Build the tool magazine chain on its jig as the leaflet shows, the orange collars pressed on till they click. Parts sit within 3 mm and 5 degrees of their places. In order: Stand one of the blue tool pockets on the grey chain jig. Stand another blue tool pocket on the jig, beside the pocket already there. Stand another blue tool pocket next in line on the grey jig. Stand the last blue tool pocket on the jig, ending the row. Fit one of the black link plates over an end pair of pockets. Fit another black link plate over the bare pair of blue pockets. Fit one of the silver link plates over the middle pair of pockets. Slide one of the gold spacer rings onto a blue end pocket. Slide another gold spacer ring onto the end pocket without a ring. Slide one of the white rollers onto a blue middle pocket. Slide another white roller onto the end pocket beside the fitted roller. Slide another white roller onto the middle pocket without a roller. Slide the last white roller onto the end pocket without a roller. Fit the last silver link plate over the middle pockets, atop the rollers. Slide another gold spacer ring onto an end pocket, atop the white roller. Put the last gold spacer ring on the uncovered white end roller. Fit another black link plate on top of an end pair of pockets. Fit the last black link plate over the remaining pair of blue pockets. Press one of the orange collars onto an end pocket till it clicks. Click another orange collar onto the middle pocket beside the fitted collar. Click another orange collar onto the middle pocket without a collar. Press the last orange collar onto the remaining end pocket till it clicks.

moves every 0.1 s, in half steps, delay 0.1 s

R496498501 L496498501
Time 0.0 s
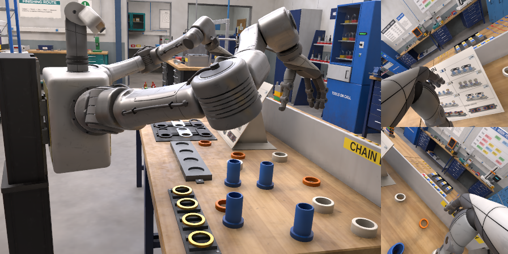C514 R575542482500600500590500543104t509490633i525612635m507613635r489613631e514522395 L536542604500600500410500457104t509510633i525388635m506387635r489387631e448527645

hold
Lr499511501
Lr499545493
Li501500500r500563468
Lr501551444
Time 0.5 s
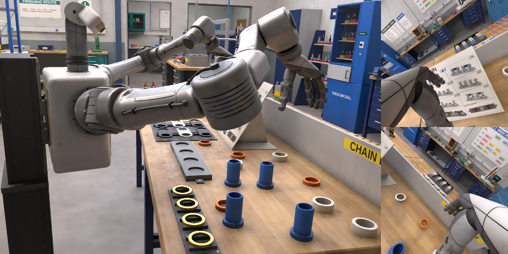C514 R575542482500600500590500543104t509490633i525612635m507613635r489613631e514522395 L536542604500600500410500457104t509510633i525388635m506387635r487435621e448527645

Lr502522451
hold
Lr500500492
hold
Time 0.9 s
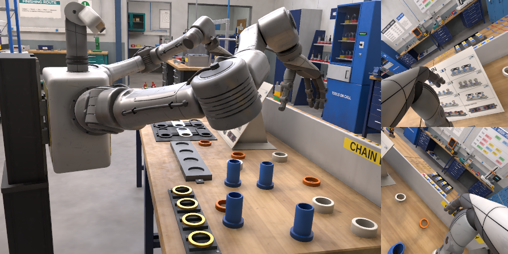C514 R575542482500600500590500543104t509490633i525612635m507613635r489613631e514522395 L536542604500600500410500457104t509510633i526388635m506387635r489457572e448527645

hold
Rr500489501
Rr499455493
Ri501500500r499437468
Rr500449443
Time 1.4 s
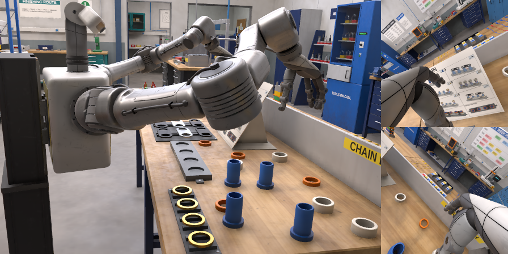C514 R575542482500600500590500543104t509490633i525612635m507613635r488579628e514522395 L536542604500600500410500457104t509510633i526388635m506387635r489457571e448527645

Rr500478451
Rr501497475
Rr501500493
Rr501500498
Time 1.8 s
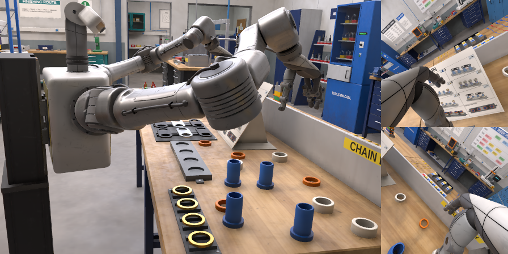C514 R575542482500600500590500543104t509490633i526612635m507613635r488543573e514522395 L536542604500600500410500457104t509510633i526388635m506387635r489457571e448527645

L499500504
L498508516502502500500e490498506
L500522537503504503500e472484514
L497538565503504503500e452474522
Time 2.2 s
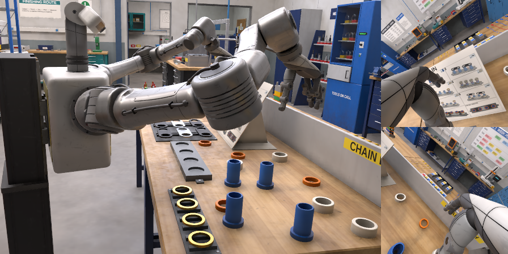C514 R575542482500600500590500543104t509490633i526612635m507613635r489543571e514522395 L537545608499600502409499458104t509510633i526388635m506387635r489457571e446526646

L492552597503504503500e432472530
R498496502 L482562625503504503500e415466532
R498496502 L467566646e403464531
L447568660498500500500e395468527
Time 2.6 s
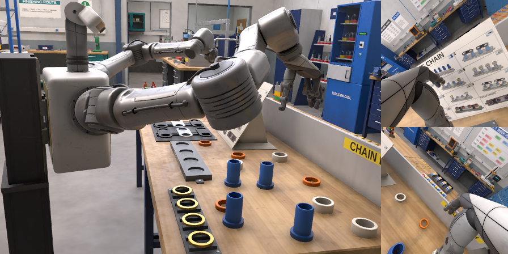C514 R575542482500600500590500543104t509490633i526612635m507613635r489543571e514522395 L532559636496600504408498461104t509510633i526388635m506387635r489457571e429518652

L433566661497498497500e392476523
L425558651497496495500e400482516
L426548627497494493500e416488510
L437536594497494493500e437494506
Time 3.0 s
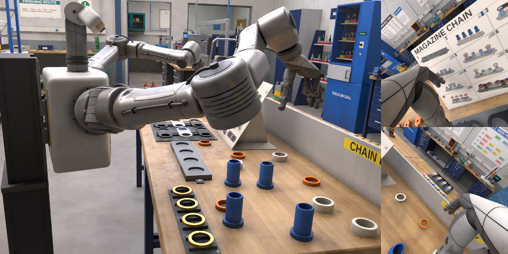C514 R574542482500600500590500543104t509490633i526612635m507613635r489543571e514522395 L518571665499600501409499458104t509510633i526388635m506387635r489457571e407514656

L458522556e463496502
L480510524
hold
L498498498
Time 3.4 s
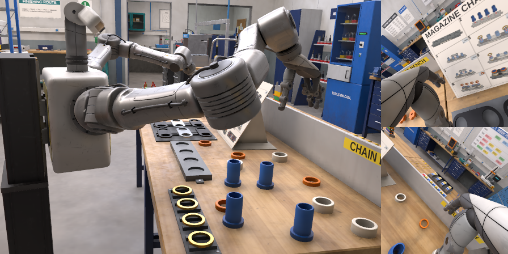C514 R575542482500600500590500543104t509490633i526612635m507613635r489543571e514522395 L514573670500600500410500457104t509510633i526388635m506387635r489457571e402514656

hold
hold
L498496500498500500500
hold
R502502500
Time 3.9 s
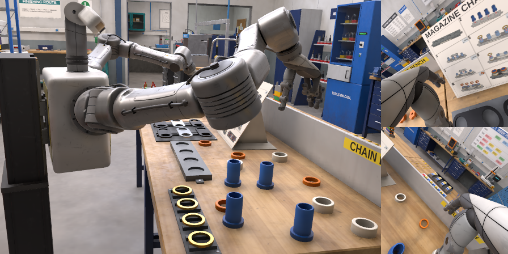C514 R575542482500600500590500543104t509490633i526612635m507613635r489543571e514522395 L514573670500600500410500457104t509510633i526388635m506387635r489457571e402513656

R511508507e508496510
R522516511502498502500e509488514
R530522513e511486517
R539528511502500502500e510482519
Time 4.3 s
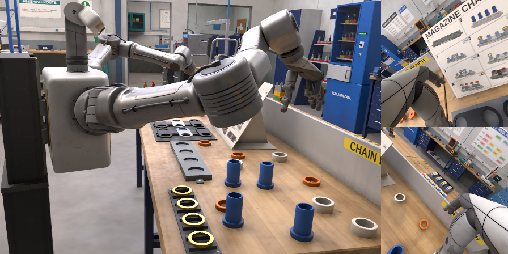C514 R578545484498600500590501544104t509490633i526612635m507613635r489543571e515520397 L514573670500600500410500457104t509510633i526388635m506387635r489457571e402514656

R545532508502500502500e510476521
R549532503e508472520
R550530495500502498500e506472520
R548526486501504496500e504474517
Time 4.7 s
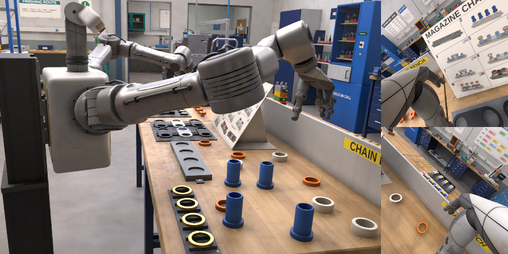C514 R589553485497600501590503543104t509490633i526612635m507613635r489543571e516514401 L514573670500600500410500457104t509510633i526388635m506387635r489457571e402513656

R545520482499504496500e502474517
R537516480499504496500e501476515
R529510482499504496500e500484510
R518504486e501492506
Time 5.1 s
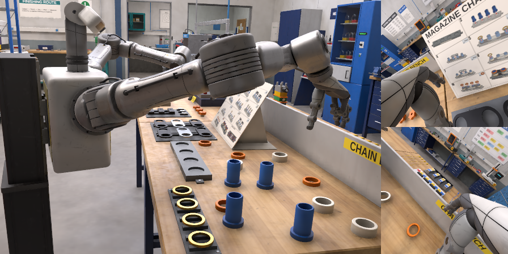C514 R598557482499600500591501541104t509490633i526612635m507613635r489543571e516510403 L514573670500600500410500457104t509510633i526388635m506387635r489457571e402514656

Re503496505
hold
R498498500500500498500
hold
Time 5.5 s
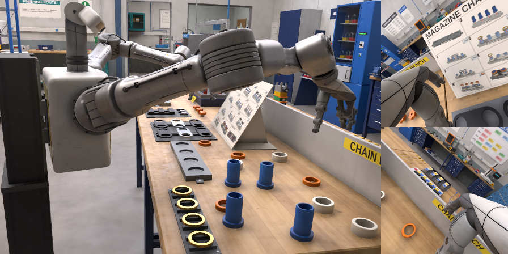C514 R599557481500600500591500541104t509490633i526612635m507613635r489543571e516509403 L514573670500600500410500457104t509510633i526388635m506387635r489457571e402513656

hold
B496501499
B487502495
B474504490
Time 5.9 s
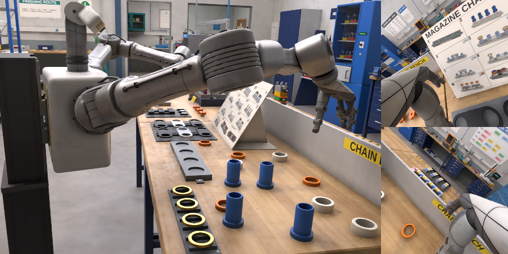C514 R598558479499600500592501540104t509490633i526612635m507613635r489543571e513509402 L514574669499600499409499458104t509510633i526388635m506387635r489457571e400513656

B462507486
B451509483
L492496498 B443510480
B438511478
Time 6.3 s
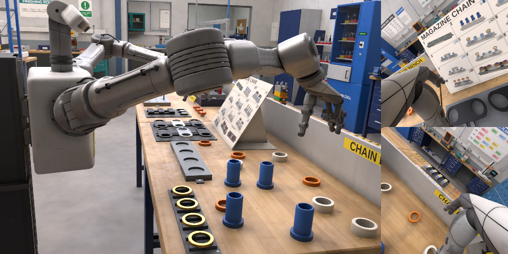C514 R576557464500600500593500536104t509490633i526612635m507613635r489543571e489509391 L502573658500600500407500462104t509510633i526388635m506387635r489457571e388513651

B435512476
B435512476
B437512477
B441511479
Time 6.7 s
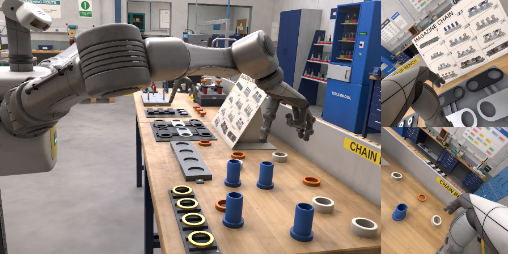C514 R550557448500600500595500530104t509490633i526612635m507613635r489543571e455509379 L488573646500600500405500468104t509510633i526388635m506387635r489457571e372513644

B448509481
B457507484
B469505489
B481503493
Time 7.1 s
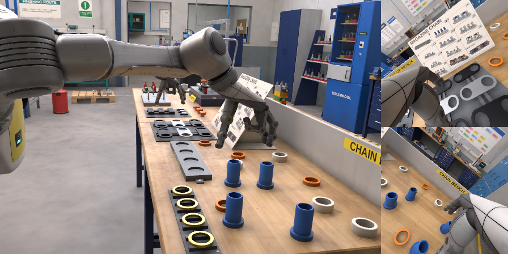C514 R527556435500600500597500525104t509490633i526612635m507613635r489543571e431509372 L474573636500600500404500473104t509510633i526388635m506387635r489457571e361513641

hold
hold
hold
hold
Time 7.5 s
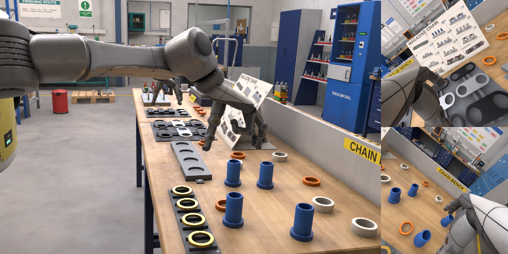C514 R524557433500600500597500524104t509490633i526612635m507613635r489543571e429509371 L474574634500600500404500474104t509510633i526388635m506387635r489457571e360513640

hold
hold
hold
hold
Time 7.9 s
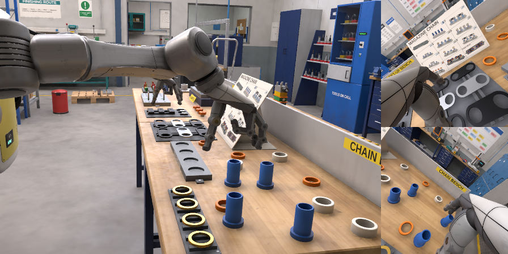C514 R523557433500600500597500524104t509490633i526612635m507613635r489543571e428509371 L473573634500600500404500474104t509510633i526388635m506387635r489457571e360513640

hold
hold
R509502496t500503501i500499500m500499500
R524510493t501506501i500495501m500496500
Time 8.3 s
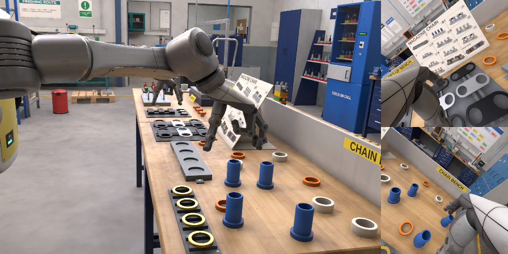C514 R525557433500600500597500524104t509490633i526612635m507612635r489543571e429509372 L473573634500600500404500474104t509510633i526388635m506387635r489457571e360513640

R548522488500502500500t501509500i500492500m500493500
R567530485t502510500i500491500m500490500
R580534481500502498500t502510500i500491500m500490500
R587536479500504498500t502510500i500491500m500489500
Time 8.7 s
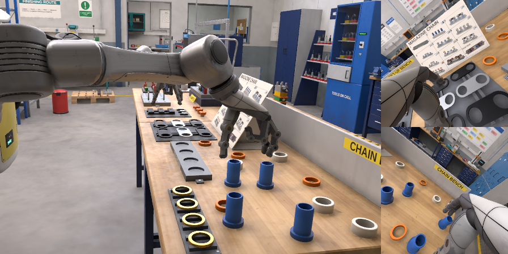C514 R536562430499600500597501523085t511501634i526602635m506603635r489543571e436512377 L473573634500600500404500474104t509510633i526388635m506387635r489457571e360513640

R589538477t501504500i500495500m500490500
R589538479498504498500t501504500i500496500m500495500e563526568
R587536479t500501500i500499500m501500500
R580534481498504498500t501515499i499493500m500494499r500500498
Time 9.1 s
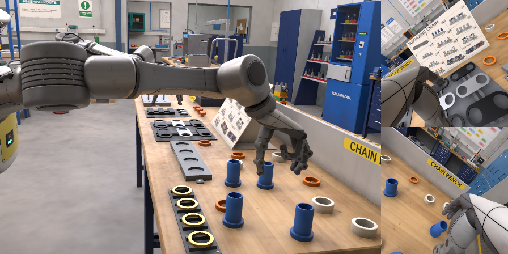C514 R554570426499600501598501521069t512509634i526594636m506593635r489543571e448518390 L473573634500600500404500474104t509510633i526388635m506387635r489457571e360513640

R563542484t500501500i500499500m500498500r500501500
R546546488t500502500i500499500m500498500r500500501
R527540492t499494500m500502500r500500501
R509528496m500501500
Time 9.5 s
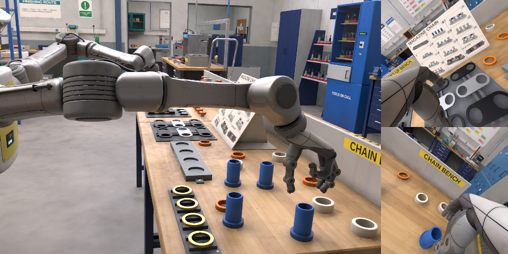C514 R567579423499600501598501520061t513514634i525592636m507590635r489544571e456526400 L473573634500600500404500474104t509510633i526388635m506387635r489457571e360513640

hold
R498502500
hold
hold
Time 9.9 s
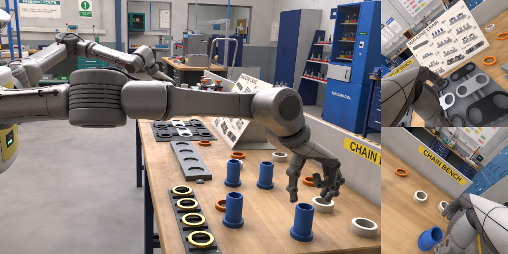C514 R568582423500600500598500520065t512511634i525592636m507591635r489544571e456527400 L473573634500600500404500474104t509510633i526388635m506387635r489457571e360513640

hold
hold
R494496499
R492496500
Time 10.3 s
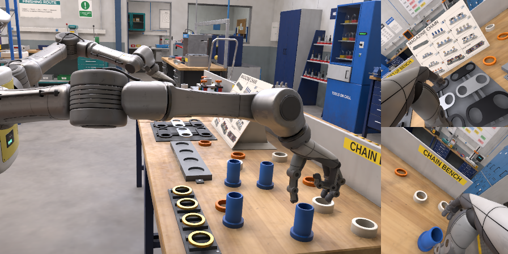C514 R568582423500600500598500520065t512511634i525592636m507591635r489544571e456527400 L473573634500600500404500474104t509510633i526388635m506387635r489457571e360513640

hold
R496496499
hold
hold
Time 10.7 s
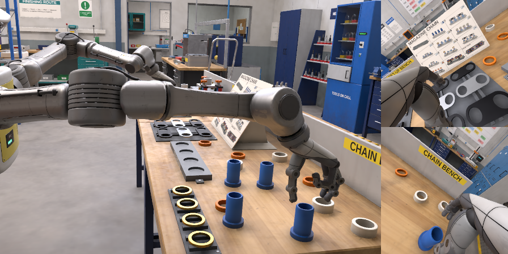C514 R568582423500600500598500520065t512511634i525592636m507591635r489544571e456527400 L473573634500600500404500474104t509510633i526388635m506387635r489457571e360513640

R490518500t501504500i500497500m500497500
R484538498500502498500t501505500i500496500m500495500
R486548497t501505500i500496500m500495500
R492540498t501504500i500495500m500495500
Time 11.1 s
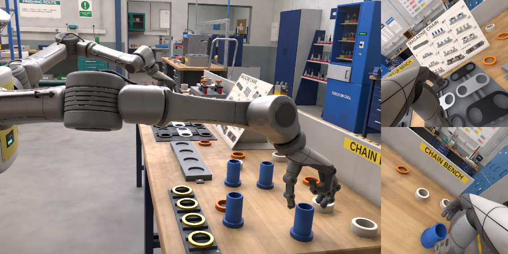C514 R566589422500600500598499519056t513515634i525588636m507587635r489544571e455529396 L473573634500600500404500474104t509510633i526388635m506387635r489457571e360513640

R498530502t501504500i500495500m500495500e508512512
R498518502t501504500i500495500m500495500
Ri500495500m500495500
Rt500503500i500495500m500495500
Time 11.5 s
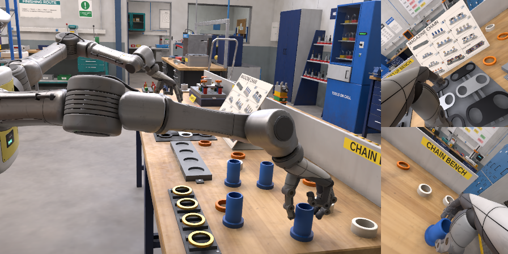C514 R566593423500600500598500519045t514520634i525582636m507581635r489544571e455530397 L473573634500600500404500474104t509510633i526388635m506387635r489457571e360513640

R496498499t500503500i500494500m500495500
Rt501504500i500494500m500495500
Ri500494500m500495500
Rt501503500i500494500m500495500
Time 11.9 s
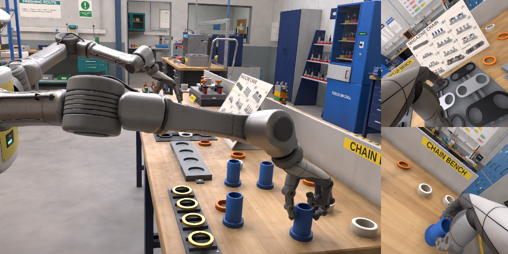C514 R566593423500600500598499519036t514523634i525574636m507575635r489544571e455530397 L473573634500600500404500474104t509510633i526388635m506387635r489457571e360513640

Rt500499500i500497500m500501500
Rt500506499i500497499m500498499r500500499
Rt501513498i499495498m500495498r500500497
Rt501513498r500500497
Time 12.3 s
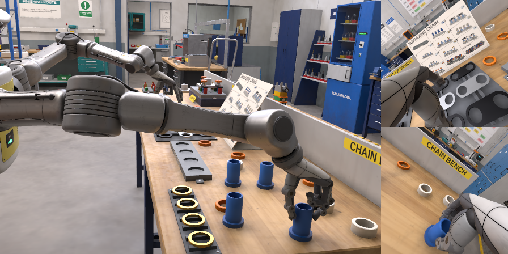C514 R566593423500600500598499519033t514523634i526572635m507573635r489544570e455530397 L473573634500600500404500474104t509510633i526388635m506387635r489457571e360513640

Rt501513498i499494499m500494499r500500497
Rt501512498r500500497
R496496499t501512498m500494498r500500497
R498486500t501512498r500500497
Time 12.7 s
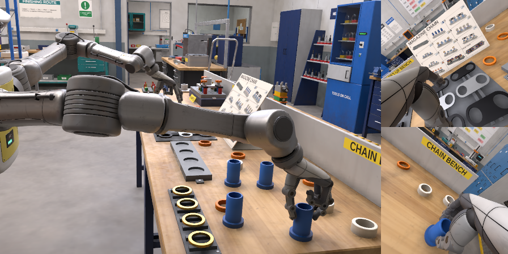C514 R566593423500600500598499519033t514524634i526573636m507573635r489544566e455530396 L473573634500600500404500474104t509510633i526388635m506387635r489457571e360513640

R496470501t501512498i499493498r500501497
R480450514t501513497r500501497
R463438526t501513497r500501497
R442444546t501515497i499493498m500493498
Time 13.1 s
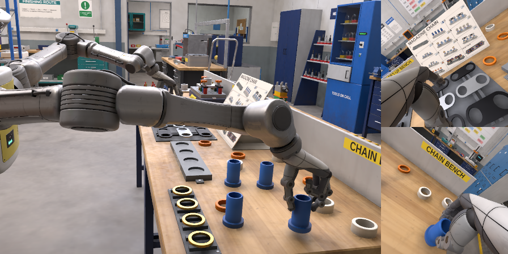C514 R563585425501600500598499519032t514524634i526572636m507573635r489545562e453525394 L473573634500600500404500474104t509510633i526388635m506387635r489457571e360513640

R427462561t501516497i499492498r500501498
R418478570t501517496i499491498m500492497r500502499
R418488572t501517496e481472483
R416494573t501517496
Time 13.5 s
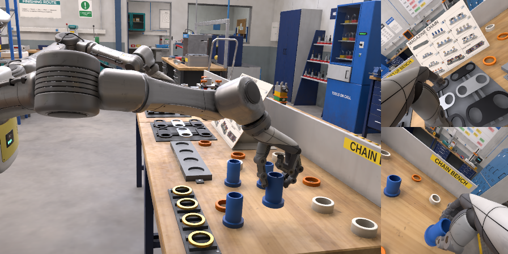C514 R545579441501600500598499518032t514524634i526572636m507573635r489547560e446518386 L473573634500600500404500474104t509510633i526388635m506387635r489457571e360513640

R415498575t501517496
R417500575t501517496
R421500578t501517496
R424500583t501517496e510490519
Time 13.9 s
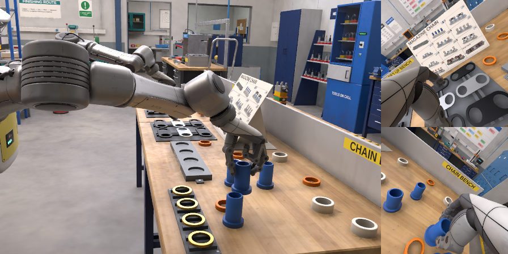C514 R529579457501600500598499518032t514524634i526572636m507573635r489547560e444516385 L473573634500600500404500474104t509510633i526388635m506387635r489457571e360513640

R427500586t501517496e516490528
R431498589t501517496e521492535
R435500588t501517496e525494543
R438498591t501517496e529492552
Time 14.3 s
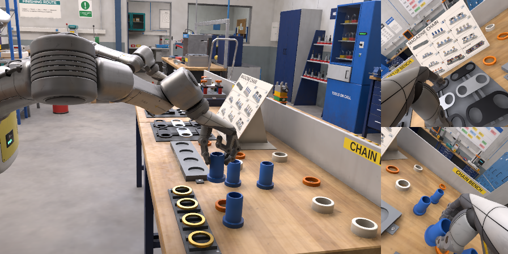C514 R516580473501600500598499519032t514524634i526572636m507573635r489547560e447513390 L473573634500600500404500474104t509510633i526388635m506387635r489457571e360513640

R442500593t501517496e533494561
R448500595t501517496e535496572
R453498598t501517496e534496577
R457498601t501517496e534496586
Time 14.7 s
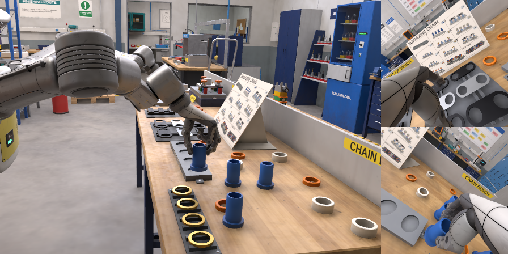C514 R505580494501600500598499518032t514524634i526572636m507573635r489547560e453512404 L473573634500600500404500474104t509510633i526388635m506387635r489457571e360513640

R460498602t501517496e532498593
R466498603t501517496e529500599
R471500602t502517496e522500599
R474500603t502517496
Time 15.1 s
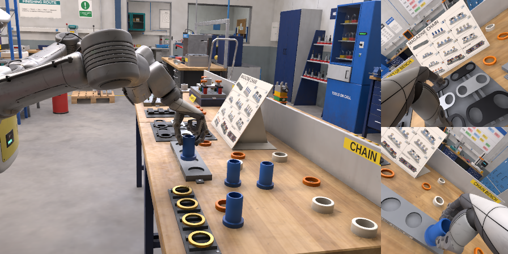C514 R498580519500600500598500518032t514524634i526572636m507573635r489547560e459511423 L473573635500600500404500474104t509510633i526388635m506387635r489457571e360513640

R480498604t502517496
R486498606t502517496
R490498606t502517496e502510609
R492498605t502517496e496510610
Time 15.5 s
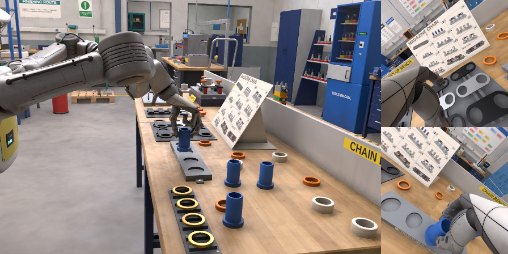C514 R496581539500600500598500519032t514524634i526572636m507573635r489547560e461512445 L473573635500600500404500474104t509510633i526388635m506387635r489457571e360513640

R496500606t502517496e490514608
R498502606t502517496
R499504604t502517496
R498510592t502517496
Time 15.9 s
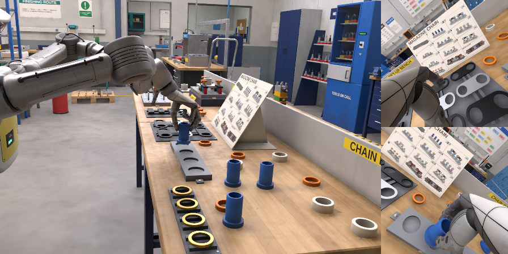C514 R495581562500600500598500519032t514524634i526572636m507573635r489547560e458516468 L473573635500600500404500474104t509510633i526388635m506387635r489457571e360513640

R499514576t502517496
R500518547t502517496
R499518520t502517496e491518531
Rt502517496
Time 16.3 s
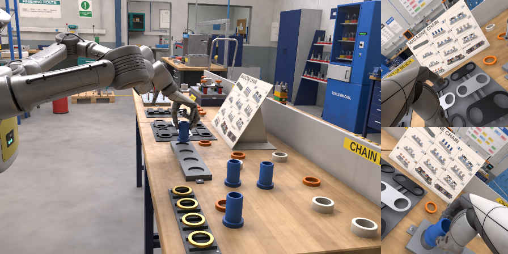C514 R495586574500600500598500519032t514524634i526572636m507573635r489547560e455521480 L473573635500600500404500474104t509510633i526388635m506387635r489457571e360513640

R501500496t502517496
R499498496t502517496
Rt502517496
hold
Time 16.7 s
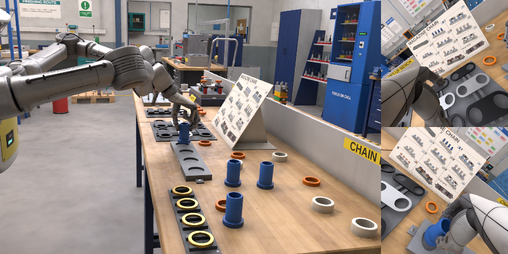C514 R495586574500600500598499519032t514524634i526572636m507573635r489547560e454521480 L473573635500600500404500474104t509510633i526388635m506387635r489457571e360513640

hold
R499496494
R501496494
hold
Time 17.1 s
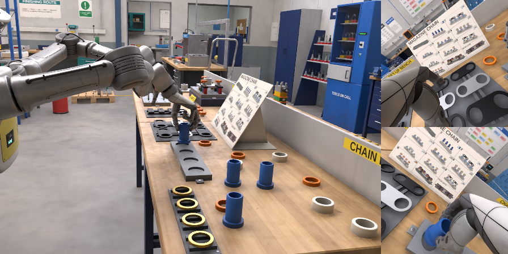C514 R495586573501600500598499519032t514524634i526572636m507573635r489547560e455521479 L473573635500600500404500474104t509510633i526388635m506387635r489457571e360513640

hold
hold
R495498495
R491502494500500502500
R491504496
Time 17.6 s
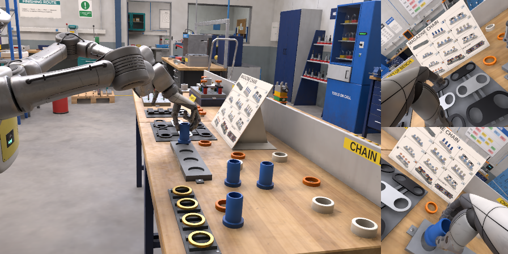C514 R495586573500600500598500519032t514524634i526572636m507573635r489547560e455521479 L473573635500600500404500474104t509510633i526388635m506387635r489457571e360513640

R491504496
R493504496
R497504497
R498506498502500502500
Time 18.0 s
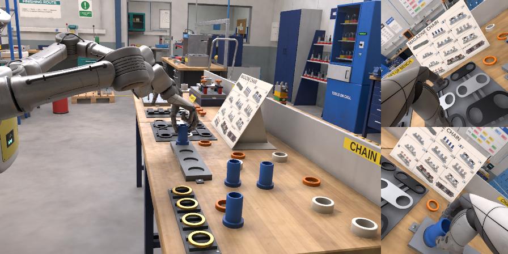C514 R494588573500600500598500519032t514524634i526572636m507573635r489547560e455522479 L473573635500600500404500474104t509510633i526388635m506387635r489457571e360513640

R498506498
R499506496500500500500
R497506497
hold
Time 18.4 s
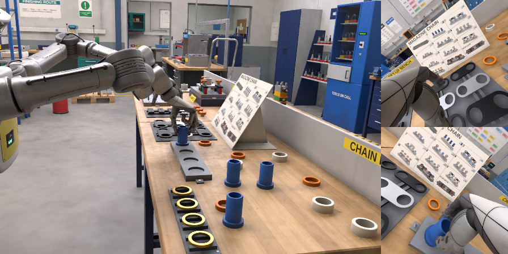C514 R494590573499600500598501519032t514524634i526572636m507573635r489547560e455523479 L473573635500600500404500474104t509510633i526388635m506387635r489457571e360513640

hold
hold
Rt502512497i499494498m500495498
R499496496t500504500i500498500m500498500
R499494496t500499500i500501500m500501500
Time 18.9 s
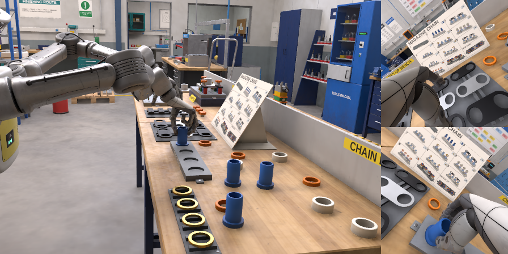C514 R494590573499600500598501519033t514524634i526572636m507573635r489547560e455523479 L473573635500600500404500474104t509510633i526388635m506387635r489457571e360513640

R498492498
R498482498i500501500
R499468496t500499500i500501500m500501500
R505448487t500497500i500503500m500503500
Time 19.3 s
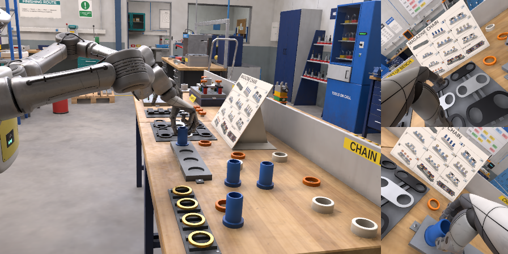C514 R494588573499600500598501519036t514522634i526574636m507575635r489547560e455521479 L473573635500600500404500474104t509510633i526388635m506387635r489457571e360513640

R516436475t499493500i500508500m500508500r500498503e500470484
R536448449t499491500i500512500m500510500r500499505e509472461
R555472422t499491500i499512500m500511500r500499506e518484438
R566488408t499493500i499509500m500509500r500499506
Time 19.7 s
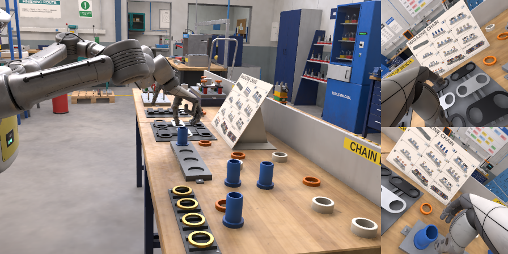C514 R501577563499600500598501519057t512513634i526586636m507586635r489545565e457515470 L473573635500600500404500474104t509510633i526388635m506387635r489457571e360513640

R568494409t500497500r500499505
R566496410r500499504
R566498410t500501500r500499502e515506436
R566498408e511504441
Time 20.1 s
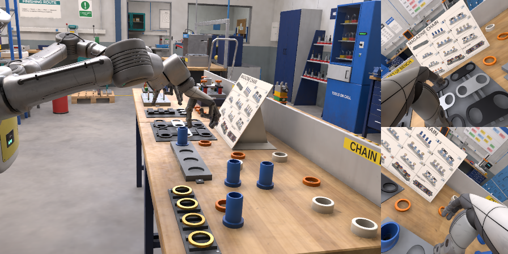C514 R516577545499600500598501519065t512510634i525591636m507591635r489544571e461516454 L473573635500600500404500474104t509510633i526388635m506387635r489457571e360513640

R566496408
R566498408500500498500
R566498408
R566498410e504512456
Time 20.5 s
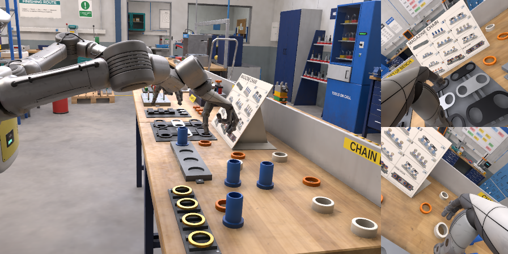C514 R528577528499600500598501519064t512511634i525591636m507591635r489544571e463518440 L473573635500600500404500474104t509510633i526388635m506387635r489457571e360513640

R566496410e503510462
R566498410e502512466
R566498408
R566500408
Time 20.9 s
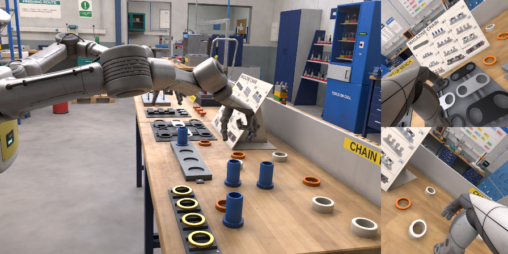C514 R542576510499600500598501519064t512511634i525591636m507591635r489544571e463519431 L473573635500600500404500474104t509510633i526388635m506387635r489457571e360513640

R563502412
R557512421
R545522436498500498500e505524497
R528526459
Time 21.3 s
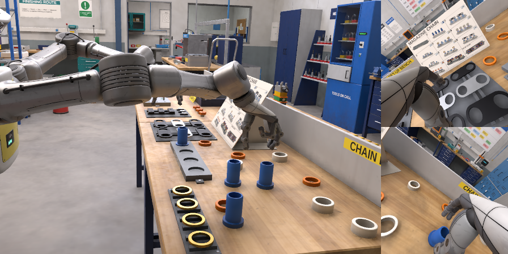C514 R557579491499600500598501519064t512511634i525591636m507591635r489544571e463524427 L473573634500600500404500474104t509510633i526388635m506387635r489457571e360513640

R511522480
R502512492
R498502498
hold
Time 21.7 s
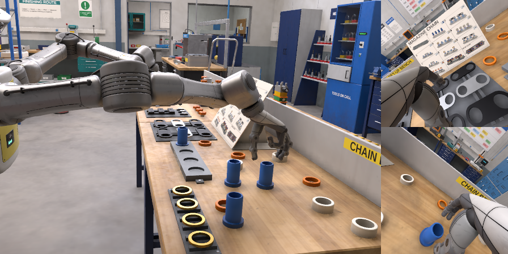C514 R558582489500600500598500519064t512511634i525591636m507591635r489544571e464525427 L473573635500600500404500474104t509510633i526388635m506387635r489457571e360513640

hold
hold
hold
R496498499
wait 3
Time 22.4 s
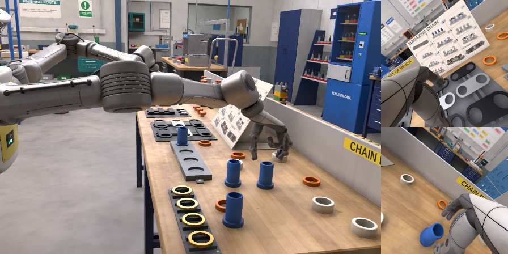C514 R558582489500600500598500519064t512511634i525591636m507591635r489544571e464525427 L473573635500600500404500474104t509510633i526388635m506387635r489457571e360513640

R500518500t501503500i500499499m500496500
R502538502t501505500i500497499m500495500
R500546502i500496500m500495500
R498542500t501504500i500495500m500495500
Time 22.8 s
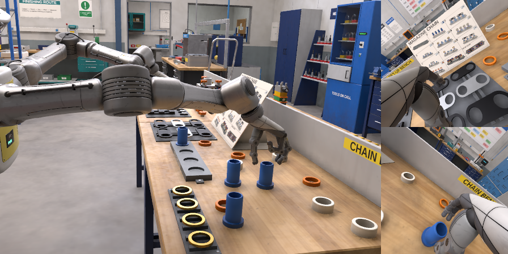C514 R559590490500600499598500519055t513515634i525587635m507586635r489544571e464529427 L473573635500600500404500474104t509510633i526388635m506387635r489457571e360513640

R498528498t501504500i500495500m500495500
R497518497t501504500i500495500m500495500
R497506497t501504500i500495500m500495500
Rt501504500i500495500m500495500
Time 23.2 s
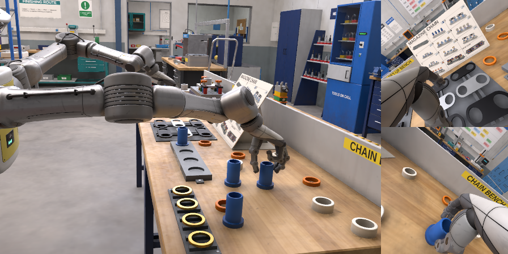C514 R559593490500600500598500519045t513519634i525581635m507580635r489544571e465532427 L473573634500600500404500474104t509510633i526388635m506387635r489457571e360513640

R498498498t501504500i500495500m500495500
Rt501504500i500495500m500495500
Rt501504500i500495500m500495500
Rt500499500i500495500m499500500
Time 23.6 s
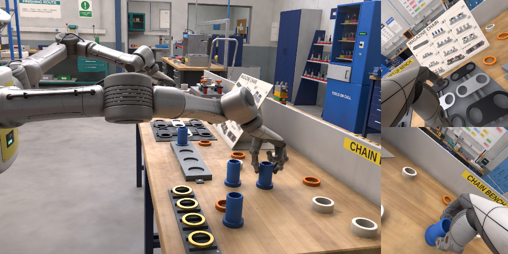C514 R559593490500600500598500519035t514523634i525574635m507575636r489544571e465532427 L473573635500600500404500474104t509510633i526388635m506387635r489457571e360513640

Ri500495500
Ri500495500
Rt501508499i500499499m500496499
Rt501513498i500498499m500494498r500500497
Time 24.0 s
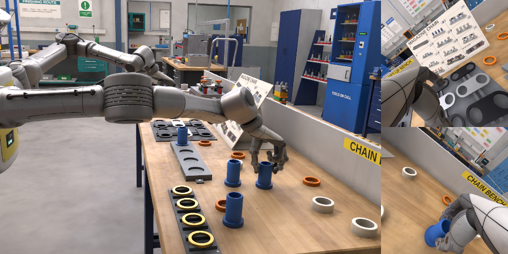C514 R559593490500600500598500519034t514523634i526572635m506574635r489544571e465532427 L473573635500600500404500474104t509510633i526388635m506387635r489457571e360513640

Rt501511499i500499500
Rt501509499i499496499r500500497
R497496497t501511498i499494499m500494499r500500497
R498486498t501512497i499494498m500493498r500500497
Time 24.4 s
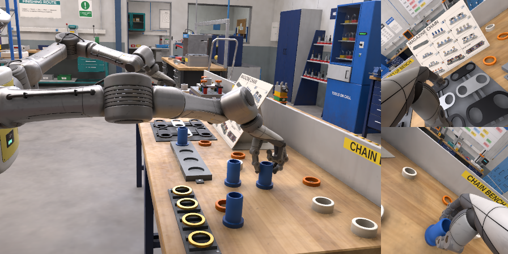C514 R559593490500600500598500519033t514524634i526573635m506574635r489544567e465532427 L473573635500600500404500474104t509510633i526388635m506387635r489457571e360513640

R498470500t501512497r500500497e499486512
R493444503t501512498r500501497e497472512
R486424509t501513498r500501497e495464511
R468420525t501515497i499493499m500493498r500501497e493458511
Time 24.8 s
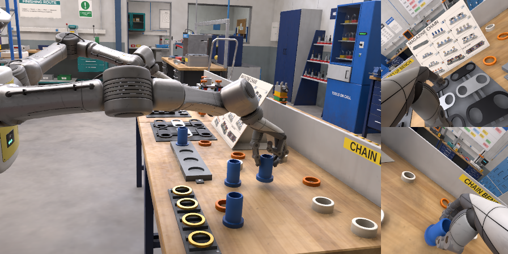C514 R558584491500600500598500519032t514524634i526572635m506574635r489544563e464526427 L473573634500600500404500474104t509510633i526388635m506387635r489457571e360513640

R449430546t501516496i499493498m500492497r500501498
R432460563t501517496i499492498m500491497
R426488571t501517496r500502499
R424504573t501517496
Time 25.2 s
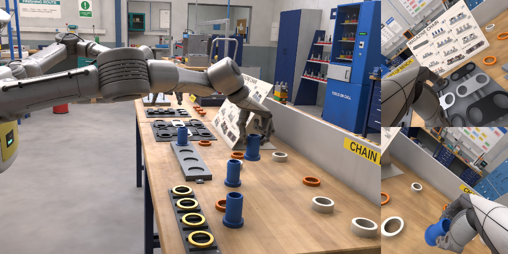C514 R545575503501600500598499519032t514525634i526572635m506574635r489546561e462519428 L473573635500600500404500474104t509510633i526388635m506387635r489457571e360513640

R422508574t501517496e500490529
R420508574t501517496e500490535
R422508574t501517496e501494541
R422508574t501517496e502498546
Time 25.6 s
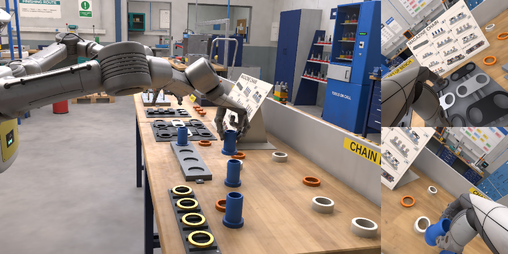C514 R529577519501600500598499519032t514525634i526572635m506574635r489547560e462516434 L473573635500600500404500474104t509510633i526388635m506387635r489457571e360513640

R422508574t501517496e501500549
R422506574t501517496e498498553
R422508572t501517496e497498557
R422508572t501517496e496500561
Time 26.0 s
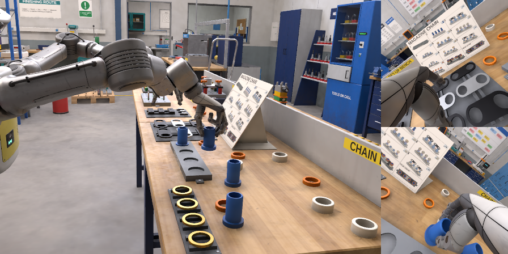C514 R513579535501600500598500519032t514525634i526572635m506574635r489547560e462515444 L473573635500600500404500474104t509510633i526388635m506387635r489457571e360513640

R424510573t501517496e494502562
R432516564t501517496e494510560
R443524551t501517496e497516551
R465526529t501517496e499516533
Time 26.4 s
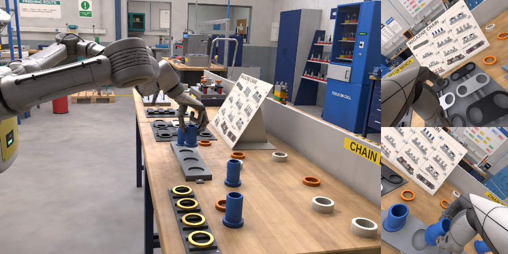C514 R499583549500600499598500519032t514525634i526572635m506574635r489547560e461516456 L473573635500600500404500474104t509510633i526388635m506387635r489457571e360513640

R485524511t501517496
R496514501t501517496
Rt501517496
R498496498502500500500t501517496
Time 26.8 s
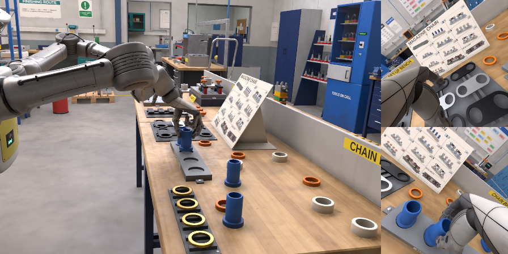C514 R497586551500600500598500519032t514525634i526572635m506574635r489547560e461518458 L473573634500600500404500474104t509510633i526388635m506387635r489457571e360513640

Rt501517496
Rt501517496
R498500498498500502500t501517496
R500504498496500501500t501517496
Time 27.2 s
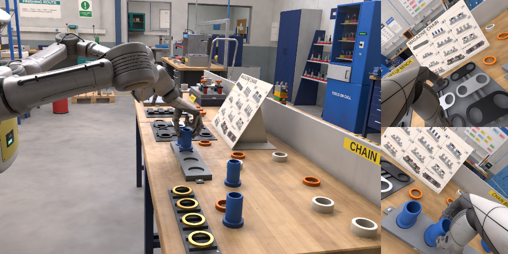C514 R498587551499600499598501519032t514525634i526572635m506574635r489547560e461518458 L473573635500600500404500474104t509510633i526388635m506387635r489457571e360513640

R498506498t501517496
R498506498t501517496
R499506496t501517496
R499506496t501517496
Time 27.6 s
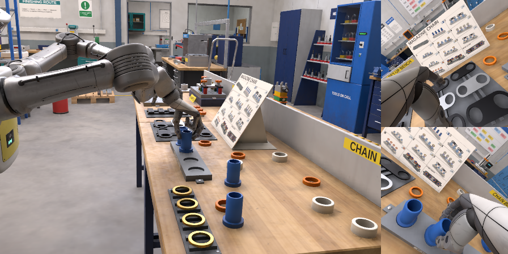C514 R498588551499600498598501519032t514525634i526572635m506574635r489547560e461519459 L473573635500600500404500474104t509510633i526388635m506387635r489457571e360513640

R498506498t501517496
R498506498t501517496
R498504498t501517496
Rt501517496
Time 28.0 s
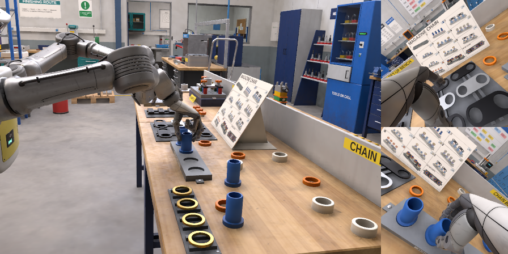C514 R498590551499600498598501519032t514525634i526572635m506574635r489547560e461520459 L473573635500600500404500474104t509510633i526388635m506387635r489457571e360513640

Rt501517496
Rt501517496
Rt501512498i499494499m500493498
Rt500504499i500498499m500498499
R497496497t500499500i500501500m500501500
R497494497
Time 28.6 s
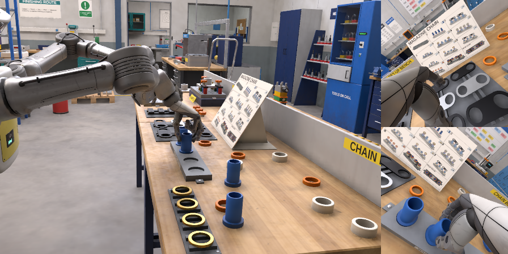C514 R498590551499600498598501519034t514523634i526573635m506575635r489547560e461520459 L473573635500600500404500474104t509510633i526388635m506387635r489457571e360513640

R498492498i500501500m500501500
R498482498t500499500i500501500m500501500
R499468496t500497500i500503500m500503500
R503448488t499494500i500508500m500507500r500499503
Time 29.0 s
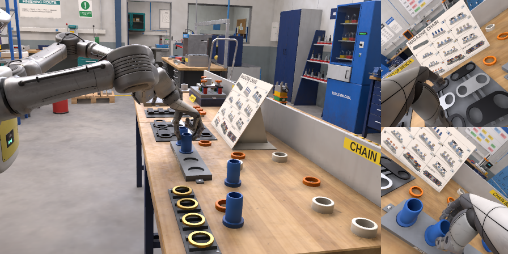C514 R498587551499600498598501519038t514522634i526575635m506577635r489547560e461518459 L473573635500600500404500474104t509510633i526388635m506387635r489457571e360513640

R512434474t499492500i500511500m500510500r500497506e492462480
R531448445t499491500i500512500m500511500r500497507
R547470418t499493500i500509500m500509500r500498507
R557490404502500500500
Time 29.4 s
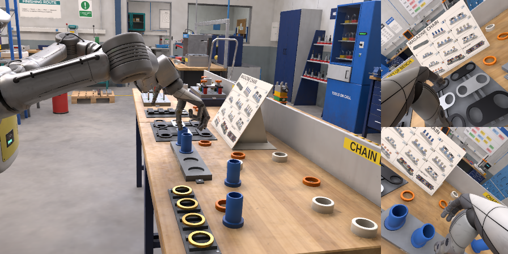C514 R505576539500600498598501519063t512511634i526590635m506590636r489543569e461513449 L473573635500600500404500474104t509510633i526388635m506387635r489457571e360513640

R557496402r500500503e506506421
R557498402e501504424
R557496402e498506428
R555496404e497510432
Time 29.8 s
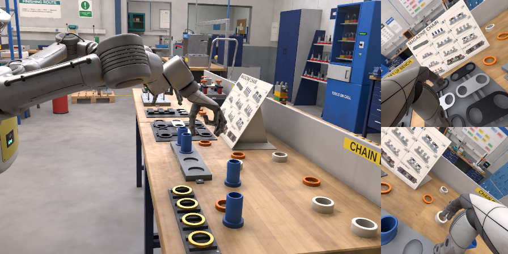C514 R518576519499600499598501519065t512510634i526591635m506591636r489543571e461513432 L473573635500600500404500474104t509510633i526388635m506387635r489457571e360513640

R555498402e495512433
R557498402502500498500e493512439
R557500404e492512445
R550512415
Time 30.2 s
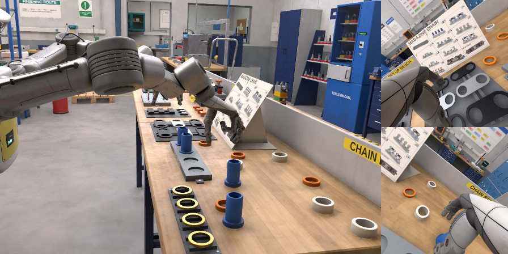C514 R530577499500600500598500519065t512510634i526591635m506591636r489543571e459515417 L473573634500600500404500474104t509510633i526388635m506387635r489457571e360513640

R538522433
R522528458
R508524481
R501514494
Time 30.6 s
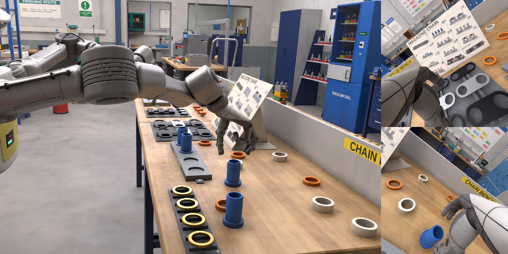C514 R534582492500600500598500519065t512510634i526591635m506591636r489543571e459519412 L473573634500600500404500474104t509510633i526388635m506387635r489457571e360513640

hold
hold
hold
R498518498t501503500i500496500m500496500
R498536498t501505500i500495500m500495500
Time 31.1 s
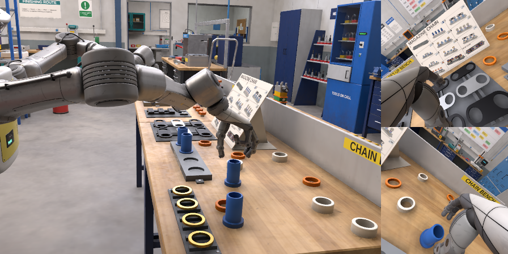C514 R534582492500600500598500519065t512510634i526591635m506591636r489543571e459520412 L473573634500600500404500474104t509510633i526388635m506387635r489457571e360513640

R498546498i500495500m500495500
R498542498t501504500i500495500m500495500e508518510
R498530500t501504500i500495500m500495500e505512507
R496516499t501504500i500495500m500495500e505510507
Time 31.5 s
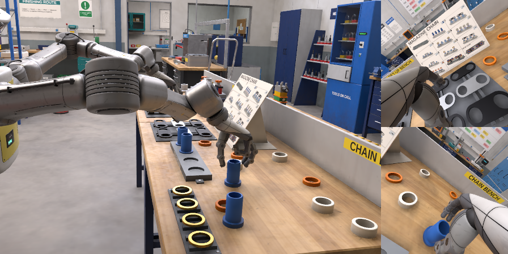C514 R534592492500600500598500519052t513516634i526584635m506584636r489543571e460523412 L473573634500600500404500474104t509510633i526388635m506387635r489457571e360513640

Rt501504500i500495500m500495500e505514505
R498502498t501504500i500495500m500495500
Rt501504500i500495500m500495500
Rt501504500i500495500m500495500
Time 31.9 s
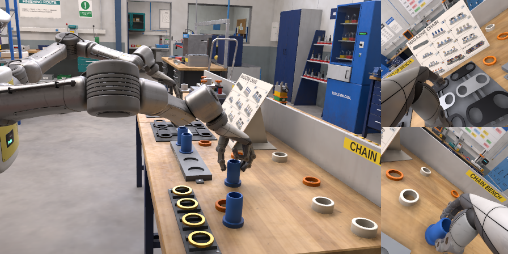C514 R534593492500600500598500519041t514521634i526577635m506578636r489543571e460525412 L473573634500600500404500474104t509510633i526388635m506387635r489457571e360513640

Rt501504500i500495500m500495500
Rt501504500i500495500m500494500
Rt500501500i499499500m500499500
Rt501507499i499497499m500497498r500500499
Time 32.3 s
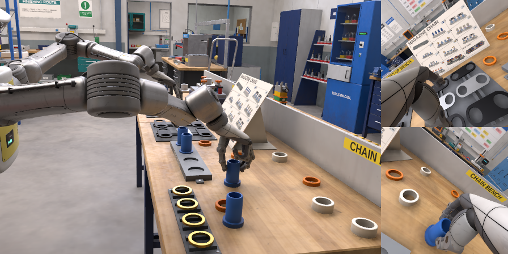C514 R534593492500600500598500519034t514522634i526572636m506574636r489543571e460525412 L473573634500600500404500474104t509510633i526388635m506387635r489457571e360513640

Rt501515497i499495498m500494497r500500497
Rt502519496i499492498m500492497
Rt501518496r500500497
Rt501518496i499491498m500491497r500500497
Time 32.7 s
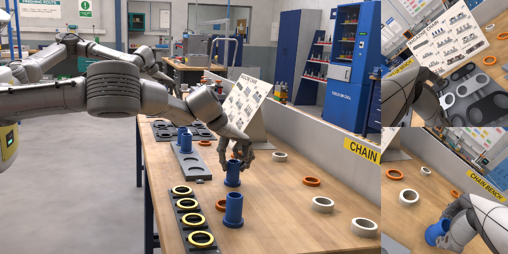C514 R534594492500600500598500519032t514525634i526572635m506574635r489544568e460525412 L473573634500600500404500474104t509510633i526388635m506387635r489457571e360513640

R498494498t501517496r500500497
R498486498t501517496r500500497
R496472499t501518496r500501497
R493450505t501518496r500501497
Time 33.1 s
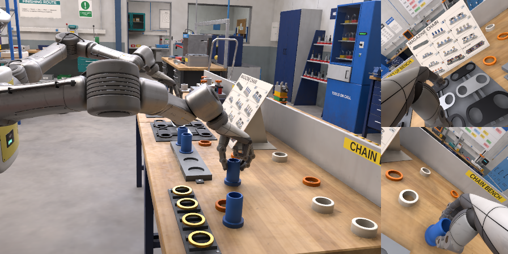C514 R534591492500600500598500519032t514525634i526572635m507573635r489544564e460524412 L473573634500600500404500474104t509510633i526388635m506387635r489457571e360513640

R487434511t501518496r500501497e495466511
R468440532t501518496r500501498e497464522
R449460552t501518496r500501499e501474531
R437482568t501518496r500502499e507488541
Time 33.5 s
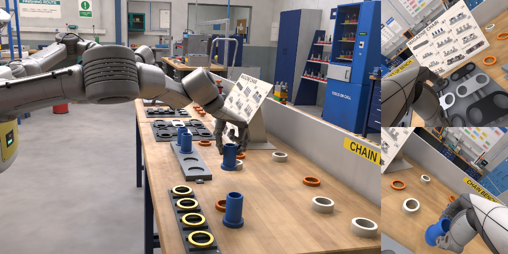C514 R528580498500600500598500519032t514525634i526572635m507573635r489545561e459517415 L473573634500600500404500474104t509510633i526388635m506387635r489457571e360513640

R435494571t501518496e510496545
R435502571t501518496e509496549
R432502573t501518496e508496553
R432500573t501518496e508496555
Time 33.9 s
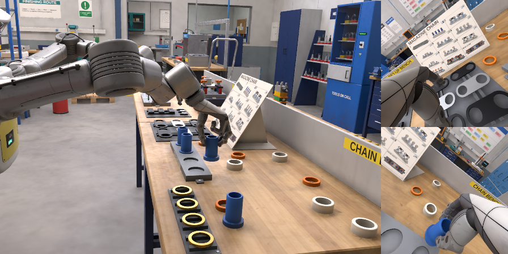C514 R515580514500600500598500519032t514525634i526572635m507573635r489547560e461515424 L473573635500600500404500474104t509510633i526388635m506387635r489457571e360513640

R435502569t501518496e507498559
R443512561t501518496e508504557
R454522549t501518496
R471524526t501518496
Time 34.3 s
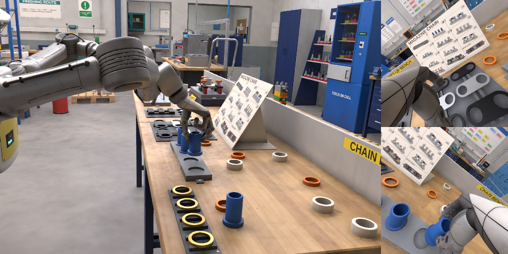C514 R503583528500600500598500519032t514525634i526572635m507573635r489547560e462515435 L473573635500600500404500474104t509510633i526388635m506387635r489457571e360513640

R488520509t501518496
R496512499t501518496
Rt501518496
Rt501518496
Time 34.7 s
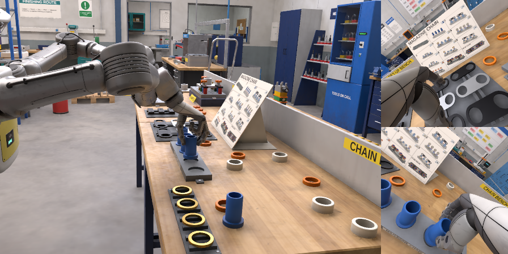C514 R502586529500600500598500519032t514525634i526572635m507573635r489547560e463517436 L473573634500600500404500474104t509510633i526388635m506387635r489457571e360513640

Rt501518496
Rt501518496
R501502496502500502500t501518496
R501506496t501518496
R501506496502500502500t501518496
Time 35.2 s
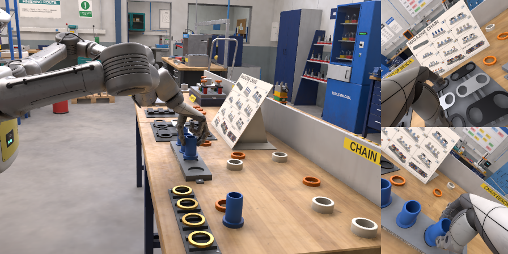C514 R502587529499600501598501519032t514525634i526572635m507573635r489547560e463518436 L473573635500600500404500474104t509510633i526388635m506387635r489457571e360513640

R498506498t501518496
R498506498t501518496
R498506498t501518496
R498506498t501518496
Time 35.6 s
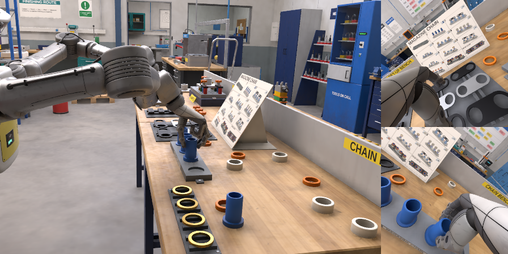C514 R502589529498600501598502519032t514525634i526572635m507573635r489547560e463519436 L473573635500600500404500474104t509510633i526388635m506387635r489457571e360513640

R498506498t501518496
Rt501518496
R498500498t500518496
Rt500518496
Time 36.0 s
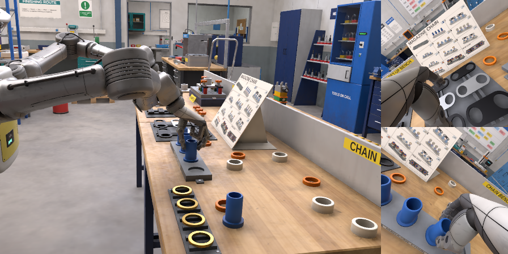C514 R502590529498600501598501519032t514525634i526572635m507573635r489547560e463520436 L473573635500600500404500474104t509510633i526388635m506387635r489457571e360513640

Rt500518496
Rt500513497i499494498m500494498
Rt500505499i500498499m500498499
R498496498t500499500i500501500m500501500
R497494497
R497492497i500501500m500501500
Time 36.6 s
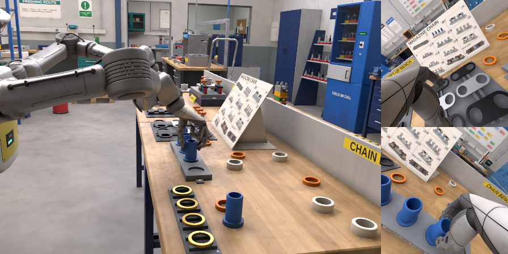C514 R502590529498600501598501519035t514523634i526574635m507575635r489547560e463520436 L473573635500600500404500474104t509510633i526388635m506387635r489457571e360513640

R498482498t500499500i500501500
R499470496t500497500i500503500m500503500
R500450490t499494500i500508500m500507500r500499503e491472494
R503438476t499492500i499511500m500510500r500497506e488464481
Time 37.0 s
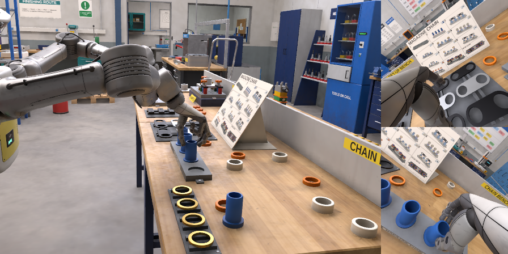C514 R502582528499600501598501519046t513518634i526580635m507581636r489546562e462516435 L473573635500600500404500474104t509510633i526388635m506387635r489457571e360513640

R512448445t499491500i499512500m500511500r500497507e488472454
R522468415t499493500i499509500m500509500r500498507e487486429
R525488399500500500500e486498417
R528496396t500499500r500500503e484504418
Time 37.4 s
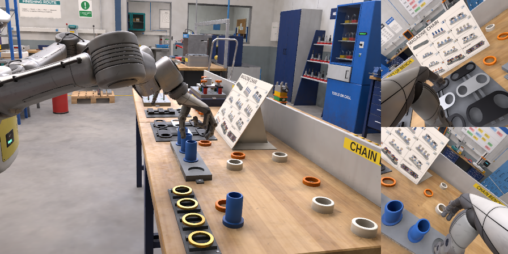C514 R507577511499600501598501519064t512510634i525590635m507591636r489543570e459512421 L473573634500600500404500474104t509510633i526388635m506387635r489457571e360513640

R526498397e479506419
R525498399e477506423
R525496399e474506426
R526498397e471506428
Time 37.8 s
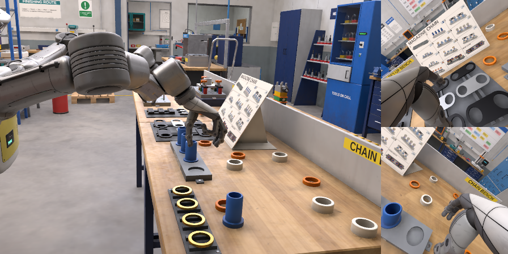C514 R512576493499600501598501519064t512511634i525591635m507591636r489543571e454513403 L473573635500600500404500474104t509510633i526388635m506387635r489457571e360513640

R526498397e470506434
R526498397498500498500e467506437
R526498397e466508441
R525498399e467508445
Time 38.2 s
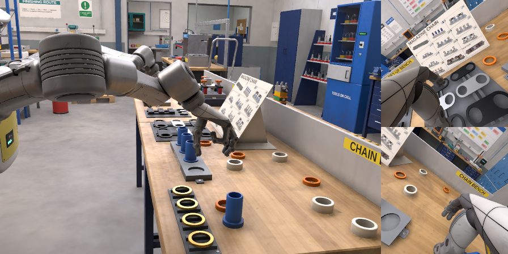C514 R518576471500600500598500520064t512511634i525591635m507591636r489543571e446514389 L473573634500600500404500474104t509510633i526388635m506387635r489457571e360514640

R527496399e468506452
R525498399e467506456
R525502399e468506460
R525502401
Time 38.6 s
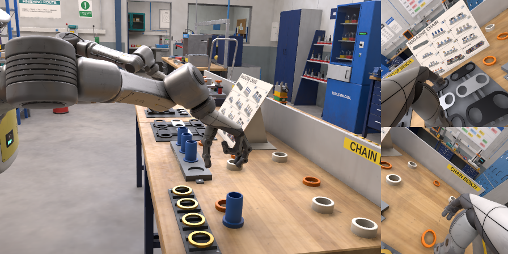C514 R523576450500600501598500519064t512511634i525591635m507591636r489543571e438515378 L473573634500600500404500474104t509510633i526388635m506387635r489457571e360513640

R522512413
R516522430
R510526457
R502522480
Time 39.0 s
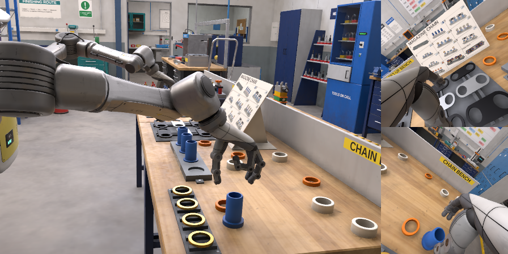C514 R527580435500600501598500520064t512511634i525591635m507591636r489543571e434517373 L473573634500600500404500474104t509510633i526388635m506387635r489457571e360513640

R499512494
R498502500
hold
hold
hold
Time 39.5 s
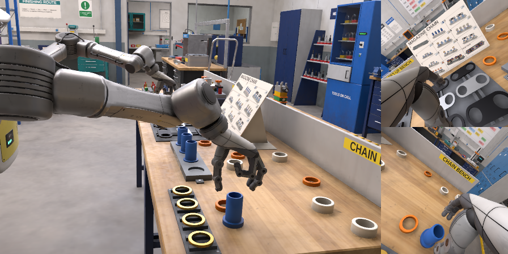C514 R527582435500600500598500519064t512511634i525591635m507591636r489543571e434518372 L473573634500600500404500474104t509510633i526388635m506387635r489457571e360513640

hold
R498498502
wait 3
R500518500t501503500i500497500m500496500
R500538498t501504500i500495500m500495500
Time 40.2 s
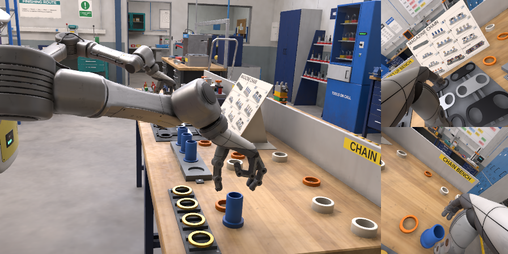C514 R528582435500600500598500519064t512511634i525591635m507591636r489543571e434518373 L473573634500600500404500474104t509510633i526388635m506387635r489457571e360513640

R500546498t501504500i500495500m500495500
R498540500t501504500i500495500m500495500
R496530499t501504500i500495500m500495500
R496518499t501504500i500495500m500495500
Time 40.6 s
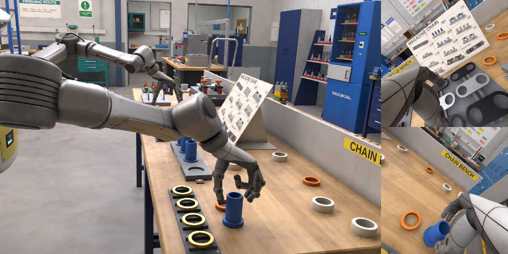C514 R528592435500600500598500519052t513516634i525584635m507584636r489543571e436522373 L473573634500600500404500474104t509510633i526388635m506387635r489457571e360513640

R498506500t501504500i500495500m500495500
Rt501504500i500495500m500495500
Rt501504500i500495500m500495500
Rt501504500i500495500m500495500
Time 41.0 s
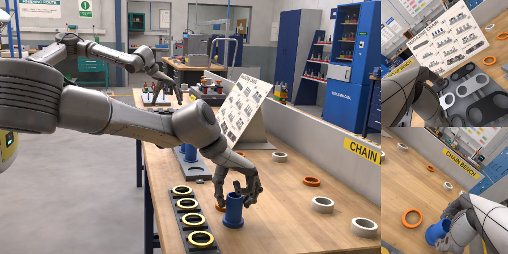C514 R528593435500600500598500519040t514521634i525577635m507578636r489543571e436522373 L473573634500600500404500474104t509510633i526388635m506387635r489457571e360513640

Rt501504500i500495500m500495500
Rt500501500i500495500m500499500
Rt500502500i500499500m500499500
Rt501509498i500497499m500496498r500500499
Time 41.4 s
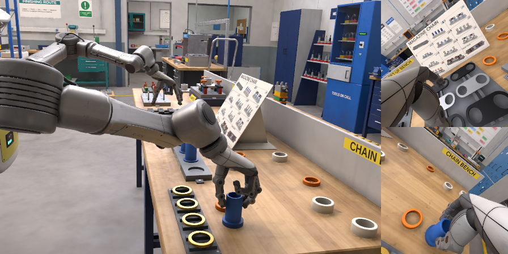C514 R528593435500600500598500519036t514522634i525573636m507575636r489543571e436522373 L473573634500600500404500474104t509510633i526388635m506387635r489457571e360513640

Rt501516497i499495498m500493497r500500497
Rt502519496i499492498m500491497
Rt501517496r500500497
Rt501518496i499491498m500490497r500500497
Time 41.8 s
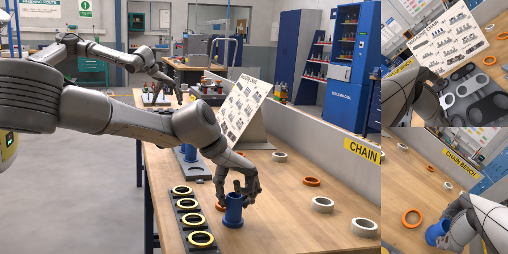C514 R528593435500600500598500519033t514524634i526573635m507574635r489544568e436522373 L473573634500600500404500474104t509510633i526388635m506387635r489457571e360513640

R498496500t501517496r500500497
R498486500t501517496r500500497e503490507
R498470502t501518496r500501497
R493448511t501518496r500501497
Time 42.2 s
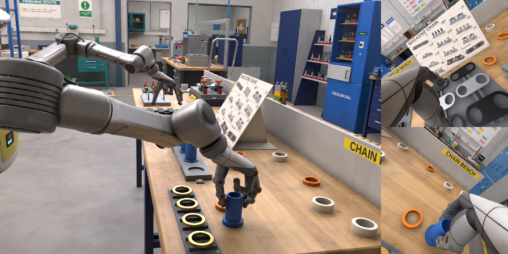C514 R528591435500600500598500519033t514524634i526573635m507574635r489544564e435521373 L473573634500600500404500474104t509510633i526388635m506387635r489457571e360514640

R490434524t501518496
R482442551498500500500t501518496r500501498
R474460578t501518496
R470482594t501518496r500501499e534488541
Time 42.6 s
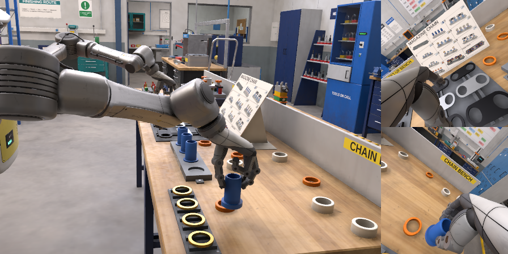C514 R525581442500600500598500519033t514524634i526573635m507574635r489545561e437517376 L473573634500600500404500474104t509510633i526388635m506387635r489457571e360514640

R469494600t501518496r500501499e540494548
R469498600t501518496e540496550
R467502599t501518496m499491497e541498554
R467500599t501518496e542496561
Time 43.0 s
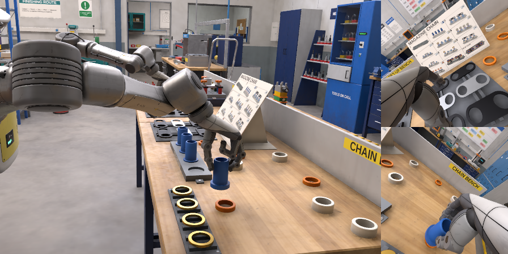C514 R520580463500600499598500519033t514524634i526573635m507574635r489546560e445515386 L473573634500600500404500474104t509510633i526388635m506387635r489457571e360513640

R467500599t501518496e541500563
R468500597t501518496e540500569
R468500597t501518496e537500570
R470500598t501518496e536500576
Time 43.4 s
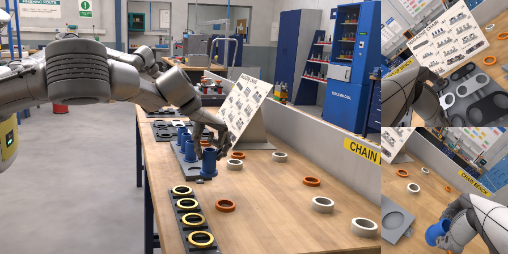C514 R513580484500600499598500519033t514524634i526573635m506574635r489546560e452515399 L473573634500600500404500474104t509510633i526388635m506387635r489457571e360513640

R470502596t501518496e534502577
R473512584t501518496e529508570
R476520568t501518496e524512559
R485522540t501518496
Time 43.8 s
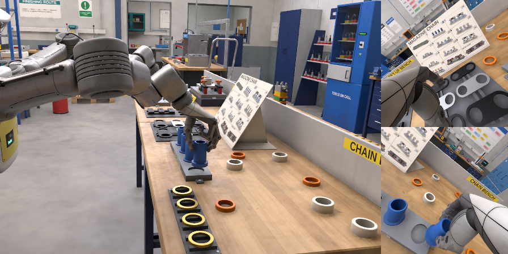C514 R507582503500600499598500519033t514524634i526573635m506574635r489546560e458516414 L473573635500600500404500474104t509510633i526388635m506387635r489457571e360513640

R493520515t501518496
R496512499t501518496
R498504498t501518496
R498498498t501518496m500491497
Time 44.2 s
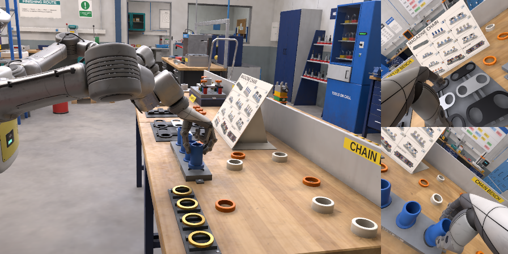C514 R506586507500600499598500519033t514524634i526573635m506574635r489546560e460517416 L473573634500600500404500474104t509510633i526388635m506387635r489457571e360513640

Rt501518496
Rt501518496
Rt501518496
R499498496t501518496
R499498494t501518496
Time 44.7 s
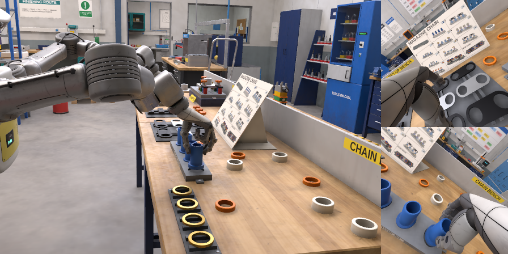C514 R506586507500600500598500519033t514524634i526573635m507574635r489546560e460518416 L473573635500600500404500474104t509510633i526388635m506387635r489457571e360513640

Rt501518496
Rt501518496
Rt501518496
Rt501518496
R498498498t501518496
R498502500502500500500t501518496
R500506500t501518496
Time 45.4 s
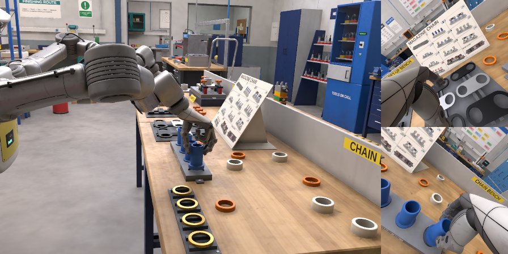C514 R506586507500600500598500519033t514524634i526573635m507574635r489546560e460518415 L473573635500600500404500474104t509510633i526388635m506387635r489457571e360513640

R500508500t501518496
R498508498t501518496
R497506497t501518496
R497506497t501518496
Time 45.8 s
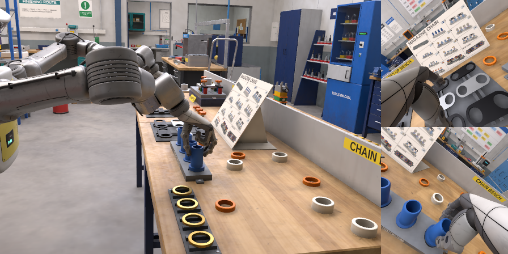C514 R507588507500600500598500519033t514524634i526573635m507574635r489546560e460519416 L473573635500600500404500474104t509510633i526388635m506387635r489457571e360513640

R498508498t501518496
R498506498t501518496
Rt501518496
Rt501518496
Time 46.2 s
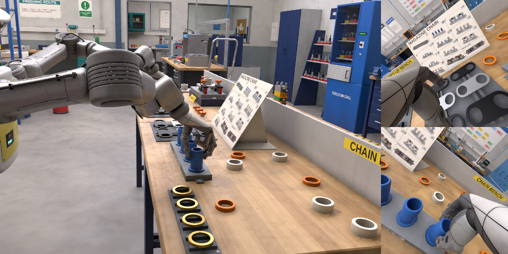C514 R506590507500600500598500519033t514524634i526573635m507574635r489546560e460520416 L473573635500600500404500474104t509510633i526388635m506387635r489457571e360513640

Rt501518496
Rt501518496
Rt500509498i499496499m500495499 L495506503498500500500t501495501i500504501m500503500
Rt500501500i500499500m500499500 L491518510494502499500t501491501i500508501m500507500
R498496498t500499500i500501500m500501500 L482540525488506497500t502489500i500510500m500510500
R498494498 L475562537481508494500t502490500i500510500m500511500
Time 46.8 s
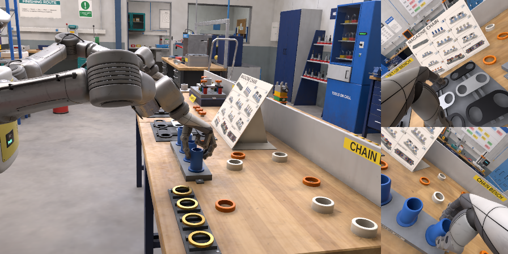C514 R506590507500600500598500519035t514523634i526573636m507574636r489546560e460520416 L472576636500600497403499475093t510503634i526395636m506393635r489457571e358515641

R498488500t500500499i500501500m500501500 L471572545477508493500t502491500i500509500m500510500
R498476500t500499500i500501500m500501500 L472572541479506493500t501495500i500504500m500510500
R500458492t499496500i500505500m500505500r500500501 L479560530484504496500t501495500i500503500m500505500
R502438482500500502500t499492500i500510500m500509499r500498505e486464489 L489542514i500503500m500504500
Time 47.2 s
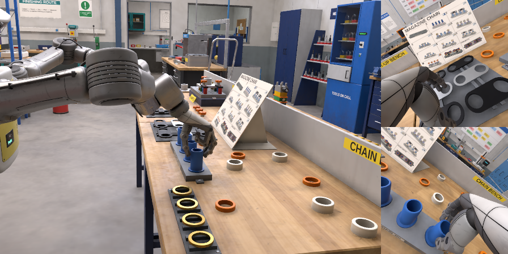C514 R506585507500600500598500519040t514521634i526576636m507577636r489546560e459518415 L467593645504598481402500480071t512492634i526404636m506407635r489457571e353521644

R509438459t499491500i500512500m500511500r500499506e480464471 L496522501498502500500
R519456424t498491500i500512500m500511500r500499506e475478447 Lt500501500i500498500m501500500
R525476399t498491500i500511500m500510500r500499506e470494425 Lt500492500i500502500m500504500r500500499
R527488391t498490500i500510500m500510500e468504423 Lt500499500i500500499m500501500r501500500
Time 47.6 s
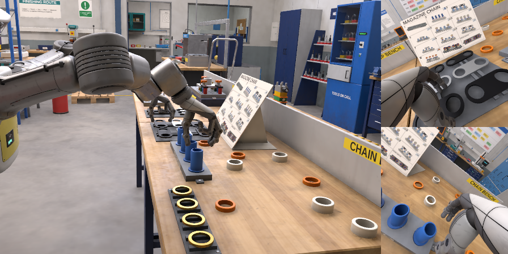C514 R509576496499600500598501519063t512511634i526590636m507590636r489545567e454512404 L466596646504598479402500481068t512491634i526405636m507408635r489457571e354523644

R529492392t499493500i500507500m500507500r500499503e467506429 Li500503500
R528492394t500497500m500504500e464504432 L498498500i500501500m500498500r500500501
R526490393e461504436
R527490391e462504442
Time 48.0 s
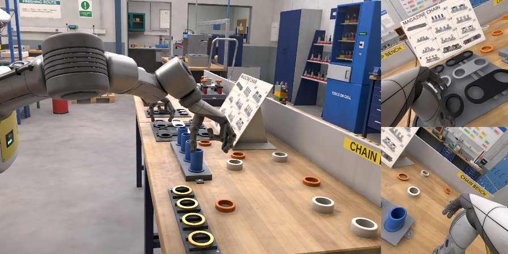C514 R516574474499600500598501520079t511503634i526598636m507598636r489543571e445513388 L466596646504598480402500481065t512489634i526408636m507409635r489457571e354523644

R527492398e466504451
R525494407e470504460
R518496428e478504472
R511496453
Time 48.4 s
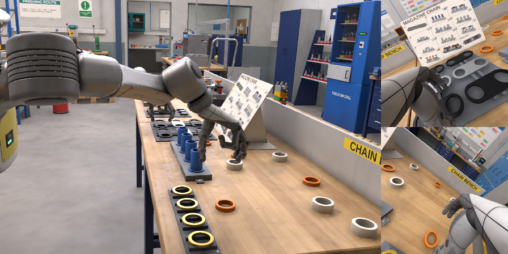C514 R521573454499600500598501520079t511503634i526598636m507598636r489543571e438513379 L466596646504598480402500481065t512489634i526408636m507408635r489457572e354523644

R504496474
R500496490
hold
hold
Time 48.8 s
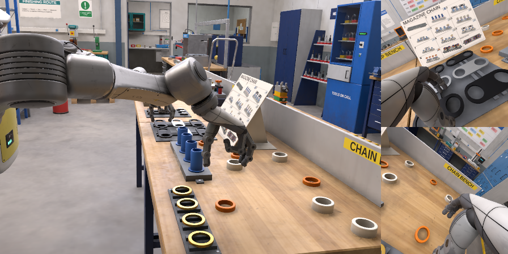C514 R522573449499600500598501519079t511503634i526598636m507598636r489543571e437514377 L466596646504598480402500481065t512489634i526408636m507408635r489457572e354523644

hold
hold
hold
R498500502 L497496497
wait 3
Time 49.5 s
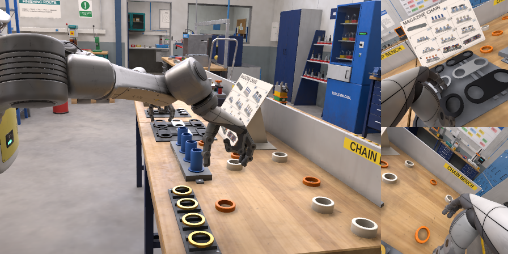C514 R522573449499600500598501519079t511503634i526598636m507598636r489543571e437514378 L466596645504598480402500481065t512489634i526408636m507408635r489457572e354523644

L500512498e513502499
L500526500500498500500e516506500
L500530500e516508500
L498526500
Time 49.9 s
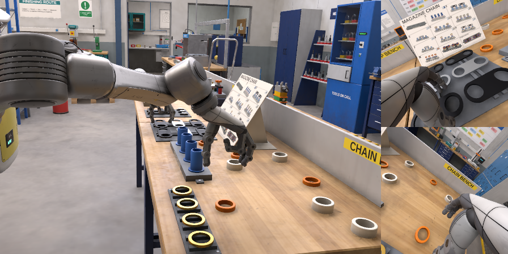C514 R522573449499600500598501519079t511503634i526598636m507598636r489543571e437513378 L466600646504598480402500480065t512489634i526408636m507408635r489457572e355523644

L498518500
L498510498
L498504498
hold
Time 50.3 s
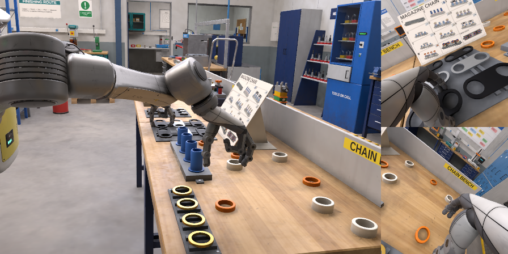C514 R522573449499600500598501519079t511503634i526598636m507598636r489543571e437513378 L466603646504598480402500480065t512489634i526408636m507409635r489457572e356524644

hold
Lt501497500i500503500m500503500
R498498500 Lt501495500i500505500m500505500
hold
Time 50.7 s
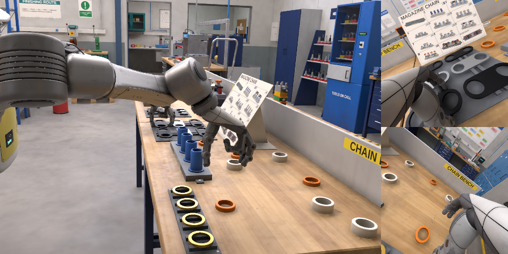C514 R522573449499600500598501519079t511503634i526598636m507598636r489543571e437513378 L467603646505598480402501480061t512487634i526411636m507410635r489457572e355524644

Lt500501500i500505500m500505500
Lt500502500i500505500m500505500
Li500500499
Li500499500m500504501
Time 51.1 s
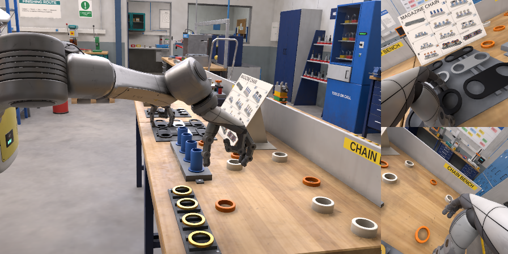C514 R522573449499600500598501519079t511503634i526598636m507598636r489543571e437513378 L467603646505598480402501480058t512488634i526414635m507415635r489457572e356524644

Lm500504500
Lt501490500i500505500r500500499
Lt502470495i499515498m499512497r500500497
Lt504454487i498523495m499521493
Lt505451483i497525494m499525491r500500497
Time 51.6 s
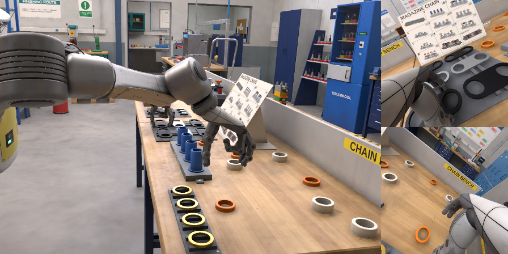C514 R522573449499600500598501519079t511503634i526598636m507598636r489543571e437513378 L467603646505598480402501480052t513484634i526416635m507416635r489457568e356524644

Lt505450482i497528493m499527491r500500497
Lt505450482r500500497
Lt505451482r500500497
Lt505450482m498527491r500499497
Lt505450482r500499497
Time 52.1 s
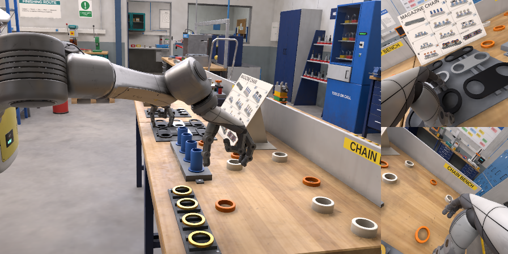C514 R522573449499600500598501519079t511503634i526598636m507598636r489543571e437513378 L466603646504598480402500480051t513484634i526417635m508416635r489457565e356524644

L498494498t505450482r500499497
L498482500t505450482
L498458498t505450482r500499498
L498432491t505450482i498527493
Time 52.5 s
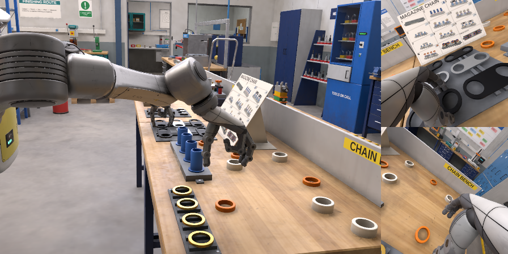C514 R522573450499600500598501519079t511503634i526598636m507598636r489543571e437513378 L467601646504598480402500480051t513484634i525417635m507417635r489455561e355523644

L503414476t505450482r500498499
L510408455t505450482
L518420432502500500500t504450481e515470489
L524442413504500501500t504450481
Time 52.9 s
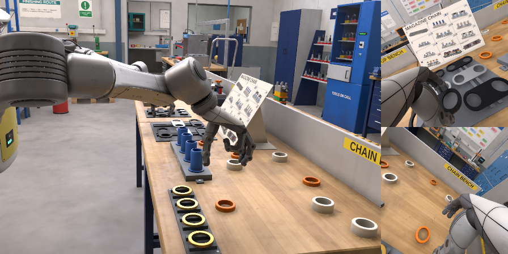C514 R522573449499600500598501519079t511503634i526598636m507598636r489543571e437513378 L468584639504598480402500480051t513484634i526417635m507417635r489453560e354518643

L527466399504500501500t504450482
L528482396504502501500t504450482
L528490396504502501500t504450482
L528494394504500499500t504450482e559494483
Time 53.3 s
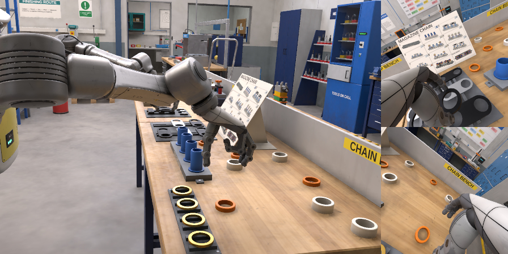C514 R522573449499600500598501519079t511503634i526598636m507598636r489543571e437513378 L474578619503598482402500481051t513484634i526417635m507417635r489453560e361516641

L529494392504500499500t504450482e565490478
L529494392t504450482
L528494394504500501500t504450482
L528496396t504450482
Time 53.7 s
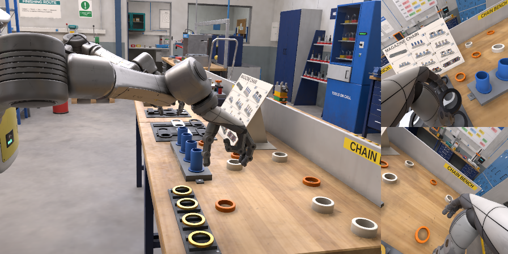C514 R522573449499600500598501519079t511503634i526598636m507598636r489543571e437513378 L481578594503599486402500480051t513484634i526417635m507417635r489453560e374514636

L526496395504500501500t504450482
L526494395t504450482e578494456
L528494396504502499500t503450482e579490448
L528494396t503450482e578494444
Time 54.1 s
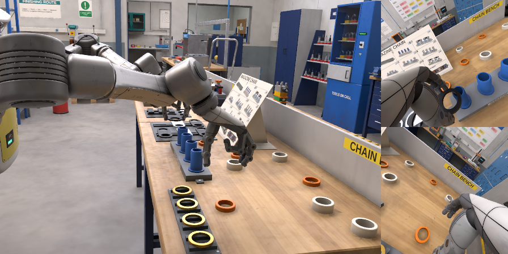C514 R522573449499600500598501519079t511503634i526598636m507598636r489543571e437513378 L488577572503599488402500480051t513484634i526417635m507417635r489453560e390513627

L526496395504500501500t503450482e578496438
L526494395504500501500t503450482e577496431
L528494396504500501500t503450482e574494427
L528494396504500499500t503450482
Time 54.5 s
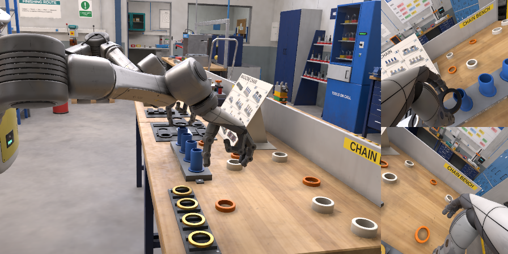C514 R522573449499600500598501519079t511503634i526598636m507598636r489543571e437513378 L494577550502600491402500481051t513484634i526417635m507417635r489453560e405511614

L528494396t503450482
L526494397504500499500t503450482
L526494397t503450482e558496407
L527496398504500501500t503450482
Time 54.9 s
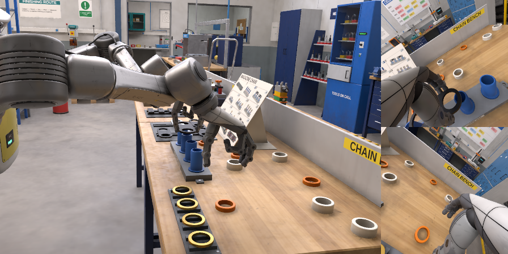C514 R523573449499600500598501519079t511503634i526598636m507598636r489543571e437513378 L500577528502600493402500480051t513484634i526417635m507417635r489453560e418511596

L526502403t503450482
L522508415502500498500t502450482
L514516440502500498500t502450482
L505518468t502450482
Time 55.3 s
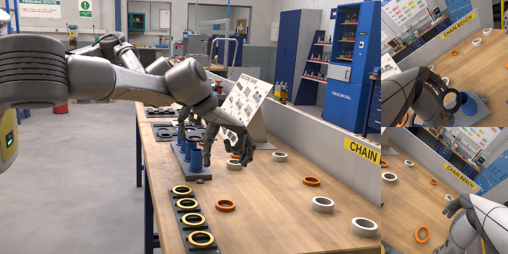C514 R523573449499600500598501519079t511503634i526598636m507598636r489543571e437513378 L505578511501600495402500480051t513484634i526417635m507417635r489453560e426513580

L500514490t502450482
L498506500t502450482
Lt502450482
Lt502450482
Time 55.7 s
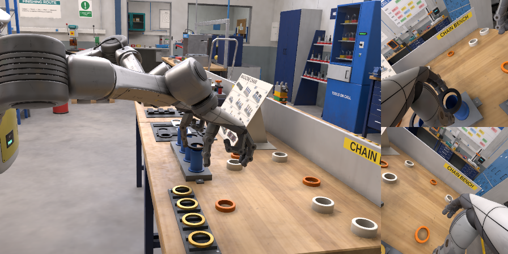C514 R522573449499600500598501519079t511503634i526598636m507598636r489543571e437513378 L506581509501600495402500480051t513484634i526417635m507417635r489453560e427515578

Lt502450482
Lt502450482
L495496503t502450482
L495496505t502450482e501496496
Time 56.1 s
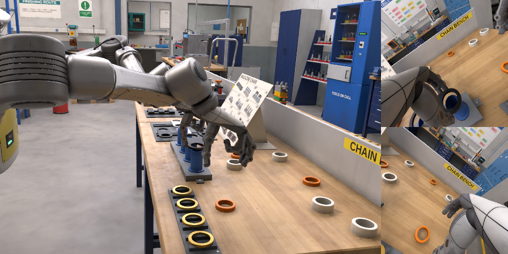C514 R522573449499600500598501519079t511503634i526598636m507598636r489543571e437513378 L506581509501600495402500480051t513484634i526417635m507417635r489453560e427515578

Lt502450482
L497496503t501450482
Lt501450482
Lt501450482
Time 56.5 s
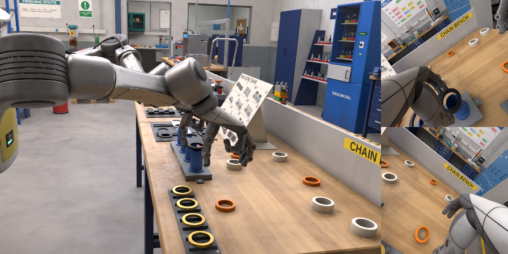C514 R522573449499600500598501519079t511503634i526598636m507598636r489543571e437513378 L506581509501600495402500480051t513484634i526417635m507417635r489453560e427514579

Lt501450482
L497500503496500499500t501450482
L497504505492500498500t501450482
L497508505t501450482
L498506502t501450482
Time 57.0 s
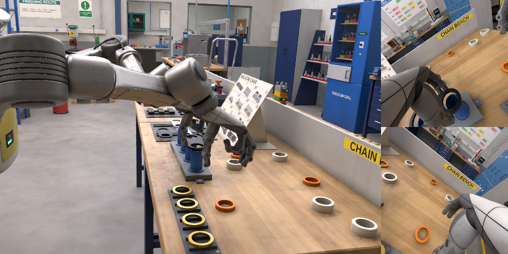C514 R522573449499600500598501519079t511503634i526598636m507598636r489543571e437513378 L506582509502600492402500480051t513484634i526417635m507417635r489453560e427516581

L498504502t501450482
L496502501t501450482
L496502501t501450482
L498502502t501450482
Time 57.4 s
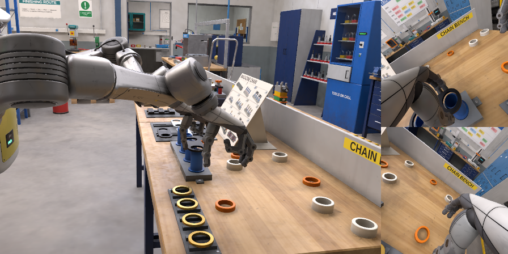C514 R522573449499600500598501519079t511503634i526598636m507598636r489543571e437513378 L506584509502600492402500480051t513484634i526417635m507417635r489453560e427517581

L498502502t500450482
L498504502t500450482
L496506501t500450482
L496506501t500450482
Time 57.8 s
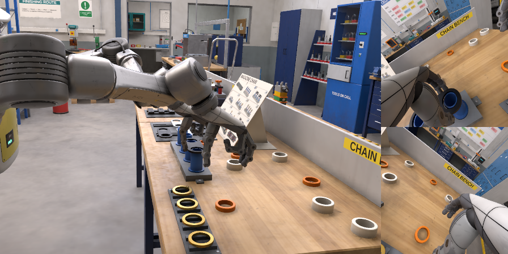C514 R522573449499600500598501519079t511503634i526598636m507598636r489543571e437513378 L506585509502600492402500480051t513484634i526417635m507417635r489453560e427518581

L498506502t500450482
L498508502t500450482
L498508502t500450482
L496508501t500450482
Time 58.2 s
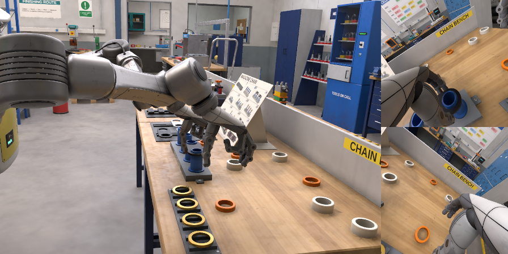C514 R522573449499600500598501519079t511503634i526598636m507598636r489543571e437513378 L506588509502600492402500480051t513484634i526417635m507417635r489453560e428519581

L496508501t500450482
L496510501t500450482
L498508502t500450482
L498508502t500450482
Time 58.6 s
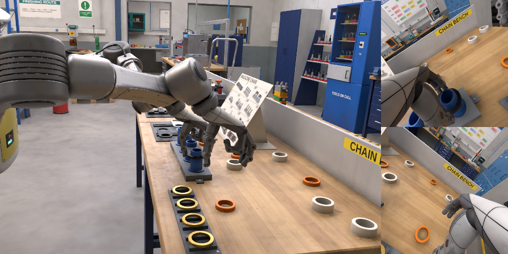C514 R522573449499600500598501519079t511503634i526598636m507598636r489543571e437513378 L506590509502600492402500480051t513484634i526417635m507417635r489453560e428521581

L498508502t499450482
L498508502t499450482
L498508502t499450482e503508495
L497508503t499450482e503506495
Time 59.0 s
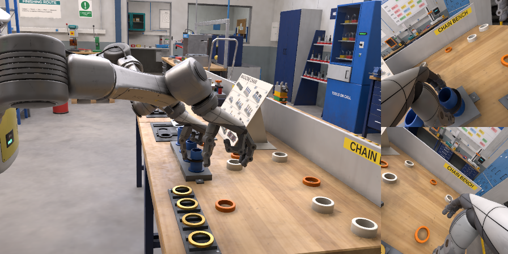C514 R522573449499600500598501519079t511503634i526598636m507598636r489543571e437513378 L506593509502600492402500480051t513484634i526417635m507417635r489453560e428522581

L496508501t499450482e503508495
L496508501t499450482e503508497
L498508502t499450482e503510497
L498508502t499450482e503510497
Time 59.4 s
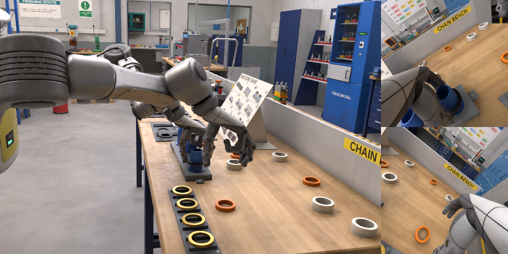C514 R522573449499600500598501519079t511503634i526598636m507598636r489543571e437513378 L506595509502600492402500480051t513484634i526417635m507417635r489453560e429523581

L498508502t499450482m500526491e503510497
L498508502t499450482e503510497
L498508502t499450482e503510497
L496508501t499450482e503510497
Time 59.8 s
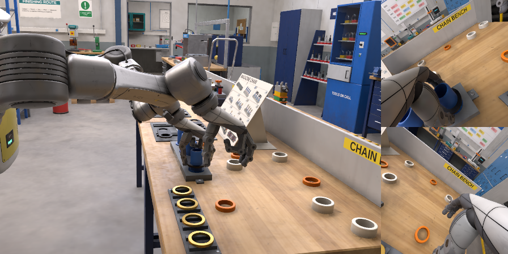C514 R522573449499600500598501519079t511503634i526598636m507598636r489543571e437513378 L506598509502600492402500480051t513484634i526417635m509417635r489453560e429525581

L496506501t499450482e503508497
Lt499450482e503506495
L498498502t499450482
L498498502t499450482
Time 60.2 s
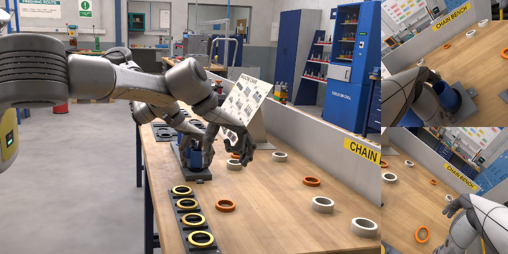C514 R522573449499600500598501519079t511503634i526598636m507598636r489543571e437513378 L506599509502600492402500480051t513484634i527417635m509417635r489453560e429526581

Lt499450482i497526494
Lt499450482
Lt500455486i497524495m498524492
Lt498478496i498511498m499511497
Lt500501500i499500500m500500501
L498496502i500499500m500499500
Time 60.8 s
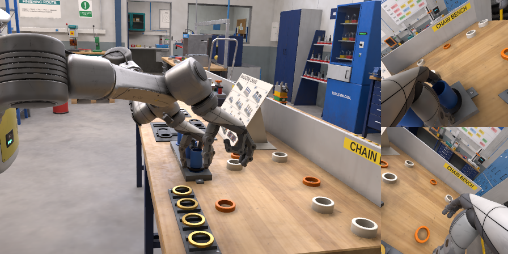C514 R522573449499600500598501519079t511503634i526598636m507598636r489543571e437513378 L506599509502600492402501480053t513486634i526417635m509416636r489453560e429526581

hold
L498496502t500499500i500499500m500499500
L498494502t500500499i500498500m500498500
L498484502t499504500i500494500m500495500r500501502
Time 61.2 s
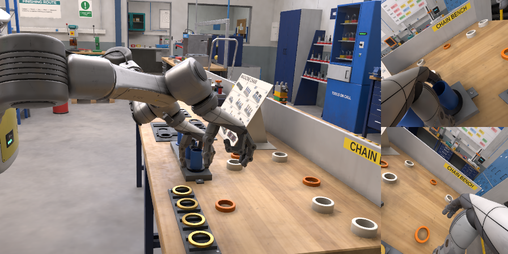C514 R522573449499600500598501519079t511503634i526598636m507598636r489543571e437513378 L506599509502600492402500480058t512487634i526414635m509413636r489453560e429526580

L498472502t499506500i500492500m499492500r500502505
L496450501t499504500r500501506
L496426501t500501500i499497500m499498500r500501506e490458498
L492414517498500500500t500498500i499500500m499501499r500501505e483452512
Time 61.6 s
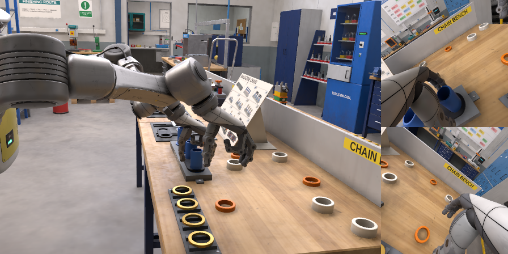C514 R522573449499600500598501519079t511503634i526598636m507598636r489543571e437513378 L506589509502600492402500480069t512492634i526407635m508407636r489455567e428520581

L485418540i500501500r500501504e474454533
L476442570498500500500r500501503e464466559
L468470595496500499500i500501500e457484580
L463492608496500501500e450498593
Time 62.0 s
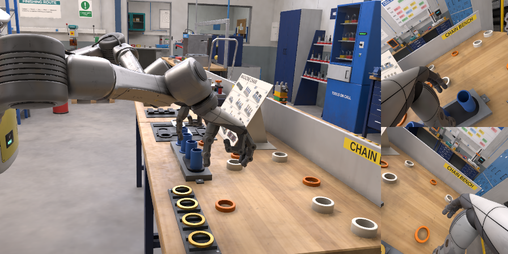C514 R522573449499600500598501519079t511503634i526598636m507598636r489543571e437513378 L501577525503599490402501480066t512490634i526408635m507408635r489457571e420512593

L463498610496500501500e447504590
L463502608496500501500e442506585
L463502608496500499500e436508582
L463502608e433508577
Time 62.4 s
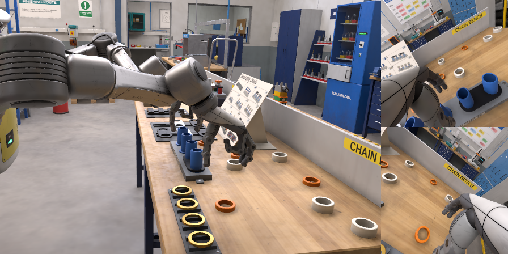C514 R522573449499600500598501519079t511503634i526598636m507598636r489543571e437513377 L494577545503599487402501480066t512490634i526408635m507408635r489457571e407513612

L463500608496500501500e431508570
L461502608496500501500e425508567
L463502610496500499500e425510561
L463500610496500499500e424506553
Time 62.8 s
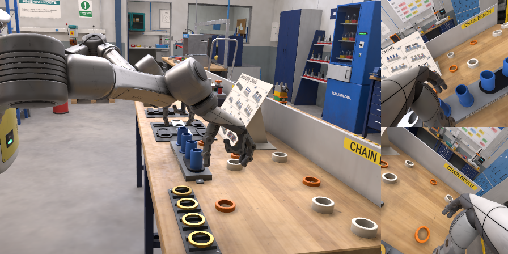C514 R522573449499600500598501519079t511503634i526598636m507598636r489543571e437513377 L486578570504599484402501480066t512490634i526408635m507408635r489457571e391514627

L463502608
L463502608498500502500
L463504608496500501500
L464518603496500499500
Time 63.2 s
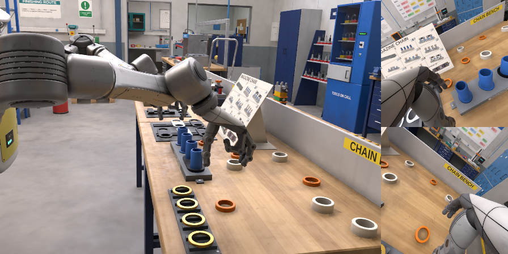C514 R522573449499600500598501519079t511503634i526598636m507598636r489543571e437513378 L479579593504598481402500481066t512490634i526408635m507408635r489457571e374516637

L466538595496500499500e445516524
L473556572e465518517
L483568545
L493562521
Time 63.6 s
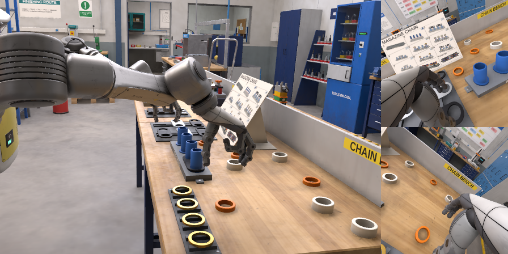C514 R522573449499600500598501519079t511503634i526598636m507598636r489543571e437513378 L474592607504598480402500481066t512490634i526408635m507408635r489457571e365520641

L496544507
L496520499
hold
hold
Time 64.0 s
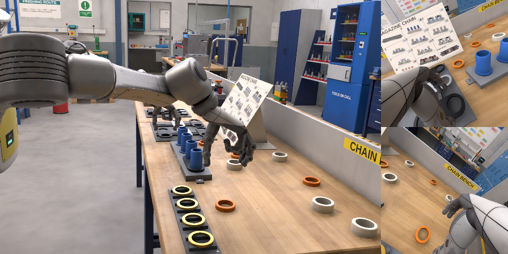C514 R522573449499600500598501519079t511503634i526598636m507598636r489543571e437513378 L474596607504598480402500481066t512490634i526408635m507408635r489457571e365523642

hold
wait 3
L500498498
hold
hold
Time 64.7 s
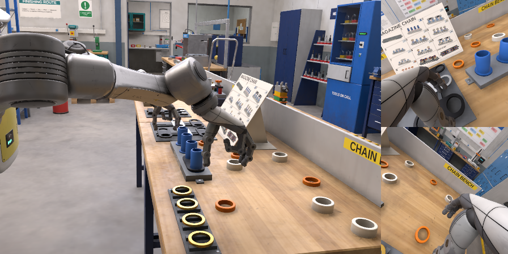C514 R522573449499600500598501519079t511503634i526598636m507598636r489543571e437513378 L474596607504598480402500481066t512490634i526408635m507408635r489457571e366523642

L498498498
hold
L498504500
L496516499
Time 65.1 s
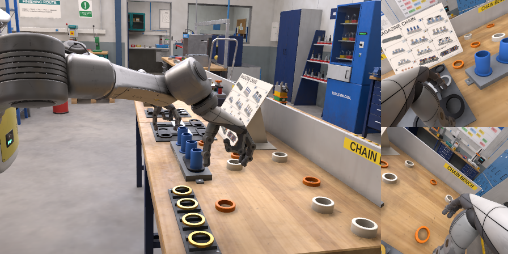C514 R522573449499600500598501519079t511503634i526598636m507598636r489543571e437513378 L474596607504598480402500481066t512490634i526408635m507408635r489457571e366523642

L497528497
L497530497
L498524500
L498516500
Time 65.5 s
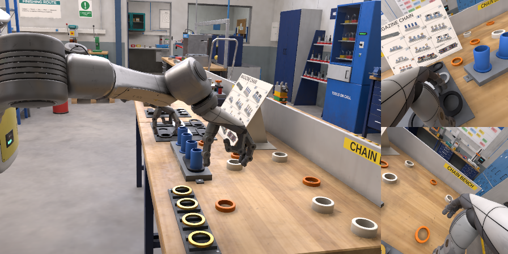C514 R522573449499600500598501519079t511503634i526598636m507598636r489543571e437513378 L474601606504598480402500481066t512490634i526408635m507408635r489457571e367526642

L498508500
L498504500
Lm500500501
hold
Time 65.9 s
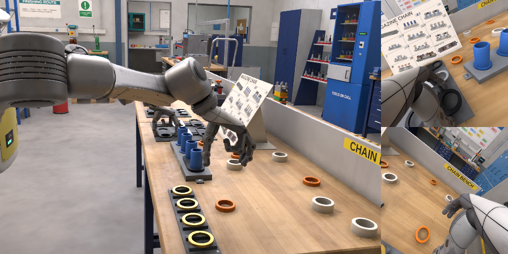C514 R522573449499600500598501519079t511503634i526598636m507598636r489543571e437513378 L474603606505598480402501481066t512490634i526408635m507409635r489457571e367527642

hold
Lt500498500i500502500m500502501
Lt501495500i500505500m500505501
Li500505500m500505500
Lt501495500i500505500m500505500
Lt500501500i500505500m499505500
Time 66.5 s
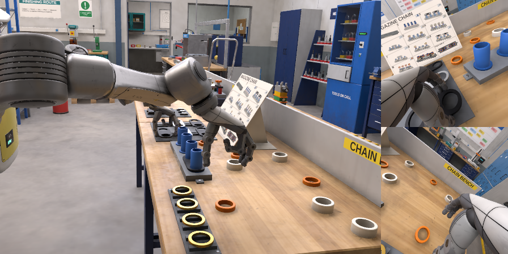C514 R522573449499600500598501519079t511503634i526598636m507598636r489543571e437513378 L475603606505598480402501481057t513486634i526413636m507412635r489457571e367527642

Li500501500
Lm500505500
Li500499500m500505500
hold
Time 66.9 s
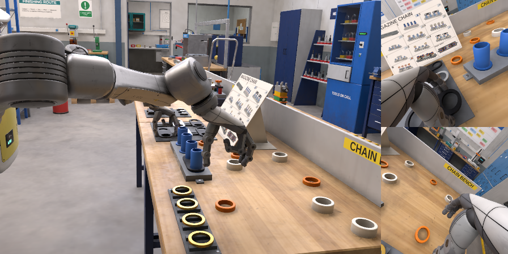C514 R522573449499600500598501519079t511503634i526598636m507598636r489543571e437513378 L475603606505598480402501481057t512488634i526414636m507415635r489457571e367527642

Lt500495500i500502500m500501500
Lt502475497i499512499m499510498r500500498
Lt504457489i498521496m499519495r500500497
Lt505450483i498526494m499525492r500500497
Lt505452484r500500497
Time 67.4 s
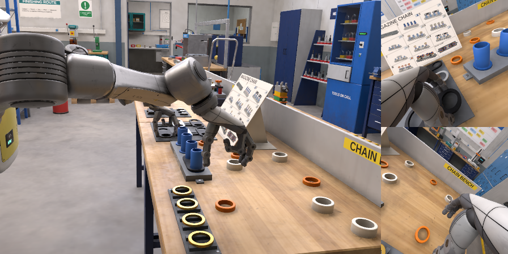C514 R522573449499600500598501519079t511503634i526598636m507598636r489543571e437513378 L474603606505598480402501481051t513483634i527416636m507416635r489457568e367527642

Lt505451482i497528492m499528491r500500497
L496502499t505451482r500500497
Lt505451482i496528493r500499497
L496498499t505450482m498527491r500499497
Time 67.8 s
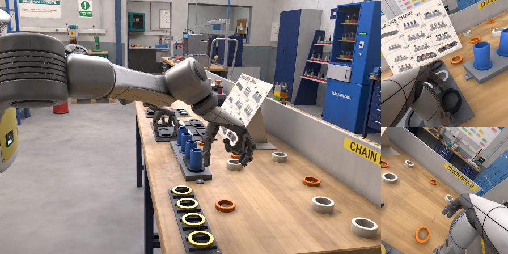C514 R522573449499600500598501519079t511503634i526598636m507598636r489543571e437513378 L474603606504598480402500481051t513484634i526417635m508416635r489456565e367527642

L496486499t505450482r500499497
L498468500t505450482r500499497
L498440498t505450481
L500416492t505450482r500499499e496456491
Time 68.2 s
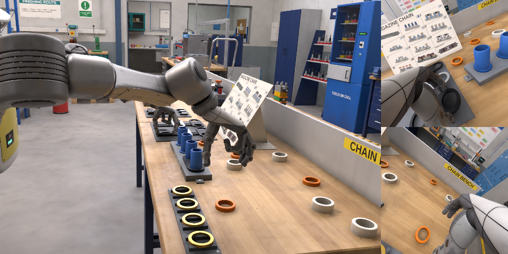C514 R522573450499600500598501519079t511503634i526598636m507598636r489543571e437513378 L474595606504598480402500480051t513484634i526417635m507417635r489455561e366524642

L507402479t505450482r500499499e506448485
L516406458504502501500t505450482
L528434432508500502500t505450481
L536464412510500502500t505450481
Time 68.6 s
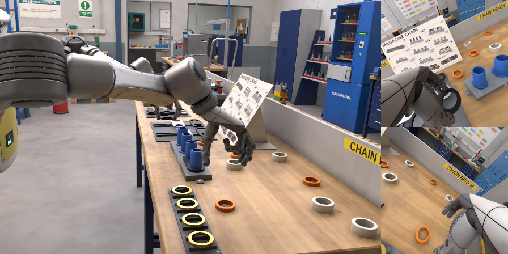C514 R522573449499600500598501519079t511503634i526598636m507598636r489543571e437513378 L478580598504598482402500481051t513484634i526417635m506417635r489454560e369515638

L543484403510500502500t505450482
L543488399510500500500t505450482e591490453
L542490399510500500500t504450482e590488447
L540490398510500500500t504450482e589490440
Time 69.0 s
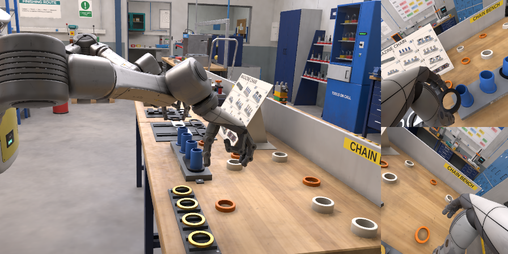C514 R522573449499600500598501519079t511503634i526598636m507598636r489543571e437513378 L488577575502599489402500481051t513484634i526417635m506417635r489454560e387513629

L540492398510500500500t504450482e589492434
L541494403510500500500t504450482e584494429
L536504414508500500500t504450482e575502433
L526514432506500499500t504450482e558508445
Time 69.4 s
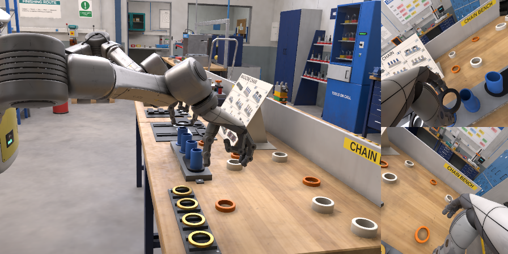C514 R523573449499600500598501519079t511503634i526598636m507598636r489543571e437514378 L497578556501600496402501480051t513484634i526417635m506417635r489454560e403512616

L512520464t504450482
L503518488t504450482
L498510502500500500500t504450482
Lt504450482
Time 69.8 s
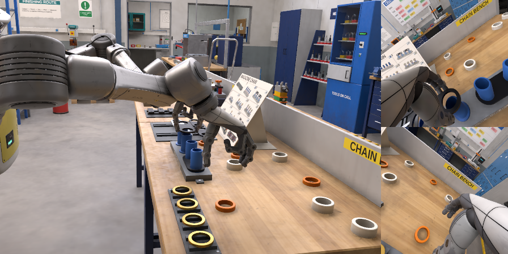C514 R522573449499600500598501519079t511503634i526598636m507598636r489543571e437514378 L498582553501600497402501480051t513484634i526417635m506417635r489454560e408514612

Lt504450482
Lt503450482
Lt503450482
Lt503450482
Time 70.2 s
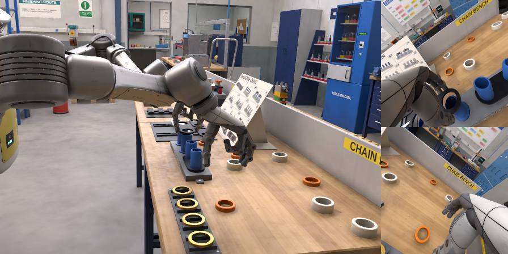C514 R522573449499600500598501519079t511503634i526598636m507598636r489543571e437514377 L498582553501600497402501481051t513484634i526417635m506417635r489454560e408514612

L495496505t503450482
Lt503450482
Lt503450482
Lt503450482
Lt503450482
Lt503450482
L496500501498502500500t503450482
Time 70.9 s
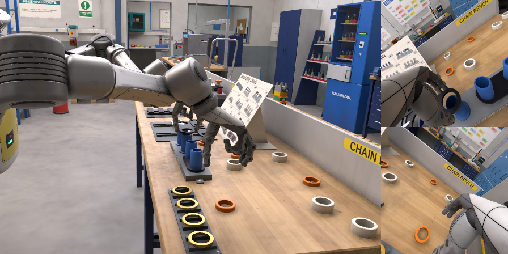C514 R522573449499600500598501519079t511503634i526598636m507598636r489543571e437514377 L498582553501600497402501481051t513484634i526417635m506417635r489454560e408514612

L496504501494504499500t503450482
L495506503494504499500t502450482
L495506503496502499500t502450482
L496504499t502450482
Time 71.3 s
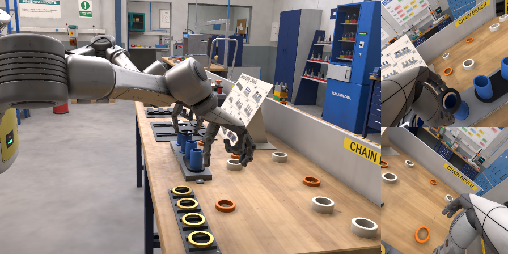C514 R522573449499600500598501519079t511503634i526598636m507598636r489543571e437514377 L497584553502600493402501483051t513484634i526417635m506417635r489454560e407516614

L498504500t502450482
L498504500t502450482
L498504502t502450482
L496502501t502450482
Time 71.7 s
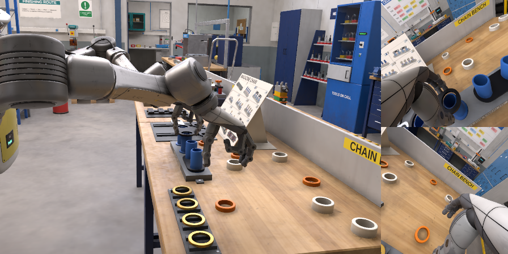C514 R522573449499600500598501519079t511503634i526598636m507598636r489543571e437514377 L497585553502600493401501483051t513484634i526417635m506417635r489454560e407517614

L496502501t502450482
L496504501t502450482
L498508502t502450482
L498508502t501450482
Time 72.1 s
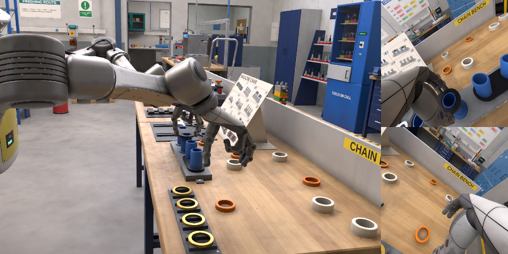C514 R522573449499600500598501519079t511503634i526598636m507598636r489543571e437514377 L497587553502600493401501483051t513484634i526417635m506417635r489454560e407518614

L498508502t501450481
L496508501t501450481
L496508501t501450482
L498508502t501450482
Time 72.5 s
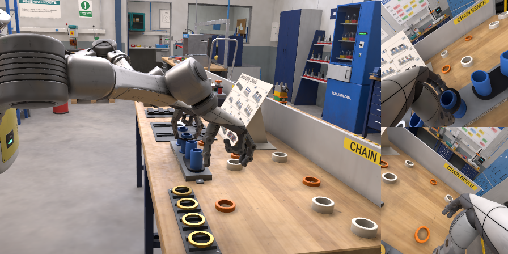C514 R522573449499600500598501519079t511503634i526598636m507598636r489543571e437514377 L497589553502600493401501483051t513484634i526417635m506417635r489454560e408519615

L498510502t501450482
L498510502t501450482
L498508502t501450482
L498508502t501450482
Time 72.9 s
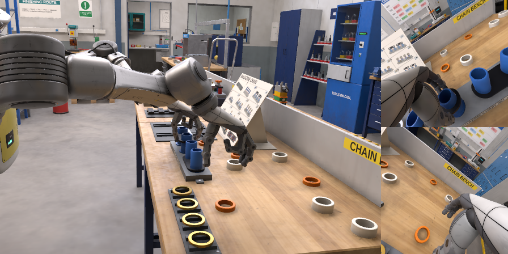C514 R522573449499600500598501519079t511503634i526598636m507598636r489543571e437514377 L497591553502600493401501483051t513484634i526417635m506417635r489454560e408521615

L496508501t501450482
L496508501t501450482e508504494
L498508502t500450482e508504494
L498508502t500450482e505506497
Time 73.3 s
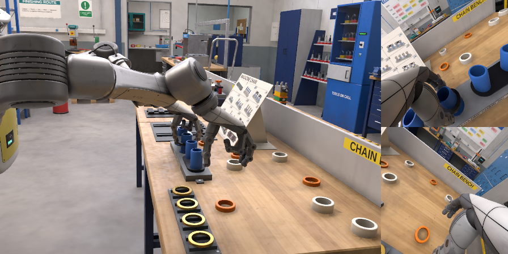C514 R522573449499600500598501519079t511503634i526598636m507598636r489543571e437513377 L497594553502600493402501483051t513484634i526417635m506417635r489454560e409522615

L498508500t500450482
L498508500t500450482
L498508502t500450482
L496510501t500450482
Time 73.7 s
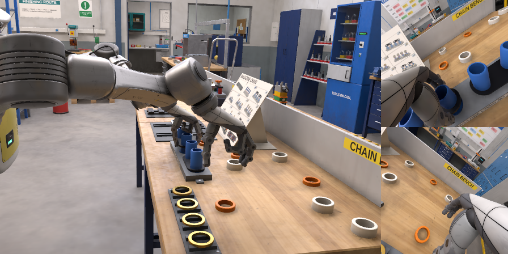C514 R522573449499600500598501519079t511503634i526598636m507598636r489543571e437513377 L497596553502600493402501483051t513484634i526417635m506417635r489454560e409524615

L496508501t500450482
L498508502t500450482
L498508502t500450482
L498508500t500450482
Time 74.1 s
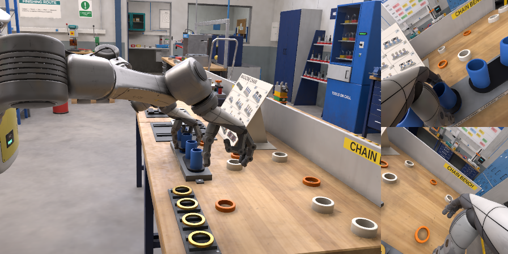C514 R522573449499600500598501519079t511503634i526598636m507598636r489543571e437513377 L497599553502600493401501483051t513484634i526417635m506417635r489454560e409525615

L498504500t499450482
Lt499450482i497526494
L498496502t499450482
Lt499450482
Lt499450481m500526490
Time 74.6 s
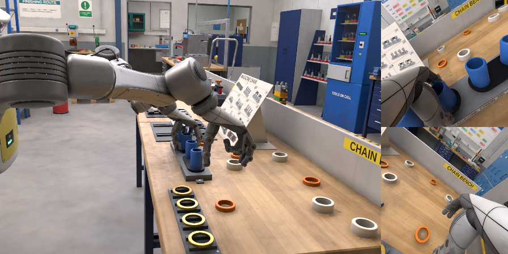C514 R522573449499600500598501519079t511503634i526598636m507598636r489543571e437513377 L497599553502600493402501483051t513484634i525417635m506417635r489454560e410526615

Lt499450481
Lt499450482
Lt499450482
L496498501t498470494i499515498m500515496
Lt500497500i500501500m500502500
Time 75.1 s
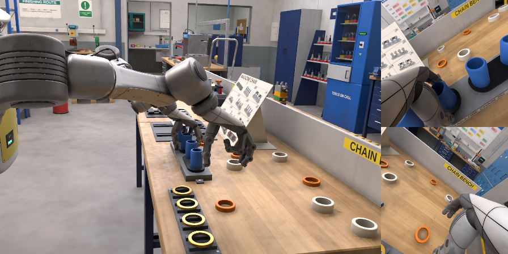C514 R522573449499600500598501519079t511503634i526598636m507598636r489543571e437513377 L497599553502600493402501483052t513484634i526417635m508417635r489454560e409526615

L496496501t500501500i500499500m499500500
L498496502i499499500m499499500
L498494502t500499500i499499500
Lt500500499m500499500
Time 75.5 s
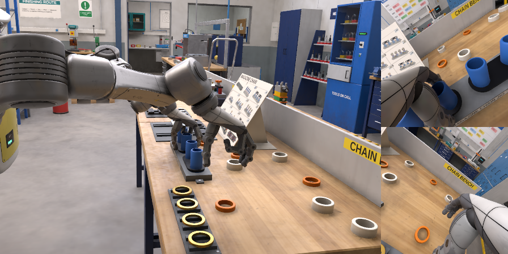C514 R522573449499600500598501519079t511503634i526598636m507598636r489543571e437513377 L497599553502600493401501483056t512487634i525415636m507415636r489454560e409526615

L498490502t500503500i500496500m501496500
L498480502t499506500i500493500m500492500r500502505
L498460500t499505500i500492500m500492500r500503507
L496438499t500501500i500496500m499496500r500502508
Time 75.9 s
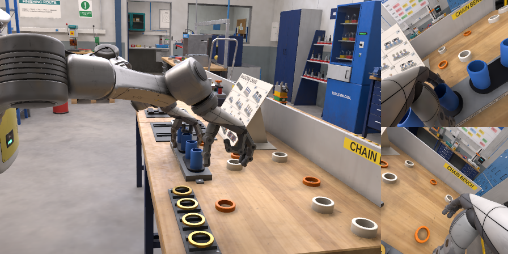C514 R522573449499600500598501519079t511503634i526598636m507598636r489543571e437513377 L497593553502600493401501483069t512492634i525407636m507407636r489456566e409523615

L496422507m499500500r500501506
L497414524498500500500t500498500i500502500m500502500r500500504e476450505
L496426546496500499500
L495458577494498499500i500501500
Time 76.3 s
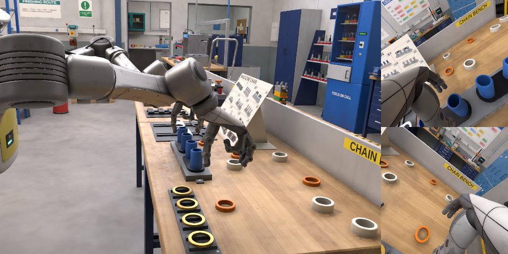C514 R522573449499600500598501519079t511503634i526598636m507598636r489543571e437513378 L497579557503600492401501483066t512491634i525408636m507408636r489457571e403514617

L496488600494496501500
L496502610494496501500
L496504608494496499500e454510539
L494504607492496498500e455508535
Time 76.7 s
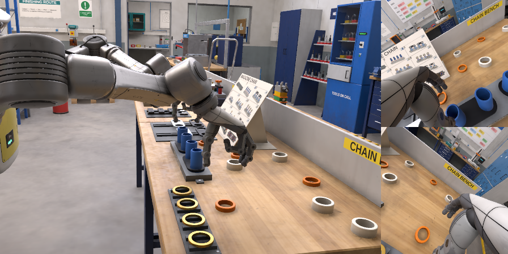C514 R522573449499600500598501519079t511503634i526598636m507598636r489543571e437514378 L497578579503599487402500480066t512490634i525408636m507408636r489457571e393515626

L494502607492496498500e458510531
L494504607494496499500e465514527
L495514601494496499500e472518522
L496534589494496499500e481524518
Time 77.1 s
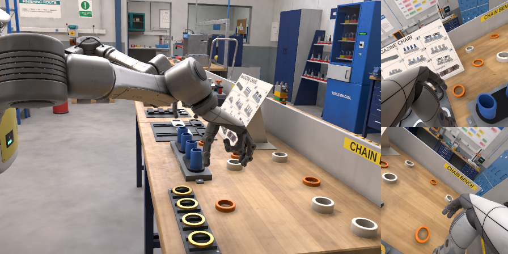C514 R522573449499600500598501519079t511503634i526598636m507598636r489543571e437513377 L496579601504598482402500478066t512490634i525408636m507408636r489457571e384518632

L495556569
L497568540
L498564516
L497546503498500498500
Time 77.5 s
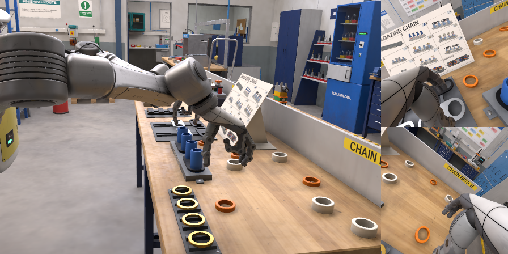C514 R522573449499600500598501519079t511503634i526598636m507598636r489543571e437513377 L496593611504598480403500477066t512490634i525408636m507408636r489457571e383524635

L496524499
L496508499
hold
hold
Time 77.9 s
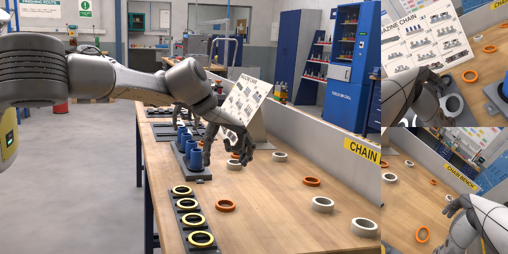C514 R522573449499600500598501519079t511503634i526598636m507598636r489543571e437513377 L496596611505598480403500477066t512490634i525408636m507408636r489457571e383527635

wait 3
L498498498
hold
hold
L498498500
hold
L498502500500502500500
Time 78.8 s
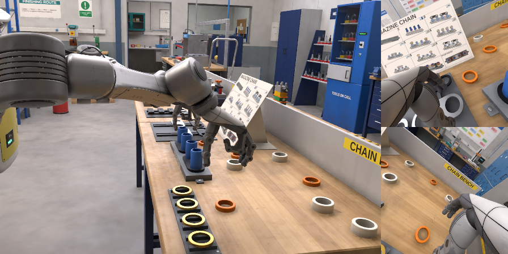C514 R522573449499600500598501519079t511503634i526598636m507598636r489543571e437513378 L496596610505598480403500477066t512490634i525408636m507408636r489457571e383527635

L500514502500506500500
L499524504500508500500
L500528502
L498522500
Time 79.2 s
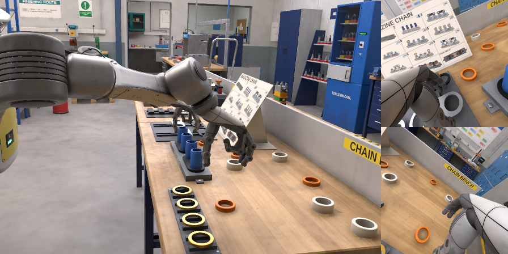C514 R522573449499600500598501519079t511503634i526598636m507598636r489543571e437513378 L496601611504598480402500481066t512490634i525408636m507408636r489457571e384529635

L498514500e512504494
L498508500
hold
hold
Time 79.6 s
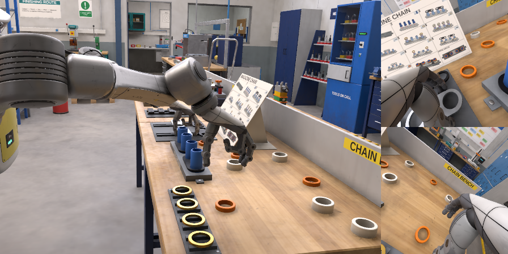C514 R522573449499600500598501519079t511503634i526598636m507598636r489543571e437513378 L496603611504598480402501481066t512490634i525408636m507409635r489457571e385529635

Lt500498500i500501500m500502500
Lt501495500i500504500m500505500
Lt501495500
Lt501495500i500504500m499505500
Lt500501500i500505500m499505500
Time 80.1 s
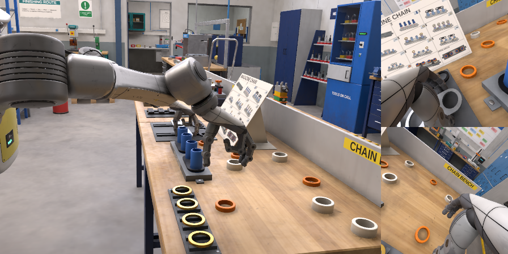C514 R522573449499600500598501519079t511503634i526598636m507598636r489543571e437513378 L496603611505598480402501481057t513486634i525413636m507413635r489457571e385529635

Li500505500m500505500
Lt500494500i500502500m500503500
L496500499t502472495i499510498m500510497r500500498
Lt505454487i498519496m499518494r500500497
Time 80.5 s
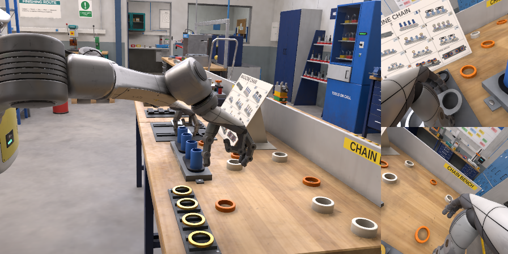C514 R522573449499600500598501519079t511503634i526598636m507598636r489543571e437513378 L496603611505598480402501481054t513485634i525415636m507415635r489457570e384529635

Lt506450482i498524494m499523492r500500497
Lt505452483i498525494r500500497
Lt505450482i498527494m499526492r500500497
Lt505451482r500500497
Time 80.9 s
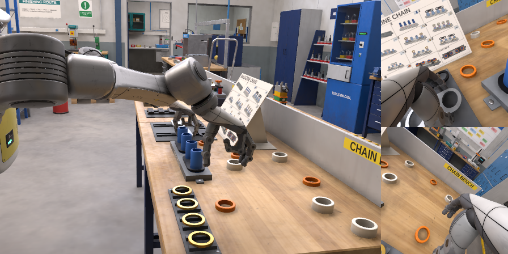C514 R522573449499600500598501519079t511503634i526598636m507598636r489543571e437513378 L496603611504598480402500481051t513483634i525415635m507415635r489457566e384529635

Lt505450482r500499497
Lt506450482r500499497
L498498500t506450481r500499497
L498488500t506450481r500499498
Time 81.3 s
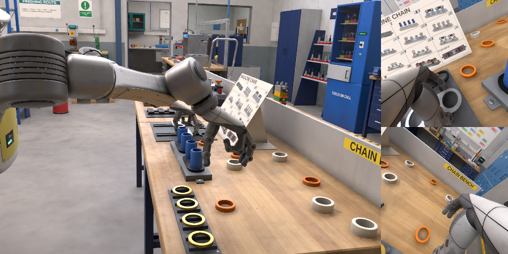C514 R522573449499600500598501519079t511503634i526598636m507598636r489543571e437513378 L496603611504598480402500481051t513483634i526415635m507415635r489455562e385529635

L498474500t506450481r500499498
L498448498t505450482r500499499
L497424493502500500500t505450481r500499499
L499406479t505450481
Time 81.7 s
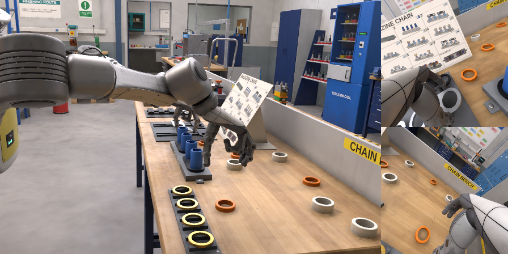C514 R522573449499600500598501519079t511503634i526598636m507598636r489543571e437513377 L496594611504598480402500481051t513483634i526415635m507415635r489454560e383525635

L499406459502500500500t505450481
L503428433504500501500t505450481e521464478
L506454411506500501500t505450481e535470471
L507476399508500502500t505450481e544480467
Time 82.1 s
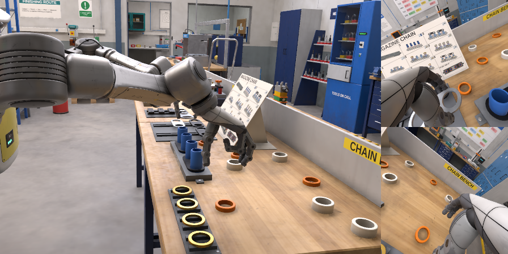C514 R522573449499600500598501519079t511503634i526598636m507598636r489543571e437513378 L497579598504598482402500480051t513483634i526415635m507415635r489454560e386517631

L506488395508500502500t505450481e549490466
L504492394506500501500t505450481e552492463
L504492392506502501500t505450481e555492457
L504494394506502501500t505450481e556492451
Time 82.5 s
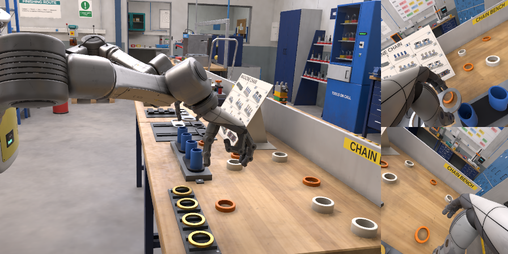C514 R522573449499600500598501519079t511503634i526598636m507598636r489543571e437513378 L499577573502599487402500481051t513483634i526415635m507415635r489454560e395515624

L506494395506500501500t505450481e557492447
L506494395506500501500t505450481e558492442
L506492393506502499500t505450481e557490437
L504494394506500499500t505450481e556492433
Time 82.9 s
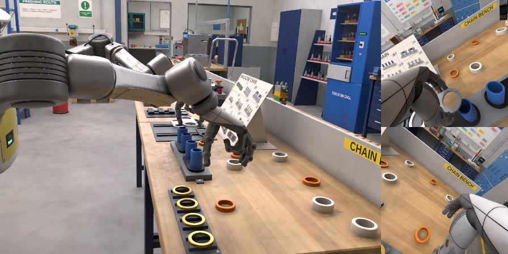C514 R522573449499600500598501519079t511503634i526598636m507598636r489543571e437513378 L500577554502600491402500481051t513483634i526415635m507415635r489454560e407512613

L503494396506500501500t505450481e556494427
L502502408506500501500t505450481e550500432
L503510423t505450481e542506440
L501518451502500498500t505450481e530512460
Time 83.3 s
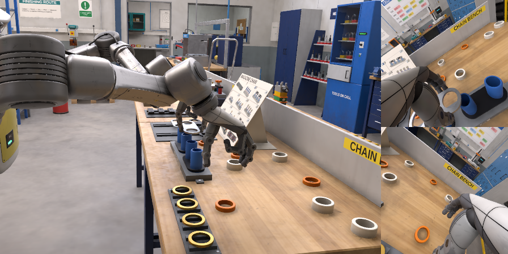C514 R523573449499600500598501519079t511503634i526598636m507598636r489543571e437513378 L502578534501600495402500481051t513483634i526415635m507415635r489454560e416511599

L498522481t505450481e519518480
L497512497t505450481e510512492
Lt505450481
Lt505450481
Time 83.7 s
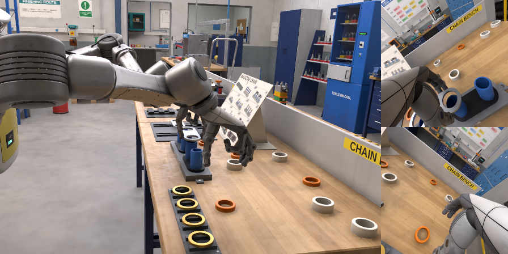C514 R522573449499600500598501519079t511503634i526598636m507598636r489543571e437513378 L502581531501600496402501481051t513483634i526415635m507415635r489454560e418513597

L498496502t505450481
Lt505450481
Lt505450481
Lt505450481
L497496505t505450481
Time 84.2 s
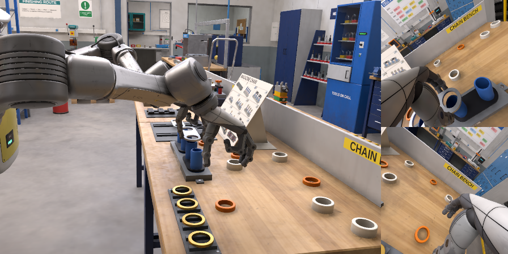C514 R522573449499600500598501519079t511503634i526598636m507598636r489543571e437513377 L502581531502600495402501481051t513483634i526415635m507415635r489454560e418513597

Lt505450481
Lt505450481
L496498501t505450481
L496498501502500500500t505450481
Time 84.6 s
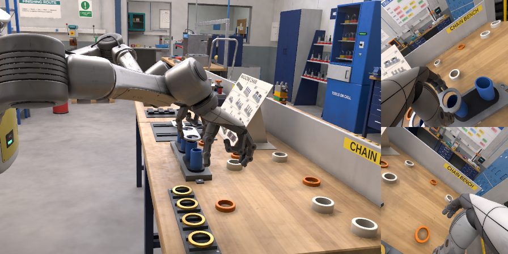C514 R522573449499600500598501519079t511503634i526598636m507598636r489543571e437513378 L502581532502600495402501481051t513483634i526415635m507415635r489454560e418513597

L496498501500500500500t505450481
L494500501494500499500t505450481
L491504502492502498500t505450481
L493506503494502499500t505450481
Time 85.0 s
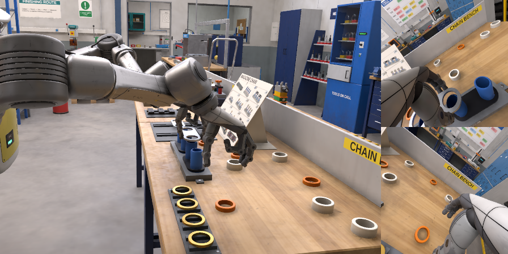C514 R522573449499600500598501519079t511503634i526598636m507598636r489543571e437513378 L501582531502600492402501481051t513483634i526415635m507415635r489454560e418514599

L496506501t505450481
L498506502t505450481
L498504502t505450481
L498502502t505450481
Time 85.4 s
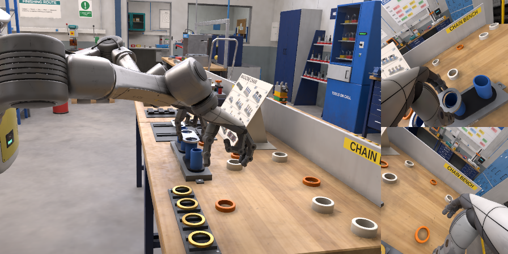C514 R522573449499600500598501519079t511503634i526598636m507598636r489543571e437513377 L501584531502600491402500482051t513483634i526415635m507415635r489454560e418516600

L498502502t505450481
L496502501t505450481
L496504501t505450481
L498506502t505450481
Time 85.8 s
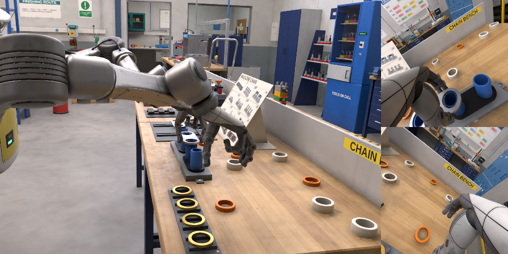C514 R522573449499600500598501519079t511503634i526598636m507598636r489543571e437513377 L501585531502600491402501482051t513483634i526415635m507415635r489454560e418517600

L498508502t505450481
L498508502t505450481
L496508501t505450481
L496508501t505450481
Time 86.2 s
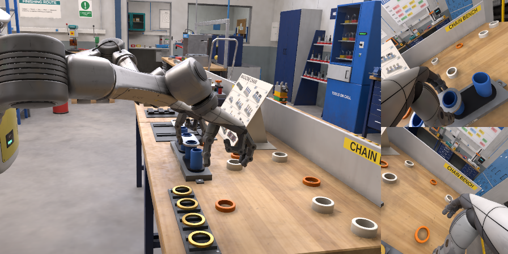C514 R522573449499600500598501519079t511503634i526598636m507598636r489543571e437513378 L501587531502600491402500482051t513483634i526415635m507415635r489454560e418518600

L498508502t505450481
L498508502t505450481
L498508502t505450481
L496508501t505450481
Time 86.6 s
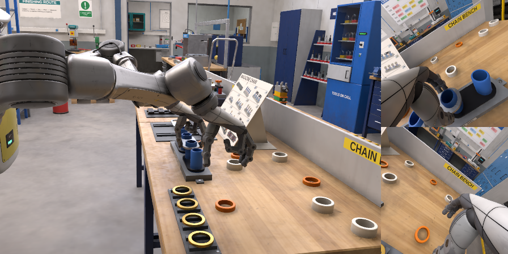C514 R522573449499600500598501519079t511503634i526598636m507598636r489543571e437513378 L501590531502600491402500482051t513483634i526415635m507415635r489454560e419520600

L496508501t505450481
L498508502t505450481e503504497
L498508502t505450481e503504497
L498508502t505450481e505508495
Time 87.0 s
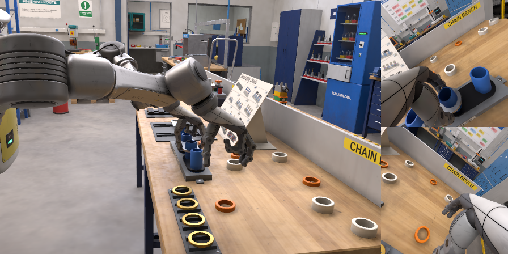C514 R522573449499600500598501519079t511503634i526598636m507598636r489543571e437514378 L501592531502600491402500482051t513483634i526415635m507415635r489454560e419521600

L498510502t505450481e505510497
L498510502t505450481
L496508501t505450481
L496508501t505450481
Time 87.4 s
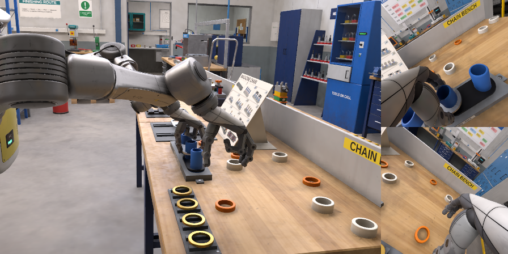C514 R522573449499600500598501519079t511503634i526598636m507598636r489543571e437513377 L501595531502600491402500482051t513483634i526415635m507415635r489454560e420523600

L498508502t505450481
L498508502t505450481
L498508502t505450481
Lt505450481
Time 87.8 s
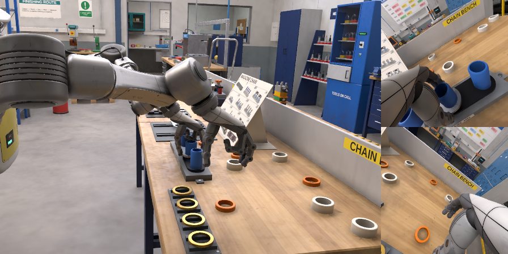C514 R522573449499600500598501519079t511503634i526598636m507598636r489543571e437513377 L501597531502600491402501482051t513483634i526415635m507415635r489454560e420524600

Lt505450481
Lt505450481
Lt505450481
Lt505450481
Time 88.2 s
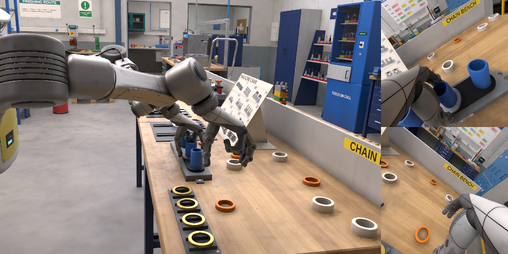C514 R522573449499600500598501519079t511503634i526598636m507598636r489543571e437513377 L501598531502600491402500482051t513483634i526415635m507415635r489454560e420525600

Lt505450481
Lt505450481
L496496499t505450481
Lt505450481
Lt505450481m499526491
Lt505450481
Lt505450481
R492500500 L498498502t502468492i499516497m499516495
R481510502 Lt500494500i500503500m500503500
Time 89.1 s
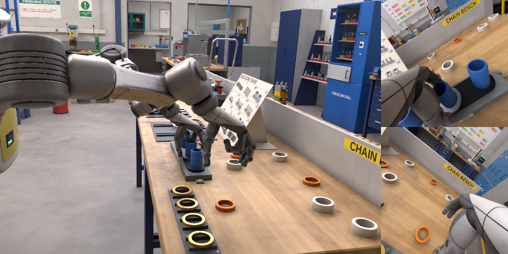C514 R522573449499600500598501519079t511503634i526598636m507598636r489543571e437513377 L501598531502600491402500482052t513483634i526415635m508415635r489454560e420525600

R467522503 L498496502t500501500i500499500m500499500
R451536501 L496494501
R436548502 L496494501t500499500i500499500m500499500
R426556502500500498500 L496494501t500500499
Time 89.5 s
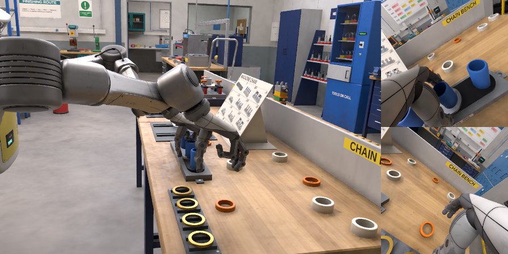C514 R515579449499600500598501519079t511503634i526598636m507598636r489543571e434516373 L501598531502600491402501482056t513485634i526413635m508413636r489454560e420524600

R427558504 L498490502t500503500i500496500m500497500
R442558503 L498480502t499507499i499492500m499493499r500502504
R460554503 L498464502t499508500i499490500m499490499r500501506
R479540501 L498440502t499508500i500490500m499490500r500501507e493462494
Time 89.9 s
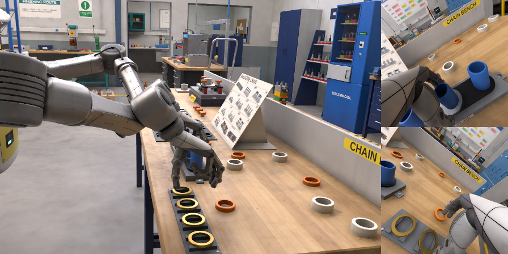C514 R502592450500600500598500519079t511503634i526598636m507598636r489543571e431521369 L501595531502600491402501482066t512490633i525407636m507408635r489455562e419522600

R492524500 L496424509r500501506e486450499
R496508501 L489418530500498500500i500498500m500498500r500501505
L481432555i500501500m500501500
R497496503 L475456583502498500500i500502500m500502500
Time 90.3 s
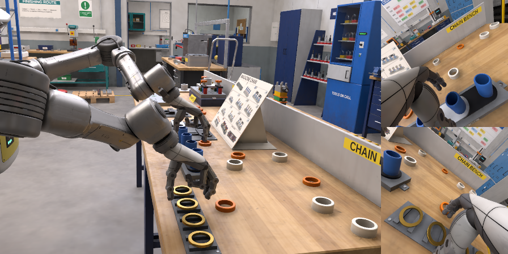C514 R500596449500600500598500519079t511503634i526598636m507598636r489543571e432522369 L500580535502600491402501481080t511496634i526400636m507400635r489456570e414512604

L471480598504498501500i500503500m500502500e450488556
L470492604i500502500e446492557
L470494604502498500500
L470494604503496503500
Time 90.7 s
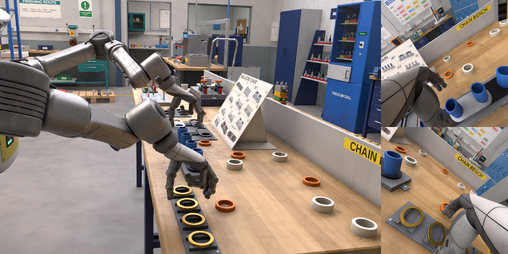C514 R500596450500600500598500519079t511503634i526598636m507598636r489543571e432522369 L495576555502600493402501480078t511496634i526402636m507402635r489456571e402510617

L470494604
L471494602504498501500e443500544
L469496602502498500500e442498540
L469494602502498500500
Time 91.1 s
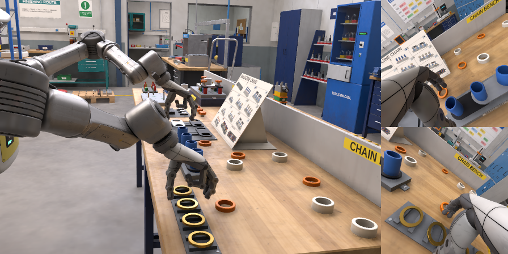C514 R500596450500600500598500519079t511503634i526598636m507598636r489543571e432522369 L488575579502600495402501478078t511496634i526402636m507402635r489456571e388510627

L470494604504498501500
L470494604504496501500
L471496602
L471496602502498502500e450500521
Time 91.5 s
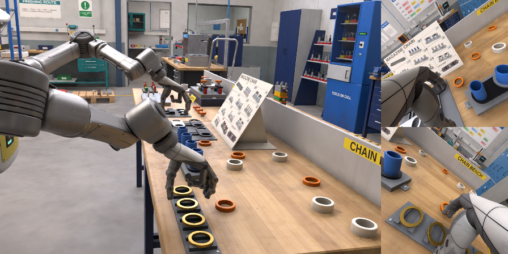C514 R500596450500600500598500519079t511503634i526598636m507598636r489543571e432522369 L483574599501600497403500476078t511496634i526402636m507402635r489456571e375512635

L471494602503498503500e453498518
L469492602504496501500e455502516
L470494598e460502513
L474494588504498501500e467504511
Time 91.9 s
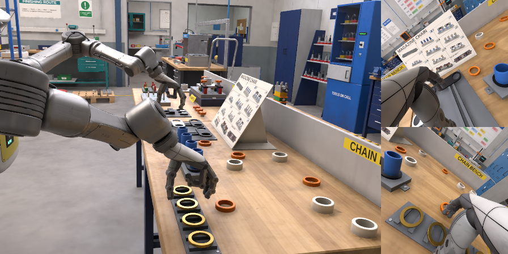C514 R500596450500600500598500519079t511503634i526598636m507598636r489543571e432522369 L476573623500600499403500474078t511496634i526402636m507402635r489456571e364512639

L480494569e478504507
L485498548
L490498526502498500500
L495498511
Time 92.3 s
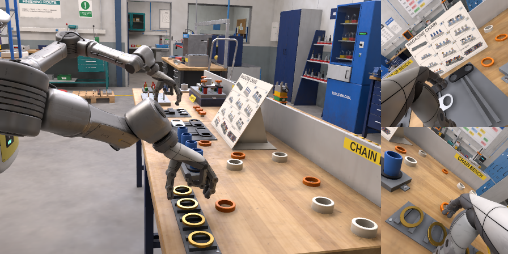C514 R500596450500600500598500519079t511503634i526598636m507598636r489543571e432522369 L473573634500600500404500474078t511496634i526402636m507402635r489456571e360512640

L498498502
hold
hold
hold
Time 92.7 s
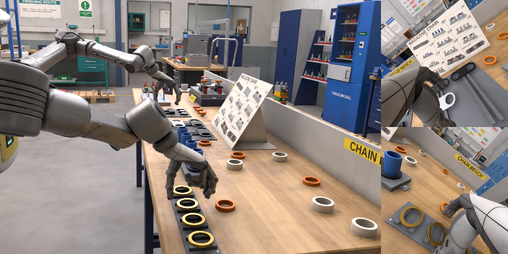C514 R500596450500600500598500519079t511503634i526598636m507598636r489543571e432522369 L473573634500600500404500473078t511496634i526402636m507402635r489456571e360512640

hold
L499498496
hold
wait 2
R498516500t500502500i500498500m500497500e508500508
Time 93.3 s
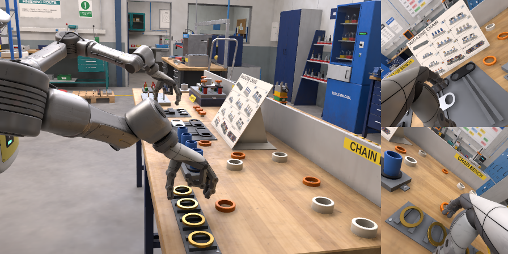C514 R500596450500600500598500519079t511503634i526598636m507598636r489543571e432522369 L473573634500600501404500473078t511496634i526402636m507402635r489456571e360512640

R498530500t501504500i500496500m500495500e511508507
R498530500m500495500
R498522500t501504500i500496500m500495500
R498510498t501504500i500496500m500495500
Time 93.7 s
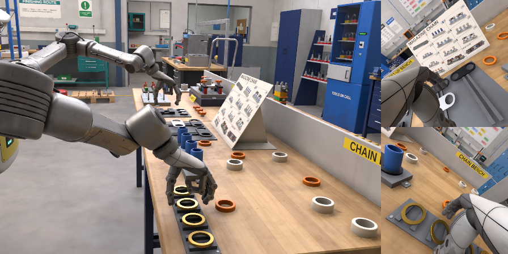C514 R500602450500600500598500519071t511507634i526595636m507593636r489543571e433524370 L473573634500600500404500473078t511496634i526402636m507402635r489456571e360512640

R498502498t501504500i500496500m500495500
Rt501504500i500496500m500495500
R498498500t501504500i500496500m500495500
Rt501504500i500495500m500495500
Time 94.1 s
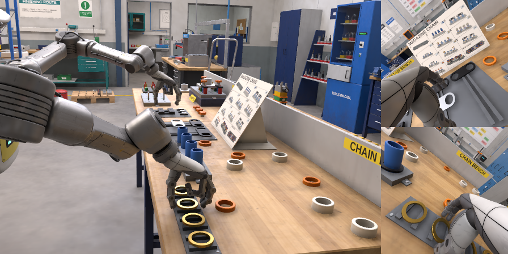C514 R500603450500600500598500519060t512512634i526589636m507587636r489543571e433525369 L473573634500600500404500473078t511496634i526402636m507402635r489456571e360512640

Rt501504500i500495500m500494500
Rt501504500i500495500m500494500
Rt500499500i500495500m500499500
Rt500501500i500499500m500498499
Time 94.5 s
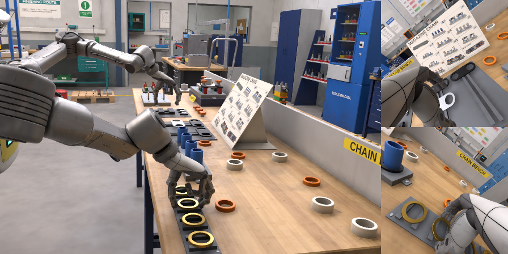C514 R500603450500600500598500519053t513514634i526583636m507582636r489543571e433525370 L473573634500600500404500473078t511496634i526402636m507402635r489456571e360512640

Rt500507499i500497499m500495498r500500499
Rt501514499i499494499m500492498r500500497
Rt501518498i499491499m500490498
Rt501516498i499491499r500500497
Rt501516497i499490498m500488497r500500497
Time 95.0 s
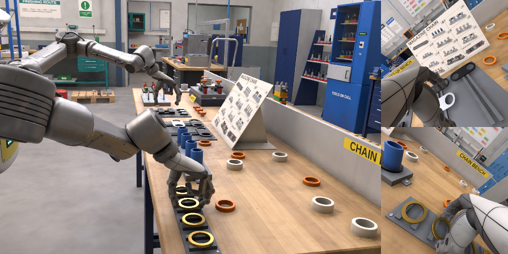C514 R500603450500600500598500519048t513518634i525582635m507582636r489543568e433525369 L473573634500600500404500473078t511496634i526402636m507402635r489456571e360512640

Rt500516498r500500497
Rt500516498r500500497
Rt500517498r500501497
R496496499t500517497i500491499r500501497
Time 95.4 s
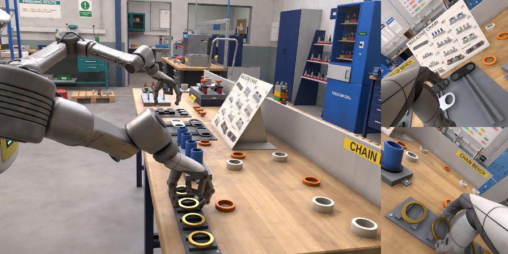C514 R500603450500600500598500519048t513517634i525581635m507581636r489544564e433525369 L473573634500600500404500473078t511496634i526402636m507402635r489456571e360512640

R496486499t500517497
R498472502t500517497r500501498
R497446503t500517497i499492499
R498424510t500518497r500501499
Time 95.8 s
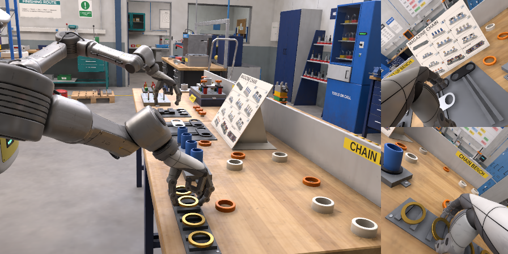C514 R500599450500600500598500519048t513517634i526581635m507581636r489545561e432522369 L473573634500600501404500473078t511496634i526402636m507402635r489456571e360512640

R497414532t500518497r499502499
R495416558t500518497
R493436585t500518497e544468557
R491460601t500518497e557474573
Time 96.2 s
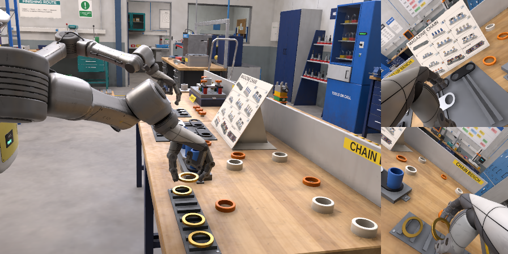C514 R500581461500600500598500519048t513517634i526581635m507581636r488547560e436516375 L473573634500600501404500473078t511496634i526402636m507402635r489456571e360512640

R492480609t500518497e565486585
R491490611t500518497e565494591
R491496611t500518497e561496594
R491496611t500518497e555498599
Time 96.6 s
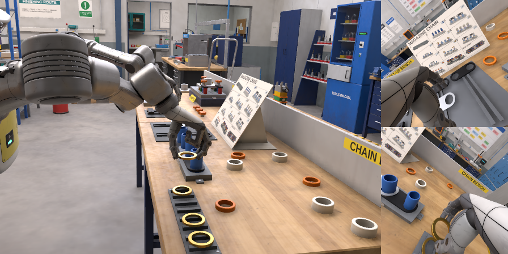C514 R499579481500600500598501519048t513517634i526581635m507581636r488547560e449513393 L473573634500600501404500473078t511496634i526402636m507402635r489456571e360512640

R492496609t500518497e549498601
R491494611t500518497
R491496611t500518497
R492498609t500518497
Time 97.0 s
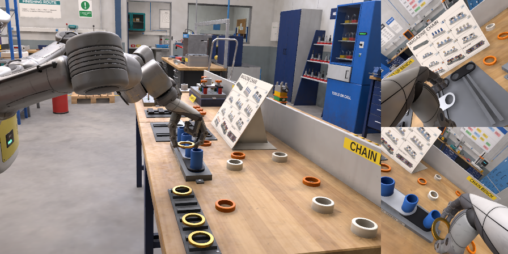C514 R497578505499600500598501519048t513517634i526581635m507581636r488547560e458512415 L473573634500600501404500473078t511496634i526402636m507402635r489456571e360512640

R492496609t500518497e522500610
R492494609t500518497
R490494608t500518497
R492496609t500518497
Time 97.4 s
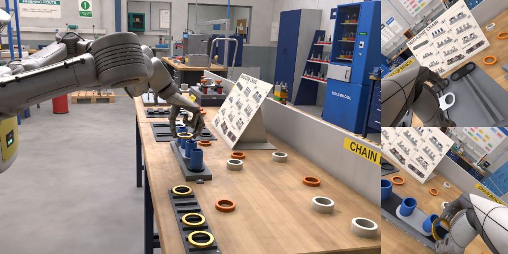C514 R496578529499600500598501519048t513517634i526581635m507581636r488547560e461513437 L473573634500600500404500473078t511496634i526402636m507402635r489456571e360512640

R492496607t500518497e497508612
R492494607t500518497e491510613
R492496609t500518497e484514613
R492500607t500518497e479520612
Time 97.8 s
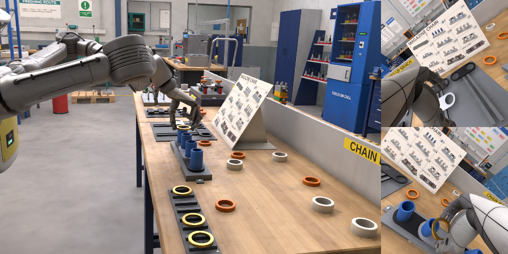C514 R494577555499600499598501519048t513517634i526581635m507581636r488547560e459514461 L473573634500600500404500473078t511496634i526402636m507402635r489456571e360512640

R492506597t500518497e476526603
R494512581t500518497e476528587
R497518551t500518497
R499520520t500518497
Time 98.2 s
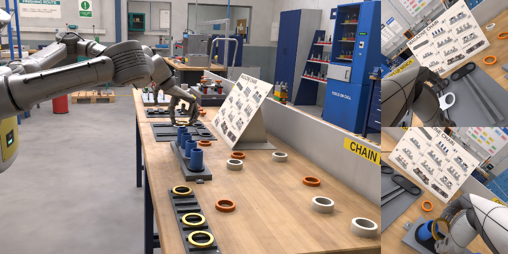C514 R493580572499600499598501519048t513517634i526581635m507581636r488547560e455519478 L473573634500600500404500473078t511496634i526402636m507402635r489456571e360512640

R500512502t500518497
Rt500518497
R499498496t500518497
Rt500518497
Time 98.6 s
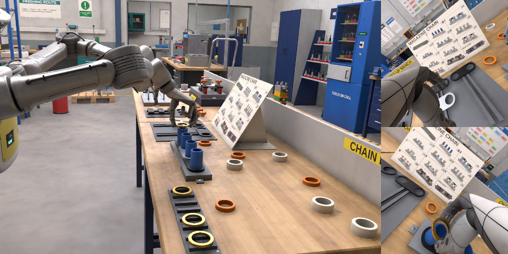C514 R493582574500600500598500519048t513517634i526581635m507581636r488547560e455520479 L473573634500600500404500473078t511496634i526402636m507402635r489456571e360512640

Rt500518497i499493499
Rt500518497
Rt500518497
R499496496t500518497
Rt500518497
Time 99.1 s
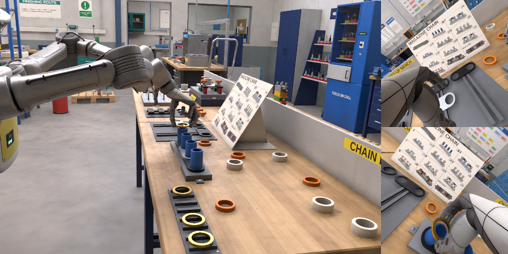C514 R493582573500600500598500519048t513517634i526581635m507581636r488547560e455520479 L473573634500600500404500473078t511496634i526402636m507402635r489456571e360512640

Rt500518497
Rt500518497
R499498496t500518497
R499500496t500518497
R499502494t500518497
R497504493t500518497
R497506495t500518497
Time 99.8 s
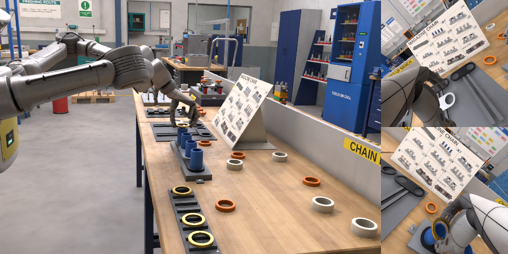C514 R494583573500600500598500519048t513517634i526581635m507581636r488547560e455520478 L473573634500600500404500473078t511496634i526402636m507402635r489456571e360512640

R498506498t500518497
R498506498t500518497
R498506498t500518497
R498506498t500518497
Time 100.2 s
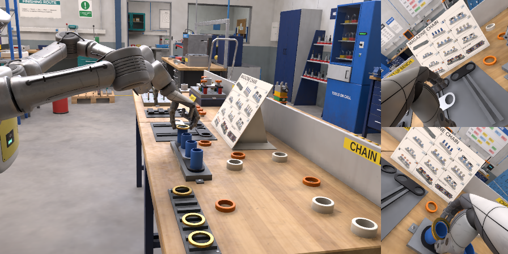C514 R493585573500600500598500519048t513517634i526581635m507581636r488547560e455521478 L473573634500600500404500473078t511496634i526402636m507402635r489456571e360512640

R499506496t500518497
R499508496t500518497
R499510496t500518497
R497510497t500518497
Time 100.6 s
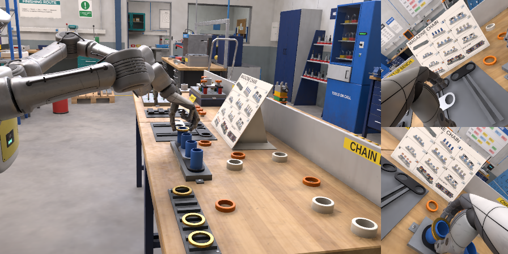C514 R494586573500600500598500519048t513517634i526581635m507581636r488547560e456523478 L473573634500600500404500473078t511496634i526402636m507402635r489456571e360512640

R497510497t500518497
R498508498t500518497
R498508498t500518497
R498508498t500518497
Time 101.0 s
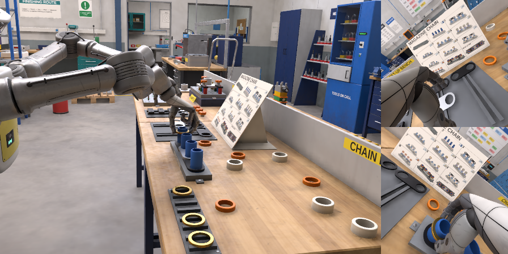C514 R494589573500600500598500519048t513517634i526581635m507581636r488547560e456524478 L473573634500600500404500473078t511496634i526402636m507402635r489456571e360512640

R498510498t500518497
R499510496t500518497
R499510496t500518497
R498508498t500518497
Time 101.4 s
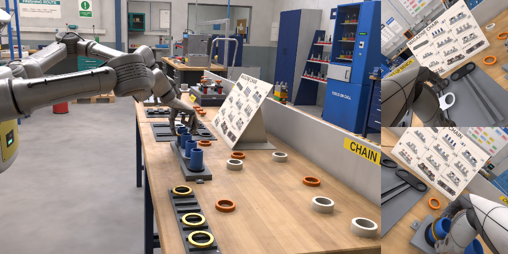C514 R494592573500600500598500519048t513517634i526581635m507581636r488547560e456526478 L473573634500600500404500473078t511496634i526402636m507402635r489456571e360512640

R498508498t500518497
R497510497t500518497
R497510497t500518497
R498508498t500518497
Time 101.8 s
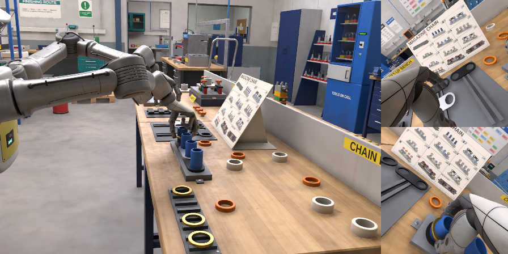C514 R493594573500600500598500519048t513517634i526581635m507581636r488547560e457528479 L473573634500600500404500473078t511496634i526402636m507402635r489456571e360512640

R498508498t500518497e496502507
R498510498t499518497e496502507
R497510497t499518497e498508508
R498508498t499518497e500516508
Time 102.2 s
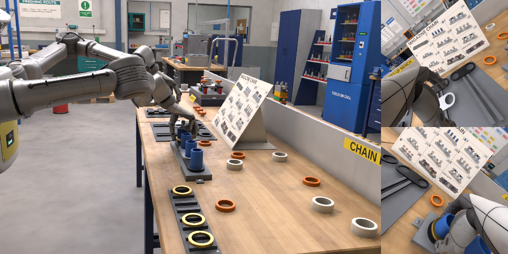C514 R493597573500600500598500519048t513517634i526581635m507581636r488547560e456528479 L473573634500600500404500473078t511496634i526402636m507402635r489456571e360512640

R498508498t499518497e499512504
Rt499518497e499508506
Rt499518497m499491498
Rt499518497m499490498
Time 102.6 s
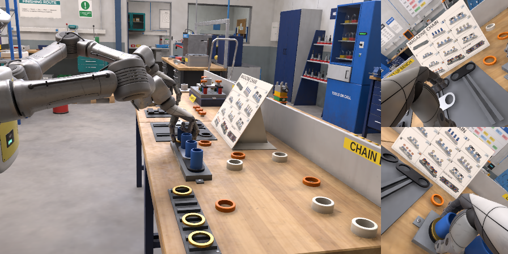C514 R494598573500600500598500519048t513517634i526581635m507580635r488547560e456529479 L473573634500600500404500473078t511496634i526402636m507402635r489456571e360512640

Rt499518497
Rt499512499i500495500m500494499
Rt500503500i500499500m500498500
R497500495t500499500i500501500m500501500
R497498495
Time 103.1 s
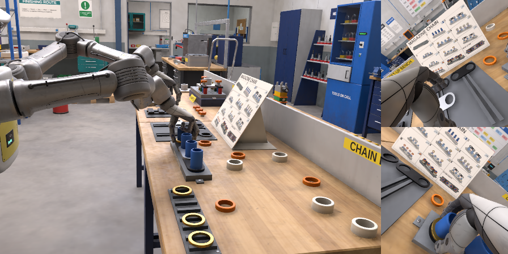C514 R494598573500600500598500520050t513515634i526581636m507581635r488547560e456528479 L473573634500600500404500473078t511496634i526402636m507402635r489456571e360512640

R499494496i500501500m500501500
R498480498t500499500i500501500m500501500
R498462498t499497500i500504500m500504500
R498436498t499494500i500508500m500508500r500498504
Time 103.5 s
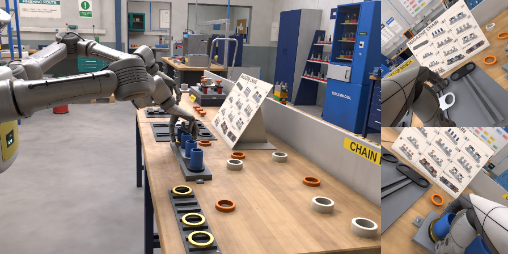C514 R494595573500600500598500519052t513514634i526583636m507583635r488547560e456527479 L473573634500600500404500473078t511496634i526402636m507402635r489456571e360512640

R498420489t499492500i500510500m500511500r501497507
R500418465t499491500i500511500m500511500r501497507
R501432434i500508500m500508500r500499506e511454443
R501460406r500500504e518460414
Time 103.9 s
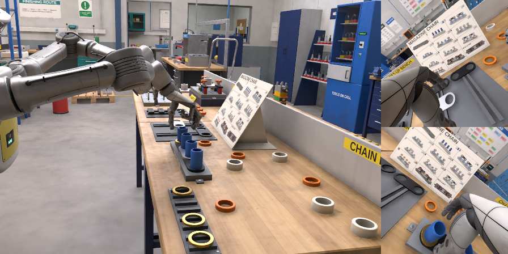C514 R494580569500600500598500519075t511505634i526596636m507596635r489544567e457517471 L473573634500600500404500473078t511496634i526402636m507402635r489456571e360512640

R503484388m500502500r500500503
R502500382
R502504384
R502502384e507494397
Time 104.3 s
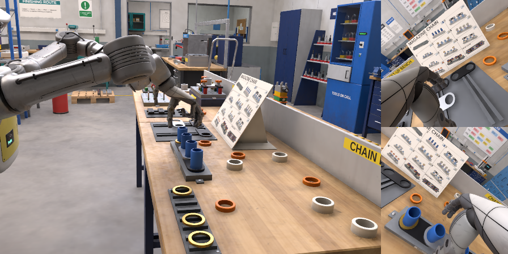C514 R494577543501600501598499519079t511503634i526598636m507598635r489543571e461514448 L473573634500600500404500473078t511496634i526402636m507402635r489456571e360512640

R502502384e499490397
R502502382
R502504382
R502504382
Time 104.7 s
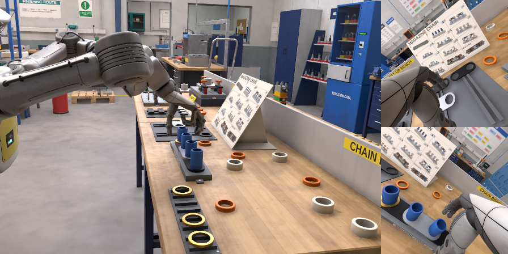C514 R495577522501600501598499519079t511503634i526598636m507598635r489543571e460512425 L473573634500600500404500473078t511496634i526402636m507402635r489456571e360512640

R502504382e476502398
R502502384e467498400
R500502383e463502403
R502504384e458508404
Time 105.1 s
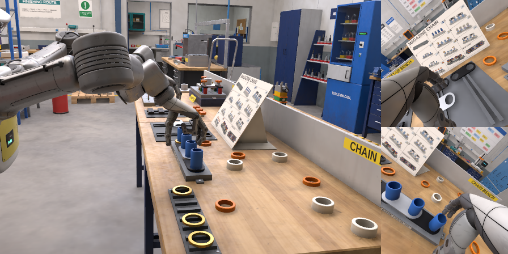C514 R496578498500600501598499520079t511503634i526598636m507599635r489543571e453512402 L473573634500600500404500473078t511496634i526402636m507402635r489456571e360512640

R503510386e455514408
R502530394e457520418
R500550410
R500566438
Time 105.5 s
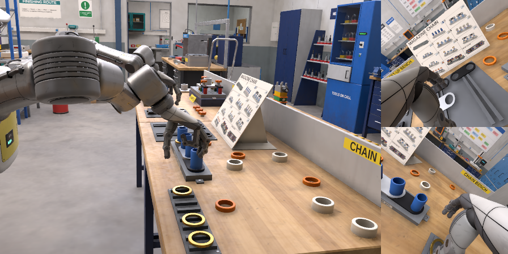C514 R496583476500600500598500519079t511503634i526598636m507599635r489543571e443516384 L473573634500600500404500473078t511496634i526402636m507402635r489456571e360512640

R500570465
R499554485
R499532496
R496512499
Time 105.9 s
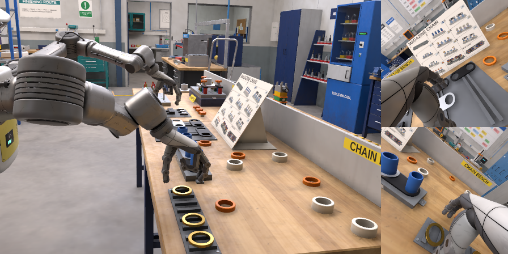C514 R496596469500600500598500519079t511503634i526598636m507599635r489543571e443523381 L473573634500600500404500473078t511496634i526402636m507402635r489456571e360512640

R496502499
hold
hold
hold
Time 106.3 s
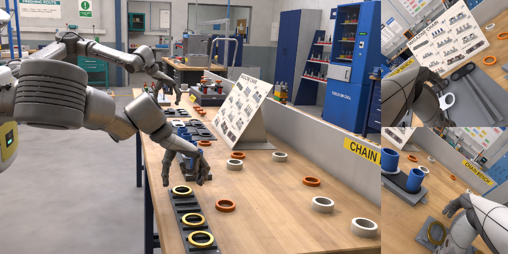C514 R496596469500600500598500519079t511503634i526598636m507599635r489543571e443523381 L473573634500600500404500473078t511496634i526402636m507402635r489456571e360512640

hold
R500498500
R500498502
hold
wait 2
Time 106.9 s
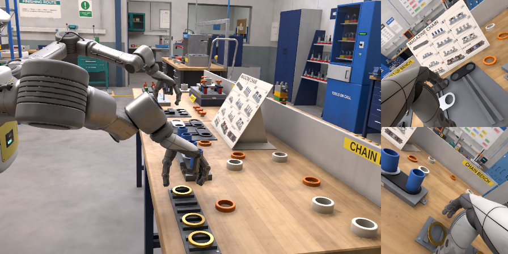C514 R496596469500600500598500519079t511503634i526598636m507599635r489543571e444523381 L473573634500600500404500473078t511496634i526402636m507402635r489456571e360512640

R498516498t500501500i499499500m500498500
R498530500t501503500i499496500m500495500
R498532500
R500522500t501503500i500496500m500495500e508510508
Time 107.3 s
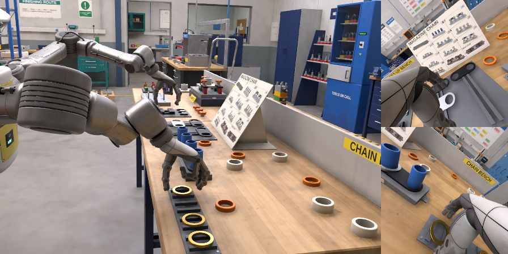C514 R496601469500600500598500519073t511505634i525595636m507594635r489543571e445526381 L473573634500600500404500473078t511496634i526402636m507402635r489456571e360512640

Rt501504500i500496500m500495500e506502510
Rm500495500
Rt501504500i500496500m500495500
Rt501504500i500496500m500495500
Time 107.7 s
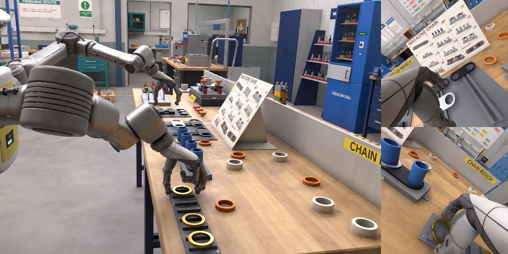C514 R497603470500600500598500519064t512509634i525591636m507588635r489543571e445526382 L473573634500600500404500473078t511496634i526402636m507402635r489456571e360512640

R498500498t501504500i500496500m500495500
Rt501504500i500496500m500495500
Rt501504500i500495500m500495500
Rt501504500i500495500m500495500
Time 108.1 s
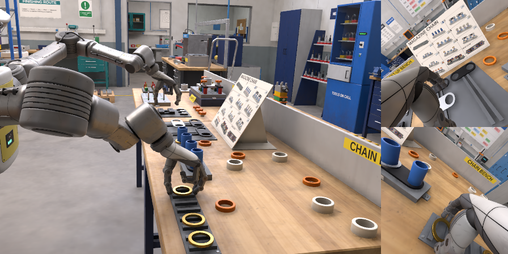C514 R497603469500600500598500519054t513514634i525585636m507582636r489543571e445526382 L473573634500600500404500473078t511496634i526402636m507402635r489456571e360512640

Rt500499500i500495500m500499500
Rt500501500i500499500
R496498499t500507499i500497499m500496498r500500499
Rt501514499i500494499m500493498r500500497
Rt501518498i500491499m500490498
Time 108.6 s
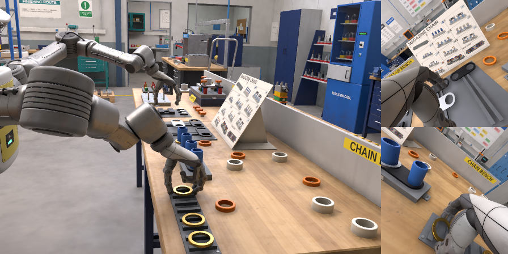C514 R497603469500600500598500519050t513516634i525583635m507582635r489543570e445526382 L473573634500600500404500473078t511496634i526402636m507402635r489456571e360512640

Rt501516498i499491499m500490498r500500497
R498490500t501516497i499489498m500488497r500500497
R498478500t500516498r500500497
R497458503t500516497r500500497
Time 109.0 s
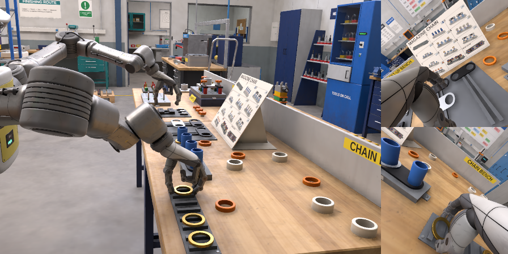C514 R497601469500600500598500519048t513517634i526581635m507581635r489544566e445525382 L473573634500600500404500473078t511496634i526402636m507402635r489456571e360512640

R502436511t501517498i499492499r500501497
R507428532t501518497r500501497
R514432563t501518497
R520442584498502500500t501518498r500501498e542468577
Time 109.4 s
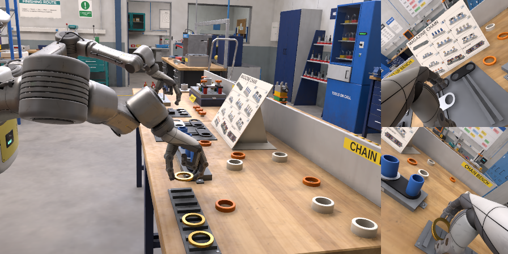C514 R498589474500600500598500519048t513516634i526580635m507580635r489544562e446519387 L473573634500600501404500473078t511496634i526402636m507402635r489456571e360512640

R524448594t501518497e544470588
R523452596t501518497r500501499e541476591
R521452595t501518497r500501499e534480592
R518468584t501518497e530490585
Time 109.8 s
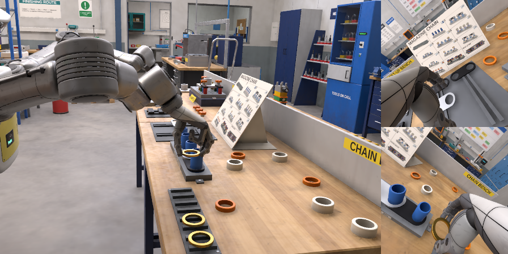C514 R504578496499600499598501518048t513516634i526580635m507580635r489546561e455513405 L473573634500600500404500473078t511496634i526402636m507402635r489456571e360512640

R515502567t501518497e526508567
R511526543t501518497e522522546
R504530517t501518497e514522522
R500520500t501518497e507514506
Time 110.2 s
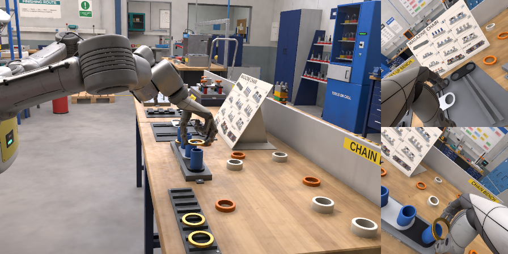C514 R506580507499600499598501518048t513516634i526580635m507580635r489546560e459515416 L473573634500600500404500473078t511496634i526402636m507402635r489456571e360512640

Rt501518497
R497500497t501518497
Rt501518497
Rt501518497
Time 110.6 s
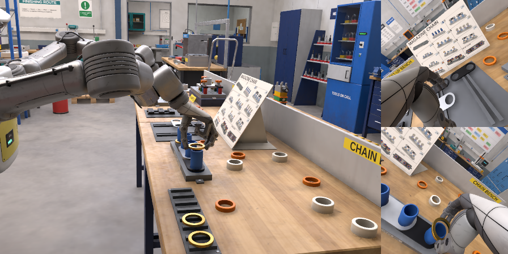C514 R506582507500600499598500519048t513516634i526580635m507580635r489546560e459516416 L473573634500600500404500473078t511496634i526402636m507402635r489456571e360512640

R498500498t501518497
R501504496t500518498
R501506496t500518498
R499506496t500518497m499490498
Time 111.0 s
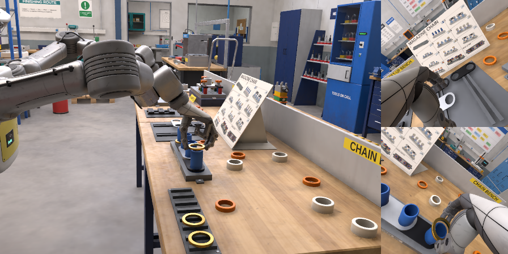C514 R506583507500600499598500518048t513516634i526580635m507580635r489546560e459516416 L473573634500600500404500473078t511496634i526402636m507402635r489456571e360512640

R498506498t501518497
R498506498t500518497
R498506498t500518497
R498506498t500518497
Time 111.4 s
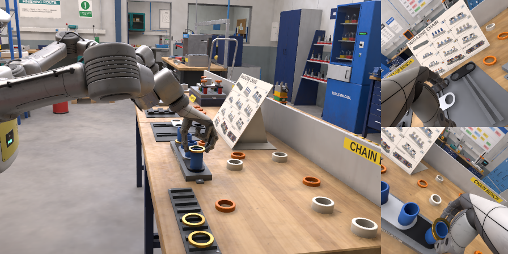C514 R506585507500600499598500518048t513516634i525581635m506580636r489546560e459517415 L473573634500600500404500473078t511496634i526402636m507402635r489456571e360512640

R498506498t500518497
R498508498t500518497
R498510498t500518497
R498510498t500518497
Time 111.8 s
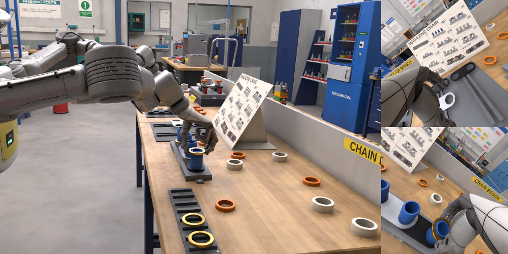C514 R506587507500600499598500518048t513516634i525581635m506580636r489546560e460519416 L473573634500600500404500473078t511496634i526402636m507402635r489456571e360512640

R497510497t500518497
R497510497t500518497
R498510498t500518497
R498510498t500518497
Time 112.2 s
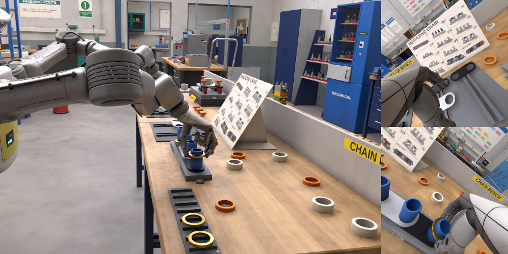C514 R506589507500600499598500519048t513517634i525581635m506580636r489546560e460520416 L473573634500600500404500473078t511496634i526402636m507402635r489456571e360512640

R498510498t500518497
R498510498t500518497
R498510498t500518497
R498510498t499518497
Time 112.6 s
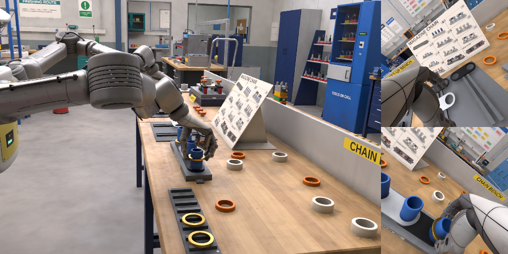C514 R506592507500600500598500518048t513517634i525581635m506580636r489546560e461522416 L473573634500600500404500473078t511496634i526402636m507402635r489456571e360512640

R498510498t499518497
R498510498t499518497
R498510498t499518497
R498510498t499518497
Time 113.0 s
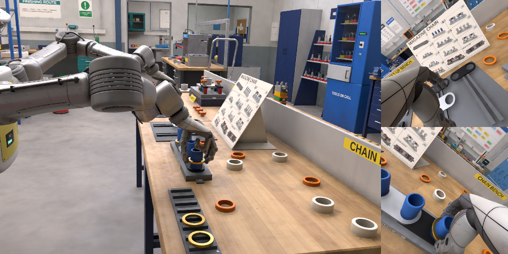C514 R506594507500600499598500519048t513517634i525581635m506580636r489546560e461524416 L473573634500600500404500473078t511496634i526402636m507402635r489456571e360512640

R497510497t499518497m501490497
R497510497t499518497e502504502
R498510498t499518497m500490497e503504507
R498508500t499518497
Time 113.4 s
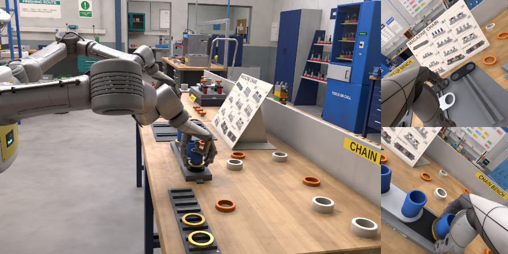C514 R506597507500600499598500519048t513516634i526581635m507580636r489546560e461524416 L473573634500600500404500473078t511496634i526402636m507402635r489456571e360512640

R498508498t499518497
R498504498t499518497
Rt499518497
Rt499518497
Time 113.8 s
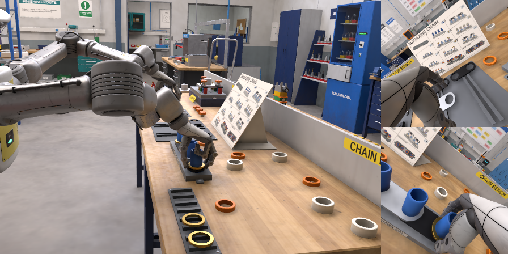C514 R506598507500600500598500518048t513516634i526581635m507580636r489546560e462525416 L473573634500600500404500473078t511496634i526402636m507402635r489456571e360512640

Rt499518497
Rt499511498i500495499m500494498
Rt500502500i500499500m500499500
R498498498t500499500i500501500m500501500
hold
R498492498i500501500m500501500
R498480498t500499500i500501500m500501500
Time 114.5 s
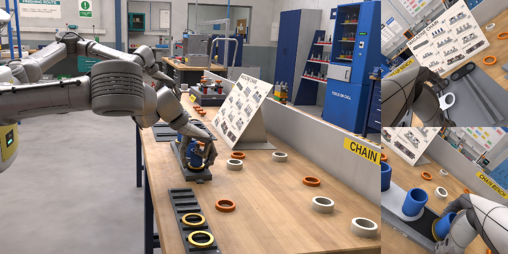C514 R506598507500600500598500519052t513514634i526582635m507582636r489546560e462525416 L473573634500600500404500473078t511496634i526402636m507402635r489456571e360512640

R498460498t499496500i500504500m500504500
R498436498t499494500i500508500m500509500r500498504
R502420492t499492500i500511500m500511500r500499506e487454495
R512418474500502500500t499492500i500511500m500511500r500499506e481452483
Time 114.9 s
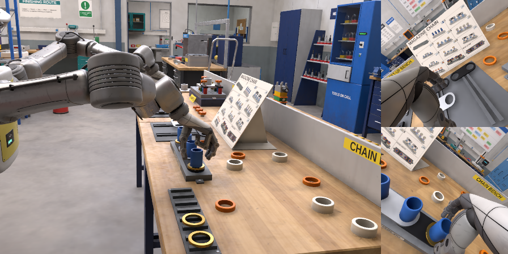C514 R507584506500600500598500518069t511507634i526592635m507593636r489545565e460518415 L473573634500600500404500473078t511496634i526402636m507402635r489456571e360512640

R528434451500504500500t499495500r500499506
R544472426500506500500t500498500r500499505
R555500410500506500500
R559514403500506500500r500500502e485514449
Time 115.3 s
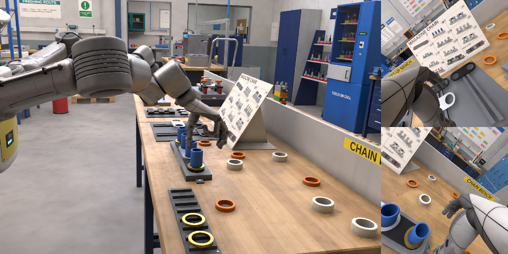C514 R517579490500600500599500515077t511504634i526597635m507597636r489544570e456515406 L473573634500600500404500473078t511496634i526402636m507402635r489456571e360512640

R554512408500506500500m500500499e484512453
R547508418500506498500e486512462
R538508433500506498500
R527506453
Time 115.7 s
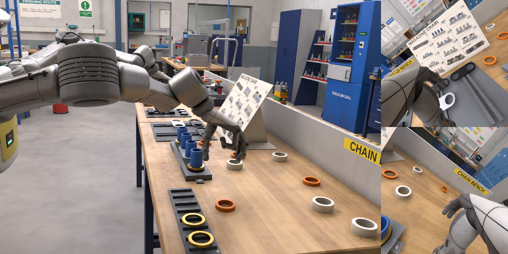C514 R526581475500600500599500511077t511504634i526597635m507597635r489544571e452517397 L473573634500600500404500473078t511496634i526402636m507402635r489456571e360512640

R514502473500502500500
R505500487
hold
hold
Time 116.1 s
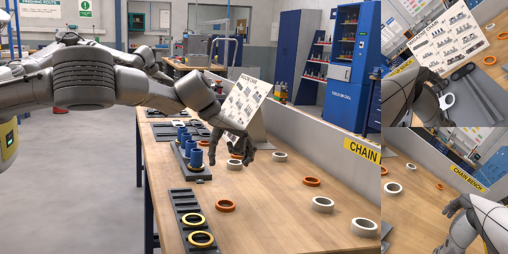C514 R528582472500600500599500510077t511504634i526597635m507597635r489544571e452518395 L473573634500600500404500473078t511496634i526402636m507402635r489456571e360512640

hold
B504501500
B514503500
B525506500
B535509500
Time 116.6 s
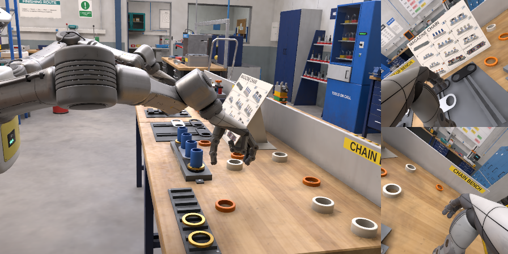C514 R532581474501600500599499510077t511504634i526597635m507597635r489544571e456518398 L477572636500600501404500473078t511496634i526402636m507402635r489456571e365512642

B542511499
B547512499
B548512500
B546511500
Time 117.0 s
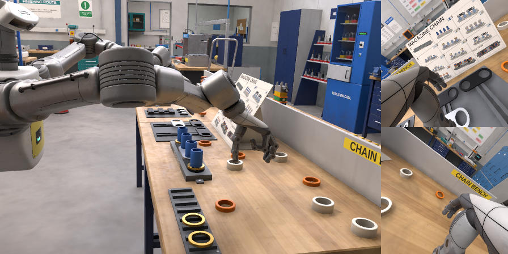C514 R550582484500600500600500510077t511504634i526597635m507597635r489544571e473518408 L495573646499600500404500473078t511496634i526402636m507402635r489456571e382512652

B541510500
B533508499
B523506500
B512503500
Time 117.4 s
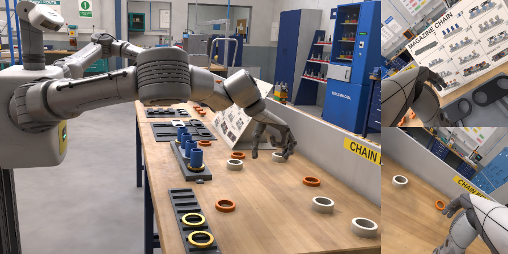C514 R563582492500600500600500510077t511504634i526597635m507597635r489544571e486518414 L509574653499600500404499474078t511496634i526402636m507402635r489456571e394512659

hold
hold
hold
hold
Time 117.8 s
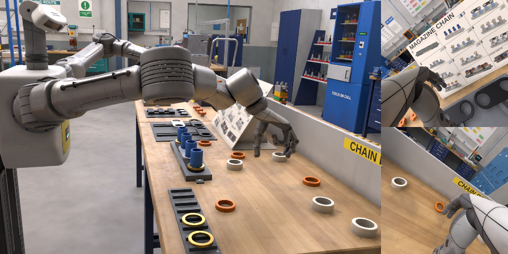C514 R562581491500600500600500510077t511504634i526597635m507597635r489544571e486518415 L508572653500600501404500474078t511496634i526402636m507402635r489456571e395512660

hold
hold
hold
hold
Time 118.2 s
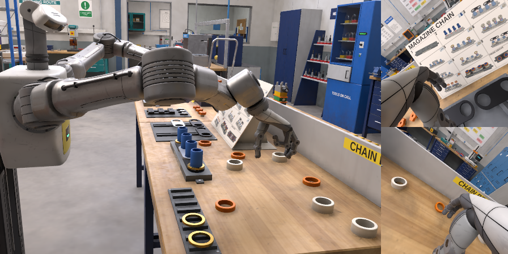C514 R563582492500600500600500510077t511504634i526597635m507597635r489544571e487518415 L509573654500600500404500474078t511496634i526402636m507402635r489456571e396512660

hold
hold
R507500487
R514502473500502500500
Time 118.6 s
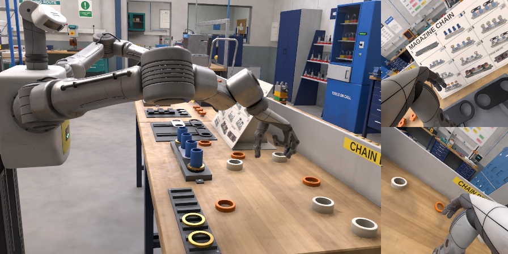C514 R564582490500600500600500510077t511504634i526597635m507597635r489544571e487518415 L509573654500600500404500474078t511496634i526402636m507402635r489456571e396512660

R526504450500504500500
R538508433500506500500
R547508418500506500500
R553510412500506500500e493512484
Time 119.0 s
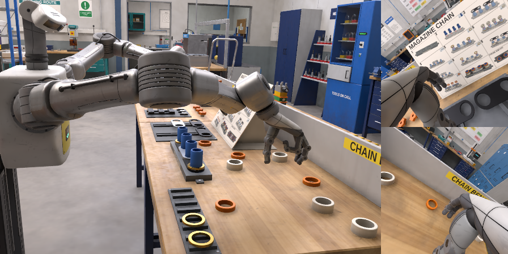C514 R573584476499600500600501506077t511504634i526597635m507597635r489544571e485520411 L509573653500600500404500474078t511496634i526402636m507402635r489456571e396512660

R553510412500506498500e496510489
R553510410500508498500e499512494
R551510409500508498500e503516497
R553510410500508498500e506518501
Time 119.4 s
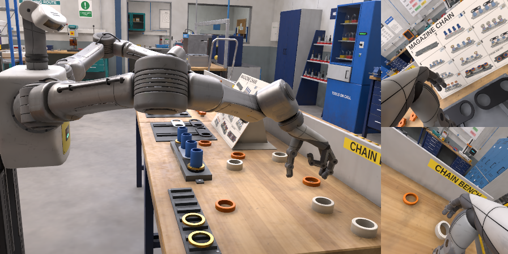C514 R583586459499600500600501501077t511504634i526597635m507597635r489544571e484522408 L509573654500600500404500474078t511496634i526402636m507402635r489456571e396512660

R553510412498506498500
R553510412498506500500
R553510412498508500500
R550514415500508498500
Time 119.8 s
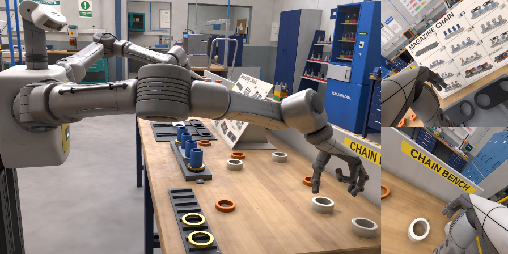C514 R595589441499600500600501497077t511504634i526597635m507597635r489544571e486527410 L509573653500600501404500474078t511496634i526402636m507402635r489456571e396512660

R544524426500506498500
R534532440498504498500
R520530466
R507524487498502500500
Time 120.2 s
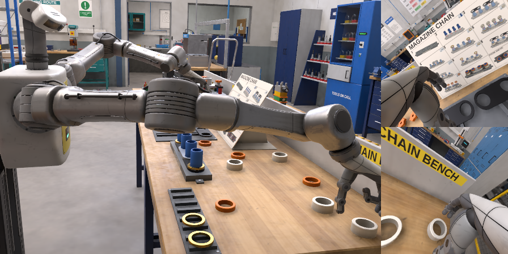C514 R602595428500600500600500494077t511504634i526597635m507597635r489544571e489533414 L509573653500600501404500474078t511496634i526402636m507402635r489456571e396512660

R498512498
hold
R496498501500500498500
Re506498510
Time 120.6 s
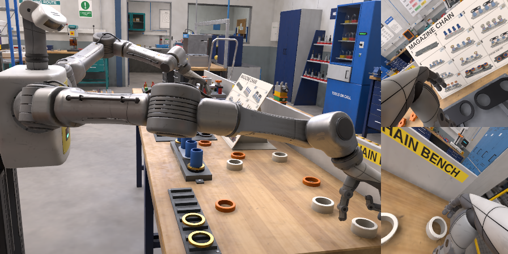C514 R603597428500600500600500493077t511504634i526597635m507597635r489544571e490535414 L509573653500600500404500474078t511496634i526402636m507402635r489456571e396512660

hold
hold
R503496505
R511494507
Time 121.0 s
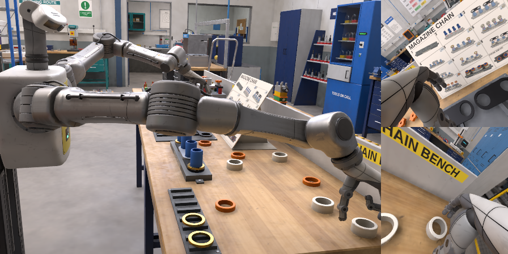C514 R603597428500600500600500493077t511504634i526597635m507597635r489544571e490534415 L509573653500600501404500474078t511496634i526402636m507402635r489456571e396512660

R511496507
R507500506
hold
hold
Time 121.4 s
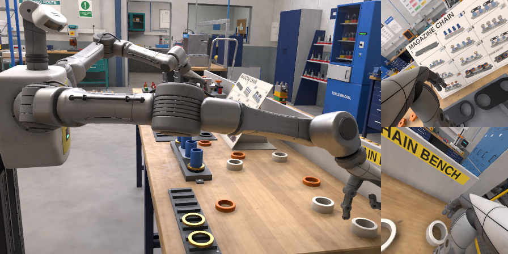C514 R605597429500600500600500493077t511504634i526597635m507597635r489544571e492535418 L509573653500600500404500474078t511496634i526402636m507402635r489456571e396512660

hold
R498498500
R498502500i500498500m500498500
R496518499t501504500i500495500m500495500
R494532499m500495500
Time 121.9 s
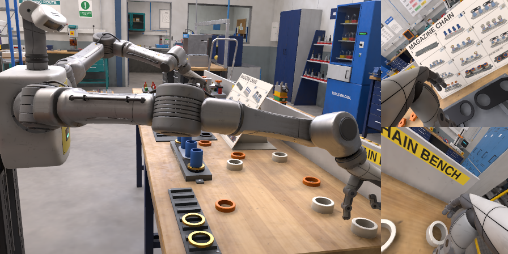C514 R606598429500600500600500493074t511505634i526595635m507595635r489544571e492536418 L509573653500600500404500474078t511496634i526402636m507402635r489456571e396512660

R494532499i500495500m500495500
R496522499t501504500i500495500m500495500
Ri500495500m500495500
Rt501504500i500495500m500495500
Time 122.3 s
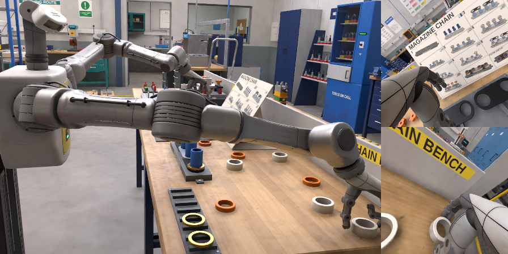C514 R605604429500600500600500493064t512509634i526589635m507589635r489544571e492539418 L509573653500600501404500474078t511496634i526402636m507402635r489456571e395512660

Rt501504500i500495500m500495500
Rt501504500i500495500m500495500
Rt501504500i500495500m500495500
Rt501504500i500495500m500495500
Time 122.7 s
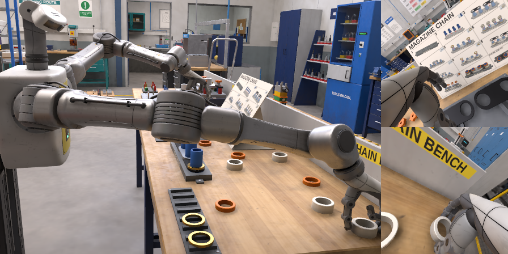C514 R605604429500600500600500493052t513514634i526582635m507583635r489544571e492539418 L509573653500600500404500474078t511496634i526402636m507402635r489456571e395512660

Rt500499500i500495500m500501500
Rt500505500i500498500m500499500
Rt501514499i499496499m500495499r500500498
Rt502522497i499493498m500491498r500500497
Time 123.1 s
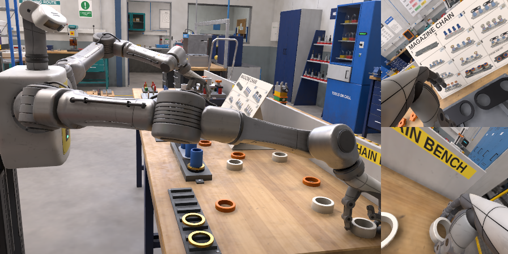C514 R605603429500600500600500493051t513514634i526580636m507582635r489544571e492539418 L509573653500600500404500474078t511496634i526402636m507402635r489456571e395512660

Rt501521496i499490498m500491497r500500497
Rt501521496i499488498m499488497r500500497
Rt501521496r500500497
Rt501521496r500500497
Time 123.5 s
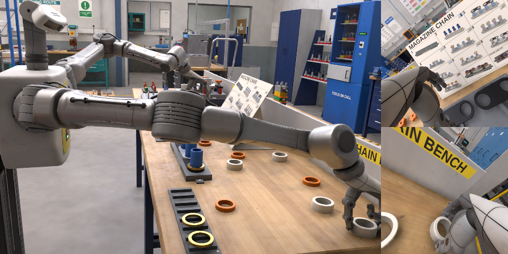C514 R605604429500600500600500493048t513516634i526580635m507581635r489544567e492539418 L509573653500600500404500474078t511496634i526402636m507402635r489456571e396512660

R496498501t501521496m500489497r500501497
R494498501t501522496r500501497
Rt501522496r500501497
Rt501522496r500501497
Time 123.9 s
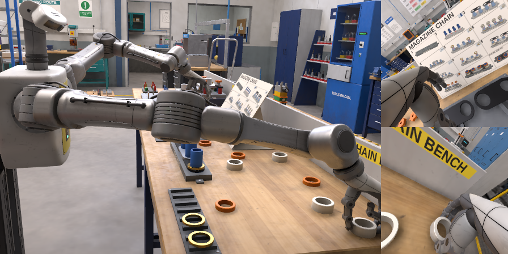C514 R605604429500600500600500493048t513516634i526580635m507581635r489545563e492539418 L509573653500600500404500474078t511496634i526402636m507402635r489456571e396512660

Rt501522496
Rt501522496r500501499
R496490501t501522496
R496478501t501522496
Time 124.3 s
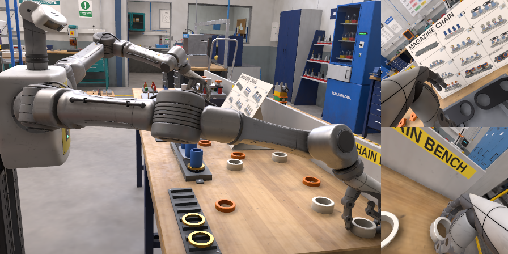C514 R605604429500600500600500493048t513516634i526580635m507581635r489546561e492538418 L509573653500600500404500474078t511496634i526402636m507402635r489456571e396512660

R492456506t501522496
R482436514t501522496
R466428533500498500500t501522496e484448482
R449436554500496500500t501522496
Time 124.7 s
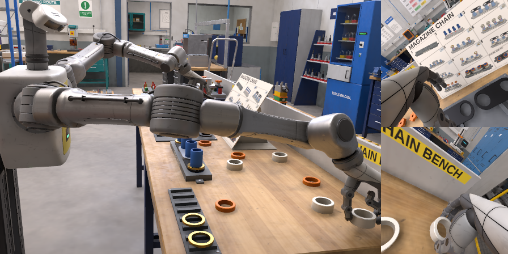C514 R602592432500600500600500493048t513516634i526580635m507581635r489546561e489531414 L509573653499600500404500474078t511496634i526402636m507402635r489456571e395512660

R435450571500494500500t501522496
R427466578500494502500t501522496
R425480579500494502500t501522496
R426486584t501522496
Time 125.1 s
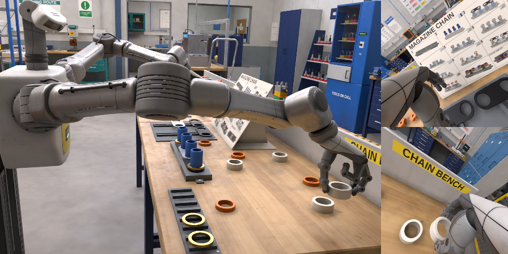C514 R590585446501600499600499497048t513516634i526580635m507581635r489546561e483523407 L509573653500600500404500474078t511496634i526402636m507402635r489456571e396512660

R424490583502496502500t501522496e491482494
R423490585502494502500t501522496e494484499
R423490585502494502500t501522496e499488504
R424492583502494502500t501522496e502488509
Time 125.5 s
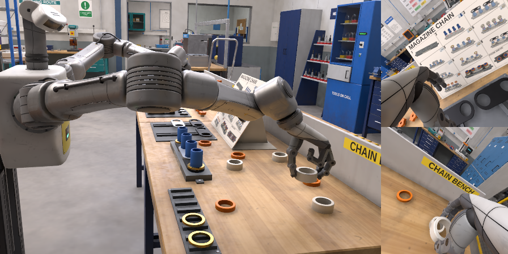C514 R574583463501600499600499500048t513516634i526580635m507581635r489546561e480519405 L509573653500600500404500474078t511496634i526402636m507402635r489456571e396512660

R426490584502494502500t501522496e505488513
R424492583500494502500t501522496e510490519
R424492583500494502500t501522496e513490523
R426490584500494500500t501522496e516488530
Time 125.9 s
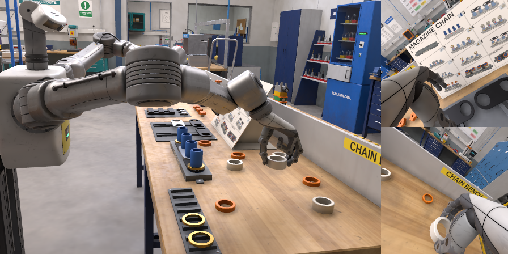C514 R559581480500600499600500504048t513516634i526580635m507581635r489546561e481516407 L509573653500600500404500474078t511496634i526402636m507402635r489456571e396512660

R426490584502494500500t501522496i498489498
R424490583502494502500t501522496
R424492583500494502500t501522496
R424492581500494502500t501522496e523486550
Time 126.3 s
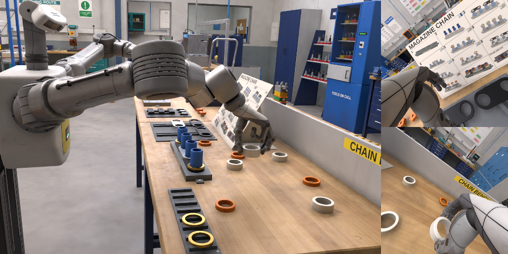C514 R541579500500600500600500508048t513516634i526580635m507581635r489546561e485514414 L509573654500600500404500474078t511496634i526402636m507402635r489456571e396512660

R426490582t501522496e524482559
R426488582500496500500t501522496e525486563
R424488581500494500500t501522496e524488567
R424490581502494502500t500522496e521486570
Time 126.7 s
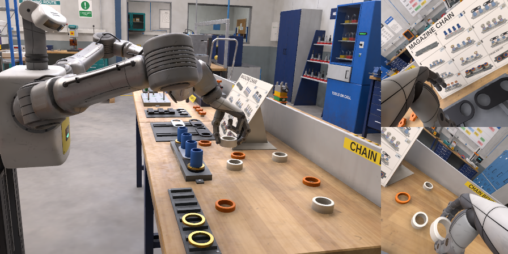C514 R528577516501600500599499511048t513516634i526580635m507581635r489546561e489511426 L509573654500600500404500474078t511496634i526402636m507402635r489456571e396512660

R426492580502494502500t500522496e519486578
R426492580500494500500t500522496e518486582
R424490581500494500500t500522496e515486588
R424494581500494502500t500522496e510488591
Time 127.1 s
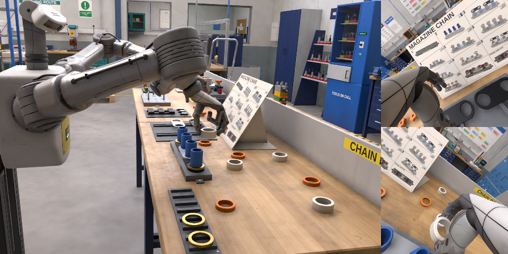C514 R511576535500600500599500516048t513516634i526580635m507581635r489546561e493507443 L509573654500600500404500474078t511496634i526402636m507402635r489456571e396512660

R429500576t500522496e507490588
R438506566502496500500t500522496
R452512547502496500500t500522496
R472518522t500522496
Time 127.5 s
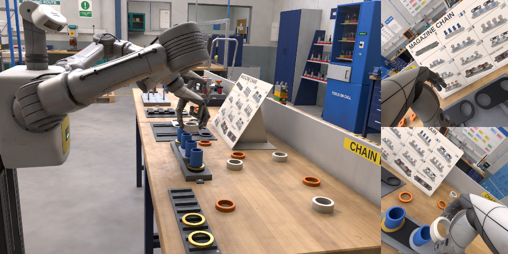C514 R498577550500600500598500519048t513516634i526580635m507581635r489546561e494506459 L509573654500600500404500473078t511496634i526402636m507402635r489456571e396512660

R490514508t500522496
Rt500522496
R498500498t500522496
Rt500522496
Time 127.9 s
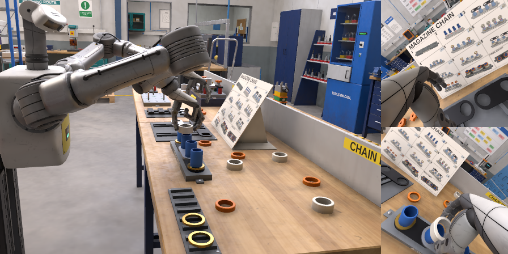C514 R497579551500600500598500519048t513516634i526580635m507581635r489546561e494507461 L509573654500600500404500474078t511496634i526402636m507402635r489456571e396512660

Rt500522496
Rt500522496
Rt500522496
R501500496t500522496
R501500494t500522496
Rt499522496
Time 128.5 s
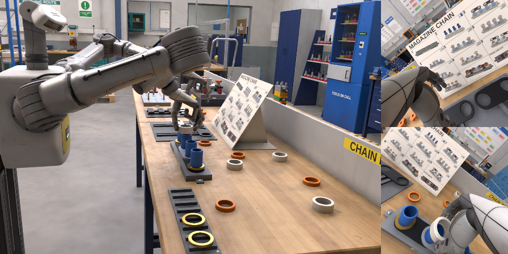C514 R497580551500600500598500519048t513516634i526580635m507581635r489546561e494508461 L509573654500600500404500474078t511496634i526402636m507402635r489456571e396512660

Rt499522496
Rt499522496
Rt499522496
R500500500t499522496
R504504501t499522496
R502506500t499522496
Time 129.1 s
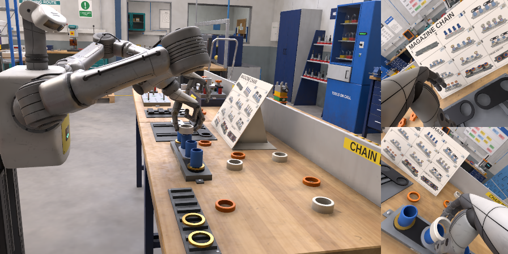C514 R498580551500600500598500519048t513516634i526580635m507581635r489546561e495508461 L509573654500600500404500474078t511496634i526402636m507402635r489456571e396512660

R500506498500500498500t499522496
R498506498t499522496
R498506498t499522496
R498506498t499522496
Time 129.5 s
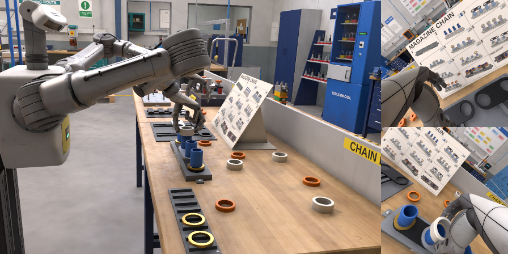C514 R498582551500600500598500519048t513516634i526580635m507581635r489546561e495509462 L509573654500600500404500474078t511496634i526402636m507402635r489456571e396512660

R498506498t499522496
R498508498t499522496
R498510498t499522496
R498510498t499522496
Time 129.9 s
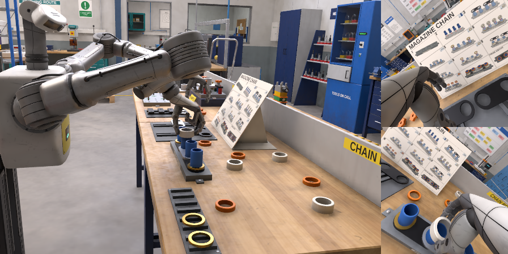C514 R498584551500600500598500519048t513516634i526580635m507581635r489546561e496511462 L509573654500600500404500474078t511496634i526402636m507402635r489456571e396512660

R498510498t499522496
R497510497t499522496
R497510497t498521496
R498510498t498521496
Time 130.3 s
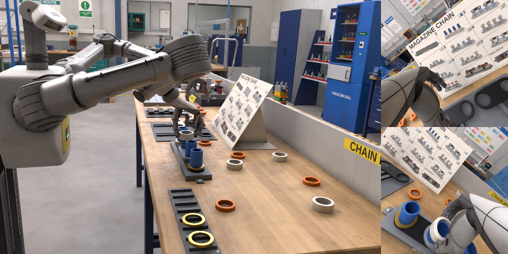C514 R498587551500600500598500519048t513516634i526580635m507581635r489546561e496512463 L509573654500600500404500474078t511496634i526402636m507402635r489456571e396512660

R498510498t498522496
R498510498t498522496
R498510498t498522496
R498510498t498522496
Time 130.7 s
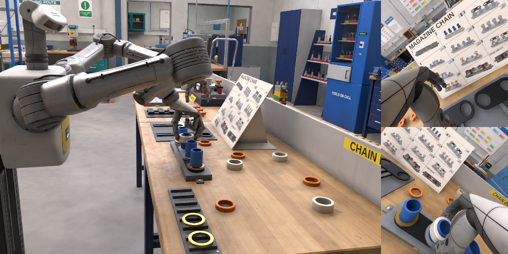C514 R498589551500600500598500519048t513516634i526580635m507581635r489546561e497514463 L509573654500600500404500474078t511496634i526402636m507402635r489456571e396512660

R498510498t498522496
R498510498t498522496e501504504
R498510498t498522496
R498508498t498522496
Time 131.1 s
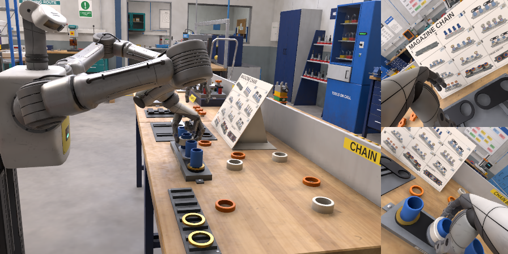C514 R498592551500600500598500519048t513516634i526580635m507581635r489546561e497515464 L509573654500600500404500474078t511496634i526402636m507402635r489456571e396512660

R498508498t498522496
R499510496t498522496
R499510496t498522496
R498506498t498522496
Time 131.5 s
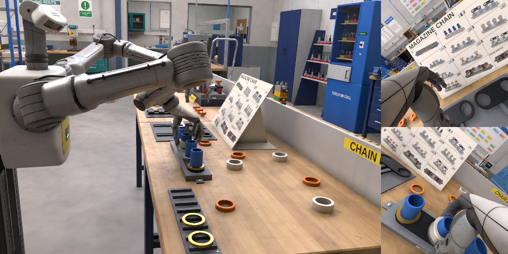C514 R498594551500600500598500519048t513516634i526580635m507581635r489546561e498517464 L509573654500600500404500474078t511496634i526402636m507402635r489456571e396512660

Rt498522496
Rt498522496
Rt498522496
Rt498515498i499493499m500493498
R498496498t499504500i500498500m500498500
Rt500499500i500501500m500501500
R498494498
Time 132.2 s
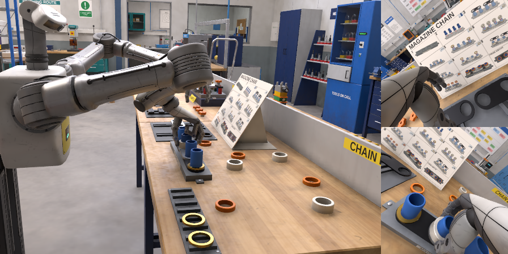C514 R498594551500600500598500519051t513514634i526581636m507581635r489546561e498517464 L509573654500600500404500474078t511496634i526402636m507402635r489456571e396512660

R498492498i500501500m500501500
R498482498t500499500i500501500m500501500
R498466498t500497500i500503500m500503500
R498440498t499494500i500509500m500508500r500499503
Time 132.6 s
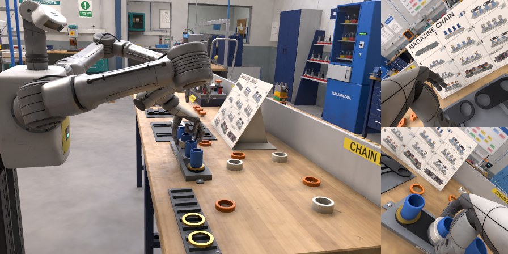C514 R498590551500600500598500519054t512513634i526583636m507584635r489546561e497515463 L509573654500600500404500474078t511496634i526402636m507402635r489456571e396512660

R509426496t499492500i500512500m500511500r500499506e485452486
R544438496t499491500i500512500m500511500r500499506
R583462496t499495500m500507500r500499506
R606490495t500499500r500498505
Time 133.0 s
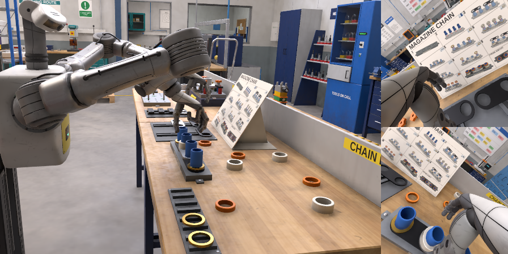C514 R504579551500600500598500519076t511504634i526596636m507595635r489545567e495508459 L508573654500600500404500474078t511496634i526402636m507402635r489456571e396512660

R612504495
R612512495e508524494
R610512494
R610510494
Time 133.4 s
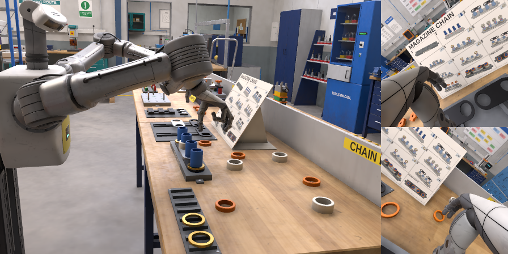C514 R530580550499600499598501519077t511504634i526597636m507597635r489543571e496513457 L509573654500600500404500474078t511496634i526402636m507402635r489456571e396512660

R612512495
R612514495
R612512495e508530528
R610512496e507530541
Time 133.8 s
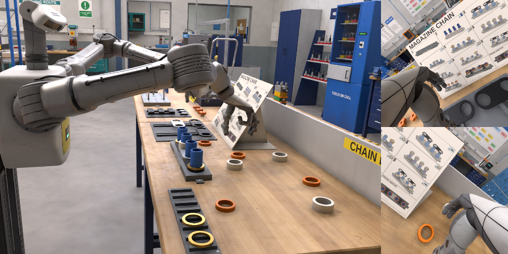C514 R554583550499600500598501519077t511504634i526597636m507597635r489543571e498519460 L509573654500600501404500474078t511496634i526402636m507402635r489456571e396512660

R610512496e507538549
R608518496e506546557
R602526494e504552564
R581542496
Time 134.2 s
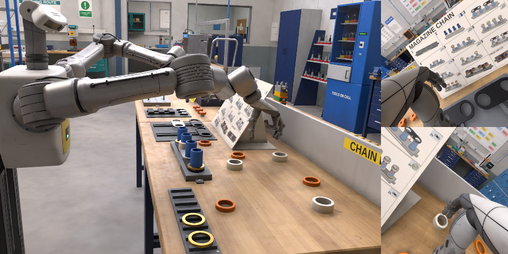C514 R574586549499600500598501519077t511504634i526597636m507597635r489543571e499527471 L509573654500600500404500473078t511496634i526402636m507402635r489456571e395512660

R556552496
R528546496
R509532498
hold
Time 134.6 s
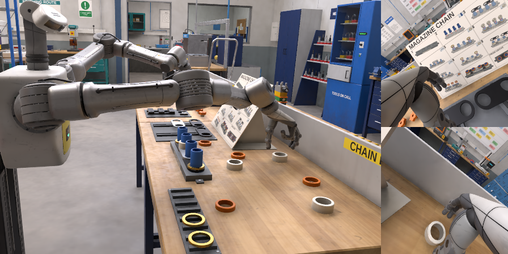C514 R585596549500600500598500519077t511504634i526597636m507597635r489543571e499535477 L509573654500600500404500474078t511496634i526402636m507402635r489456571e395512660

R497504497
R497500497
hold
hold
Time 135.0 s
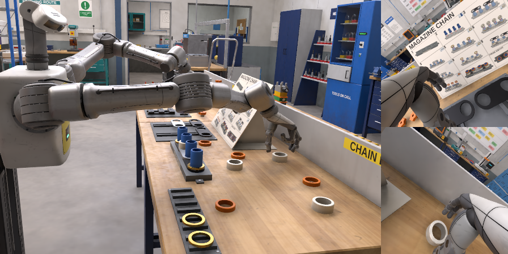C514 R585596549500600500598500519077t511504634i526597636m507597635r489543571e499536477 L509573654500600500404500474078t511496634i526402636m507402635r489456571e395512660

hold
hold
R495498497
hold
hold
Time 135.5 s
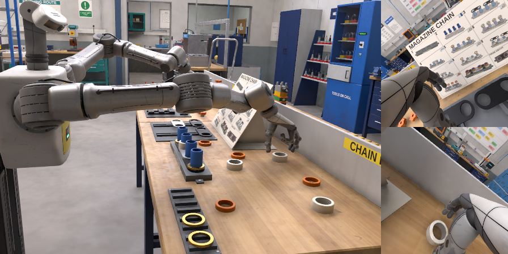C514 R585597549500600500598500519077t511504634i526597636m507597635r489543571e500536476 L509573654500600500404500474078t511496634i526402636m507402635r489456571e395512660

R498500498
R498518498t501504500i500497500m500496500
R497534497t501505500i500496500m500495500
R497534495t501505500i500496500m500495500
R498522498t501505500i500496500m500495500
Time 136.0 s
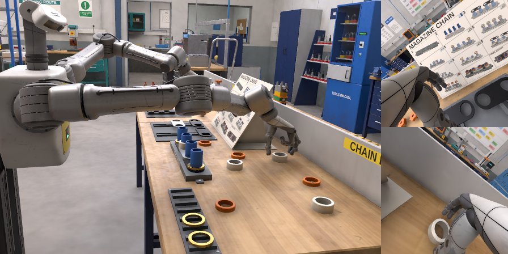C514 R585601549500600500598500519070t512508634i526594636m507593635r489543571e500539477 L509573654500600500404500474078t511496634i526402636m507402635r489456571e395512660

R497510497t501504500i500495500m500495500
R497500497500498500500t501504500i500495500m500495500
R497496497t501504500i500495500m500495500
Rt501504500i500495500m500495500
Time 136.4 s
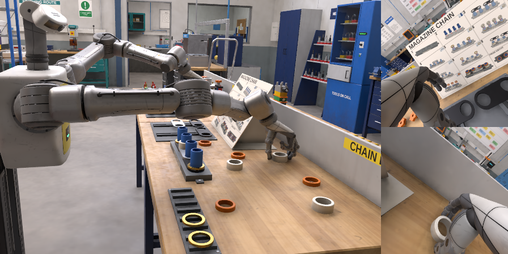C514 R585603549500600500598500520057t513514634i526588636m507586635r489543571e500540477 L509573654500600500404500474078t511496634i526402636m507402635r489456571e395512660

Rt501504500i500495500m500495500
Rt501504500i500495500m500495500
Rt500499500i500495500m500499500
Ri500498500
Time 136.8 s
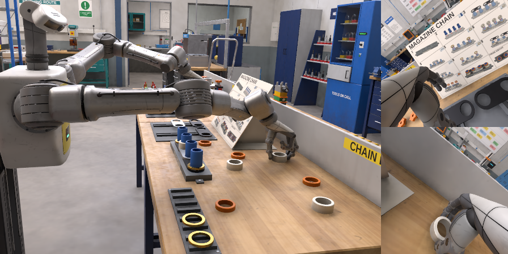C514 R585604549500600500598500520051t513515634i526583636m507583636r489543571e500540477 L509573654500600500404500474078t511496634i526402636m507402635r489456571e395512660

Rt501508500i499497500m500496499
Rt501518498i499494499m500492498r500500497
Rt502523496i499491498m500490497
Rt501521496i499490498r500500497
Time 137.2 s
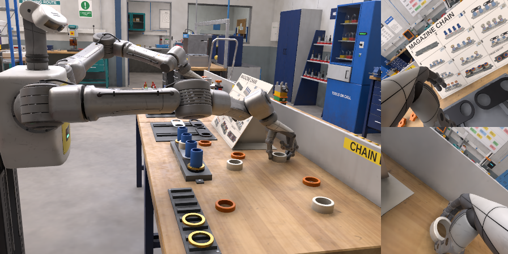C514 R585603549500600500598500520049t513517634i526582636m507582635r489543569e500540477 L509573654500600500404500474078t511496634i526402636m507402635r489456571e395512660

R497496497t501521496i499488498m500488497r500500497
R497486497t501521496r500500497
R494470499t501521496r500500497e496482507
R477452503t501521496r500501497
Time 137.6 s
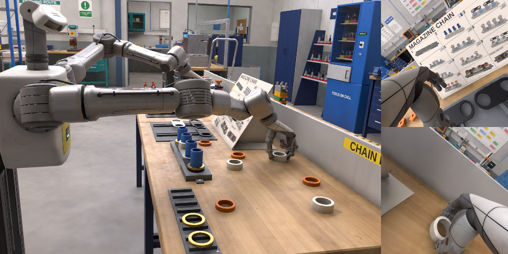C514 R584601549500600500598500520048t513517634i526581635m507581635r489543565e500538477 L509573654500600500404500474078t511496634i526402636m507402635r489456571e395512660

R453442508t501521496i498489498m499489497r500501497
R427446514t501521496
R407458520t501522496r500501498
R396470524t501522496e496462481
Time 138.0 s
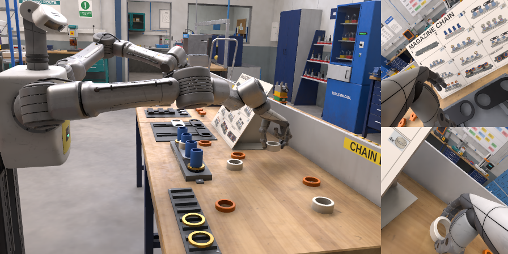C514 R574592552501600500598499520048t513517634i526581635m507581635r489544562e500528470 L509573654500600500404500474078t511496634i526402636m507402635r489456571e395512660

R392474525t501521496i499489498r500502499e494462488
R392476525t501521496
R392476525t501522496
R391478527t501522496
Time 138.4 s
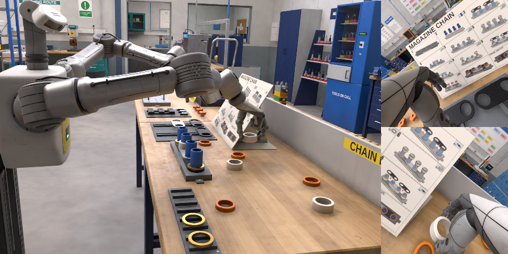C514 R549586558501600500598499519048t513517634i526581635m506581635r489546561e498521467 L509573654500600500404500474078t511496634i526402636m507402635r489456571e396512660

R391476527t501521496e492474517
R391478527t501521496e489468522
R391476527t501522496
R391478527t501522496
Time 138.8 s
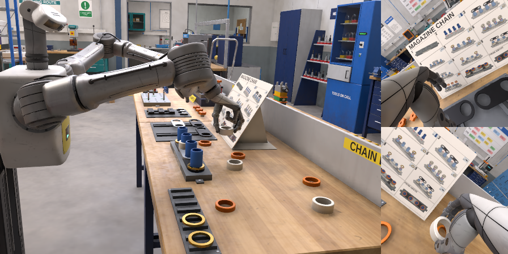C514 R527581564501600500598499520048t513517634i526581635m506581635r489546561e496514470 L509573654500600500404500474078t511496634i526402636m507402635r489456571e396512660

R394476525t501521496
R394478525t501521496e484474542
R394480525t501522496e482472545
R402488523t501522496
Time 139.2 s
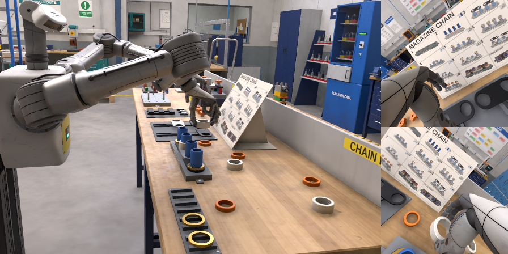C514 R508577569501600500598499519048t513517634i526581635m506581635r489546561e493508477 L509573654500600500404500474078t511496634i526402636m507402635r489456571e396512660

R416500520t501521496
R446510512t501521496
R474518504t500521496
R492514498t500522496
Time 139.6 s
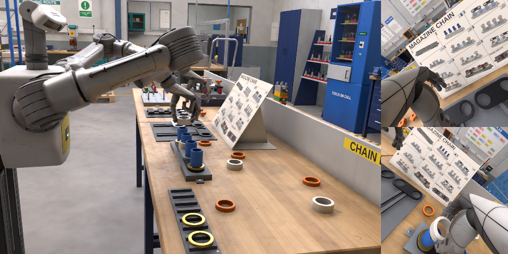C514 R493578573501600500598499519048t513517634i526581635m506581635r489546561e492508483 L509573654500600500404500474078t511496634i526402636m507402635r489456571e396512660

Rt500522496
Rt500521496
Rt500521496
Rt500522496
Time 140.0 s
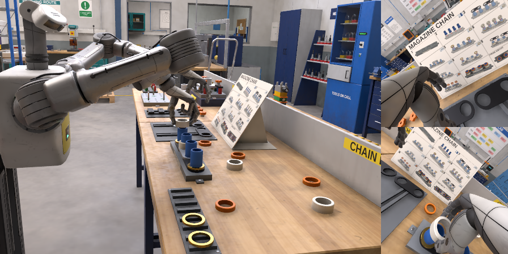C514 R493580573500600500598500520048t513517634i526581635m506581635r489546561e492509483 L509573654500600500404500474078t511496634i526402636m507402635r489456571e396512660

R500502498t500522496
R501504496t500522496
R501506496t500521496
R499506496t500521496
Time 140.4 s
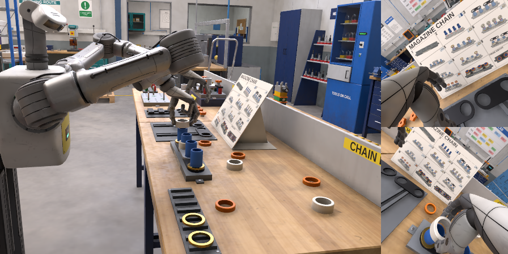C514 R493580573500600500598500520048t513517634i526581635m506581635r489546561e492509483 L509573654500600500404500474078t511496634i526402636m507402635r489456571e396512660

R498506498t500522496
R498506498t500522496
R498506498t500522496
R497506497t500521496
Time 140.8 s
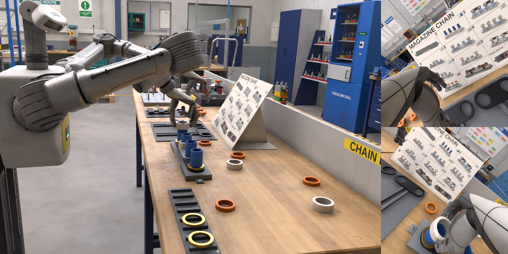C514 R493582573500600500598500520048t513517634i526581635m506581635r489546561e492510484 L509573654500600500404500474078t511496634i526402636m507402635r489456571e396512660

R497508497t500521496
R498510498t500522496
R498510498t499521496
R498510498t499522496
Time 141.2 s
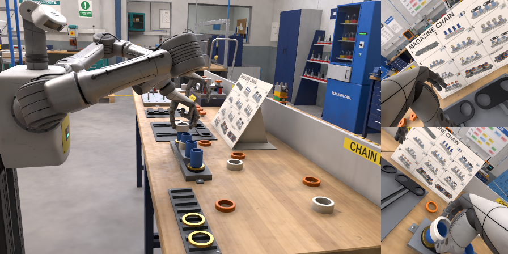C514 R493585573500600500598500520048t513517634i526581635m506581635r489546561e493512484 L509573654500600500404500474078t511496634i526402636m507402635r489456571e396512660

R498510498t499522496
R498510498t499522496
R498510498t499522496
R498510498t499522496e501506504
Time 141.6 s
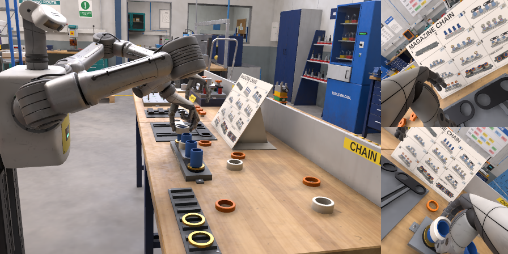C514 R493587573500600500598500520048t513517634i526581635m506581635r489546561e493514484 L509573654500600500404500474078t511496634i526402636m507402635r489456571e396512660

R498508498t499522496e501506504
R498508498t499522496e501506504
R499510496t499522496
R499510496t499522496
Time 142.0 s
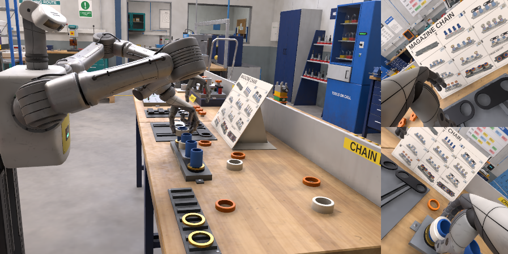C514 R493589573500600500598500520048t513517634i526581635m506581635r489546561e493514485 L509573654500600500404500474078t511496634i526402636m507402635r489456571e396512660

R498510498t499522496
R498510498t499522496
R498510498t499522496
R498510498t499522496
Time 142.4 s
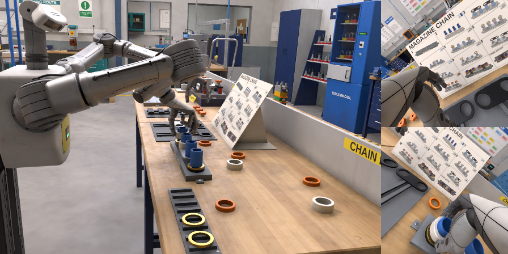C514 R493592573500600500598500520048t513517634i526581635m506581635r489546561e494516485 L509573654500600500404500474078t511496634i526402636m507402635r489456571e396512660

R498510498t499522496m500490498
R497508497t499522496
Rt499521496
Rt498521496
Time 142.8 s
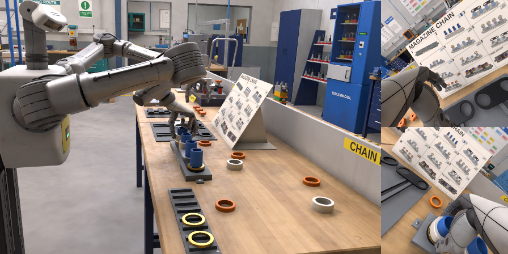C514 R493594573500600500598500520048t513517634i526581635m507581636r489546561e494518486 L509573654500600500404500474078t511496634i526402636m507402635r489456571e396512660

R498498498t498521496m500489497
Rt498521496
Rt498522496
Rt498519497i499491499m500490498
Rt499509499i500496499m500496499
R498496498t500499500i499500500m499500500
Ri500501500m500501500
R498494498
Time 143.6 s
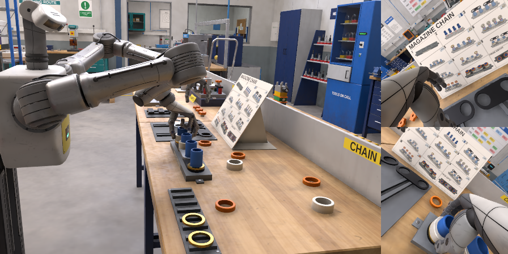C514 R493594573500600500598500520051t513515634i526582636m506582636r489546561e494517486 L509573654500600500404500474078t511496634i526402636m507402635r489456571e396512660

R498486498t500499500i500501500m500501500
R498476498i500502500m500502500
R498456498t499495500i500506500m500507500r500499502
R499434496t499493500i500509500m500509500r500498505e490462491
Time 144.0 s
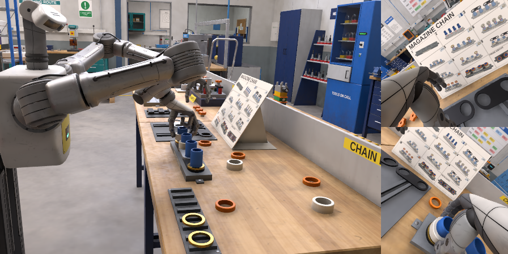C514 R493591573500600500598500520054t513514634i526584636m507584636r489546561e493515485 L509573654500600500404500474078t511496634i526402636m507402635r489456571e396512660

R513430487t499491500i500510500m500510500r500497507e491458477
R534436475t499493500i500509500m500508500r500499506e497466460
R559458458t499496500r500500505e507486444
R574480447t500499500r500500503e513500435
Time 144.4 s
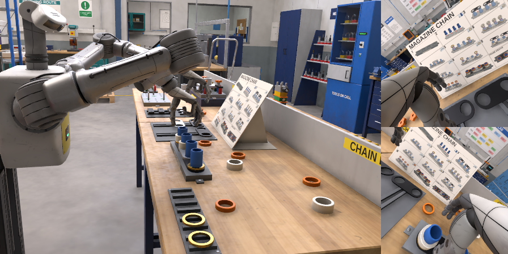C514 R498577570500600500598500520075t511505634i526596636m507596636r489544568e493507477 L508573654500600500404500474078t511496634i526402636m507402635r489456571e396512660

R576498447
R568500454r500500501
R549500464
R531498474
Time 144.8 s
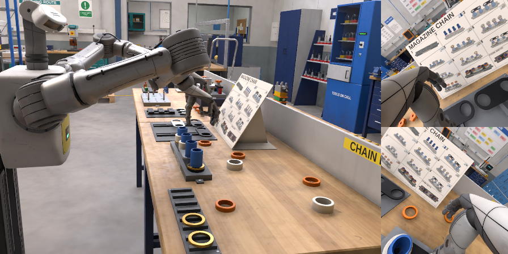C514 R514577559500600500598500520077t511504634i526598636m507597636r489544571e495509465 L509573654500600500404500474078t511496634i526402636m507402635r489456571e396512660

R513498487
hold
R498498498
hold
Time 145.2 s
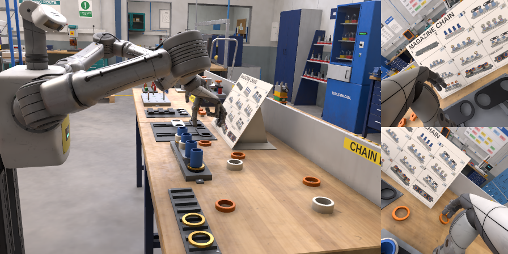C514 R516577558500600500598500520077t511504634i526598636m507597636r489544571e495510463 L509573654500600500404500474078t511496634i526402636m507402635r489456571e396512660

hold
B494500500
B480501500
B465502500
B457503500
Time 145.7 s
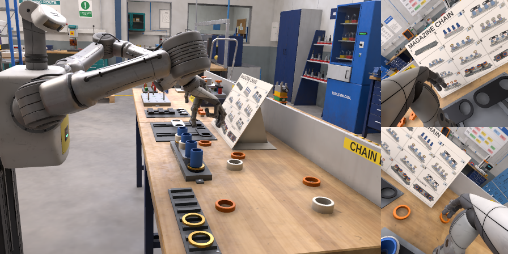C514 R513578557499600500598501520077t511504634i526598636m507597636r489544571e488509462 L505574653499600500404499474078t511496634i526402636m507402635r489456571e388512658

B459503500
B471502500
hold
hold
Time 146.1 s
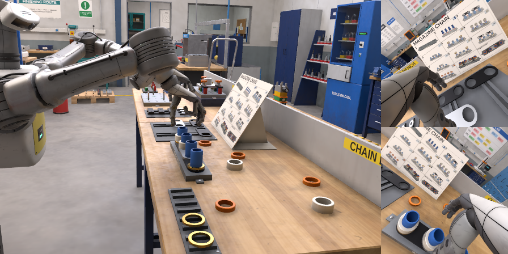C514 R495575553501600500598499520077t511504634i526598636m507597636r489544571e476510460 L487572649501600501404501473078t511496634i526402636m507402635r489456571e377512655

hold
hold
hold
hold
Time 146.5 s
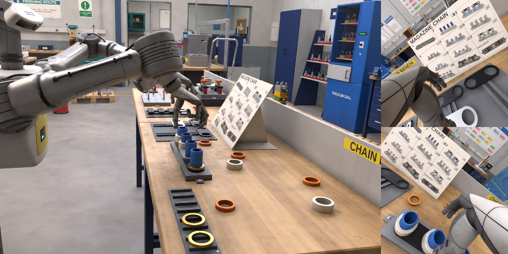C514 R498577554500600500598500519077t511504634i526598636m507597636r489544571e476510460 L491574650499600500404499474078t511496634i526402636m507402635r489456571e377512656

hold
hold
hold
hold
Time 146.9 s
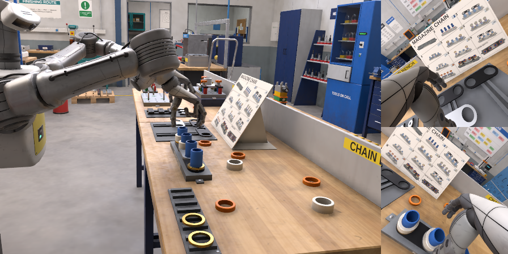C514 R497577554500600500598500520077t511504634i526598636m507597636r489544571e476510460 L490573650500600500404500474078t511496634i526402636m507402635r489456571e377512656

R507498489
R521498480
R544502467
R561502457
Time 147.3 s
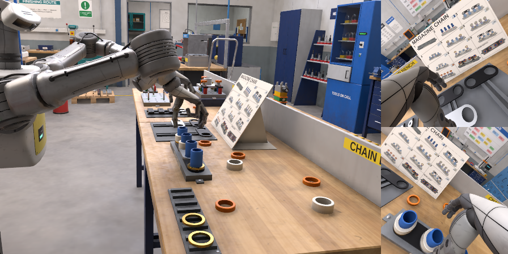C514 R502577550500600500598500520077t511504634i526598636m507597636r489544571e477511456 L490573650500600500404500474078t511496634i526402636m507402635r489456571e377512656

R573502449
R578502444e502514455
R581502443e501512459
R581502441
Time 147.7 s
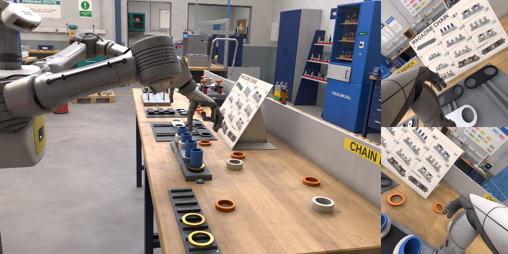C514 R516578541500600500598500520077t511504634i526598636m507597636r489544571e477513446 L490573650500600500404500474078t511496634i526402636m507402635r489456571e377512656

R581502441 L498498498
R578508444
R568530452
R554554461
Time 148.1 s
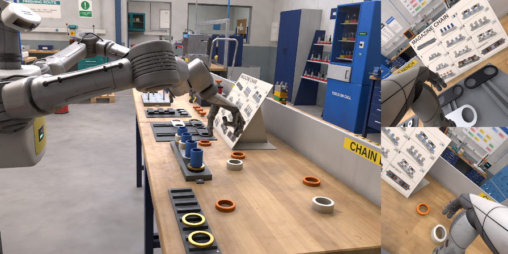C514 R535581529500600500598500520077t511504634i526598636m507597636r489544571e478518439 L490573650500600500404500474078t511496634i526402636m507402635r489456571e377512656

R532568475e511544498
R513568487e509538504
R501552494
R499532496
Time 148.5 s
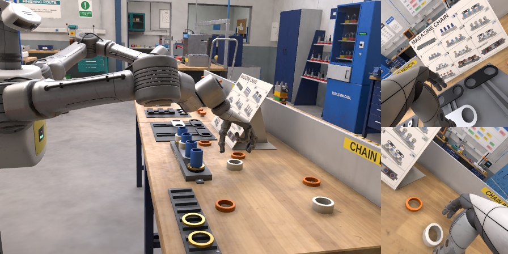C514 R540593525500600500598500520077t511504634i526598636m507597636r489544571e479525439 L490573650500600500404500474078t511496634i526402636m507402635r489456571e377512656

R498514498
hold
hold
hold
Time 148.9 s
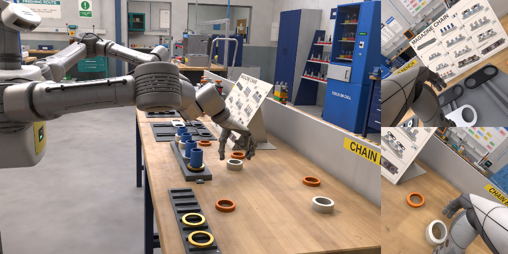C514 R540597525500600500598500520077t511504634i526598636m507597636r489544571e479527439 L490573650500600500404500474078t511496634i526402636m507402635r489456571e377512656

R498516500502502500500t500503500i500498500m500497500
R498534502t501504500i500496500m500495500
R498536500
R498524498t501504500i500496500m500495500
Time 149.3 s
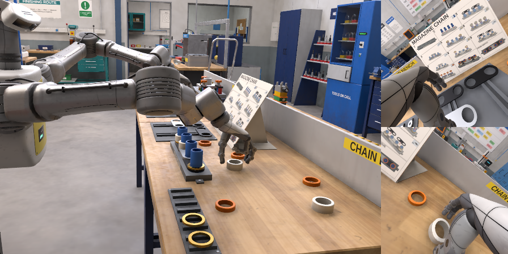C514 R540602526500600500598500519070t512508634i526594636m507593636r489544571e480531439 L490573650500600500404500474078t511496634i526402636m507402635r489456571e377512656

R498510498t501504500i500496500m500495500
Rt501504500i500496500m500495499
Rt501504500i500496500m500494499
Rt501504500i500496500m500495500
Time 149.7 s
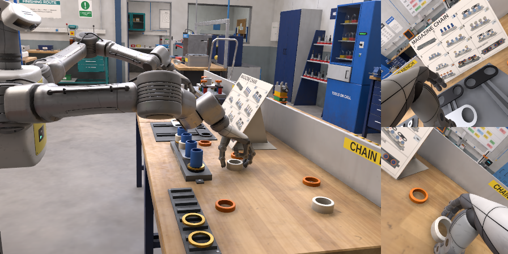C514 R540603526500600500598500519059t512512634i526590636m507587635r489544571e480532439 L490573650500600500404500474078t511496634i526402636m507402635r489456571e377512656

Rt501504500i500495500m500495500
Rt501504500i500495500m500495500
Rt500499500i500495500m500499500
Rt500499500i500494500
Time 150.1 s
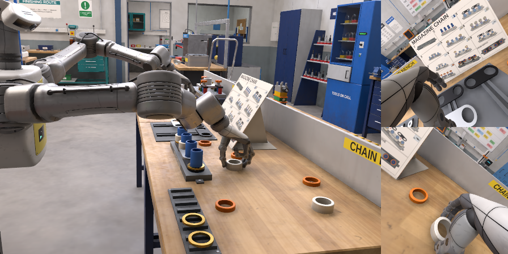C514 R540603526500600500598500519052t513514634i526583636m507583636r489544571e480532439 L490573650500600500404500474078t511496634i526402636m507402635r489456571e377512656

Ri500494500
Ri500494500
Rt500505500i499498500m500498500
Rt501514499i499496499m500494499r500500498
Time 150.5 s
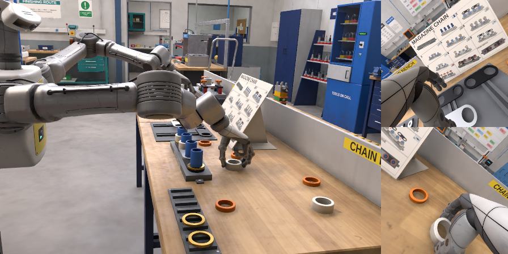C514 R540603526500600500598500519051t512513634i526579636m507582635r489544571e480532439 L490573650500600500404500474078t511496634i526402636m507402635r489456571e377512656

Rt502522497i499492498m500491498r500500497
Rt501522496i499490497m500491497r500500497
Rt501522496i499487497m500489497r500500497
Rt501521497r500500497
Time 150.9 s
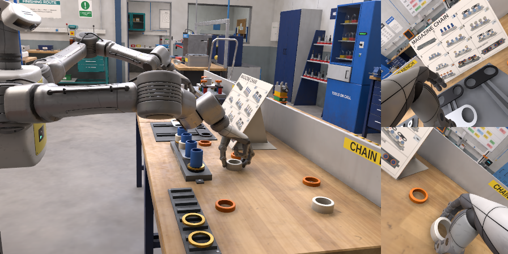C514 R540603526500600500598500519048t513516634i526579635m507581635r489544567e480532439 L490573650500600500404500474078t511496634i526402636m507402635r489456571e377512656

Rt501521496r500500497
Rt501522496i498488498r500501497
R498488498t501522496r500501497
R498474498t501522496r500501497
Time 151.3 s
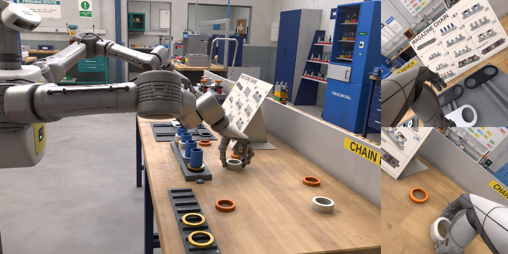C514 R540603526500600500598500519048t513516634i526579635m507581635r489545563e480531439 L490573650500600500404500474078t511496634i526402636m507402635r489456571e377512656

R497450497t501522496r500501497e497470505
R495432497t501522496e493458503
R490416500t501522496r500501499e490452500
R482410500t501522496e488452497
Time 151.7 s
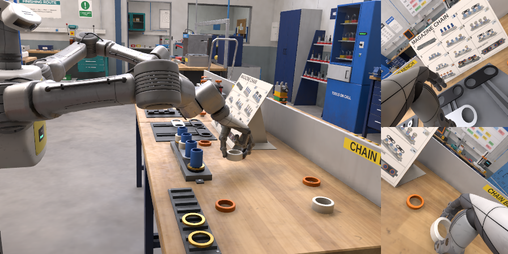C514 R539590526500600501598500519048t513516634i526579636m507581635r489546561e479523438 L490573650500600500404500474078t511496634i526402636m507402635r489456571e377512656

R459420501t501522496e488454497
R434440503t501522496
R415464503t501522496
R406480505t501522496
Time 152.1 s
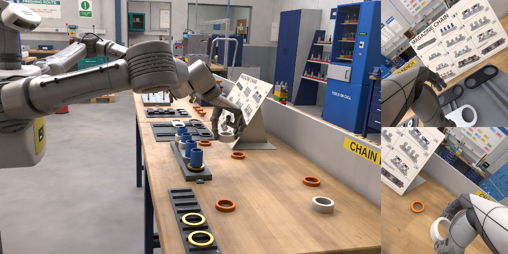C514 R527577527501600501598499519048t513516634i526579636m507581635r489546560e476515435 L490573650500600500404500474078t511496634i526402636m507402635r489456571e377512656

R402486506t501522496e492478498
R402490506t501522496e493478505
R413498505t501522496e497488505
R427510504t501522496e500498508
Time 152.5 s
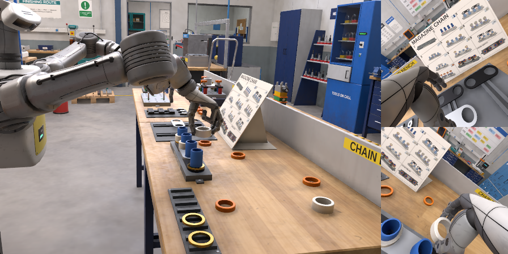C514 R506576529501600501598499519047t513516634i526579636m507581635r489546560e474510434 L490573650500600500404500474078t511496634i526402636m507402635r489456571e377512656

R455520500t501522496
R480522499t501522496
R494514499t501522496
Rt501522496
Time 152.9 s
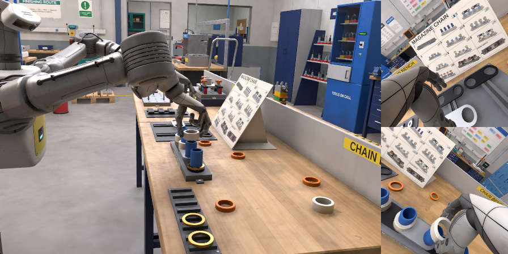C514 R502579529500600501598500519047t513516634i526579636m507581635r489546560e474512435 L490573650500600500404500474078t511496634i526402636m507402635r489456571e377512656

R498500498t501522496
Rt501522496
Rt501522496
Rt501522496
Rt501522496
R500498498t501522496
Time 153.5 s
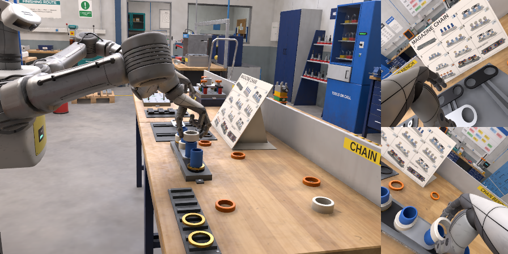C514 R502579529500600500598500519047t513516634i526579636m507581635r489546560e475512435 L490573650500600500404500474078t511496634i526402636m507402635r489456571e377512656

Rt501522496
Rt501522496
Rt501522496
Rt501522496
R498500498t501522496
R498504500t501522496
R498506500t501522496
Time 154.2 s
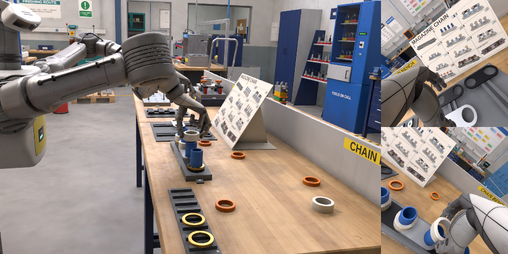C514 R502580529500600500598500519047t513516634i526579636m507581635r489546560e475512435 L490573650500600500404500474078t511496634i526402636m507402635r489456571e377512656

R500506498t501522496
R500506498t501522497
R498506498t501522497i499489498
R498506498t501522496
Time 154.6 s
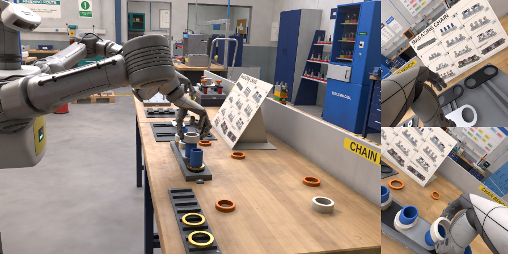C514 R502582529500600500598500519048t513516634i526579636m507581635r489546560e475513435 L490573650500600500404500474078t511496634i526402636m507402635r489456571e377512656

R498506498t501522496
R498508498t501522496
R497510497t501522496
R497510497t501522496
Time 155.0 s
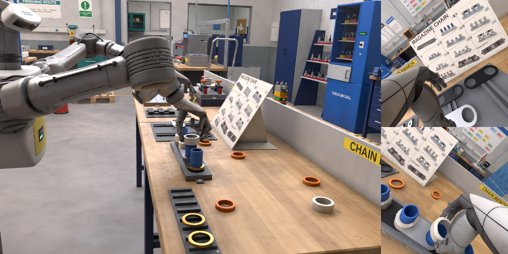C514 R502583529500600500598500519047t513516634i526579636m507581635r489546560e476515436 L490573650500600500404500474078t511496634i526402636m507402635r489456571e377512656

R498510498t501522496
R498510498t501522496
R498510498t501522496
R498510498t501522496
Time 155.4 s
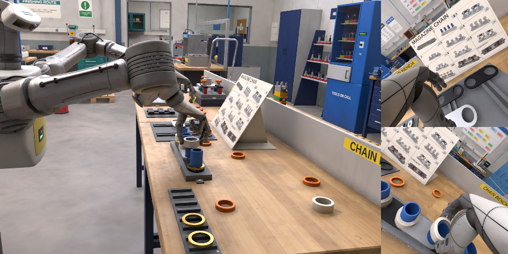C514 R502586529500600500598500519047t513516634i526579636m507581635r489546560e476516436 L490573650500600500404500474078t511496634i526402636m507402635r489456571e377512656

R498510498t501522496
R498510498t501522496
R498510498t501522496
R498510498t501522496
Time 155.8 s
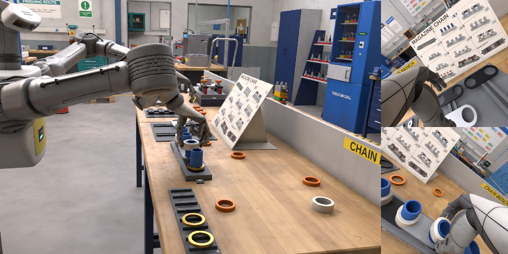C514 R502589529500600500598500519047t513516634i526579636m507581635r489546560e477518436 L490573650500600500404500474078t511496634i526402636m507402635r489456571e377512656

R498510498t501522496
R498510498t501522496
R498510498t501522496
R498510498t501522496e503504507
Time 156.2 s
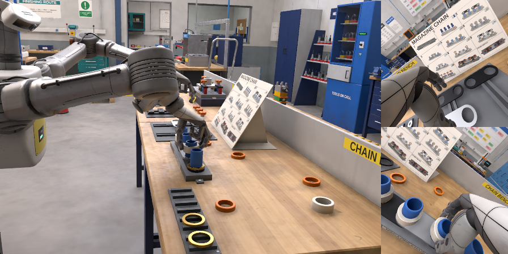C514 R502591529500600500598500519047t513516634i526579636m507581635r489546560e477520436 L490573650500600500404500474078t511496634i526402636m507402635r489456571e377512656

R498510498t501522496
R498508498t501522496
R499510496t501522496
R499508496t501522496
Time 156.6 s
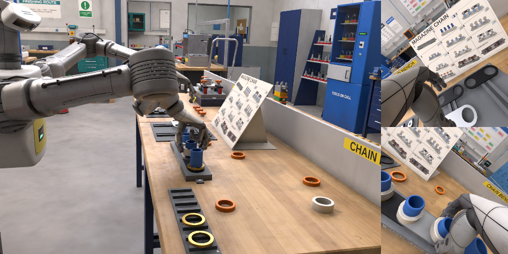C514 R502594529500600500598500519047t513516634i526579636m507581635r489546560e478520437 L490573650500600500404500474078t511496634i526402636m507402635r489456571e377512656

Rt501522496
Rt501522496
Rt501522496
Rt501521497m499490498
Rt500510499i499495499m500495499
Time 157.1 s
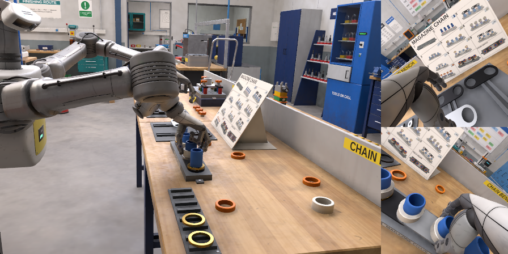C514 R502594529500600500598500519047t513516634i526579636m507581635r489546560e478521437 L490573650500600500404500474078t511496634i526402636m507402635r489456571e377512656

R498496498t500499500i500501500m501500500
R498494498m500501500
Ri500501500
R498488498t500500499i500501500m500501500
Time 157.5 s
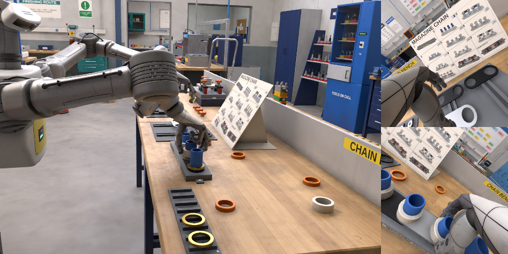C514 R502594529500600500598500519051t513514634i527580636m507582636r489546560e478521436 L490573650500600500404500474078t511496634i526402636m507402635r489456571e377512656

R498476498t500499500i500502500m500502500
R498456498t499496500i500505500m500506500r500500501
R498434498t499493500i500511500m500508500r500498505
R513424487t499492500i499512500m500510500r500499506e483454486
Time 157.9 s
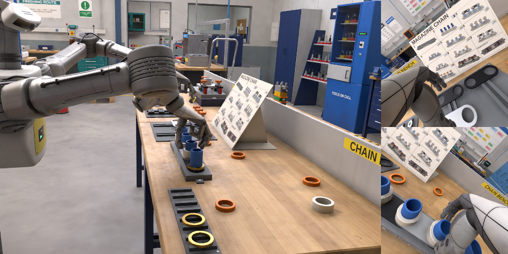C514 R502585529500600501598500519061t512510634i527587636m507588636r489545562e476516435 L490573650500600500404500474078t511496634i526402636m507402635r489456571e377512656

R536430467500504500500t499492500i499511500m500509500r500499506
R559452448500506500500t499496500r500499506
R572482434500506500500t500499500
R580504428500506500500t500501500
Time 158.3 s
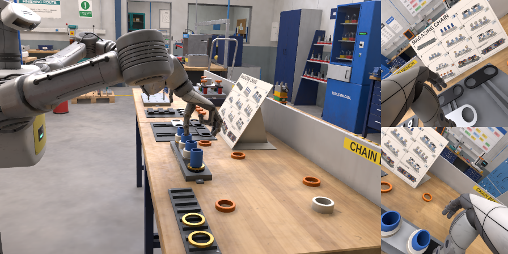C514 R513575520500600500599500516078t511503634i526597636m507597636r489544570e472511427 L490573650500600500404500474078t511496634i526402636m507402635r489456571e377512656

R582512428500508500500e492518461
R579514432500508498500e494516472
R579514432500508498500
R580514430500506498500
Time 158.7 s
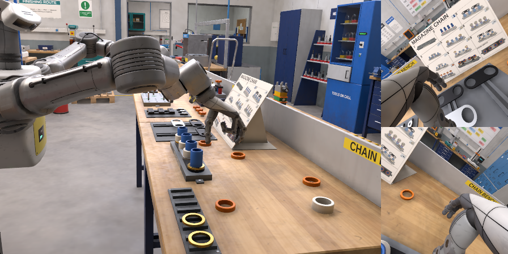C514 R533579504499600501600500510077t511504634i526597636m507597636r489544571e471515420 L490573650500600500404500474078t511496634i526402636m507402635r489456571e377512656

R580514430500506498500
R580514430498508498500
R580516430498508500500e505520497
R579514432500508498500e506516501
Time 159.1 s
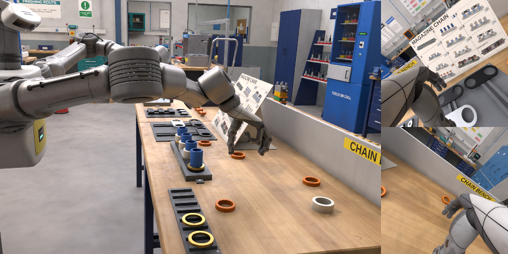C514 R550582490499600500600501505077t511504634i526597636m507597636r489544571e471519416 L490573650500600500404500474078t511496634i526402636m507402635r489456571e377512656

R579514432500506498500e505516503
R579514432500506498500
R579514432500508498500
R579514432500508498500
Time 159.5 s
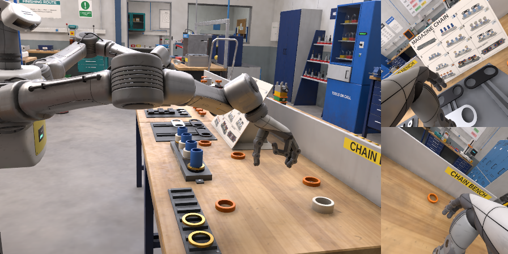C514 R567586475499600500600501500077t511504634i526597636m507597636r489544571e472523417 L490573650500600501404500474078t511496634i526402636m507402635r489456571e377512656

R579514434498508498500
R579516434498506498500
R576520435498506498500
R566526443498506498500
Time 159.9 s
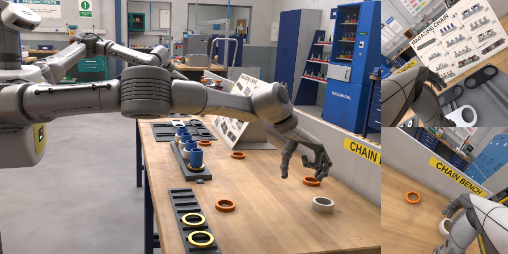C514 R582589463499600500600501496077t511504634i526597636m507597636r489544571e476530424 L490573650500600501404500474078t511496634i526402636m507402635r489456571e377512656

R553530457500506498500
R533532471
R516526485e511526533
R505518495e505514524
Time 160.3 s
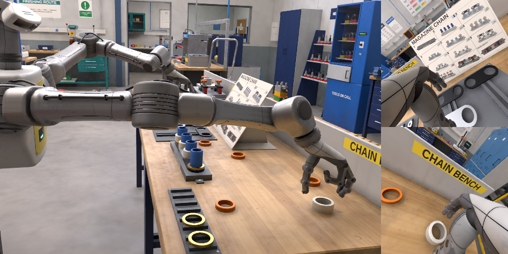C514 R591596456499600500600501493077t511504634i526597636m507597636r489544571e479537431 L490573649500600501404500474078t511496634i526402636m507402635r489456571e377512656

hold
hold
hold
hold
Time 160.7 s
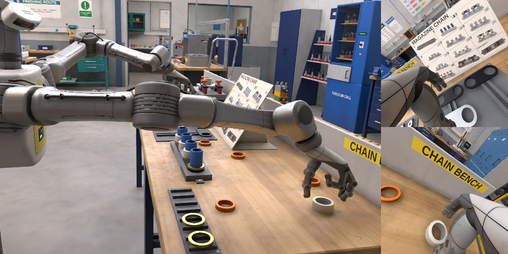C514 R591597456500600500600500493077t511504634i526597636m507597636r489544571e479537432 L490573650500600500404500474078t511496634i526402636m507402635r489456571e377512656

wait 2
R494496501
hold
R494498501
hold
R496498499
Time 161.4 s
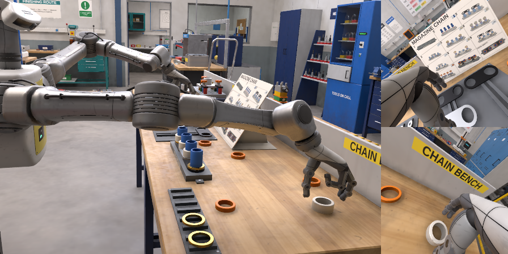C514 R590597456500600500600500493077t511504634i526597636m507597636r489544571e479536432 L490573650500600500404500474078t511496634i526402636m507402635r489456571e377512656

R496502499t500502500m500498500
R496520499t501504500i500497500m500495500
R496534499498502498500t501504500
R496532499t501504500i500496500m500495500
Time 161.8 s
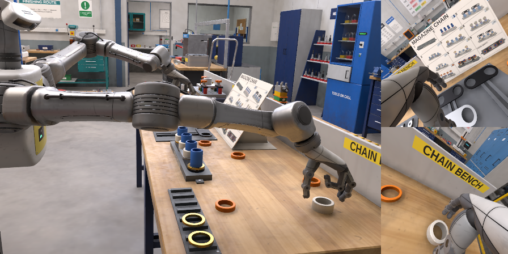C514 R590599456500600500600500493072t511507634i526596636m507594636r489544571e479539432 L490573650500600500404500474078t511496634i526402636m507402635r489456571e377512656

R496522499500500500500t501504500i500496500m500495500
Rt501504500m500495500
R496500501t501504500i500496500m500495500
R496498501t501504500i500496500m500495500
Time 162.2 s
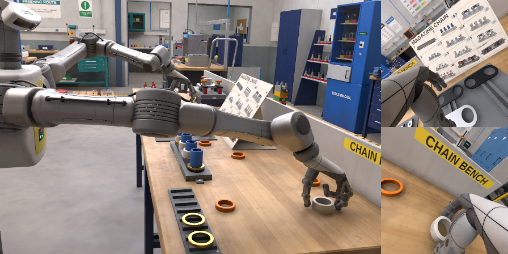C514 R591603456500600500600500493061t512512634i526591636m507587636r489544571e480540432 L490573650500600500404500474078t511496634i526402636m507402635r489456571e377512656

Rt501504500i500496500m500494500
Rt501504500i500495500m500494500
Rt500499500i500495500m500499500
Ri500495499
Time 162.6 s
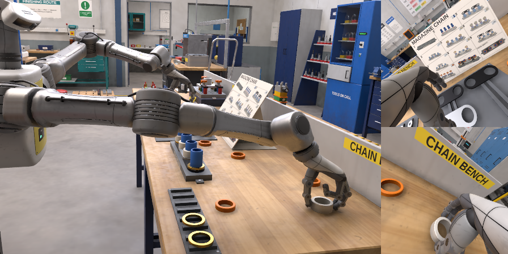C514 R591604456500600500600500493053t513514634i526585636m507582636r489544571e480540432 L490573650500600500404500474078t511496634i526402636m507402635r489456571e377512656

Ri500494499
Ri500495500
Rt500501500
Rt501507500i499500500m500496499
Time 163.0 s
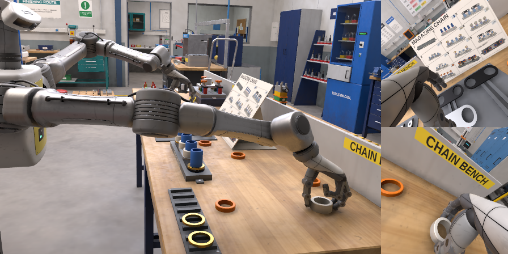C514 R591604456500600500600500493053t512513634i526580635m507583636r489544571e480540432 L490573650500600500404500474078t511496634i526402636m507402635r489456571e377512656

Rt501516499i499497499m500493498r500500497
Rt502522497i499492498m499490497
Rt501520497i500491498r500500497
Rt501521496i499489498m500488497r500500497
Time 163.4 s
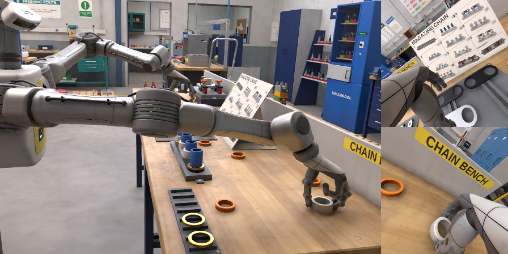C514 R591604456500600500600500493049t513516634i525581635m507581635r489544568e480540432 L490573650500600500404500474078t511496634i526402636m507402635r489456571e377512656

Rt501521496r500500497
Rt501521496r500500497
R496496499t501521496r500501497
R496484499t501521496r500501497
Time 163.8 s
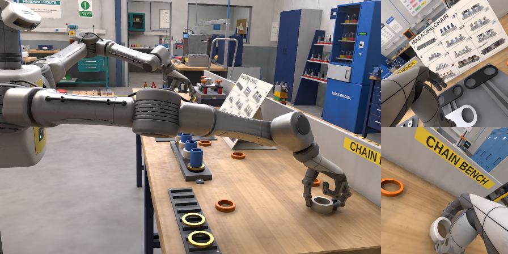C514 R591604456500600500600500493048t513516634i526580635m507581635r489544564e480540432 L490573650500600500404500474078t511496634i526402636m507402635r489456571e377512656

R494472501t501521497r500501497
R482456508t501521497r500501498
R465446517500498500500t501521497
R445450526500494500500t501521496m499489497r500502499
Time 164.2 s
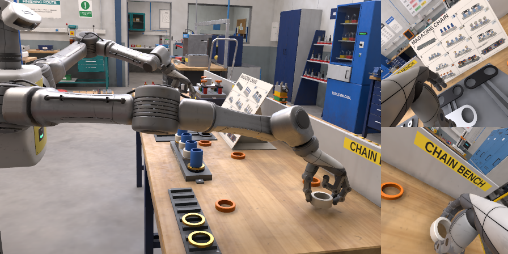C514 R588596458500600500600500493048t513516634i526580635m507581635r489545561e478535428 L490573650500600500404500474078t511496634i526402636m507402635r489456571e377512656

R430460537500492500500t501522497e478456454
R418472545500492500500t501522497e475458455
R413476550502492502500t501521497
R408478551502492502500t500521496
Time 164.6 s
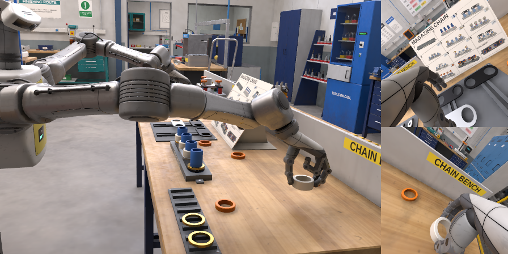C514 R574590466502600499600498498048t513516634i525580635m506581635r489547560e472526416 L490573650500600500404500474078t511496634i526402636m507402635r489456571e377512656

R408480553502492502500t500521496
R408478553502492502500t500521496
R408478553500492502500t500521496
R408480553500492502500t500521497e489474493
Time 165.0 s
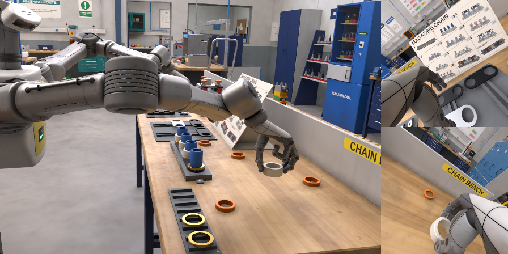C514 R556585477501600500600499504048t513516634i525580635m506581635r489547560e468521410 L490573649500600500404500474078t511496634i526402636m507402635r489456571e377512656

R408480553502492502500t500521497
R408480553502492502500t500521497
R408478551500492502500t500521496
R410478553499492504500t500521496
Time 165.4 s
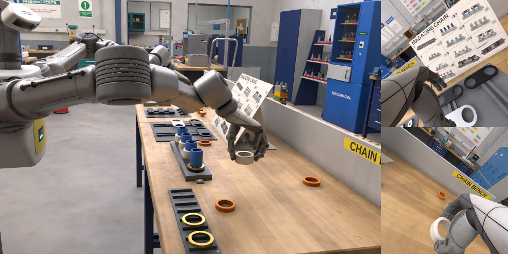C514 R534581490502600500600498510048t513516634i525580635m506581635r489547560e465516408 L490573650500600500404500474078t511496634i526402636m507402635r489456571e377512656

R410480553499490504500t499521497m501490498
R408480555500490502500t499521497e502480517
R408482553500492502500t499521496e505478524
R418492547500492502500t499521496e509486525
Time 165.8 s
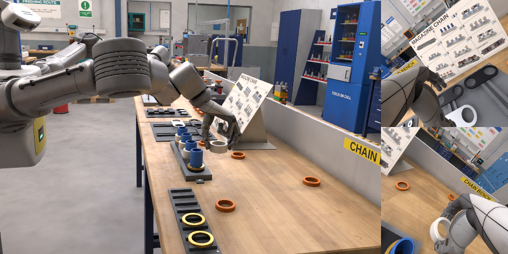C514 R516577501501600500599499516048t513516634i525580635m507581636r489547560e465512411 L490573650499600500404500474078t511496634i526402636m507402635r489456571e377512656

R431502540t499521496e513496525
R455514525502496502500t499521496e511504517
R479518512t499521496
R494514501t499521496
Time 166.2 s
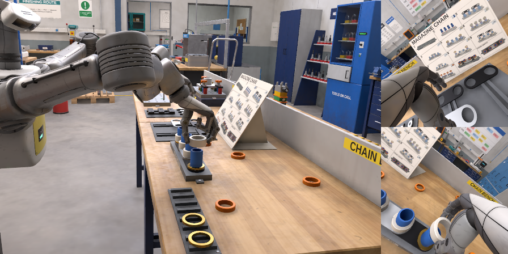C514 R506579507501600500598499519048t513516634i526580635m507581636r489547560e467512414 L490573650500600500404500474078t511496634i526402636m507402635r489456571e377512656

Rt499521496
Rt499521496
Rt499521496
Rt499521496
Rt499521496
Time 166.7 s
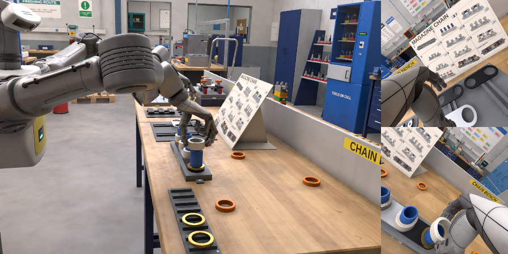C514 R506580507500600500598500519048t513516634i526580635m507581636r489547560e467513414 L490573650500600500404500474078t511496634i526402636m507402635r489456571e377512656

Rt499521497
R501498496t499521497
Rt499521497
Rt499521496
Rt499521496
Rt499521496
R498500500498500500500t499521496
R500504500495500497500t499521496
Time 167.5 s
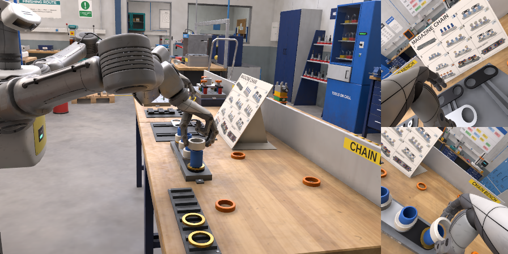C514 R506580507500600500598500519048t513516634i526580635m507581636r489547560e467513414 L490573650500600500404500474078t511496634i526402636m507402635r489456571e377512656

R500506500495500497500t499521497
R500508500t499521497
R498508498t499521497
R498506498t499521496
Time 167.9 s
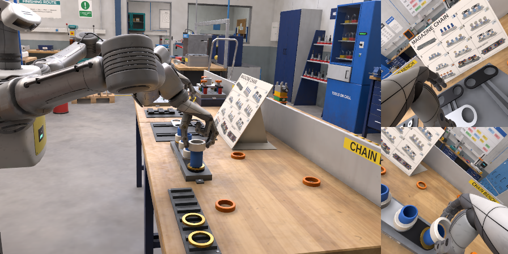C514 R507582507502600497598499519048t513516634i526580635m507581636r489547560e468513415 L490573650500600500404500474078t511496634i526402636m507402635r489456571e377512656

R498506498t499521496
R498506498t498521496
R498508498t498521496
R498510500t498521497m499489497
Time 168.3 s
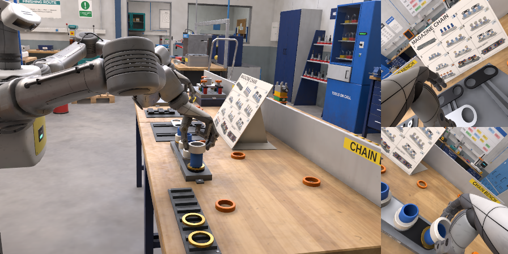C514 R507583507502600497598499519048t513516634i526580635m507581636r489547560e469514415 L490573650500600500404500474078t511496634i526402636m507402635r489456571e377512656

R498510500t498521497
R498510498t498521496
R497510497t498521496
R497510497t498521496
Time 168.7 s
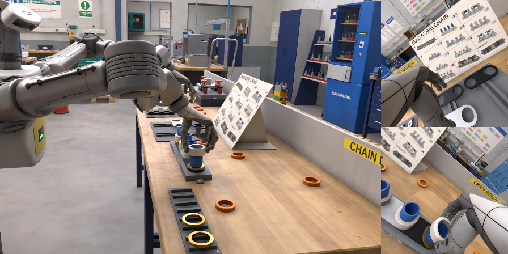C514 R507585507502600497598499519048t513516634i525580635m507581636r489547560e469516416 L490573650500600500404500474078t511496634i526402636m507402635r489456571e377512656

R498510498t498521496
R498510498t498521496
R498510498t498521496
R498510498t498521496
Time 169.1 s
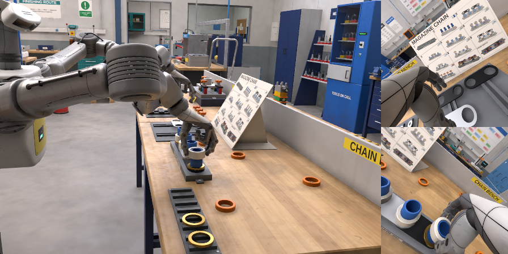C514 R507588507502600497598499519048t513516634i525580635m507581636r489547560e470518416 L490573650500600500404500474078t511496634i526402636m507402635r489456571e377512656

R498510498t498521496i499490498
R498510498t498521496
R498510498t498521496
R498510498t498521496
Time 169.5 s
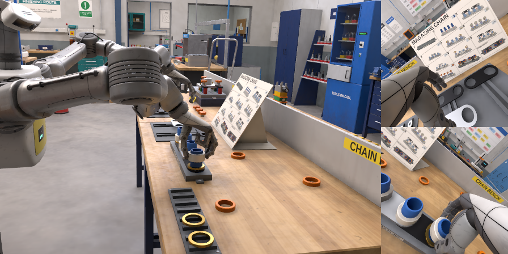C514 R507591507502600497598499519048t513516634i526580635m507581636r489547560e471519416 L490573650500600500404500474078t511496634i526402636m507402635r489456571e377512656

R498510498t498521496
R498510498t497521496
R498510498t497521496e503502505
R498510498t497521496
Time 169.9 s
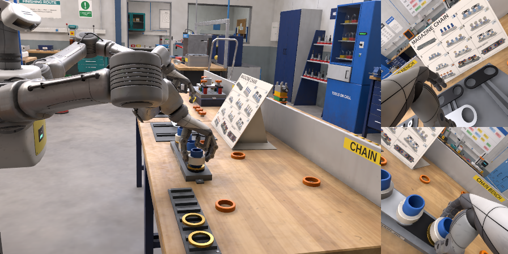C514 R507593507502600497598499519048t513516634i526580635m507581636r489547560e471520416 L490573650500600500404500474078t511496634i526402636m507402635r489456571e377512656

R498506500t497521496
Rt497521496
Rt497521496
R497498497t497521496
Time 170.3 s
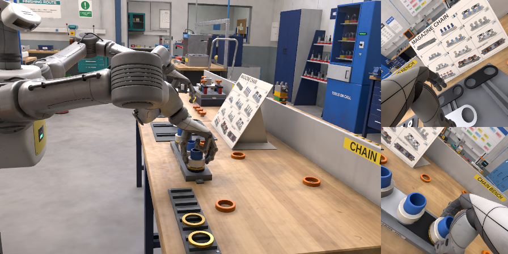C514 R507594507502600497598499519048t513516634i526580635m507581636r489547560e471521417 L490573650500600500404500474078t511496634i526402636m507402635r489456571e377512656

Rt497519497i499491498m500491497 Lt500498500
R498498498t499509499i500496499m500496499 L496508499498502500500t501495500i500504500m500504500
Rt500499500i500501500m500500501 L494522499494504499500t501494500m500505500
R498496498m500501500 L492546500486506497500i500504500m500505500
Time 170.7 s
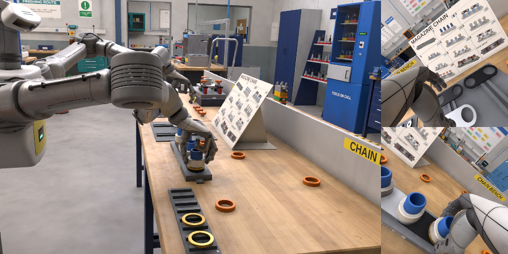C514 R507594507502600497598499519050t513515634i526581635m507582636r489547560e471521417 L489575650500600499403499475070t512492634i525405636m507406635r489456571e376513656

R498494500 L492566500481508494500t500492500i500503500m500503499
R498486500t500499500i500501500m500501499 L489576502479510493500t500499500i500500499m500501500
R498476498t500498500i500502500m500502500 L489572504479510495500i500501500
R498454498t499495500i500507500m500506500r500499502 L491556502484508496500
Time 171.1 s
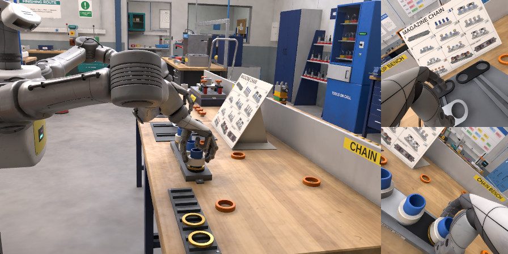C514 R507592507502600497598499519054t512513634i526582635m507583635r489547560e471519416 L488590650503599484402500482065t512489634i526407635m507408635r489456571e375520658

R499434496t499493500i500510500m500510500r500498505 L494536499490504498500
R508434475t499492500i500512500m500511500r500499506 L497516497496502499500
R522450441t499492500i500510500m500510500r500499506e466476451
R532476415t499496500r500499505e459490435
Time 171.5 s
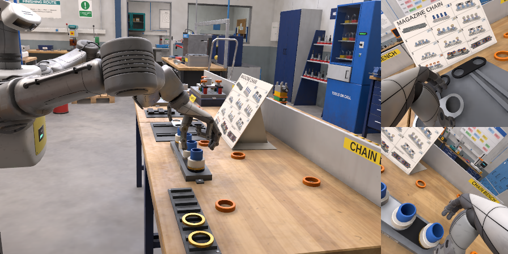C514 R509580502502600497598499519076t511504634i526596635m507596636r489545567e466513411 L487596650503598479401500484065t512489634i525408636m507408635r489456571e375522659

R534500403t500499500r500498504e458506431
R531514400502500500500r500499503e456516431
R525518401e452516432
R515516399 Le507496497
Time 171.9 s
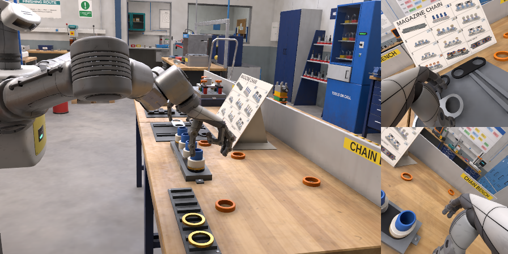C514 R516582479501600498598499519079t511503634i526598635m507599636r489544571e456515395 L487596650503598480401500484065t512489634i525408636m507408635r489456571e375522659

R505516397
R495516396502500500500
R487516396
R480514397
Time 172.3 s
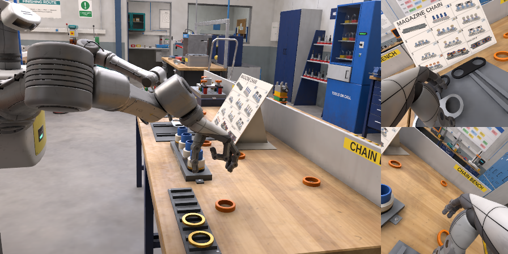C514 R515585460501600499598499519079t511503634i526598635m507599636r489544571e441517381 L487595649503598480401500484065t512489634i525408636m507408635r489456571e375521659

R472514399
R465516404
R460518405502500502500
R464524416
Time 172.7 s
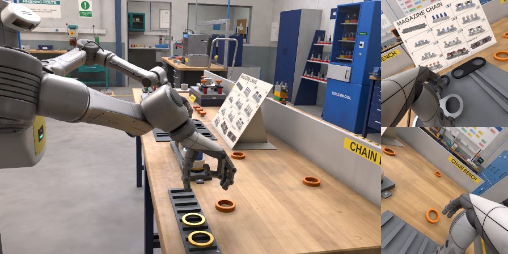C514 R508589437501600500598499519079t511503634i526598635m507599636r489544571e423518370 L487595649503598480401500484065t512489634i525408636m507408635r489456571e375521659

R468532431
R479534456 L498500500
R488528479
R495518493
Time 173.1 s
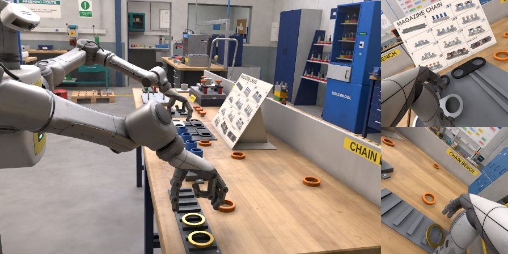C514 R504595430500600500598500519079t511503634i526598635m507599636r489544571e415519367 L487596649503598480401500484065t512489634i525408636m507408635r489456571e375521659

hold
hold
hold
hold
R498498500
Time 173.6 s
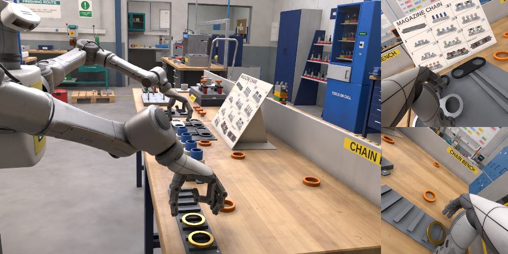C514 R504596429500600500598500519079t511503634i526598635m507599636r489544571e415519367 L487596649503598480401500484065t512489634i525408636m507408635r489456571e375521659

hold
R498498502
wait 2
L498512502500498498500
L497524503498494498500
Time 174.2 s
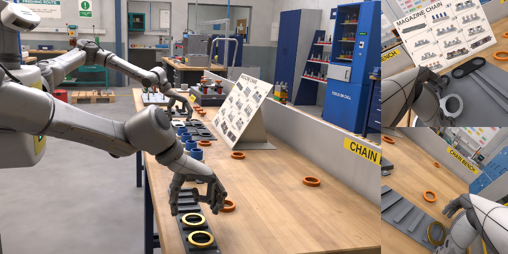C514 R504596430500600500598500519079t511503634i526598635m507599636r489544571e415519367 L487596650503598480401500483065t512490634i525408636m507408635r489456571e375522659

L497530503
L498524502
L498518500
L498510498
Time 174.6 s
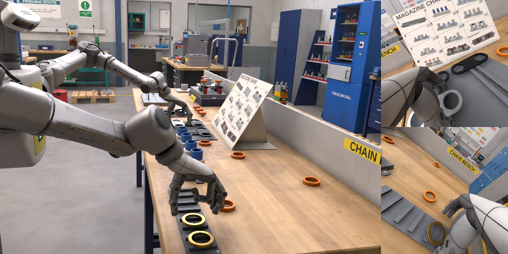C514 R504596430500600500598500519079t511503634i526598635m507599636r489544571e415519367 L487602650504598479402500481065t512490634i525408636m507408635r489456571e376524659

L498504500
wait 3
Lm500501500
hold
L498502502
hold
hold
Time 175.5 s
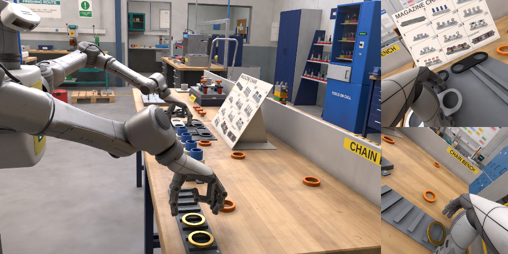C514 R504596430500600500598500519079t511503634i526598635m507599636r489544571e415519367 L487603650505598479402501481065t512489634i525408636m507408635r489456571e376524659

L496500499t500498500i500501500m499502500
Lt501495500i500505500m499505500
hold
Lt501495500i500505500m500505500
Lt500501500i500505500m500505500
Li501500500m500505500
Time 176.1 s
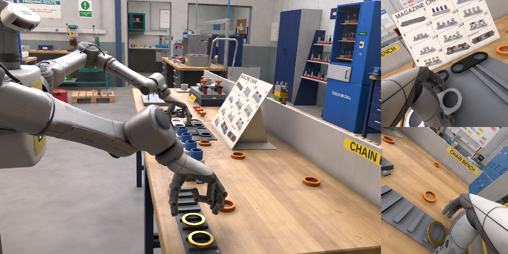C514 R504596430500600500598500519079t511503634i526598635m507599636r489544571e415519367 L487603650505598479402501481056t513486634i526414636m507413635r489456571e376524659

Li500499500m500505500
Lt500499500i500501500m500499500
Lt501480498i499510499m500508498r500500499
Lt503461491i498520496m499517495r500500497
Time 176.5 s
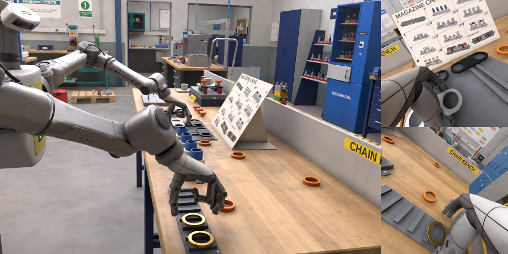C514 R504596430500600500598500519079t511503634i526598635m507599636r489544571e415519367 L487603650505598479402501481053t513484634i526415635m507415635r489456570e376524659

Lt505450483i498526494m499525492
Lt505452484r500500497
Lt505451482i497528493m499526492r500500497
Lt505451482r500500497
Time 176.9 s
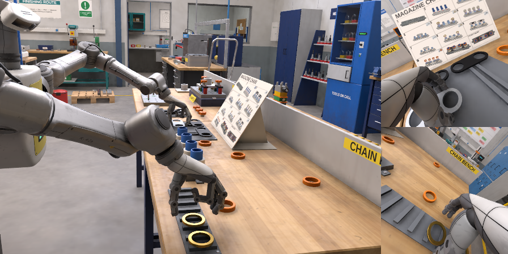C514 R504596430500600500598500519079t511503634i526598635m507599636r489544571e415519367 L487603650504598479402500481051t513483634i526416635m507416635r489456567e376524659

Lt505451482r500500497
L498498500t505451482r500499497
L498488500t505451482r500499497
L498472498t505451482r500499497
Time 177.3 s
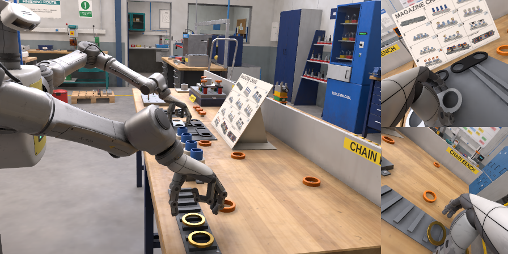C514 R504596430500600500598500519079t511503634i526598635m507599636r489544571e415519367 L487602650504598479402500481051t513483634i525416635m507416635r489455563e376524659

L500446492t505451482r500499498
L501428478502500500500t505450482r500499499e497470493
L503426449t505450482r500499499e504468491
L508436422504500501500t505450482
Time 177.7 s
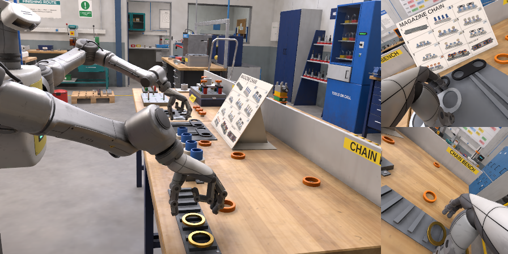C514 R504596430500600500598500519079t511503634i526598635m507599636r489544571e415519367 L488590645504598480402500481051t513483634i525416635m507416635r489454561e374519658

L510456404504500501500t505450482
L511472398504500501500t505450482
L512482394504500501500t505450482
R498498500 L512484394504500501500t505450482e549492484
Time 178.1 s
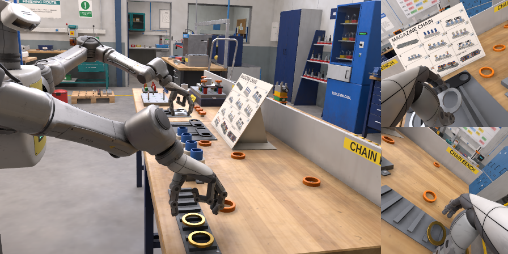C514 R504596430500600500598500519079t511503634i526598635m507599636r489544571e415519367 L491583622503599483402500481051t513483634i525416635m507416635r489454560e380517656

L510486394504502501500t504450482e552488481
L510484394504502499500t504450482e556490478
L509486395t504450482e562494473
L509484395504500501500t504450482e567492468
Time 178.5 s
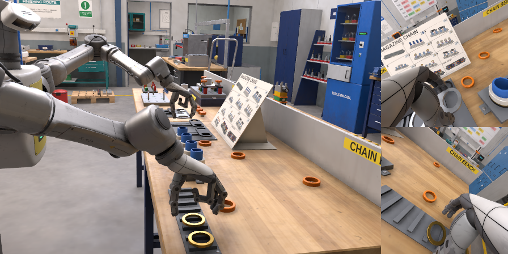C514 R504596430500600500598500519079t511503634i526598635m507599636r489544571e415519367 L493581602504599485402501481051t513483634i525416635m507416635r489454560e391515652

L510484394t504450482e570488463
L512484394504500501500t504450482
L509486395504502501500t504450482
L509486395504502501500t504450482
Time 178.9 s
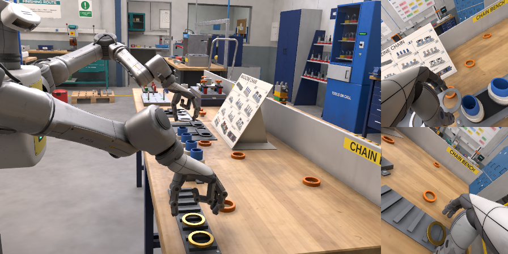C514 R504596429500600500598500519079t511503634i526598635m507599636r489544571e415519367 L496578577502599488402500482051t513483634i525416635m507416635r489454560e405513644

L509484395504500499500t504450482e573484439
L509484395504500499500t504450482e571480432
L509484395t504450482e568482427
L509486395504500501500t504450482i498527494e567486423
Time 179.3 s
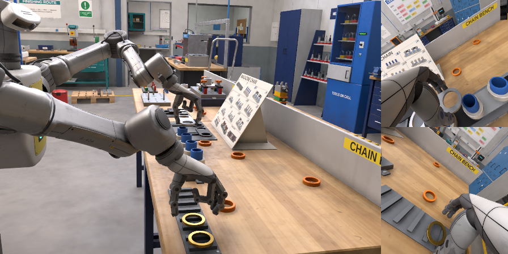C514 R504596429500600500598500519079t511503634i526598635m507599636r489544571e415519367 L499576555503600491402501481051t513483634i525416635m507416635r489454560e420509630

L511488396t504450482e564486416
L511496400504502501500t504450482
L507510413504502499500t504450482
L503524431t504450482
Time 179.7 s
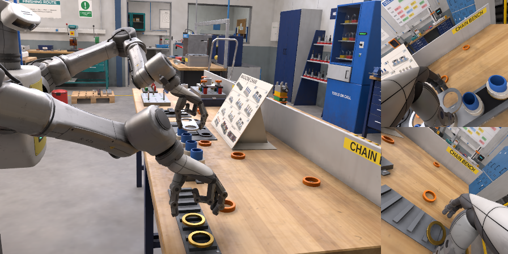C514 R504596429500600500598500519079t511503634i526598635m507599636r489544571e415519367 L501576537502600494402501482051t513483634i526416635m507416635r489454560e432507614

L501528461t504450482
L499524485500500500500t503450482
L498514500t503450482
Lt503450482
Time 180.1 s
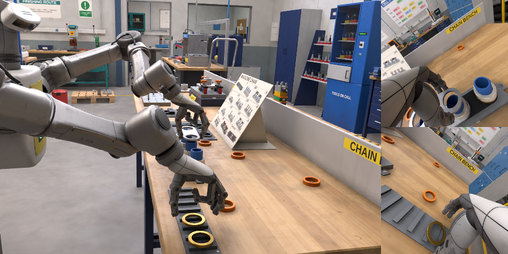C514 R504596430500600500598500519079t511503634i526598635m507599636r489544571e415519367 L501582531502600494402501482051t513483634i526416635m507416635r489454560e436511609

Lt503450482
Lt503450482
Lt503450482
Lt503450482
L497494503t503450482
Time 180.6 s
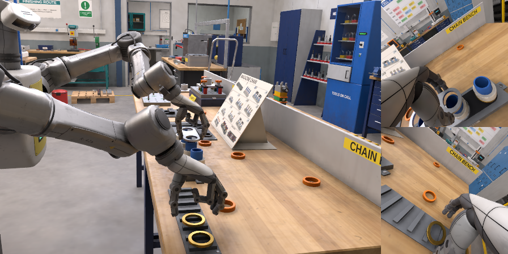C514 R504596429500600500598500519079t511503634i526598635m507599636r489544571e415519367 L501582531502600494402501482051t513483634i526416635m507416635r489454560e436511609

L497494505t503450482
Lt503450482
Lt503450482
Lt503450482
Lt503450482
L496498501498498500500t503450482
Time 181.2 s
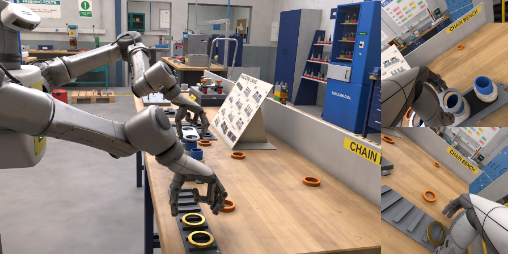C514 R504596429500600500598500519079t511503634i526598635m507599636r489544571e415519367 L501581532502600494402501482051t513483634i526416635m507416635r489454560e436511609

L495504503494496499500t503450482
L495506503495496497500t503450482
L495506503t503450482
L496506501498498500500t503450482
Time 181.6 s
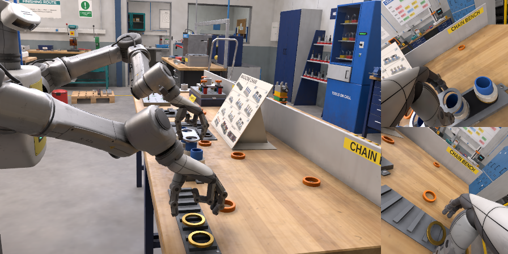C514 R504596430500600500598500519079t511503634i526598635m507599636r489544571e415519367 L501583532504600491402502480051t513483634i526416635m507416635r489454560e436513611

L498506500t503450482
L498504500t503450482
L498502502t503450482e501496496
L495502503t503450482
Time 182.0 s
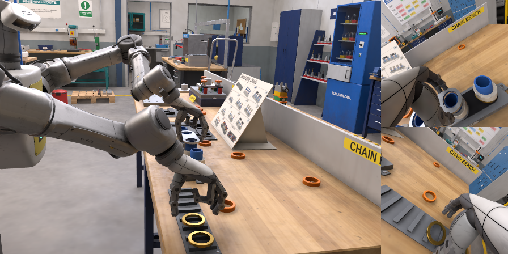C514 R504596429500600500598500519079t511503634i526598635m507599636r489544571e415519367 L501585532503599490402501479051t513483634i526416635m507416635r489454560e436514611

L496500501t503450482
L498504502t503450482
L498508502t503450482
L498508502t503450482
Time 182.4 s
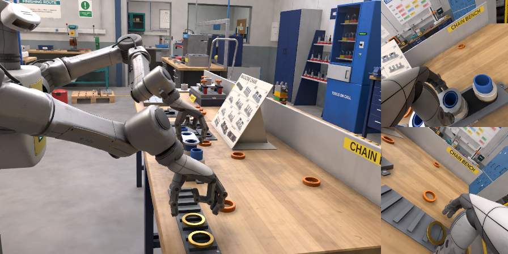C514 R504596429500600500598500519079t511503634i526598635m507599636r489544571e415519367 L501586532503599490402501479051t513483634i526416635m507416635r489454560e436514611

L498508502t503450482
L498508502t503450482
L496508501t503450482
L496508501t503450482
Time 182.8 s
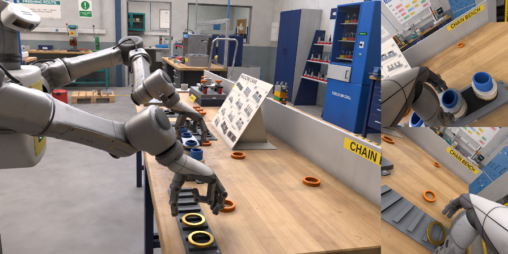C514 R504596429500600500598500519079t511503634i526598635m507599636r489544571e415519367 L501588532503599490402501479051t513483634i526416635m507416635r489454560e437516611

L498508502t503450482
L498508502t503450482
L498506502t503450482
Lt503450482
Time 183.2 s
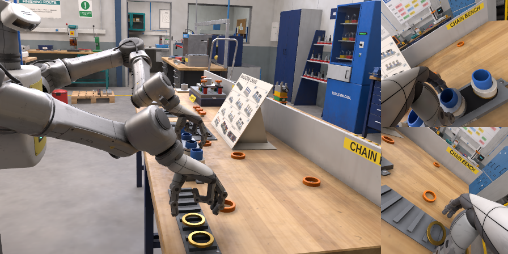C514 R504596429500600500598500519079t511503634i526598635m507599636r489544571e415519367 L501591532503599490402501479051t513483634i526416635m507416635r489454560e437518611

Lt503450482
Lt503450482
Rt500501500i500498500 Lt503450482
R497510503t501504500i500495500m500496500 Lt503450482
R499526504t501505500i500494500m500495500 Lt503450482
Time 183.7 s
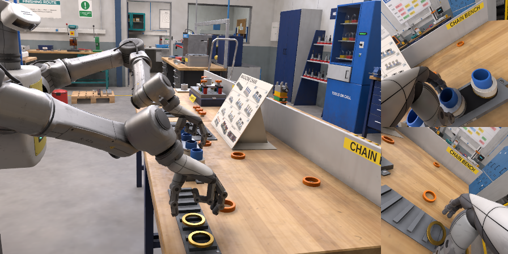C514 R504596429500600500598500519078t511503634i526597635m507598636r489544571e416519367 L501591532503599490402501479051t513483634i526416635m507416635r489454560e437518611

R499530504t501505500i500494500m500495500 Lt503450482
R499524504t501505500i500494500m500495500 L498496502t503450482
R498512502t501505500i500494500m500495499 Lt503450482
Rt501505500i500495500m500495499 Lt503450482
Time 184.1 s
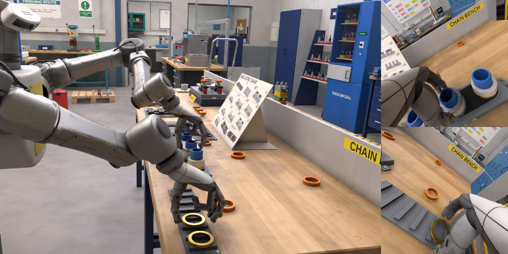C514 R504603430500600500598500519062t512511634i526588635m507591635r489544571e418520368 L501591532503599490402501479051t513483634i526416635m507416635r489454560e437518611

Rt501505500i500495500m500495500 Lt503450482
Rt501504500i500495500m500496500 Lt503450482
Rt501504500i500495500m500496500 Lt503450482
Rt501504500i499500500m500495500 Lt503450482
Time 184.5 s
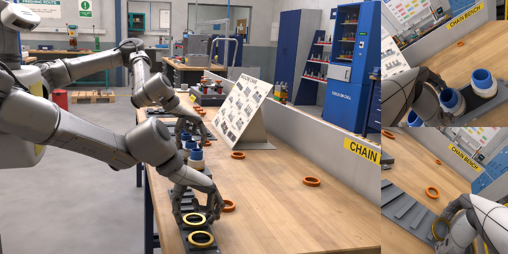C514 R504603430500600500598500519053t513515634i526583635m507586635r489544571e418520368 L501591532503599490402501479051t513483634i526416635m507416635r489454560e437518611

Rt500499500 Lt503450482
Rt500499500i500501500m500499500 Lt503450482
Rt500506500i500497500m500499500r500500499 Lt503450482
Rt501513499i500493500m500495499r500500497 Lt503450482
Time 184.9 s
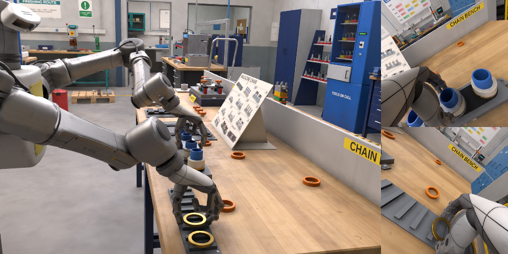C514 R504603430500600500598500519051t513516634i526583635m507583635r489544571e418520368 L501591532503599490402501479051t513483634i526416635m507416635r489454560e437518611

Rt501518498i499491499m500492498 Lt503450482
Rt501516498i499491499r500500497 Lt503450482
Rt501517497i499489498m500490498r500500497 Lt502450482
Rt501517497r500500497 Lt502450482
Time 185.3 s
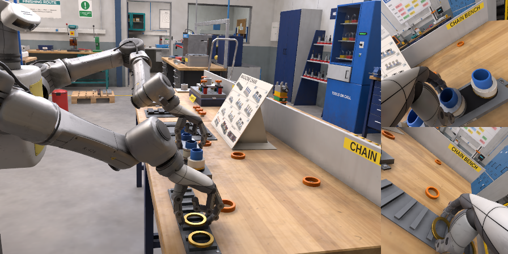C514 R504603430500600500598500519048t513518634i526583636m507582635r489544568e418520368 L501591532503599490402501479051t513483634i526416635m507416635r489454560e437518611

Rt501517497r500500497 Lt502450482
R495498503t501517497r500501497 Lt502450482
Rt501518497r500501497 Lt502450482
Rt501517497r500501497 Lt502450482
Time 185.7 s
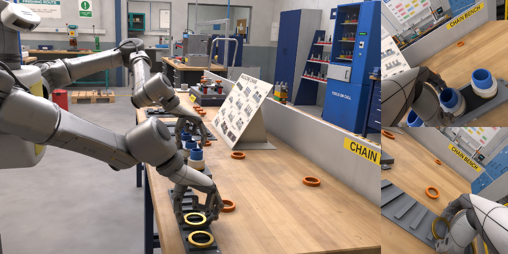C514 R504603430500600500598500519048t513518634i526582635m507582635r489544563e418520368 L501591532503599490402501479051t513483634i526416635m507416635r489454560e437518611

Rt501517497 Lt502450482
Rt501517497r500501498 Lt502450482
R496494501t501517497 Lt500466491i498518497m499518495
R496482501t501517497r499501499 Lt500492499i500504500m500504499
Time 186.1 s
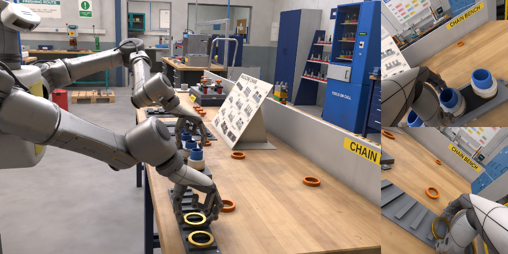C514 R504603430500600500598500519048t513518634i526582635m507582635r489546560e418520368 L501591532503599490402501479051t513483634i526416635m507416635r489454560e437518611

R497462503t501517497 Lt500501500i500499500m500499500
R500436510t501518497m500492498r500501500 L496494501
R505418524t501518497 Li500499500
R514416548t501518497 L498494502t500499500m500499500
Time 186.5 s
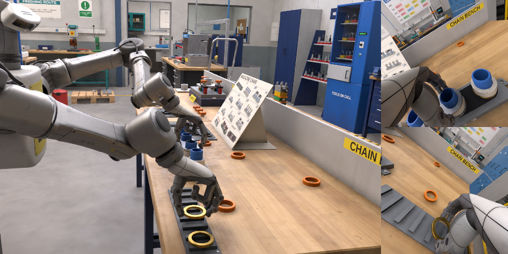C514 R505591432500600500598500519048t513518634i526582635m507581635r489547560e416518368 L501590532503599490402501479056t513486634i526414636m508414636r489454560e437517611

R522426575t501518497 L498492502t500503500i500497500m500497500
R530446595t501518497e585486542 L498482502t499507499i499493499m500493499r500502504
R534466604t501518497 L499466506i499492500m499492500r500503507
R535478608t501518497 L501444513t500503500i500496500m499496500r500502508
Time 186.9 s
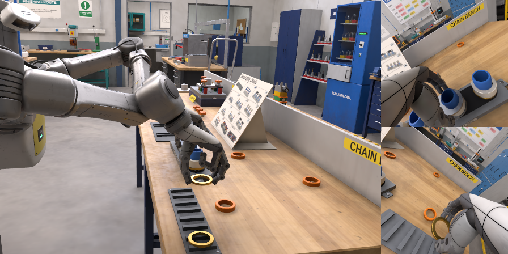C514 R511580450500600500598500519048t513518634i526582635m507581635r489547560e431516375 L501587532503599490402501479068t512491633i526407635m507407635r489456564e436515611

R530490609t501518497 L503436531t500499500i500500501m499500500r500501506e475462519
R528492611t501518497 L510452564498502500500t500498501i500502500m500502500r500500504e463476545
R526496613t501518497 L515476596496504499500i500502500m500502500e454498565
R525496616t501518497e583496587 L520492611494504499500e453512571
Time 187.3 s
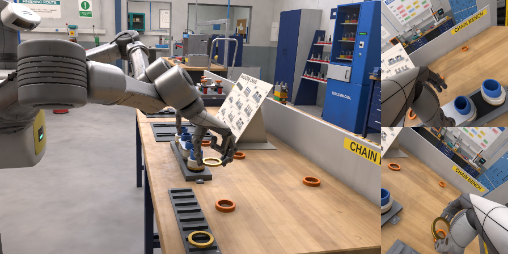C514 R517578470500600500598500519048t513518634i526582635m507581635r489547560e450515389 L503578541503599490402501480067t512491634i526408636m507407635r489457570e429510620

R521496616t501518497e576494589 L522500612m500501500r500500501
R513494614t501518497e569496592 L520502609496502499500
R507496612t501518497e565502595 L519500607496502499500
R503494613t501518497e557502599 L518502609496502499500
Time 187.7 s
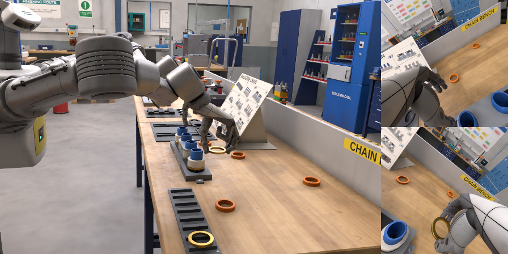C514 R522578497500600500598500519048t513518634i526582635m507581635r489547560e465514408 L509578567503599486402501482066t512490634i526408636m507408635r489457571e419512633

R497496614t501518497e551500602 L520502611496502499500
R488496614t501518497e542500602 L520502609496502499500
R482494613t501518497e536500603 L521500607496502499500
R475496611t501518497e530502603 L521502607496502499500
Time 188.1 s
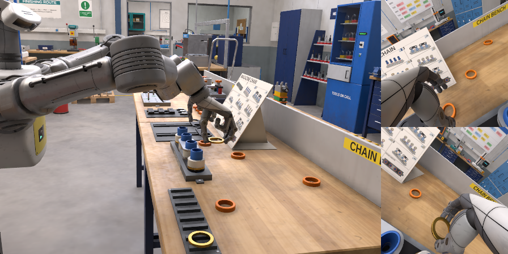C514 R521578518500600500598500519048t513518634i526582635m507581635r489547560e474513429 L513578587503599483401501484066t512490634i526408636m507408635r489457571e410515641

R469496610t501518497e524500604 L519506605496502499500
R459496608t501518497e516498602 L519526599496502499500
R452494604t501518497 L516548584
R445496598t501518497 L510564554
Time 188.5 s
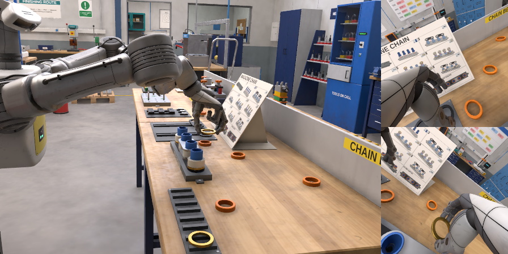C514 R514577541500600500598500519048t513518634i526582635m507581635r489547560e477512450 L517583608503598480401500486066t512490634i526408636m507408635r489457571e407519645

R439496595t501518497 L504566526
R434500592t501518497e494500597 L500552508
R435502588t501518497e489498594 L498530500
R441506577t501518497 L497510497
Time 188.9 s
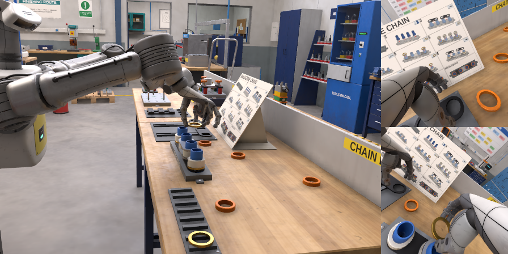C514 R501578562500600499598500519048t513518634i526582635m507581635r489547560e476511470 L519595614503598480401500486066t512490634i526408636m507408635r489457571e408525646

R453514561t501518497 L497502495500500500500
R472520535t501518497
R487520513t501518497
Rt501518497
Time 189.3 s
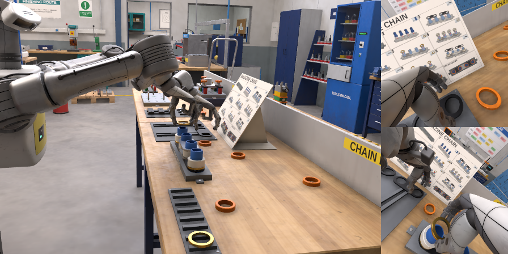C514 R493581574500600499598500519048t513518634i526582635m507581635r489547560e475514480 L519596614503598480401500486066t512490634i526408636m507408635r489457571e408526646

Rt501518497
Rt501518497
Rt501518497
Rt501518497
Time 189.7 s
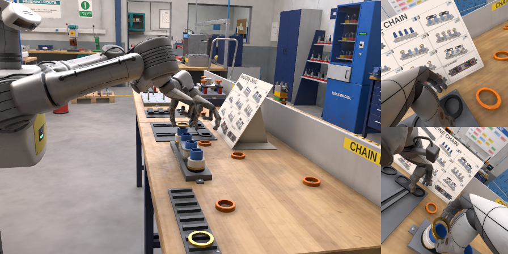C514 R493582574500600500598500519048t513518634i526582635m507581635r489547560e475514480 L519596614503598480401500486066t512490634i526408636m507408635r489457571e408526646

Rt501518497
R499498496t501518497 L499498496
R499498494t501518497 L497498493
Rt501518497
Rt501518497
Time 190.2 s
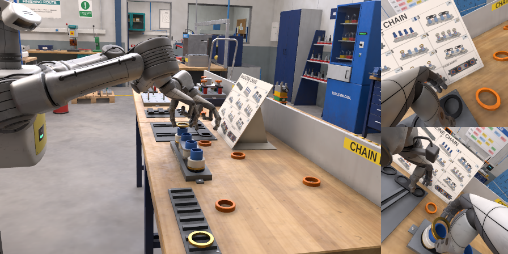C514 R493582573500600500598500519048t513518634i526582635m507581635r489547560e475514479 L519596614503598480401500486066t512490634i526408636m507408635r489457571e408526646

R498498498t501518497
Rt501518497
R499500496t501518497
R497504493t501518497
R497506493t501518497
R497506493t501518497
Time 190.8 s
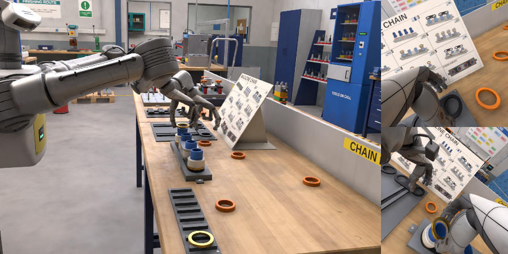C514 R493583573500600500598500519048t513518634i526582635m507581635r489547560e475515479 L519596614503598480401500486066t512490634i526408636m507408635r489457571e408526646

R499506496t501518497
R498506498t501518497
R498506498t501518497
R498506498t501518497
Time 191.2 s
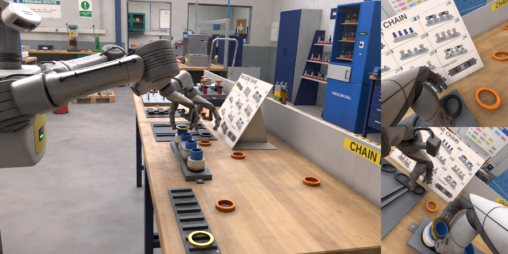C514 R493585572500600500598500519048t513518634i526582635m507581635r489547560e475516479 L519596614503598480401500486066t512490634i526408636m507408635r489457571e408526646

R498506498t501518497
R498508498t501518497
R498508498t501518497
R497510497t501518497
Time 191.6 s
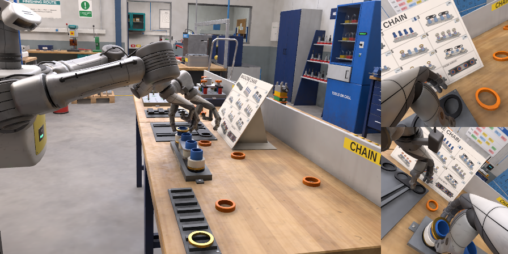C514 R493587573500600500598500519048t513518634i526582635m507581635r489547560e476517479 L519596614503598480401500486066t512490634i526408636m507408635r489457571e408526646

R497510497t501518497
R498510498t501518497e499504506
R498510498t501518497
R498508498t501518497
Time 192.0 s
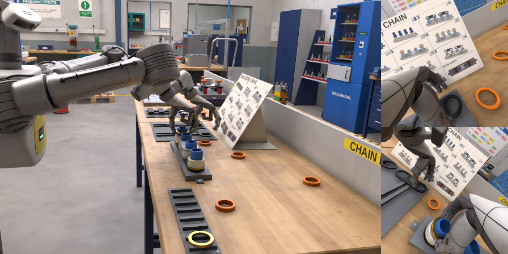C514 R493590573500600500598500519048t513518634i526582635m507581635r489547560e476518480 L519596614503598480401500486066t512490634i526408636m507408635r489457571e408526646

R499506496t501518497
R499504496t501518497
Rt501518497
Rt501518497
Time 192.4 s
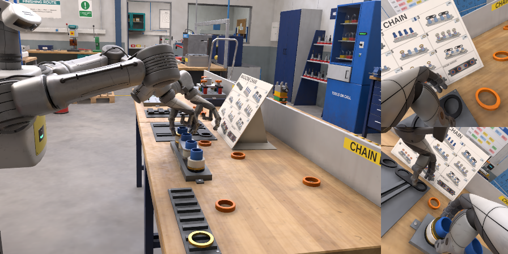C514 R493591572500600500598500519048t513518634i526582635m507581635r489547560e476519480 L519596614503598480401500486066t512490634i526408636m507408635r489457571e408526646

Rt501518497
Rt500511499i499494500m500495499
R498496498t500502500i500499500m500499500
Rt500499500i500501500m500501500
R498494498
R498488498t500499500i500501500m500501500
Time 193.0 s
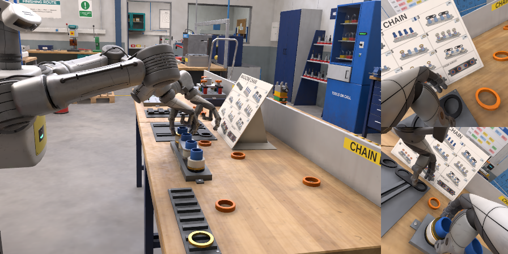C514 R493591572500600500598500519051t513516634i526583636m507583636r489547560e476519480 L519596614503598480401500486066t512490634i526408636m507408635r489457571e408526646

R498478498i500501500m500501500
R499462496t499497500i500504500m500504500
R501438488t499494500i500508500m500508500r500498504
R507428469t499491500i500510500m500510500r500499505
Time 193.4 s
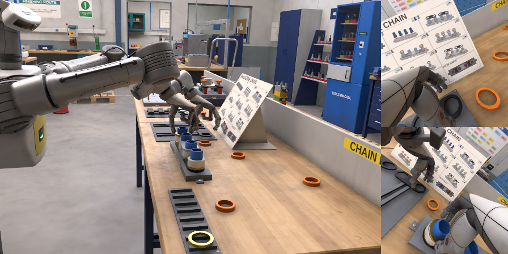C514 R494583572500600500598500519059t512513634i526588636m507587636r489546561e475515478 L519596614503598480401500486066t512490634i526408636m507408635r489457571e408526646

R517442434t498490500i499510500m500511500r500499506e502466437
R526466403i499507500r500499506e506476409
R532486388r500499505e509492397
R534500389r500499504e506502395
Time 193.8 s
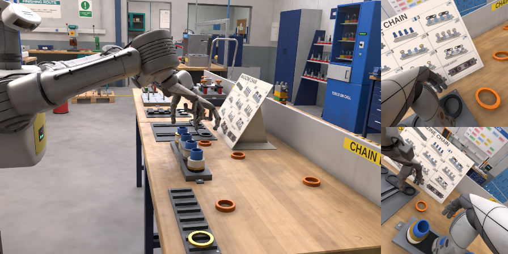C514 R499575555501600500598499519079t511503634i525598636m507598636r489544569e476509460 L519596614503598480401500486066t512490634i526408636m507408635r489457571e408526646

R531506390r500499502
R529508390
R526508387t500501500 L498496498
R524508386e482510398
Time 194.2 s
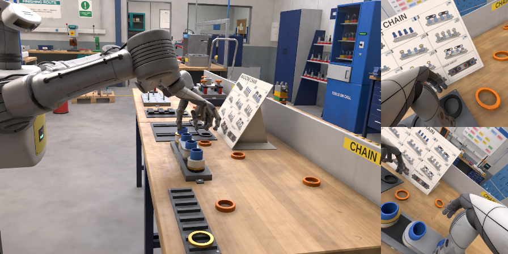C514 R505576535500600500598499519079t511503634i525598636m507598636r489544571e475511437 L519596614503598480401500486066t512490634i526408636m507408635r489457571e408526646

R522508386e474508398
R520508386e467508400
R518510387
R514508386
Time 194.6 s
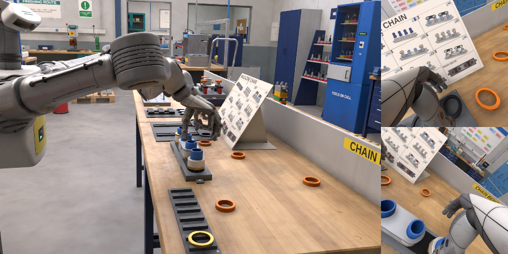C514 R510579508500600500598499519079t511503634i525598636m507598636r489544571e468513415 L519596613503598480401500486066t512490634i526408636m507408635r489457571e408526646

R510508385
R510508385e444508413
R507508387e439506418
R503508388e436510422
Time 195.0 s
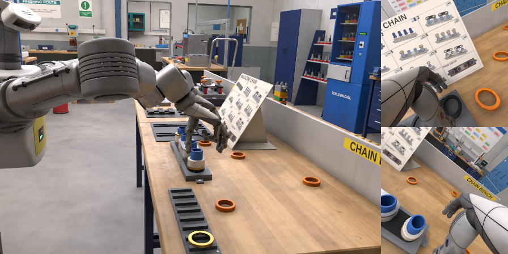C514 R512581484500600500598500519079t511503634i525598636m507598636r489544571e455515395 L519596613503598480401500486066t512490634i526408636m507408635r489457571e408526646

R501508385e431508427
R500508385
R495508386
R493508388
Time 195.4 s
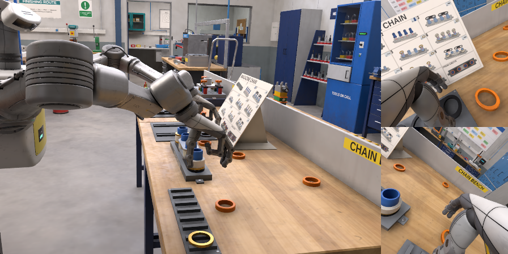C514 R512582463500600500598500519079t511503634i525598636m507598636r489544571e439516380 L519596613503598480401500486066t512490634i526408636m507408635r489457571e408526646

R491506387
R491506387
R489508387
R487514388
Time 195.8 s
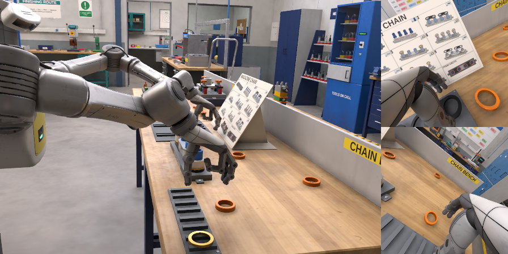C514 R511584439500600500598500520079t511503634i525598636m507598636r489544571e421517370 L519596613503598480401500486066t512490634i526408636m507408635r489457571e408526646

R486518390
R489526397
R491536414
R491540439
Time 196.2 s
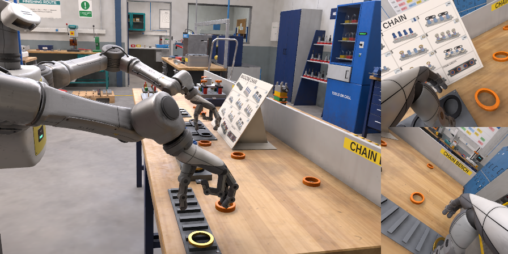C514 R508591414500600500598500519079t511503634i525598636m507598636r489544571e408517366 L519596613503598480401500486066t512490634i526408636m507408635r489457571e408526646

R493536468
R497524487
hold
R498502502
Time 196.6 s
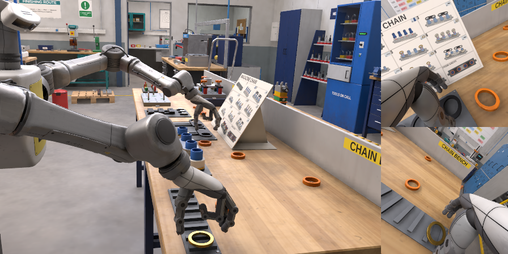C514 R508596410500600500598500519079t511503634i525598636m507598636r489544571e407518365 L519596613503598480401500486066t512490634i526408636m507408635r489457571e408526646

hold
hold
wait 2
R497496505
hold
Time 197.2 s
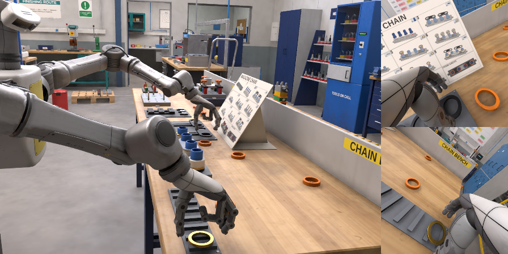C514 R508597410500600500598500519079t511503634i525598636m507598636r489544571e408518365 L519596613503598480401500486066t512490634i526408636m507408635r489457571e408526646

R497496503
hold
hold
R498500502t500499500i500501500
R500514502500502500500t500502500i500498500m500496500
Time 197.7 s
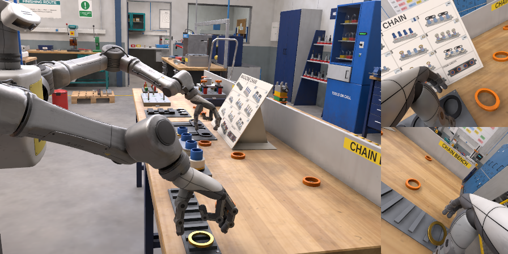C514 R508597410500600500598500519079t511503634i525599636m507598636r489544571e408518365 L519596613503598480401500486066t512490634i526408636m507408635r489457571e408526646

R502528502t501503500i500496500m500495500
R502528502m500495500
R498520502t501503500i500496500m500495500
R496510501t501503500i500496500m500495500
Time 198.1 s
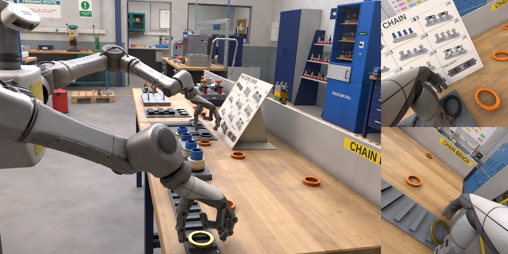C514 R508602411500600500598500518071t511506634i525594636m507592636r489544571e410519366 L519596613503598480401500486066t512490634i526408636m507408635r489457571e408526646

Rt501504500i500496500m500495500
Rt501504500i500496500m500495500
Rt501504500i500496500m500495500
Rt501504500i500496500m500495500
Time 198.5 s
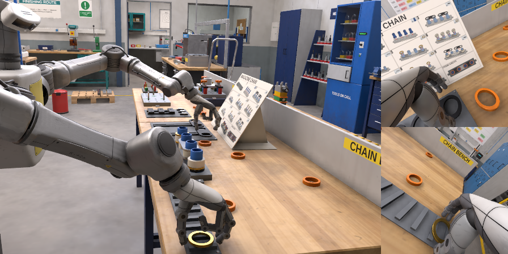C514 R508603411500600500598500518060t512511634i525589636m507586636r489544571e410519366 L519596613503598480401500486066t512490634i526408636m507408635r489457571e408526646

Rt501504500i500496500m500494500
Rt501504500i500495500m500494500
Rt501504500i500495500m500499500
Rt500499500i500495500
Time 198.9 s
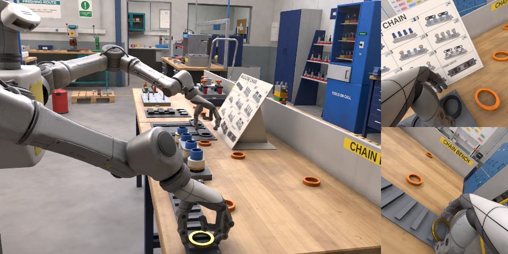C514 R508603411500600500598500518052t513514634i525583636m507582636r489544571e410519366 L519596613503598480401500486066t512490634i526408636m507408635r489457571e408526646

Rt500501500i500499500m500497499
Rt500508499i500497499m499493498r500500499
Rt501515499i500493499m499491498r500500497
Rt501518497i500491498m500490497r500500497
Rt501516498r500500497
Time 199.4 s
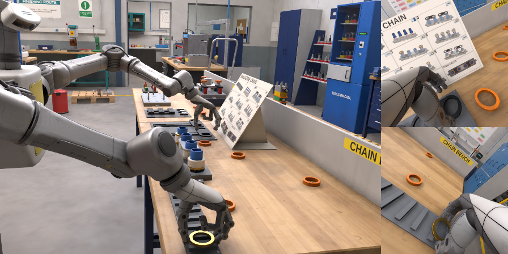C514 R508603411500600500598500518049t513517634i525582635m506581636r489544569e410519366 L519596613503598480401500486066t512490634i526408636m507408635r489457571e408526646

R496490501t500515498i499492499m500489497r500500497
R496478501t500515498r500500497
R500460508t500515498r500501497
R505442522t500516498r500501497
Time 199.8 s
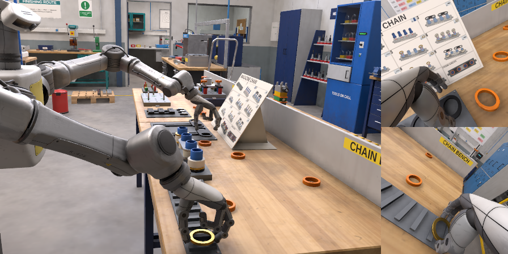C514 R508600411500600500598500518048t513516634i526581635m507581635r489544565e409518366 L519596613503598480401500486066t512490634i526408636m507408635r489457571e408526646

R512440546t500516498r500501497
R520450572t500516498r500501497
R527464590t500516497
R529476599t500516497i499494499r500501499e579498530
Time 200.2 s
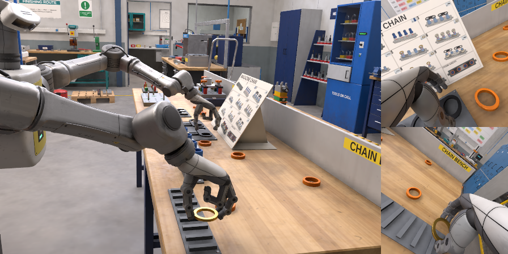C514 R512589422500600500598500518048t513516634i525580635m507581635r489545561e417518368 L519596613503598480401500486066t512490634i526408636m507408635r489457571e408526646

R526482602t500516497r500501499
R522480603t500516498
R513484604t500516498
R507484604t500516498
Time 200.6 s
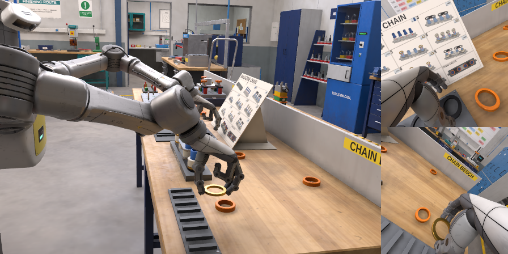C514 R518586446500600500598500518048t513516634i525581635m507581635r489546560e433517376 L519596613503598480401500486066t512490634i526408636m507408635r489457571e408526646

R503482605t500516498
R497482604t500516498
R491482603t500516498e567490558
R485482603t499516498
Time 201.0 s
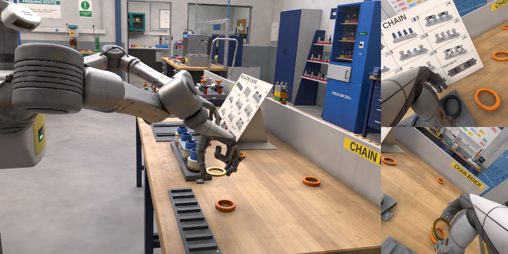C514 R518583465500600500598500518048t513516634i525581635m507580635r489546560e447516386 L519596613503598480401500486066t512490634i526408636m507408635r489457571e408526646

R479482602t499516498
R473484601t499516498
R467484599t499516498e554488570
R463486598t499516498e551486575
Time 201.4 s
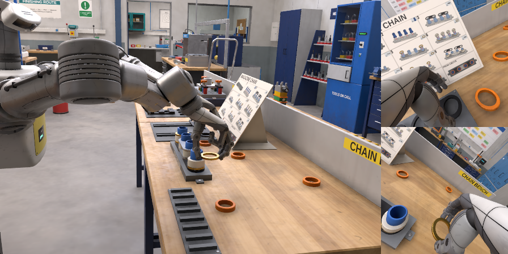C514 R514580486500600500598500518048t513516634i525580635m507580635r489546560e459514399 L519596613503598480401500486066t512490634i526408636m507408635r489457571e408526646

R463492592t499517498e547490574
R467502581t499517498e542498569
R476510558t499516497
R487516530t499516497
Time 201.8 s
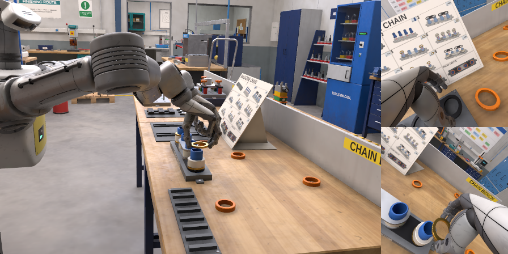C514 R507579505500600500598500518048t513516634i525581635m507580635r489546560e467512413 L519596614503598480401500486066t512490634i526408636m507408635r489457571e408526646

R494514509t499516497
R496508501t499516498
Rt499516498
Rt499516498
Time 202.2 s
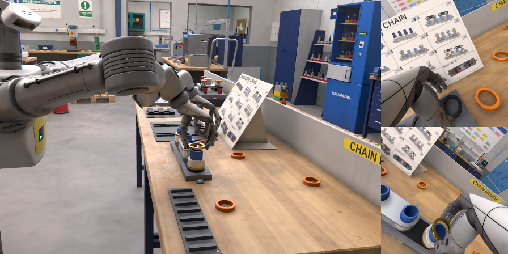C514 R506582507500600500598500518048t513516634i525580635m507580635r489546560e468514415 L519596613503598480401500486066t512490634i526408636m507408635r489457571e408526646

Rt498516498
R498498498t498516498
Rt498516498
R499498496t498517497
R499500496t498517497
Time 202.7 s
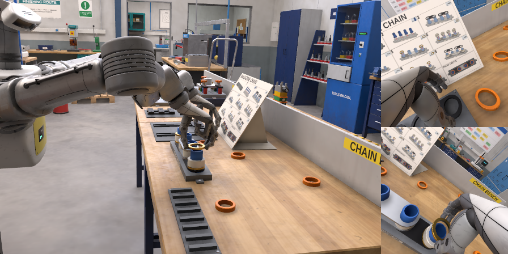C514 R506582507500600500598500518048t513516634i525580635m507580635r489546560e468514414 L519596614503598480401500486066t512490634i526408636m507408635r489457571e408526646

Rt498517497
R497498497t498516498
Rt498516498
Rt498516498
R500500500t498517497
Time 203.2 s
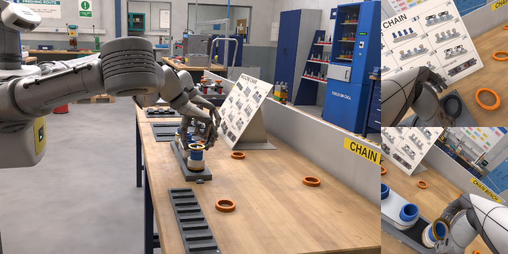C514 R506582506500600500598500518048t513516634i525580635m507580635r489546560e468514414 L519596613503598480401500486066t512490634i526408636m507408635r489457571e408526646

R500504500t498517497
R500506500t498516497
R498506500t497516497
R498506500t497516498
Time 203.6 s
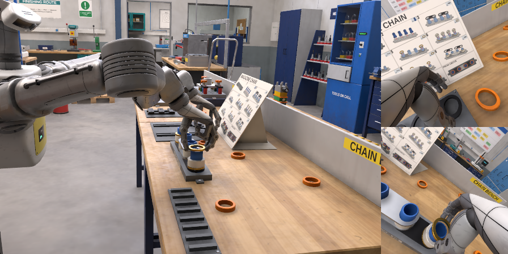C514 R506584507500600500598500518048t513516634i525580635m507580635r489546560e468515414 L519596614503598480401500486066t512490634i526408636m507408635r489457571e408526646

R496506499t497516498
R498506500t497516498
R498506498t497517497
R498508498t497517497
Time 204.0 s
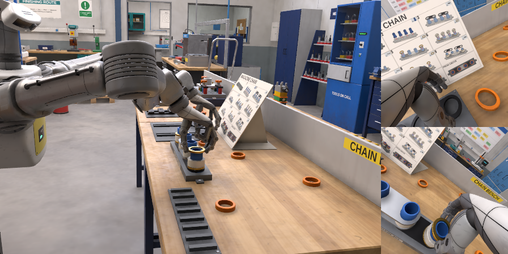C514 R506585507500600500598500518048t513516634i525580635m507580635r489546560e469516414 L519596613503598480401500486066t512490634i526408636m507408635r489457571e408526646

R498510498t497517497
R498510500t497516497
R498510500t497516497
R496510499t497516498
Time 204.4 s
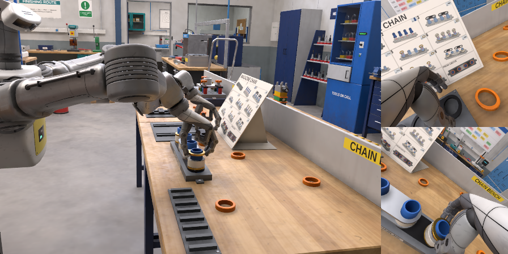C514 R506588507500600500598500518048t513516634i525580635m507580635r489546560e469517414 L519596613503598480401500486066t512490634i526408636m507408635r489457571e408526646

R498510500t497516498
R498510500t497516498
R498510498t497517497
R497506497t497517497
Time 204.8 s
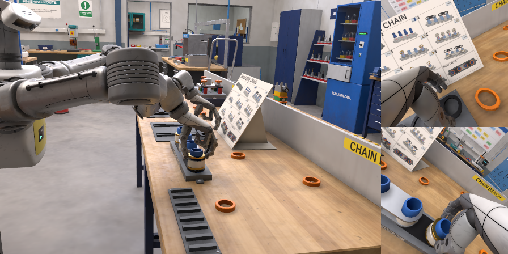C514 R506590507500600500598500518048t513516634i525580635m507580635r489546560e470519415 L519596613503598480401500486066t512490634i526408636m507408635r489457571e408526646

Rt496516497
R498498500t496516497
Rt496516497
Rt496516498
Rt496516498
Rt496516498
Rt496516497
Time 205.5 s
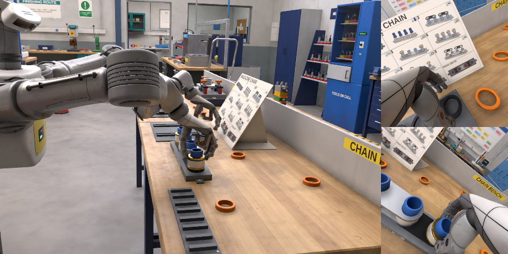C514 R506591507500600500598500518048t513516634i525580635m507580635r489546560e470519414 L519596614503598480401500486066t512490634i526408636m507408635r489457571e408526646

R498498502t496517497
Rt496516497
R498498500t496516497
Rt496516497
Rt496516497 L498502502500498500500
Rt495516497 L495514505500494500500
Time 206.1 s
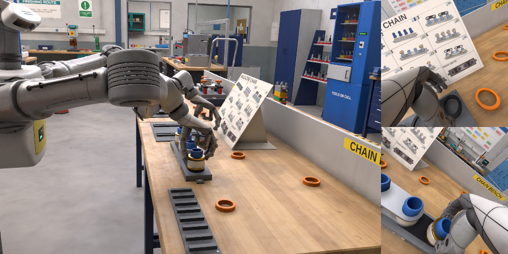C514 R506591507500600500598500518048t513516633i525580635m507580635r489546560e470519415 L519596614503598480401500486066t512490634i526408636m507408635r489457571e408526646

Rt495516497 L494524509500490500500
Rt495516498 L494526507
Rt495516498 L496522501
Rt495516497 L498516498
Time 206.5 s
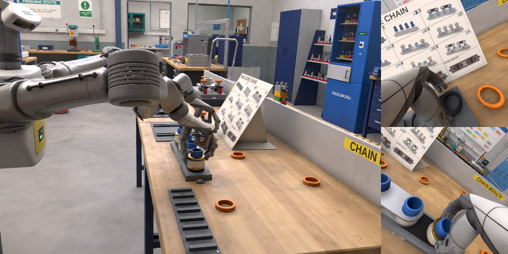C514 R506591507500600500598500518048t513516633i525580635m507580635r489546560e470519415 L518601615504598480402500481066t512490634i526408636m507408635r489457571e408529647

Rt495517497 L498508498
Rt495517497
Rt495516497m501491497 L496500499
Rt495516497
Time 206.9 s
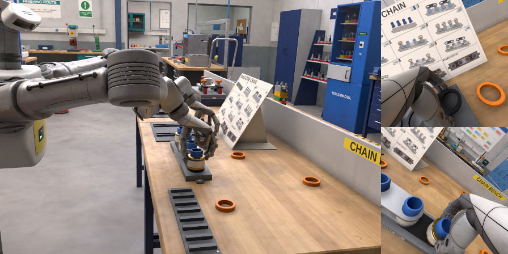C514 R506591507500600500598500518048t513516633i525580635m507580635r489546560e470519415 L518603615504598480402500481066t512490634i526408636m507408635r489457571e408530647

Rt495516497
Rt495516498 Lt500499500i500502500m500503500
Rt495516498m499491498 Lt501497500i500504500m500505500
Rt495516498 Li500504500
Rt495517497 Lt501496500i500505500m500505500
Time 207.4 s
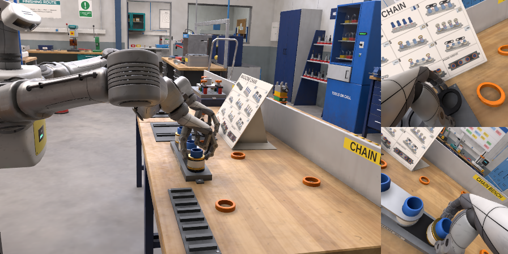C514 R506591507500600500598500518048t513516634i525580635m507580635r489546560e470519415 L518603615504598480402500481062t512489634i526411636m507411635r489457571e408530647

Rt495516497 Lt501496500i500505500m500505500
Rt495516497 Lt501496500i500505500m500505500
Rt495516497 Lt500501500i500500499m500501500
Rt494516497 Lt501487498i499506499m500506499r500500499
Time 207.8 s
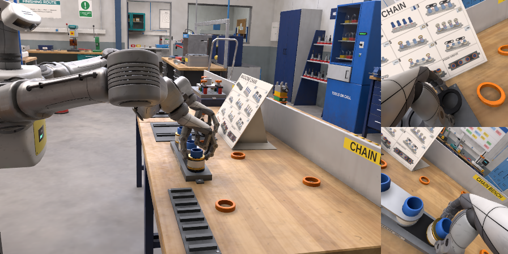C514 R506591507500600500598500518048t513516633i525580635m507581635r489546560e470519415 L518603615504598480402500481056t512487634i526415635m507414635r489457571e408530647

Rt494516497 Lt503467493i498516497m499514496r500500497
Rt494516497 Lt505451484i498525495m499523493
Rt494516497 Lt505451483i498526494m499524492r500500497
Rt494516497 Lt505450482i497528493m499526492r500500497
Rt494516497 Lt505450482r500500497
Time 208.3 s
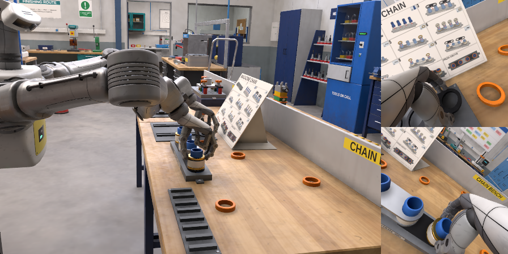C514 R506591507500600500598500518048t513516633i525580635m507581635r489546560e470519415 L518603615504598480402500481051t513483634i526416635m507415635r489457567e408530647

Rt494516497i500494499 Lt505450482r500500497
Rt494516497 Lt505450482r500499497
Rt494516497 Lt505450482r500499497
Rt494516497 Lt505450482r500499497
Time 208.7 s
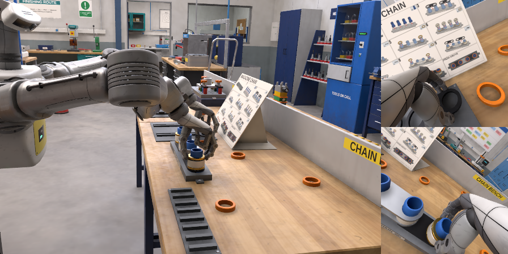C514 R506591507500600500598500518048t513516633i526580635m507581635r489546560e470519415 L518603615504598480402500481051t513483634i525416635m507416635r489456564e408530647

Rt494516497 L498500500t505450482r500499498
Rt494516497 Lt505450482
Rt494516497 Lt505450482r500498499
Rt494516497 Lt505450482
Rt494516497 Lt505450482
Rt494515498i499495499 Lt505450482
Rt497506499i500498499m500496499 L498490500t505450482
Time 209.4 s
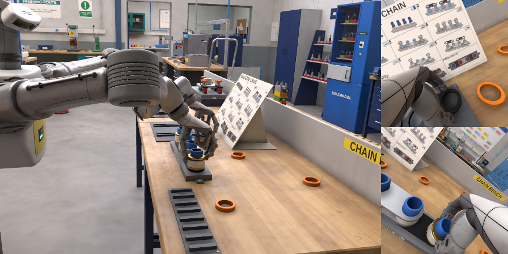C514 R506591507500600500598500518048t513516633i526580635m507581635r489546560e470519415 L518603615504598480402500481051t513484634i525416635m507416635r489453560e408530647

R498496500t500499500i500501500m500501500 L498478500t505450482
L500456490t504450482e504476493
R497494497m500501500 L502438474t504450481e509464486
R497486497t500499500i500501500m500501500e499490506 L508434446502500498500t504450481i498527494
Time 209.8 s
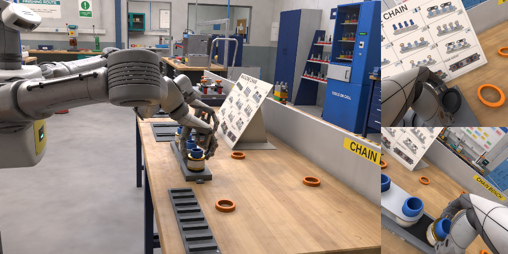C514 R506590507500600500598500518052t513514633i526582635m507582635r489546560e470519415 L518597614504598479402500481051t513484634i525416635m507416635r489453560e408526646

R497472497i500502500m500502500e495480503 L513446417504500501500t504450481
R500454492t499495500i500507500m500506500r500499502 L517462399506500501500t504450482
R504436480t499493500i500510500m500510500r500499505 L518474395506500501500t504450482m499526491
R515452452t498491500i500512500m500512500r500499506 L514478394506500501500t504450482
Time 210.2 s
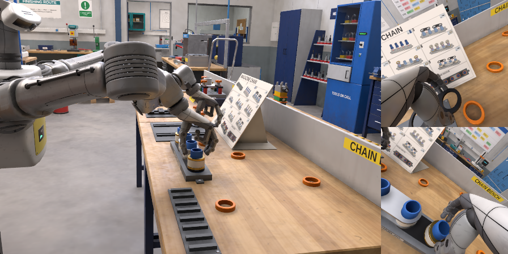C514 R507582505500600500598500518063t512510633i526589635m507589636r489545562e467514413 L522588594503598482402500481051t513483634i526416635m507416635r489453560e416521639

R526484420r500499506 L510476394506500499500t504450481
R534514397t500498500r500499505e457514427 L504478392506500499500t504450481e550486444
R535526391r500499504e453516428 L500480391t504450482e548482441
R534528395r500499503 L495478394504500501500t504450482
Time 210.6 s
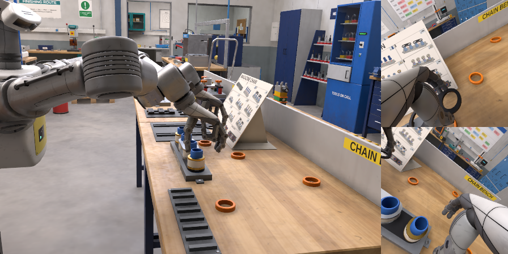C514 R513581489500600500598500519076t511504633i526596635m507597636r489544569e458515398 L524584575503599486402500481051t513483634i526416635m507416635r489453560e426518628

R534526397 L491478397506502501500t504450481
R534526397 L484480398506502501500t503450481
R534528397 L480480397504500501500t503450481e537480435
R529534408 L474480398504500501500t503450482e534478434
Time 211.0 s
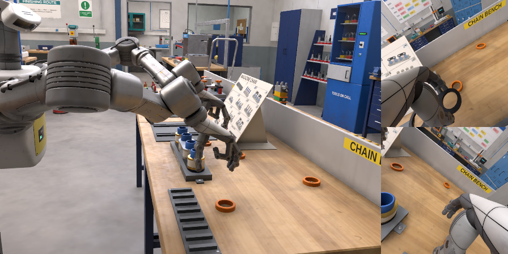C514 R520588467500600500598500519076t511505633i526597635m507597636r489543571e447519385 L522581553502599489402500481051t513483634i526416635m507416635r489453560e433515616

R523540427 L469478401506500501500t503450481e530478433
R514538456 L465480404506500501500t503450481e528482431
R505530479500500500500 L462480405504500501500t503450481e524480430
R499518496 L458482404504502501500t503450481e522482429
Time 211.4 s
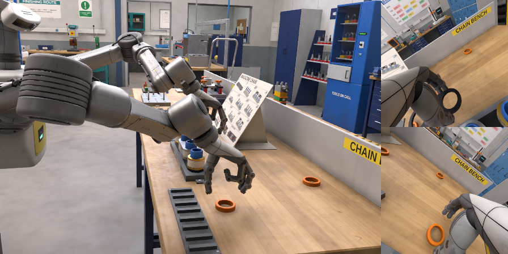C514 R525596453500600500598500519076t511505633i526597635m507597636r489543571e444522382 L516577532502600493402500481051t513483634i526416635m507416635r489453560e439510602

L456486406506502501500t503450481e521484425
L458502415t503450481e520494429
L465518428504500501500t503450481e518502438
L477526456t503450481
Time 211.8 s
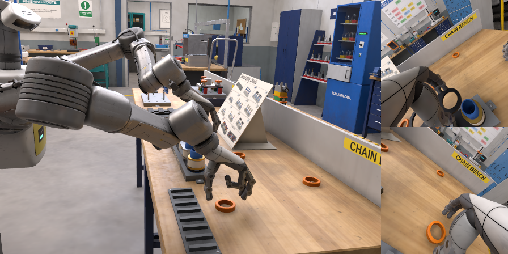C514 R525598453500600500598500519076t511505633i526597635m507597636r489543571e444522382 L507577511501600496402500481051t513483634i526416635m507416635r489453560e442507588

L488524481t503450481
L494516499t503450481
Lt502450481
L498498502t502450481
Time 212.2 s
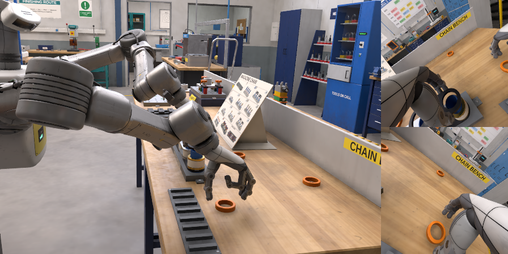C514 R525598453500600500598500519076t511505633i526597635m507597636r489543571e444522382 L506581509501600496402500481051t513483634i526416635m507416635r489453560e444509586

Lt502450481
R498498500 Lt502450481
Lt502450481
L497496503t502450481
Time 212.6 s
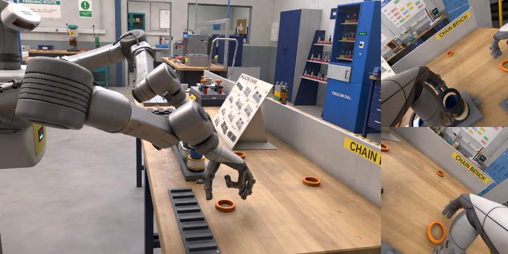C514 R525598453500600500598500519076t511505633i526597635m507597636r489543571e444522382 L506582508501600496402500481051t513483634i526416635m507416635r489453560e444510586

R497496503 L497496505t502450481
L497496505t502450481
L497496503t502450481
R498498502 Lt502450481
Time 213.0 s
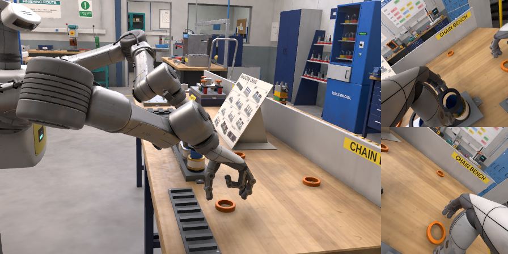C514 R525598453500600500598500519076t511505633i526597635m507597636r489543571e444522382 L506581509501600496402500481051t513483634i526416635m507416635r489453560e444510587

Lt502450481m500526490
L498498502498498500500t502450481
L497500503492498498500t502450481
L495504505491498496500t502450482
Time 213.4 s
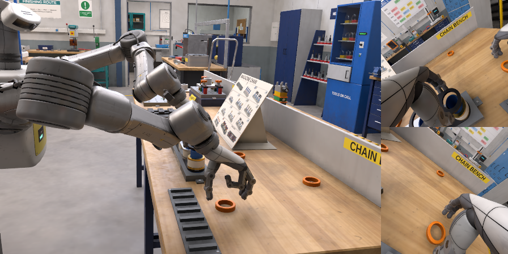C514 R525598453500600500598500519076t511505633i526597635m507597636r489543571e444522382 L506582509501600494402500481051t513483634i526416635m508416635r489453560e444510588

L495506505t502450482
L497506503498500500500t502450481
L498504500t502450481
L498502500t502450481
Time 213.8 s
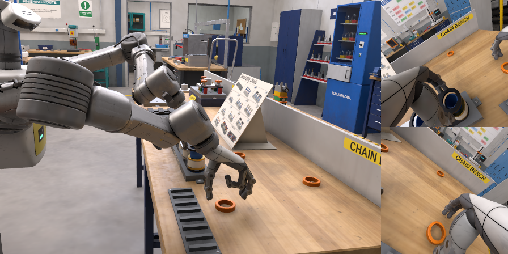C514 R525598453500600500598500519076t511505633i526597635m507597636r489543571e444522382 L506584509502600491402500480051t513483634i526416635m508416635r489453560e444512590

L498502502t502450481
L497502503t502450481
L497502503t502450481
L496502501t502450481
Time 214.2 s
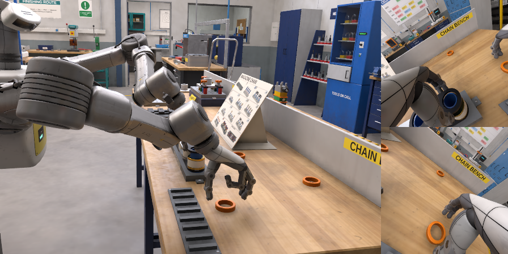C514 R525598453500600500598500519076t511505633i526597635m507597636r489543571e444522382 L506585509502600491402500480051t513483634i526416635m508416635r489453560e444513590

L496506501t502450481
L498508502t502450482i498526494
L498508502t502450482
L498508502t502450482
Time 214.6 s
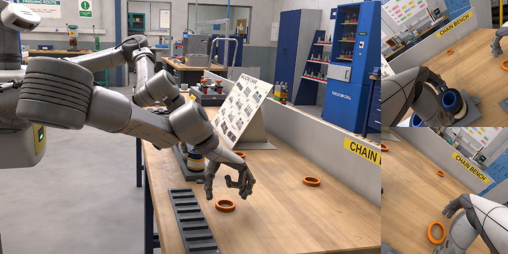C514 R525598453500600500598500519076t511505633i526597635m507597636r489543571e444522382 L506587509502600491402500480051t513484634i527417635m508416635r489453560e445514590

L498508502t502450481
L498508502t502450481
L498494502t502450482
Lt502450482
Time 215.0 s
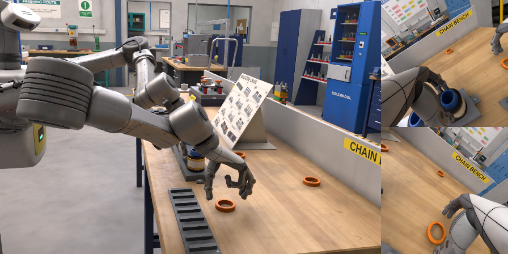C514 R525598453500600500598500519076t511505633i526597635m507597636r489543571e444522382 L506588509502600491402500480051t513484634i528417635m509416635r489453560e445516590

L498492502t502450481
Lt502450481m497526490
Lt503450481
Lt503450481
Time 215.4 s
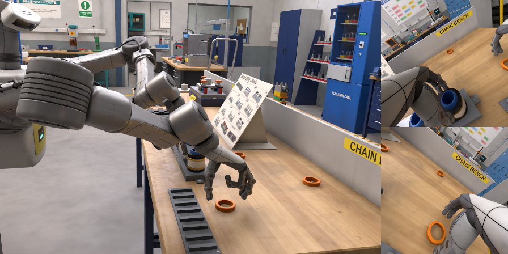C514 R525598453500600500598500519076t511505633i526597635m507597636r489543571e444522382 L506588509502600491402500480051t513483634i528417635m506416635r489453560e445515590

Lt503450482
L496500501t503450482i496526494
L496506501t503450482
Lt503450482
L498500502t503450481
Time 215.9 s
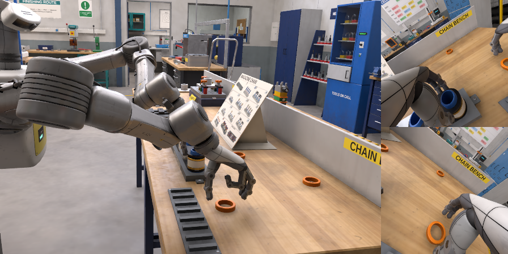C514 R525598453500600500598500519076t511505633i526597635m507597636r489543571e444522382 L506589509502600491402500480051t513483634i527416635m506416635r489453560e445516590

Lt503450481m500526490
Lt503450481
L498498502t501457486i497523495m500523492
Lt500481497i498510499m499510498
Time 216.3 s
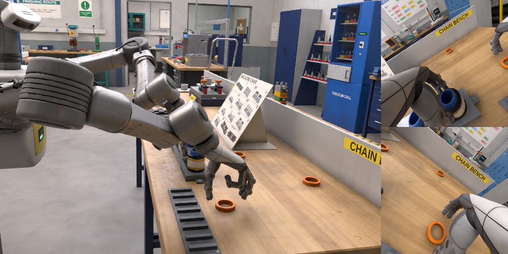C514 R525598453500600500598500519076t511505633i526597635m507597636r489543571e444522382 L506589509502600491402500480051t513483634i527416635m507416635r489453560e445516590

L498496502t500501500i499500500m499500500
L496494501i500499500m499499500
L496494501i500499500
L498494502t500499500i500499500m500499500
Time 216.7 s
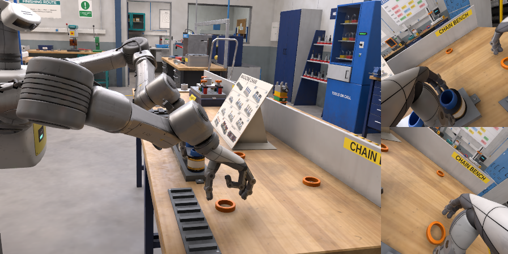C514 R525598453500600500598500519076t511505633i526597635m507597636r489543571e444522382 L506589509502600491402500480056t512487634i527415636m506414636r489453560e445516590

L498492502t500501500i500498500m500498500
L498484502t499504500i500494500m500494500r500501502
L497474503t499507500i499492500m500492500r500502505
L496458516498500500500t499504500r500501506
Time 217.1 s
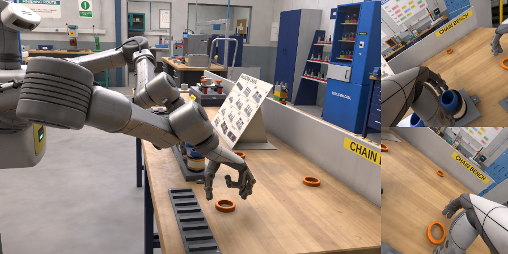C514 R525598453500600500598500519076t511505633i526597635m507597636r489543571e444522382 L506587509502600491402500480063t512489634i527410636m506410636r489454562e445514590

L497446532t500501500i499498500m500498500r500501506
L500452564498498500500t500498500i499501500m500501500r500501505e474474551
L501470593498498500500i500502500m500502500r500501504e467484572
L501488611498500500500e464498586
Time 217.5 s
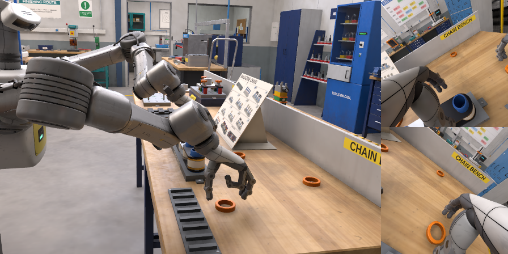C514 R525598453500600500598500519076t511505633i526597635m507597636r489543571e444522382 L506577521503599490402501479067t512491634i526408636m506407636r489456570e439509601

L501496613498500500500i500501500e462508588
L501500611498500500500e459510583
L501502611498500500500e456512578
L499500611498500500500e450510575
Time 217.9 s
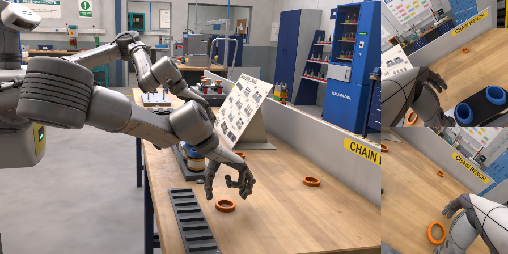C514 R525598453500600500598500519076t511505633i526597635m507597636r489543571e444522382 L507577542503599488402501480066t512490634i526408636m506408636r489456571e430511619

L499500613498498502500e450512568
L501500611498498500500e448512564
L501500611496500499500e450512558
L501500611e449510554
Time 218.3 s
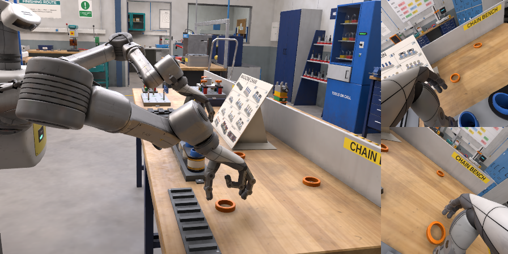C514 R525598453500600500598500519076t511505633i526597635m507597636r489543571e444522382 L507578565504599487402501479066t512490634i526408636m506408636r489456571e418513633

L501500611498498500500e450512548
L501500611498498500500e451510542
L501500611e452510538
L501500613498500500500e456508533
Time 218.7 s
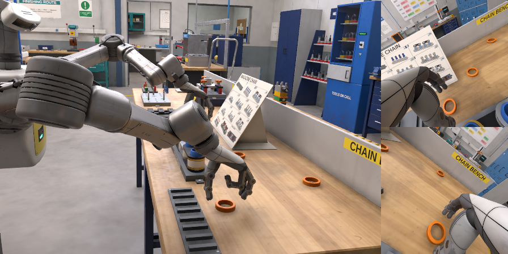C514 R525598453500600500598500519076t511505633i526597635m507597636r489543571e444522382 L508578588504599485402500479066t512490634i526408636m506408636r489456571e407514643

L499500611e459508528
L501500611498498500500e464510525
L501500611498498500500e469508520
L501500611497498497500e474508517
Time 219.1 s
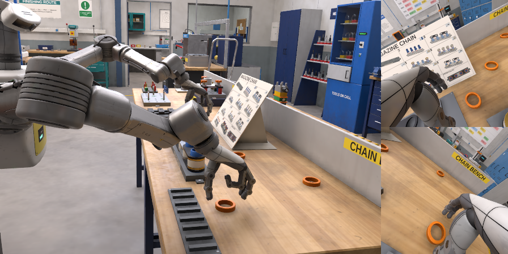C514 R525598453500600500598500519076t511505633i526597635m507597636r489543571e444522382 L509578611504598483402500479066t512490634i526408636m506408636r489456571e398516649

L502500609
L501502611498500500500
L500508609
L501522605498500500500
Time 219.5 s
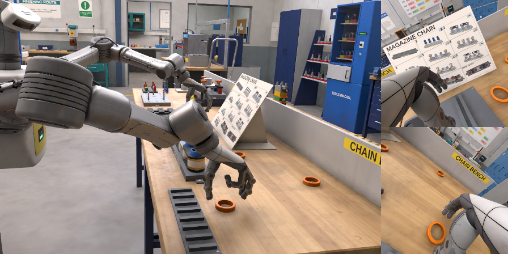C514 R525598453500600500598500519076t511505633i526597635m507597636r489543571e444522382 L510579634504598481402500478066t512490634i526408636m506408636r489456571e394519652

L501540597
L502554574500498498500e516530502
L499564549500498498500
L499554524
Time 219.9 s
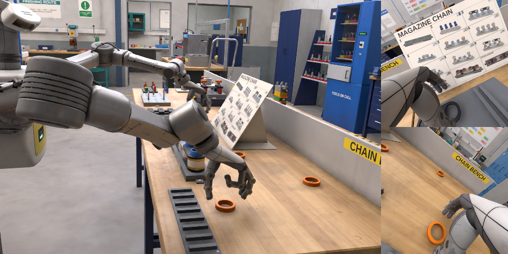C514 R525598454500600500598500519076t511505633i526597635m507597636r489543571e444522382 L510589652505598479402500478066t512490634i526408636m506408636r489456571e396525653

L496538507
L498518500
hold
hold
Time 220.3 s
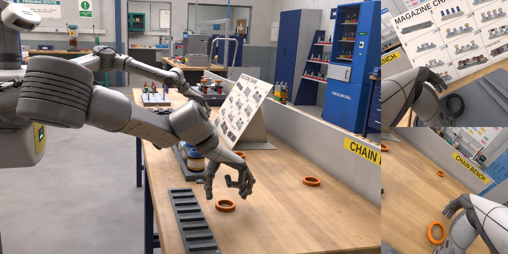C514 R525598453500600500598500519076t511505633i526597635m507597636r489543571e444522382 L510596655505598479402500478066t512490634i526408636m506408636r489456571e396528653

hold
hold
L497498497
L497498495
hold
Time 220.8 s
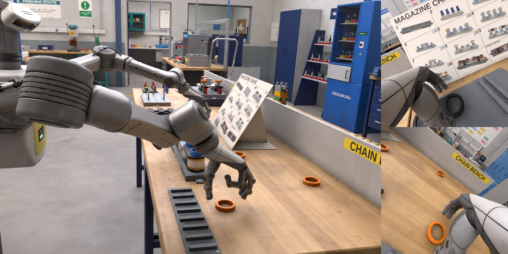C514 R525598453500600500598500519076t511505633i526597635m507597636r489543571e444522382 L510596654505598480402500478066t512490634i526408636m506408636r489456571e396527653

hold
hold
L498510500500504500500
L498522500500506500500
L498528500
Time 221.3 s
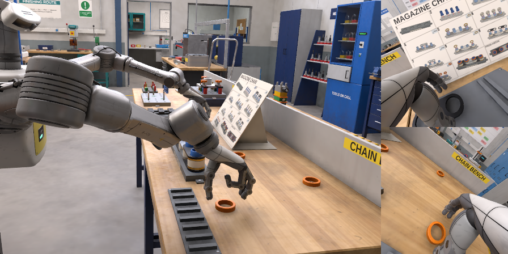C514 R525598453500600500598500519076t511505633i526597635m507597636r489543571e444522382 L510597654505598480402500480066t512490634i526408636m506408636r489456571e397529653

L498524502
L498516502500500500500
L498510500
hold
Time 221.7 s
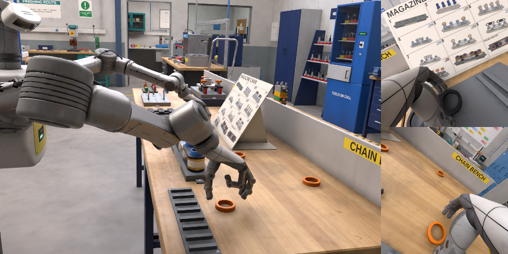C514 R525598453500600500598500519076t511505633i526597635m507597636r489543571e444522382 L511602654504598479402500481066t512490634i526408636m506408636r489456571e397531653

L496502499
L496500499
Lm501501500
Lt500499500i500501500m500502500
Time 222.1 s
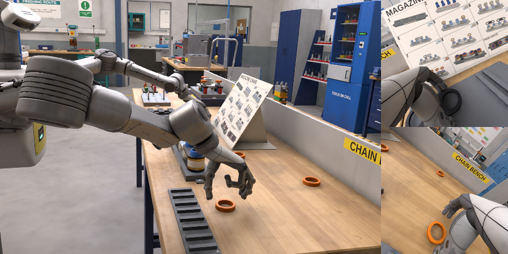C514 R525598453500600500598500519076t511505633i526597635m507597636r489543571e444522382 L510603654504598480402500481065t512490634i526409636m507408635r489456571e397531653

Lt501496500i500505500m500505500
Lm500505500
Lt501496500i500505500m500505500
Lt501496500i500505500m500505500
Lt501496500i500505500m500505500
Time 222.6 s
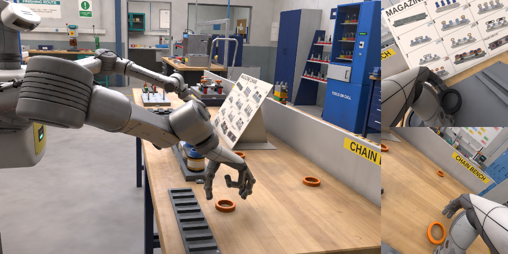C514 R525598453500600500598500519076t511505633i526597635m507597636r489543571e444522382 L510603654504598480402500481056t513486634i526415636m507414635r489456571e397531653

Lt500501500i500500499m500505500
Lt500491499i499504499m500504499
Lt502471495i499514498m499512497r500500498
Lt505453486i498523496m499521493r500500497
Lt505450482i498525494m499524492r500500497
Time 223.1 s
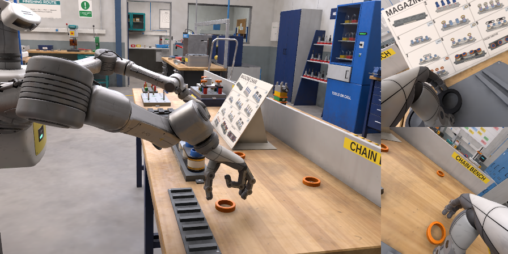C514 R525598453500600500598500519076t511505633i526597635m507597636r489543571e444522382 L510603654504598479402500481052t513484634i526416635m507416635r489456569e397531653

Lt506449481i497528493m499526491r500500497
Lt505450481r500500497
Lt505450481r500500497
Lt505450481r500499497
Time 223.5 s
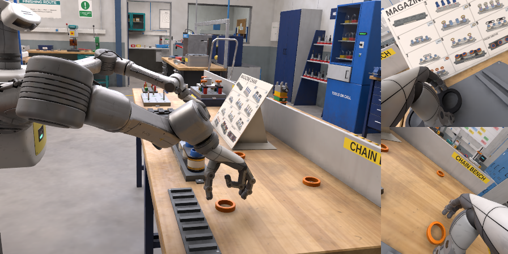C514 R525598453500600500598500519076t511505633i526597635m507597636r489543571e444522382 L510603654504598479402500481051t513483634i525416635m507416635r489456565e397531653

L498496500t505450481r500499497
L498486500t505450481r500499497
L499470496t505450481
L496448483t505450481r500499498e499474496
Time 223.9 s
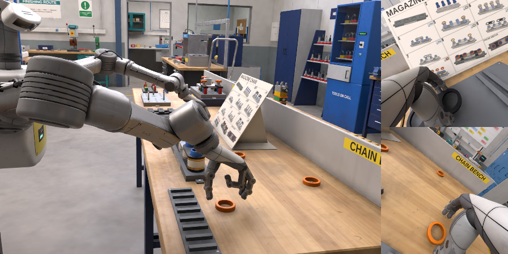C514 R525598454500600500598500519076t511505633i526597635m507597636r489543571e444522382 L510601654504598479402500481051t513483634i525416635m507416635r489455562e397530653

L493434466502500500500t505450481e493462494
L488436436504500501500t505450481r500499499e491462496
L486450409504500501500t505450481e495466495
L485466396506500501500t505450481e502472492
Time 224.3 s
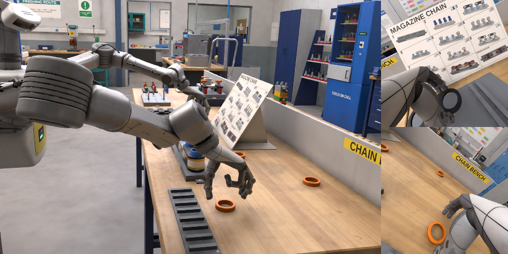C514 R525598453500600500598500519076t511505633i526597635m507597636r489543571e444522382 L509589642504598481402500480051t513483634i525416635m507416635r489454560e394522653

L486474392506502501500t505450481e510480490
L486478390504502501500t505450481e515484489
L484478390504500501500t505450481e520484486
L484478392504500501500t505450481
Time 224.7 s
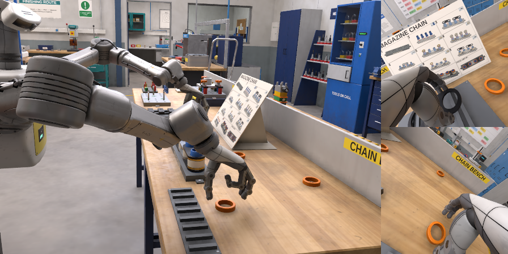C514 R525598453500600500598500519076t511505633i526597635m507597636r489543571e444522382 L505584617503599486402500480051t513483634i525416635m507416635r489454560e395518651

L484478392504500501500t504450481
L484478392504500501500t504450481
L484478392506500501500t504450481
L486478392t504450481e549482464
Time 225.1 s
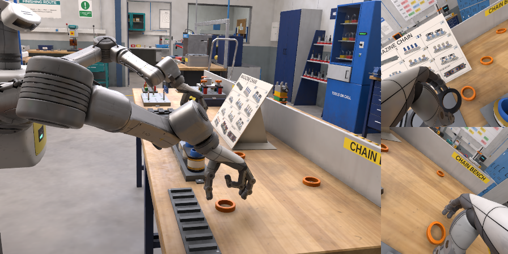C514 R525598453500600500598500519076t511505633i526597635m507597636r489543571e444522382 L503581597503599489402501480051t513483634i525416635m507416635r489454560e402516647

L486478392503502503500t504450481e551476458
L483478394505502503500t504450481e553478455
L483478394506500501500t504450481e554478451
L483480394506500501500t504450481e558478443
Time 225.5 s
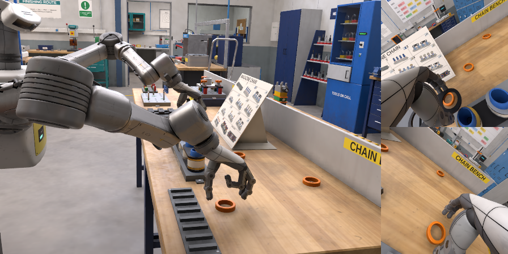C514 R525598453500600500598500519076t511505633i526597635m507597636r489543571e444522382 L500576574502600492402500480051t513483634i525416635m507416635r489454560e412511638

L485488396t504450481e557482441
L486504409504502501500t504450481e554492443
L487520429504500501500t504450481
L491526459502500500500t504450481
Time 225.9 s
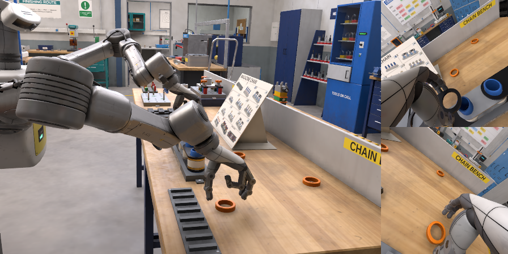C514 R525598453500600500598500519076t511505633i526597635m507597636r489543571e444522382 L498577555501600495402500481051t513483634i525416635m507416635r489454560e423508627

L495524485t504450481
L496514499t503450481
Lt503450481
Lt503450481
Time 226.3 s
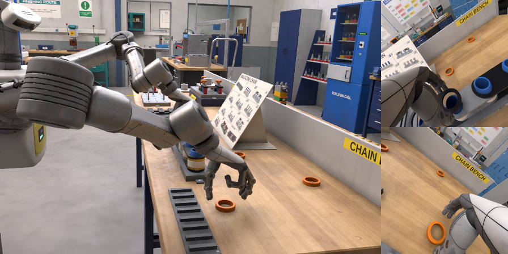C514 R525598453500600500598500519076t511505633i526597635m507597636r489543571e444522382 L497581553501600495402500481051t513483634i525416635m507416635r489454560e425511626

Lt503450481
L498496502t503450481
Lt503450481
L497496505t503450481
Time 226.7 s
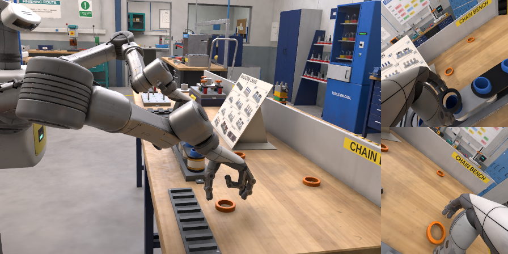C514 R525598453500600500598500519076t511505633i526597635m507597636r489543571e444522382 L497581553501600495402500481051t513483634i525416635m507416635r489454560e425511626

L497496505t503450481
Lt503450481
L498498502t503450481
Lt503450481
Lt503450481
L497498503496500499500t503450481
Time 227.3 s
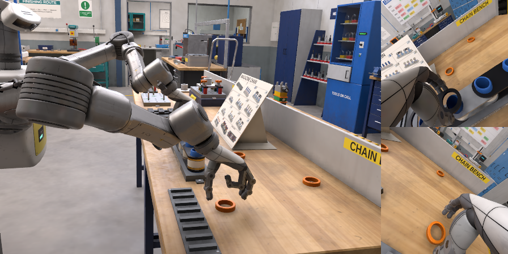C514 R525598453500600500598500519076t511505633i526597635m507597636r489543571e444522382 L497581553501600495402500481051t513483634i525416635m507416635r489454560e424511626

L495504505488500497500t502450481i498527493
L493506505486498497500t502450481
L495508503t502450481
L498504500496500499500t502450481
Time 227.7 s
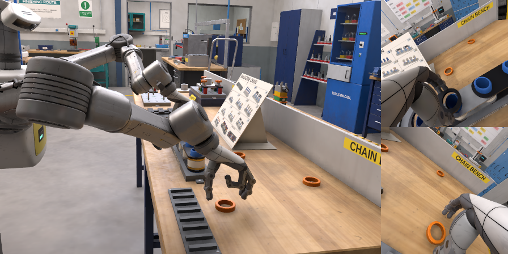C514 R525598453500600500598500519076t511505633i526597635m507597636r489543571e444522382 L497583554503599488402500480051t513483634i526416635m507416635r489454560e423514629

L498504500t502450481
L498502502t502450481
L497502503t502450481
L497502503t502450481
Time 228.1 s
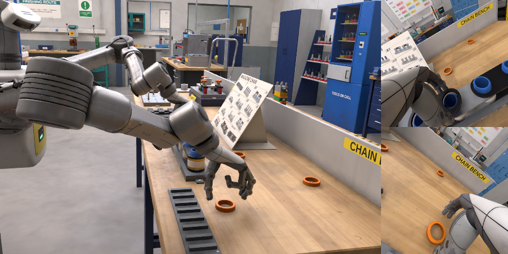C514 R525598453500600500598500519076t511505633i526597635m507597636r489543571e444522382 L497584553503599487402500480051t513483634i526416635m507416635r489454560e423515630

L496504501t502450481
L496504499t502450481
L498506502t502450481
L498508502t502450481
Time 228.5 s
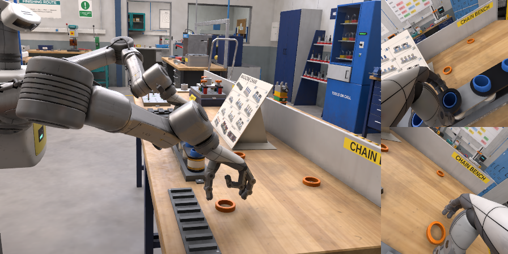C514 R525598453500600500598500519076t511505633i526597635m507597636r489543571e444522382 L497586553503599487402500480051t513483634i526416635m507416635r489454560e423516630

L498510502t502450481
L498510502t502450481
L498508502t502450481
L496506501t502450481
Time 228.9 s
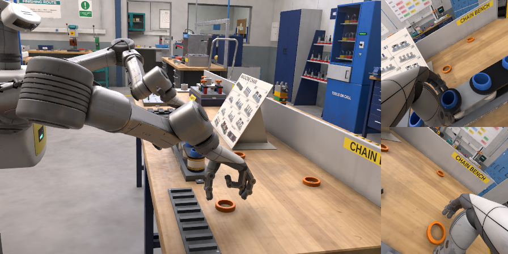C514 R525598453500600500598500519076t511505633i526597635m507597636r489543571e444522382 L497588553503599487402500480051t513483634i526416635m507416635r489454560e424518630

L496502501t502450481e503498497
L498500502t502450481
Lt502450481
Lt502450481
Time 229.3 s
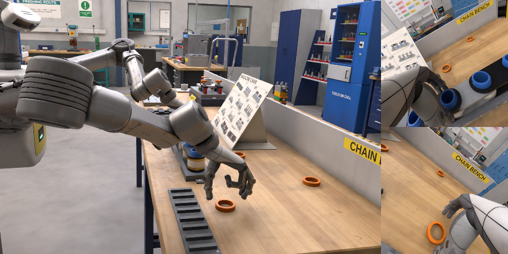C514 R525598453500600500598500519076t511505633i526597635m507597636r489543571e444522382 L497589553503599487402500480051t513483634i526416635m507416635r489454560e424518630

R498502502t501504501i499497500m500498500 Lt502450481
R495516503t501507501i499494500m500495500 Lt502450481
R495530505i500494500 Lt502450481
R495530503i500494500m500495500 Lt501450481
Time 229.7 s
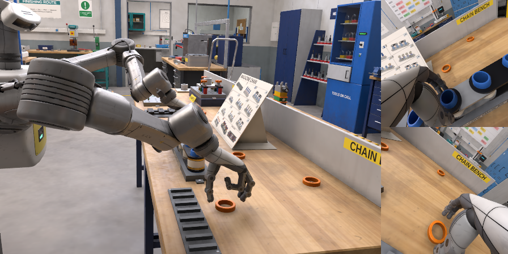C514 R525601454500600500598500519065t512511634i525591635m507593636r489543571e445524382 L497589553503599487402500480051t513483634i526416635m507416635r489454560e424518630

R498520502t500503500i500495500m500495500 Lt501450481
R498508502i500495500m500495500 Lt501450481
Rt501503500i500495500m500495500 Lt501450481i498527494
Rt501503500i500495500m500495500 Lt501450481
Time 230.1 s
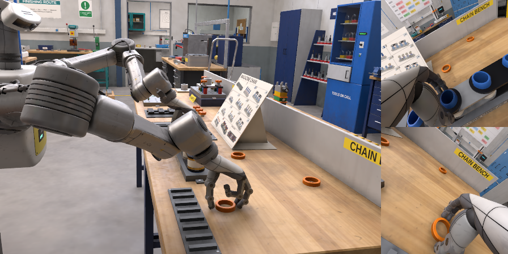C514 R525604454500600500598500519056t512514634i525585635m507587636r489543571e446525382 L497589553503599487402500480051t513483634i526416635m507416635r489454560e424518630

Rt501504500i500495500m500494500 Lt501450481
R498498502t501504500i500495500m500494500 Lt501450481
Rt500500499i500495500m500494500 Lt501450481
Rt500504499i500499500m500498499 Lt501450481
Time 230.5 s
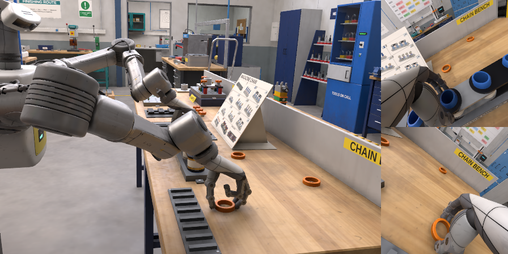C514 R525604454500600500598500519049t513515634i526580635m507580636r489543571e446525382 L497589553503599487402500480051t513483634i527416635m507416635r489454560e424518630

Rt501512499i500498500m500497499r500500498 Lt501450481
Rt502519498i499495499m499495498r500500497 Lt501450481
Rt501518498i499492499m499492498r500500497 Lt501450481
Rt501518497i499490498m500490497r500500497 Lt501450481
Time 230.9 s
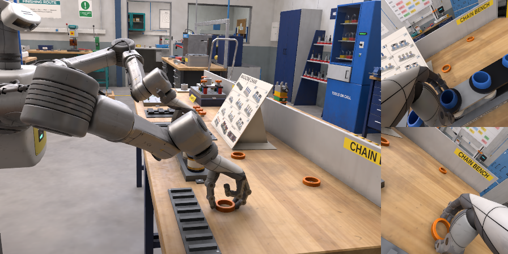C514 R525604454500600500598500519046t513518634i525580636m507581635r489543568e446525382 L497589553503599487402500480051t513483634i527416635m507416635r489454560e424518630

Rt501518497r500500497 Lt501450481
R498494502t501518497i499490498r500500497 Lt500463490i497519497m500518495
R498484502t501518497r500501497 Lt499489499i499506500m500506499
R497470503t501518497r500501497 Lt500501500i501500500m499500500
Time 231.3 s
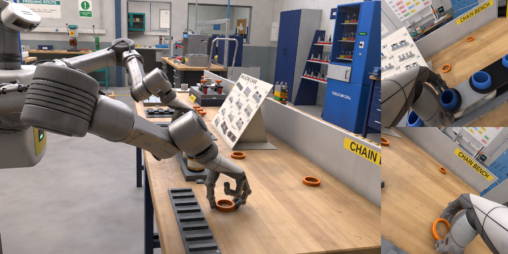C514 R525603454500600500598500519046t513518634i526580635m507580635r489544565e446525382 L497589553503599487402500480053t513484634i527416636m508415636r489454560e424518630

R495448505t501519497r500501497 L498494502i501500500m499500500
R493430513t501519497 Li500499500m500499500
R487420532t501519497r500501498 L496494501t500499500i500499500
R480424553t501519497 L496492501t500502499i500496499m500497499
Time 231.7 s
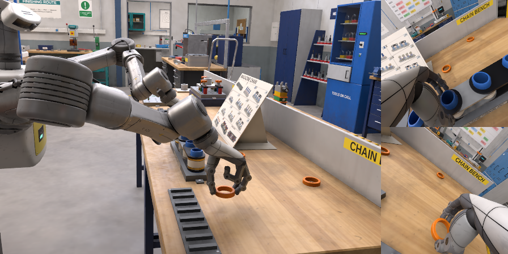C514 R523589458500600501598500519046t513518634i526580635m507580635r489545561e444520382 L497588553503599487402500480057t513486634i528414636m507413636r489454560e424518630

R473446574t501519497r500502499e528476531 L497482503t499506499i499493499m500493499r500501504
R468466587t501519497e540482542 L497470505t499507500i498491500m500490500r500503507
R465476592t501519497e546486549 L492452517t499507500i498491500m500490500r500503507
R464478594t501519497m499491498e549490554 L484442533502500500500r500501506
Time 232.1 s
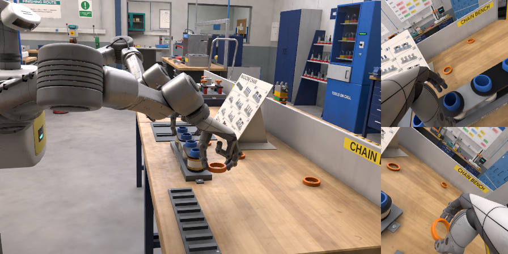C514 R517582476500600500598500519046t513518634i526580635m507580635r489547560e451516390 L496581556503599487402500480075t511494634i526403635m507402635r489457567e422514631

R464478594t501519497e550488561 L471452563504498501500i500498500m500498500r500500504
R464478594t501519497e549488564 L460472587i500501500m500501500
R466476595t501519497e546486568 L456486603504498501500m500502500
R467480593t501519497e544486569 L456492603504498501500m500502500r500500501
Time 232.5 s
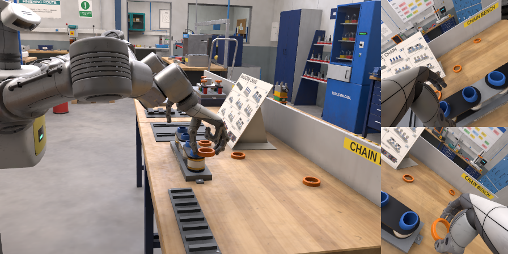C514 R511578493500600500598500519046t513518634i526580635m507580635r489547560e461513402 L490576571503599490402500479077t511495633i526403635m507402635r489456570e408509641

R469492581500498500500t501519497e540492569 L457496601503498503500
R475504564t501519497 L457496601505498503500
R485514538t501519497 L457494599506498501500
R493518515t500519497m500491498 L457492597506496501500
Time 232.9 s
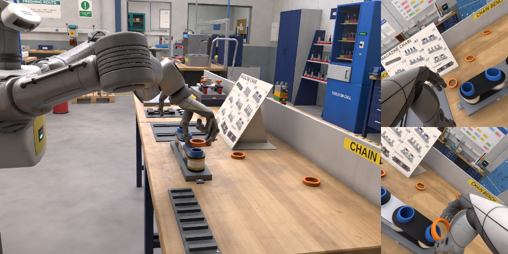C514 R506578507500600500598500519046t513518634i526580635m507580635r489547560e467512414 L481575593502600493403500478076t511495633i526403635m507403635r489456571e389510651

R496512501t500519497 L457492597e416502528
Rt500519497 L457494599504498501500e417502522
Rt500519497 L457494601506498501500e418504518
Rt500519497 L457494599506498501500e423508515
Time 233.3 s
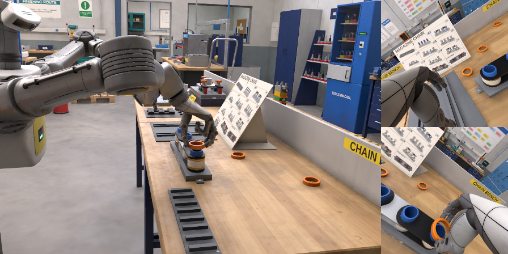C514 R506580507500600500598500519046t513518634i526580635m507580635r489547560e468513414 L472574614501600496403500476076t511495633i526403635m507403635r489456571e370511656

Rt500519497 L457494599506496501500e428508510
Rt500519497 L458494595
Rt500519497 L462494588504498501500
Rt500519497 L467494572504498501500
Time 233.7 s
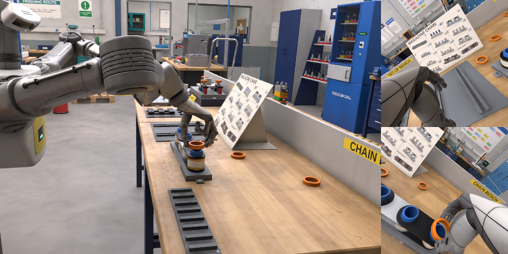C514 R506580507500600500598500519046t513518634i526580635m507580635r489547560e468513414 L464573634501600498403500474076t511495633i526403635m507403635r489456571e354513658

Rt500519497 L478494550504498501500
Rt500519497 L487496528
Rt500519497 L493496511
Rt500519497
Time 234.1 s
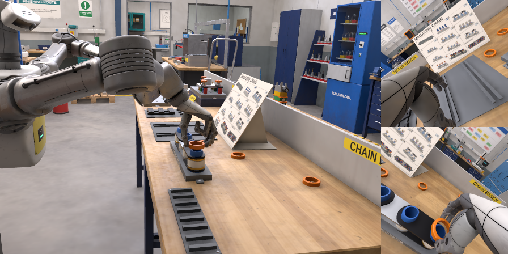C514 R506580507500600500598500519046t513518634i526580635m507580635r489547560e468513414 L461573642501600500404500474076t511495633i526403635m507403635r489456571e349514658

Rt500519497 L498498498
Rt500519497
Rt500519497
Rt500519497
R499498496t500519497 L499498496
Rt499519497 L499498494
R499500496t499519497 L497498493
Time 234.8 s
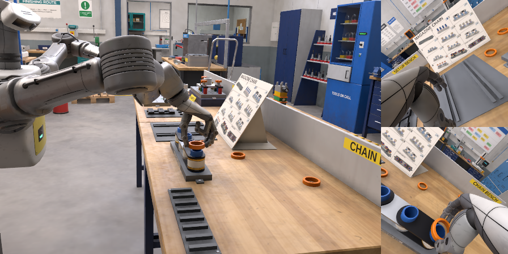C514 R506580507500600500598500519046t513518634i526580635m507580635r489547560e468513414 L461573642500600500404500474076t511495633i526403635m507403635r489456571e349514658

Rt499519497
Rt499519497
Rt499519497
Rt499519497
R499502496t499519497
R499506496t499519497
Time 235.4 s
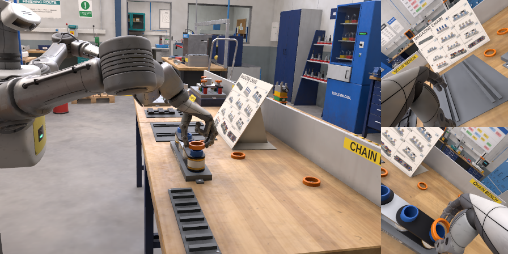C514 R506581507500600500598500519046t513518634i526580635m507580635r489547560e468514414 L461573642500600500404500474076t511495633i526403635m507403635r489456571e349514658

R499508496t499519497
R498506498t499519497
R498506498t499519497
R498506498t499519497
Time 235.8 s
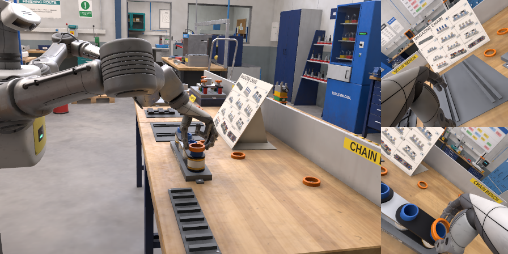C514 R506582507500600500598500519046t513518634i526580635m507580635r489547560e468515413 L461573642500600500404500474076t511495633i526403635m507403635r489456571e349514658

R498508498t499519497m500491498
R498508500t499519497
R496508499t499519497
R497510497t499519496
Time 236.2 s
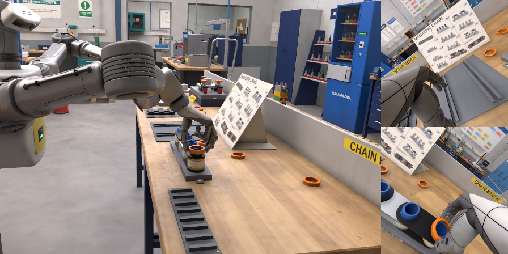C514 R506584507500600500598500519046t513518634i526580635m507580636r489547560e468516414 L461573642500600500404500474076t511495633i526403635m507403635r489456571e349514658

R498510498t499519496
Rt499518496
Rt498518497 L498496498
Rt498518497i499490498
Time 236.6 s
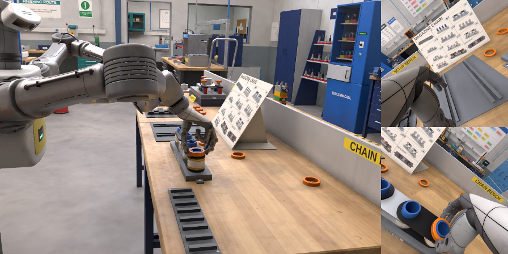C514 R506586507500600500598500519046t513518634i526580635m507580636r489547560e469517414 L461573642500600500404500474076t511495633i526403635m507403635r489456571e349514658

Rt498518497
Rt499527494i498485497m500486496 L498498498
R498500498t502544486i497477494m499478492r500499501
R498502498t505555477i497470490m499472488
R497504497t505555476
R497508497t505556476i496470490m499472489r500501499
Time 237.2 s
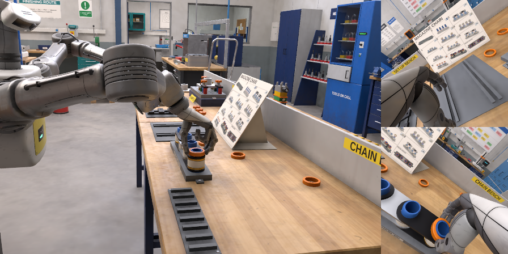C514 R506586507500600500598500519044t513519634i526579635m508579635r489546561e469517414 L461573642501600500404500474076t511495633i526403635m507403635r489456571e349514658

R498512498t505555476
R498516498t505555476
R498520498t505556475
R498524498t505555475
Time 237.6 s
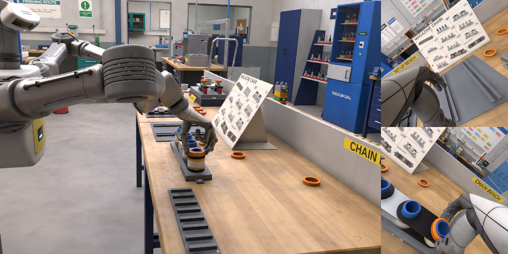C514 R506586507501600500598499520044t513519634i525579635m508579635r489547560e469518414 L460573642501600500404501474076t511495633i526403635m507403635r489456571e349514658

R498526498t507556475m498471488
R497528497t507556475
Rt507556475
Rt507556475
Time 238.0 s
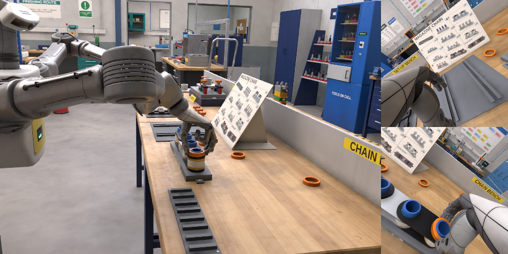C514 R506587507501600501598499520044t513519634i525579635m507579635r489547560e469518414 L460573642501600500404501474076t511495633i526403635m507403635r489456571e350514658

Rt507556475
Rt507556475
R497524497t504539488i499480495m499481494
R497514497t501510499i500495499m500495499
R497504497t500499500i499500500m501500500e500494502
R497498497i499501500m501500500
R497492497m500501500
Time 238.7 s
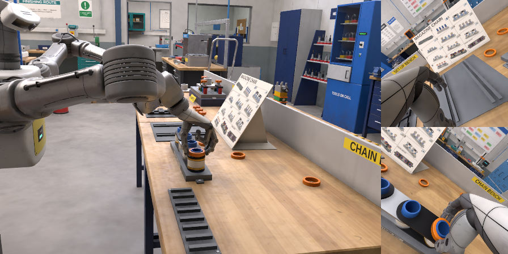C514 R506587507500600500598500519049t513516634i525581635m508581635r489547560e469517414 L461573642500600500404500474076t511495633i526403635m507403635r489456571e349514658

R497488497t500501500i500501500
R496486499t500498500i500503500m500503500
R496480499t499494500i500507500m500507500r500498504
R498470498t499493500i500510500m499511500r500497507
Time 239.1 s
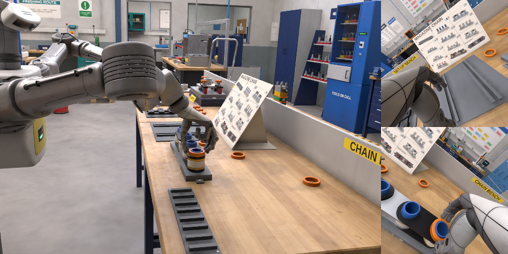C514 R506583507500600500598500519058t512512634i525587635m507587635r489545563e468516414 L461573642501600500404500474076t511495633i526403635m507403635r489456571e349514658

R505454495t499493500i500511500m499510500r500497507
R516448491500502500500t499493500i501510500m500509500r500499506
R543468481500504500500m500505500r500500504
R565494474500504500500t500498500i500502500m500502500e499502496
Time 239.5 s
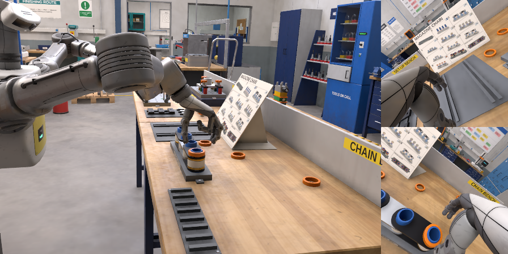C514 R510575505500600500598500518076t511505634i526598635m507597635r489544570e466512413 L460573642501600500404500474076t511495633i526403635m507403635r489456571e349514658

R577516468500506500500i500499500e504514499
R577522468500506498500r500500501e508520502
R568524470e510522502
R555520476500504498500
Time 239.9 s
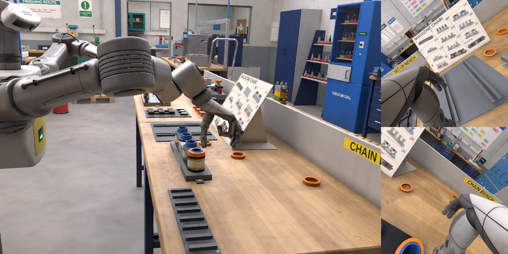C514 R526580499499600500599501515076t511505634i526597635m507597635r489544571e467515412 L461573642500600500404500474076t511495633i526403635m507403635r489456571e349514658

R538512484
R523508489
hold
hold
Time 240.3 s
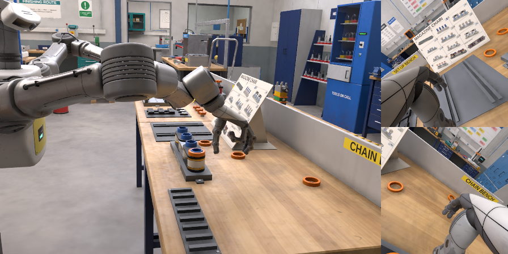C514 R532582497500600500599500513076t511505634i526597635m507597635r489544571e468517413 L461573642500600500404500474076t511495633i526403635m507403635r489456571e349514658

hold
hold
hold
B501494506
B504481519
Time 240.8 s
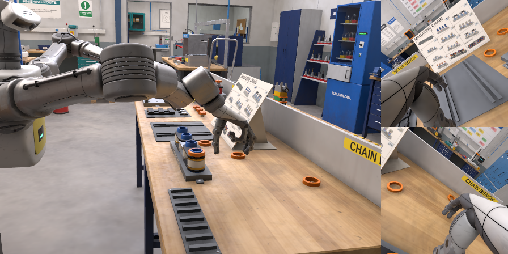C514 R532581498500600500599500514076t511505634i526597635m507597635r489544571e469517412 L460573642501600500404500473076t511495633i526403635m507403635r489456571e349514658

B509466535
L502496490502500500500 B512455546
L504496491 B513451549
B511456544
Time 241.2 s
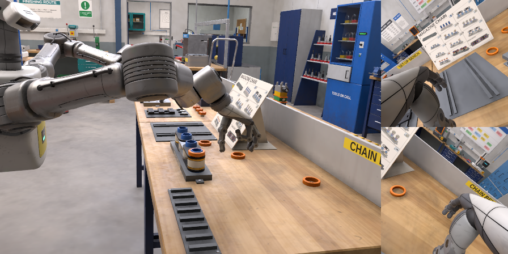C514 R541582504500600500597500526076t511505634i526597635m507597635r489544571e488517412 L452573638500600500408500462076t511495633i526403635m507403635r489456571e340514642

B508469532
B504485516
hold
hold
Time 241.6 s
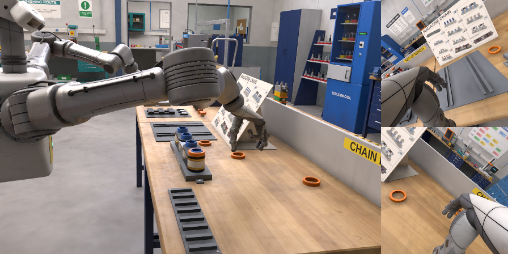C514 R546582508500600500595500531076t511505634i526597635m507597635r489544571e498517413 L449573637500600501410500456076t511495633i526403635m507403635r489456571e336514633

hold
hold
hold
R514502493
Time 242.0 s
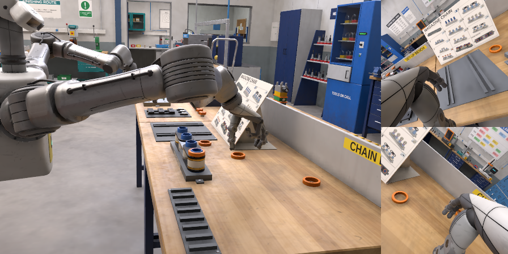C514 R545582508500600500595500531076t511505634i526597635m507597635r489544571e498517414 L448573637500600500410500456076t511495633i526403635m507403635r489456571e336514634

R528504492500502500500
R552508487500504500500
R573514484500506500500
R591518480500506500500
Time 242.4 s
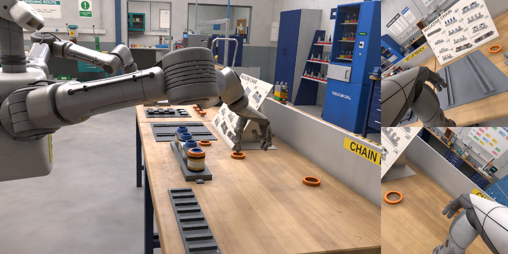C514 R555584506499600500596501529076t511505634i526597635m507597635r489544571e499519415 L448573638500600500410500456076t511495633i526403635m507403635r489456571e336514634

R600518476500508498500e514522530
R602518474500508498500e514522536
R604518476500508498500e513524542
R604518476500508498500
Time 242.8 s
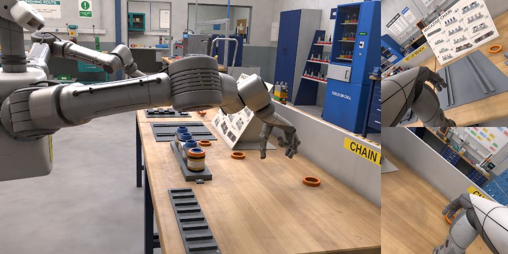C514 R577588502499600500597501524076t511505634i526597635m507597635r489544571e501524422 L448573637500600500410500456076t511495633i526403635m507403635r489456571e336514634

R599520478501508496500
R585530478501506496500
R566538482501504496500
R540536488
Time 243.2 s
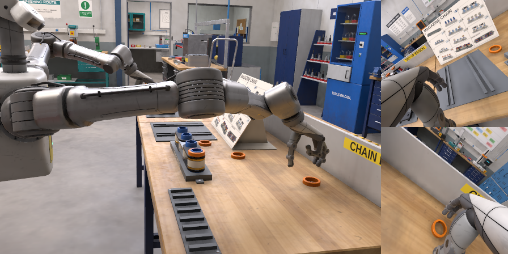C514 R594593498499600500598501520076t511505634i526597635m507597635r489544571e504531432 L448573637500600500410500456076t511495633i526403635m507403635r489456571e336514633

R515526495500502498500
R503514497
hold
hold
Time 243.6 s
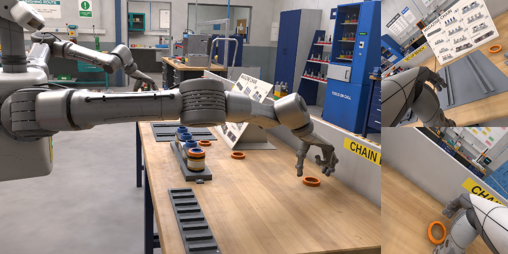C514 R598598497499600500598501519076t511505634i526597635m507597635r489544571e505534434 L448573637500600500410500456076t511495633i526403635m507403635r489456571e336514633

hold
hold
R496498499
R496498501
hold
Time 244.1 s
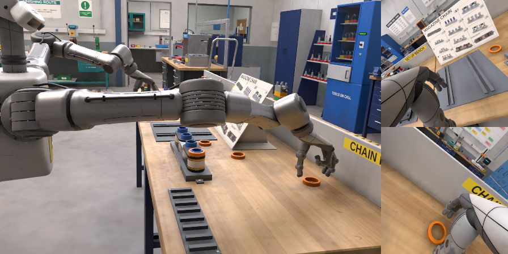C514 R597598498500600500598500519076t511505634i526597635m507597635r489544571e505534434 L448573637500600500410500456076t511495633i526403635m507403635r489456571e336514633

hold
hold
R498514500t501503500i500496500m500497500
R498530500t501505500i500495500m500495500
R498532500i500495500m500495500
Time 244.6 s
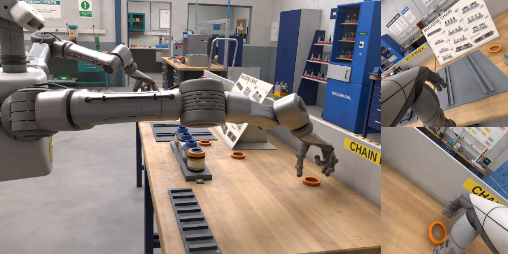C514 R597601498500600500598500519070t512508634i526594635m507595635r489544571e505536434 L448573637500600500410500456076t511495633i526403635m507403635r489456571e336514633

R498522498t501505500i500495500m500495500
R498508498500500498500t501504500i500495500m500495500
R497502497t501504500i500495500m500495500
Rt501504500i500495500m500495500
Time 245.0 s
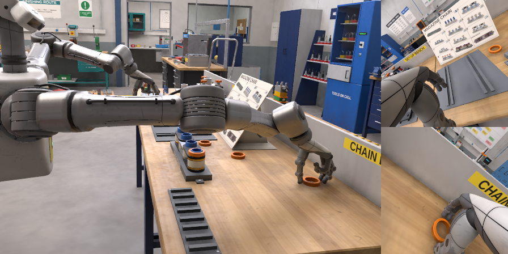C514 R597604498500600500598500519060t512513634i526588635m507589635r489544571e505538434 L448573637500600500410500456076t511495633i526403635m507403635r489456571e336514633

Rt501504500i500495500m500495500
Rt501504500i500495500m500495500
Rt501504500i500495500m500495500
Rt501504500i500495500m500498500
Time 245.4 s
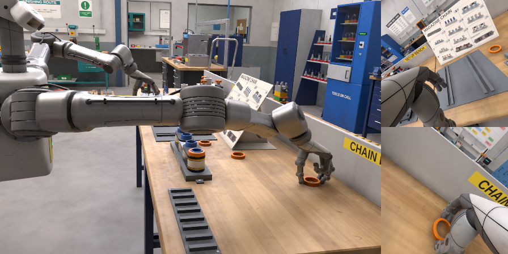C514 R597604498500600500598500519050t513517634i526582635m507583636r489544571e505538434 L448573637500600500410500456076t511495633i526403635m507403635r489456571e336514633

Rt500500501i500499500
Rt500507500i500498500m500497499r500500499
Rt501514498i499495499m500493498r500500497
Rt501519497i499492499m500491498
Rt501517497r500500497
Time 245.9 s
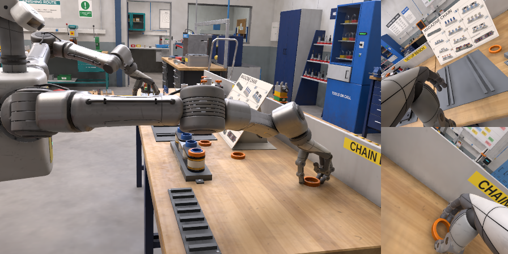C514 R597604498500600500598500519046t513519634i526580636m507582635r489544569e505538434 L448573637500600500410500456076t511495633i526403635m507403635r489456571e336514633

R498496498t501518496i499490498m500489497r500500497
R498486498t501518496r500500497
R494472499t501518497r500500497e499482506
R478454505t501519497r500501497
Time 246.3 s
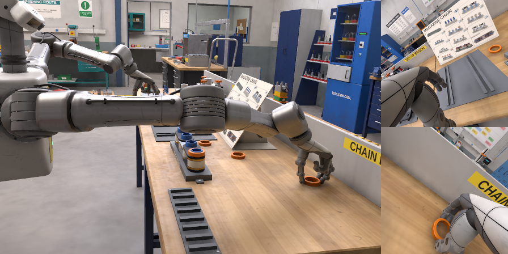C514 R597602498500600500598500519046t513518634i526579635m507581635r489544565e505536434 L449573637500600500410500456076t511495633i526403635m507403635r489456571e336514633

R459442511t501519497m500490498r500501497
R432448519t501519497r500501497
R412460525t501519497
R403470529t501519497r500501498
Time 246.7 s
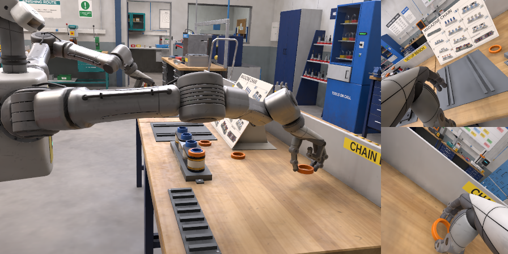C514 R587593501501600500598499519046t513518634i526579635m507581635r489545562e503528427 L448573637500600500410500456076t511495633i526403635m507403635r489456571e336514633

R401478531t501519497e492470482
R399480530t501519497r500501499
R399480530t501519497
R399480530t501519497
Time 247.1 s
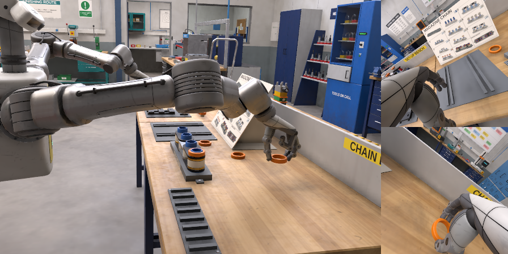C514 R567588508501600500598499519046t513518634i526579635m507581636r489546560e501522422 L448573637500600500410500456076t511495633i526403635m507403635r489456571e336514634

R398480532t501519497
R399480530t501519497e496476516
R401478531t501519497
R401480531t501519497i499492499
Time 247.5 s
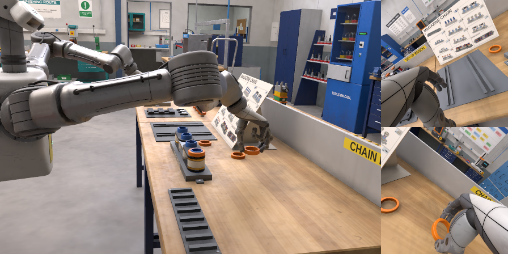C514 R546584514501600501598499519046t513518634i526579635m507581636r489546560e500517422 L448573637500600500410500456076t511495633i526403635m507403635r489456571e336514634

R399480530t501519497
R398480532t501519497
R398480532t501519497e497472540
R399482530t501519497
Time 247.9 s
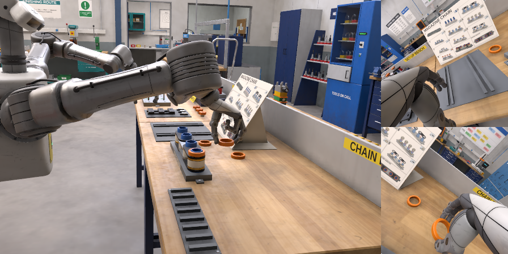C514 R525580521501600501598499519046t513518634i526579636m507581636r489546560e499513428 L448573637500600500410500456076t511495633i526403635m507403635r489456571e336514634

R401482531t501519497
R410492527t501519496
R423502523t501519496
R452514514t501519497i499491498
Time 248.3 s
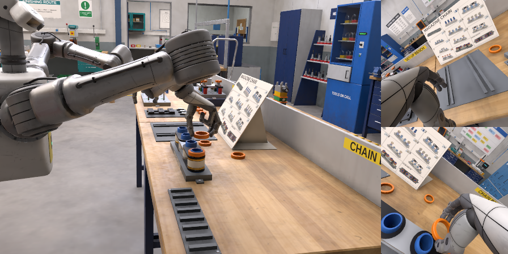C514 R506577528501600501598499519046t513518634i526579636m507581636r489546560e499509437 L448573638500600500410500456076t511495633i526403635m507403635r489456571e336514634

R478518505t501519497
R494512499t501519497m499490497
R497504497t502519497
Rt502519497
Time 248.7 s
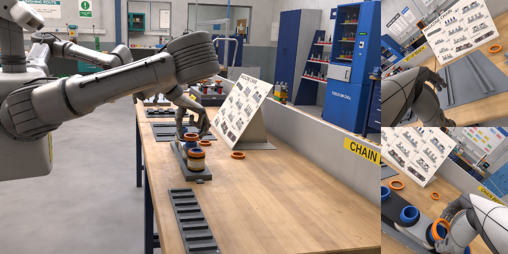C514 R502580529500600500598499519046t513518634i526579635m507581635r489546560e500510439 L448573637500600500410500456076t511495633i526403635m507403635r489456571e336514634

Rt502519497
Rt502519497
R500502498t502519497m500491498
R498504498t502519497
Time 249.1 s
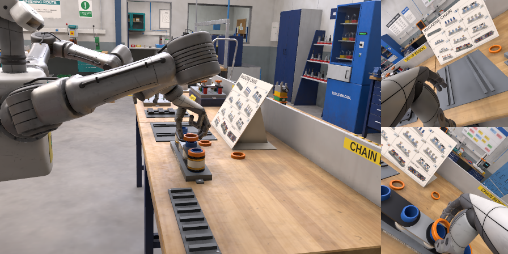C514 R501580529500600500598500519046t513518634i526579635m506581635r489546560e500511439 L448573638500600500410500456076t511495633i526403635m507403635r489456571e336514634

R498506498t502519497
R498508498t502519497
R498508498t502519497
R499506496t502519497
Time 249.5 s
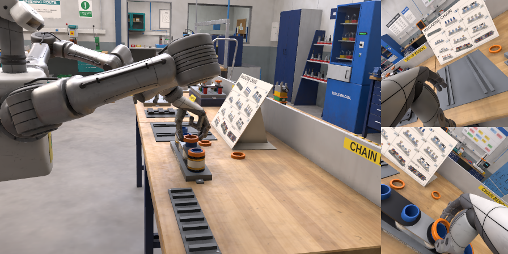C514 R501582529500600500598500519046t513518634i526579635m507581636r489546560e500512440 L448573638500600500410500456076t511495633i526403635m507403635r489456571e336514634

R499506496t502519497
R498508498t502519497
R498510498t502519497
R498512498t501519497
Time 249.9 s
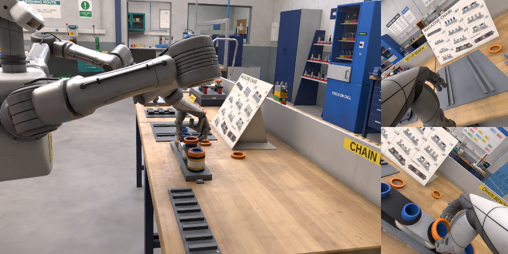C514 R502584529500600500598500519046t513518634i526579635m507581636r489546560e501513440 L448573637500600500410500456076t511495633i526403635m507403635r489456571e336514634

R497510497t501519497
Rt501519497
Rt501518497
Rt501518497m500489497
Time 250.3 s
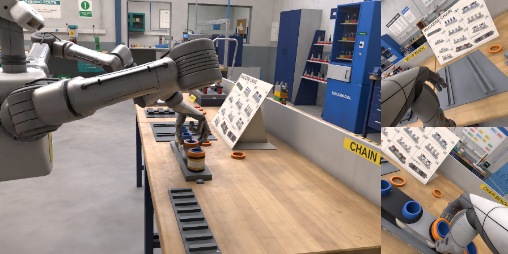C514 R502586529500600500598500519046t513519634i526580635m507582636r489546560e501514440 L448573638500600500410500456076t511495633i526403635m507403635r489456571e336514634

Rt501518497
Rt502522496i498488498m500487497r500500501
R498500498t504539488i498480495m499479493r500500502
R498502498t507554476i497471491m499471488r500500501
R498504498t507554476
R498506498t507555475i496470490m499469487r500500499e499498506
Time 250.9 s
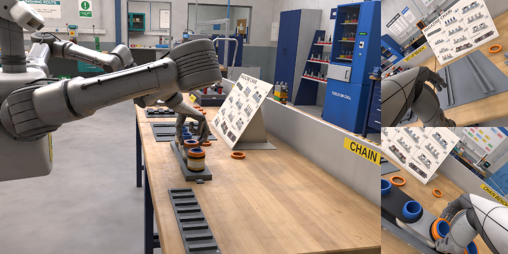C514 R501586529501600500598499519044t514520634i527579635m508582635r489546561e501514440 L448573637500600500410500456076t511495633i526403635m507403635r489456571e336514634

R498510498t507554475e501502506
R498514498t507554475
R498520498t507554475
R498522498t507554475
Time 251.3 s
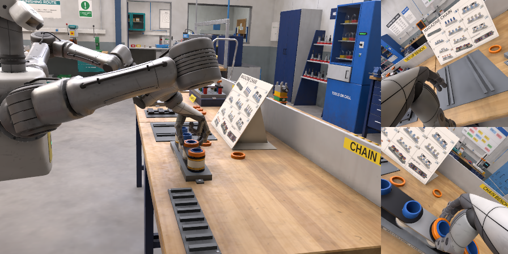C514 R501586529501600501598499519043t514520634i527579635m508581635r489546560e501514440 L448573637500600500410500456076t511495633i526403635m507403635r489456571e336513634

R498526498t507555475m497470488
R498528498t507555475
R498528498t507555475
Rt507555475
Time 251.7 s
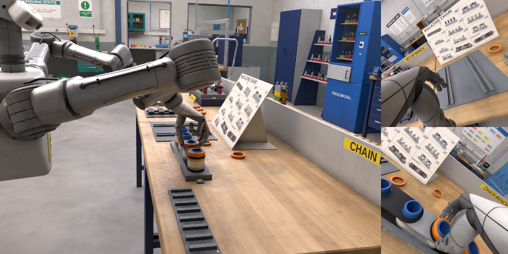C514 R502587529501600501598498519043t514520634i527578635m505581635r489546560e501515440 L448573637500600500410500456076t511495633i526403635m507403635r489456571e336513634

Rt507555475i496471491
Rt507555475
Rt505546483i497477493m501476492
R497516495t501519496i499491498m500490498
R497506495t500499500i500501500m499500500
R498498498m499500500
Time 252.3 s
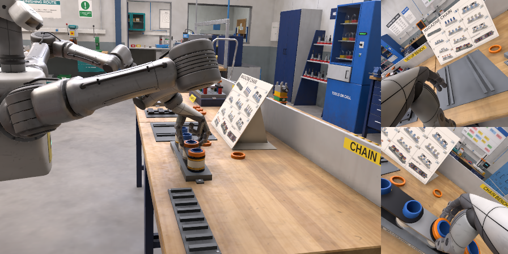C514 R502587529501600500598499519047t513518634i527580635m505582635r489546560e501515441 L448573638500600500410500456076t511495633i526403635m507403635r489456571e336514634

R497492495
R497488495t500501500i500501500m500501500
R497486495t500499500i500502500m500502500
R498480498t499495500i499506500m500505500r500499503
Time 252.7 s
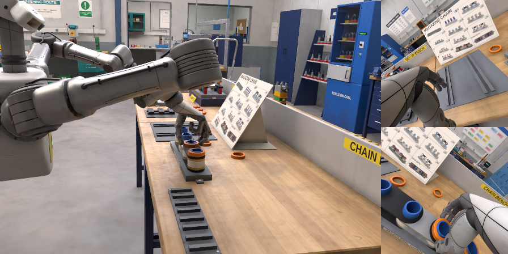C514 R501585529500600500598500519051t513517634i527582635m505585635r489546561e501513440 L448573638500600500410500456076t511495633i526403635m507403635r489456571e336513634

R500470498t499493500i498510500m501510500r500499506
R511454505t499492500i499511500m501511500r500499506
R528444513t499492500i500510500m501510500r500499506e489472502
R553466527t499494500m501506500r500498505e494486515
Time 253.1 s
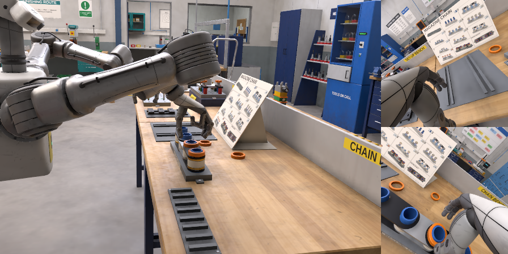C514 R506576531500600500598500519073t511507634i526595635m506598635r489544569e499509439 L448573637500600500410500456076t511495633i526403635m507403635r489456571e336513634

R577496540
R590520547t500499500m501500500
R594528548m500498500
R592530548500500498500e507534549
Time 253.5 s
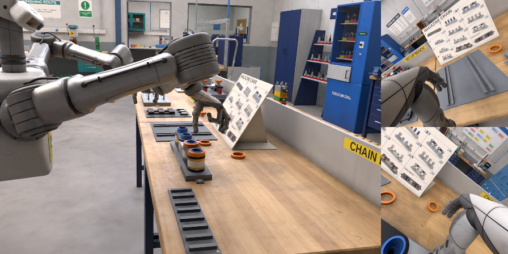C514 R522579540499600500598501519076t511505634i526597635m507598635r489543571e500513446 L449573638500600500410500456076t511495633i526403635m507403635r489456571e336513634

R592530548m500498500
R590532547
R584540544
R565556531
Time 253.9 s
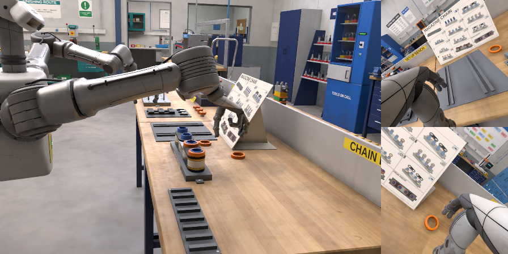C514 R542587552499600499598501519076t511505634i526597635m507597635r489543571e501521457 L448573638500600500410500456076t511495633i526403635m507403635r489456571e336514634

R539566517e503548531
R517556506
R506536501
R500518498
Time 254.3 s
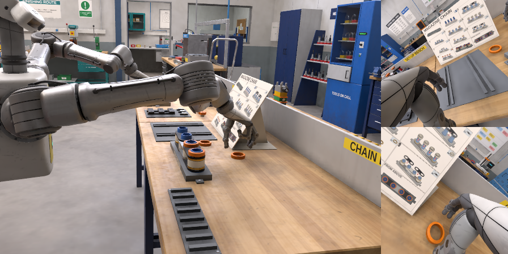C514 R546597554500600499598500519076t511505634i526597635m507597635r489543571e502528461 L448573637500600500410500456076t511495633i526403635m507403635r489456571e336514633

hold
hold
R498498498
R498500498t500502500i499498500m500499500
R500514498t501505500i499494500m500495500
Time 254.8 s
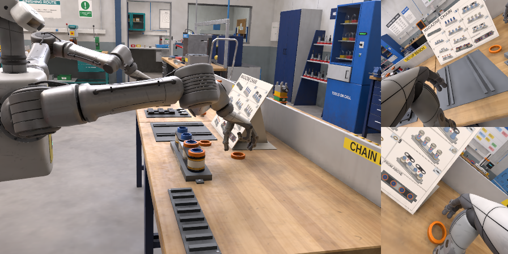C514 R546598554500600500598500519075t511505634i526597635m507596635r489543571e502529461 L448573638500600500410500456076t511495633i526403635m507403635r489456571e336514633

R502530498
R500532498t501505500i500494500m500495500
R498524498t501505500i500495500m500495500
Ri500495500m500495500
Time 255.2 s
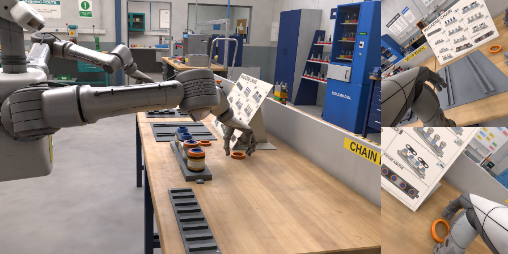C514 R547604554500600500598500519061t512512634i525589635m507590635r489543571e502533462 L448573638500600500410500456076t511495633i526403635m507403635r489456571e336514633

R498502498t501504500i500495500m500495500
Rt501504500i500495500m500495500
Rt501504500i500495500m500495500
Rt501504500i500495500m500495500
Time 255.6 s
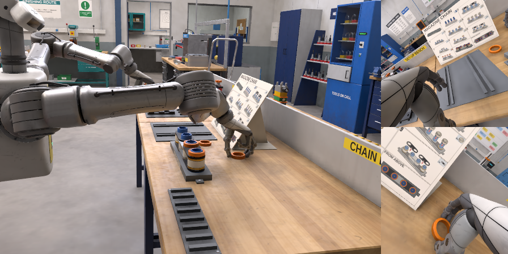C514 R547604554500600500598500519050t513516634i525582635m507583635r489543571e502533462 L448573638500600500410500456076t511495633i526403635m507403635r489456571e336514633

Rt500499500i500495500m500495500
Rt500503500i500499500m500499500
Rt501511499i500498500m500497499r500501498
Rt501519498i500496499m500495498r500500497
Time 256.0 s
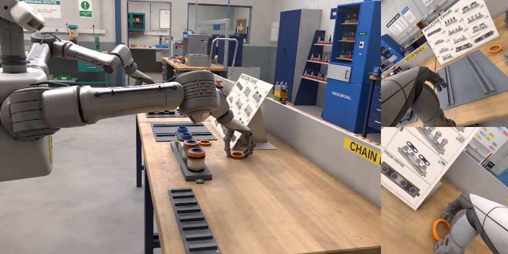C514 R547604554500600500598500519048t513518634i526581636m507582635r489544570e502533462 L448573638500600500410500456076t511495633i526403635m507403635r489456571e336514633

Rt501518498i499493499m500493498r500500497
Rt501518497i499490498m500490497r500500497
Rt501517497m499489497r500500497
R498496498t501517497r500500497
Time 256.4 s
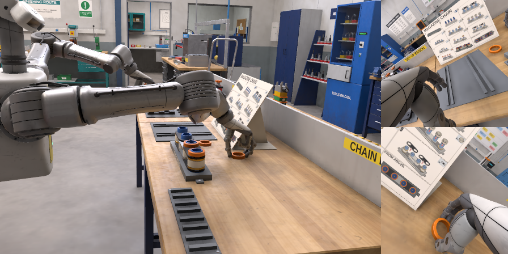C514 R547604554500600500598500519046t513519634i526580635m507582635r489544566e502533462 L448573638500600500410500456076t511495633i526403635m507403635r489456571e336514633

R498488498t501517497r500501497
R498474498t501518497m500490498r500501497
R498452498t501518497r500501497e495470503
R497430497t501518497r500501498
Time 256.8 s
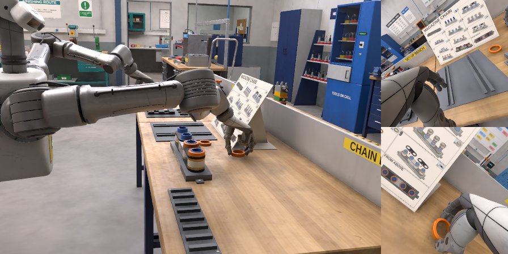C514 R547598554500600500598500519046t513519634i526580635m507582635r489545562e502530462 L448573638500600500410500456076t511495633i526403635m507403635r489456571e336514633

R489414495t501518497r500501498
R479408495t501518497r500501499
R456420494t501518497r500501499e490450491
R434440493t501518497e490454491
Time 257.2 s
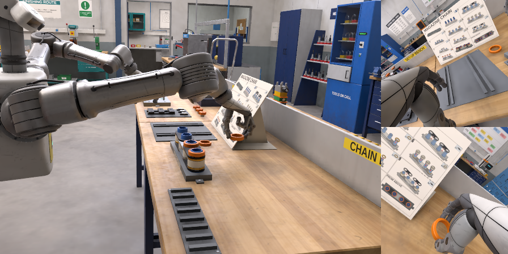C514 R542582554501600500598499519046t513519634i526580635m507582635r489546560e500519459 L448573638500600500410500456076t511495633i526403635m507403635r489456571e336514633

R415466493t501518497e492466492
R405482493t501518497
R401490492500500502500t501518497
R399492493t501518497
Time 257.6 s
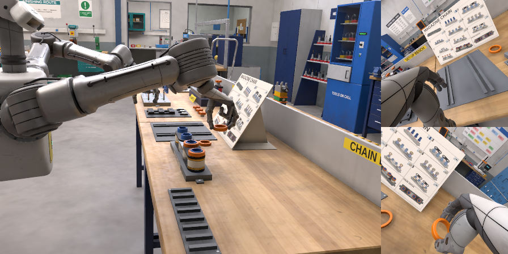C514 R521577552501600500598499519046t513519634i526580635m507582635r489546560e499513457 L448573638500600500410500456076t511495633i526403635m507403635r489456571e336514634

R399492493t501518497e491480512
R401494494t501518497e488476516
R410504492t501518497
R426514493t501518497
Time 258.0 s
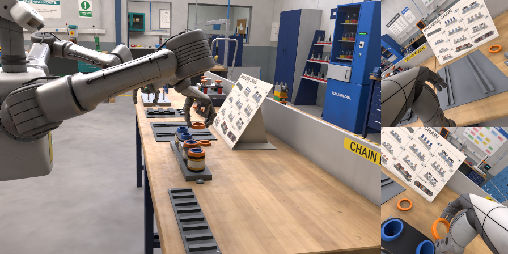C514 R501577551501600500598499519046t513519634i526580635m507582635r489546560e497509459 L448573638500600500410500456076t511495633i526403635m507403635r489456571e336514634

R454520496t501518497
R480522498t501518497
R492516498t501518497
R497506497t501518497
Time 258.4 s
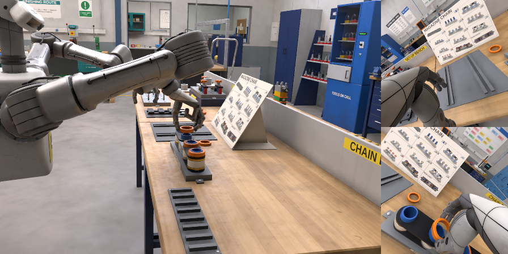C514 R497580551500600500598500519046t513519634i526580635m507582635r489546560e497511462 L448573638500600500410500456076t511495633i526403635m507403635r489456571e336514634

Rt501518497
Rt501518497
Rt501518497
R500500498t501518497
R501504496t501518497
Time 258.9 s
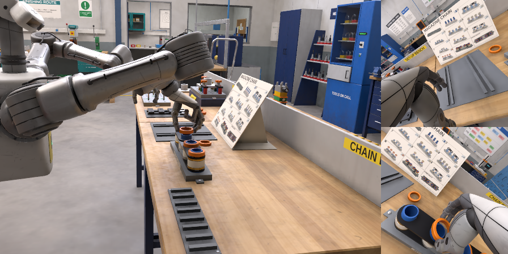C514 R497580551500600500598500519046t513519634i526580635m507582635r489546560e497511462 L448573638500600500410500456076t511495633i526403635m507403635r489456571e336514634

R501506496t501518497
R498506498t501518497
R498506498t501518497
R498508498t501518497
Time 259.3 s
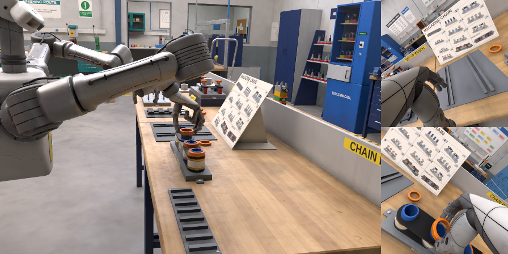C514 R497582551500600500598500519046t513519634i526580635m507582635r489546560e498512462 L448573638500600500410500456076t511495633i526403635m507403635r489456571e336514634

R499508496t501518497
R499506496t501518497
R498508498t500518497
R498510498t500518497
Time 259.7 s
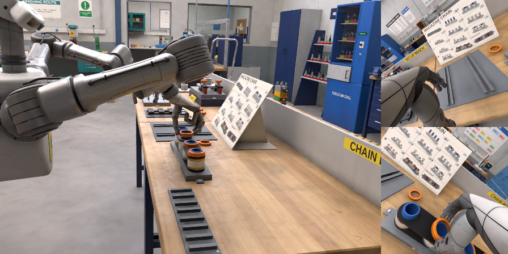C514 R497584551500600500598500519046t513519634i526580635m507582635r489546560e498513462 L448573638500600500410500456076t511495633i526403635m507403635r489456571e336514634

R498510498t500518497
R499506496t500518497
Rt500518497
Rt500518497
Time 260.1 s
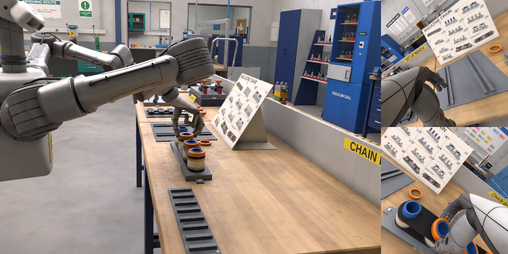C514 R497586551500600500598500519046t513519634i526580635m507582635r489546560e498514462 L448573638500600500410500456076t511495633i526403635m507403635r489456571e336514634

R498498498t500518497
Rt501521496i499489498m500489497
Rt503537489i498481496m500481494r500500501
R498500498t506553477i497472492m499472489
R498504498t506555475i496471491m498471488
R498506498t507555475i496470491m498470488
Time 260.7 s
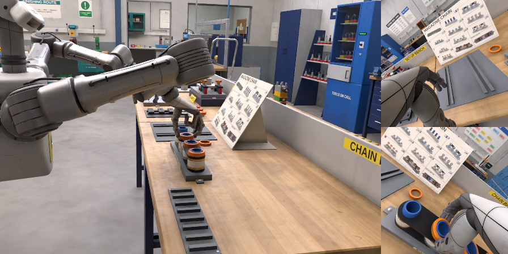C514 R497586551500600500598500519044t514520634i526580635m507582635r489546561e498514462 L448573638500600500410500456076t511495633i526403635m507403635r489456571e336514634

R499510496t507554475r500500499
R501514496t506554475i497469490
R501518496t506554475
R501522496t506554475
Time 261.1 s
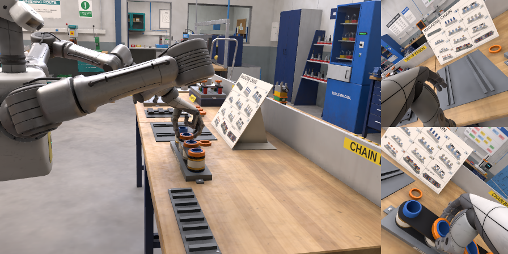C514 R497586551501600500598499519044t514520634i525580635m506581635r489546560e498515462 L448573637500600500410500456076t511495633i526403635m507403635r489456571e336514634

R499526496t507555475i497470490
R499526496t507555475
R499528496t507555475
Rt507555475
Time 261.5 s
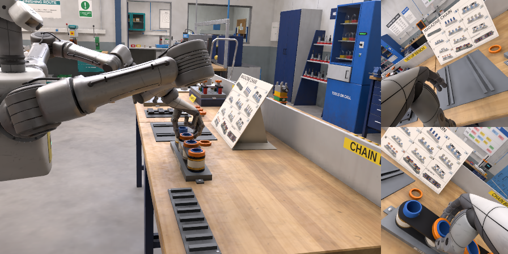C514 R497587551501600501598499519044t514520634i525579635m506581635r489546560e499515463 L448573637500600500410500456076t511495633i526403635m507403635r489456571e336514634

Rt507555475
Rt507555475
Rt506548481i498475493m500475491
R499518496t502522495i499489498m500489497
R499508496t500501500i500501500m500500501
R499500496t500499500e498492502
R497492495i500501500m500501500
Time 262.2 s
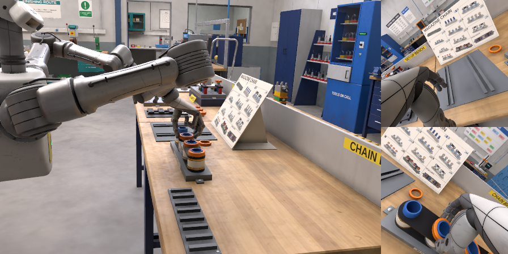C514 R498587551500600500598500519049t513517634i525581635m506582636r489546560e498515463 L449573638500600500410500456076t511495633i526403635m507403635r489456571e336514634

R497488495t500501500i500501500
R497486495t500500499i500502500m500502499
R499482496t499496500i500506500m500506500r500499502
R498474498t499493500i500510500m501510500r500499506
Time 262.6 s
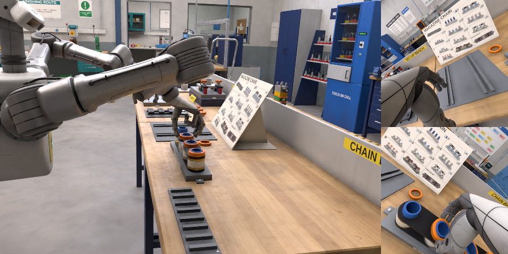C514 R497584551500600500598500519056t513515634i525586635m506587635r489546561e498513462 L448573637500600500410500456076t511495633i526403635m507403635r489456571e336514634

R506466512500496500500t499492500i500511500m501511500r500497507
R516458530500494500500t499492500i500510500m501510500r500498507
R529468554500490500500t499494500i500507500r500499505
R538488574500484500500i500503500m500502500
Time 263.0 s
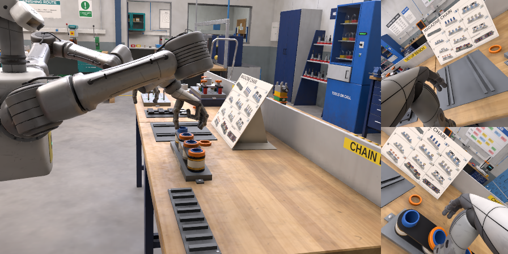C514 R501577558500600500597500523076t511506634i525597635m507598635r489543569e496510465 L448573637500600500410500456076t511495633i526403635m507403635r489456571e336513634

R542504585500482500500t500499500i500499500r500500502e489524557
R544506588502482498500m500498500e486526560
R544504586502482498500e484528562
R544506584502482498500e483536564
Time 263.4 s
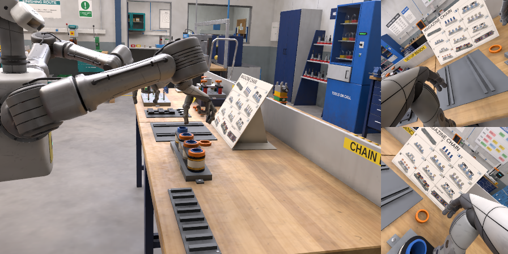C514 R510578576499600499593501536076t511505634i525597635m507597635r489543571e493515477 L448573638500600500410500456076t511495633i526403635m507403635r489456571e336514634

R537530572502486498500e485546558
R527560553504490499500e491556549
R516578530502492498500e497558532
R508576512e500552518
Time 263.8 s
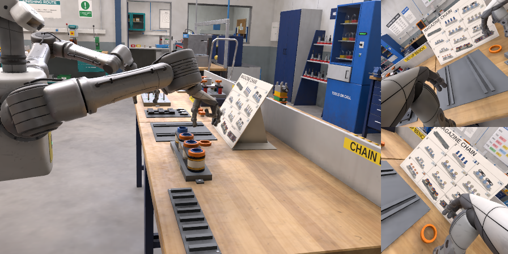C514 R516590589499600499590502544075t511505634i525597635m507597635r489543571e491524487 L448573638500600500410500456076t511495633i526403635m507403635r489456571e336513634

R502560500
R498538498502500498500
R498516498
hold
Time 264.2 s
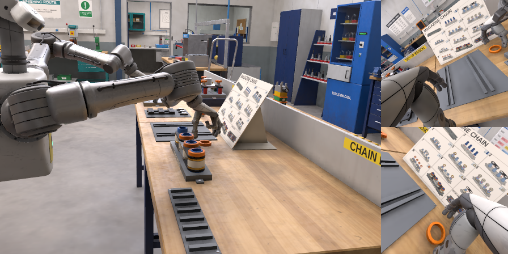C514 R517598589500600499590500544075t511505634i525597635m507597635r489543571e492530488 L448573638500600500410500456076t511495633i526403635m507403635r489456571e336514633

hold
hold
R498516498t501504500i500497500m500497500
R500532500t501506500i500495500m500495500
R498534500t501506500i500495500m500495500
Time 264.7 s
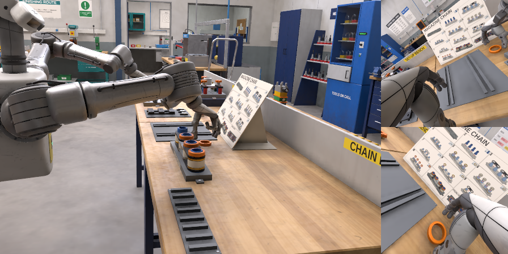C514 R516600589500600500590500544072t512507634i525595635m507595635r489543571e492533489 L448573638500600500410500456076t511495633i526403635m507403635r489456571e336514633

R498520498t501506500i500495500m500495500
R499510496t501505500i500495500m500495500
Rt501504500i500495500m500495500
R498498498t501504500i500495500m500495500
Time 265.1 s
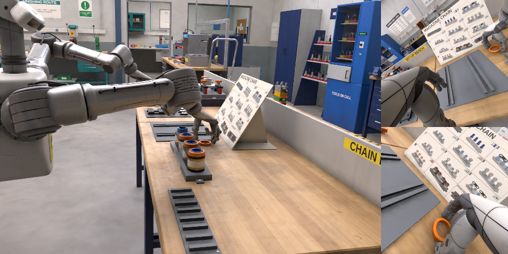C514 R516604589500600500590500544058t513514634i525588635m507588635r489543571e492535489 L448573638500600500410500456076t511495633i526403635m507403635r489456571e336514633

Rt501504500i500495500m500495500
Rt501504500i500495500m500495500
Ri501495500m500495500
Rt500499500i501500500m501500500
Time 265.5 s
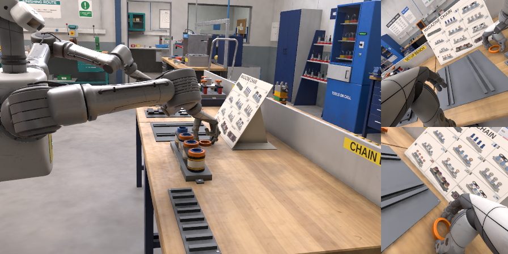C514 R516604589500600500590500544049t513517634i525582635m507583635r489543571e492535489 L448573638500600500410500456076t511495633i526403635m507403635r489456571e336514633

Rt500507500i500498500m500498500r500500499
Rt501514498i499496499m500495498r500500497
Rt501518498i499492499m499492498
Rt501516498r500500497
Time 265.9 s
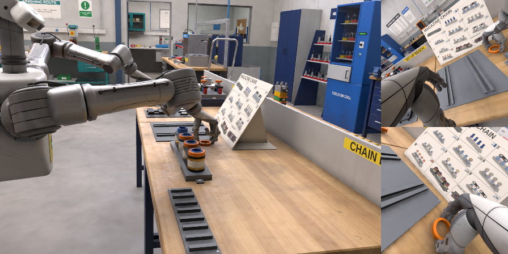C514 R516604589500600500590500544047t513519634i526582635m507583635r489543569e492535489 L448573638500600500410500456076t511495633i526403635m507403635r489456571e336514633

Rt501517497i499490499m500490498r500500497
R499496496t501517497r500500497
R498486498t501517497r500500497
R498470498t501517497r500501497
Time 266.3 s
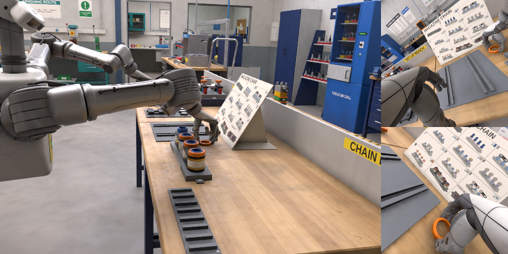C514 R517604589500600500590500544046t513519634i526581636m507582635r489543565e492534489 L448573638500600500410500456076t511495633i526403635m507403635r489456571e336514633

R498448498t501517497r500501497e495472503
R497428495t501517497r500501497e494458499
R492408492502502500500t501517497r500501498e495450497
R485404486500506500500t501517497r500501499e492446492
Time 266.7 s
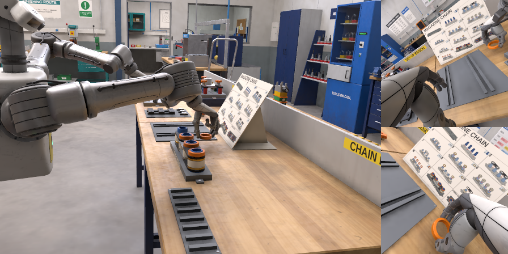C514 R516590589500600500590500544046t513519634i526581636m507582635r489545561e491526487 L448573638500600500410500456076t511495633i526403635m507403635r489456571e336514633

R465420474500512500500t501517497r500502499e492446490
R441444460500518500500t501517497
R426464448500522500500t501517497
R421480443498526500500t501517497
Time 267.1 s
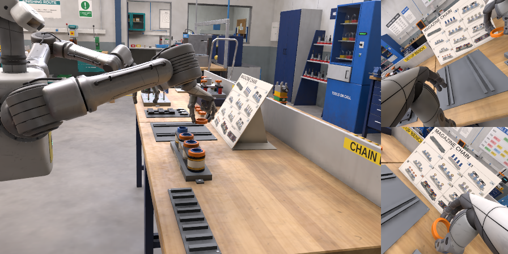C514 R505577582500600501595499533046t513519634i526581636m507582635r489547560e491515483 L448573638500600500410500456076t511495633i526403635m507403635r489456571e336514633

R428498447498524502500t501517497e495478495
R440510458498520502500t501517497e494484501
R463518473t501517497
R484522488t501517497
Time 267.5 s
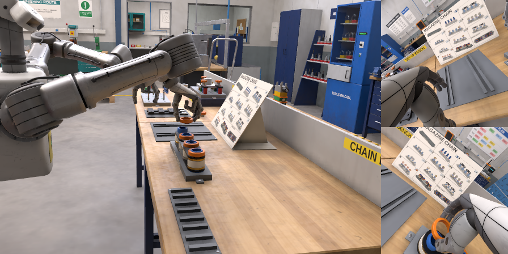C514 R493578573501600501598499520046t513519634i526581636m507582635r489547560e490511482 L448573638500600500410500456076t511495633i526403635m507403635r489456571e336514634

R497516495500502502500t501517497
Rt500517497
Rt500517497
Rt500517497
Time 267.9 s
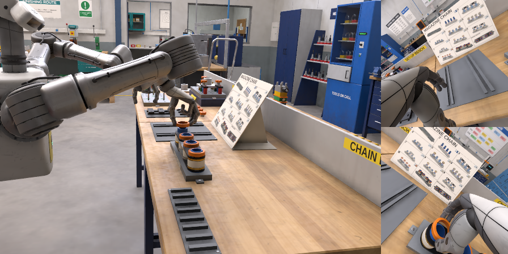C514 R493580573500600500598500519046t513519634i526581636m507582635r489547560e491513482 L448573638500600500410500456076t511495633i526403635m507403635r489456571e336514634

Rt500517497
Rt500517497
Rt500517497
R501498496t500517497
Rt500517497
Rt500517497m499491498
Rt500517497
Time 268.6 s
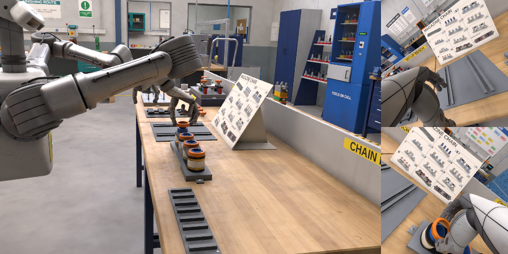C514 R493580573500600500598500519046t513519634i526581636m507582635r489547560e491513482 L448573638500600500410500456076t511495633i526403635m507403635r489456571e336514634

Rt500517497
R498500498t500517497
R497504497t500517497
R497506497t500517497
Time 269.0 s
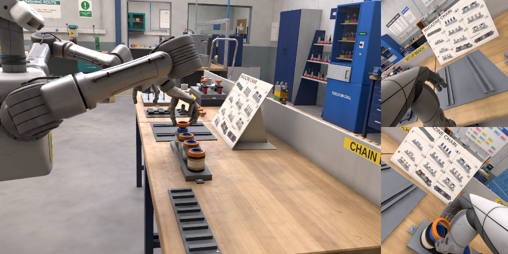C514 R493581573500600500598500519046t513519634i526581636m506582635r489547560e491513482 L448573638500600500410500456076t511495633i526403635m507403635r489456571e336514634

R497506495t500517497
R499506496t500517497
R498506498502500500500t500517497
R498506498t500517497
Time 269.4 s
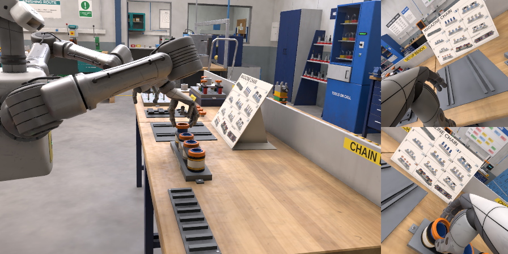C514 R493582573500600501598500519046t513519634i526581636m506582635r489547560e491514482 L448573638500600500410500456076t511495633i526403635m507403635r489456571e336514634

R498506498t500517497
R499508496t499517497
R498510498t499517497
R498510498t499517497
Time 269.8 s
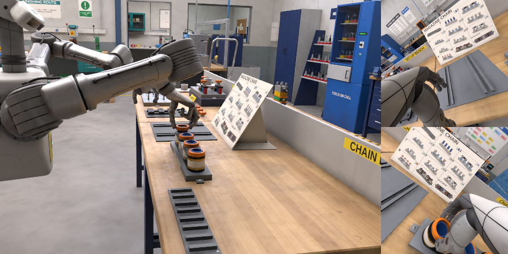C514 R493585573500600501598500519046t513519634i526581636m506582635r489547560e491515482 L448573638500600500410500456076t511495633i526403635m507403635r489456571e336514634

R498508498t499517497
Rt499517497
Rt499517497
Rt499517497
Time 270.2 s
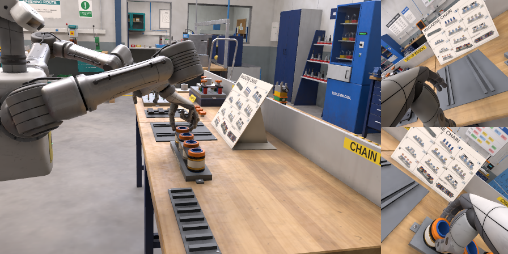C514 R493586573500600501598500519044t514521634i527581636m507582635r489546561e492516482 L448573638500600500410500456076t511495633i526403635m507403635r489456571e336514634

Rt499517497
Rt500529492i499485497m500486496r500499501
R499500496t503547483i498476494m500477492
R499502496t505554476i497471491m500473489
R498504498t506554475i496469490m499471488r500501500
R500508498t506554475m499470489
R500514498t505554475r500501499
R498518498t506554475
R498522498t506555475
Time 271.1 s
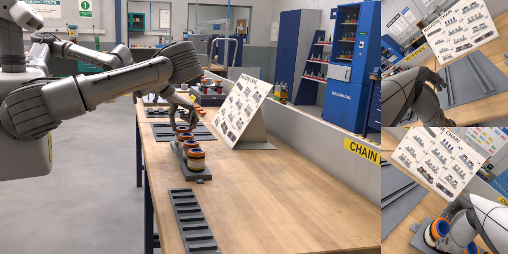C514 R493586573500600501598500519044t514521634i526581635m507581635r489547561e492517482 L448573637500600500410500456076t511495633i526403635m507403635r489456571e336513634

R498524498t505554475
R498528498t507555475
R498528498t507555475
Rt507555475
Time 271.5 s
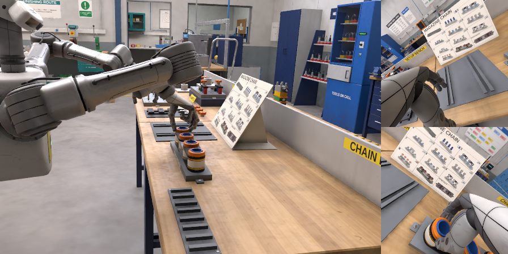C514 R493587573500600502598499519044t514521634i526581635m507581635r489547560e492517483 L448573637500600500410501456076t511495633i526403635m507403635r489456571e336513634

Rt507555475m498471489
Rt507555475
Rt507555475
R498522498t503533490i498483496m500483495
R498512498t500503500i500498500m501498500
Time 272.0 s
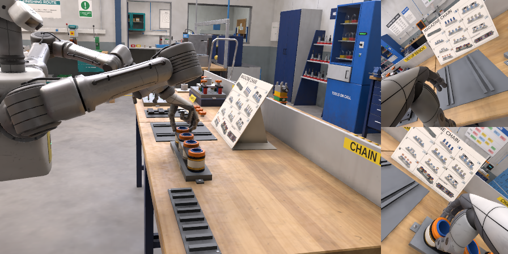C514 R493587573500600502598499519044t514521634i526581635m506581635r489547560e492517483 L448573637500600500410500456076t511495633i526403635m507403635r489456571e336514634

R498504498t500499500i501500500m501500500
R497496497i500501500m501501500
R497490497t500501500i500501500
R497488497t500501500i500501500m500501500
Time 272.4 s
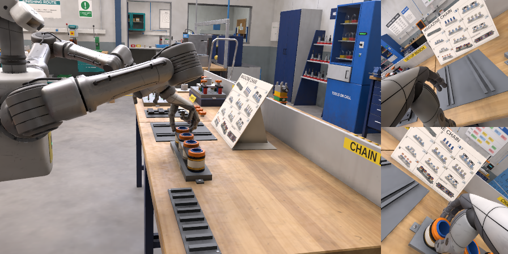C514 R493586573500600501598500519049t513517634i526582635m507583635r489547560e492517482 L449573638500600500410500456076t511495633i526403635m507403635r489456571e336514634

R497484497t500498499i500504500m500504500
R499478496t499493499i500509500m500508500r500498505e493482503
R500466490t499492500i499511500m500511500r500497507e495476493
R503450478t499492500i500510500m500511500r500497507
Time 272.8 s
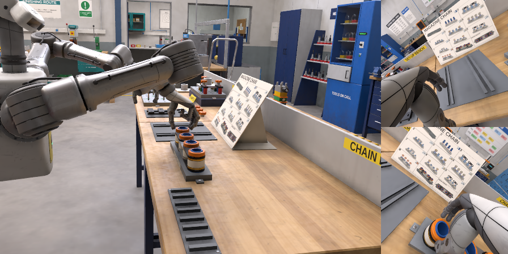C514 R493583573500600501598500519060t513513633i526589635m507589635r489545563e491513481 L448573638500600500410500456076t511495633i526403635m507403635r489456571e336514634

R508444457t499493500i500508500m500508500r500499506
R514448431i500504500m500504500
R516458413i499500500m500500501
R517462406i500498500m500498500r500500501e515474415
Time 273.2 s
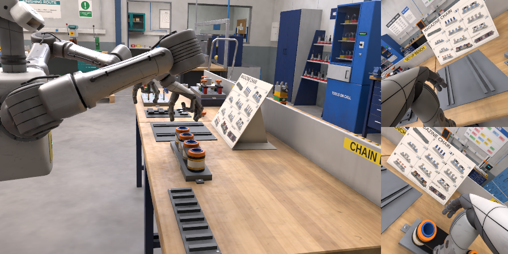C514 R495571560500600502598500519077t511505633i526598635m507599635r489544570e494507468 L448573637500600500410500456076t511495633i526403635m507403635r489456571e336514634

R517466409e511474416
R514468421
R510474437498500500500
R506484456
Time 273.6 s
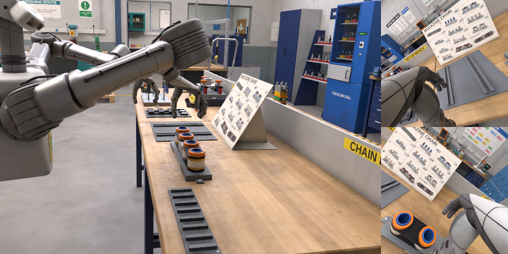C514 R498566546500600502598500519076t511505633i526597635m507597635r489544571e496502452 L448573637500600500410500456076t511495633i526403635m507403635r489456571e336513634

R504490474
hold
L498498498
hold
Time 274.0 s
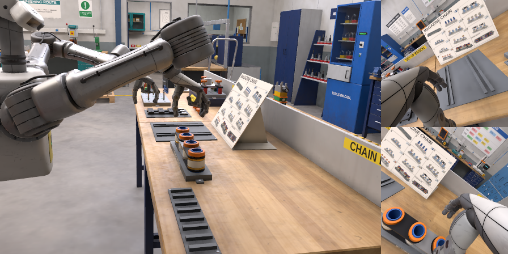C514 R499564541500600501598500519076t511505633i526597635m507597635r489544571e496502449 L448573638500600500410500456076t511495633i526403635m507403635r489456571e336514634

hold
hold
hold
hold
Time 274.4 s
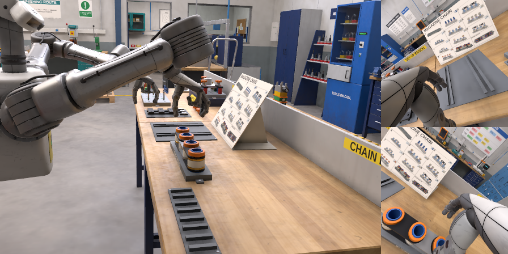C514 R499564541500600501598500519076t511505633i526597635m507597635r489544571e496502449 L448573638500600500410500456076t511495633i526403635m507403635r489456571e336514634

hold
hold
hold
hold
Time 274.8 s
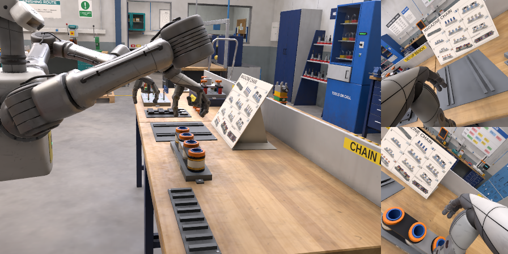C514 R499564541500600501598500519076t511505633i526597635m507597635r489544571e496502449 L448573638500600500410500456076t511495633i526403635m507403635r489456571e336514634

done
